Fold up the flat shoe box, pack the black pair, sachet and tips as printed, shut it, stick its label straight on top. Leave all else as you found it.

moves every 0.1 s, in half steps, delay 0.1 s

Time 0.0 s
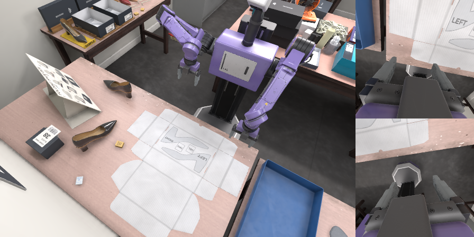C555 R527694451500600500414500551094e494643528 L593718368500600500414500551094e638620424

hold
R500496500 L500496500
R500484500e500484500 L500484500e500484500
R500468500e500468500 L500468500e500468500
R502452500e500454500 L500452500e500454500
R502442502e502448500 L502442500e502450502
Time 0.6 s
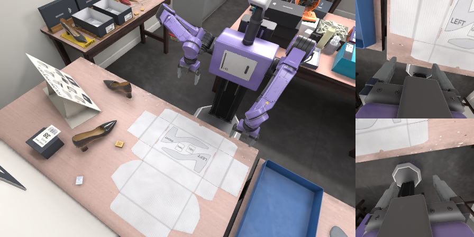C555 R527690451500600500414500551094e494638528 L593714368500600500414500551094e638615425

R500442500e502448500 L500442500e502448504
R500448500e502450500 L500448500e502450502
R500452500e500452500 L500452500e500452500
R500454500e500452500 L500454500e500452498
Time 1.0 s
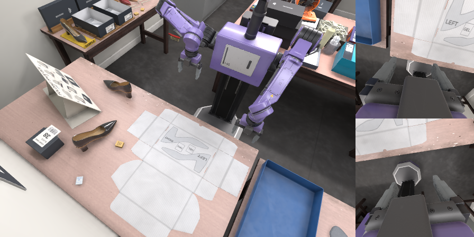C555 R527680451500600500414500551094e495628528 L593703368500600500414500551094e639606425

R500452500e500450500 L500452500e500452500
R500452500e500452500 L500452500e500452500
R500452500e500452500 L500452500e500452500
R500458500e498456500 L500460500e498454498
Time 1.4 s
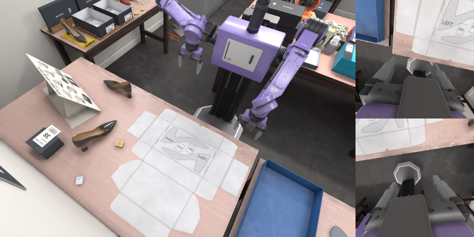C555 R527671451500600500414500551094e495619528 L593694368500600500414500551094e639597425

R500472500e496464500 L500474500e496462496
hold
hold
L500498500
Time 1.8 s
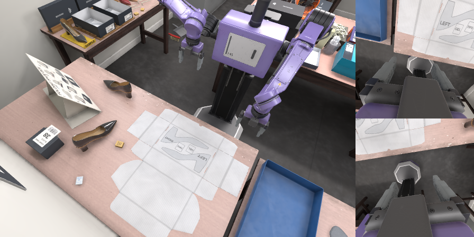C555 R527666451500600500414500551094e494614528 L593690368500600500414500551094e638592424

hold
hold
hold
B503500500
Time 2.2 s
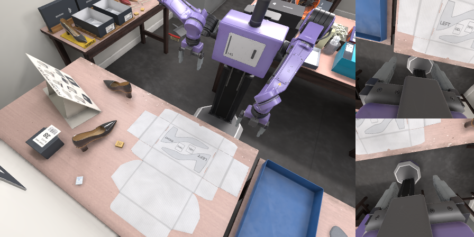C555 R527666451500600500414500551094e494614528 L593690368500600500414500551094e638592424

L500500500 B514500500
B528500500
B536500501
B534500501
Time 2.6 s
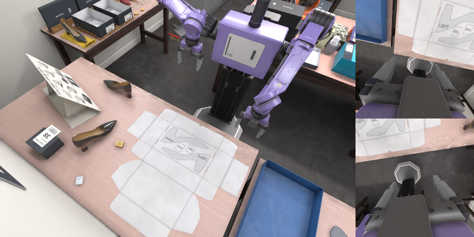C555 R524665445500600499414500551094e489614519 L590689362500600499414500551094e633592416

B521500500
hold
hold
hold
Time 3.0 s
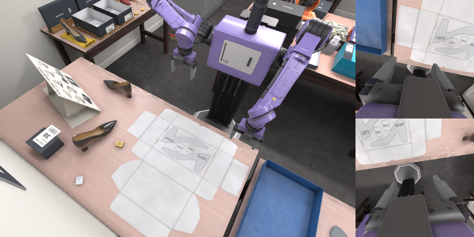C555 R518667436500600501414500551094e486614515 L584691353500600501414500551094e630592411

hold
hold
hold
hold
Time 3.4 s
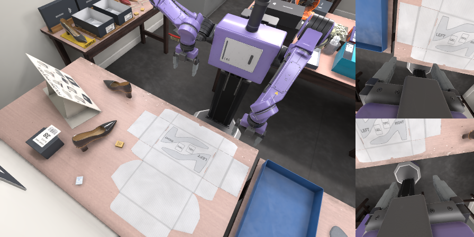C555 R519666437500600500414500551094e486614515 L585690355500600500414500551094e630592411

hold
hold
hold
hold
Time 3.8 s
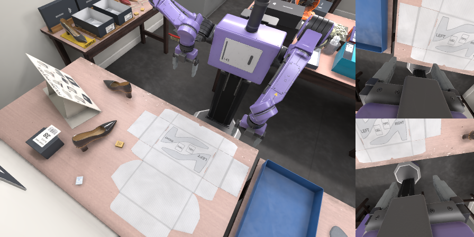C555 R520666438500600500414500551094e486614515 L586689355500600500414500551094e630592411

R479518481498500502495 L488520471494500504495
R460534468494500504500 L479538447488502507500
R439550452490500505495 L469556420481502511495
R425558442488502507500 L460568402479502515500
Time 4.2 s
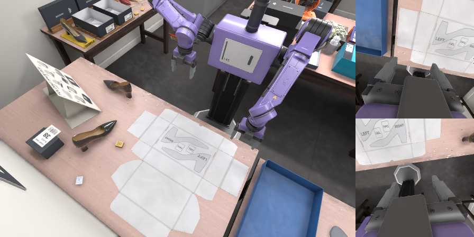C555 R515670434498600498414500551085e485617513 L583694349497600495414500552084e627596407

R416566433487502509495e479538475 L454578387475502517495
R412570429485502509500 L455582381473502516500
R410574427485502509495 L455582381471502516495
R408574429485500509500 L455580385471502518500
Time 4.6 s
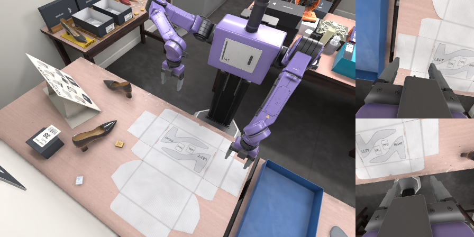C555 R499682422494599490415500552075e481624508 L575708328487597481415500553074e621611395

R408574427483500511495 L458578395473502516495
R408572427483500511500e490538461 L465578410475502515500
R408572427483502511495e490544457 L475574438483500511495
R408572429483502509500 L486566465490500505500
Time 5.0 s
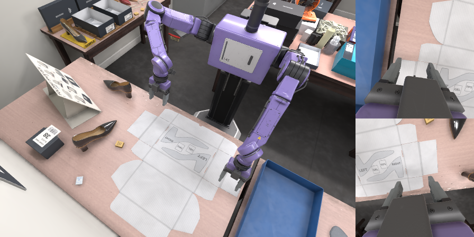C555 R482696408488597481415500552065e480630500 L567723310478591466416500554064e618629386

R408572429483502509495 L495542486496500502495
R408572429483502511500 L498520496
R410572427483500511495 L500504498498500502495
R414572429483500511500e507552440
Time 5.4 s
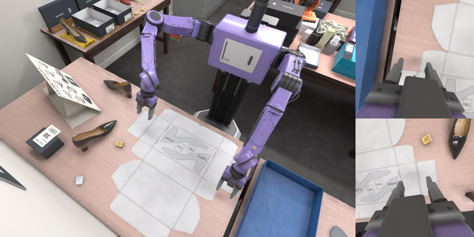C555 R465710394482594472416500554055e480637489 L566730307477590464416500554054e617635385

R421570437485500509495e509558442 L502500500500500500495
R435568448488502507500
R456566465490502505495 L500500502500500500495
R477558481
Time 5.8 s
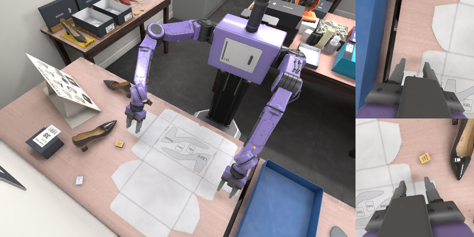C555 R451724383478591465416500554045e482647479 L566730306477590463416500554044e617634385

R490538493496500502495 L500498500500500500495
hold
R500502500500500502495 L502500500500500500495
hold
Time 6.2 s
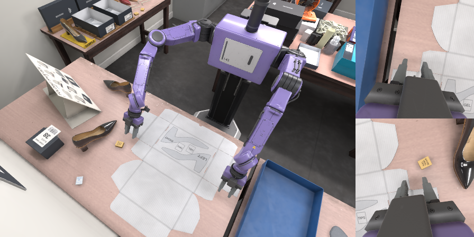C555 R449731382477590463416500554035e483650477 L566730306477590463416500554034e617634385

R500498498500500500495 L500500500500500500495
L500498500
R500500500500500500495 L500500500500500500495
hold
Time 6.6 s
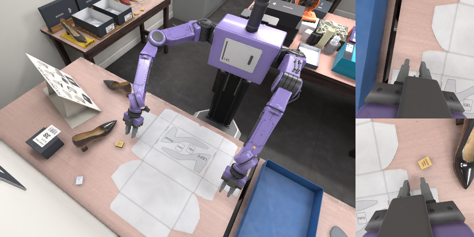C555 R449730382477590463416500554025e483650477 L566730307477590463416500554024e617634385

R502500500500500500495 L500500500500500500495
hold
R500498500500500500495 L500500500500500500495
hold
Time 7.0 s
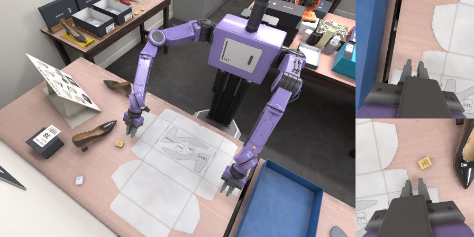C555 R449730382476590464416500554015e483650477 L566730306477590463416500554014e617634385

R500500500500500500495 L500500500500500500496
hold
R500500500500500500497 L500498502500500500497
hold
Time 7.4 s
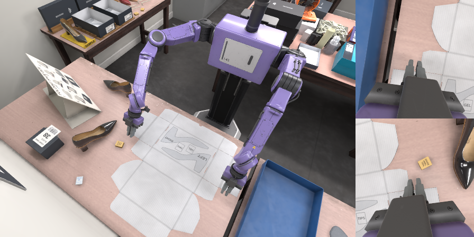C555 R449731382476590464416500554003e483650477 L566730306477590463416500554003e617634385

R500502500500500500497 L500502500500500500497
R500520502 L500520500
R500540502 L502542500
R500554502 L502556502
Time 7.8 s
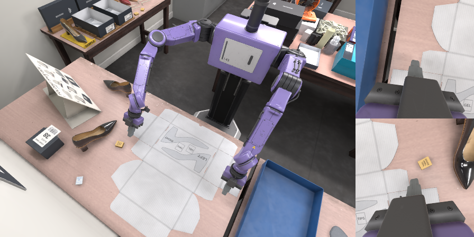C555 R449732382476590464416500554000e483651476 L566732307477590463416500554000e617637385

R502556500 L500556500
R502548502e505532490 L500548502
R502540504 L502538504
R504530506 L504528504
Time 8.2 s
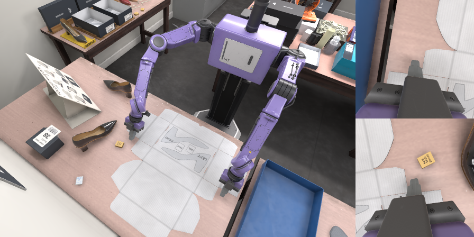C555 R449743382477590464416500554000e485657474 L566743307477590464416500554000e616644384

R504520506 L506520506
R507512510 L509514511
R511506515 L511508517
R517508523504500496500 L517508525504500496500
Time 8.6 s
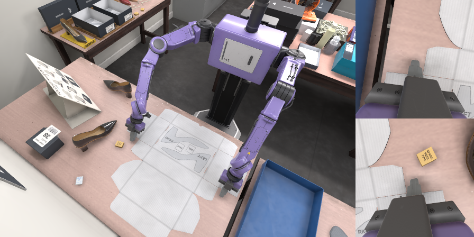C555 R450745383476590463416500554000e484657475 L567745308476590463416500554000e616644384

R520508531510500493500 L520508533510500493500
R528508544517500491500 L529510546517502489500
R535510554521500487500 L535510554521502487500
R539510558523500485500 L539510560523500485500
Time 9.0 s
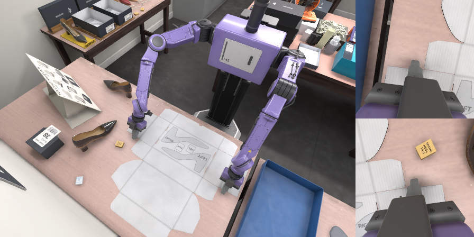C555 R453746388479593468416500554000e483654478 L570745313480593468416500554000e617639384

R539510560523500485500e489496521 L539510560523500485500
R540510562523498485500 L540510562525500485500
R538510562523498485500 L540510562523500485500
R533508554521500487500 L535510554519500487500
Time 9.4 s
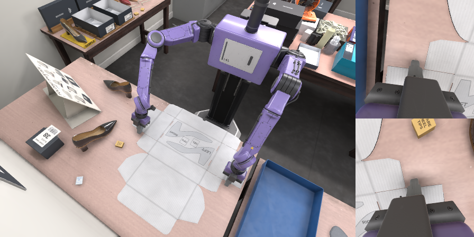C555 R460746398487597480416500554000e481652482 L577746323487597481416500554000e618634385

R528508542517500491500 L528508542515500491500
R518508527 L518508529
hold
hold
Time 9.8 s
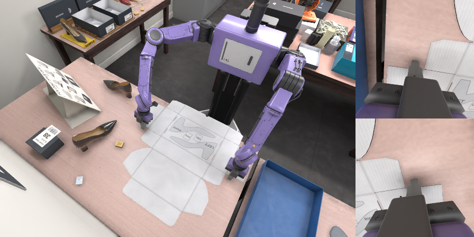C555 R464746405492599488416500554000e480651484 L581746329491599487416500554000e618632385

R502506504502500498500
hold
hold
R500474502 L501478510502504498500
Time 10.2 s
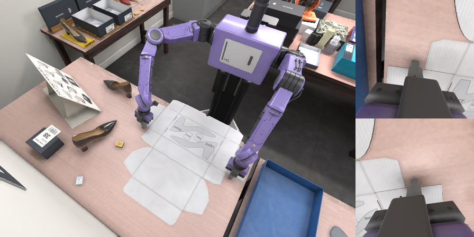C555 R464746405492599488416500554000e480651484 L581746330492599487416500554000e618632385

R502442504 L499452522500510496510
R513410517500500496500e488462541 L489436545494526496500
R532404542502500494500 L485444579490544493512
R550412571505500490500 L480460605486560491500
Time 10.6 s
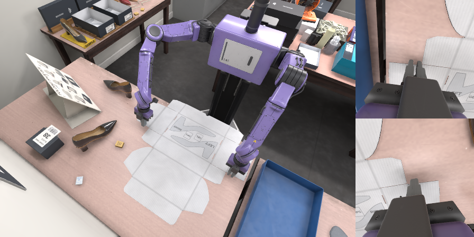C555 R466735407494599489416501554000e478645491 L580738335493599486422503563021e618620391

R567424590505500486500 L477472617483568489511
R576430601505500484500e494480610 L477478621483572487500
R575436596505500486500e498498606 L479482615483568489500
R552456567505500490500 L487488579488546491500e487470547
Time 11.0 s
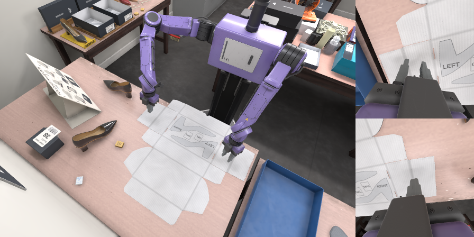C555 R478721423501600491416506554000e477640511 L576733357492597479457516589032e611609405

Le510486505
L498502504e525498475
L500504494502500500500e530502466
Le534504464
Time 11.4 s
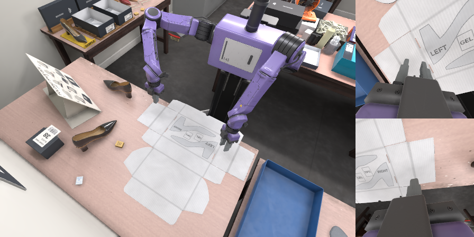C555 R482717429504600492416508554000e477641515 L575732364491597476471520593032e614607404

Le538506462
Le542510458
R507494510500500498500 L497498510500506500511e536506466
R532472540502500494500 L489494547494530498500e503486510
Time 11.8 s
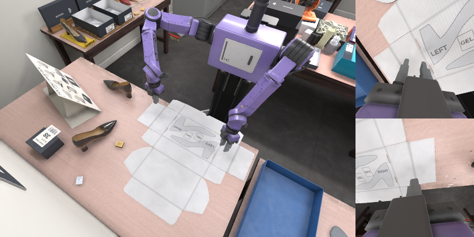C555 R483717429505600492416508554000e477641515 L575732364491597476471520594037e621608397

R558448575505500490500 L481486591486554493511e471466556
R572434600505500486500 L475478623481568489500e448456595
R574432606505500486500 L476476631481572489511e454460596
R569438596505500486500 L479482627483572487500e476470571
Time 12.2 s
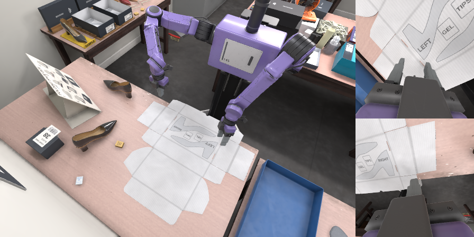C555 R493707443511599494417512554000e480646532 L571729381487595472505529596065e614601411

R564444580507500488500 L483488621485568489513e496484532
R554454563507498490500 L499500618484556491500e504498498
R543464553504498492500 L516508613486542497510e499514476
R526480534 L528520598488524501500e490530465
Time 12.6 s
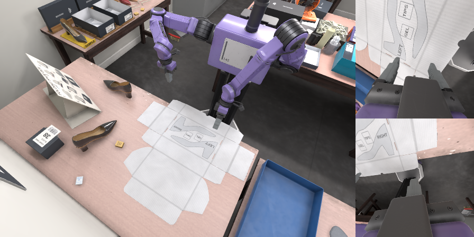C555 R504697458517598497418516554000e485654543 L570727404481593468544537581088e613600414

R511492515502500496500 L532528576492510506500e478540469
R502498502 L523546545494502506500e468560462
L513560517492500506500e463580454
L502566500485498509500e456594459
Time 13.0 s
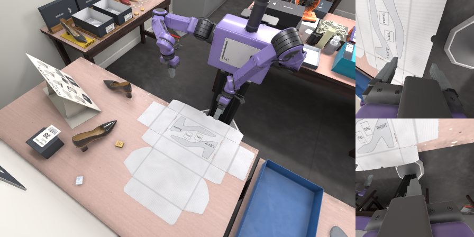C555 R506695461519598498418517554000e485655544 L574734417476590464549544575088e608611407

L500562496481498513496e456594471
L498552494475500517500e455592487
L495544490471500518495e456590499
L487532481469500520500e464584502
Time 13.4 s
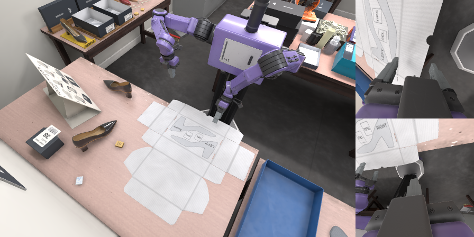C555 R506695461519598498418517554000e485655544 L574745416469582452545557569079e600628403

L482522473471500520495e476576501
L478512465473500516500e493558486
L478502463479500513495e507544476
L484480473488500507500e524518465
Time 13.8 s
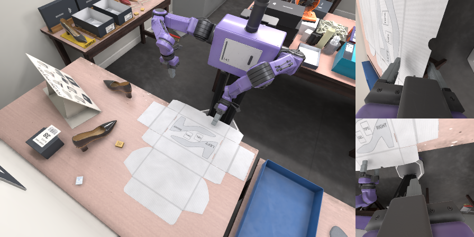C555 R506695461520598498418517554000e485655544 L570749411460568438537574557069e597640401

L493462486496500504495e536496458
L498450494e545484454
L500452496500500500495e542488460
L500470498e527494476
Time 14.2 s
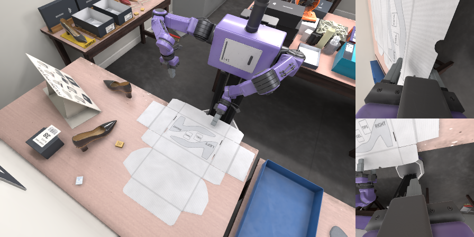C555 R506695461520598498418518554000e485655544 L569742408458565436535576555059e605639394

L498488500500500500495e511500491
hold
L498500500500500500495
L500500500
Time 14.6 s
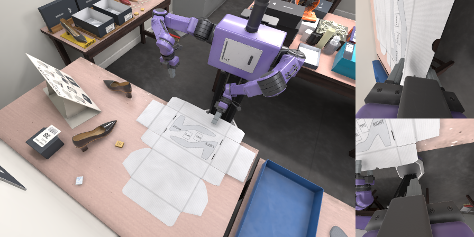C555 R506695461520598498418517554000e485655544 L569739408459565436535576554049e606639392

L502500500500500500495
hold
L500500500500500500495
hold
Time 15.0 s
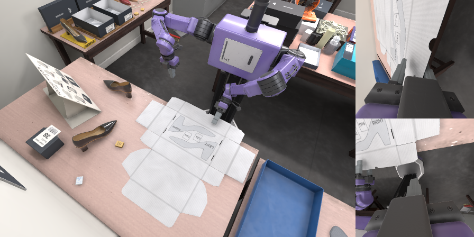C555 R506695461519598498418517554000e485655544 L569739408459565436535576554039e606639392

L500500500500500500495
hold
L500500500500500500495
hold
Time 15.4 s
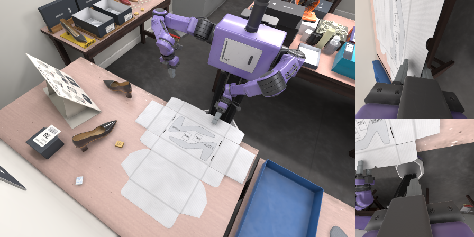C555 R506695461520598498418517554000e485655544 L569739408459565436535576554029e606639392

L500500500500500500495
hold
L500500500500500500495
hold
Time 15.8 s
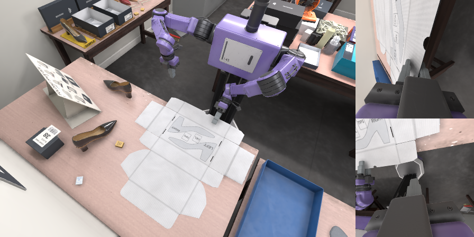C555 R506695461520598498418517554000e485655544 L569739408459565436535576554020e606639392

L502500500500500500495
hold
L502500500500500500495
hold
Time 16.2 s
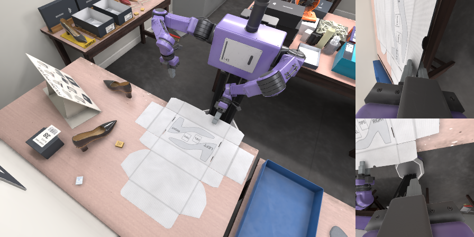C555 R506695461520598498418517554000e485655544 L569739408458564435535577554014e606639393

L500500500502500500496
hold
L500500500502500498497
hold
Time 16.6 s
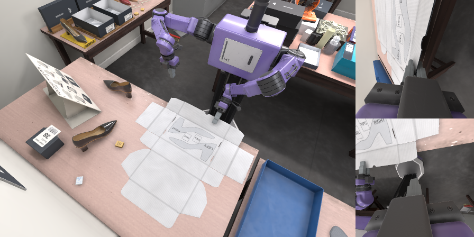C555 R506695461519598498418517554000e485655544 L569739408458564435535577554008e606639393

L500500500502500500497
hold
hold
hold
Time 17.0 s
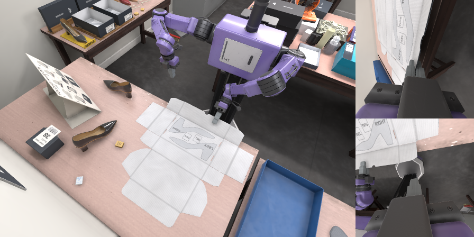C555 R506695461520598498418517554000e485655544 L569739408458564436535577554006e606639392

L495486488517500487500
L489472477533500476500e579438456
L484466471548500467500e605430448
L486470473556500463500e605446456
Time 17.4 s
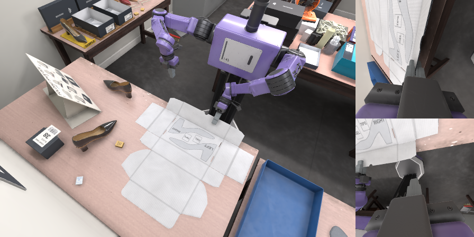C555 R506695461520598498418518554000e485655544 L567735405467578448543562565006e617630387

L482476473560500461500e588468467
L480480473562498460500e568494472
L476486471564498460500e542526474
L478492471564498460500e521550475
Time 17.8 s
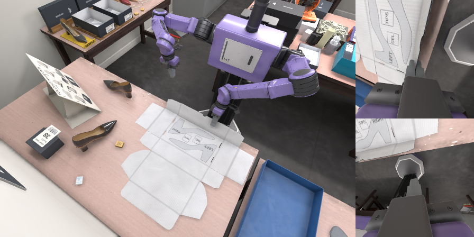C555 R506695461520598498418518554000e485655544 L564731400490598483554520582006e631628381

L480498469562498462500e495568482
L482504471560498461500e470578492
L483508475558500461500
L483510479556500463500
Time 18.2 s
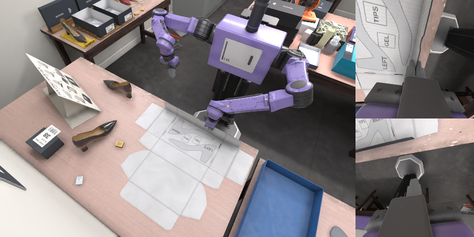C555 R506695461519598498418517554000e485655544 L560732394515596522553473581006e627642379

L483510481550498469500
L487510481542498472500
L493506488529498482500
L498498494515500491500
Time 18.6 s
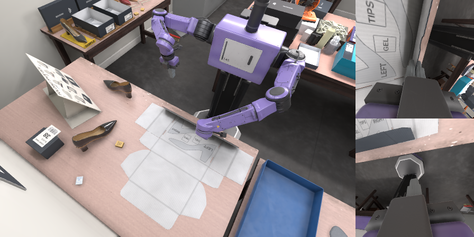C555 R506695461519598498418517554000e485655544 L557733391531582548545442568006e615655384

L506478504496500502500
L513456515479500513500
L523426525467498522500e582398461
L530404534460500528500e596384469
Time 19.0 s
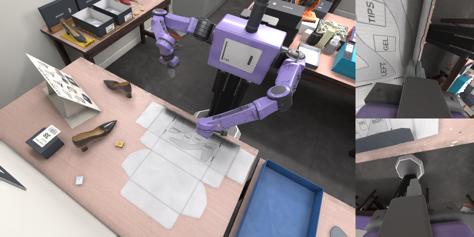C555 R506695461520598498418518554000e485655544 L559727393526588540548452574006e622645381

L536388540458500528505e595378487
L536384542460502526500e586384505
L532394536469500520500e571402516
L524410527479500515500e555428519
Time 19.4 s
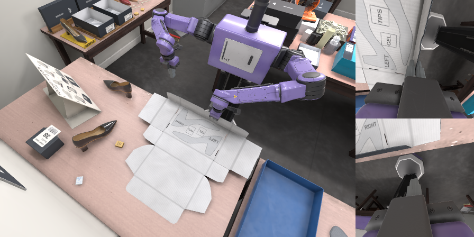C555 R506695461520598498418518554000e485655544 L566706400510598515554482582006e638623380

L517434519485500509500e537452516
L511456513490500505500
L508476506
hold
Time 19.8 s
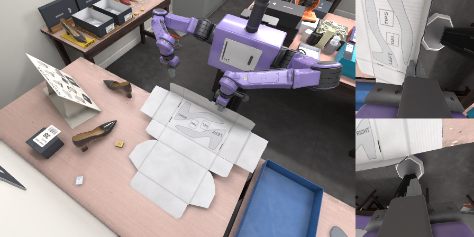C555 R506695461520598498418518554000e485655544 L569696403505600507554491584006e644616383

hold
hold
R516522467498500500500
R532540436496500500500
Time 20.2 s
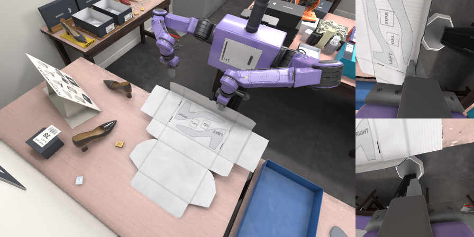C555 R507696459520598498418518555000e484654543 L569696403505600507554491584006e644616383

R534544428
R524532439
R501518450 L500500500
R479510451
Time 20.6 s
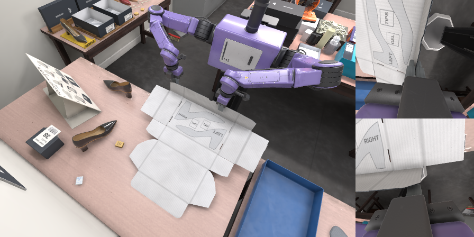C555 R511703447520598497418518554000e479644530 L569696403505600507554491584006e644616383

R467506444
R466506436
R478504425
R497504418
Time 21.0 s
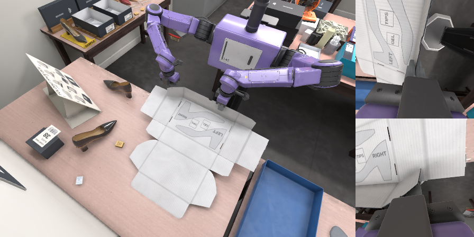C555 R505704436520598497418518554000e478638518 L568696403505600507554491584006e644616383

R523502417
R541502422e505476412
R554500437 L502500500502502500500
R559498453
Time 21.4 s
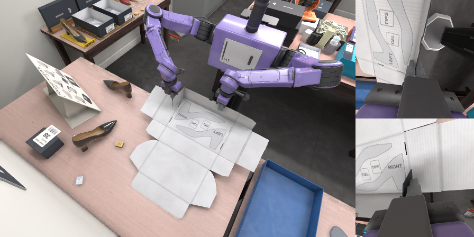C555 R512705421520598497418518554000e479632501 L569696403505600507554491584006e644616383

R562498473
R565496486 L500498502500502500500
R564496502
R559496511e505494488
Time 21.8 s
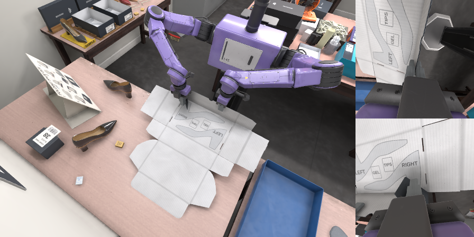C555 R523704417519598496418518554000e481628494 L569696403505600508555491583006e644616383

R545496517
R533498516
R517498511
R506500502
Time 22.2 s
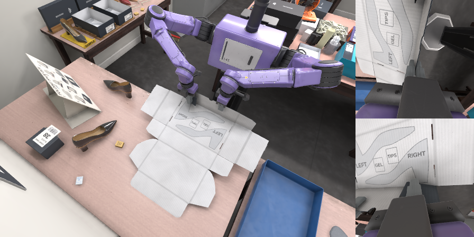C555 R530704420519598496418518554000e481628494 L569696403505600508555491583006e644616383

R483506477
R463514452
R438520430e504518460
R420522421e505526456
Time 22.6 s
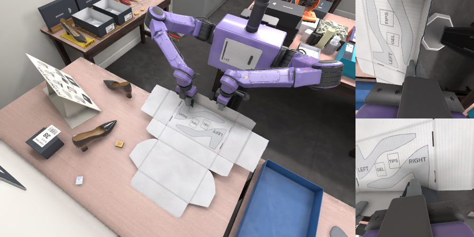C555 R524706413520598497418518554000e482629489 L569696403505600508555491583006e644616383

R402524420e504532458
R390524428498500498500e504534464
R379528449493502486500e493548488
R373530473488504471500e483558513
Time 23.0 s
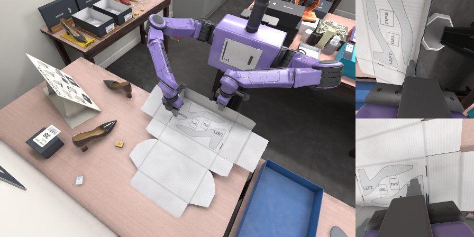C555 R505710399523597496419522554000e482636482 L569696403505600508555491583006e644616383

R370532499484506459500e478570531
R373532511481508453500
R379532517481508453500
R389532516483508455500 L500500500500500500500
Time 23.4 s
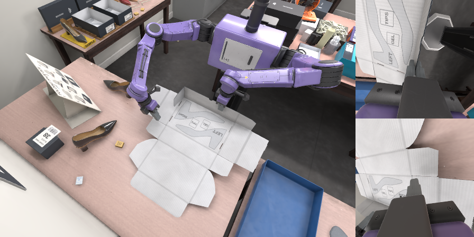C555 R481717400550585484432550554000e479649486 L568696403505600508555491583006e644616383

R411534509486506465500
R438540504491504479500
R458542502495502490500
R466544502496502492500
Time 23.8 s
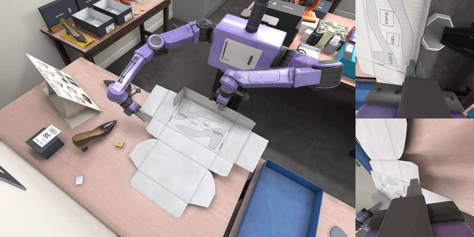C555 R468724401563574477443564551000e484660477 L568696403505600508555491583006e644616383

R483560509
R507584518
R531582512
R546558497
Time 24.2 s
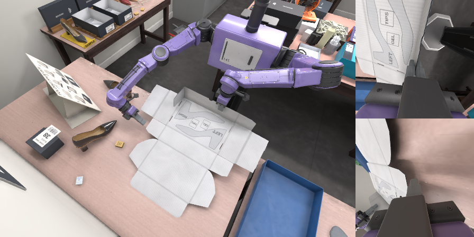C555 R468737404565572476445566551000e488669473 L569696403505600508555491583006e644616383

R541528486
R525510489
hold
R500498500
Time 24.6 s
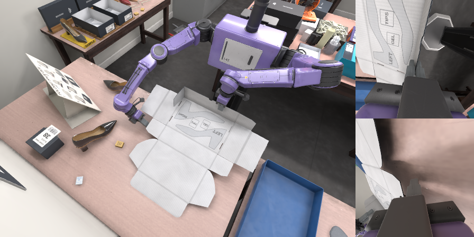C555 R473741402565572476445566551000e486669475 L569696403505600508555491583006e644616383

hold
hold
hold
R515490487
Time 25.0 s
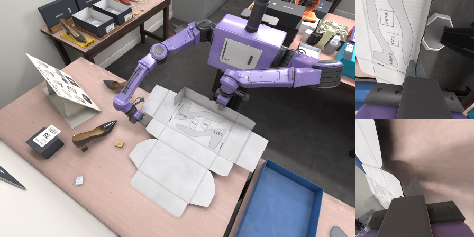C555 R473741402565572476445566551000e486668475 L568696403505600508555491583006e644616383

R527480476
R522460471e494484500
R505444476502500502500
R498424474506498508500
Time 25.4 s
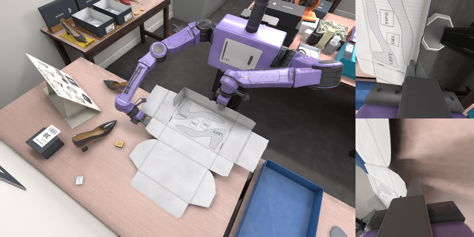C555 R476734397565573477445566551000e485665475 L568696403505600508554491583006e644616383

R504412468509496515500
R522414459511496519500
R539424452513496519500
R553444449513496519500
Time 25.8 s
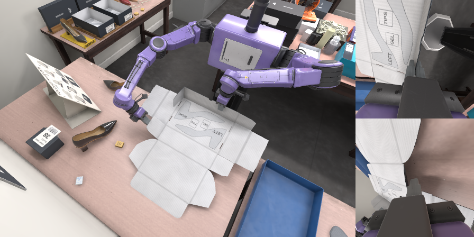C555 R479719390557580483437556554000e486655472 L568696403505600508554491583006e644616383

R561462447513494519500
R569484450511494519500
R573502454511496519500e530488458
R572522462511496519500
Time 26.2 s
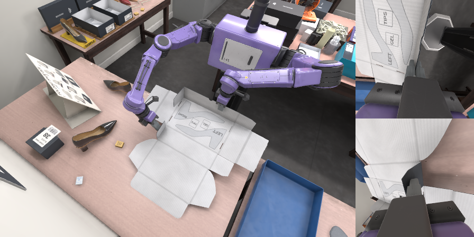C555 R492715381547588492429543556000e491649464 L569696403505600508554491583006e644616383

R570540470511496517500
R561556481509496517500
R551564491509496515500
R534558498507498512500
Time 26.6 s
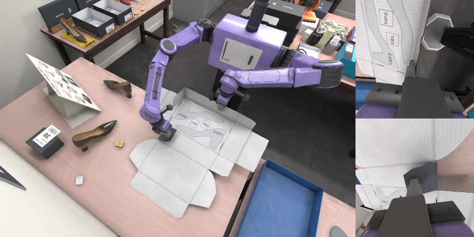C555 R504724376537593499423531556000e497650457 L569696403505600508554491583006e644616383

R522546503506498508500
R510528503
R506510506
R509482523500500502500
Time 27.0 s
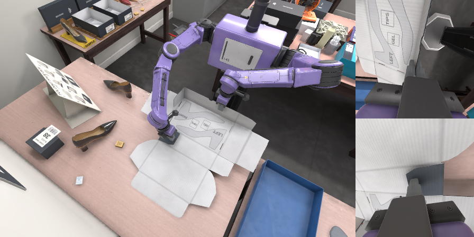C555 R507730377533594502422527556000e499652455 L569696403505600507554491583006e644616383

R517456545
R524432567500500500500e444434569
R523422583500500496500e443434587
R500428596497504482500e436458608
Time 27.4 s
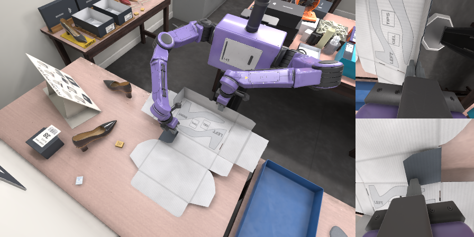C555 R510720388533594501422527556000e490641467 L569696403505600508555491583006e644616383

R468442604494508468500e433490628
R438460605493512454500
R418474603491514447500
R410482601491514449500
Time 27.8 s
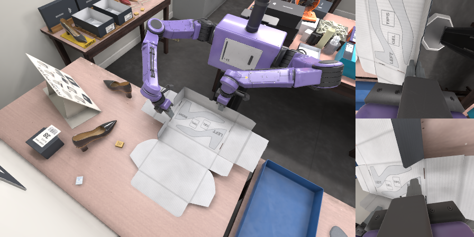C555 R501711407555583494435547560000e479642491 L568696403505600508555491583006e644616383

R406484599493512455500
R400486596494506470500e490528576
R394490596497504482500e495522560
R392496598e497516548
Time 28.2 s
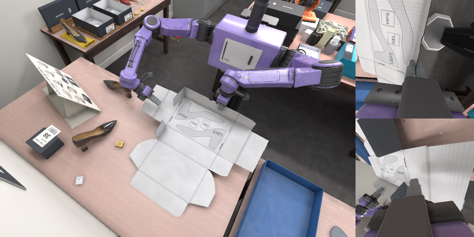C555 R483709425571569486451563560000e476647507 L569696403505600508555491583006e644616383

R394502598
R408522595
R429546586
R468578566
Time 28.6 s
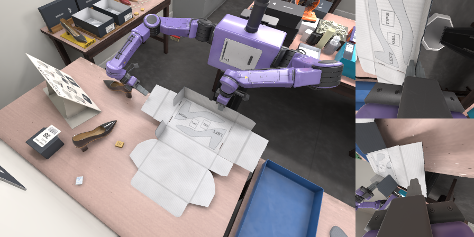C555 R466712442572568486452563561000e476649513 L568696403505600508555491583006e644616383

R505594544
R537580516
R551548491
R552512473
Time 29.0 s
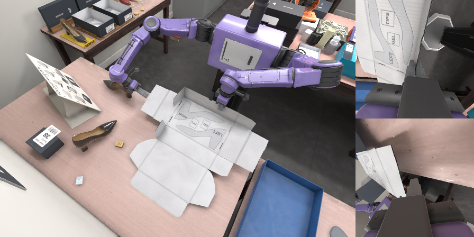C555 R470727447572568486452563561000e476653515 L568696403505600508555491583006e644616383

R544490468
R527486478
hold
hold
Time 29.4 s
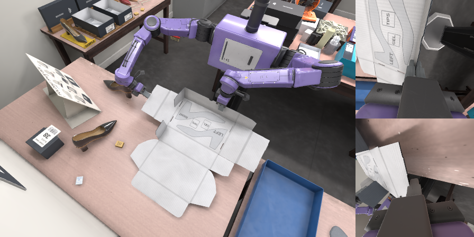C555 R476725443572569486451563561000e476652515 L569696403506600507555491583006e644616383

hold
hold
R498476492502498504500
R493448482506496508500e498486494
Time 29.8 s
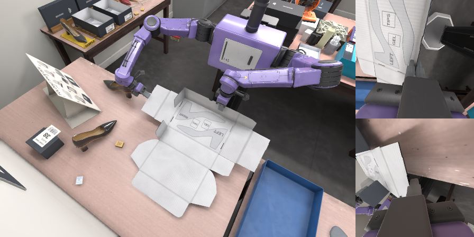C555 R476725442571569487451562561000e476651515 L569696403506600507555491583006e644616383

R490416467509492515500e499474482
R490398457513490521500e500462470
R501388446515488523500e502452458
R513388441517488525500e505446446
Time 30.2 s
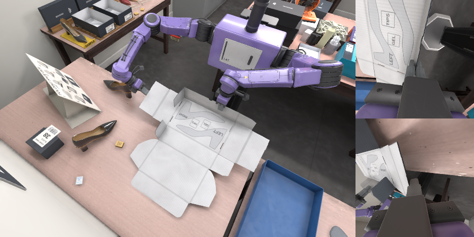C555 R474707435563577496441551562000e476645510 L568696403505600508555491583006e644616383

R528394433517488525500e510444434
R540404430517488525500
R556414425515488525500
R569426422515488525500 L502500500498500498500
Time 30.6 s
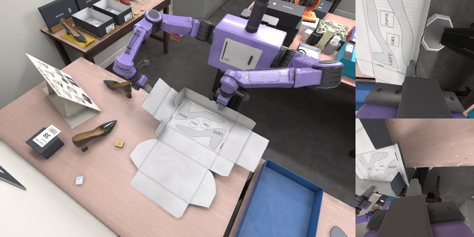C555 R481689422549587509429534561000e479634497 L568696403504600508555491583006e644616383

R583442421515488525500
R584456427515488523500e545458408
R559476451509492515500
R527486478
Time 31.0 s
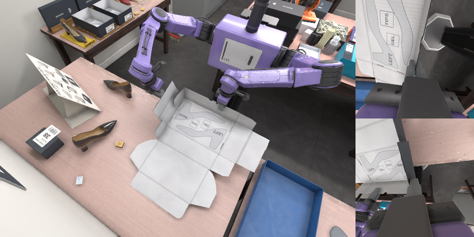C555 R496680409535591521421517558000e487625481 L569696403505600507554491583006e644616383

R501470490500496500500
R494448492496490500510
R512446497490472499507
R534460508486452501510
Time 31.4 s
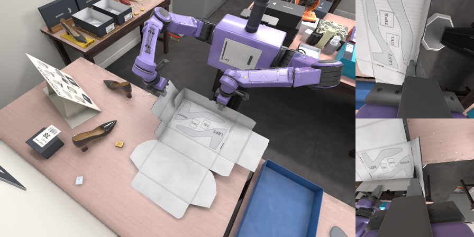C555 R496672407533592521416518552004e489622479 L568696403505600507554491584006e644616383

R551480521482438501500e491496522
R557492527480430501504e484506527
R558500531480428501500e482512527
R558500531480428501504e485510523
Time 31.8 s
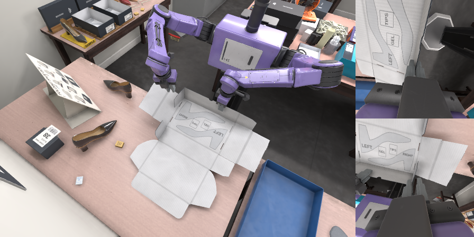C555 R506670412523595521403521509014e487622483 L569696403505600507554491583006e644616383

R562500530480428501500e487512521
R563500528480426501505e489512515
R563502528480426501500e489516513
R563500528480428501505e489516511
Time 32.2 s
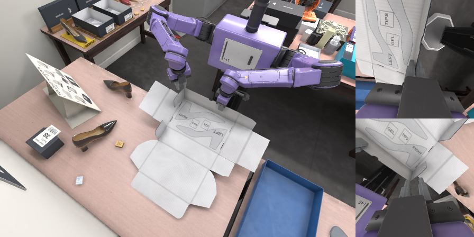C555 R518670417512598517410518460023e484625487 L569696403505600507554491583006e644616383

R563500528480428501500e490520507
R563504526482430501504
R567526514484440501500
R572550502488456499500
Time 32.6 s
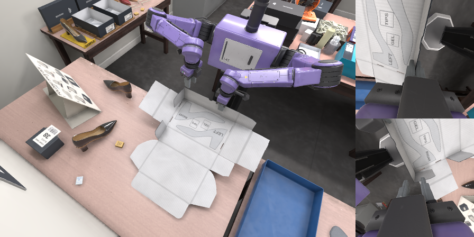C555 R530672421505600508437510423032e483628487 L569696403505600507554491583006e644616383

R565566490494474500500
R549568485e504534460
R529570488e500540472
R514570497500500498497
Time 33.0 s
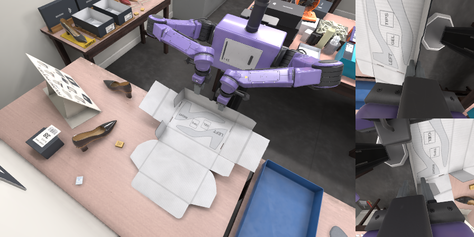C555 R540684419504600506447508416032e484634480 L569696403505600507554491583006e644616383

R504570504
R502562506
R502550504498502500495
R502534502
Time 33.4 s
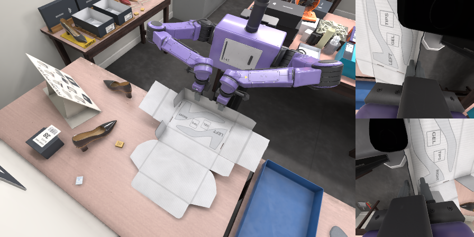C555 R541696420505600506446508416024e483641480 L569696403505600507554491583006e644616383

R502518500500500500495
hold
R500500500500500500495
hold
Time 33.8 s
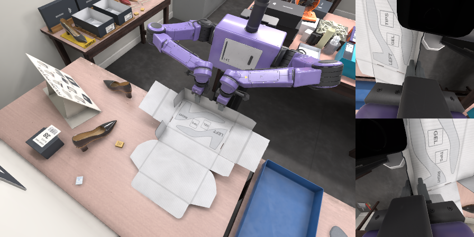C555 R541699420505600506446508416014e482642480 L569696403505600507554491584006e644616383

R500500500500500500496
hold
R500500500500500500497
hold
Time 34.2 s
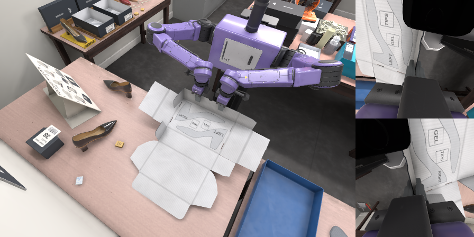C555 R541699420505600506447508416007e482642480 L569696403505600507554491584006e644616383

R500498500500500500497
hold
hold
R498500498
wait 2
L500500500500500500500
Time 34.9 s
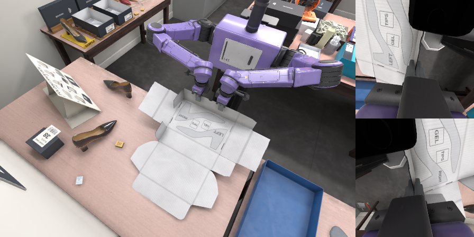C555 R541699420505600506447508415006e482642480 L568696403505600507553491584006e644616383

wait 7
L500500500500500500518
hold
R500500500500502500500
hold
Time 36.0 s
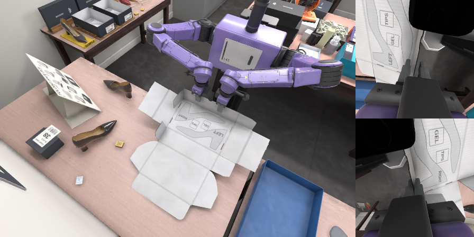C555 R541699420505600506447508416006e482642480 L568696403505600507553491584024e644616383

L500492500500502500500
L500460498502502500500
L500428496502498500500
L511416489502476500497
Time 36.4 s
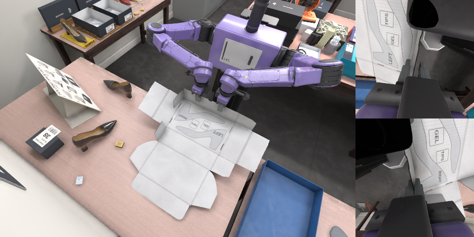C555 R541699420505600506447508416006e482642480 L568692403505600508554491584024e645613384

L523428483502454498500e543466519
L535454478504436496500
L541478476506426496497
L544490474506422496500
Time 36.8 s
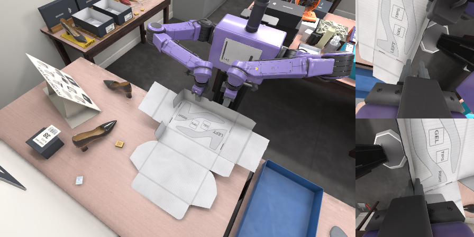C555 R541699420505600506446508416006e482642480 L573680400503599511526489596018e654607388

L544492474504420496497e555484515
L543492476504420496500
L543494476506420496500
L544494474506420496500
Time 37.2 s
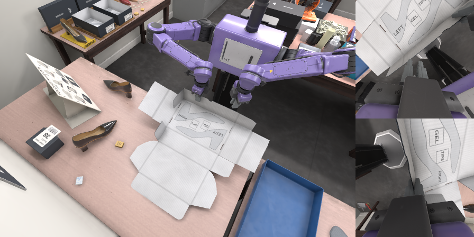C555 R541699420505600506446508416006e482642480 L581679395498599515474485595015e665604391

L544494472504420496495e553490523
L546496475504422496500
L553504477504426496497
L575530482504446496500
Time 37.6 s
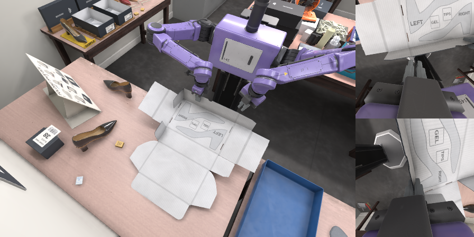C555 R541699420505600506446508416006e482642480 L590678390492598515429483569004e675602396

L591562491502466498497e584536511
L576588500e564546496
R502498500 L546598507e529540484
L518592505e495526476
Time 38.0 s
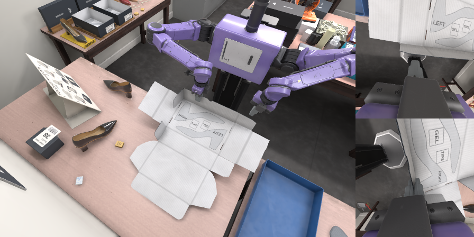C555 R541699420505600506446508416006e482642480 L604690388489598515416483552000e687609396

L502574500e483518475
L498542498
L500518498
hold
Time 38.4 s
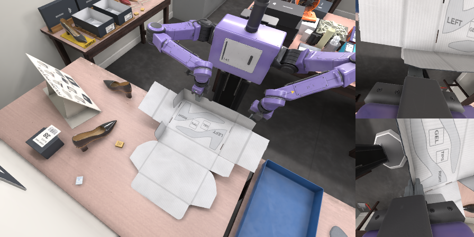C555 R540699420505600506446508416006e482641480 L605702388490598515416484552000e685612393

hold
hold
L500498496500500498500
L503496488
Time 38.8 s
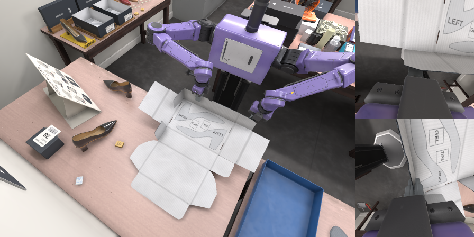C555 R541699420505600506446508416006e482641480 L605702388490598515416484552000e685612393

L494498474500500498500
L480502457
L465504446
L455506441e447506473
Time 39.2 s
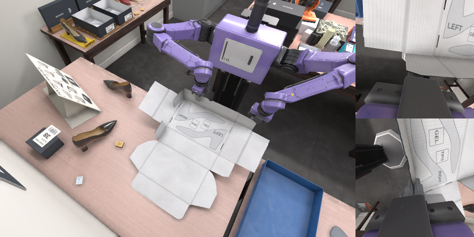C555 R541699420505600506446507416006e482641480 L603702383491598515416485552000e680611390

L441506449e435506472
L428506462498498500500e425504474
L417504485e417500479
L412504505
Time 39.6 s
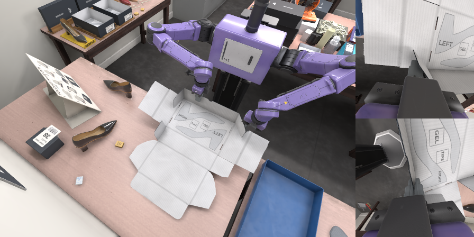C555 R541699420505600506446507416006e482641480 L592703374492599515416485552000e666612385

L421504523
L434502534
L449500545
L461498554500500502500
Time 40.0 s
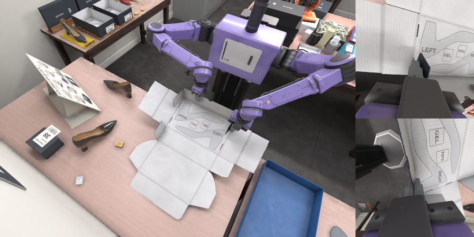C555 R541699420505600506446508416006e482641480 L577704378492599514416486552000e653610385

L475498559e477490509
L485496557
L495498548
L500498536
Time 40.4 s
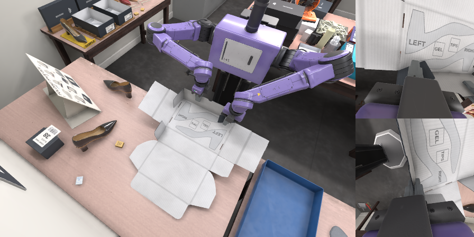C555 R541699420505600506446508416006e483641480 L572704389491599514416485552000e650608387

L503498522
L500500506
L487506475
L475514444
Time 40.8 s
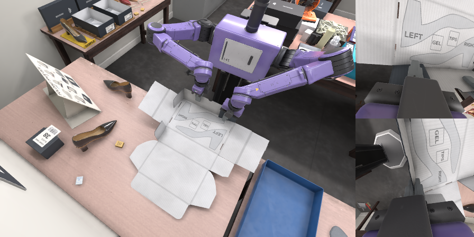C555 R541699420505600506446508416006e482641480 L572704392491599514416485552000e649608388

L465518414e472542472
L462522396e468552470
L469522378e470558470
L482524369502500504500e478564471
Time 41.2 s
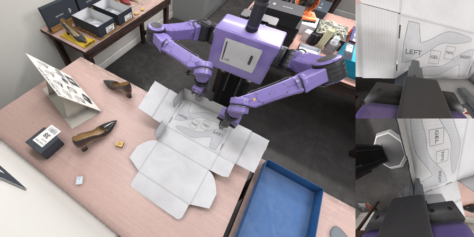C555 R541699420505600506446508416006e482641480 L566707376492599515416485552000e643617383

L506524368511498513500e508574464
L529528373521496523500e536582462
L551530381530492532500e554592463
L562530389534492536500e554598471
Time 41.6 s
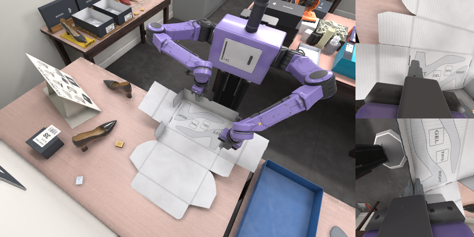C555 R540699420505600506446508416006e482641480 L567712352482595524417472549000e647632376

L566530396536492538500
L564528402534492536500
L548530425524494527500
L531534452513496517500
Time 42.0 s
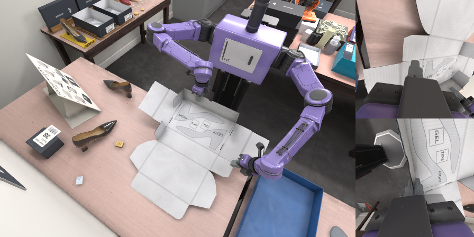C555 R541699420505600506446508416006e482641480 L580717332459580543425444535000e649651373

L516534469508498508500
L511534475504498504500
L511530479504498504500e416574527
L509522488e430560526
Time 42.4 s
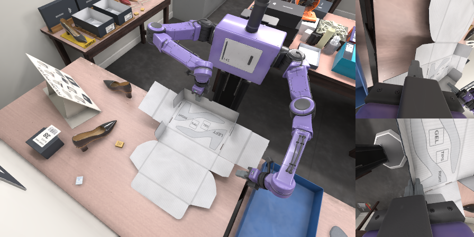C555 R541699420505600506446508416006e482641480 L583723326454575547429437531000e638663375

Le459534518
hold
hold
hold
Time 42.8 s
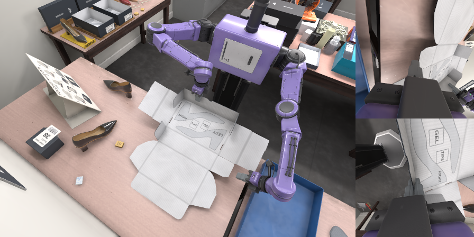C555 R541699420505600506446508416006e482641480 L584726325453574547429436530000e633667378

R500500504 L504516508e547476481
R499500510 L507532518
R501500512 L512544527
R503498514 L512546529
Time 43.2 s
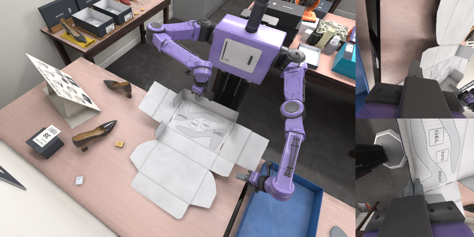C555 R541699421505600506446508416006e482641481 L585729327453575548429436530000e643663374

R501500512 L502544532
R500500508 L482538537
L462524538
L454504533
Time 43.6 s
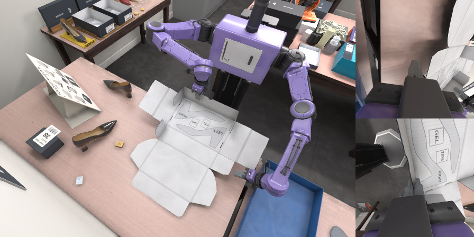C555 R541699423505600506446507416006e482641482 L584737333453574548429436530000e647662374

L455480521
L468458504498500498500
L475438491496502496500
L473422490495504490500
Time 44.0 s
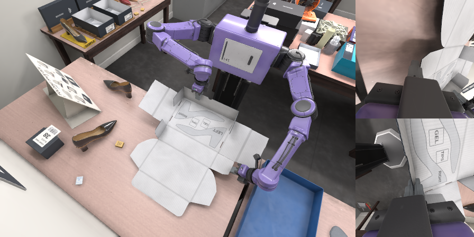C555 R541699423505600506446508416006e482641482 L576733336454575547428437530000e646657373

L460416496491504483500
L448418507489504481500
L435432518487504481500
L428450530487504481500
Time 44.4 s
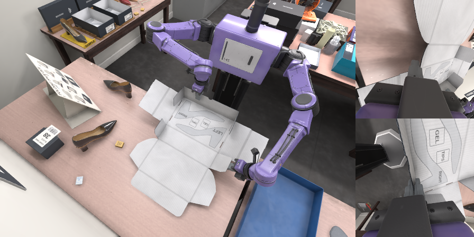C555 R541699423505600506446508416006e482641482 L568718336463582543423446535000e639647375

L426472538487504481500
L425492544489506481500
L429512548489506481500
L437530550489504483500
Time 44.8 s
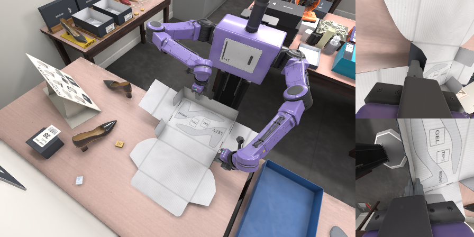C555 R541699423505600506446508416006e482641482 L554713343475589537419460542000e626643379

L449548549489504483500
L465560544489504483500
L478564537491504485500
L488556527493502490500e481524511
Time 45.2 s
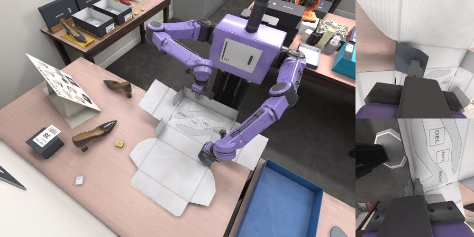C555 R541699423505600506446508416006e482641482 L545723352487594532416472547000e616647384

L497542518494502494500
L500524508
L506500508
L519474523
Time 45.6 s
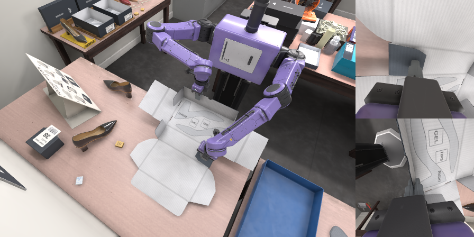C555 R541699423504600506446508416006e482641482 L545730355491595529416477548000e615649384

L536448540
L553426555
L571420554506498504500
L594428535519494511500
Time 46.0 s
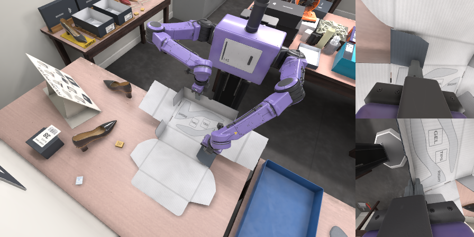C555 R541699423505600506446508416006e482641482 L552720363490595528416477548000e628630381

L612446508531490520500
L623462481540486528500e660514469
L628472465542486530500e657538479
L631478457540486528500e639550490
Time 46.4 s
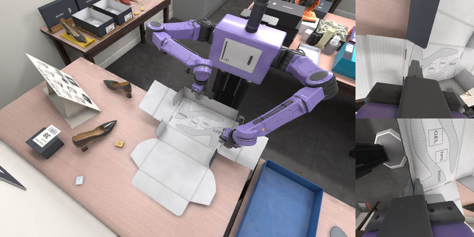C555 R541699423505600506446508416006e482641482 L572710364475586544417457536000e656629376

L631480455535490524500e616546503
L631484449523494515500e595536512
L631488445512496507500
L634492442
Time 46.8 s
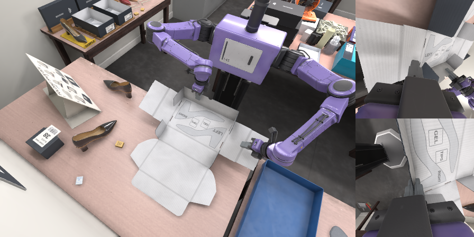C555 R541699423505600506446508416006e482641482 L596706355460572557423440521000e676636378

L631502447502500500500
L623526459
L598538474
L559530487
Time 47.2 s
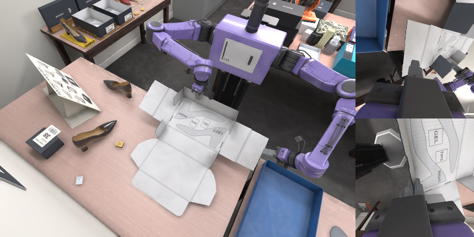C555 R541699423505600506446508416006e482641482 L619708346459571558423439520000e684639380

hold
hold
L500500500
hold
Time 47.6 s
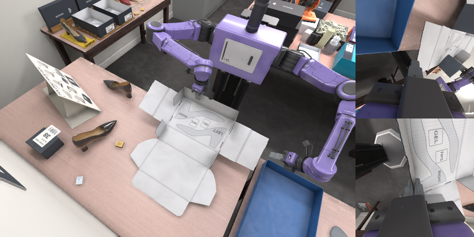C555 R541699423505600506446508416006e482641482 L624711345460571558423440520000e685639381

L504516504
L511554519
L506578532
L488570541e506524498
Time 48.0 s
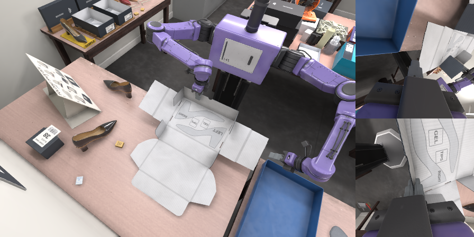C555 R541699423505600506446508416006e482641482 L625717347460571558423440520000e686642380

L466540540e504514500
L452508533
L453480521498500498500
L464456502496502496500
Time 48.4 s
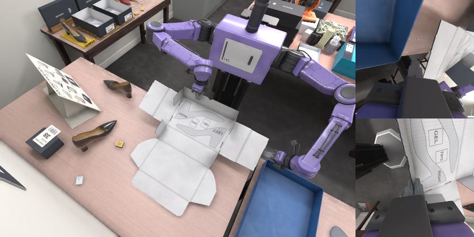C555 R541699423505600506446508416006e482641482 L619724354460571558423440520000e685643380

L473436488494504492500
L469412480491508485500
L459394478487510479500
L445388483485512475500
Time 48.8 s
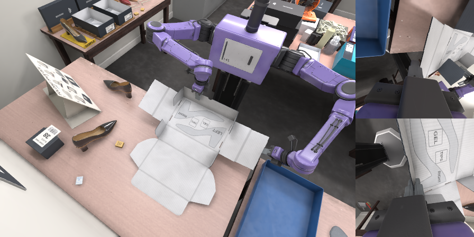C555 R541699423504600506446508416006e482641482 L613711352467576556420446525000e680634380

L432392492484512473500e428434498
L420400503483512475500
L413410513483512475500
L404422525485512475500
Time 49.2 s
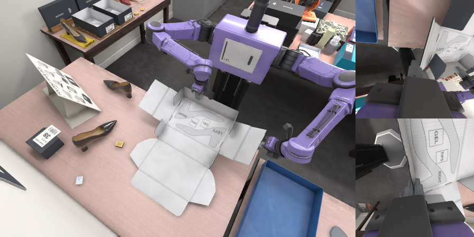C555 R541699423505600506446508416006e482641482 L600691351485586549414464537000e665622380

L398436534485512475500
L391450546485512475500e387466522
L405466545487510479500
L442482531
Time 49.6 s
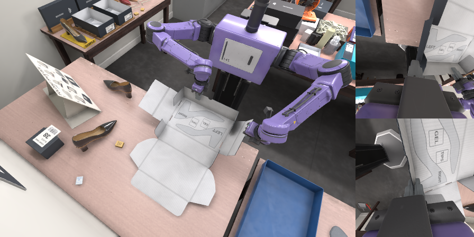C555 R541699423505600506446508416006e482641482 L581679357503591541413483546000e644614384

L476484507496502498500
L489464487498502502500
R502510500 L483454477496514504516
R496536502500500502500 L471472474492534508500
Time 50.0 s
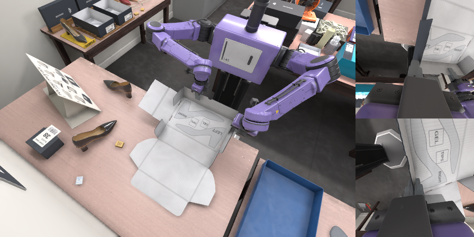C555 R541699423505600506446508416006e482641482 L575674358507592538414486549000e639613386

R488564503 L461506478485552511524
R486584503500500504500e494548502 L459536480481564515500
R486594503498500504500e496556502 L461550480479568517516
R488596501498500504500 L461556482479572517500
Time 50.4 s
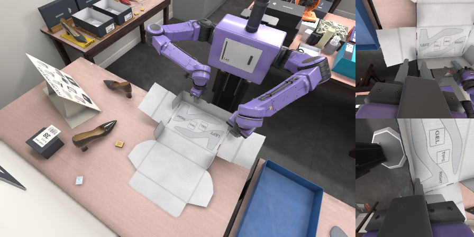C555 R539711423503600506446506416006e481649482 L568676354511596526437487576047e632617385

R484592499496500504500 L459556482479572517517e493532488
R482582497496500504500 L457556481479572519500
R482568495494500504500 L457556481479572519517
R488550493496500504500e502530502 L457556483479572519500
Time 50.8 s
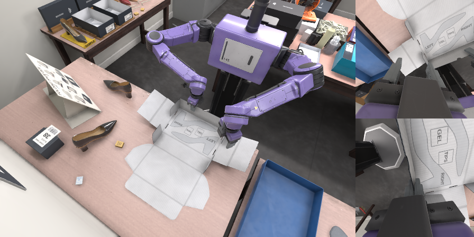C555 R536728423501600503446503416006e481657483 L560686351508599508480493598080e631623383

R494536496496502504500 L457564481479568517511
R498522496 L457582478483558515500
R498514498 L462598472487544511500
L470604470492526508500
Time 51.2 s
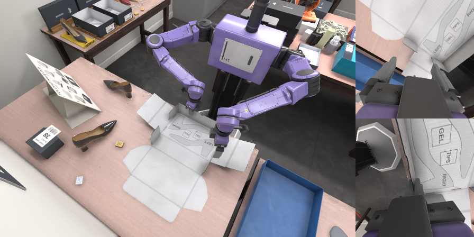C555 R535734422499600500446499416006e481660483 L552700347498600495522505598094e629631380

L478598471e472564494
L485586475e474562497
L489566481
L495536490
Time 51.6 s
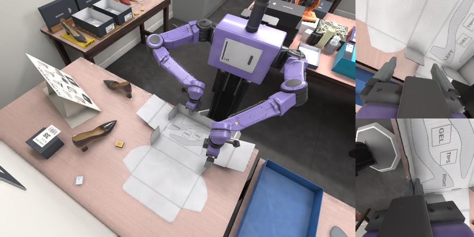C555 R535734422499600500446499416006e481660483 L548717342496600493529508595094e624642380

L498514496
hold
hold
hold
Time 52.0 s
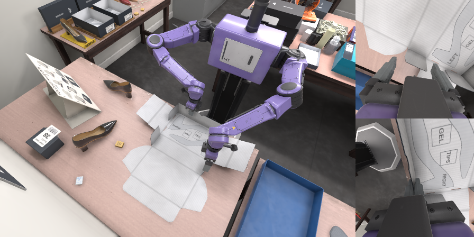C555 R535734422499600500446499416006e481660483 L548720341496600492529509595094e623643380

hold
hold
L498500498
hold
L498502498
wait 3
L496534500
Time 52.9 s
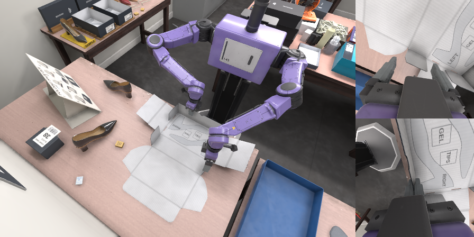C555 R535734422499600500446499416006e481660483 L548720341495600492529509595094e623643380

R498508500 L492568500
L492590500
L494580500
L502552504
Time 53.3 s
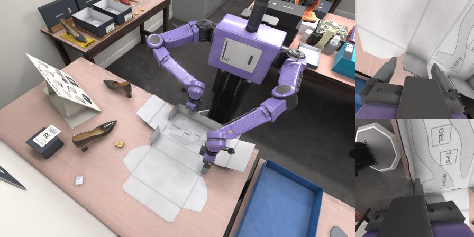C555 R535734422499600500446499416006e481660483 L547732341496600493529508595094e619651382

L507522510
L511502513496500502500
L513494515494502504500
L513488517490502505500e541464484
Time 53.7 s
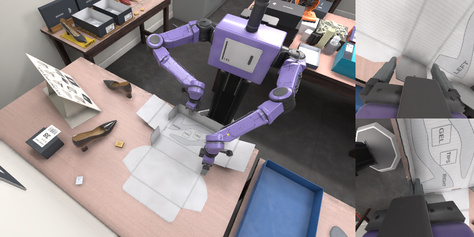C555 R535734422499600500446499416006e481660483 L548736343495599491529510595094e622649380

L515482519490500507500
L518474527
L522468533
L526468538
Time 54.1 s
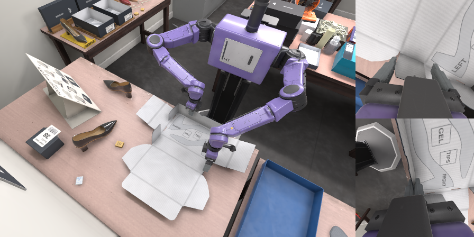C555 R535734422499600500447499416006e481660483 L551732347491598485528517594094e629641378

L528470542
L530476544504502496500
L533480548508504494500e530478496
L535486550513510491500
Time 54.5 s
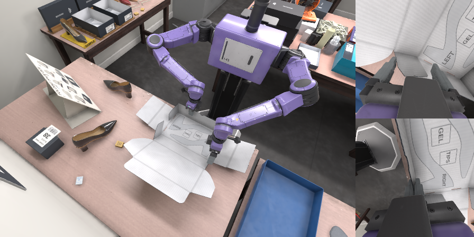C555 R535734422499600500447499415006e481660483 L556726355491599485529517594094e635634377

L539490550515514489500
L541498548515520487500
L544506545515526487500
L540512538515528489500
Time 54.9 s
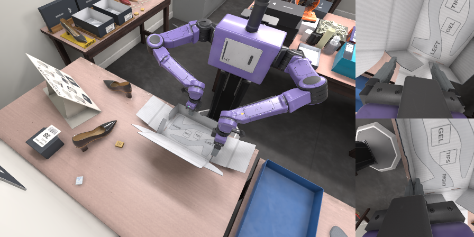C555 R535734422499600500447499415006e481660483 L563723364496600493539508592094e641631377

L534516532513528491500
L525518523510520493500
L517520515506512494495
L510518507
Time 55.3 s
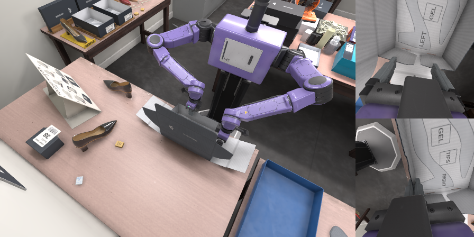C555 R535734422499600500447499415006e481660483 L570724370499600499553501585090e644631376

L504516502502502498495
hold
L502514498502502498495
Le502514496
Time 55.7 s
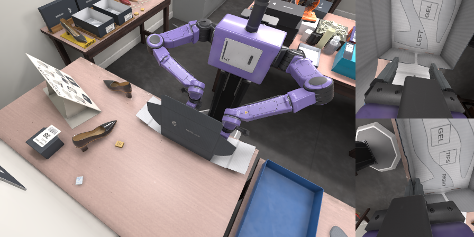C555 R535734422499600500447499415006e481660483 L570725371500600500554500584078e644631376

hold
hold
hold
R498502498500500500500
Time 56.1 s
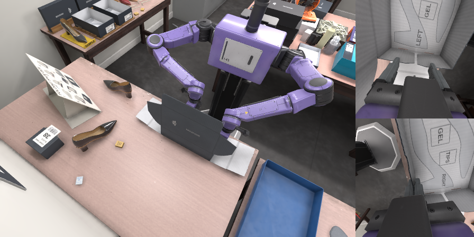C555 R535734422499600500447499415006e481660483 L570725371500600500555500584078e645632376

L500514496500500498497
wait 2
L500512498
R498502498500500500500
hold
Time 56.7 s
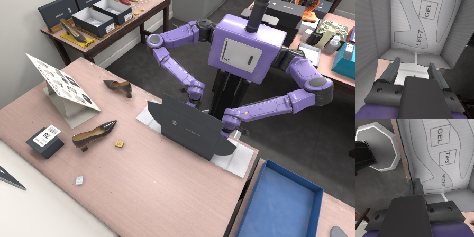C555 R535734422499600500447499415006e481660483 L570725371500600499555500584076e645632376

hold
hold
R500502498500500500518
hold
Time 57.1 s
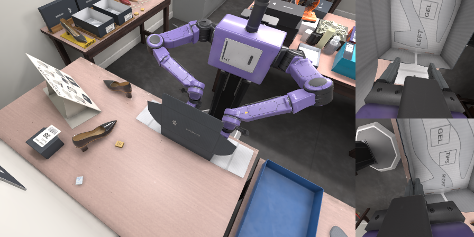C555 R535734422499600500447500415014e481660483 L570725371500600499555501584076e645632376

hold
R498500498 L500512498502500500500
R498494498
R500470500502502500500
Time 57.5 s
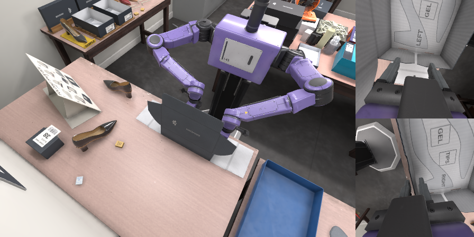C555 R535734422499600500447499415024e481660483 L570725371500600499555501584076e645632376

R498444502502506500497
R482426503502522498500e489460521
R460426506502542496500e484462541
R439446509502560494496e481472557
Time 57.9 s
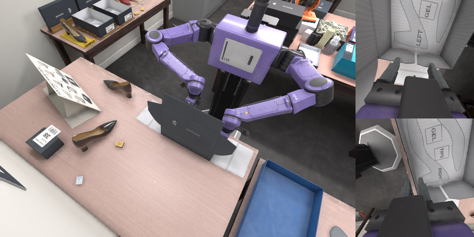C555 R532722423500600500436501423021e479654487 L570725371500600500555501584076e645633376

R425470510502572492500e482482565
R417486511503580490496e486492567
R415490511503582490500
R417490511503582490496
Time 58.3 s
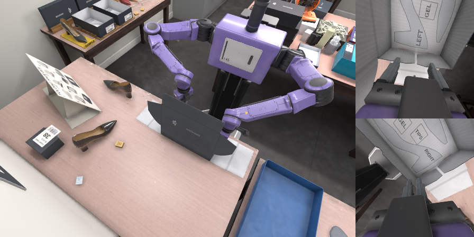C555 R517717425507600500407506463013e476651499 L570725371500600499555501584076e645632376

R417490511502580492500
R417490509502580492500
R415490511502580492497e499502554
R411492513503580490500
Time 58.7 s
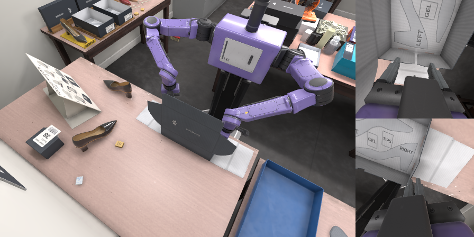C555 R501715427511599496402512515000e476649510 L570725371500600499555501584076e645632376

R403498518502576492500
R390514532500556494500
R379530547500532498500
R374542559
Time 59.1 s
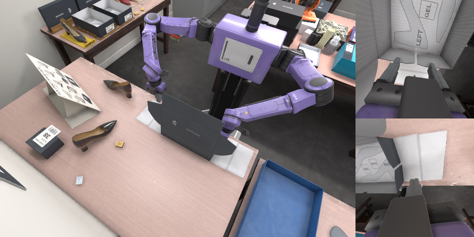C555 R481717433514599492416516551000e477650520 L570725371500600499555501584076e645632376

R376546561
R387542558e508514529
R403542549e503514516
R442554529e502514502
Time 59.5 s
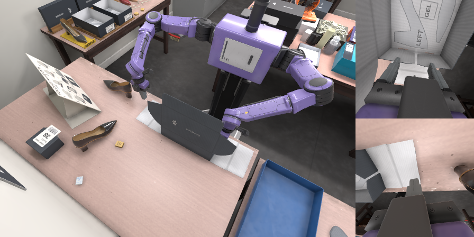C555 R460725444514599492416516552000e478653526 L570725371500600499555501584076e645632376

R482566505
R509574490
R515574487
R517566489
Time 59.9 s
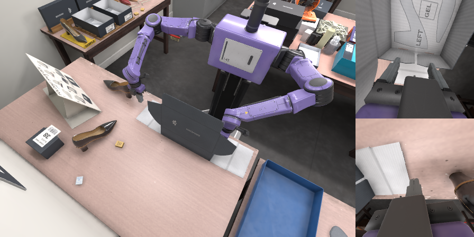C555 R458738445513599492416516552000e477655523 L570725371500600499555501584076e645632376

R519554487
R525520483498500498500
R531484478496500494500
R533444476493500490500
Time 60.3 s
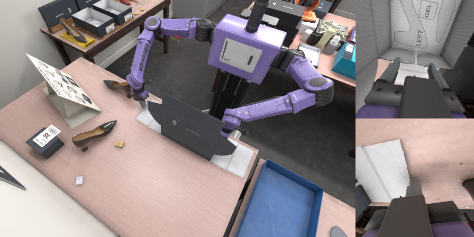C555 R463743442515598491416517552000e477656521 L570725371500600499555501584075e645632376

R535418476493500488500
R540406474
R546408469500500498500
R552416463e496486492
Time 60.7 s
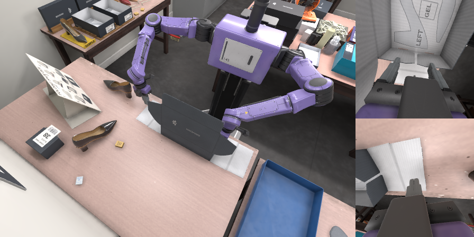C555 R470726437519597488417523551000e477652523 L570725371500600499555501584075e645632376

R561422457504500502500e495488482
R569432454506500504500e494490468
R573440452506500508500e495482456
R577452450509500515500e493480440
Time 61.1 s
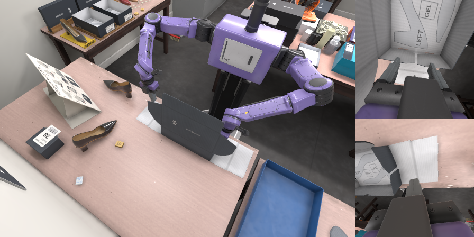C555 R483713429516598490417519552000e476650518 L570725371500600499555501584075e645632376

R579460446513500519500e497470420
R583472445515500521500e502466404
R579482448513500521500e508470404
R554490465509500515500
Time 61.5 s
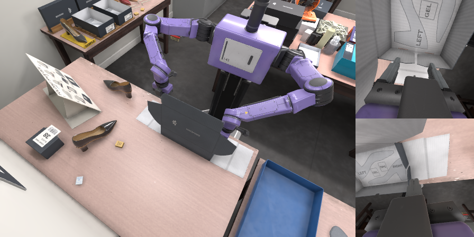C555 R498706420503600499415503553000e476644502 L570725371500600499555501584075e645632376

hold
R502500494
hold
hold
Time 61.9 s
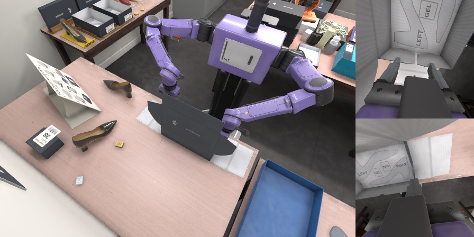C555 R501706418500600500415500553000e477643497 L570725371500600499555501584075e645632376

R500502498
hold
hold
R498504496
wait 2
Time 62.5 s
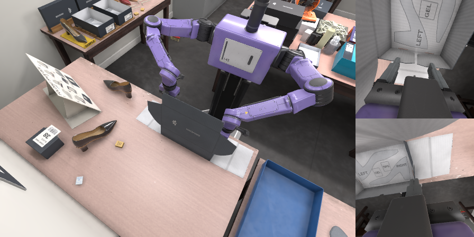C555 R501706418500600500415500553000e477643497 L570725371500600499555501584075e645632376

hold
R508504492500500500525
R519508485500500500540
R521518483500500500540
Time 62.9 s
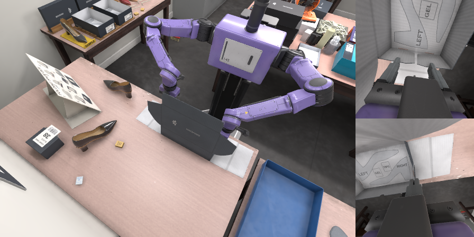C555 R503707417500600500415500553033e477643496 L570725371500600499555501584075e645632376

R519528485500500500540
R517542487500500500538
R519552487
R519564487e503530476
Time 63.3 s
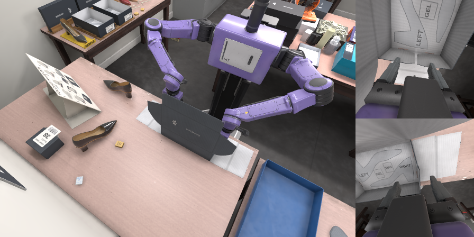C555 R506714414500600500415500553080e478645492 L570725371500600499555501584075e645632376

R517568487e503532478
R513566489e503530482
R508560492500500500495e503526484
R504556496
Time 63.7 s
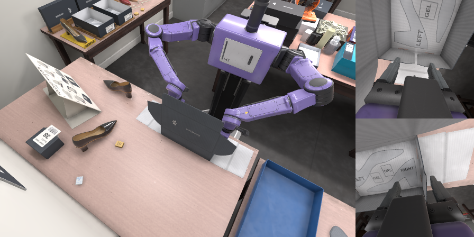C555 R509726412500600500415500553080e479650488 L570725371500600499555501584075e645632376

R498554500502500504500
R492550504504500506500
R488546505504500508495
R484542507506500508500
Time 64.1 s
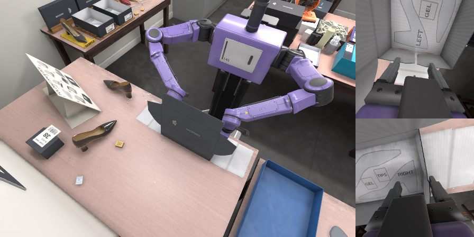C555 R508735413497600502415496553071e480654485 L570725371500600499555501584075e645632376

R481538509506500508495e502520496
R481530511506500508500e502516496
R483524509506500508495
R486516507504500506500
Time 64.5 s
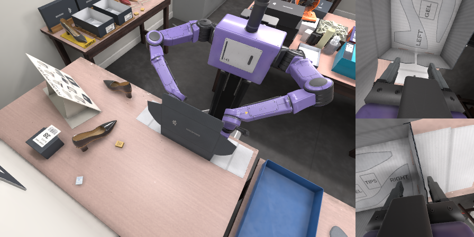C555 R505741415491599506416489553061e480656484 L570725371500600499555501584075e645632376

R488514505502500504495
R492510504
R496508500500500500495
hold
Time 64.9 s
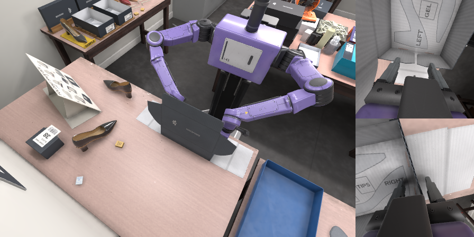C555 R503744416490599507416488553051e480657484 L570725371500600499555501584075e645632376

R500502498500498500495
hold
R500500498500500500495
hold
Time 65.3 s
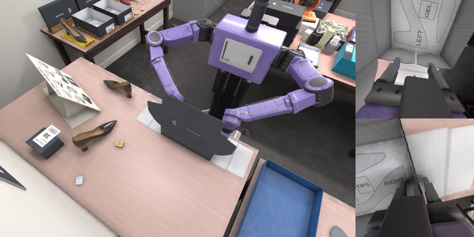C555 R503744416490599506416488552041e480657484 L570725371500600499555501584075e645632376

R500500498500500500495
hold
R500502498500500500495
hold
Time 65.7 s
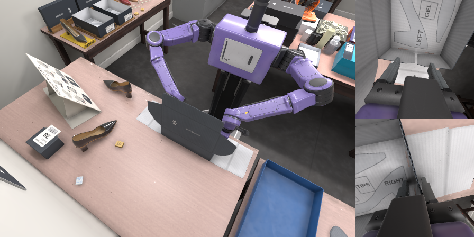C555 R503744416490599506416488552031e480657484 L570725371500600499555501584075e645632376

R498502498500500500495
hold
R498500498502500500495
hold
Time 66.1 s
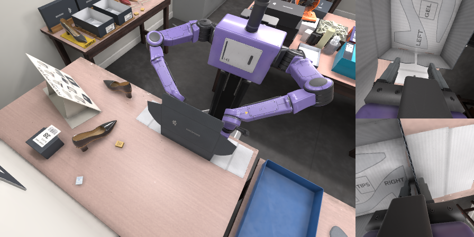C555 R503744416490599506416488552021e480657484 L570725371500600499555501584075e645632376

R498502498500500500497
R500506498
R500510498500500500497
R500512498
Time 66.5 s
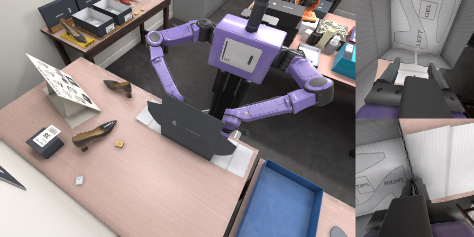C555 R503744416489599506416488552015e480657484 L570725371500600499554501584075e645632376

R500514498502500500497
R500514500
hold
hold
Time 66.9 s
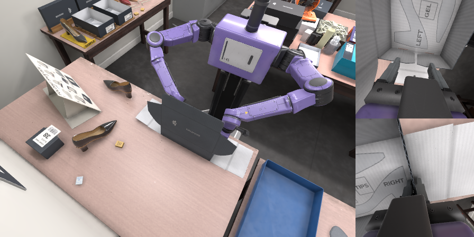C555 R503745416490599506416488552013e480657484 L570725371500600499554501584075e645632376

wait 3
R498508500
R498508500502500500500
hold
hold
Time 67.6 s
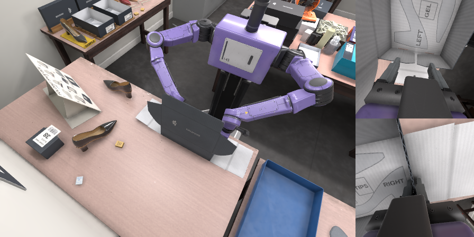C555 R503746416490599506415489552013e480657484 L570725371500600499554501584075e645632376

hold
hold
R498498500502500502505
R498492500
R500490500
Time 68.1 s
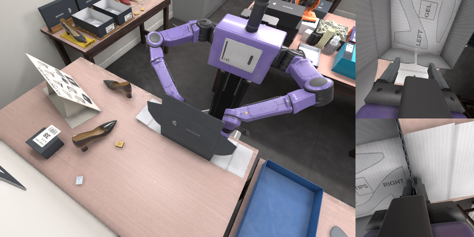C555 R503745416490599506416488552018e480657484 L570725371500600499554501584075e645632376

R500492498502500500496
hold
hold
hold
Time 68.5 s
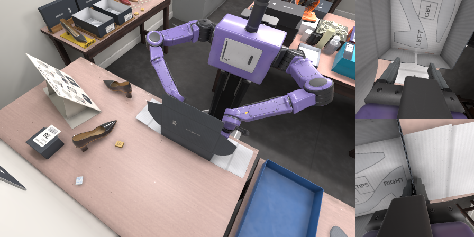C555 R503744416490599507416488552014e480656484 L570725371500600499554501584075e645632376

R500502498500500500496
hold
R500502500500502502497
hold
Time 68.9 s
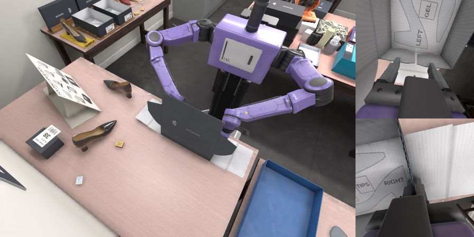C555 R503744416491599506415490552011e480656485 L570725371500600499555501584075e645632376

R498504498502502504497
R498508498
R498512498504500504497
R498516498
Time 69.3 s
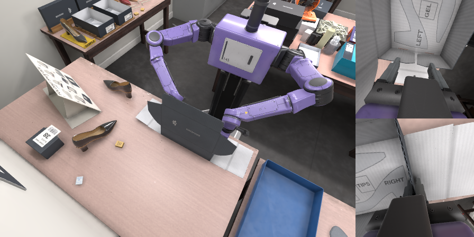C555 R503744416493600505415491552009e480657485 L570725371500600499555501584075e645632376

R498518498
R496520500
L500512498
hold
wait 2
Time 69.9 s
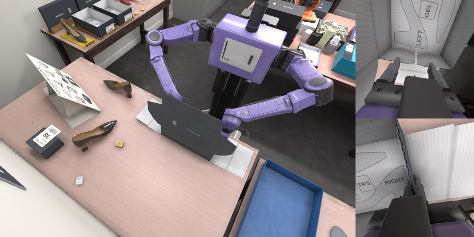C555 R503744416494600504415492552009e480657486 L570725371500600499555501584075e645632376

R496520500506502508500
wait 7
R496524500e505510488
R496526500e507516484
R496526500
hold
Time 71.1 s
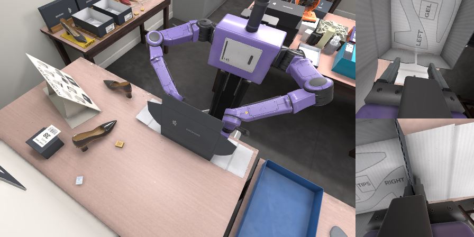C555 R503745416494600504415492552009e480658486 L570725371500600499555501584075e645633376

hold
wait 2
R498522500506502508521
hold
hold
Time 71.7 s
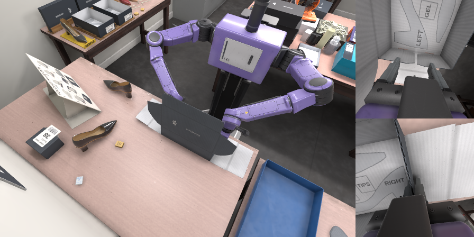C555 R503746416493600505415491552027e480658485 L570725371500600499555501584075e645632376

hold
R500494496
R504464494
R509424490500500502497
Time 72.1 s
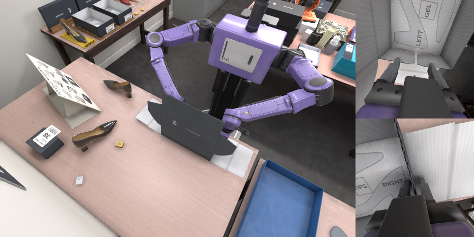C555 R503745416490599506416488552030e480657484 L570725371500600499555501584075e645632376

R511390491500500500500e495450510 Le496506500
R494382504496500494497e488458539
R464392528491500481500
R433416554486500473497
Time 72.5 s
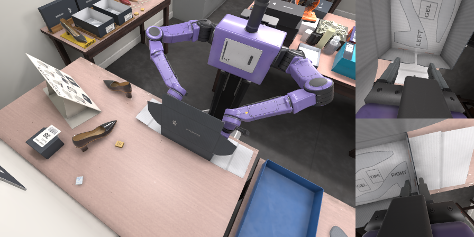C555 R504726416492600504415491552024e478649492 L570725370500600500555501584075e645632376

R408442571482500467500
R393474576484500471497
R384506571489500481500
R378530567495500490497e508520577
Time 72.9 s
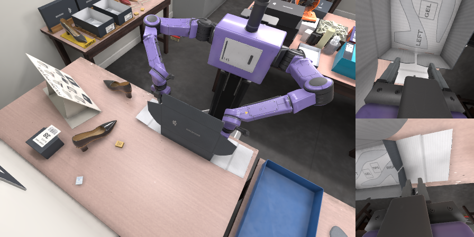C555 R486716429511599493416513552018e476649518 L570725371500600499555501584075e645632376

R374542563e509518551
R380544559500500500497e508514535
R391542556e507512518
R420548539502500502497
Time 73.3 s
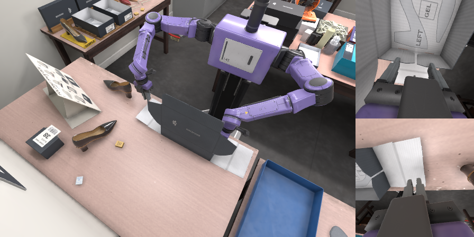C555 R464723441514599491416517552012e478652525 L570725371500600499555501584075e645632376

R461562518
R496572498502502502497
R513576489
R517570487
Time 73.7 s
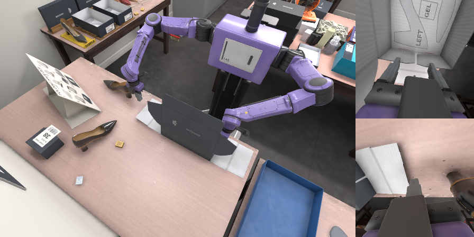C555 R457734445514599492416516552000e477655523 L570725371500600499555501584075e645632376

R517562489
R517544487
R519524487
R519508485498500500500
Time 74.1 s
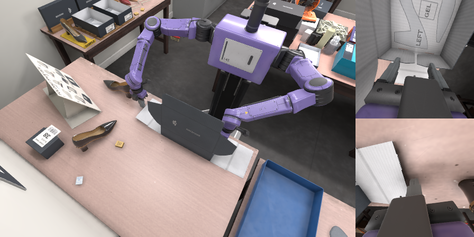C555 R460745443513599492416515552000e477656519 L570725371500600499555501584075e645632376

R517502489
R513494491498500498500
R513482491496500494500
R517462487495500490500
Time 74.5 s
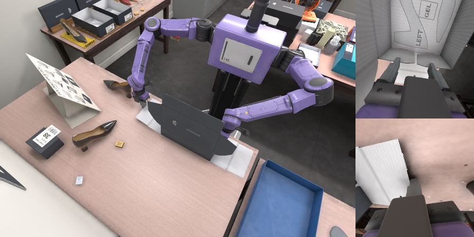C555 R462745441514599491416516552000e477656519 L570725371500600499555501584075e645632376

R523442481493500488500
R533422476495500490500
R542410470e503486512
R552406465500500500500e500488502
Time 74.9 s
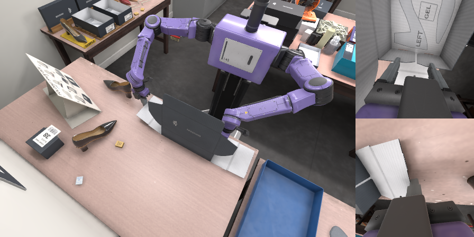C555 R466733439520597488417523551000e477653522 L570725370500600499555501584075e645632376

R563412458502500502500
R569420452504500504500
R575426450504500506500
R577438450507500510500
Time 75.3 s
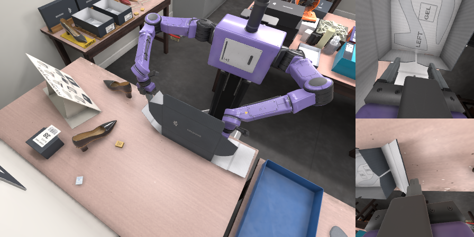C555 R478717431518598489417521552000e476650519 L570725370500600499555501584075e645632376

R581450449511500517500
R585462445515500521500e499470412
R587474443515500523500e506470398
R571486454511500519500e509478412
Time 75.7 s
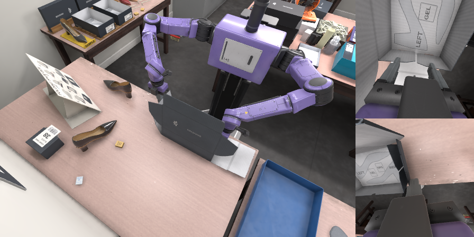C555 R493707422506600496415507553000e476645503 L570725370500600499555501584075e645632376

R540494474
R513500491502500502500
R500502498
hold
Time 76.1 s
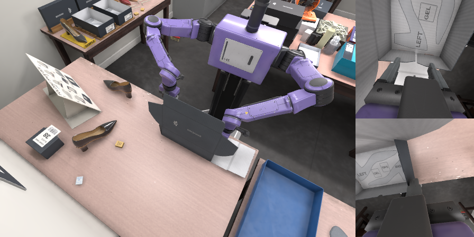C555 R501706417500600500415500553000e477643497 L570725370500600499555501584075e645632376

hold
hold
R513504489500500500525
R523508481500500500540
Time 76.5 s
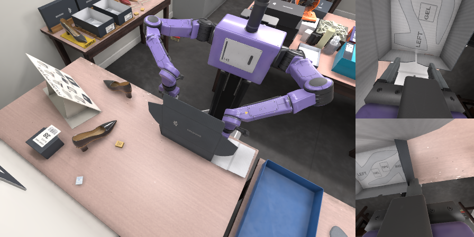C555 R501706417500600500415500553002e477643497 L570725370500600499555501584075e645632376

R527518480500500500540
R521528483500500500540
R519542487
R519554487
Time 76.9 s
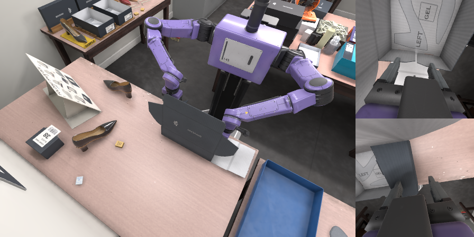C555 R505710414500600500415500553080e478643492 L570725370500600499555501584075e645632376

R519564487e503532476
R519568487
R513566491
R508562492500498500495
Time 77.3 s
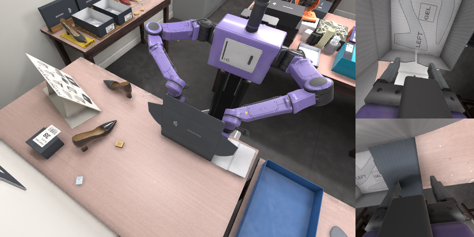C555 R509721412500600500415500553080e479649488 L570725370500600499555501584075e645632376

R504558498502498502500
R498556500
R492552504504500506495e502520492
R488548505506500508500e505522488
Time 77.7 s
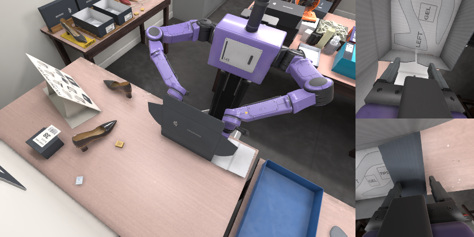C555 R509732412499600501415499552070e480652485 L570725370500600499555501584075e645632376

R483542509506500508495
R481536509506500508500
R481532511505500510495
R481524509505500510500
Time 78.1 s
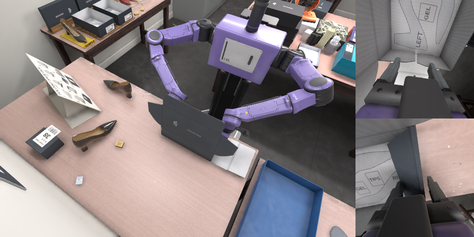C555 R506740414494600504415492552060e480655483 L570725370500600499555501584075e645632376

R486518507504500506495
R488514505
R492510504502500500495
R496508502
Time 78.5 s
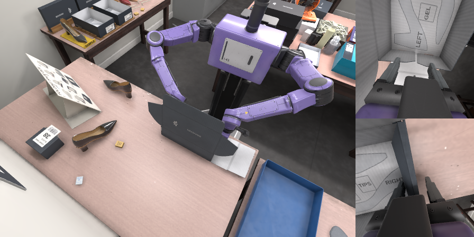C555 R504743415490599506415488552050e480656483 L570725370500600499555501584075e645632376

R500504500500500500495
hold
R500502498500500500495
hold
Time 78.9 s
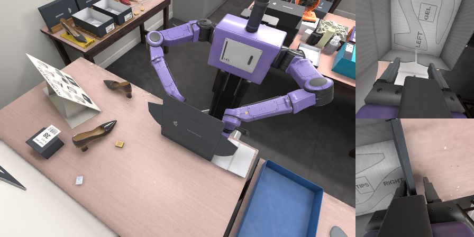C555 R504744416490599506415488552040e480656483 L570725370500600499555501584075e645632376

R500502498500500500495
hold
R498500498500500500495
hold
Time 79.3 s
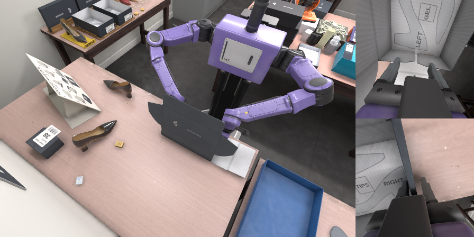C555 R504744415490599506415488552030e480656483 L570725370500600499555501584075e645632376

R498500498500500500495
hold
R500500500500500500495
hold
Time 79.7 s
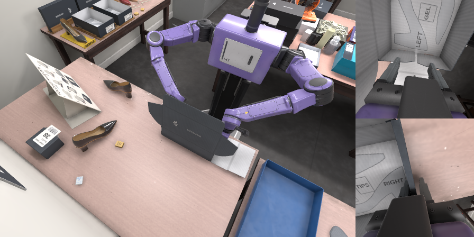C555 R504744415490599506415488552021e480656483 L570725370500600499555501584075e645632376

R500502500502500500497
R498504498
R500508498500500500497
R500512498
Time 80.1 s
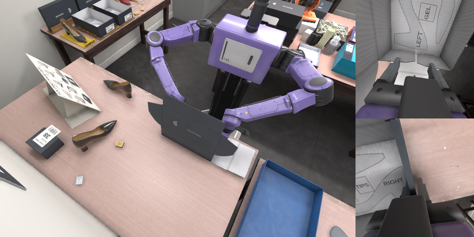C555 R503744416490599507415488552017e480656483 L570725370500600499555501584075e645632376

R500516498
R500518500
R500516500
hold
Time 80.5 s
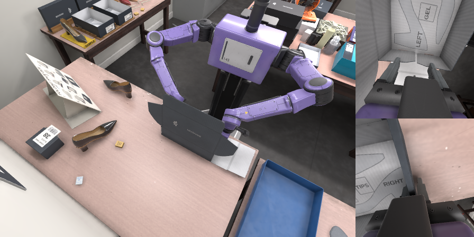C555 R504745415491599505415490552016e480656484 L570725370500600499555501584075e645632376

hold
R498516500
R498520500
hold
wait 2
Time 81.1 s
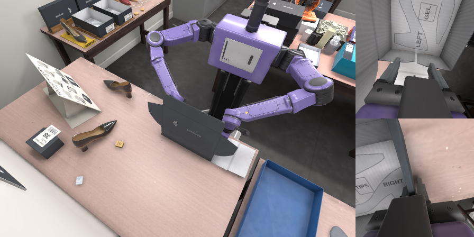C555 R504745415491599505415490552016e480657484 L570725370500600499555501584075e645632376

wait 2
R500508500504500504503e502510496
R500498500504500504497e500502500
R500496500502500502495
R500498498502500502495
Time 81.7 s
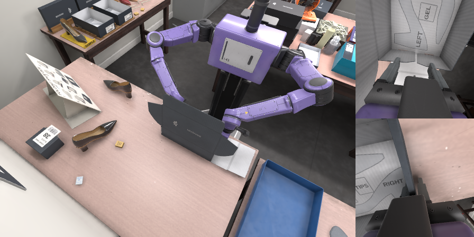C555 R504744415491599506415489552016e480657484 L570725370500600499555501584075e645632376

hold
R498500498502500502495
R498502498502500502505
R498502500504500504505
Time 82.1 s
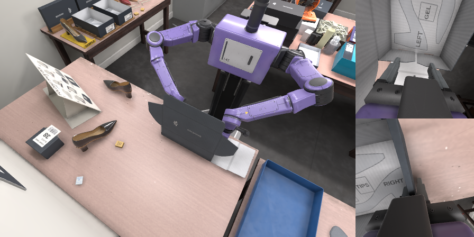C555 R504744415492600505415490552014e480657485 L570725370500600499555501584075e645632376

R498506500
R498512500504500506505
R498516500
R498514500
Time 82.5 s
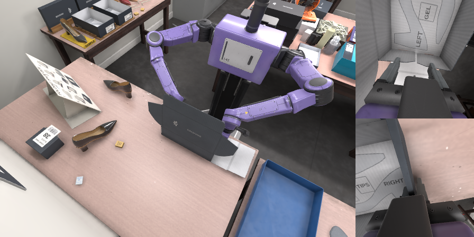C555 R504745415493600504415492552014e480657485 L570725370500600499555501584075e645632376

R498516500
hold
hold
R498516500506500506509
hold
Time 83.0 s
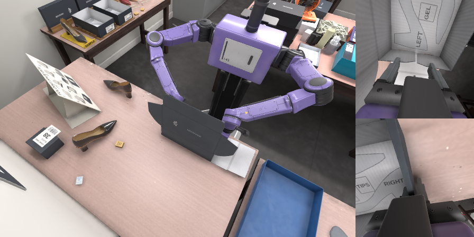C555 R504745415493600504415492552014e480657485 L570725370500600499555501584075e645632376

hold
R498516500504500506509
hold
hold
hold
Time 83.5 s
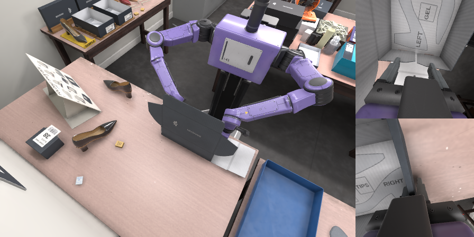C555 R504745415492600505415490552015e480657484 L570725370500600499555501584075e645632376

hold
hold
R498518500
R498522500
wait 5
R496522502
hold
R494526502
R494528502
hold
R494528502
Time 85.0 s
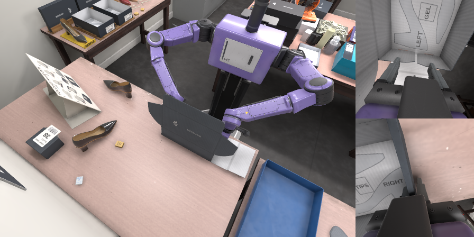C555 R504745415492600505415490552015e480657484 L570725370499600499555501584075e645632376

hold
hold
hold
hold
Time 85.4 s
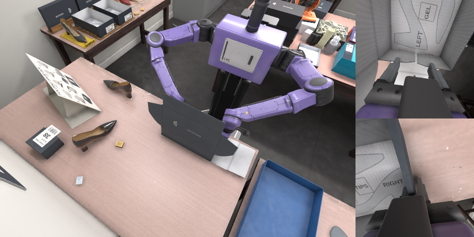C555 R504745415491599505415490552015e480657484 L570725370500600499554501584075e645632376

R496516502 L502482498502492498500
R496508502 L506456498504482498495
R496506502 L512450495504464500500e526466507
L522466493506446500495e530474506
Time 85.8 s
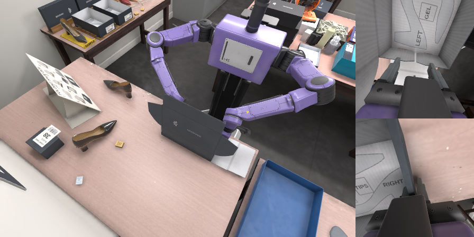C555 R504745415491599505415490552015e480657484 L571720370500600501548499588070e647628377

L531482492508432500500e532480504
L533490492508424502495e532480506
L533492492508422502500e534476508
L532492494508422502495e534480508
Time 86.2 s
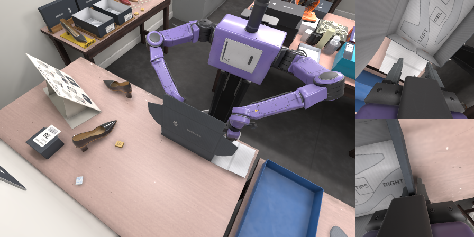C555 R504745415491599505415490552015e480657484 L577716369497600505505496600060e654624378

L533492492510424501500
L533494492510424501495
L531492490508422500500
L533492492508422502495e535480514
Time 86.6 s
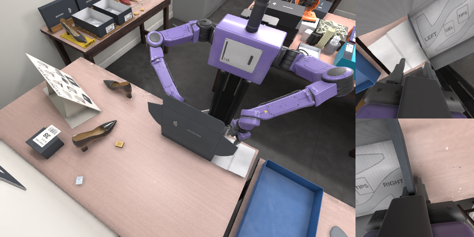C555 R504745415491599505415490552015e480657484 L583715368493599508456490589050e660620380

L541496484508424502500e543486513
R498508502 L554504475508430500495e549494511
L573518454506450500500
L592532435504474500495
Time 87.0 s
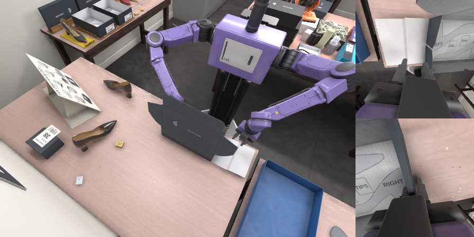C555 R503745415491599506415490552015e480657484 L592714364488599508420485558040e669618382

L603542422
L607544420500498498495e566546502
L598542428e558546503
L584540437500500498495
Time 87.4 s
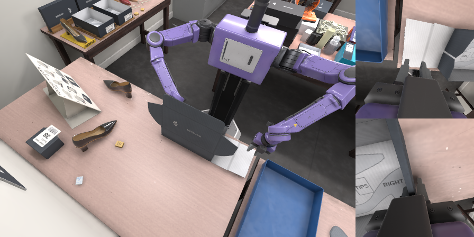C555 R503745415491599505415490552015e480657484 L611721350487599509416484552030e682626383

L548552461
L515566487498500500495
L490574503
L483574509498500500495
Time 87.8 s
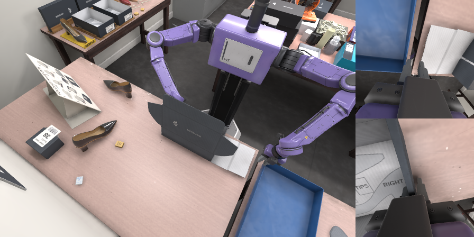C555 R504745415491599506415490552015e480657484 L619732344487599509416484552020e681632381

L481566511
L483554511500500500495e475526485
L481532511
L481514511500500500497
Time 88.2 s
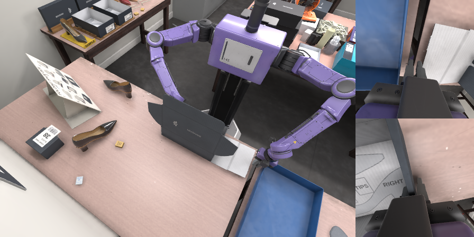C555 R503745415491599506415489552015e480657484 L616744346487599508416485552010e676636378

L481502509
L485500509500500502497
L486490507502500504500
L486476507504500506500
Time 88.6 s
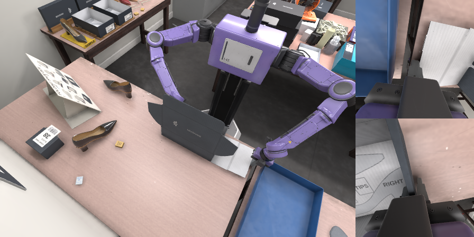C555 R503745415491599506415489552015e480657484 L614744348487599508416485552000e675635377

L477452511507500510500
L471432516507500512500
L459414524e519470515
L448408531e503460514
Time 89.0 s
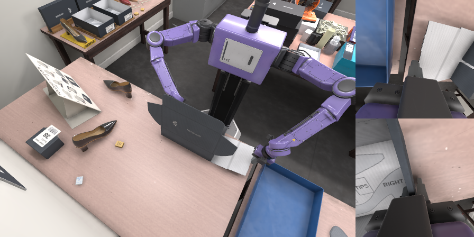C555 R503745415491599506415489552015e480657484 L610735350481598511417478551000e679632380

L442408535500500498500e485454511
L436412538
L427422544498500494500
L423432548496500492500
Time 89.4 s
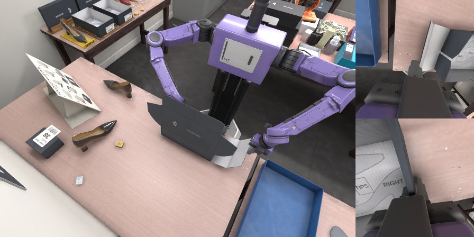C555 R503745416491599506415490552015e480657484 L600718356482598511417479551000e674622382

L419444549491500485500
L415456551489502481500e399444516
L411468553487502477500e383452519
L415480551487500479500e382466523
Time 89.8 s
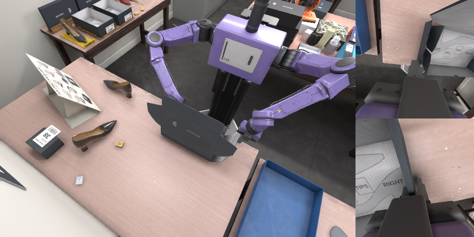C555 R503745416491599506415489552015e480657484 L584707366492600505416490553000e656611385

L444492535491500485500
L475498517
hold
R500508500
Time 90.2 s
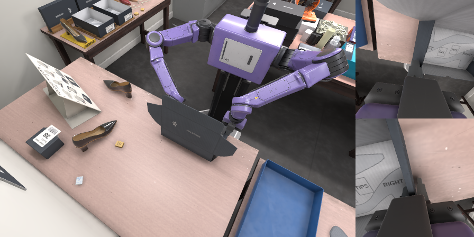C555 R503745416491599506415489552015e480657484 L575706372501600500415501553000e645608388

hold
L496502500500500500525
L488504505
L479508511500498500540
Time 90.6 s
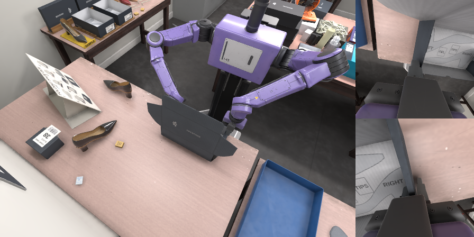C555 R503745415491599506415489552015e480657484 L575706372501600500415500553015e645608388

L479516513500498500535
L481528511500500500540
L481542509
L479554511
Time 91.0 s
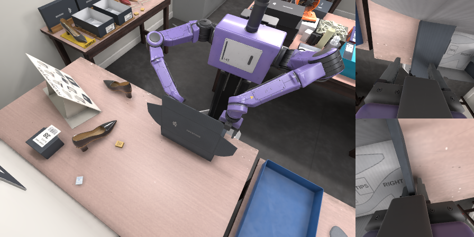C555 R503745415491599506415489552015e480657484 L571709374500600500415500552080e639610388

L481564511e465532488
L483570511
L488568507
L492562504500500500495
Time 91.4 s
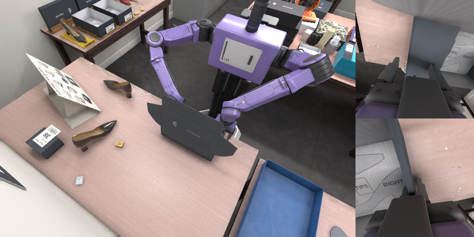C555 R503745415491599506415489552015e480657484 L567721377500600500415500552080e632616386

L498558500498500498500
L502554498498500496495
L506550494496500494500e478528497
L512546493496500494495
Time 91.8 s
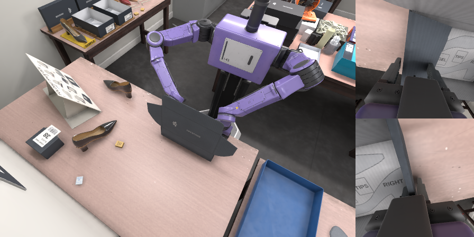C555 R503745415491599506415489552015e480657484 L567732377502600499415502552071e627621385

L517542489494500492500
L519538487494500492495
L517532487495500490500
L517524489494500492495
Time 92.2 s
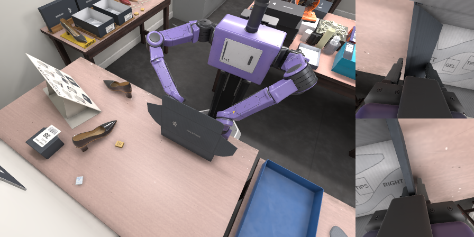C555 R503745415491599506415489552015e480657484 L570739375507600496415508552061e624625385

L515518491496500494500
L513512491498500496495
L506510494
L502508496500500500495
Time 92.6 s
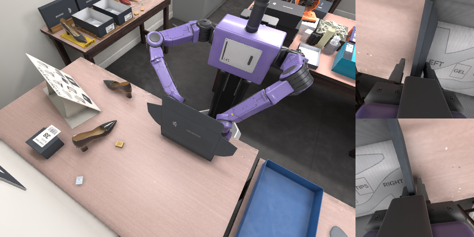C555 R503745415491599506415489552015e480657484 L572742373511599494415512552051e622626385

hold
L504506496500500500495
hold
L504504496498500498495
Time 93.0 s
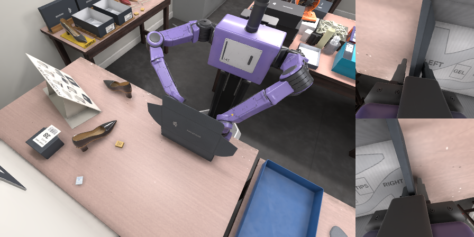C555 R504745415491599506415489552015e480657484 L572742373510599494415511552042e623626385

hold
L504504496498500498495
hold
hold
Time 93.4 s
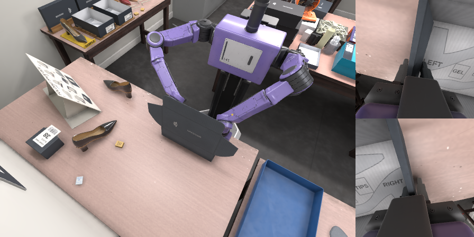C555 R504745415491599506415489552015e480657483 L572743374509599494415511552034e622626385

L504506496
L504510496
L504516496
L504520496
L506524496
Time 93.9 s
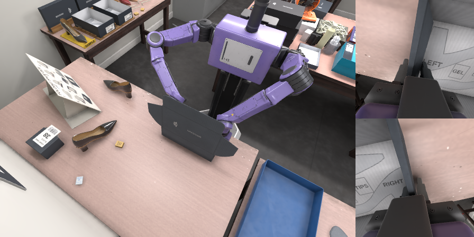C555 R504745415491599506415489552015e480657483 L572743374509599494415511552035e622626385

L506526496
L506524496
L508522494
L508522494
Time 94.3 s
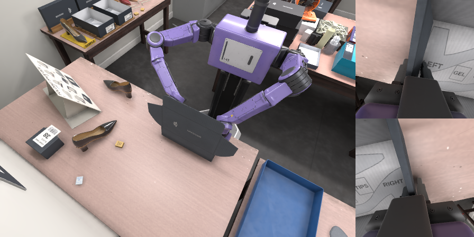C555 R504745415491599506415489552015e480657483 L572745374508599494415510552035e622628385

hold
hold
L504508498498500494505
L502496500e498498502
L500490500e502496500
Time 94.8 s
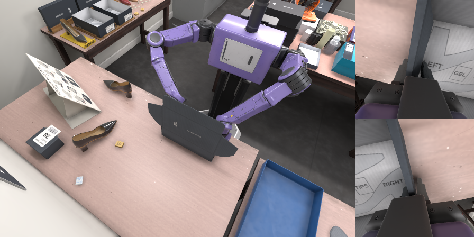C555 R504745415491599505415490552015e480657484 L572745374510599494416512552039e621627385

L498488502500500498496e504494500
hold
hold
hold
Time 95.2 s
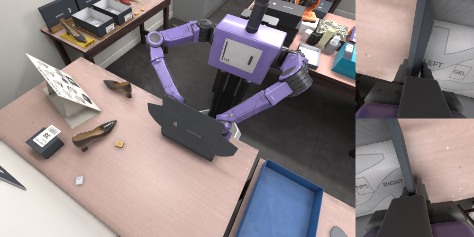C555 R504745415491599506415490552015e480657484 L572743374511599494416512552036e622627385

L498500498500500500495
hold
L500502500498500498495
hold
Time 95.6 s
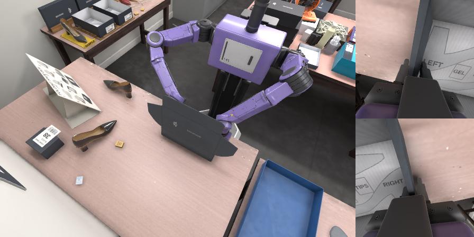C555 R504745415491599506415489552015e480657484 L572743374510599494416511552029e622627385

L498502500498500498495
hold
L498502502498498498495
hold
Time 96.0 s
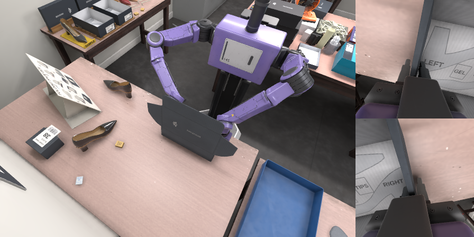C555 R503745415491599506415489552015e480657484 L572743374509599495415510552023e623627385

L496502502498500496495
hold
L496502502496500496495
hold
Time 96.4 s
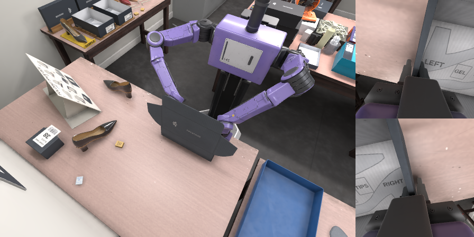C555 R503745415491599506415490552015e480657484 L573743373509599495415510552018e624627384

L494502504496500496495
L494502504
L494502504498500496495
hold
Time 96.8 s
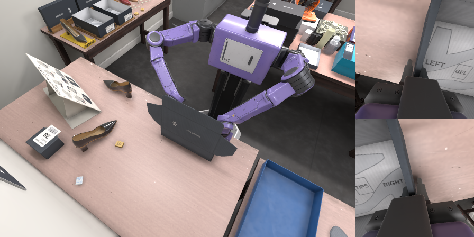C555 R503745416491599505415490552015e480657484 L573743373508600495415510552014e624626384

L494502504496500494495
L494502504496500494500
hold
L494502504500500500500
L494500504504500504500
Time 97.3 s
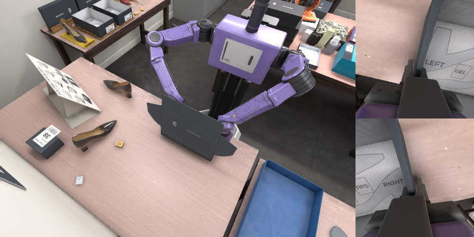C555 R503745416491599505415490552015e480657484 L573743373507600495415509552014e625627384

L496500502506500508504
L498498500505500510500
L502500498505500510504
L502498496507500510500
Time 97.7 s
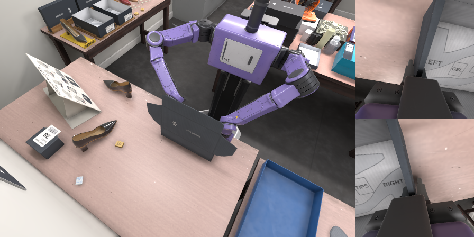C555 R503745416491599505415490552015e480657484 L572743374500600500415501552010e629627382

hold
L500498498506500508500
hold
hold
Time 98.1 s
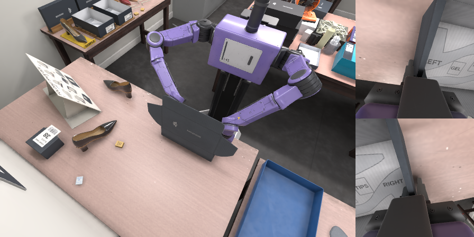C555 R504745415491599506415489552015e480657484 L572743374499600501415498553010e630627381

hold
L504500496498500498509
L506502494495500490500
L508506494489500481500
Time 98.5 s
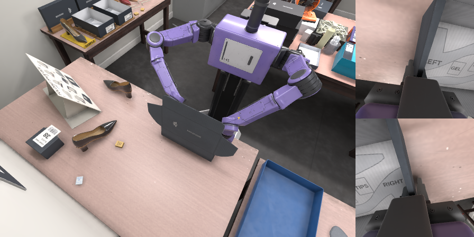C555 R504745415491599506415489552015e480657484 L573743373500600500415501553011e629627382

L508508492487498479500
L508514494491500483509e467506512
L506520494495500490509e480512505
L506526496e484516501
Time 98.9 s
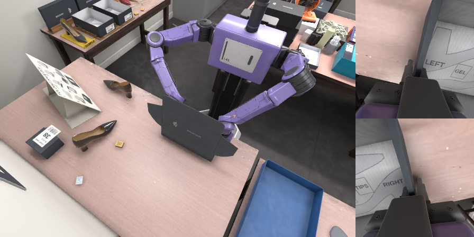C555 R504745415491599506415489552015e480657483 L573743373508600495415510552015e624626384

L506526496496500494509
L506524496
L506522496
hold
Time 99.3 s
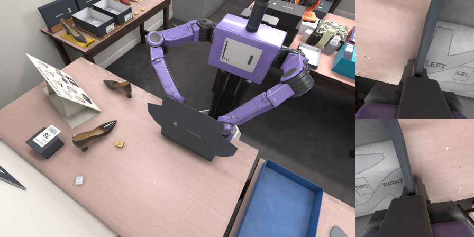C555 R504745415491599506415489552015e480657483 L573745373509599494415510552015e623628384

hold
hold
R498502498500500500500 L498502498500500500500
hold
hold
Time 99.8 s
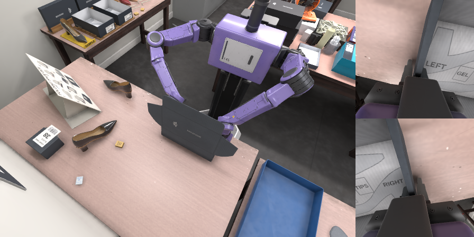C555 R504745415491599505415490552015e480657484 L573745373508599494415510552015e623627384

L500504498
hold
R500500500500500500500 L500500500500500500500
hold
hold
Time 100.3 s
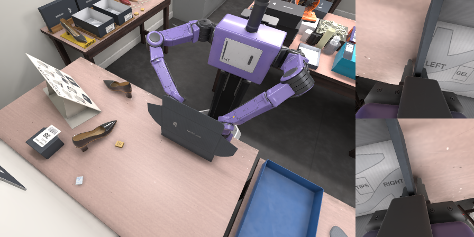C555 R504745415492600505415491552015e480656484 L573745373508600495415510552015e624627384

hold
R500500500500500500519 L500502500500500500519
hold
hold
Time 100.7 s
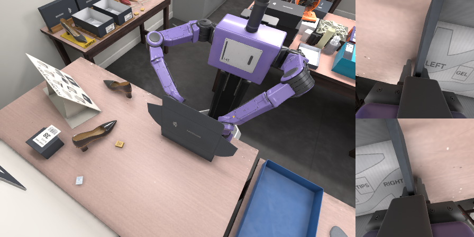C555 R504745415492600505415491552033e480656484 L573745373508600495415509552034e624627384

hold
R500496500502500502500 L500496498498500498500
R498462502504500504500 L504468498496500494500
R496422502504500504500 L506434498
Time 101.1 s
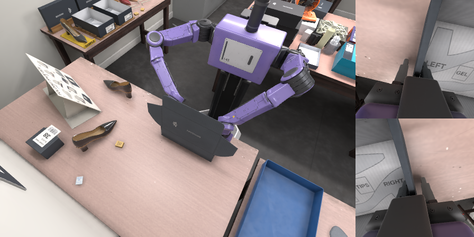C555 R503743415491599506415489552034e480655484 L573743372509599494415511552034e623626385

R498390502e493452518 L506402500e535440514
R500384502e495452522 L504388502e545438513
R502394502500494500500e497458520 L502396502e543446515
R498412502500486500515e497464520 L500408500502498500500
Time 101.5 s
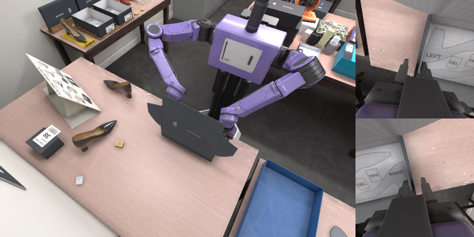C555 R503722415490599506415488551034e479646488 L574724373510599493416512552034e631614388

R487428511502468500500e494476530 L498410498
R475438525502452498514e489486549 L496398500504500502500
R455458546500436498500e486502573 L498384502504500504500
R438476565500430500514e484516599 L500374504504500506500
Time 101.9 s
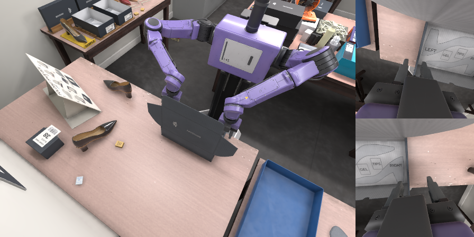C555 R499710419489599503404489525063e477643496 L574705372508600495415510552034e639606391

R428492576500426502500e490526612 L498370502504498506500
R425498578502426502514 L496370502504498506500
R426500576502426502500 L498372500504500504500
R430502572502428504503 L502376500504500504500e535472526
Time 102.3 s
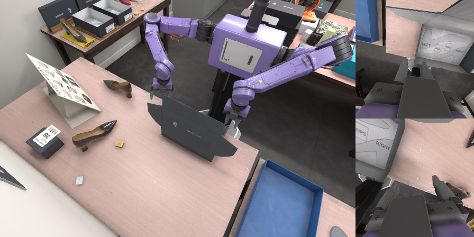C555 R485709434488599497403488478091e476648517 L573680373504600497414505552034e647598396

R436500568500434504500 L512386503504500504500e537478522
R442500561500442506500 L524404503504498504500
R451500551502450506500 L540438504504498504500
R462500540502460504500 L548470505
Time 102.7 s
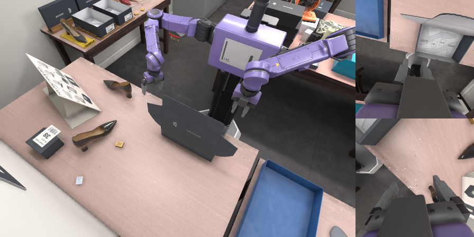C555 R474709446487599492420485442094e480651534 L577661374501600499414501551034e656594401

R477500523502476502500 L538492504
hold
hold
hold
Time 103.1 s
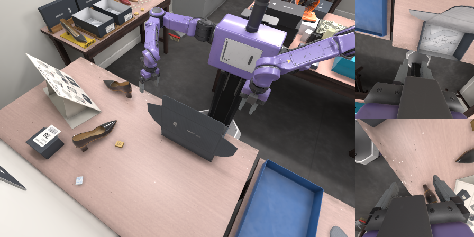C555 R471709449487599492426485434094e482651537 L582660374500600500414500551034e660594402

hold
hold
hold
R502498502 L502498500
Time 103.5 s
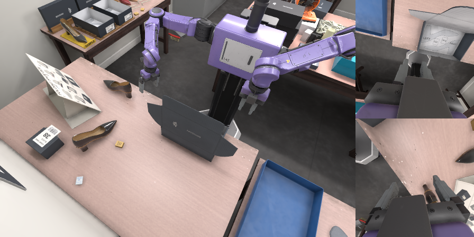C555 R471709449487599492426485434094e482651537 L582660374501600500414501551034e660594402

L502498500
R500498502
hold
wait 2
B500500498
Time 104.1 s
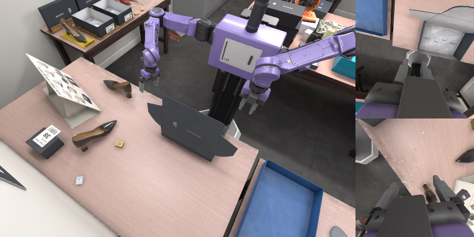C555 R471709449487599492426485434094e482651537 L582660374501600500414501551034e660594402

B500500494
B500500487
B500500479
R500500502 B499500472
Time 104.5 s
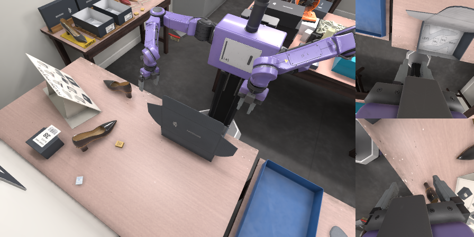C555 R469709454487599492424485437094e483651542 L578660375500600500416501554034e657594400

B499500466
B499500460
R500498502 B499500454
L498500500 B499500448
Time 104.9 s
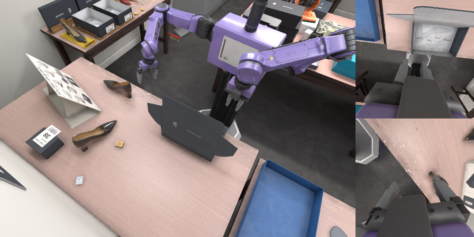C555 R466709471486599494417485446094e490651557 L565660380501600500423501563034e646594395

L498500502500502500500 B499500442
R500500502 B499500437
B499500433
B499500429
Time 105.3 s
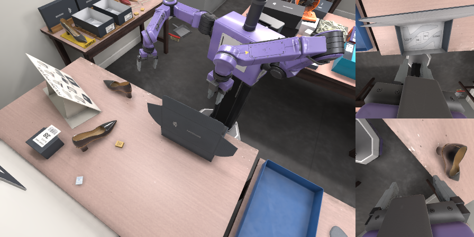C555 R465709499485599496409485462094e505651579 L545660391501600500436501577034e628594391

B499500426
B499500423
B499500420
B498500417
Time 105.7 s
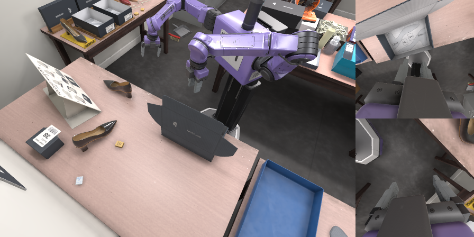C555 R471709532485599500402485484094e528651601 L524660409500600499456501590034e604594390

R502500502 B498500416
R502500502 B498500415
B499500415
L500500500 B499500415
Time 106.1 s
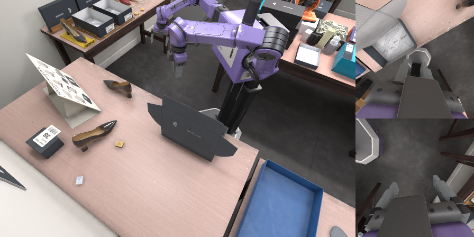C555 R486709567485599504402485510094e559651619 L506660435500600499480501598034e579594395

B499500416
B498500417
B498500420
B498500422
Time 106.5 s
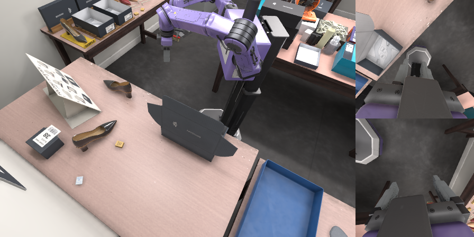C555 R509709596487599507407485534094e592651628 L495660463500600499505501600034e557594407

B499500426
B499500429
B499500434
B499500438
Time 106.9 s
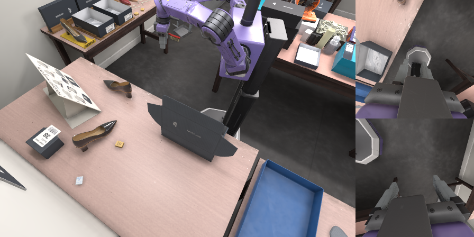C555 R534709616489599510416485553094e622651629 L492660489500600499526501596034e540594421

R500498498 B499500443
B499500448
B499500455
R498500498 L498500498 B499500461
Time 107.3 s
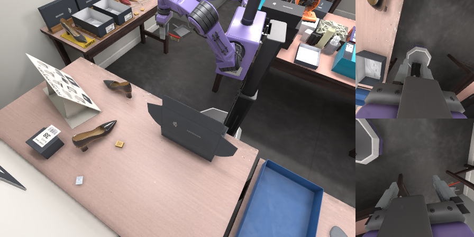C555 R555709627490599511426485565094e644651626 L493660508500600499541501591034e530594433

B499500467
B500500473
L500500498 B500500481
R498500500 B500500488
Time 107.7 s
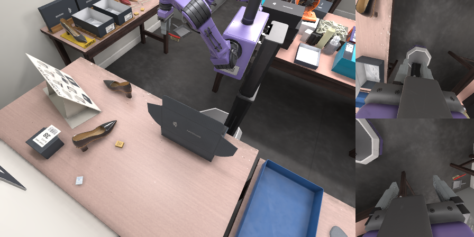C555 R566709631491599512432485571094e655651623 L495660517500600499549501587034e525594440

R496500500 L498500496 B500500495
B501500501
B504500509
B508500518
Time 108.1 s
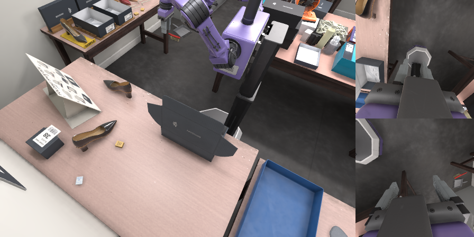C555 R566709631491599512432485572094e654651623 L495660517500600499549501587034e524594440

R498500500 B512500527
R496500500 L496502500500498500500 B515500534
R496500498 B519501541
B522501548
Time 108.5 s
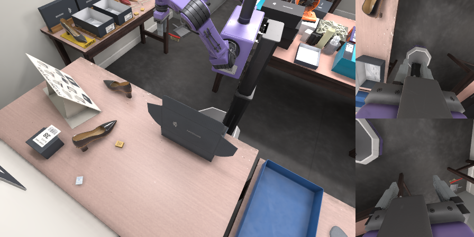C555 R547709629490599511425485565094e636651630 L487660509499600499539501592034e524594435

R498500498500498500500 L498500498 B525501554
B528502559
R498500500 B531502565
R496500498 B533502569
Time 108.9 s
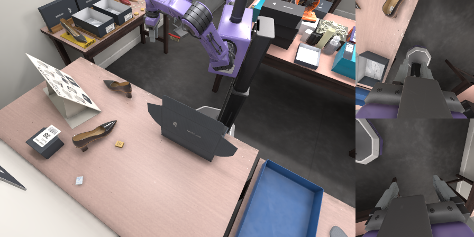C555 R513709620488599509414485550094e600651636 L475660491500600499523501597034e525594425

B534502573
L500500496 B536503577
B537503580
B538503581
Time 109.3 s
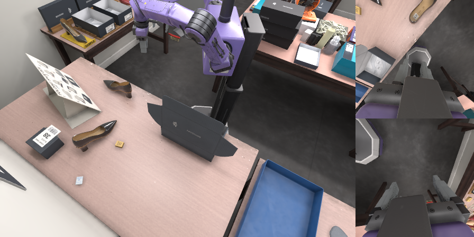C555 R472709599486599506405485529094e553651635 L465660465500600499500501600034e529594412

B539503582
B540503583
B540503583
B539503582
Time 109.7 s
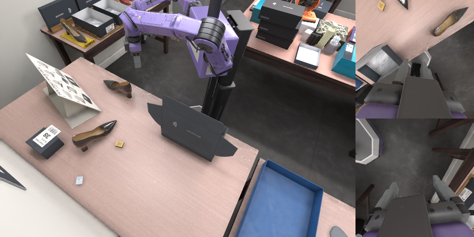C555 R434709567485599503401485504094e504651622 L461660435500600499475501597034e536594400

B538503581
B537503578
B535503575
B533503570
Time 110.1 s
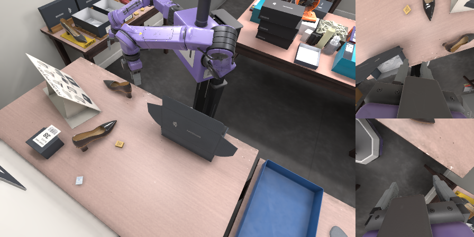C555 R407709528485599499403485480094e461651598 L464660407500600499452501588034e546594390

B531503566
B529503560
B527502554
L500500502 B524502547
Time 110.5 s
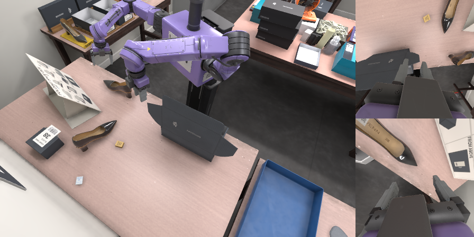C555 R392709493486599496409485462094e432651573 L472660385500600499436501577034e555594385

B520502541
B516502536
R502498504 B513501528
B510501521
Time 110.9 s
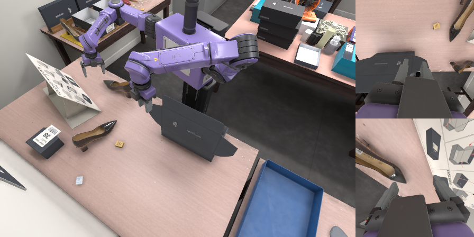C555 R387709472486599495413485452094e418651555 L477660373500600499428501570034e560594382

B507501514
R500500504 L498498504 B503501508
hold
hold
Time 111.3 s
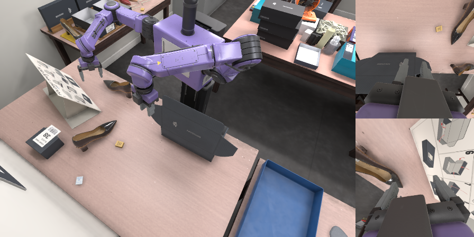C555 R385709468486599495414485451094e415651552 L478660371501600499427501568034e561593381

hold
hold
hold
hold
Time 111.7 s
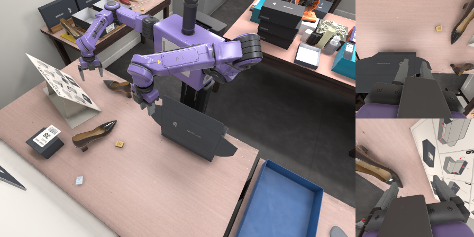C555 R386709467486599494414485450094e415651552 L479660371500600499427501568034e561593382

L502500500
hold
hold
hold
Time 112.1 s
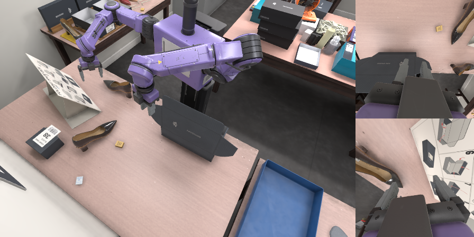C555 R386709467486599494415485450094e415651552 L479660371500600499427501568034e561593382

R511500481500484502500 B500500500
R522500461502466504500
R533500442502450506500
R538502430502442506500
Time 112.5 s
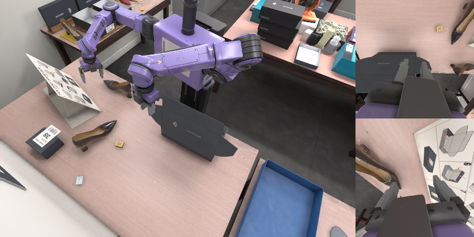C555 R389709461485599493425484436094e412650548 L479660371500600499427501568034e561593382

R545502422502434508500
R547502419503428510500
R549500415503426512500
R549500413503426512500
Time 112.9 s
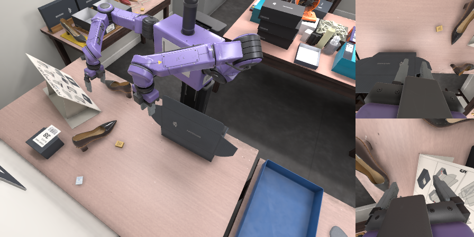C555 R398709446484598488462482409094e407648537 L479660371500600499427501568034e561593382

R549500413503426512500e476496429
R549502415503426514500e480500423
R545500412503426516500e482506425
R541500410503428516500
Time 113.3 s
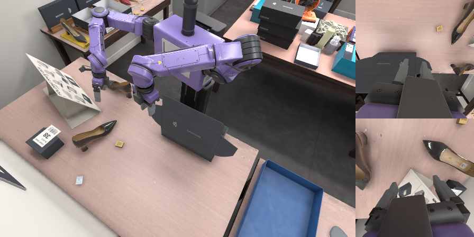C555 R407709430482597482511484402094e403648522 L479660371500600499427501568034e561594382

R535502408505428516500
R525504407505428518500
R509506406505428520500
R495510408505432520500e504514426
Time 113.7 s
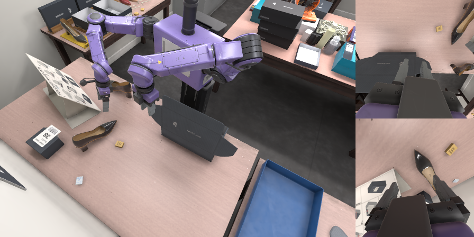C555 R412710412481595477557492418094e401648506 L479660371500600499427501568034e561593382

R487524419503442516500e506524436
R486540437501456512500e507532452 Le498500500
R488552461500474508500e506534470
R493558484
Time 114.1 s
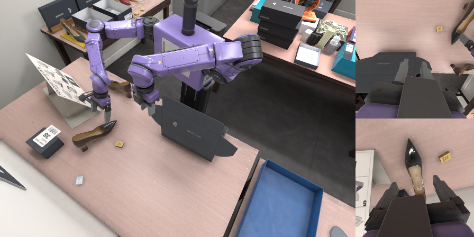C555 R410717399480594473580500440094e403653495 L479660371500600499427501568034e561593382

R496542498500498502500
hold
hold
hold
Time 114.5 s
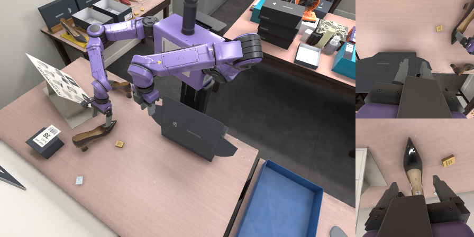C555 R409722399480594473580500441094e403655494 L479660371500600499427501568034e561593382

hold
hold
R498500502
hold
hold
R500500500
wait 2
R496524496
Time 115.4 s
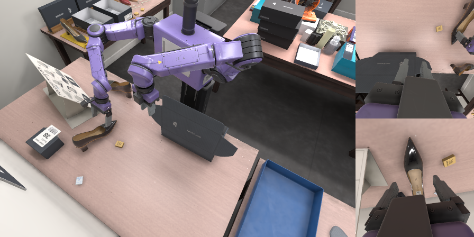C555 R409722399480594473580500440094e403655495 L479660371500600499427501568034e561593382

R492550492
R489572487
R485578485e509540482
R485574485
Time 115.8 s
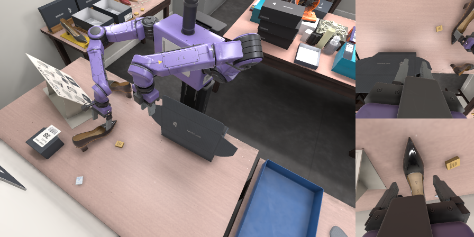C555 R408731397480594473580500440094e404660492 L479660371500600499427501568034e561593382

R487566485
R489552485
R491540487
R494524492
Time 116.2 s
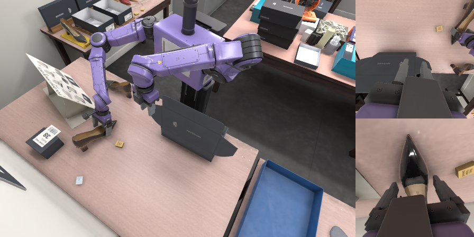C555 R405743394480594473580500440094e406665488 L479660371500600499427501568034e561593382

hold
hold
R502498502498500500460
R502498502500500500460
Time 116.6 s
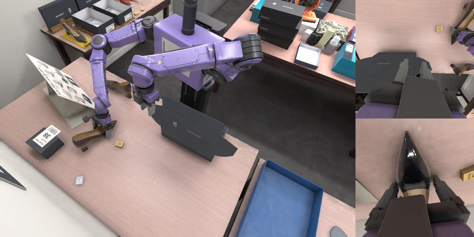C555 R405746394480594473580500440094e406666487 L479660371500600499427501568034e561593382

R500500500500500500460
R498500500500500500460
R500500500500500500490
R500500500500500500490
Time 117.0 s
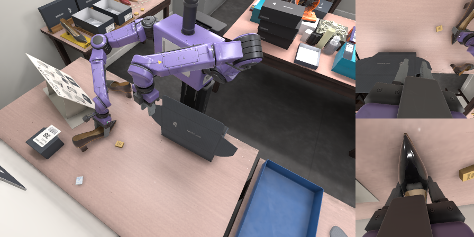C555 R405745394480594473580500440062e406666488 L479660371500600499427501568034e561593382

R500500500500500500490
R500500500500500500490
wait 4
R500472500e496492508 L510470499508510502522
R502442500e491478514 L522440495514522505540
R504408498498492504500e489468519 L532412494520532509540
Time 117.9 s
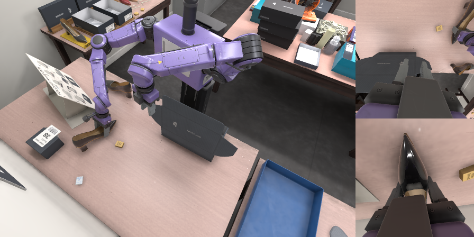C555 R405743394480594473580500440061e406664489 L480657371500600502429498570051e564594381

R514392501496480508500 L538406494522536509513
R522380503491462512500 L534412494522532509500
R530378506489450515500e485456547 L526428496518526507500
R536376508487444519500e487460553 L514456497510516505500
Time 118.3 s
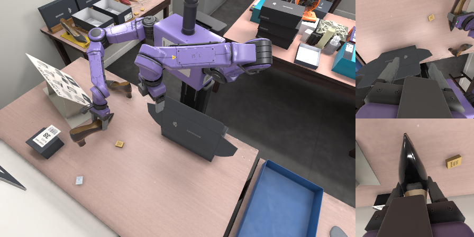C555 R408723394480592466589502454061e403656495 L486641369495599516446484583080e571596379

R543376511487442521500e491464550 L506482500
R547374511487442525500e493466548
R549374511486444527500e498466538
R549376511486446529500e500466534 L502500500
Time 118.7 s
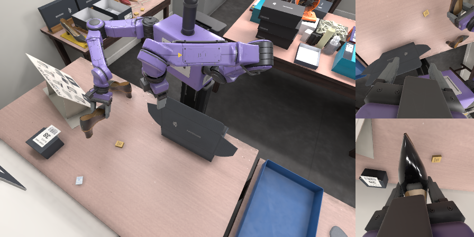C555 R416699396483586452598514490061e401649504 L487637369495598519451481585080e571596379

R545380511486448529500e500470534
R542388508486454527500
R538400508489460525500
R532418508489466523500
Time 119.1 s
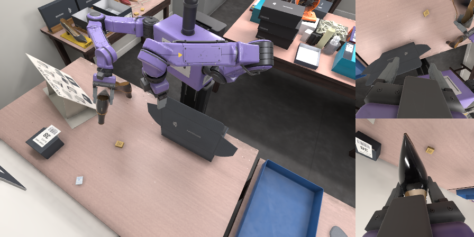C555 R424678398485578439592533519061e402643509 L488636369495598519451481585080e571596379

R526434505491474520500
R516458503493484512500
hold
hold
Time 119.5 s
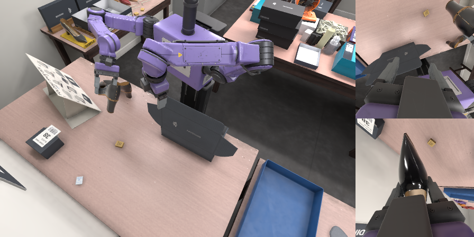C555 R428667399486573434584544531061e402641511 L488637369495598519451481585080e571596379

hold
hold
hold
L500500502
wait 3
B499500500
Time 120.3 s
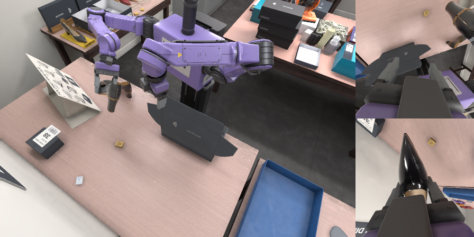C555 R428667399486573433584544531061e402641511 L487637369495598519451481585080e571596379

B493500500
B480500501
B466500502
R509492511498500500500 B454500503
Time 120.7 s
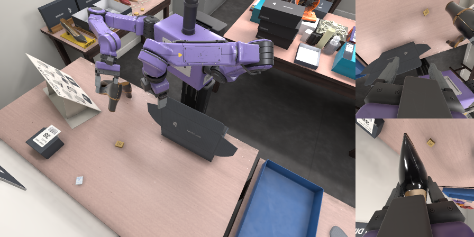C555 R431668402487574434584543531061e407641517 L490638372495598519451481585080e576596385

B445500504
B440500504
B439499504
B443499504
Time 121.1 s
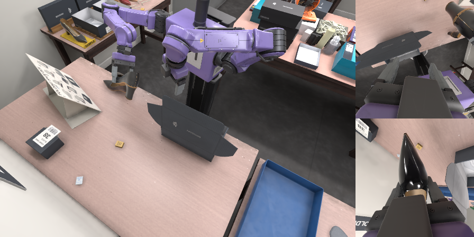C555 R449667420487573433584544532061e424641534 L509636391495598519450481585080e594596403

R498500498 B449500502
B458500499
B470500500
B485500501
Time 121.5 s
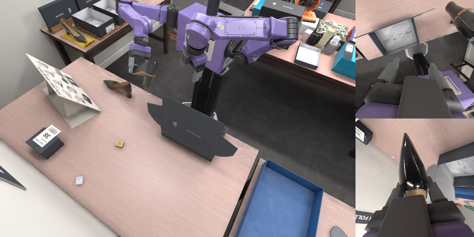C555 R464666435487573433584544532061e436641547 L524636406494598518450481584080e607596417

hold
hold
hold
hold
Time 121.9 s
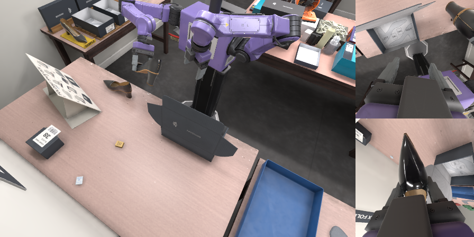C555 R464667435488574434584544533061e437641548 L524637406495598519449481584080e608596418

hold
hold
L500500500
hold
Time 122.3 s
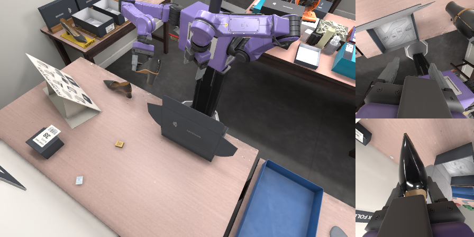C555 R465667436487573433584544532061e437641548 L525636407494598519449481584080e608596418

hold
hold
R506500500498498500500
R525510487496492506500
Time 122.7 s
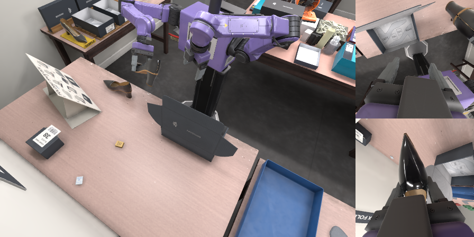C555 R465667436487573433584544532061e437641548 L525637407495598519449481584080e608596418

R546522473493482514500
R568532460491474522500
R583538453488470527500e502520438 L504504498
R597542447486466531500e506526422 L518524493504504502500
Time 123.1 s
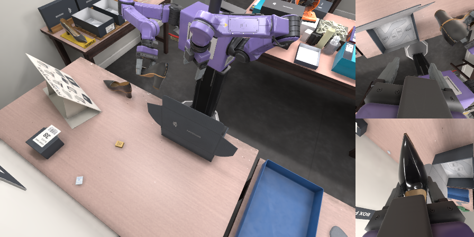C555 R474672431489570429575553540061e437642540 L524637407495598519449481584080e608596418

R603546444484464533500e515530411 L533546488506510504500
R608548440482464535500e521528407 L549570479510514507500
R610548438482464537500e527530405 L560584473510518509500
R610548440482466539500e538534400 L568596472512520509500
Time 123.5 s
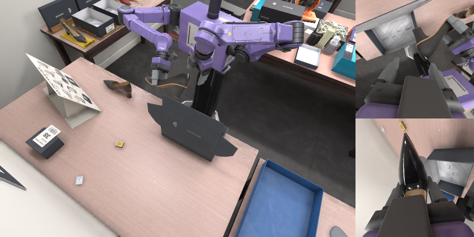C555 R493680420491560420550572548061e441648522 L531646405493597523456476586080e617604412

R610546440482466539500e546518400 L570602472512522509500
R608546442482468539500e558482399 L570604474513520511500
R603546444482470539500e574456398 L567604476511520511500
R595542449484474537500e582448407 L559600481511518511500
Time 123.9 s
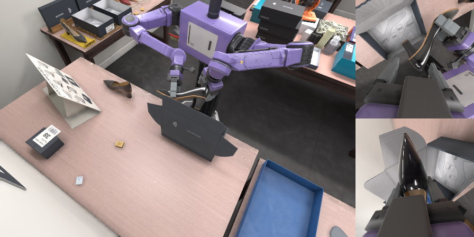C555 R513690408494549413519586547061e451646503 L544665399490594532470466589080e631620406

R583536455486478533500e585454419 L547590489508516508500
R568528464488482529500e582460433 L526578503506510504500
R554524471489486523500e571470448 L509564515
R531512484 L499538514
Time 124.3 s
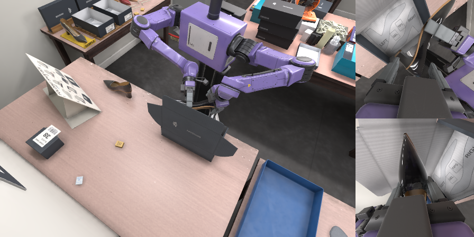C555 R529697400497540408493591540061e467639489 L552682398488592538480460589080e637631405

hold
hold
R498500502500500500500
L500500502
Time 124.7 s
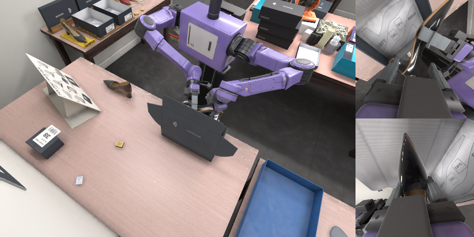C555 R531698398498538407489592538061e469638488 L551686399489592538480460589080e637632405

L500504504
R500498500 L501524514498500500500
L501548526496502500492
L496564532
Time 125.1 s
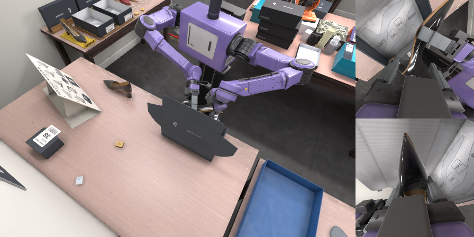C555 R531698398497538407489592538061e469638488 L552688400489592537479461590077e638633405

L494568532498500500492
L493560526
L495548520
L497526512
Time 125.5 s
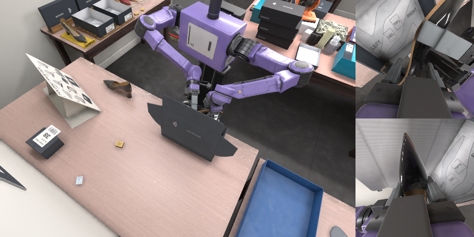C555 R531698398497538407489592538061e469638488 L551701406490593536480462590064e637635404

L500510506
hold
L500500500500500500460
L500500500500500500460
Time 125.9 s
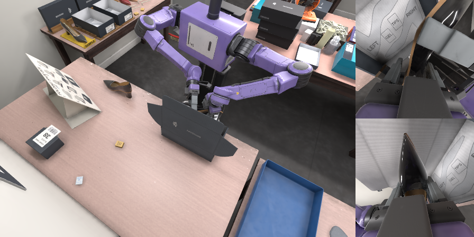C555 R531698398498538407489592538061e469638488 L550703407489593536480462590064e637636404

L500500500500500500460
L500498500500500500490
L500498500500500500490
L500498500500500500490
hold
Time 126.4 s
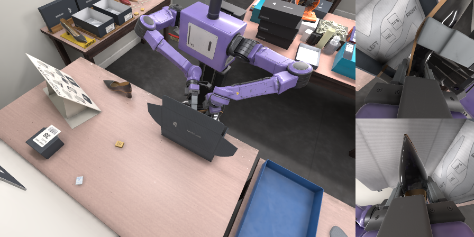C555 R531698398497538407489592538061e469638488 L550703407489593536480462590038e637636403

hold
hold
hold
R500500502500500500529
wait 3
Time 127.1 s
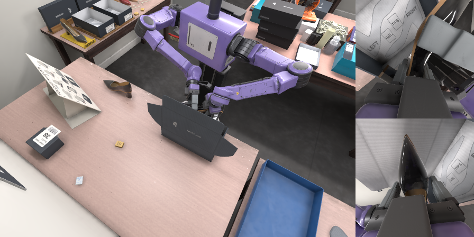C555 R531698398497538408489592538090e469638488 L550703407489592537480462590037e637636403

R501492520 L500498500498500500490
R501478554
R503464582e470474528 L500498502
R502460596e466474534 L500498502500500500500
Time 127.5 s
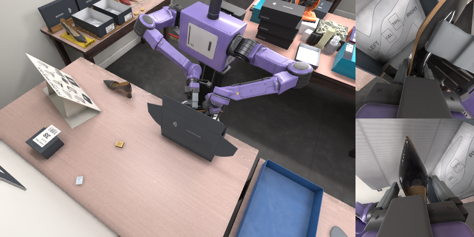C555 R531696404498538408489592538090e466635491 L550703407490593536480462590036e637635404

R503458580e472476530 L499506486494504502500
R501458548 L499518454482512503500
R500458502 L496530424470520504500
R498460458 L497540406464524504500
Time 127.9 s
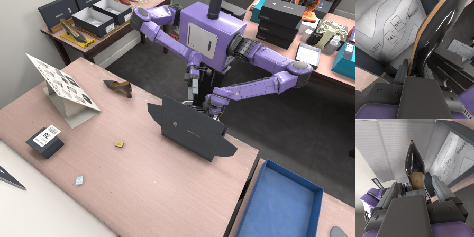C555 R531688417498538407489592538090e462630496 L550705402490595530485469594035e635635403

R498464434e514486493 L497546414466522502500
R498470432 L498550436474516501500e485510489
R499478452 L498542462484508501500e488512491
R499488476
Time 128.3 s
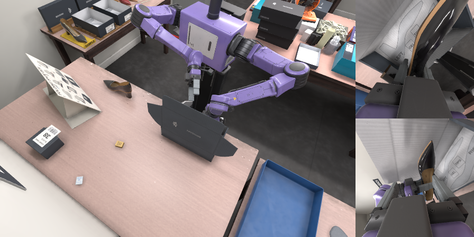C555 R531681406497538408489592538090e465628494 L550714387492599513497487599035e632636401

hold
L500498502
hold
hold
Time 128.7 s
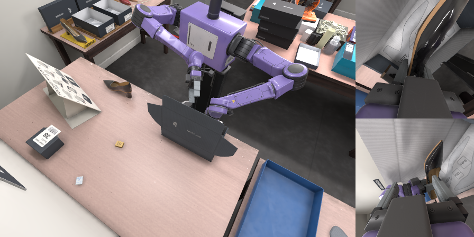C555 R531680404497538408489592538090e465628494 L550716386491599511498489599035e632636401

hold
hold
L498496500
hold
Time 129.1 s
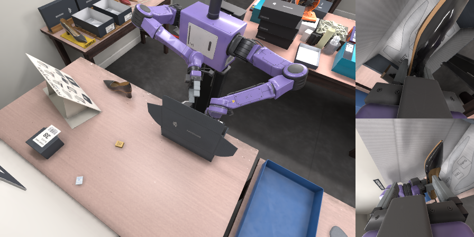C555 R531681404497538408489592538090e465628494 L550716386492599511498488599035e632636400

hold
hold
L494528492
L487558483
L483582475
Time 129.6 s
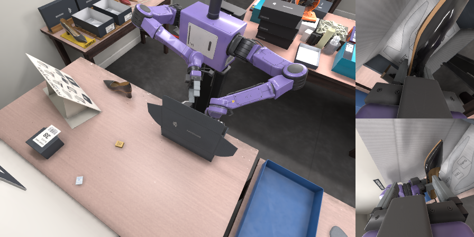C555 R531680404497538407489592538090e465628494 L549719385492599511498488599035e628636399

L482586473
L487586479
L491582487e463528484
L496568494
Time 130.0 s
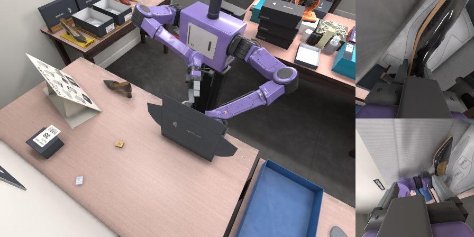C555 R531681404497538408489592538090e465628494 L546735381492599512498488599035e619639395

L498552498
L498528500
L500512500
hold
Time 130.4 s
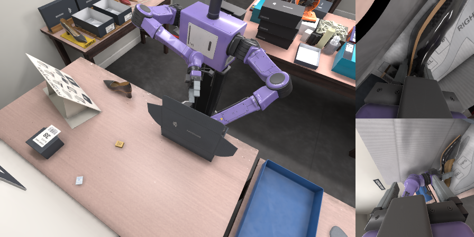C555 R531681404497538408489592538090e465628494 L545744380491599511498488599035e616642394

hold
hold
R479500511504512492504 L500498500500500500519
R456500526509524484500
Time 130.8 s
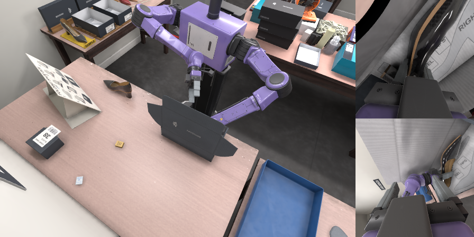C555 R531681404497538408489592538092e465627494 L545744380492599511498489599035e616642394

R427500544511540477500e468496530
R407500557514548471500e460498542
R396502564514552467500e455496551
R392502566514552467500e455488559 L500494502
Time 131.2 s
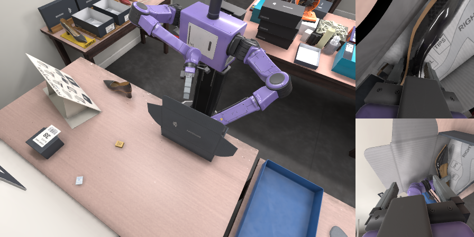C555 R517681413481547414515588545094e458627502 L545744380492599511498489599054e616642394

R394502566512554467500e459490560 L500462502
R394504568512558465500e460492562 L500424500
R394506570510564463500e466490562 L500398500
R392506572508568460500e470490564 L502394502
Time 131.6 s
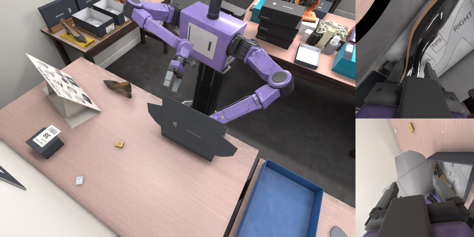C555 R497681425465559427549577540094e450625514 L545735380491599511498489599054e621638396

R394508570508568462500e470494566 L504400508
R394508570506566462500e472498572 L509408515
R394512570506570460500e474500575 L516422527
R396512572504574458500e478502575 L522438535
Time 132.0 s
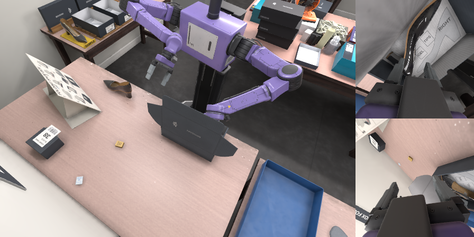C555 R477683438455572448579560515094e444625527 L547717382491599511498489599054e628634400

R398512572502576458500e482504575 L518464527
R398512570502576458500e484510575 L509486513
R398516568500576460500e486514573
R400520566500576460500e488518569
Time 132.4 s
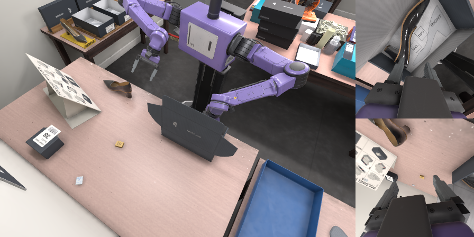C555 R458685451457586471590536473094e441627542 L549710386491599511498489599054e632635401

R404524567498578460500e492520564
R408528565498580460500e495522556
R412532563498578462500e495528550
R414538559498576464500
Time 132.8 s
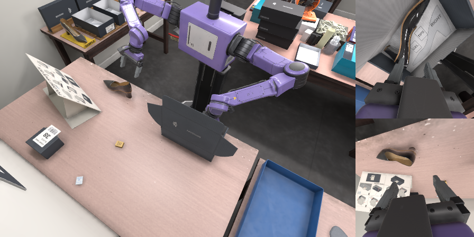C555 R440690464471595488571513431094e439631553 L549711386492599511498489599054e632635401

R419546557498576462500
R421552554496578462500
R425556552496578462500
R427560550496576464500
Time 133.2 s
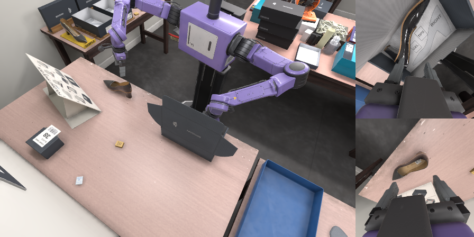C555 R425699474493600495529498404094e439636560 L549711386492599511498489599054e632634401

R429566546496576464500
R431570544496578464500
R438570538496578464500e496538506
R444566533496572464500e496536500
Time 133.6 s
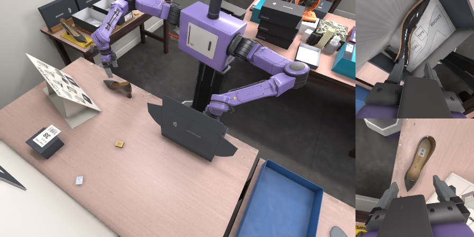C555 R411711483515599491478495403094e439642562 L549711386492599511498489599054e632634401

R456556526496558472500
R469542518495542480500
R483522509497524490500
R494508504
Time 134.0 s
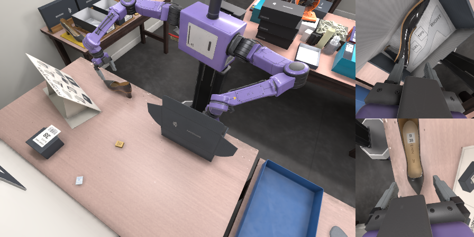C555 R404721487527594481444499417094e438646562 L549711386492599511498489599054e632635401

R500500500500502500500
hold
hold
R508524494500500500500
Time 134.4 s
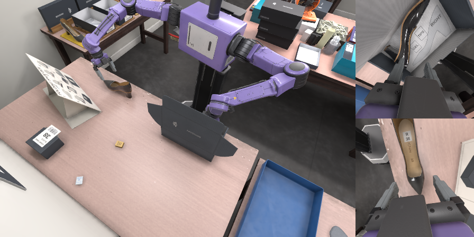C555 R403722488528594480442500418094e438646562 L549711386492599511498489599054e632635401

R517548489
R523570485
R523576483500502500500
R523576485
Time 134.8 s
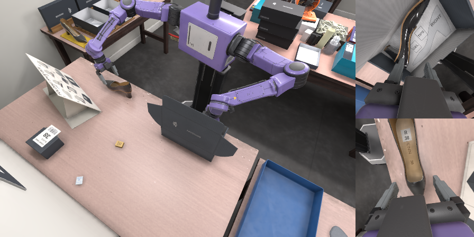C555 R407733485528594480442500419094e437649559 L549711386492599511498489599054e632635401

R521566487
R517554489
R513540491
R508524494
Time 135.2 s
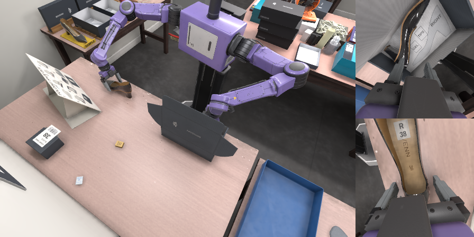C555 R410744483528594480441500419094e437652555 L549711386492599511498489599054e632635401

R504510498
hold
R500500500500500500460
R500500500500500500460
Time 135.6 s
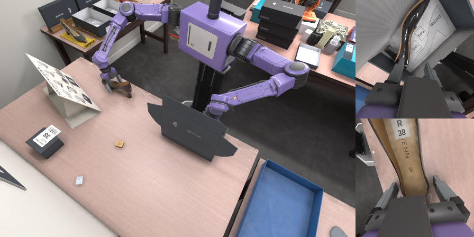C555 R411745483528594480441500419086e437653554 L549711386492599511498489599054e632635401

R500500500500500500460
R500500500500500500490
R500500500500500500490
R500498500500500500490
R500498500500500500490
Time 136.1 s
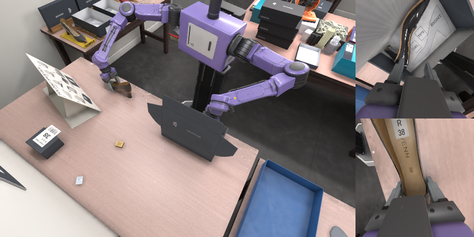C555 R411745482528594480441500419061e437653554 L549711386492599511498489599054e632635401

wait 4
R500500500
R500494500 L498498504500502502504
R500470500 L481486521504516506500
R504440498500498500500 L462472540505532512504
R521418487496488498500e503476522 L442458561507546518500
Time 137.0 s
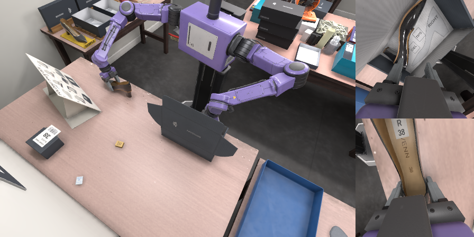C555 R411740482527594480442500419061e437651556 L546708389489598514508487599062e631634401

R544412472490474493500e501484514 L430452572509556523504
R573426452485456489500 L419446581508564529500
R596448435479442485500 L415442585506568532504
R613468424473436484500 L413438589506568536500e457494487
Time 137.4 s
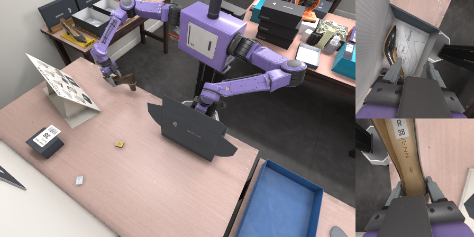C555 R423727475537591480464495407061e437648556 L532698404481595524547488587070e624630399

R617478423469436484500 L411438589504568538504
R619482423465438484500 L411438591502566540500
R619482423463440484500 L411436591499564544504
R617482423461442482500 L411438593499564546500
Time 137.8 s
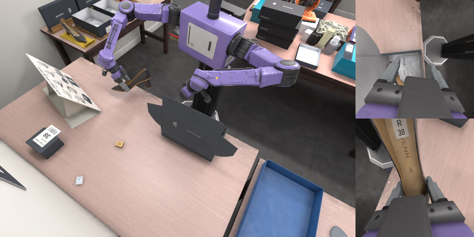C555 R445723460554582481503476403061e436650547 L515687421471589536581503559078e614628397

R617482423459442482500e505534442 L413446591497562548500
R615482424457446483500e507540440 L417480583495560548500e439528484
R612482426455450483500 L428518572495556550500e445548483
R604482432457454483500 L449558551495550548500e465568482
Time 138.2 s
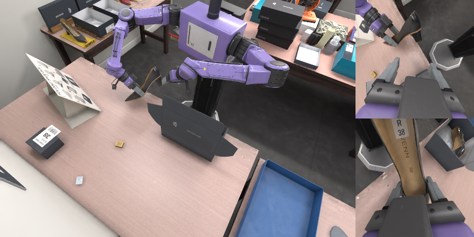C555 R466720446569571483532449420061e437657535 L499682437462580547592531522078e603631394

R592484437459460486500 L470576532494542542500e481570485
R577486448465468488500 L479578525496526528500
R562490460473476490500 L478562527
R537492476484486493500 L483536521500502504500
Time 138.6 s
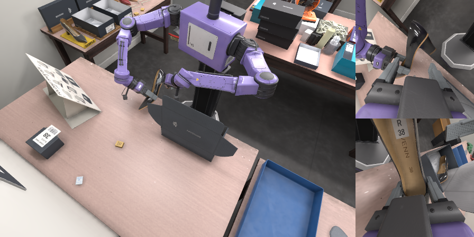C555 R482718435578561484543430444061e440662526 L494696442457573553587549504078e598642392

hold
R500498500498500498500 L500504502
hold
hold
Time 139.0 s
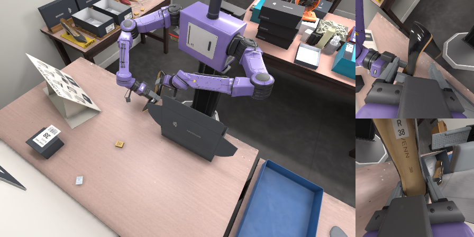C555 R484717434579559484544427447061e441663524 L493697444457573553587549503078e596642392

hold
hold
L485518517500498500500
L470536534502498500494
L461552546
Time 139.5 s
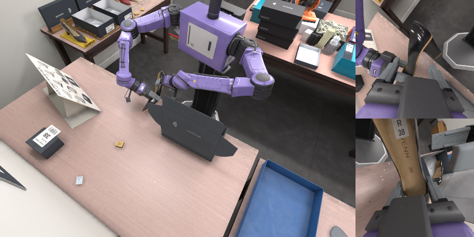C555 R484717434579559484544427447061e441663524 L491699445456573553587549504078e593643393

L461554544500498500491
L470550538
L478538531
L487522517
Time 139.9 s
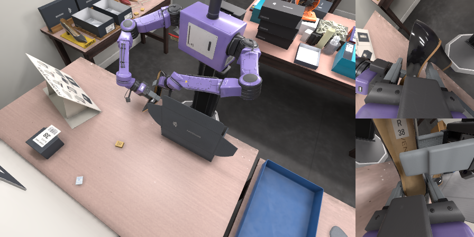C555 R483717434579559484544427447061e441664524 L485709453456573553587549505063e583645394

hold
R504494496 L498506504500500500460
L500500502500500500460
L500498500500500502460
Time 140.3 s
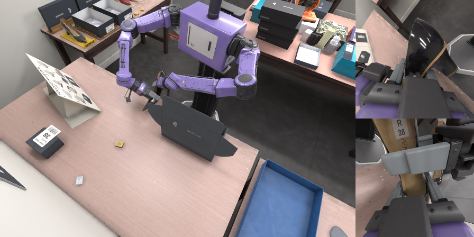C555 R484717434579559484543427447062e441663524 L484711455457573553587549505040e581646395

hold
hold
R500498500502500498500
hold
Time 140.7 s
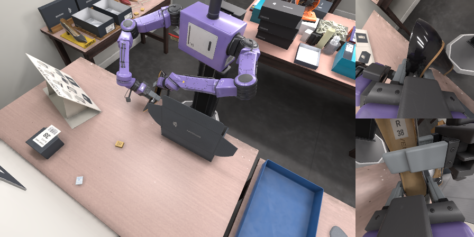C555 R484717434579559484544427447063e441663524 L484711455456572553587549504039e581646394

hold
hold
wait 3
R502500500500502500524
hold
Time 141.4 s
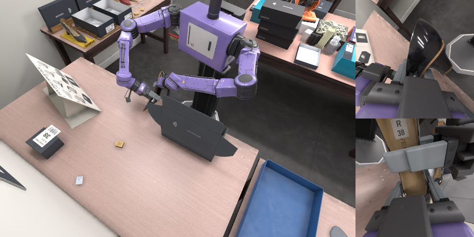C555 R484717434579559484544427447066e441663524 L484711455456573553587549504038e581646394

hold
hold
R482488503
R453466509
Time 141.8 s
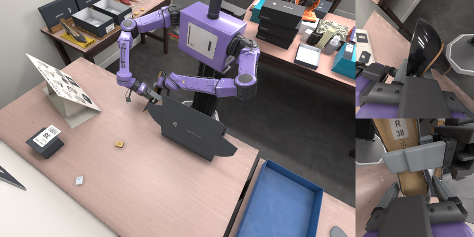C555 R484717434579559484543427447090e441663525 L483711455456572553587549505035e582646394

R429446514
R419438517
R429438518502502502500 L512490497500494492500
R453442519506510504500 L535476488501482480500e522458499
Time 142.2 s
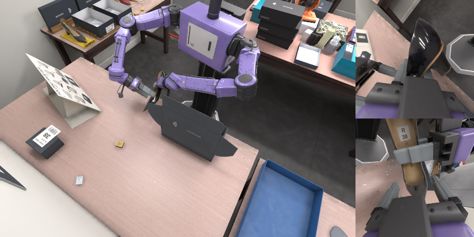C555 R471708437579559483543427446090e439658528 L484711455456572553587549505035e582645394

R489448519513524511500 L557460479500470468500e536430502
R525456521521542517500 L576448474498460458500e546410509
R551474525525556523500 L588438471497452454500e555398517
R565498526527566526500e494452572 L596434467495446450500e563396526
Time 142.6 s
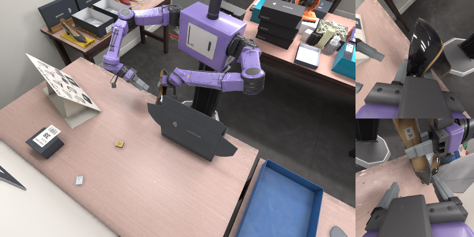C555 R469698440570567475537437432090e437649539 L494704451462581545592530524035e590630396

R565526526523572523500 L601438458493442450500
R559548521519576521500 L600446442491438451500
R549560519513574517500 L587468421489436455500
R541562514509568515500 L570498402486434457500
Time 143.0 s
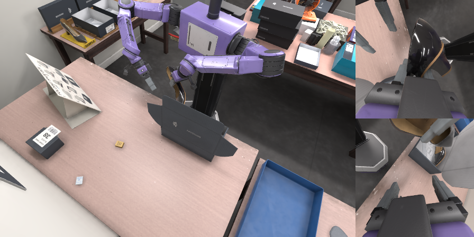C555 R481704445542581459508452413090e437640546 L513693442475592528581505558035e604614402

R531556512505560510500e507462474 L548526389484432461500e505468522
R524546509504550508500e506474470 L531546382482432463500
R516532507500536506500 L519556381478432467500
R508516502 L515558383476430471500
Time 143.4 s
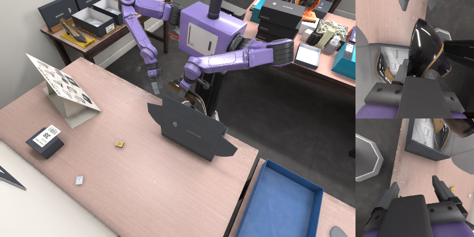C555 R487714447520585451478455413090e438635542 L521698421490599511549495587035e601609406

L514556389473434476500
R500500500500502500500 L514554401473440480500
L511554420477452485500
L507554442482468491500e448512501
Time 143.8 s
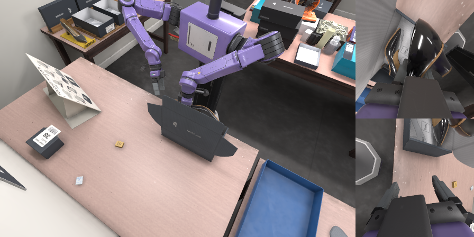C555 R488716448516585449474454415090e438635541 L524709402504600494509505599035e589606409

L506544466490482495500
L503524484
hold
hold
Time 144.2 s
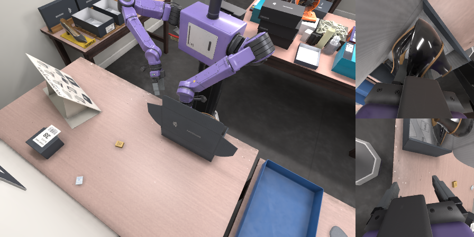C555 R487716447516585449474454415090e438635541 L524716396508599489498511599035e585608408

hold
hold
L505528510
L513558519
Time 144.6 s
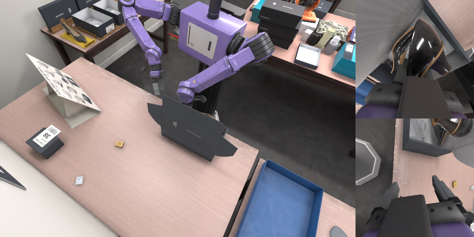C555 R487716447516585449474454415090e438635541 L524716396508599489498511599035e584608408

L518582527
L516586527e460534492
L513586521e459540490
L507580514e461542490
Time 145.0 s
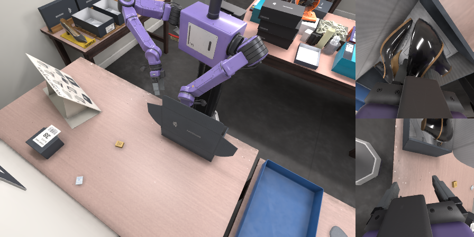C555 R487716447516585449474454415090e438635541 L527731400508599489498511599035e577614407

L506566508e464538494
L502550504e474530497
L502528502e486518497
hold
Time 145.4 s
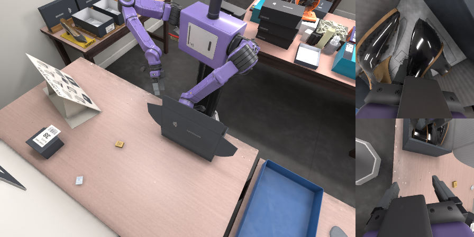C555 R487716447516585449474454415090e438635541 L528744402508599489498511599035e571620406

hold
hold
R475502515506510494495 L500498506500502500505
R446506527513524489500 L499498512500506500500
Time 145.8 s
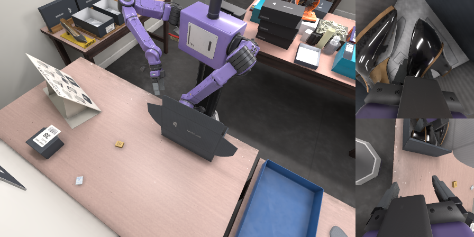C555 R487716448516585450474454415090e438635542 L528744402508599489498511599035e571620406

R420510539519536483495 L497500514500506500500
R407512547521542483500e498510564 L497504512500506500518
R395514550523548481495
R389514554525552481500 L500496502
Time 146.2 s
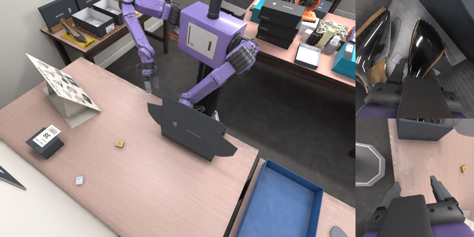C555 R472717455514589456450468419075e438636553 L528745404507599489502511599054e570620406

R385514555525556481495 L498462504
R387514556525556483500 L496424508
R397512552523552487495e504508534 L493400512e545442517
R407510547521546491500 L493396514e549446517
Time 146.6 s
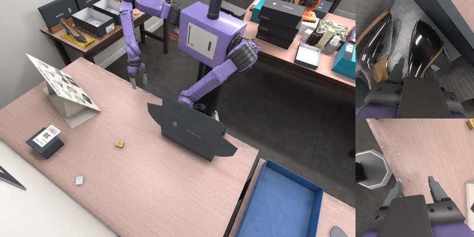C555 R451720465512593466422488439065e439637562 L527736405507599489502511599054e575613408

R422510538516538493495 L495406510e547454515
R436508528512530495500 L502412504e547458515
R461504518508520496500 L512410505e555456519
L522398509500498498500e567454524
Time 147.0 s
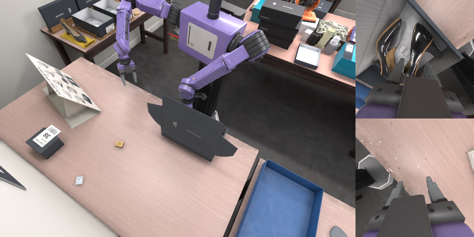C555 R437722472509596473409497458061e440638565 L527718406507599489502511599054e585604411

L533388516e580452531
L541380518500496500500e590454537
R502500500500498502497 L547378521e596458544
L551380523e598470544
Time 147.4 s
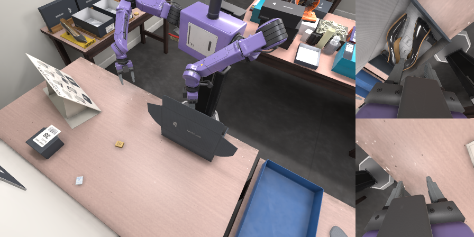C555 R436722473509596474408498460061e440638565 L533697409507599488501512599054e602595418

R500500500500500500500 L557386527500498498500e605494526
L562394530e610518510
L568412532502496498500e607542492
L570432532e596566473
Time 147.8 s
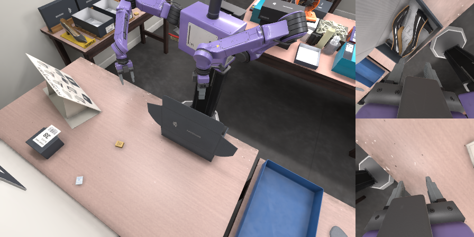C555 R436722473509596474408498460058e440638565 L544676415507599488500512599054e623597421

L567450528e578574466
L555464523500498498500e556568469
L535478514e529542484
Le508518492
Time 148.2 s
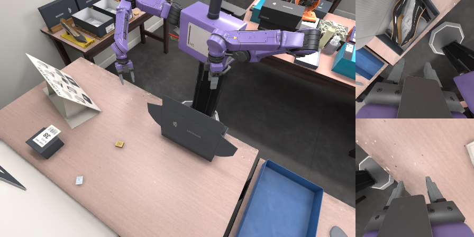C555 R436722472509596474408498460058e440638565 L555666420507599489498511599054e635610416

hold
hold
hold
hold
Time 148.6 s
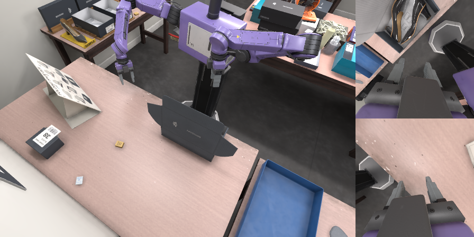C555 R436722473509596474408498460058e440638565 L556666420508599489498511599054e635610416

hold
hold
L500502500
hold
hold
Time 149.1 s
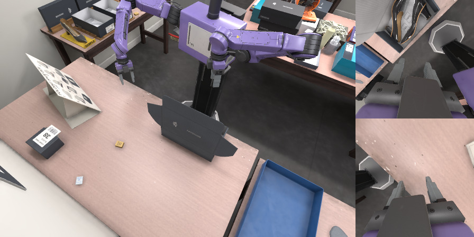C555 R436722473509596474408498460058e440638565 L556666420508599489498511599054e635610416

hold
hold
B506500506
B515500515
B527501527
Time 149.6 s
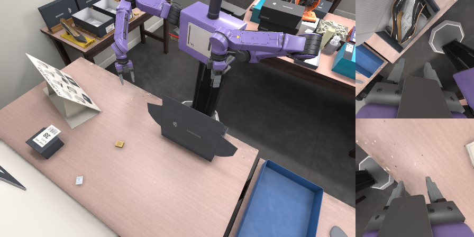C555 R436722471509596474409497459058e437638560 L557666420508599489497511599054e635610415

R498504492 L496504492500500498500 B537501537
L498504492 B546502545
L500502494 B554502553
B560503559
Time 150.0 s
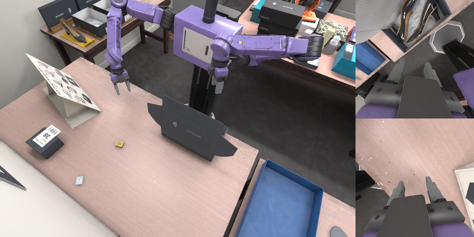C555 R431722442512596475414497449058e421638528 L557666405510599490485512598054e636610410

R500500496 B564504564
B566504567
R502500496 B567504565
B566504564
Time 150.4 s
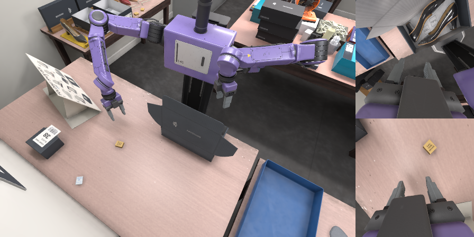C555 R432722394517596478426498433058e405638476 L563666383512599492467512594054e640610403

B562504562
B557503556
B551503548
B543502541
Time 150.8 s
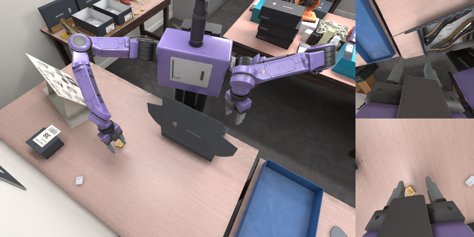C555 R441722351520596482439498421058e400638428 L572666363513599494450511586054e643610397

R500498504 B533502532
B522501521
B511501510
R498496508 L498498508
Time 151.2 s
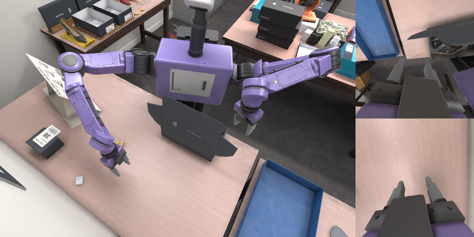C555 R448722330522596484446498416058e400638409 L577666354513599496443511581054e645610395

hold
hold
hold
hold
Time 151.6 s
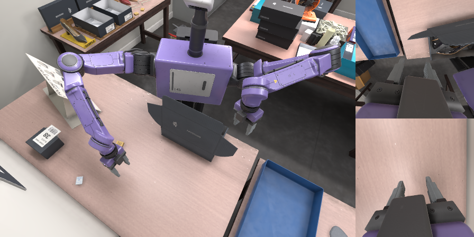C555 R448722331522596483446497416058e400638409 L577666355513599495443512581054e645610395

hold
hold
L500498502
hold
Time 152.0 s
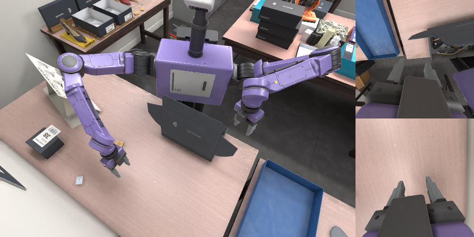C555 R448722331522596483446498416058e400638409 L577666355513599495443511581054e645610395

hold
R496500500502502500500 B500500500
R468496498506516500500
R436494494512530503500
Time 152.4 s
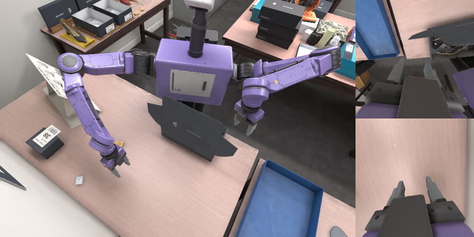C555 R448722331522596484445498416058e400638409 L577666355513599495443511581054e645610395

R404492490516546505500
R384490489520554507500
R368490488522562507500e500494504
R360488488522568509500e504492492
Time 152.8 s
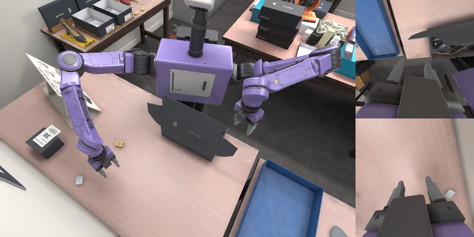C555 R429720329515598489423504436058e399636411 L577666355513599495443511581054e645610395

R358490488519570511500e507494482
R360492488517568513500
R374508489515560513500
R394524490511548513500
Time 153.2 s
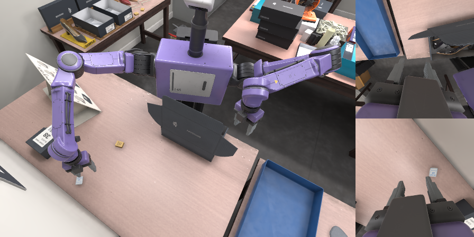C555 R403719327505600497403504477058e401635407 L577666355513599495443512581054e645610395

R432544494506528508500
R466556496502512504500
R490542499
R498520500500500502500
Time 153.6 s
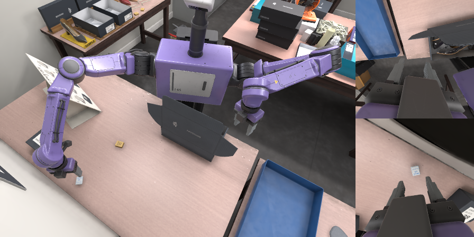C555 R391727326501600500400501494058e403638401 L577666355513599495443511581054e645610395

hold
hold
hold
R500528500500498500500
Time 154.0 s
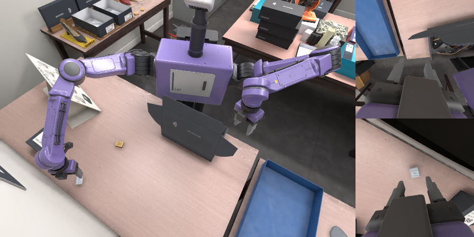C555 R391728326500600500400500494058e403638401 L577666355513599495443511581054e645610395

R498556502500494500497
R498576502500494500500e505536480
R498574502498494500497e503538484
R500564500
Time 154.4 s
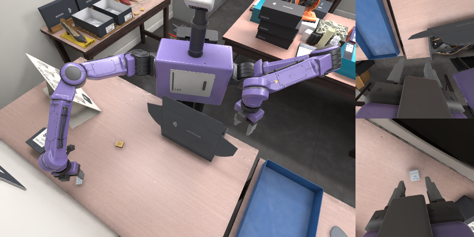C555 R391738326500600501400500491052e404644397 L577666355513599495443511581054e645610395

R500550502500498500497
R500528500
R500512500500500500497
hold
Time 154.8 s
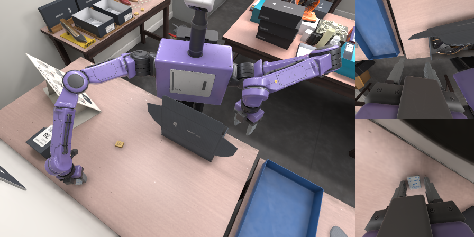C555 R391747326500600501401500489046e405647395 L577666355513599495443511581054e645610395

R500500500498500500497
hold
R500500500500500500497
hold
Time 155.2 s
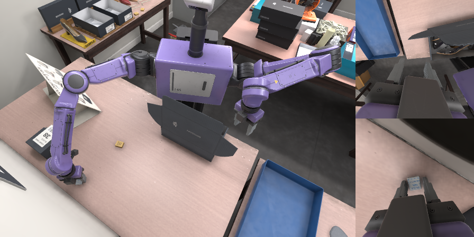C555 R391747326500600500401500489040e405647395 L577666355513599495443511581054e645610395

R500500500500500500497
hold
R500498502500500500497
hold
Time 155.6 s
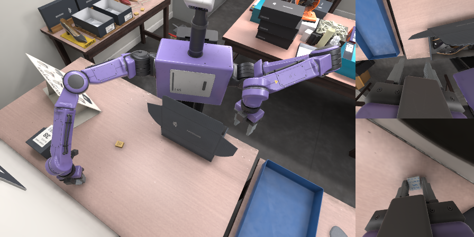C555 R391747326500600500401500489034e405647395 L577666355513599495443511581054e645610395

R500500500500500500497
hold
R500500500500500500497
hold
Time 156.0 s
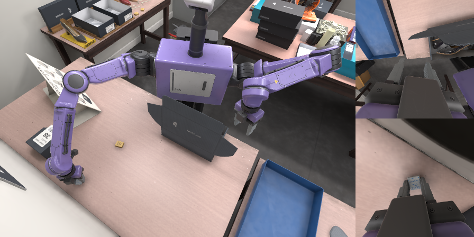C555 R391747326500600500401500489030e405647395 L577666355513599495443511581054e645610395

hold
hold
R502468500
R504434500500502500500
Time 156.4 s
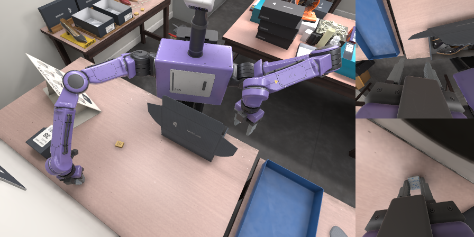C555 R391745326500600500401500489029e405646396 L577666355513599495443511581054e645610395

R512400501500514500500
R524386507500528500500e486450541
R541376510500544500500
R557374513502554500500
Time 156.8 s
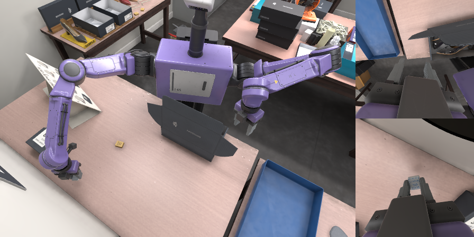C555 R395725327500600499400500505029e402636404 L577666355513599495443511581054e645610395

R567374516502560500500
R573378516502560500500e508438535
R571388518502556500500e510444529
R565398516502550500500e515448523
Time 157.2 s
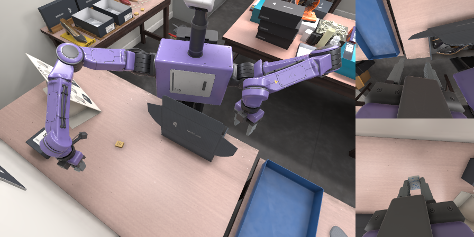C555 R408702330500600499409500542029e403624411 L577666355513599495443511581054e645610395

R553416513502542498500
R543434511502534498500
R526460507502522498500
R512482503
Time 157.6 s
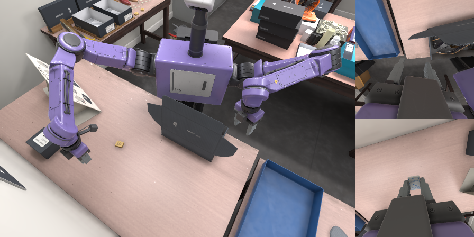C555 R416689332500600500421500561029e406617413 L577666355513599495443511581054e645610395

hold
hold
hold
hold
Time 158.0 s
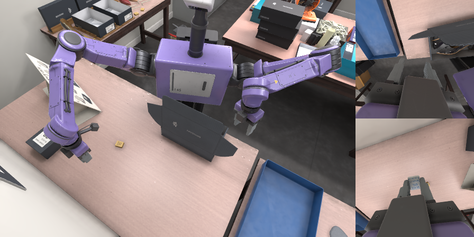C555 R416689332500600500422500562029e406616413 L577666355513599495443511581054e645610395

hold
R502500500
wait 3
B497500498
B486500493
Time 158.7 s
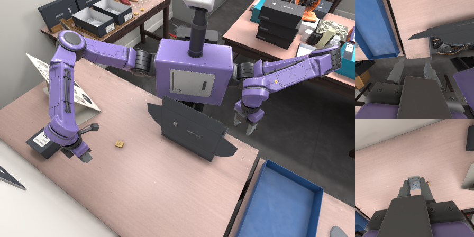C555 R417689332500600500422500562029e406616414 L577666355513599495443511581054e645610395

R500498502 B472500485
B458501478
R499492514 B448501473
L499496510 B442501470
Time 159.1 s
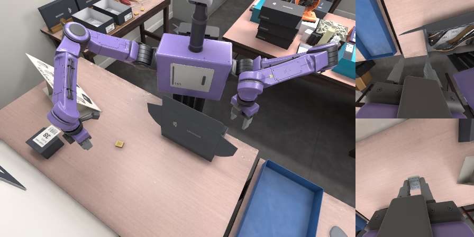C555 R412689356500600501426500567029e408616438 L574666368513599495448511585054e644610404

B440502469
B442502469
B449501473
B459501479
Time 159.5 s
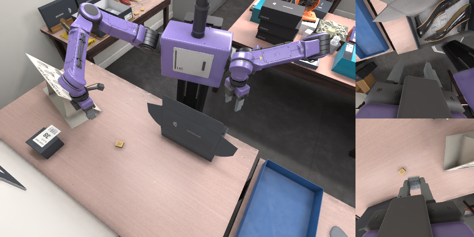C555 R410688392500600500432500573029e412616473 L572666390512599493456512589054e645609418

B471500484
R500504492 L500504492 B485500493
B494500504
B493500517
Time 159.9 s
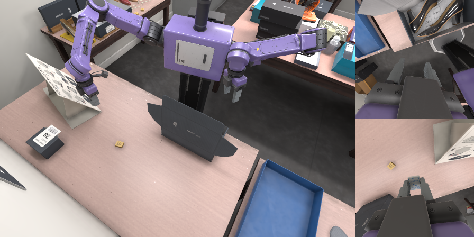C555 R410688403500600500434500575029e415616484 L572666397512599493458512590054e646610424

B485500533
R504496504 L506496508 B476499548
R508492508 B470498560
B466498568
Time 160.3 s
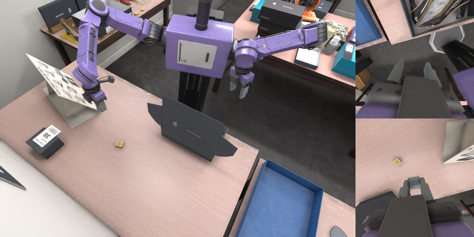C555 R425689394500600500425500566029e419616476 L587666410513599495447511584054e656610447

R502498498 L502500500 B465498570
B465498570
B468498566
B472498557
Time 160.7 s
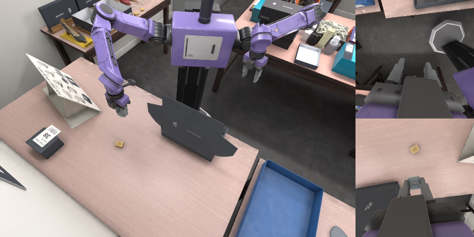C555 R451689387500600501413500549029e428616465 L606666435514599497431511571054e666610486

B477499545
B484499530
R496504498 B492500515
R494504498500500500500 L494502494
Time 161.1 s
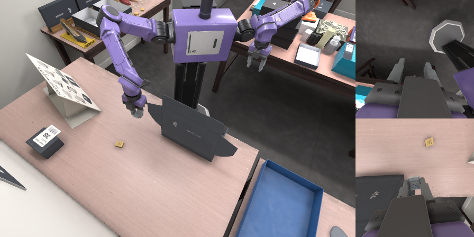C555 R464688386500600500408500540029e433616461 L613666450514599498424512564054e668610506

L496502494
hold
hold
hold
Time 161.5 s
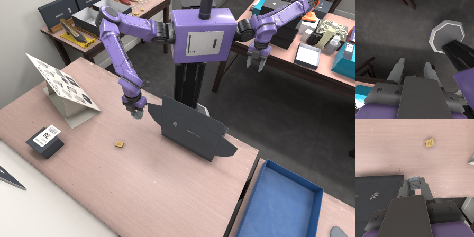C555 R463689385500600500408500540029e433616462 L613666449514599499424511564054e668610505

hold
hold
R500468498
R500432500
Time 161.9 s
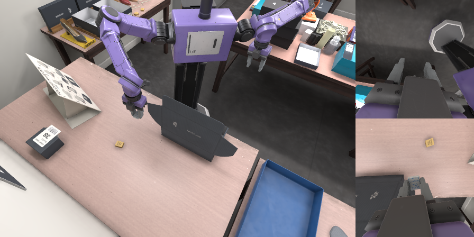C555 R463687385500600500408500540029e433616462 L613666449514599499424511564054e668610505

R500396500e513468517
R504382504e517464517
R513372513e523456519
R531374526e529450526
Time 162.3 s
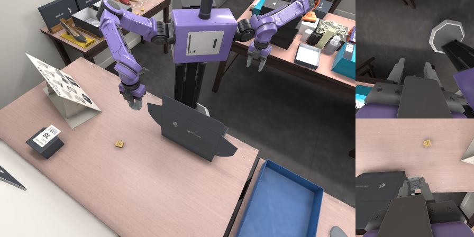C555 R464666386500600500408500540029e436609465 L613666449514599499424512564054e668610506

R559398549e524454533
R584432573e506474532
R601466590e485502523
R609488592502498500500e476522507
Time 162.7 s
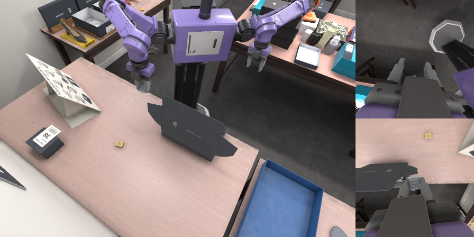C555 R478651398500600500408500540029e437603471 L613666449514599499424511564054e668610505

R615500585e485524485
R622502571e506512466
R632502540e541486452
R640502504e575466442
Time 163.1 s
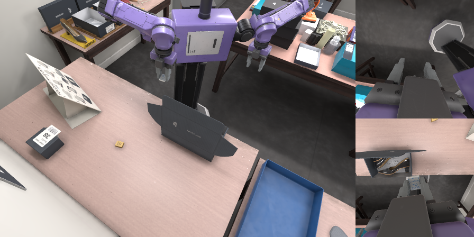C555 R500651411499600500408499539029e439605467 L612666449514599499424512564054e668610505

R640502466500500498500e602462434
R636504442e616472429
R628508427e624482431
R623516425
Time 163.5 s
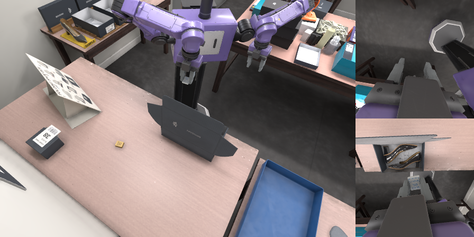C555 R526651403499600500408499539029e460599454 L613666449514599499424512564054e668610506

R612542430
R598576442
R564612462
R531634478e521546455
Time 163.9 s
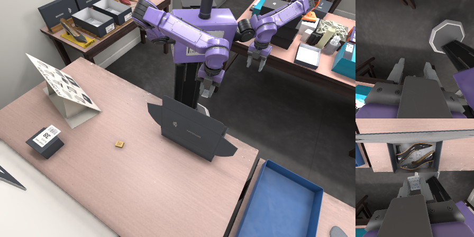C555 R544663392499600501408499539029e478602443 L613666449514599499424511564054e668610506

R509646490e498550458
R500648498498498498500e496552460
R500648500e502552464
R502648500e506554466
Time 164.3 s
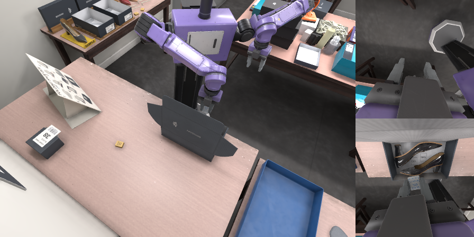C555 R545690391499600500408499539029e479612436 L612666449514599499424512564054e668610506

R502638500e510556467
R500624502e512552471
R498602502e511546477
R498582502
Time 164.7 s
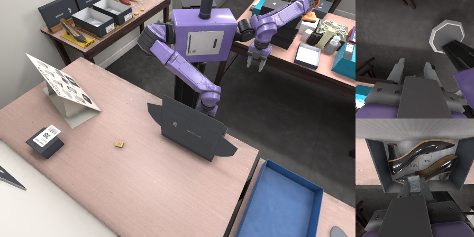C555 R545713391499600500408499538029e481621430 L613666449514599499424511564054e668610506

R500550500
hold
hold
hold
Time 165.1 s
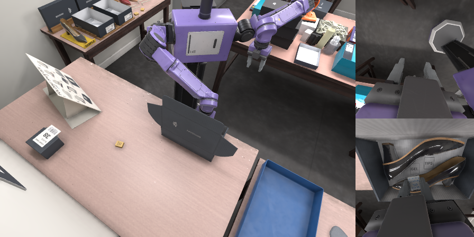C555 R545720391500600500408500538029e483624429 L613666449514599499424511564054e668610506

hold
hold
R500528500
R498558500
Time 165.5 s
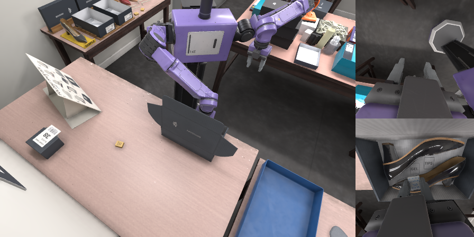C555 R545721391500600500408500538029e483625429 L613666449514599499424511564054e668610506

R498582502e515546483
R498586500e515552483
R500582500
R500574502
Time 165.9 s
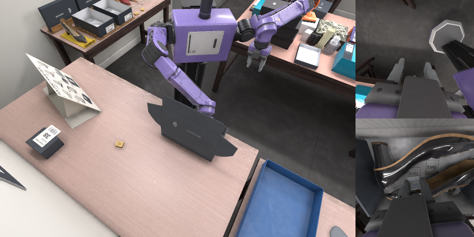C555 R545737391500600500408500538029e486634426 L613666449514599499424511564054e668610506

R500558502
R500544500
R500524500
hold
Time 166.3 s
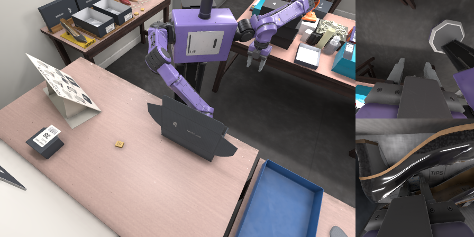C555 R545746391500600500408500538029e488639425 L613666449514599499424511564054e668610506

hold
hold
R500500500500500500508 L503518474498486502500e505512476
R500494500 L505540448496470506500e509526450
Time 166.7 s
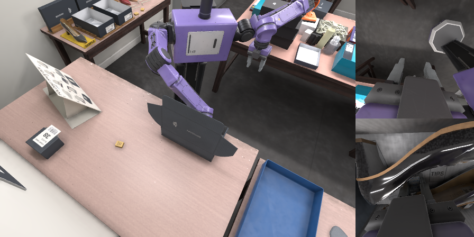C555 R545746391500600500408500538037e488639425 L613667448514599499422512562054e668610504

R500460498e486478503 L506556424496458508500e512540433
R500420496e477454509 L507562416495454510500e508538434
R500394500e473440514 L506558424496456508500e499526444
R500388502e475438519 L505546440496464506500
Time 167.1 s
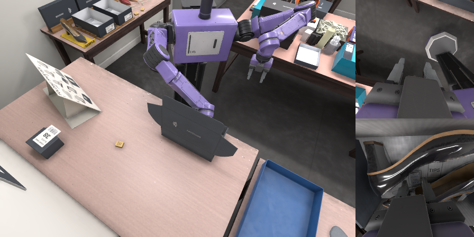C555 R545734390500600500408500538037e485632427 L614678433509600500408508538054e669616492

R500396502500502500500e479444519 L502526464498478504500
R500402500502504500500e483450519 L501512484
R500398500502510500500e487448523
R500384500502516500503e486442529
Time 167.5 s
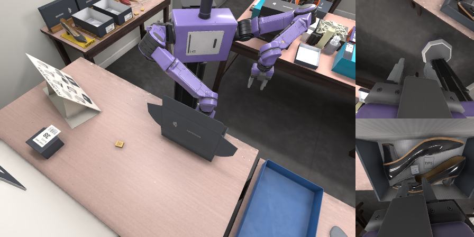C555 R545714391500600500409500541037e481621430 L615682429507600500404507529054e668617489

R500370502500522500500e488438533 L500498500498500500500
R500360502500524502500e492438538
R500358502500524502500e496440540
R498358500502524500503e500444540
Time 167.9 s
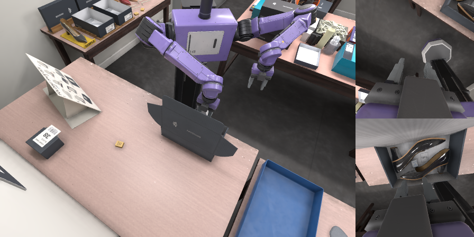C555 R545689391500600499416500554040e479610437 L615681429507600499404507529054e668617489

R494358502502526500500e500448542
R482362505502526500500e495450544
R451380517500524500500e469454550
R418406529500524500503e437458556
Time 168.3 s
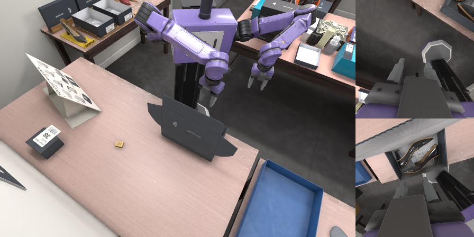C555 R541663392500600500426500567043e477600446 L615681429507600499404507529054e668617489

R387444542500524500500e410472561
R371474547502526502500e396484564
R363494548502524502500e390498568
R363500548502524502503e392510572
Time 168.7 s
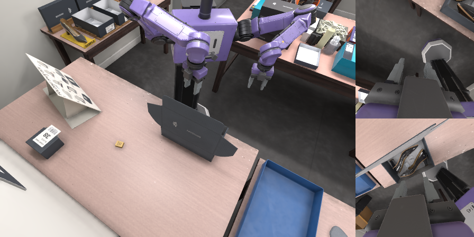C555 R519655400500600499437501578046e458596458 L614681429507600499404507529054e668617489

R363504546502524500500e390528570
R363504544502526500500e383560557
R360502528502526502500e386584539
R357504506502524502504e402596526
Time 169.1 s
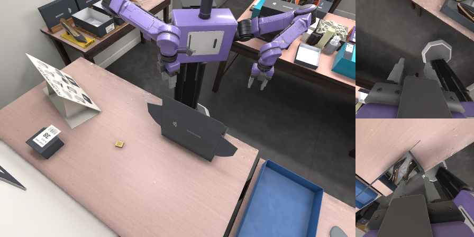C555 R493655408501600500451501587049e436606470 L615681429507600499404507529054e668617489

R361504474502524502500e433578516
R367506450502526502500e461552508
R374504433502526504500e486526495
R378504423500526504503e501512484
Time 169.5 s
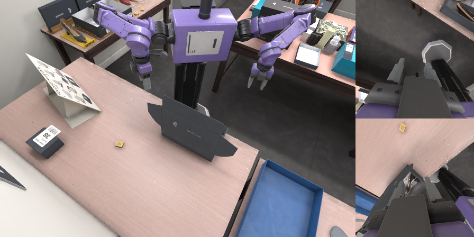C555 R468656401501600500465500594053e427617472 L614681429507600499404507529054e668617489

R381502417500524502500e510504473
R381504415500524502500e516502463
R381514417500524502500e521502455
R386530419500526502500e523512449
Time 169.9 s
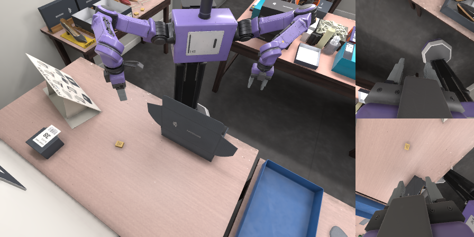C555 R446656385501600501481500598056e429618466 L614681429507600499404507529054e668617489

R406564432498526504500
R429600450498526504500
R458628472498524504500
R479640487500524502500
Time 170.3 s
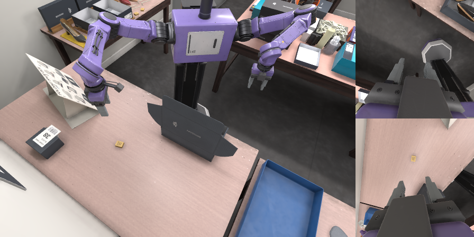C555 R432672375500600501497499600056e431623459 L615681429507600499404507529054e668617489

R492646498500524502500e480550497
R498646500498524502500
R500648500498524500500
R500644500498524500500
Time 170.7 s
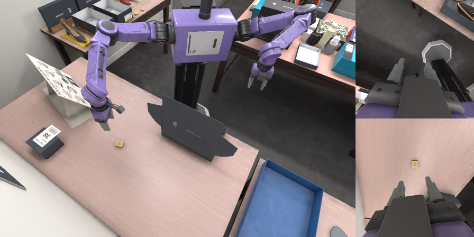C555 R432698375500600500513500599056e428631457 L615681429507600499404507529054e668617489

R498636500500522500500
R500622500498518502500e505536478
R498602502e503536482
R500582502
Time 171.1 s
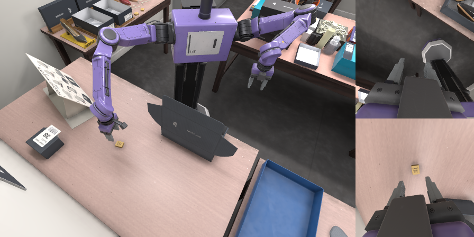C555 R432721375500600500525500597056e429637453 L615681429507600499404507529054e668617489

R498550502
R500522500500500500500
hold
hold
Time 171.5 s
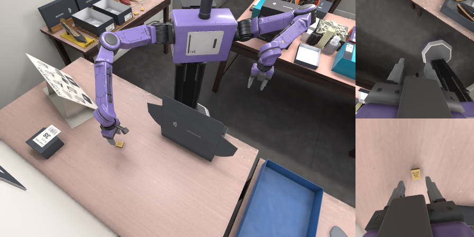C555 R431728375500600500525500597056e430640452 L615681429507600499404507529054e668617489

hold
R498528504500502500500
R496556508500506500497
R495576510500508500500
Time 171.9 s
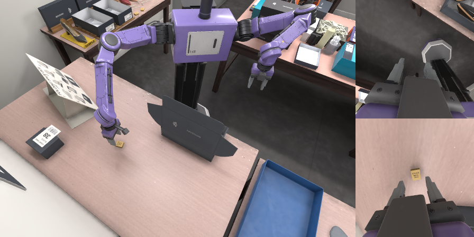C555 R431732375500600501527500596053e431641451 L615681429507600499404507529054e668617489

R496576506498506500497
R498566504
R498550502500502500497
R500528502
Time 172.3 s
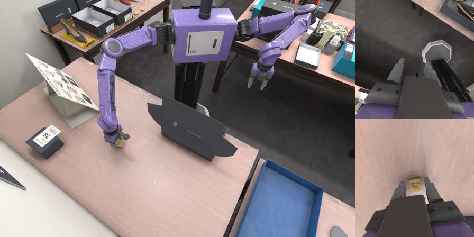C555 R431745376500600500529500596047e433646447 L615681429507600499404507529054e668617489

R500512500500500500500
hold
R500500500498500500497
R500498500500500500496
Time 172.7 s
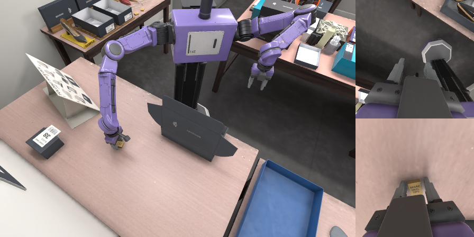C555 R431747376500600500529500596044e433646447 L615681429507600499404507529054e668617489

hold
R500500500500500500497
hold
R500500502500500500497
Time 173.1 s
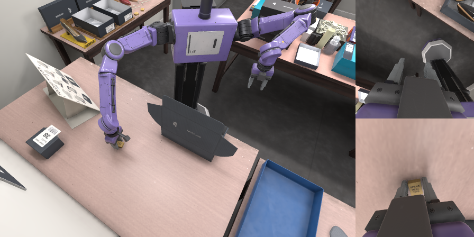C555 R431747376500600500530500596040e433646447 L615681429507600499404507529054e668617489

hold
R500500500500500500497
hold
R500500500500500500497
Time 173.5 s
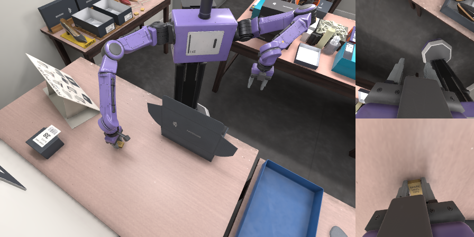C555 R430747376500600500529500596034e433646447 L615681429507600499404507529054e668617489

hold
R500498500500500500497
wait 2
R500500500500500500496
R500500500500500500509
hold
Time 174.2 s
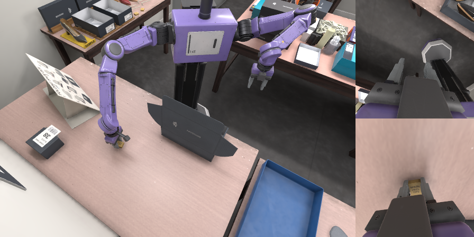C555 R430746376500600500529500596031e433646447 L615681429507600499404507529054e668617489

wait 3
R500468500e489488515
R500434500500498500500e481478523
R502398500500494500500e476464533
R502382502500488500500e478458537
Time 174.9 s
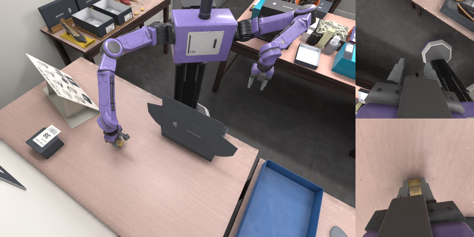C555 R430739376500600500529500596031e430643451 L615681428507600499404507529054e668617489

R502368502500482500500e480458537
R500360500502478500500e484464533
R500356500502476500500
R498354500502474500500
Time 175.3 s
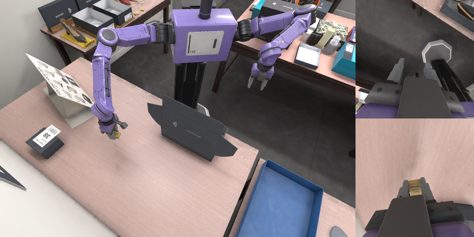C555 R431714376500600499517501598031e427635458 L615681429507600499404507529054e668617489

R500354500502474500500
R500354500502474500500
R502354500502474500500e514460503
R504354502500474500500e516460499
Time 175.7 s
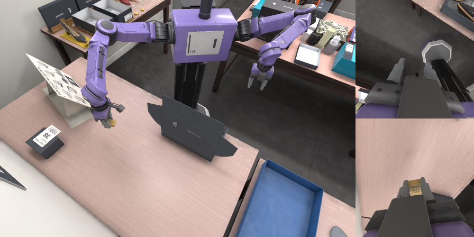C555 R430687376500600500501500600031e428627460 L615681429507600499404507529054e668617489

R513358511500474500500e518456503
R529368524502474500500e517454511
R557396547502474502500e502464528
R584428567502474500500e487478545
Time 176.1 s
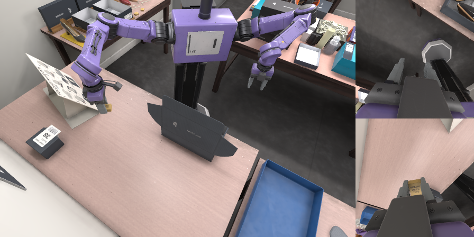C555 R434661379500600500484500599031e430620463 L614681429507600499404507529054e668617489

R603462584502474500500e477492553
R611484591502474498500e475502549
R615498593502474498500e476516537
R617502589502474498500e483516525
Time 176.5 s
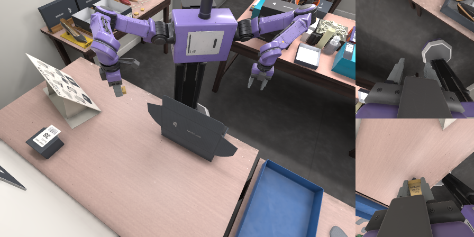C555 R453654394499600499468501595031e425620472 L615681429507600499404507529054e668617489

R622502577502474498500e497498510
R631500560502474500500e516474493
R639500530502476500500e540452468
R642502498502476498500e561442447
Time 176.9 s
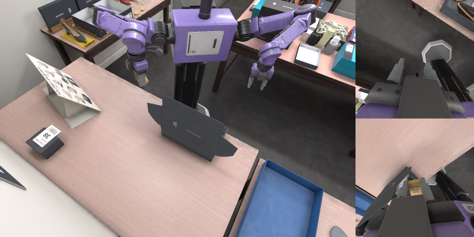C555 R476654408499600499452500588031e427617471 L614681429507600499404507529054e668617489

R642502470502474498500e580442430
R641504452500474498500e593450423
R639504444500474498500e605456424
R635508444500474496500
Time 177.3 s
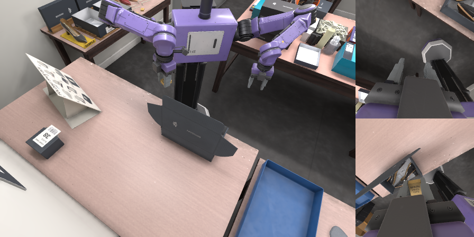C555 R501654402498600500439499579031e444606458 L615681429507600499404507529054e668617489

R629530447500474496500
R615558453498474498500
R584596465498474498500e554536437
R549624479498474498500e521554445
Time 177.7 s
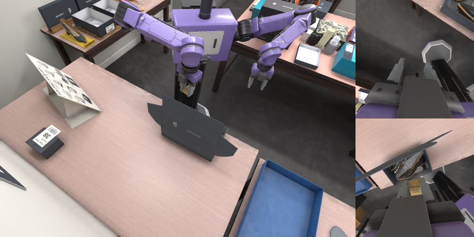C555 R524661393499600500426499568031e462606445 L615681429507600499404507529054e668617489

R521642491500474496500e497562454
R506646496500474498500e490564461
R502646500500474498500e492566463
R502646502500474498500e496566466
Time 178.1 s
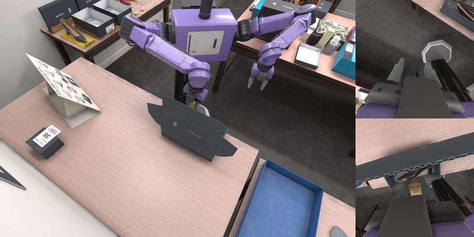C555 R528686390499600500416499554031e461618437 L614681429507600499404507529054e668617489

R502636502500476498500e500562470
R500622502498478500500e503558474
R500602502498484500500e505552478
R500580502
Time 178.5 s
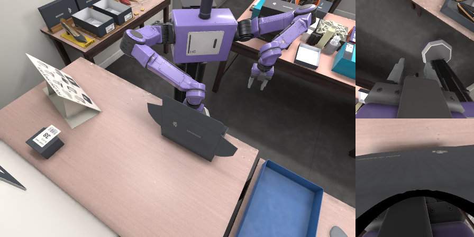C555 R528711391499600500409499541031e462629432 L615681429507600499404507529054e668617489

R502548500500496498500
hold
R500504500
hold
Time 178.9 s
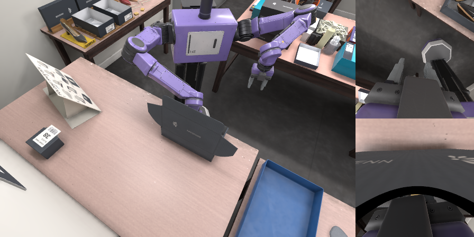C555 R529719391500600500408500538031e462632431 L615681429507600499404507529054e668617489

hold
hold
R500528500
R500556500
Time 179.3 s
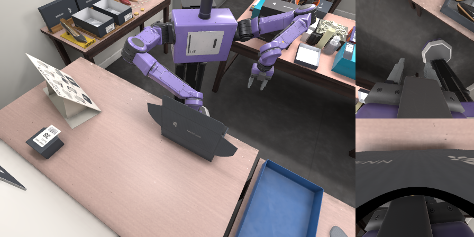C555 R528719391500600500408500538031e462632431 L615681429507600499404507529054e668617489

R500582502e513544485
R500586500e513550485
R500584500e515546487
R500574500e517540489
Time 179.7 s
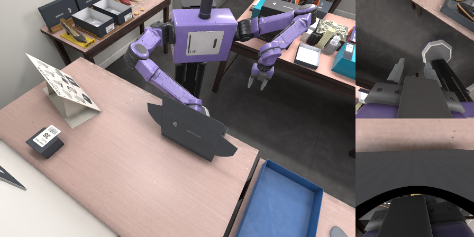C555 R528734391500600501408500538031e465641428 L615681429507600499404507529054e668617489

R500558502e512530493
R500542502e510522495
R500524500e506516496
hold
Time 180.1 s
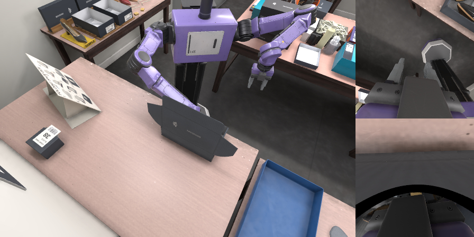C555 R528745391500600500408500538031e467645427 L615681429507600499404507529054e668617489

hold
hold
hold
R500498500500500500510 L524504493500488504500
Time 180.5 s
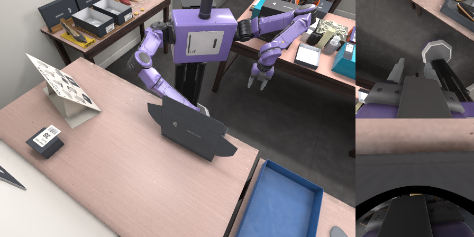C555 R528745391500600500408500538031e467646427 L615681429507600499404507529054e668617489

R500492500500500500508 L553506485497476510500
R500458500 L579510479497464514500
R502420500e481456511 L596510475497458514497
R502394500e479444515 L606512472499452516500
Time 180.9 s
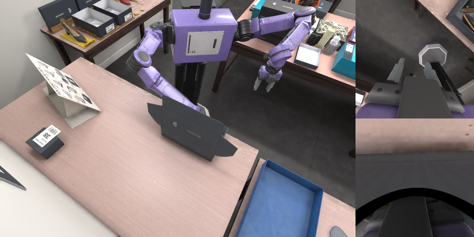C555 R528738391500600500408500538039e465642428 L627683425500600499400500509054e674624496

R500390502e481444517 L612514470499448516500
R504400502500502500500e485450517 L616514467501446518500
R512410503502504496500e489458515 L618514467503446518500
R534412506503512488503e495464512 L618514467503448518500
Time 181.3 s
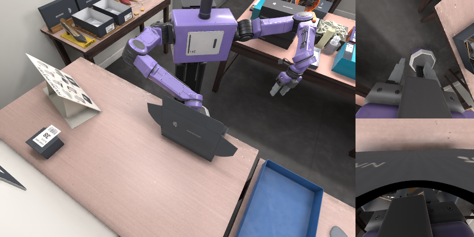C555 R529719391501600500408501540039e462632431 L649685419488599498404487475051e678633501

R558406509505520480505e501466510 L614514468505448516500
R577400512507526474500e508468508 L604512472505452516500
R585394513510528473503e512468509 L592510473507458514500
R573384512510530471500e501468512 L577506476505466512500
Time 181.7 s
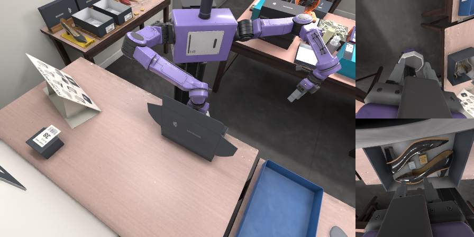C555 R542700393516599502416512553047e463625433 L669688414477597496419479446051e678634500

R549376511512530471500e485470519 L561504481506474508500
R510372507514528471500 L537502488502484504500
R476376503514526471503
R452388499514524473500
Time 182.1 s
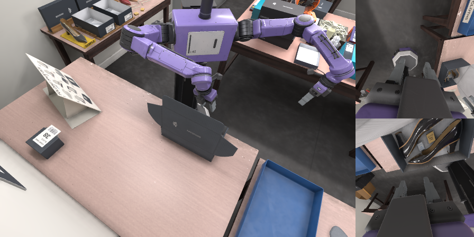C555 R547677394535594505431522569050e457620438 L677689411473596495427477436051e677633496

R446404499513522475500e436498538
R450424497513518481500e446506531
R460440496511514485500
R476464497507508490500
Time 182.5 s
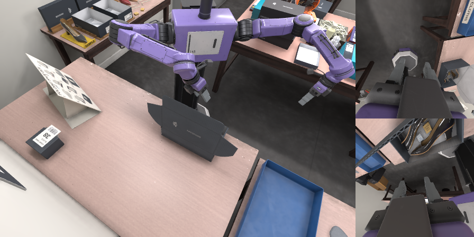C555 R537661394549587507444525579050e447620444 L677688411474596495427477436051e677633496

hold
hold
hold
R500500500 L500498500
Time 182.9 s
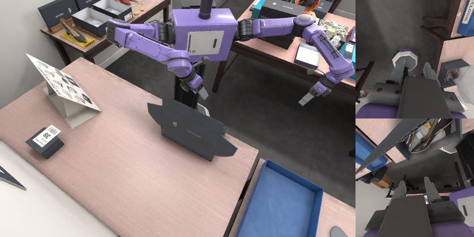C555 R536659394551586507446525580050e446620445 L677689411474596495427477436051e677633496

R500492500e502492500 L500490500e500494500
R500476502e502476500 L500474500e500480500
R500456502e502460500 L500456500e500464500
R500442502e502450500 L500444502e500452500
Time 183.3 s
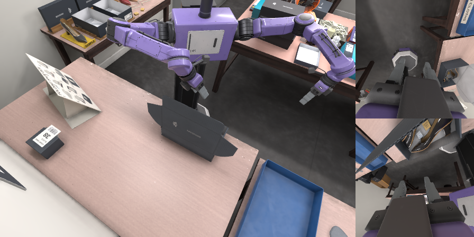C555 R536655394550586507446525580050e446616445 L677684411474596495427477436051e677629496

R500444500e502450500 L500444502e500450500
R500452500e500452500 L500452500e500452500
R500454500e500452500 L500454500e500452500
R500454500e500452500 L500454500e500452500
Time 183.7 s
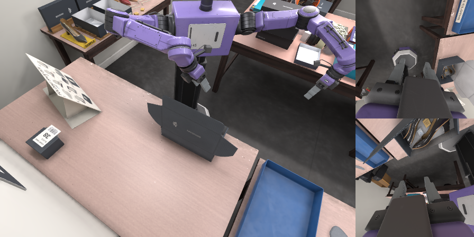C555 R536645394550586507446525580050e446606445 L677674411474596495427477436051e677620496

R498460500e500456498 L500458500e500454500
R498474500e498466498 L498472500e502464500
Re498482498
R500498500
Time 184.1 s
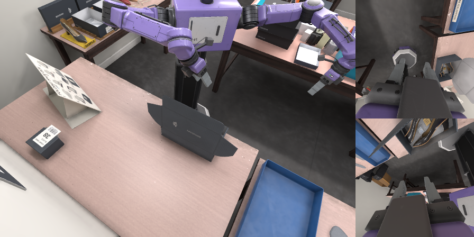C555 R536639394550586507446525580050e446600445 L677669411474596495427477436051e677613496

hold
hold
hold
L500498502
B503500499
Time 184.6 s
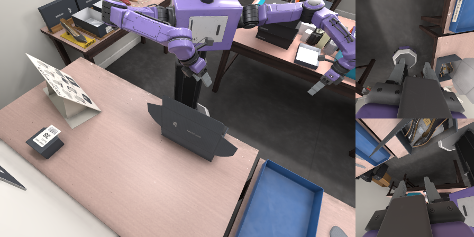C555 R536639394550586507446525580050e446600445 L677669411474596495427477436051e677613496

B513500495
B527500490
B541499484
B551499480
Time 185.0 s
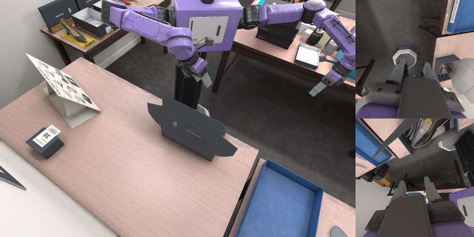C555 R535638388550586506447526581050e445600437 L676668403474596494426476437051e678613483

B558499479
L498502494 B560499479
B559499479
B554499481
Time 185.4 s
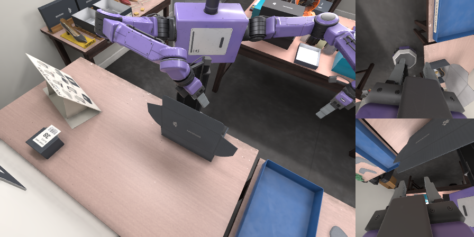C555 R529640362551586503452525584050e442600418 L671669368473596497422477442051e677613450

B546499484
L500498504 B535499488
B521499493
B508500497
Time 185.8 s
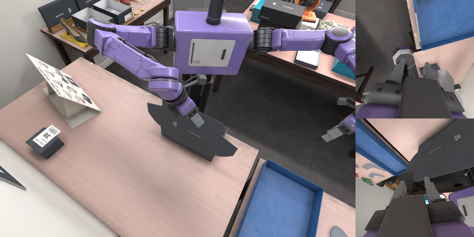C555 R524640344551586501456525586050e440600407 L665669343473596499420477445051e676613429

B500500494
B498500485
B498500472
R494502494 L494500494 B499500460
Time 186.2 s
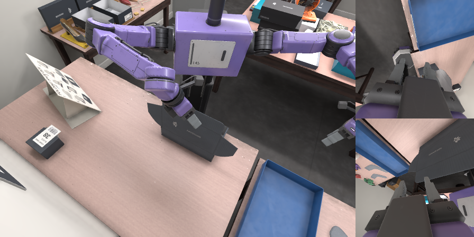C555 R520639347551586499459525587050e437600412 L662669341473596499418476448051e674613423

R492504494502502500500 B499500449
B498500441
B497500435
R500496506 L500496504 B497500429
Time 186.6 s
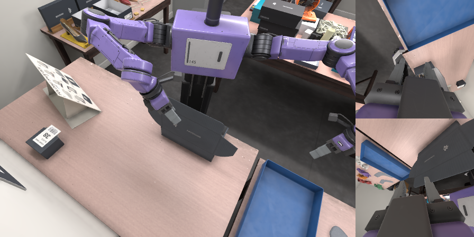C555 R500640352550586492474524593050e429600433 L639669324474596504411477462051e664613403

L498498502 B497500424
B497500422
B497500421
B497500422
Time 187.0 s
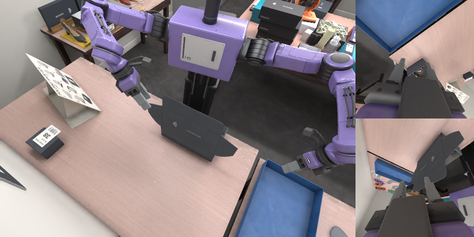C555 R475639368547586480496524597050e424600463 L603669309475596509404477483051e646613379

B497500424
B497500428
B497500434
B498500441
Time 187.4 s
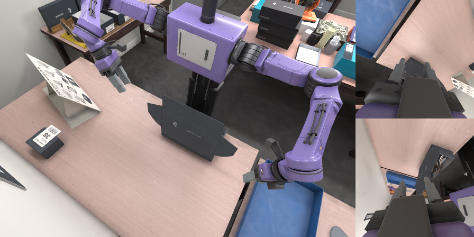C555 R454639388541586470518525595050e425600491 L566669302478596515403477505051e624613361

L502502498 B498500449
B498500459
L504500500 B499500470
B499500481
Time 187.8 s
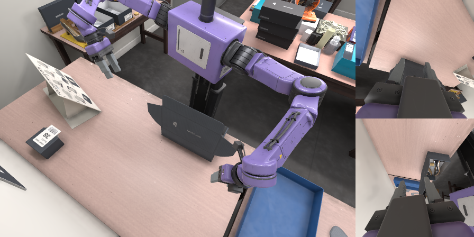C555 R443639404536586465531525592050e429600507 L542669302480596518405477519051e609613353

R504500498 L504500498 B499500492
R504500496 L504500498 B494500502
B483499511
R504498500 B470499520
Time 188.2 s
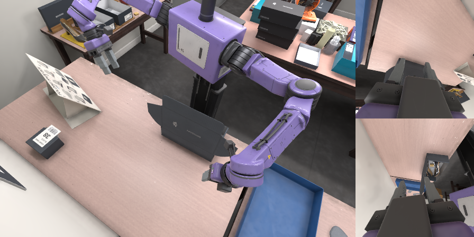C555 R443640406536586464533524591050e432599510 L540669303481596518405477520051e612613356

B458499526
R512492509498498502500 L514494509 B448498531
B441498536
L504498504500498500500 B438498537
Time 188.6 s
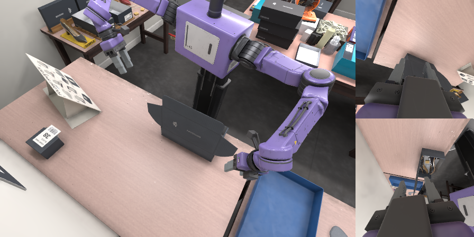C555 R463639411539586468524525594050e444599513 L570669317479596516403477512051e638613377

B437498537
B440498538
B446498534
B454498528
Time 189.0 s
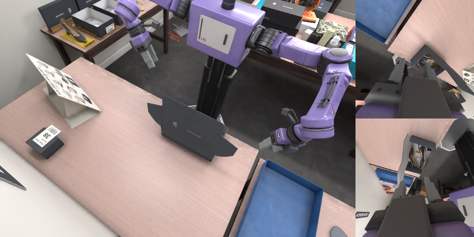C555 R490639421542586472513525596050e458600520 L606669340477596514403477500051e666613406

B464499521
B476499513
R492504496 L490502493
hold
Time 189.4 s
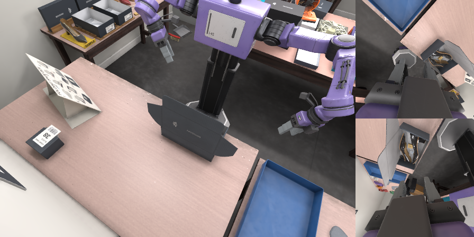C555 R503639428543586474507525596050e464599524 L624668354476596512403476495051e677613420

hold
R496504496
hold
hold
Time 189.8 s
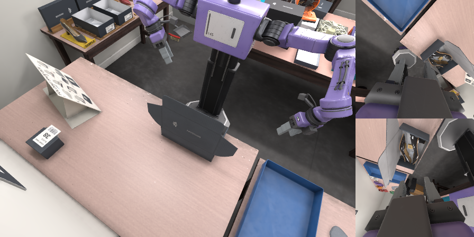C555 R501640426544586475508525597050e463600524 L622669352477596513403477495051e676613419

hold
hold
hold
hold
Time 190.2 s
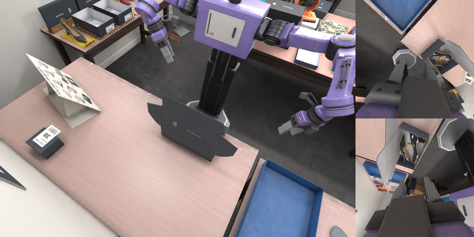C555 R502639427544586474507525597050e463600523 L623669352476596512403477495051e676613419

hold
R502498502
R494504492500504494500 L488500497502494500500
R482512469499514482500 L461500488510480503500
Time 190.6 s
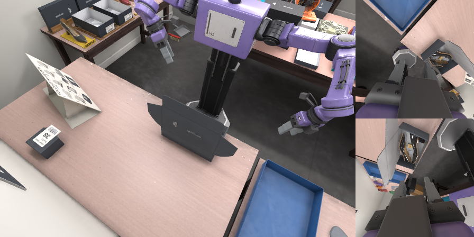C555 R502639427544586474508525597050e463600523 L623669352476596512403477494051e676613419

R467524444500522470500 L433500476518464505500
R456530427500528460500 L410498469524454507500
R449534417501532452500e491556455 L396498464528446508500
R445536409503534444500e495568446 L386498461532440508500
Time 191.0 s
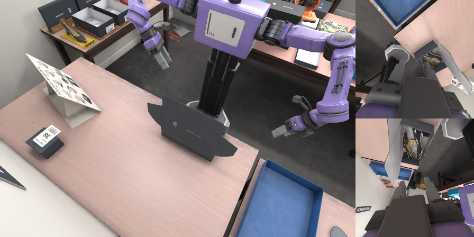C555 R496643417556576468526521594050e462607517 L610668348470594518408476469051e662608412

R449538409503532442500e502574436 L382500459536438506500
R457536413505528446500 L378504459538438506500
R472534422504522458500 L390518464540442504500
R496532438503514474500 L419542477538448504500
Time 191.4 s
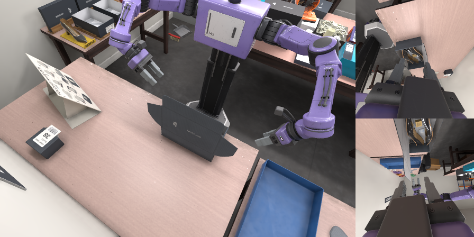C555 R487650400572554457548504587050e464619504 L588669341458587525429485432051e639613404

R512524459501506488500 L448560493530458504500
R515512481 L468562504518474501500
L479548511508488500500
L487524509
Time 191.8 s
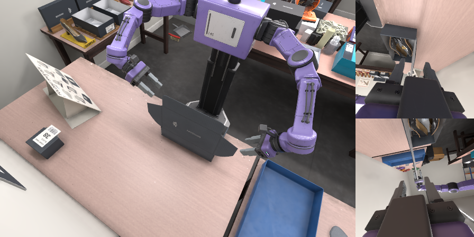C555 R488654393575549455552499585050e466622499 L578679339451582529447499415051e631621402

R498500502 L494508504
hold
hold
L502500500
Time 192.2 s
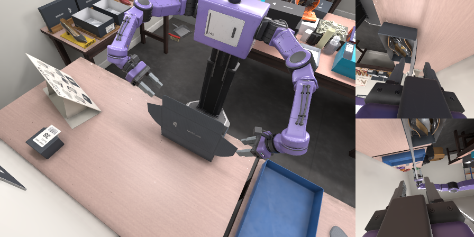C555 R488655393575549455552499585050e466622499 L576681340451582529448499415051e631621402

hold
hold
hold
hold
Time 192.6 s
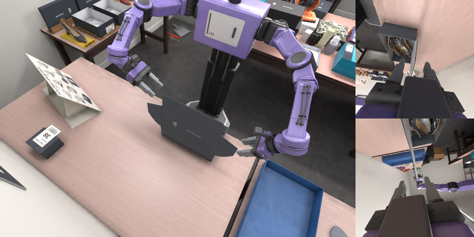C555 R488654393575549455552499585050e466622499 L576681340451582529448499415051e631621402

hold
R500500502
hold
hold
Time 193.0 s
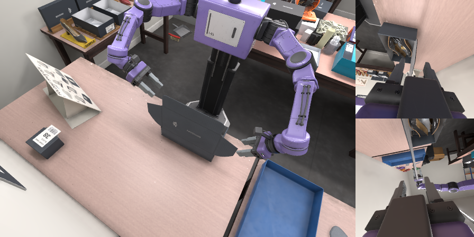C555 R488654393575549455552499585050e466622500 L576681340451582529448499415051e631621402

hold
hold
R525514489498500500496 L492520508500496500500
R549528479496500502500 L481538517500494500494
R564538472498500502494 L471554522
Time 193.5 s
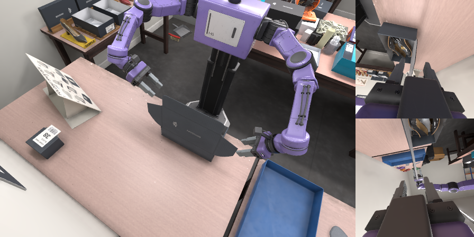C555 R491656392575549455552500585046e467623499 L575683341450582529449499414051e633621402

R558534469 L467556520500498500494
R546528473500500500494 L469552516e494520500
R531522478 L473542514500500500494
R517512489498500500494 L483526509
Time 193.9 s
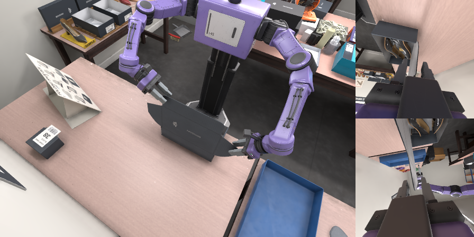C555 R501662387574549455552501586034e470625494 L570693344450582528450499413033e631624401

L492512506500500500494
R502500502500500500494
L498500502500500502494
R500500500500500500494
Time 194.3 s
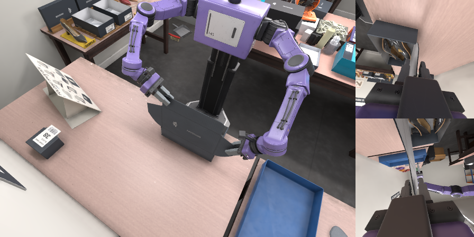C555 R502663386574549454552501586022e470625494 L568696345450582528450499413021e631624401

L500502500500500500494
R500500500500500500494
L500500500500500500495
R500498502500500500497 L500498502
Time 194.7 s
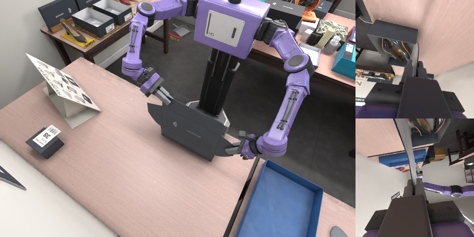C555 R502663386574549454552501586010e470625494 L568696345450582528450499413009e631625401

L500498502500500500497
R500498500500500500497
L500498500498500500497
hold
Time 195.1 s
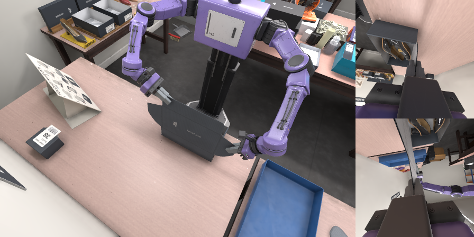C555 R502663386574549454552501585005e470625494 L568696345449582528450499413005e631624401

R502498502498500502504
R504500504492500506500 L500500500500500500504
R506500508481500511500e480500529
R509502517465500520500e465504552
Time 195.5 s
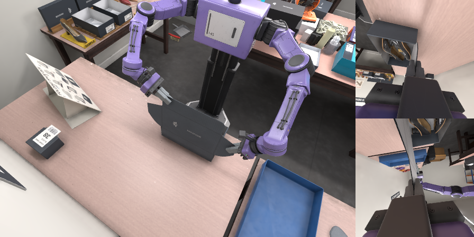C555 R503663386573549452552505585006e469625496 L568696345449582528450499414005e631625401

R513504523450500529500e458504564
R516510529438500538500e456516576
R518516531429498544500
R518522529423498546500
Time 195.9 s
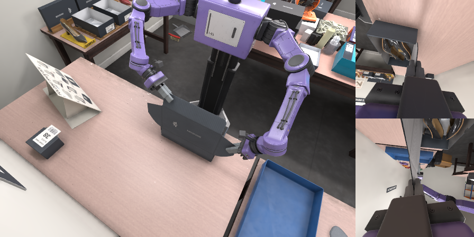C555 R505664390563544436547543577006e461627509 L568696345449582528450498414005e631625401

R517526525423498546500
R515530521423498544500
R513532517425498544500
R511534513425498544500
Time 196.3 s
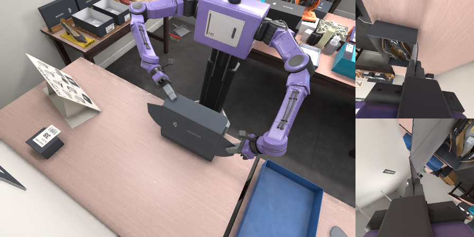C555 R508669395553525419527586544006e458645521 L568696345449582528450498414005e631624401

R510536509425498546500e554674541 L500498502
R506538502423498548500e582676531
R500540498421498548500e607666514
R494542492421500546500e615634495
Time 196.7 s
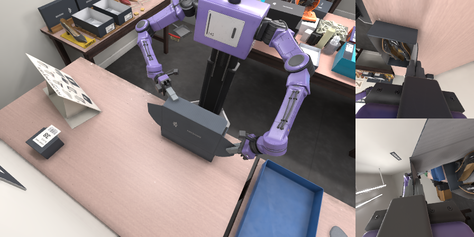C555 R509676396550499414497600497006e471676527 L568696345450582527450498413005e631624401

R493542490423502544500e600592474
R491536485428504540500e573550454
R491530483434504538500e550522439
R491522481438504534500e534500430
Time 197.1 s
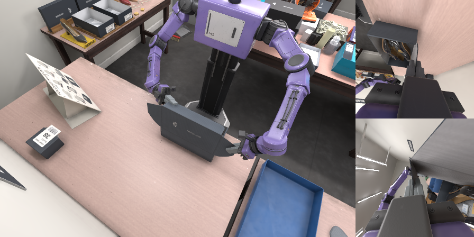C555 R507683395555473421471583452006e485688520 L568696345450582527450499413005e631624401

R491518481446502531500e524486425
R495510486459502524500e518482437
R497504490473502514500e513486457
R498500496486502507500e507492476
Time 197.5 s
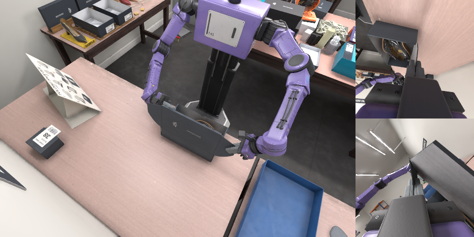C555 R506686392561461431457557430006e488685508 L568696345450582528450499413005e631624401

R500500498
hold
hold
hold
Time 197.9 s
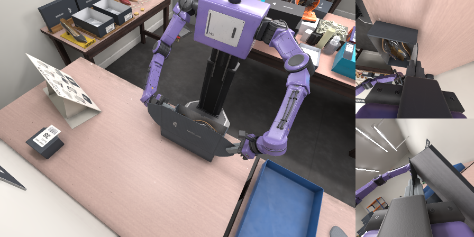C555 R506687391562460432456554428006e489684507 L568696345450582527450498413005e631624401

R506484506525502481500e461496544
R511476517552502465500e429482578
R515474523564500460500e425474584
R513478521556500465500e442468561
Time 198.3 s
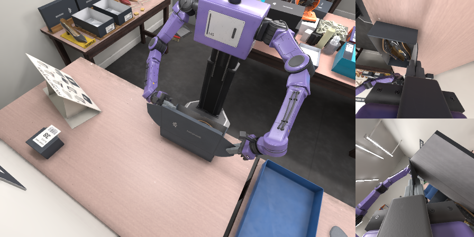C555 R507684393555469422467577446006e479682518 L568696345449582528450499413005e631624401

R511478515550498471500e450462541
R510478509550498473500
R508476506550498471500
R506474506548498471500
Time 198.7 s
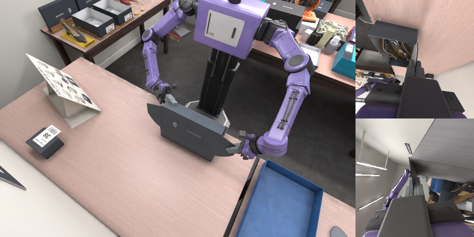C555 R508680395550486414485596476006e470674525 L568696345449582528450499413005e631624401

R506472506548498471500
R504472504546496473516
R504478500539496476500 L498500502
R498482502531498484513
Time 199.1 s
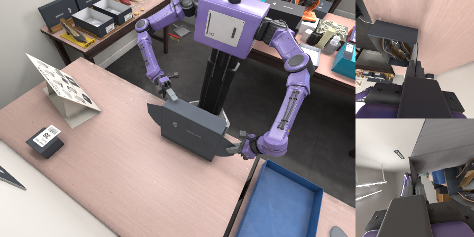C555 R509675396549503413504600505022e461659524 L568696345449582528450499413005e631624401

R485488523519500491500
R471490548508500496504
R462494568
R458494572502498500505
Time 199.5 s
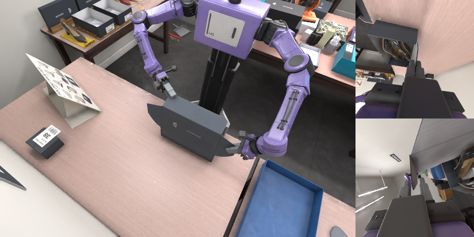C555 R505673403549508413508599514028e457651531 L568696345449582528450499413005e631625401

R457498556520498493500
R456502536541498486504
R453506523557498481500e486382493
R449510523565500478504e497384486
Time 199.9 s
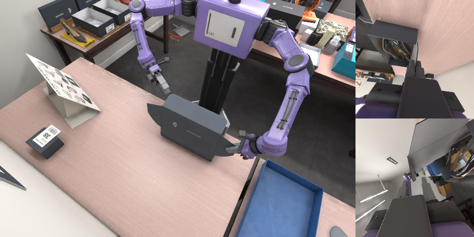C555 R497673412551523417515592535037e454636536 L568696345449582528450499413005e631624401

R445510521569502478500e505386476
R443508517573506478504
R442506503577512482500
R443504487579518487503
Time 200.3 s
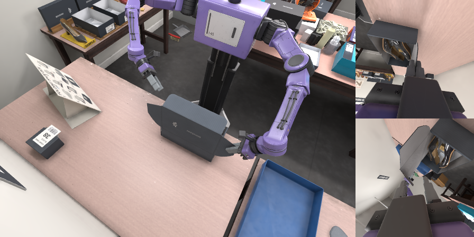C555 R486675415554550432530564571045e457615529 L568696345449582528450499413005e631624401

R445502475577522490500
R448502471575522492500
R454504469568522494500
R462508466562520496500
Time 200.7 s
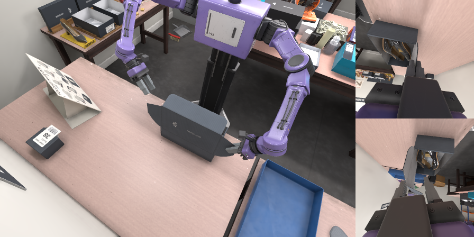C555 R475676410550574456544523587048e467603510 L568696345449582528450499413005e631624401

R478520463546514497500
R494530460528508498503
R504532468514504499500
hold
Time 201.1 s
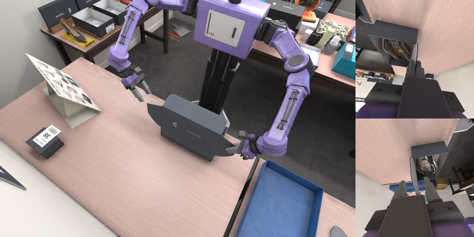C555 R473680403549582470550501587048e474608494 L568696345449582528450499413005e631624401

R502506496
hold
hold
hold
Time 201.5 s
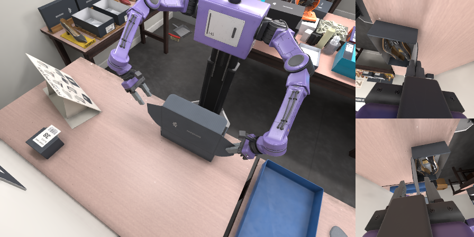C555 R473681403549582471550501586051e474609493 L568696345449582528450499413005e631624401

hold
R510518493498502500500 L500498500500500500508
R523538487498504500497
R531554482
R533556478498502502497
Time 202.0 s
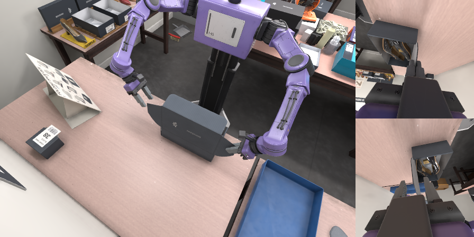C555 R476687401548582469552502586048e475611492 L568696345449582528450499413006e631624401

R529552480
R525540485500500500497
R515526491500500500500
R508514494500500500497
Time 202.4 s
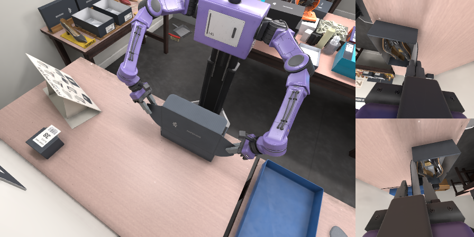C555 R481695397548582469552502586041e477616488 L568696345449582528450499413006e631624401

hold
R502500500500502500497
R500498502
R500498502500500500497
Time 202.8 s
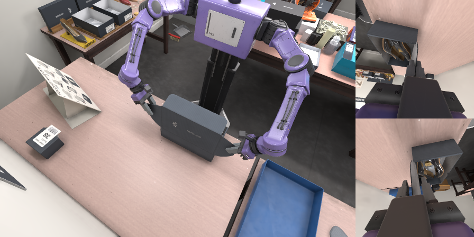C555 R482696397548582469552502585035e477616487 L568696345449582528450499413006e631624401

hold
R500500500500500500497
hold
R500500502500500500497
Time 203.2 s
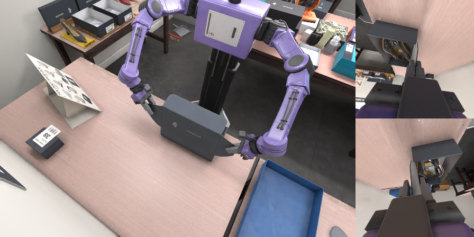C555 R482696397548582469552502585029e477616487 L568696345449582528450499413006e631624401

hold
R500498502500500500497
hold
R500498500500500500497
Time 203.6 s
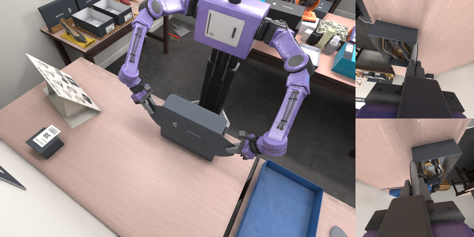C555 R482696397548582469552502585023e477616488 L568696345449582528450499413006e631624401

hold
R500500500500500500497
hold
R500500502500500500497
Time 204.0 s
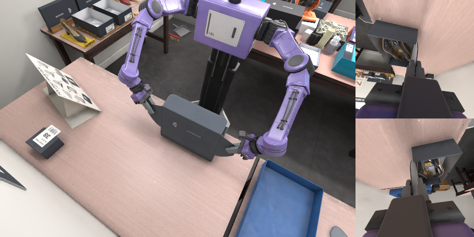C555 R482696397548582469552502585017e478616487 L568696345449582528450499413006e631624401

hold
R500500502498500500497
hold
R500498500500500500497
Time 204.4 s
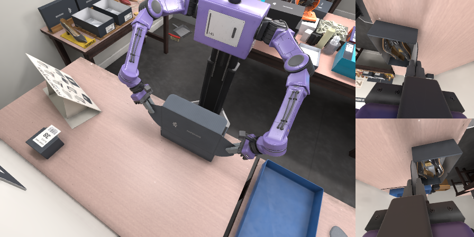C555 R482696397548582468552502585011e477616488 L568696345449582528450499413006e631624401

R500498500
R502498500500500500497
hold
R502500502500502500500 L500498502500498500500
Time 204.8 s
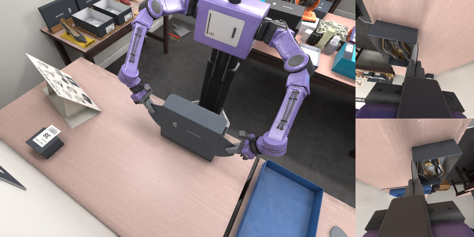C555 R481696397548582469552502585005e477616488 L568696345449582528450499413006e631624401

R504498502498514494500 L500498504504486502500
R508498504497530488500 L500496508510472509500
R516496509489550481508e465466552 L499496516511452519500
R523494513481564477500e454464571 L501494526510436527500
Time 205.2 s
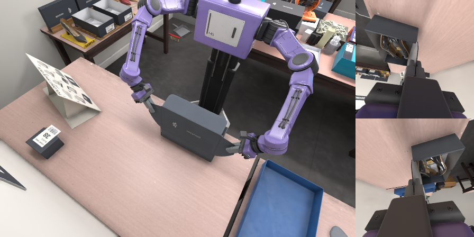C555 R483696398546579459566501575006e475612492 L568696346441578522465500406006e638621402

R529494514473574476500 L498494532506426530500
R531494512471578480500 L496492534504422534500
R532494506469580484500 L492492530500420536500
R530496504469578488500 L488492527496420536500
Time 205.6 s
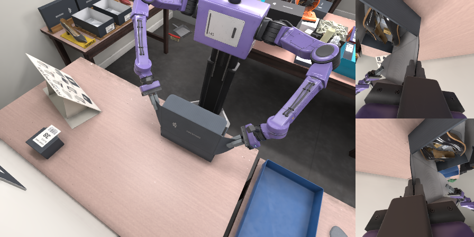C555 R488694400525564427594501534007e466609507 L567695352424564489514499401006e660616409

R526494499464578494500e456602542 L482492527490420535500
R524494495462578498500e482604497 L481494525486422535500
R523492491458576504500e511586453 L485492521480424535500
R527492492455572507500 L489492517474428533500
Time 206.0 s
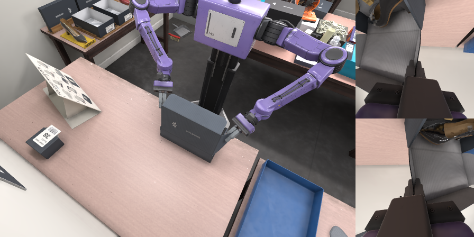C555 R493693400484545412599502483007e461625508 L564694357429545445561498421006e671627413

R528496500457568512500 L491494524470432532500
R531504510459562512500 L494502530470438530500e430554464
R531514522467548510500 L504512538477452525500
R530524530476532507500 L512522541483468519500
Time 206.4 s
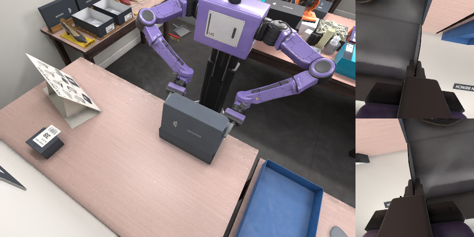C555 R498694401448521417584500446006e473634490 L563694362452520415587501451006e661637407

R528532534482518505500 L518530541489484513500
R526538538486506503500 L520536539491494510500
R522544537488498503500 L522542535492500508500
R518550533490496505500 L520548531490504507500
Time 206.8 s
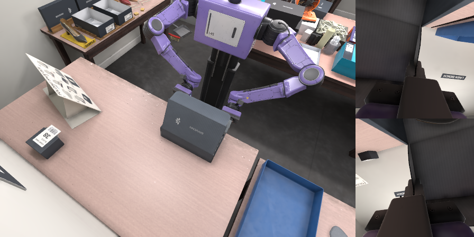C555 R503700408442510419581496441007e481639483 L567700370456510411590504456006e657643406

R514550527490496505500 L518548527490504507500
R513550523492496506500 L515548523492504506500
R509544519492494508500 L513544517492504504500
R505538514494494508500 L509536513492504502500
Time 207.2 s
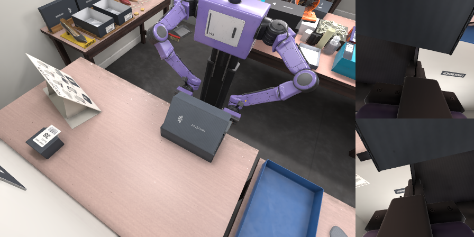C555 R506708413444501417583496444007e486645480 L570708374453501412588505453006e654649407

R502526508 L506524506
L502510502498502500500
hold
hold
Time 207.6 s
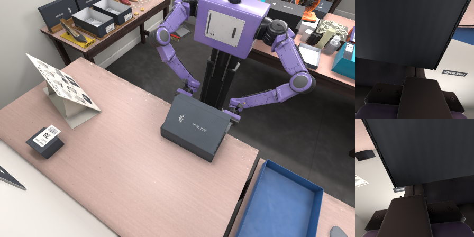C555 R507711414445499416584497446006e487647480 L571711375451498413587504451006e653651407

hold
hold
hold
L498500498
hold
L496500498
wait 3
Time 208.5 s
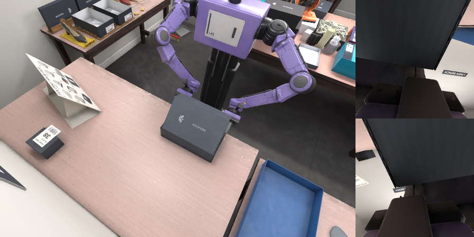C555 R507711414445499416584497446006e487647480 L571711375451498413587504451006e653651407

R498500500500500500500
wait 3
R500500500500500500516
L500500500
hold
hold
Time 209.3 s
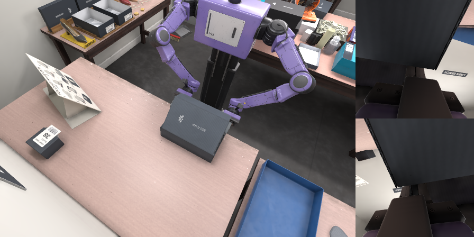C555 R506711414445499416584497446022e487647480 L571711375451499413587504451006e653651407

R506502508504500496500
R524506535517500489500
R540512562533500480500
R552516579546502473500 L500500500
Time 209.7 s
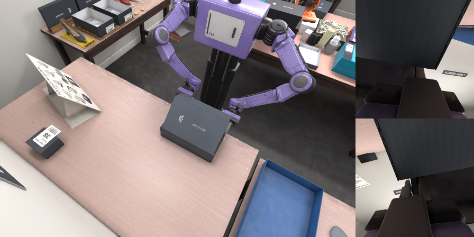C555 R510712420446511417584497445022e485645481 L571711375451499413587504451006e653651407

R553512581554500475504
R550492571559492489500
R543474557564482504505
R530462530564474510500
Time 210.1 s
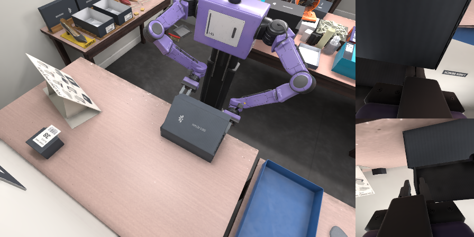C555 R520712434451545425586510450031e478639485 L571711375451499413587504451006e653651407

R522458509562468510505
R516454497562464508500
R518452493564462508507
R519450489564460508500
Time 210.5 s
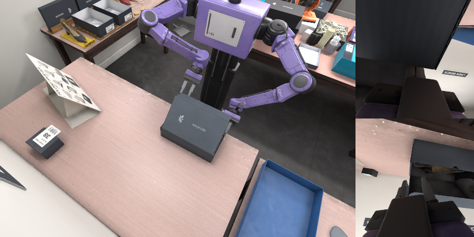C555 R523703434462570440593531478043e471630492 L571711375451499413587504451006e653651407

R521448485562458504510
R523446479558454499500
R526446473556450495510
R524448469554448493500
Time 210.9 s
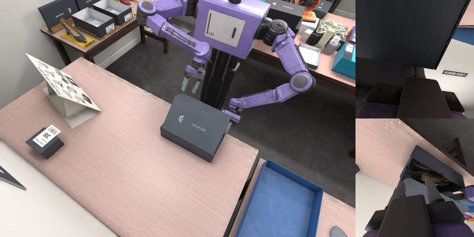C555 R528693431476589462592533519063e471622493 L571711375451499413587504451006e653651407

R524450465553448489509e523482477
R524458457549446485500
R523468449547444481509
R517476443543444478500
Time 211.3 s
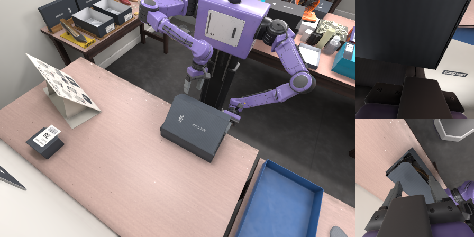C555 R532685423493599488581513557081e477619488 L571711375451499413587504451006e653651407

R514480435541446478507
R504488426535452478500
R499494420527460480504
R492500425517472485500
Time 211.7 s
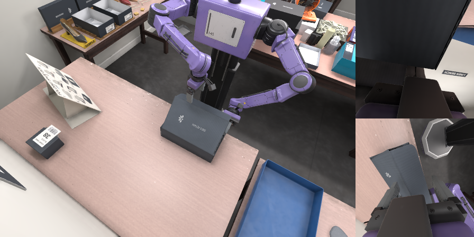C555 R534682409507599513559485580092e491620476 L571711375451499413587504451006e653651407

R489502439511480491500
R490502465504490494500
R495502486
R496502498
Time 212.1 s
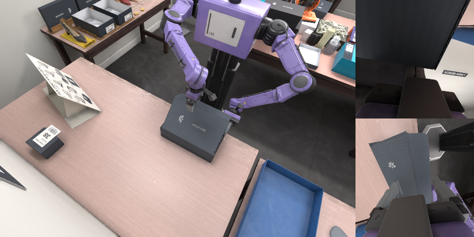C555 R533682401511598519550478584092e502622471 L571711375451499413587504451006e653651407

hold
hold
R504524506
R507548512498502502500 L500500500500500500516
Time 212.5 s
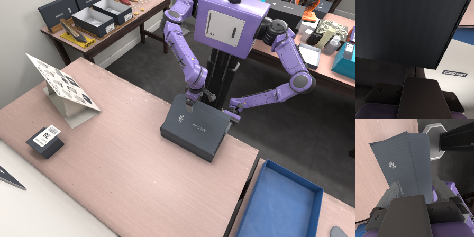C555 R533683401511598518550479584092e501622471 L571711375451499413587504451006e653651407

R507564516
R505562514500502500496 L502500506502500498500
R505550510 L516504533515500491500
R506540508 L534510562531500482500
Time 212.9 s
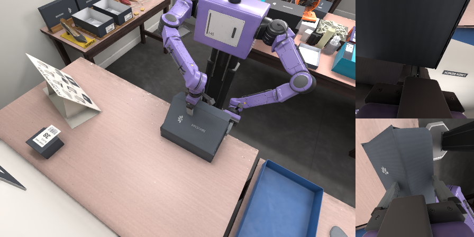C555 R534695404511598518551479583088e499628472 L571712377451502413587504452022e654650407

R504524504500500500497 L547514581544500474500
R502514504500500500493 L552512579548498469500
R500510502494500504500 L557508549548500469500
R500514502485500509493 L563500512546500471500
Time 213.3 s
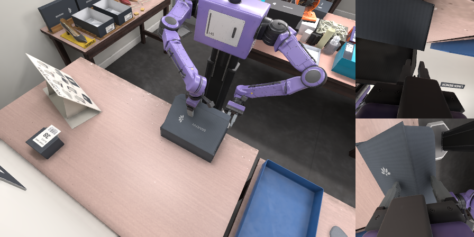C555 R535698405510598517552480583081e498630472 L581714390456536418588501453022e667642411

R498516500477500515500 L571494476544500472500
R500518500473500516496 L575488458544500474500
R502524504471500518500 L563482454543500476500
R506530508471500518497 L544478460539500480500
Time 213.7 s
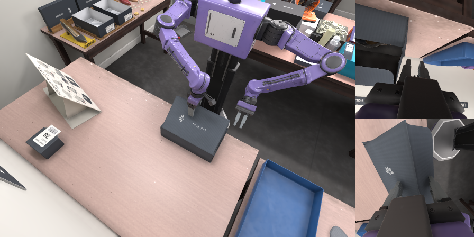C555 R534702405500600500553500585070e492629475 L595712384465565432588499453022e687635427

R505534510471500518500 L521484477525500487500
R505536510471500516497
R505536510473500516500 L502500498
R506534508475500517500
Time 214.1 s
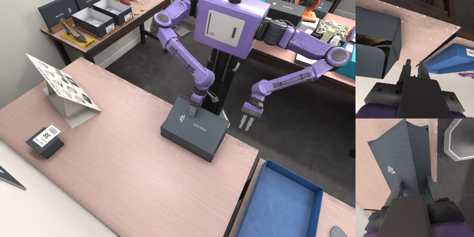C555 R536708407488598481551522583065e489629477 L597710381468573440588499453022e690635430

R504530508477500515500
R504526506481498511500
R502520504488498507500
R502516502492500506500
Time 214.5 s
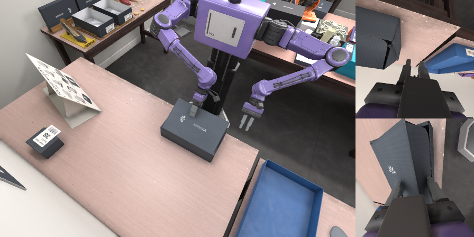C555 R536713408481593469549537579065e489630477 L597710381468573440588499453022e690635430

hold
R502504502500500500517
R506498508515500491500
R509496515527500484500
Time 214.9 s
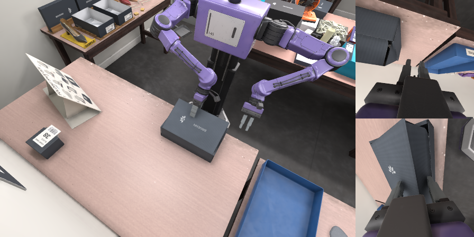C555 R537714409481593469549536579065e489630476 L597710381468573440588499453022e690635430

R507496512523500485500
hold
R502500504
hold
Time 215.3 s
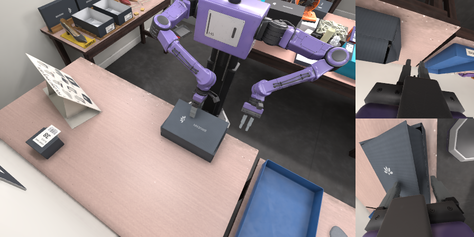C555 R538714410487597479551525582082e489631477 L597710381468573440588499453022e690635430

L500500500
hold
hold
R502498506515500491510
R503498512527502484512
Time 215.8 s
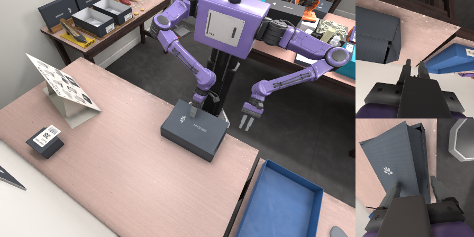C555 R538714411488598481551522583083e489631477 L597710381468573440588499453022e690635430

R507504512533502478500
R507512512531500480500
R508520508525500483500
R504528508519500489500
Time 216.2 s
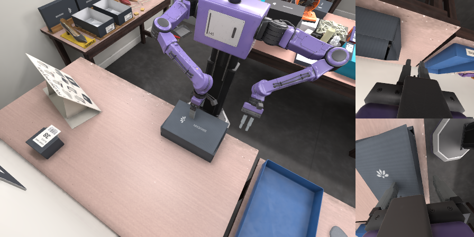C555 R539715413501600501553499585094e490635476 L597710381468573440588499453022e690635430

R502532506512500493500
R502534504
R500532502504500498500
R500526502
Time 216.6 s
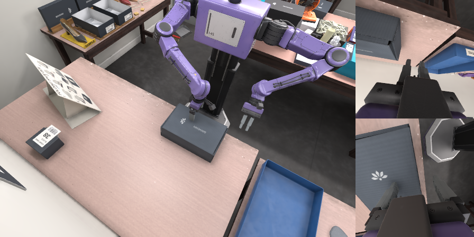C555 R540721413504600507553492584094e493639475 L597710381468573440588499453022e690635430

R500518500
R500510500
hold
hold
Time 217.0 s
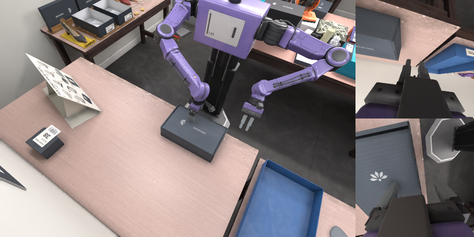C555 R540724413504600507553492584094e493640475 L597710381468573440588499453022e690635430

L513484479505490514506
R500494500 L529468456508480531513
R500454500 L546452433511472547500
R500412500 L555444423513466555506
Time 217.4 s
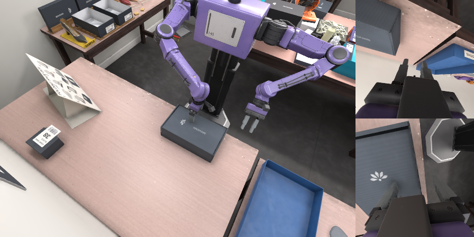C555 R540721413504600507553491584094e493639475 L602705374463571440591516463035e695637438

R500402500 L559436413519464561500
R500420502 L561432411520464563503e519510547
R500440502 L559434413521466561500e512502531
R498452500 L555442421521470555500
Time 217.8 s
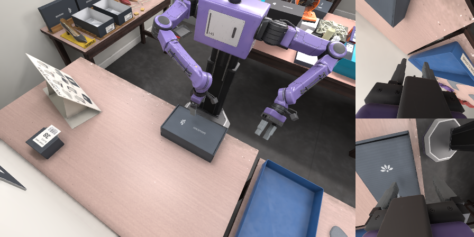C555 R540705414504600507553492584094e490630476 L613693358451561438583555488044e699639448

R500470500 L544450434519476547500
L535460448516482539500
L522476471511490523500
L509488488
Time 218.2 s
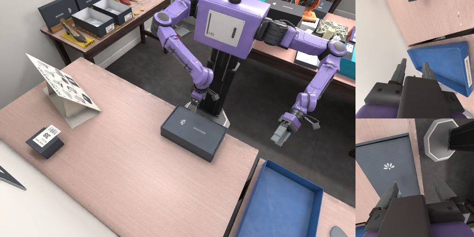C555 R540701414504600507553491584094e490628476 L620685347444554437567575504044e699639449

hold
L498500500500500500500
hold
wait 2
L500500502
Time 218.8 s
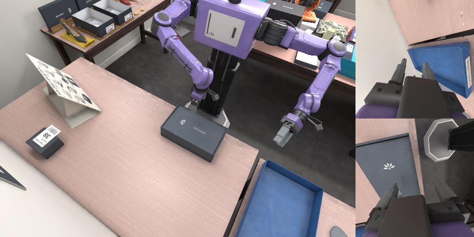C555 R540701413504600508553491584094e490628476 L621685347444554438566575505044e699639448

B500500498
B501500493
B503500485
B505500476
R494500500 L494500498 B507500469
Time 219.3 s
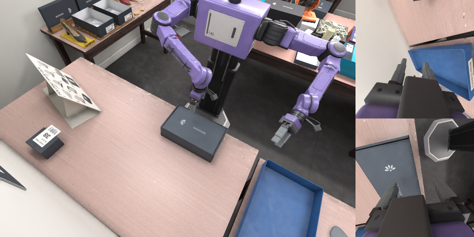C555 R536701415504600507556491583094e487628480 L615685345441554439566575503044e695639443

B508500463
L496500500 B509500457
B510500450
B512499443
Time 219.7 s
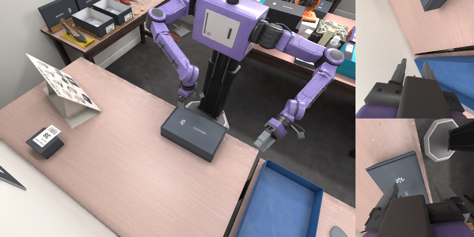C555 R520701419505600507565491575094e480628490 L590685340434554447566575495044e682639426

B513499437
L494500500 B513499433
B514499429
R500500502 B515499424
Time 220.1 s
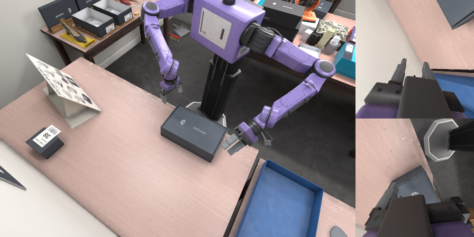C555 R498701430507600506579491561094e473628508 L550685339425554461564575482044e656639403

B516499421
B516499419
R498500502 B516499418
B516498417
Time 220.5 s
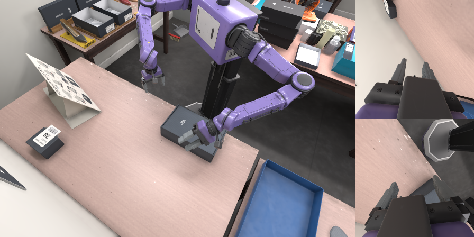C555 R474701448508600504591491540094e468628531 L503685348418554480557575467044e621639385

B516498417
B516498419
B515498422
B515498424
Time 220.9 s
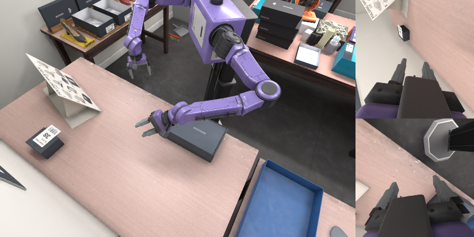C555 R455701474509600502598491516094e470628555 L458685369416554501547575454044e582639375

B514498428
B513498432
B512498436
B511498441
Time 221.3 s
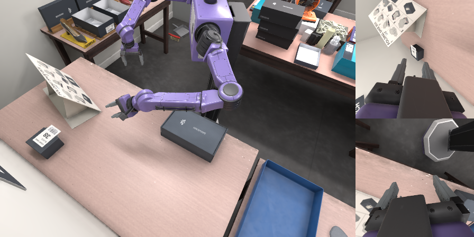C555 R444701498509600500599491494094e476628574 L424685395418554519536575445044e548639375

B510498448
B509499455
R502500498 L504500498 B507499462
B505499468
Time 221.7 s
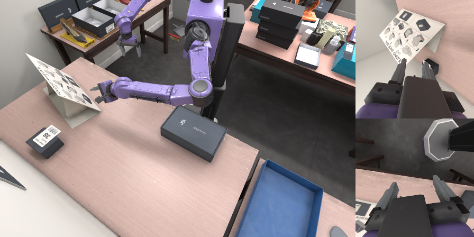C555 R440701517509600498597491480094e482628586 L405685418422554531528575440044e526639379

B504499474
R502498498 L502498498 B503499482
L502498498 B501499491
B504499502
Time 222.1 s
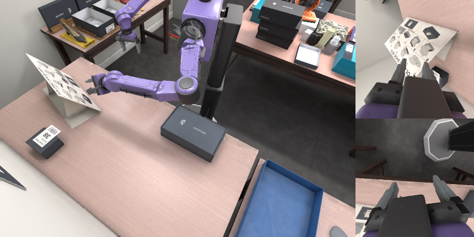C555 R439702525509600498596491473094e485628590 L398685428424554536524575438044e518639381

B514499514
B528500532
R492504502 L492504502 B540501554
R488506497 L490508497 B550503569
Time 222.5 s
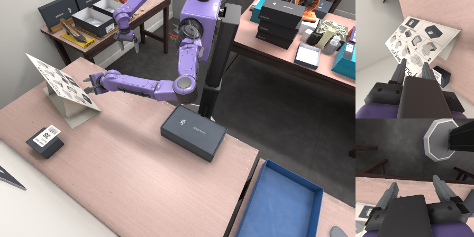C555 R432701522508600498597492477094e470628588 L395684424422554533526575439044e515639382

B558504577
L500504492 B562505581
B563506581
B562506578
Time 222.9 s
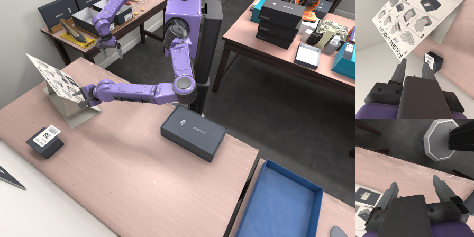C555 R406701501509600500600491497094e430628573 L389685397418554517538575446044e518639381

B557506570
B549505559
B539504546
L506496502 B527503530
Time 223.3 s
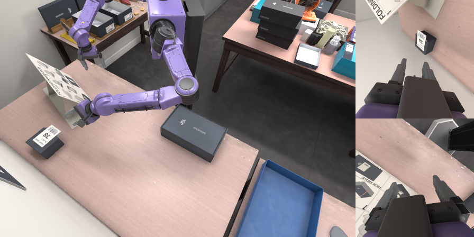C555 R386702477509600502598491516094e399628554 L390685372416554501548575454044e520639381

R506496504 L504494504 B514503514
R506496508 L502494508
hold
R502498504
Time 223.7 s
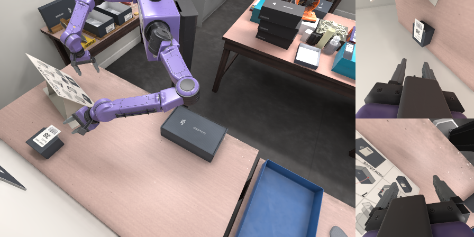C555 R383702472509600502598491520094e394628551 L391685367416554498549575456044e519639380

hold
hold
hold
hold
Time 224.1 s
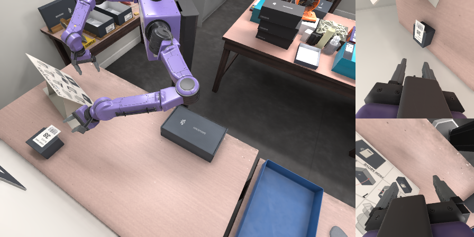C555 R383702472508600502598491520094e394628551 L391685367416554498549575456044e519639380

hold
B500500500
Le498490498
hold
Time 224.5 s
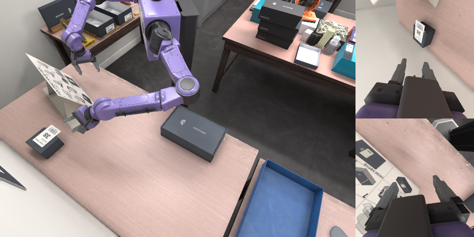C555 R383701472508600502598491520094e394628551 L391685368416554498549575456044e519639380

Le498486498
L494514508510496503500
L483534517524490507500
L472556526537486512500
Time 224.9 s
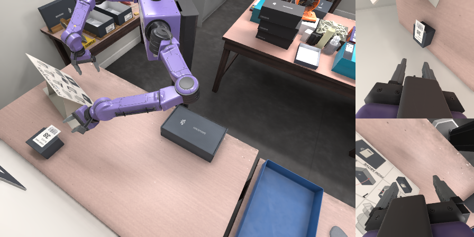C555 R383701472508600502598491520094e394627551 L390686368415553498549577459044e517637379

L466568530547482515500
L466570528549482515500
L470564528545484513500
L474558527541488510500
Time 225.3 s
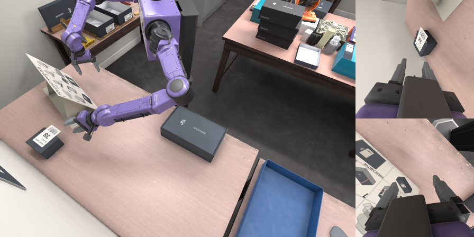C555 R383701472508600502598491520094e394627551 L384699374411545503544589489044e507636376

L472558528543488511500e425494488
Re498502500 L466570532553488511500e406504491
L460578534559486511500e394514498
L456576534558488509500e393528506
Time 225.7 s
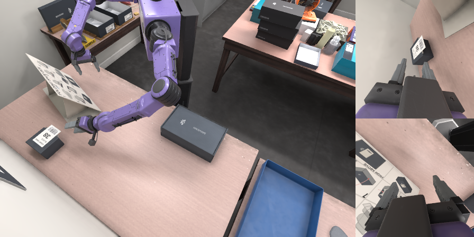C555 R384701472508600502598491520094e394628551 L378711379407536509538590521044e490636374

L454564529548490509500
L453546523532494506500
L459530516
L475514509
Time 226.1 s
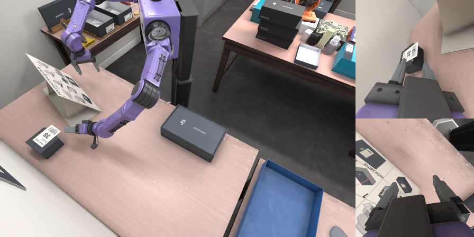C555 R383702472508600502598491520094e394627551 L369722384405529513531582547044e474642377

hold
L498498500500500500500
hold
hold
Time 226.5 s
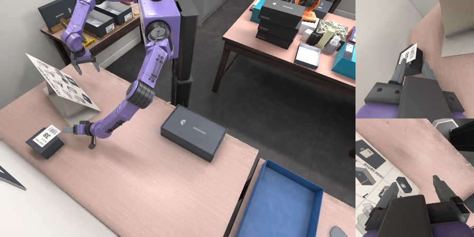C555 R383701472508600502598491520094e394627551 L367724385405528513531582548044e472643377

hold
L480510503
L458518504500500500496
L442520507
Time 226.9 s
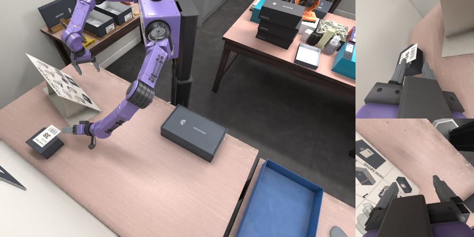C555 R384701472508600502598491520094e394627551 L365725385405528513531582548044e469644379

L439514509
L447508509
L457502508
L476500503
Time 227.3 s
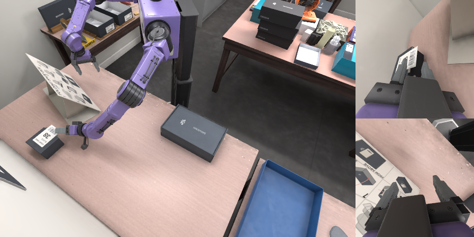C555 R383702472508600502598491520094e394627551 L354727387405528514531582548040e460648383

hold
hold
L500500500500500500495
hold
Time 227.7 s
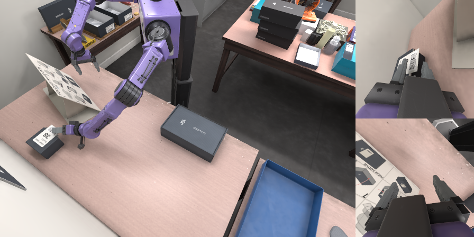C555 R383701472508600502598491520094e394627551 L352727387405528513531582548040e459648384

hold
L502500502500500500495
hold
L500500500500500500495
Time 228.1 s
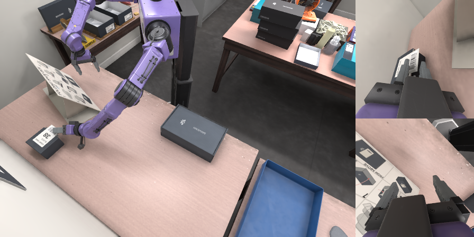C555 R383701472508600502598491520094e394627551 L352727387405528513531582548030e459648384

hold
L500500500500500500495
hold
L500500502500500500496
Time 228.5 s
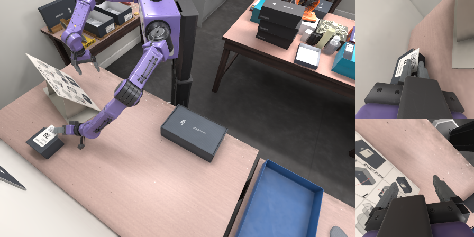C555 R383701472508600502598491520094e394627551 L352727387405528513531582548020e459648384

hold
L500498500500500500495
hold
L500502500500500498497
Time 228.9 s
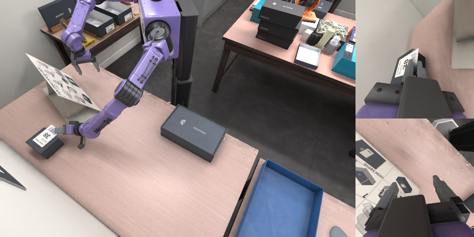C555 R383701472508600502598491520094e394627551 L352727387405528513531582548011e459648384

hold
L502504500500500498497
L502500500
L504498504
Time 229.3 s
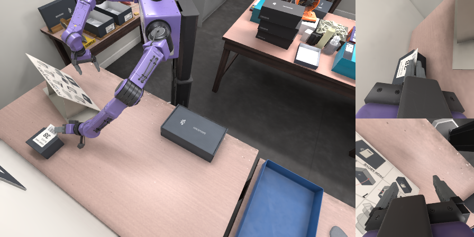C555 R384701472508600502598491520094e394627551 L352725387405527513530583547006e459648383

L508486508
L511472515502500496497
L515458521
L515440521
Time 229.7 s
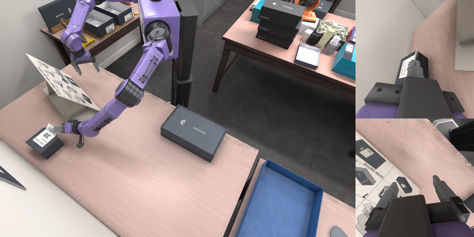C555 R383702472509600502598491520094e394628551 L353723388405529513531582548000e463644381

L509426517
L505436510
L502462506
hold
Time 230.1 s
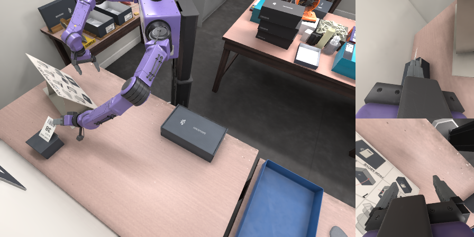C555 R383701472508600502598491520094e394627551 L355710391405529513532582548000e470638378

hold
hold
L502472500
L510446501
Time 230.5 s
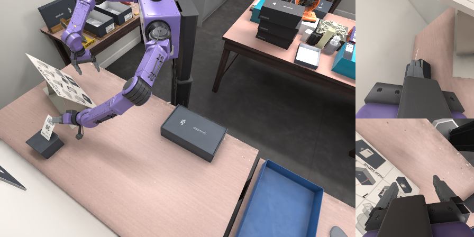C555 R383701472508600502598491520094e394627551 L355710391405529513532582548000e470638377

L534426504
L563428512
L591436515
L607444520
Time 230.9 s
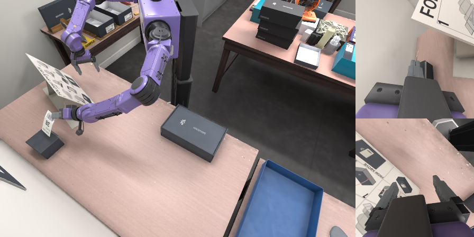C555 R383702472509600502598491520094e394627551 L362697392405529513532582548000e487634374

L615450523
L613454525
L605458524
L593464521
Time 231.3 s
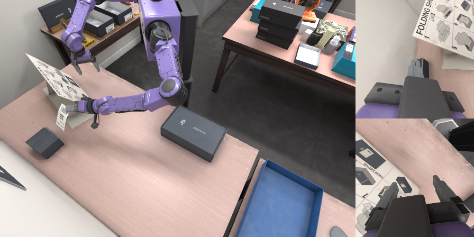C555 R383701472509600502598491520094e394627551 L384688396405529513531582548000e514637378

L577470518
L561476514
L538486508
hold
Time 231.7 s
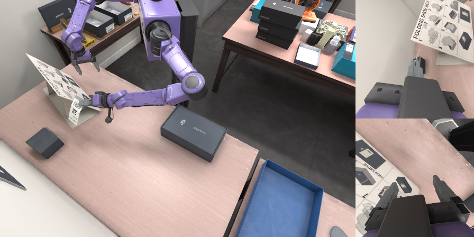C555 R383701472508600502598491520094e394627551 L398682398405529513531582548000e529638386

hold
hold
L500500500
hold
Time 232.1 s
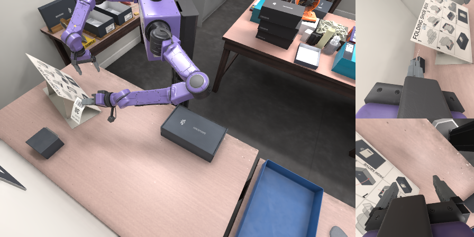C555 R383701472508600502598491520094e394627551 L399682399405529513532582548000e530638386

B497500506
B491500518
B484500532
L508498498 B478499544
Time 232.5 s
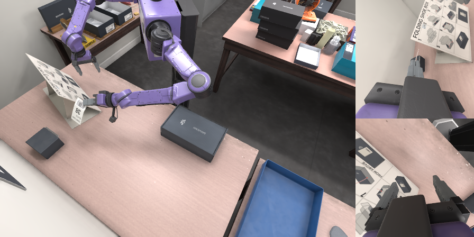C555 R386702469509600502597491523094e396627548 L404682396405529510530582549000e539638389

R508496498 B472499555
R506498498 B467498564
B464498570
R502498500 L502498502 B462497575
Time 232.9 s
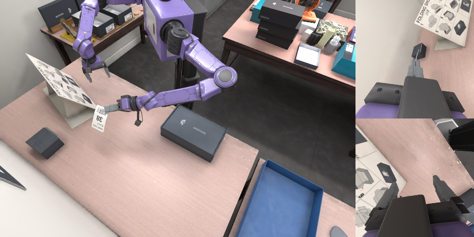C555 R408702455508600504592491539094e404628533 L437682386404529494522582553000e573638403

L502498500 B460497578
B459497579
B460497576
B463497572
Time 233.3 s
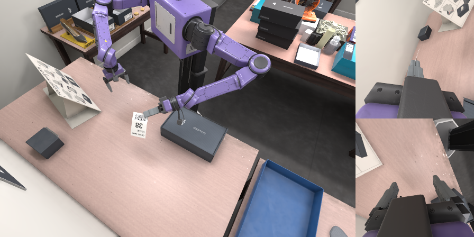C555 R439701442507600506581491559094e418627517 L484682381408529473509582557000e613639430

B466497566
B469498558
R496502500 B474498547
L496500502 B480498536
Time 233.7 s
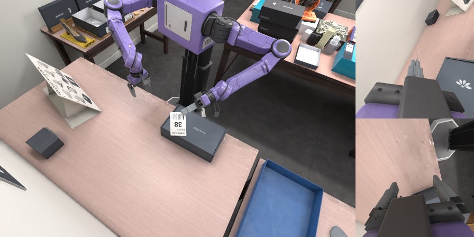C555 R468701437505600507568491573094e431627506 L523682386415529455498582557000e639639456

R496502500 L494500500 B487499525
R494502500 B493499512
R492502500 L490502497
hold
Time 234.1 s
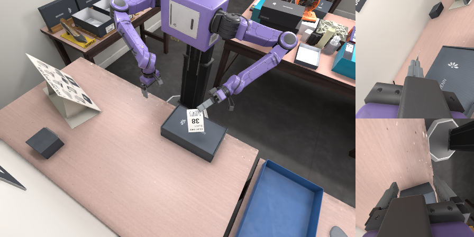C555 R477701437505600507563492577094e435627505 L536682390418529450494582557000e644638463

hold
hold
hold
hold
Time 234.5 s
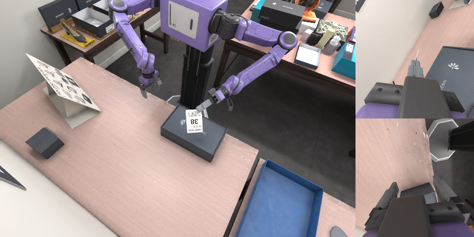C555 R476701436505600507563491577094e435627505 L535682389418529450494582557000e644638463

L500500500
hold
hold
hold
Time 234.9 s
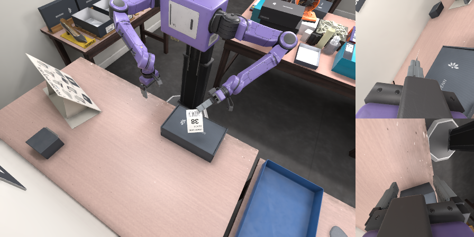C555 R476701436505600507563491577094e435627505 L535682389418529450494582557000e644638463

L510500503500508498500 B500500500
L512502509500516498500
L509500513500522500500
L507500516500526500500
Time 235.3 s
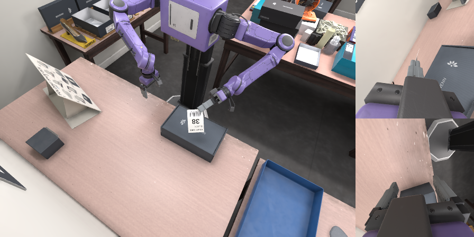C555 R477701436505600507563491577094e435627505 L536682390416530455498582557000e644650470

L511512519498538500500
L513528523496554500500
L509538525496566502500
L505540520496566504500
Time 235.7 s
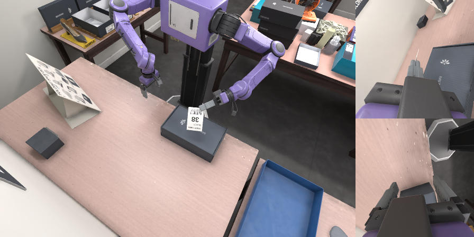C555 R476701437505600507563491577094e435627505 L538686394407529479514583554000e640660470

L501544514496552504500
L502548508498536504500
L500536506498520502500
L500518504
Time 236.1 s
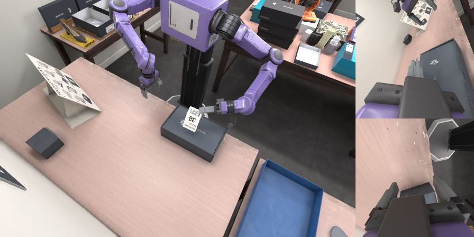C555 R476701436505600507563491577094e435627505 L539694396404526509527584546000e637661459

hold
hold
hold
L502516500506492508500
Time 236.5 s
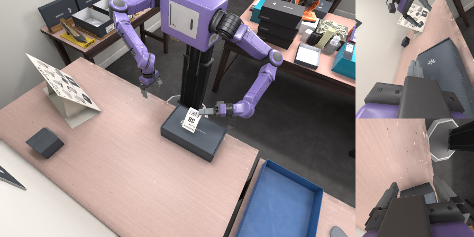C555 R477701436505600507563491577094e435627505 L539695397404526510528585545000e636661459

L502530498511486517500
L504538498513484521500
L504534498511486519500
L502522500507490510500
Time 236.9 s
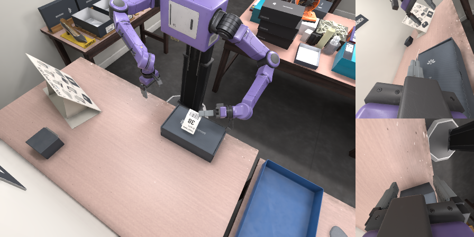C555 R477701436505600507563491577094e435627505 L539700396401516504516584552000e634669464

hold
hold
L500500500500500500500
hold
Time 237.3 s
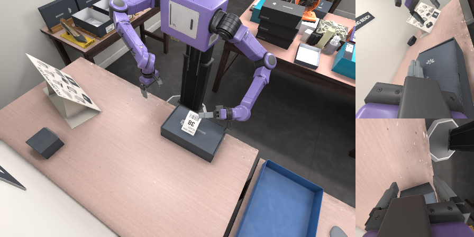C555 R476701436505600507563491577094e435627505 L539703396401513501512583555000e634670465

L500502500
L500508500
L500514500
L500516500
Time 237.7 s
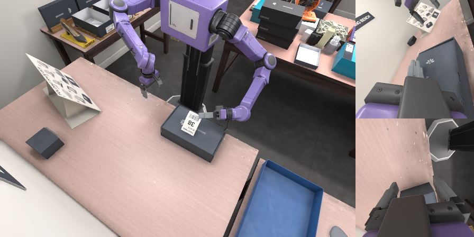C555 R476701436505600507563491577094e435627505 L539703396401513501512583555000e633670465

L500518500
L506520506496504494500
L509522515493510488500
L513524521491512483500
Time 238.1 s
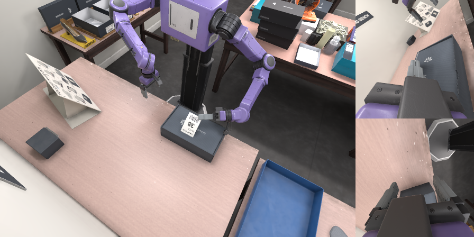C555 R476701436505600507563491577094e435627505 L540707397401515503514583553000e633670464

L511526521491512483500
L511526517491510487500
L507522512493508490514
L506514508496506494500
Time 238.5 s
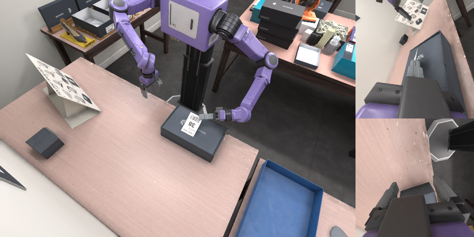C555 R476701436505600507563491577094e435627505 L542712400403524509526585547005e635667463

hold
hold
L502500500
L512496499
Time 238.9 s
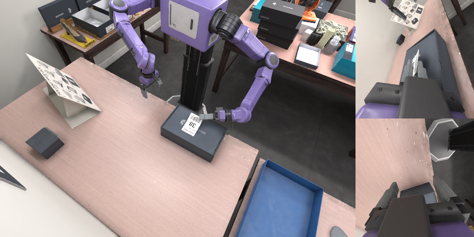C555 R476701436505600507563491577094e435627505 L543713401404527510528585545014e635667462

L524490497
L536486496
L538486496500498498497
L520492497503494486500
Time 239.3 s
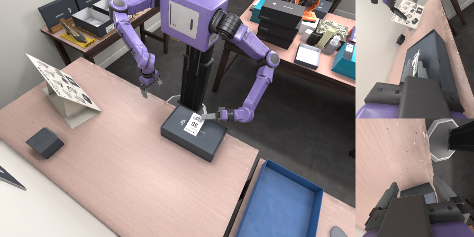C555 R476701436505600507563491577094e435627505 L548711400404527510528584546014e637665464

L498498500506488470500
L482502501509482454497
L478502501509476446500
L478502501511474441500
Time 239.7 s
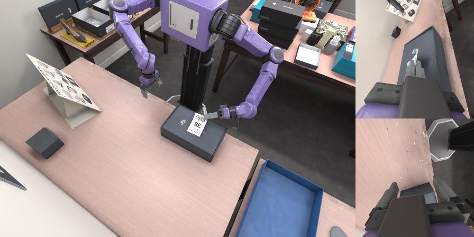C555 R477701436505600507563491577094e435627505 L548711400411546504541575552006e641655463

L476502503512472437497
L474508504514470433500
L474514504514470433500
L478520503512470433500
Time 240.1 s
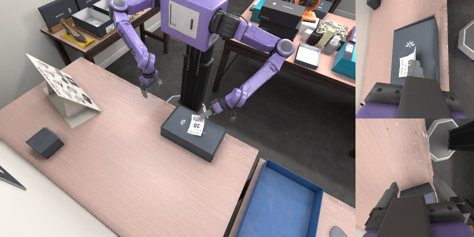C555 R477701436505600507563491577094e435627505 L543712401438578495557549566000e639639450

L482524503510470434500
L484522503509470440500
L488520501509474446500
L490520501509478452500
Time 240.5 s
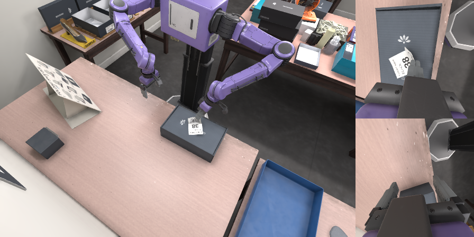C555 R477701437505600507563491577094e435627505 L539716402475597493558521579001e625633431

L494518502506482460500
L498516502505488476500
L504514498
hold
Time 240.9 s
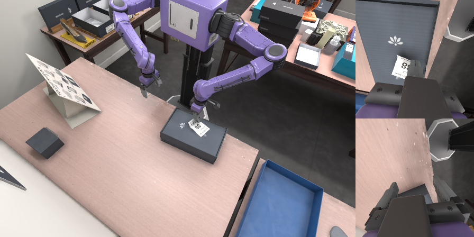C555 R476701437505600507563491577094e435627505 L537717403497600494553506584001e614630423

L508512498
hold
hold
L508504498
L508496498
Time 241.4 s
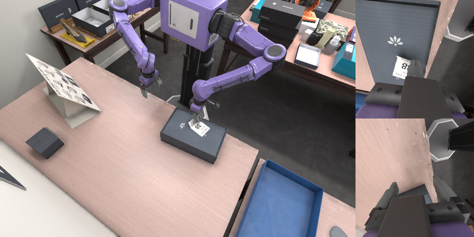C555 R476701437505600507563491577094e435627505 L537717403497600494553506584001e615630424

L510488499
L508478496
L508470494
L508468492
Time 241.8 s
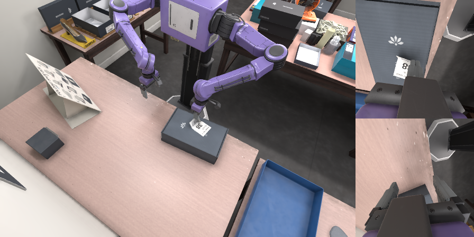C555 R477701436505600507563491577094e435627505 L538715402497600495553506585000e617630425

L506476494
hold
hold
hold
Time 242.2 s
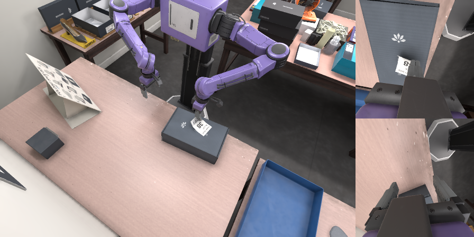C555 R477701436505600507563491577094e435627505 L539711401497600496553505585000e618630426

hold
hold
L502500502
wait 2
R527506482486498491495
R558514461471494484500
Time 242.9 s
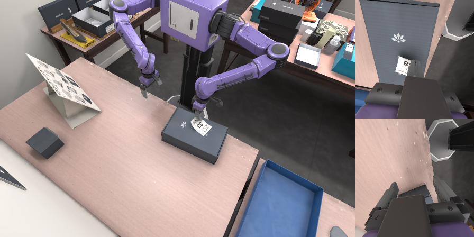C555 R478702435507600505562492578092e435628505 L539711401497600496553505585000e618630426

R587522443455490475500
R604524432446488471495 L500500502502500498500
R612524426440488466500
R616524427440488466495
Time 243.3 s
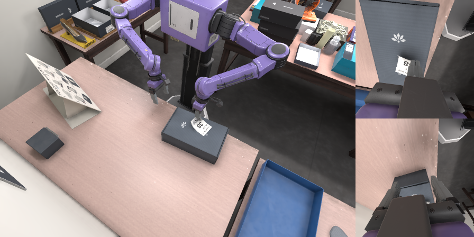C555 R495706423524594475557507582084e435639505 L539711401497600496553505585000e617630425

R604528436450490471500
R585536451463492480495
R560542467479496489500
R539544482490498493495
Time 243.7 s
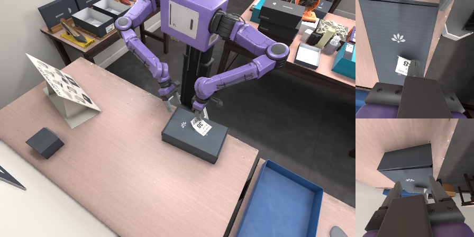C555 R512713413538581455554520582074e441652504 L539711401498600496553505585000e617630425

R521542491496500498500
R508536498498500500495
R500528500
R500522500498500500495
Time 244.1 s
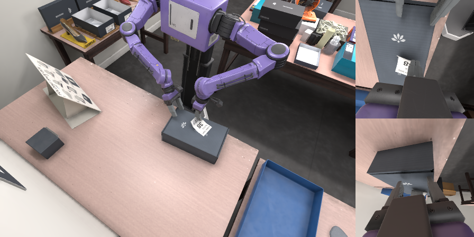C555 R514719412539579453554521581064e444656503 L540711401498600496553504585000e617630426

R500522500
R498520500500500500495
L498500498
R500510500500500500495
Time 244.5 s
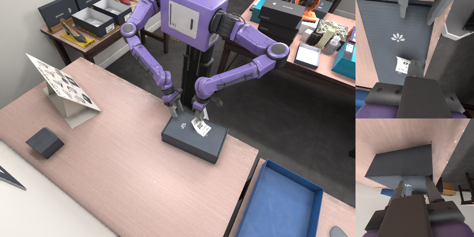C555 R514722412539579453554521581053e445657504 L540711401498600496553504585001e617630425

hold
R500508498500500500495
hold
R498508498500500502495
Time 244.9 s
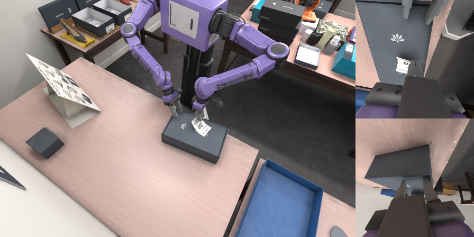C555 R514722412540579454554520581043e445658504 L540711401498600496553505585000e617630425

hold
R498506498500502502495
hold
R500506498500500502495
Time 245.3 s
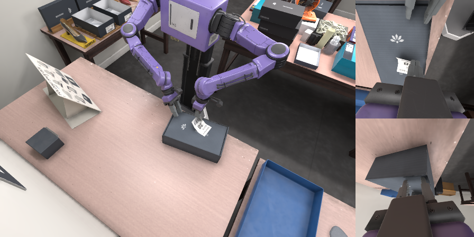C555 R514722412539579454555520581033e445657504 L539711401498600496553505585000e617630425

hold
R500504498498500500495
hold
R500504498500500500495
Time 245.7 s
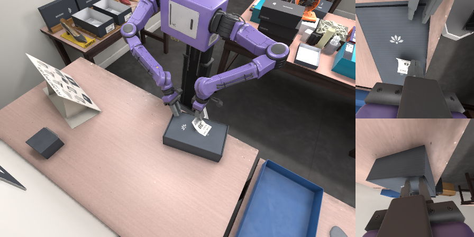C555 R514722412540579453554521581023e445658504 L539711401498600496553505585000e617630425

hold
R500504498500500500495 L500498500
L502494498
R500502498498502500496 L504490496
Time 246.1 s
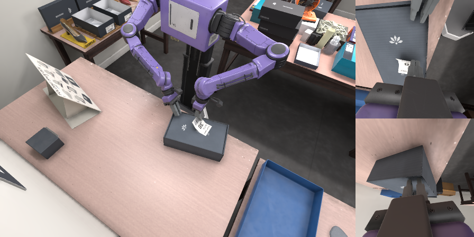C555 R514723412540579454554520581013e445658504 L540711401498600496553504585000e617630426

L506488496
R500502498500500502497 L506488496
L504488496
R500500498500500500497 L504488496
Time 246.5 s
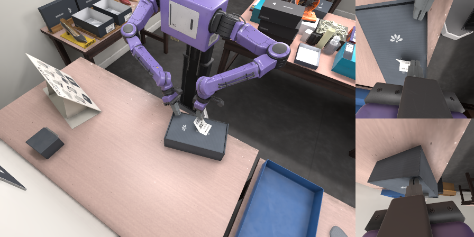C555 R514723412539580454554521581002e445658503 L541709400498600497553504585000e619630426

L504486496
L504486496
L502486496
L502486494
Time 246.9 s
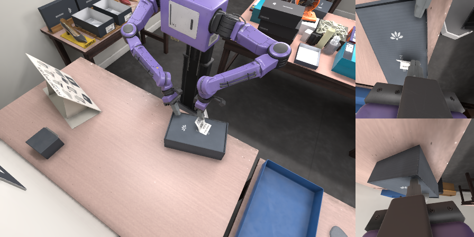C555 R514723412539580454555521581000e445658503 L542707399498600497553504585000e620630427

L504486494
L504486494
L504486494
L504484494
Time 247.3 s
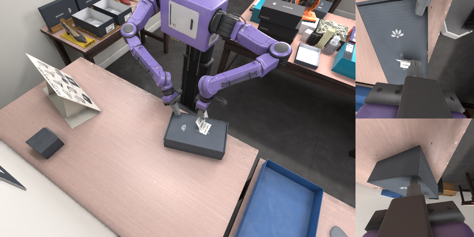C555 R514723412539579453555521581000e445657503 L543705398498600497553504585000e621630428

L504484496
L506486496
L506492496
L506492494
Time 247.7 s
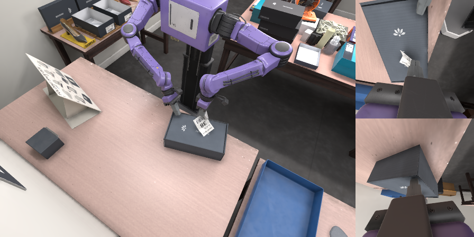C555 R514723412539579453555521581000e445658503 L544702397498600496553504585000e622630429

L506490494
L506490494
L506490496
L506488496
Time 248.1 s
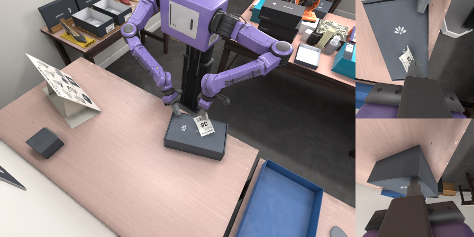C555 R514723412539579453555521581000e445658503 L545701396498600497553504585000e623630430

L506488496
L506490494
L506490494
L506490494
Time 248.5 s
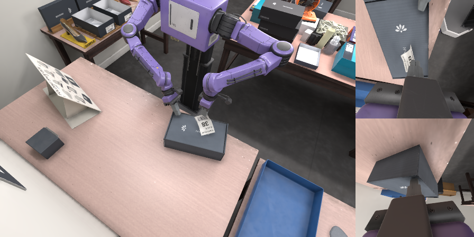C555 R514723412539579453555521581000e445658503 L546699395498600497553504585000e624630430

L506488496
L504488496
L504488496
L504488496
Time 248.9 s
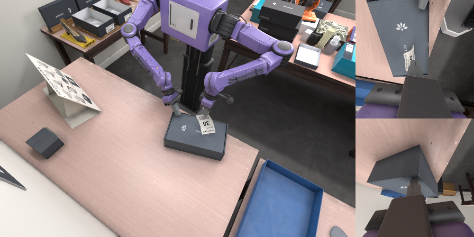C555 R514723412539579453555521581000e445658503 L547696395498600496553504585000e624631431

L504488498
L504488498
L504488498
L504488498
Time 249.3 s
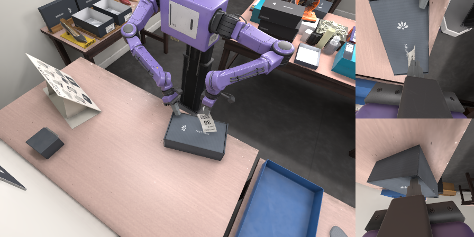C555 R514723412539579453555521581000e445658503 L548694394498600496553504585000e625631432

L504486498
L504486498
L504488498
L502494498
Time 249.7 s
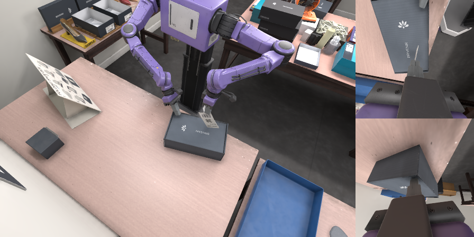C555 R514723412539579453555521581000e445658503 L549692394498600496553504585000e626631432

hold
hold
hold
R491470512 L494496500489498517500
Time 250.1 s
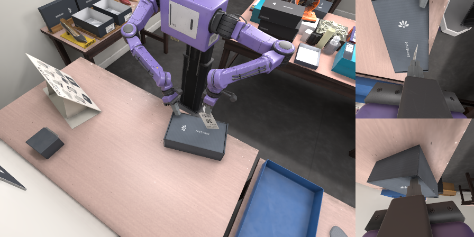C555 R514723412539579453555521581000e445658503 L549691393498600496553504585000e626631432

R481440523 L488494499476498537500
R470416536e440460525 L484488499467496552500
R465414548 L484486501465496558500
R463422548 L482490499464494560500
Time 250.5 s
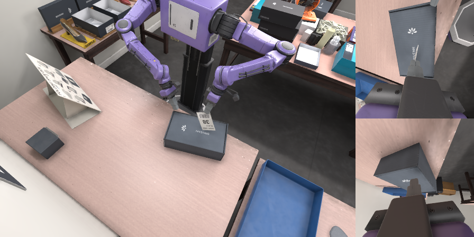C555 R510710418539579453555521581000e436651507 L546690393470593479546534582000e636640446

R466438540 L482498499462494560500
R479464523 L484514497463496558500
R491484510 L486526499463496558500
L488534501465496556500e500570612
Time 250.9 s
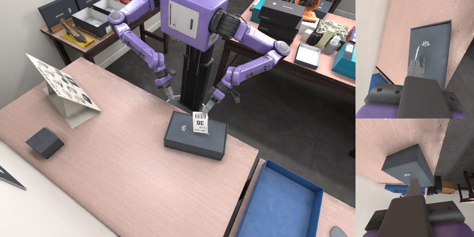C555 R505702423539579453555521581000e429646512 L543692393440568458524566571000e642655468

L488534501467496554500e497544586
L490530501473496547500e501510546
L494524502478496535500e507484510
L500516502487498519500e506482496
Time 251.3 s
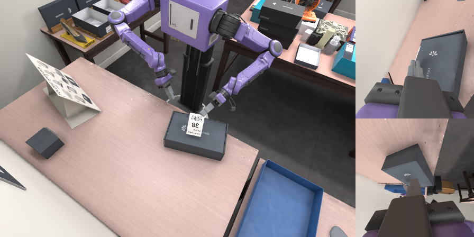C555 R505701423539579453555521581000e429646512 L541697393425537446499582558000e642659479

Le504490496
L500502500
hold
hold
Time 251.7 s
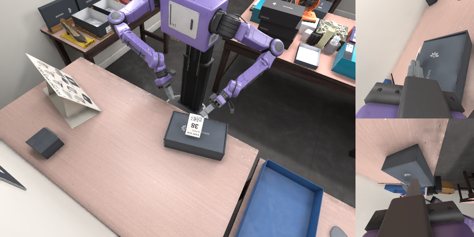C555 R505702423539579453555521581000e429646512 L541698393424533445496583556000e643658479

L500512498
L500522496500498500500
L500530496
L500530496
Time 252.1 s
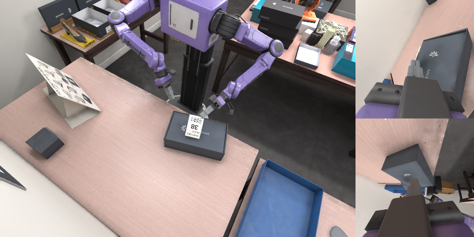C555 R505702423539579453555521581000e429646512 L541701392424533444495583556000e642660478

L500526498
L502524502
L503524512500502498500
L505528520498504494500
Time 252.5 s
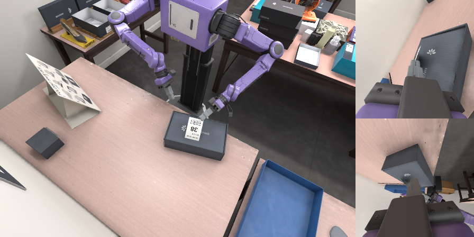C555 R505702423539579453555521581000e429646512 L542706393424534444496583556000e642658475

L505532522496506492500
L507538522496506492500
L505542518498506492500
L503540512498506492500
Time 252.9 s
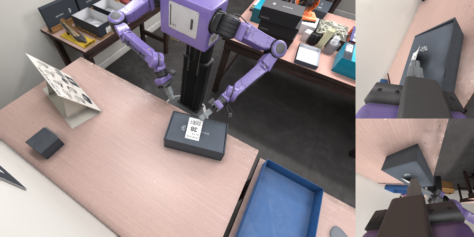C555 R505702423539579453555521581000e429646512 L543713397424537447502584554000e643654472

L502536508501506490500
L502528506501506490514
L502518502
hold
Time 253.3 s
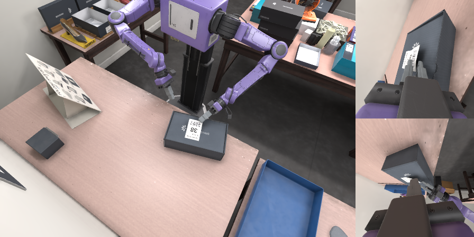C555 R505702423539579453555521581000e429646512 L543719398424541449509584554014e643654469

hold
L502498502
L512496509
L521496515
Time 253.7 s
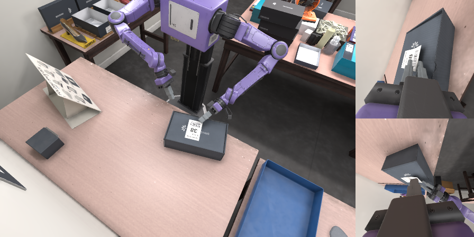C555 R505702423539579453555521581000e429646512 L544719398424541449509584554014e643652469

L531494522
L537492524
L537490526
L533488524
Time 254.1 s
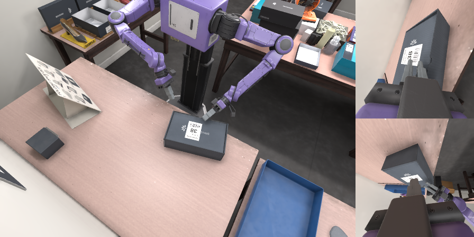C555 R505702423539579453555521581000e429646512 L550717403424541449509583554014e645642469

L521492515
hold
hold
hold
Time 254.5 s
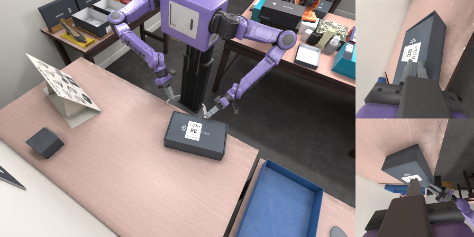C555 R505702423539579453555521581000e429646512 L553716405424541449509584554014e646639470

hold
R481492521500500500522 L492496496505506482496
R459482544500500500540 L482492491512512467500
R436472564500500500540 L473484488517520449497e496520496
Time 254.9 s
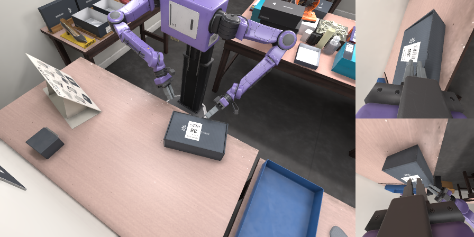C555 R502700426539579453555521581040e426645515 L552716404427550453519580556010e646639470

R428470576500500500540 L471482488519524441500
R425470578500500500530 L473486482522524431497
R432472572500498500514 L475494481524524427500
R440474561 L475508479524524427500
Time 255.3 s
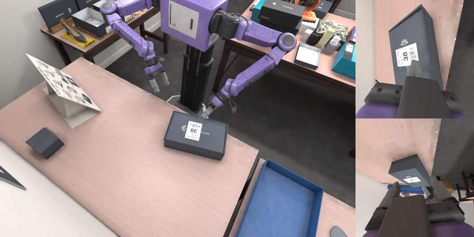C555 R488694440539579453555522581094e414641531 L546713401449581473557556560000e642638456

R451478549 L475522481522524431500
R470486530 L477528485520522437500
L481524487517520445500
L487518489515516455500
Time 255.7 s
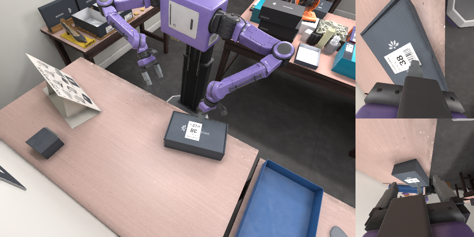C555 R482692447539579453554521581094e411639540 L542718398484598490582519554000e624634431

R502500500 L490516491512512467500
L494520496507506480500
R500500502 L498524500
L500524500
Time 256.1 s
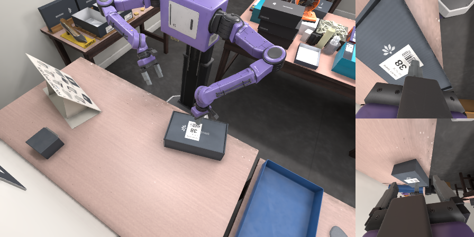C555 R482692447539579453554521581094e411639540 L540721396499600496587503550000e614632423

L502522500
L500516498
L500514500
hold
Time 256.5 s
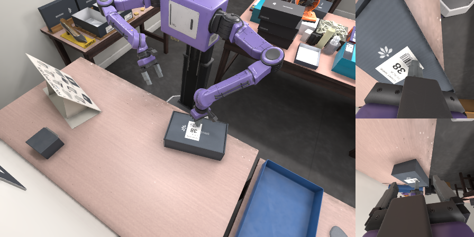C555 R482692447539579453554521581094e411639540 L540725396499600496587503550000e613633422

hold
hold
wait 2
L500494500
L498486496
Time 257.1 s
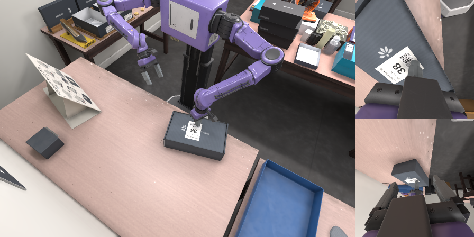C555 R482692447539579453554521581094e411639540 L540724396499600496587503550000e613633422

L490482465
L484488437
L483504441
L492520469
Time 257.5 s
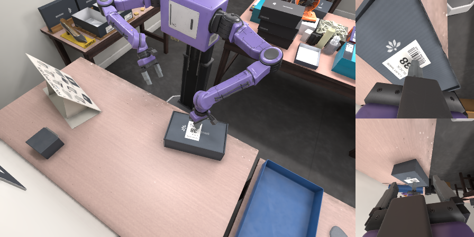C555 R482692447539579453554521581094e411639540 L538723388499600496587503550000e609632420

L498520494
L502508502
L502494502
L500484496
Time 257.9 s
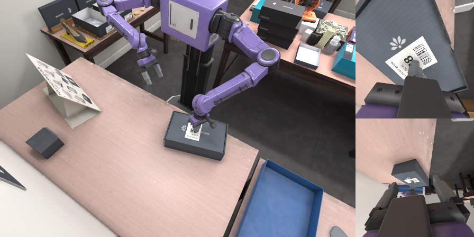C555 R482692447539579453554521581094e411639540 L538724387499600496587503550000e608632420

L490480463
L482488437
L483506445
L492522471
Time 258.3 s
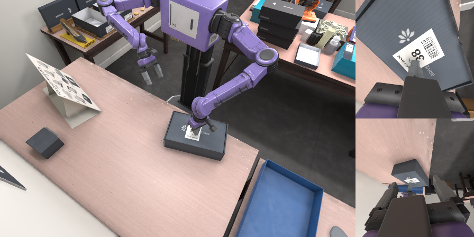C555 R482692447539579453554521581094e411639540 L536722378499600496587503550000e603632417

L498520492
hold
L502494500
L498484502
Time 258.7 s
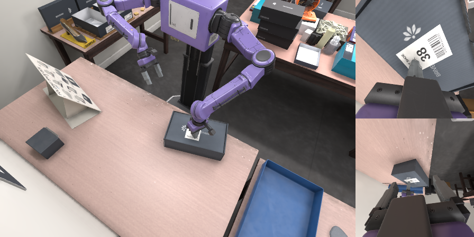C555 R482692447539579453554521581094e411639540 L535724377499600496587503550000e602632417

L473482508
L451490515
L453508513
L476522507
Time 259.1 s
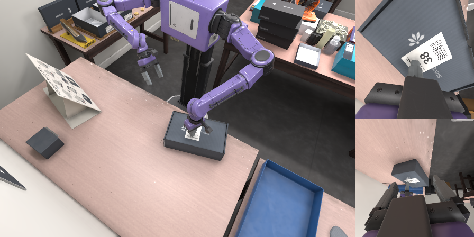C555 R482692447539579453554521581094e411639540 L529722379499600496587503550000e598632416

L494520500
hold
L502494500
L504484506
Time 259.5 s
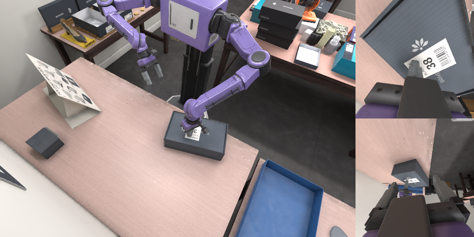C555 R482692447539579453554521581094e411639540 L528724379499600496587503550000e596632415

L512484537
L518494565
L517510557
L508522529
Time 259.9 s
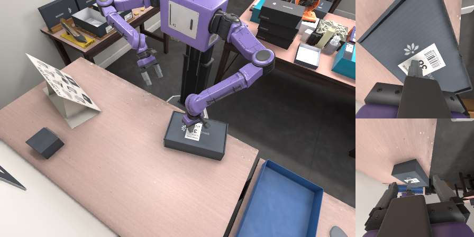C555 R482692447539579453554521581094e411639540 L530722388499600495586504550000e602631417

L502522506
L500510498
L500494498
L502484506
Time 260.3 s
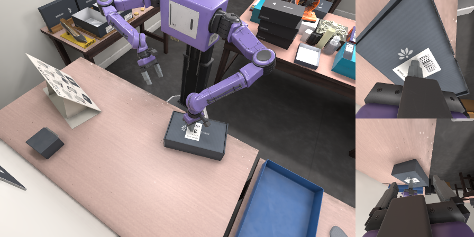C555 R482692447539579453554521581094e411639540 L531724389499600496587503550000e602632417

L510484537
L518494565
L515512557
L506524528
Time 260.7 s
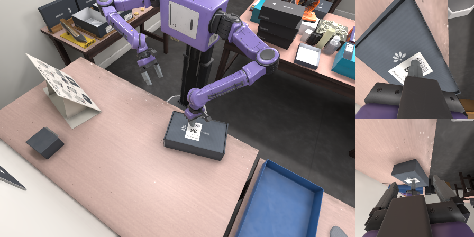C555 R482692447539579453554521581094e411639540 L533723397498600495587504550000e607631419

L502522506
hold
hold
hold
L500480498
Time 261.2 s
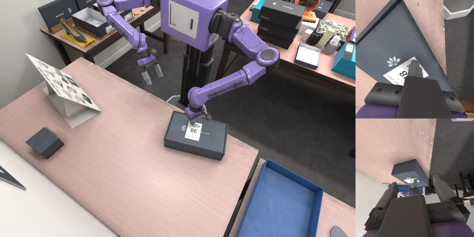C555 R482692447539579453554521581094e411639540 L533725398499600496587504550000e607632419

L504452500500500500523
L522426507
L547420519500500500540
L571420526500500500534
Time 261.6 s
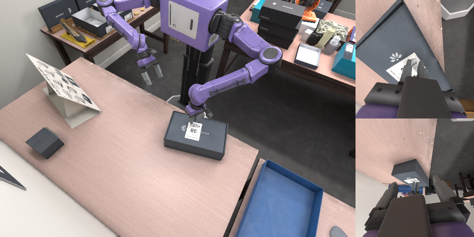C555 R482692447539579453554521581094e411639540 L536715399498600495587504550037e614630423

L582424529500500500540
L583430527
L575438524502500498511
L563450522
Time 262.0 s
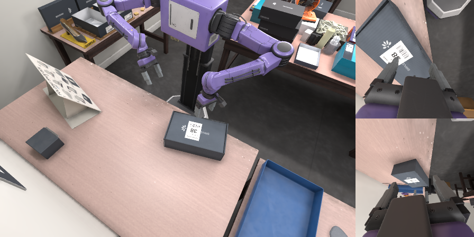C555 R482692447539579453554521581094e411639540 L550701404498600495586505550094e631635438

L551460517e537516550
Re500508502 L531476510
hold
L502498500
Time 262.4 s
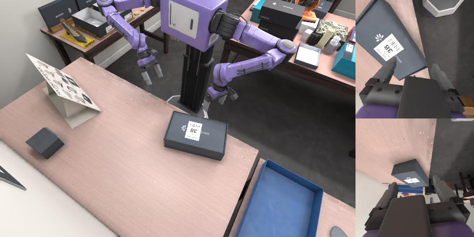C555 R482692447539579453554521581094e411640540 L559695407498600496587504550094e636637445

hold
hold
hold
hold
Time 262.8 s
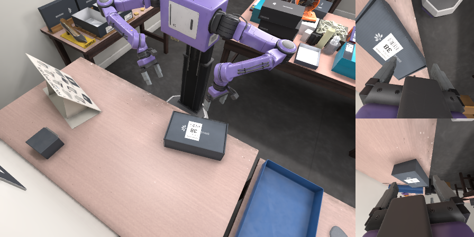C555 R482692447539579453554521581094e411640540 L559695407499600496587503550094e636637445

hold
hold
hold
hold
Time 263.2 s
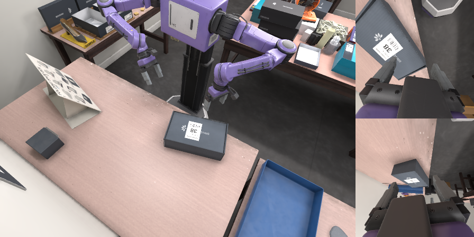C555 R482692447539579453554521581094e411640540 L559695407499600496587503550094e636637445

hold
hold
hold
hold
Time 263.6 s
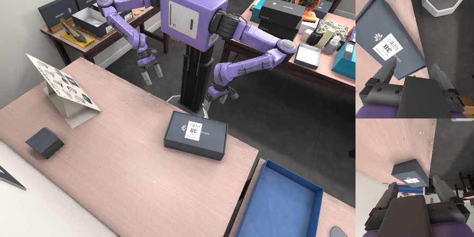C555 R482692447539579453554521581094e411640540 L559695407499600496587503550094e636637445

done
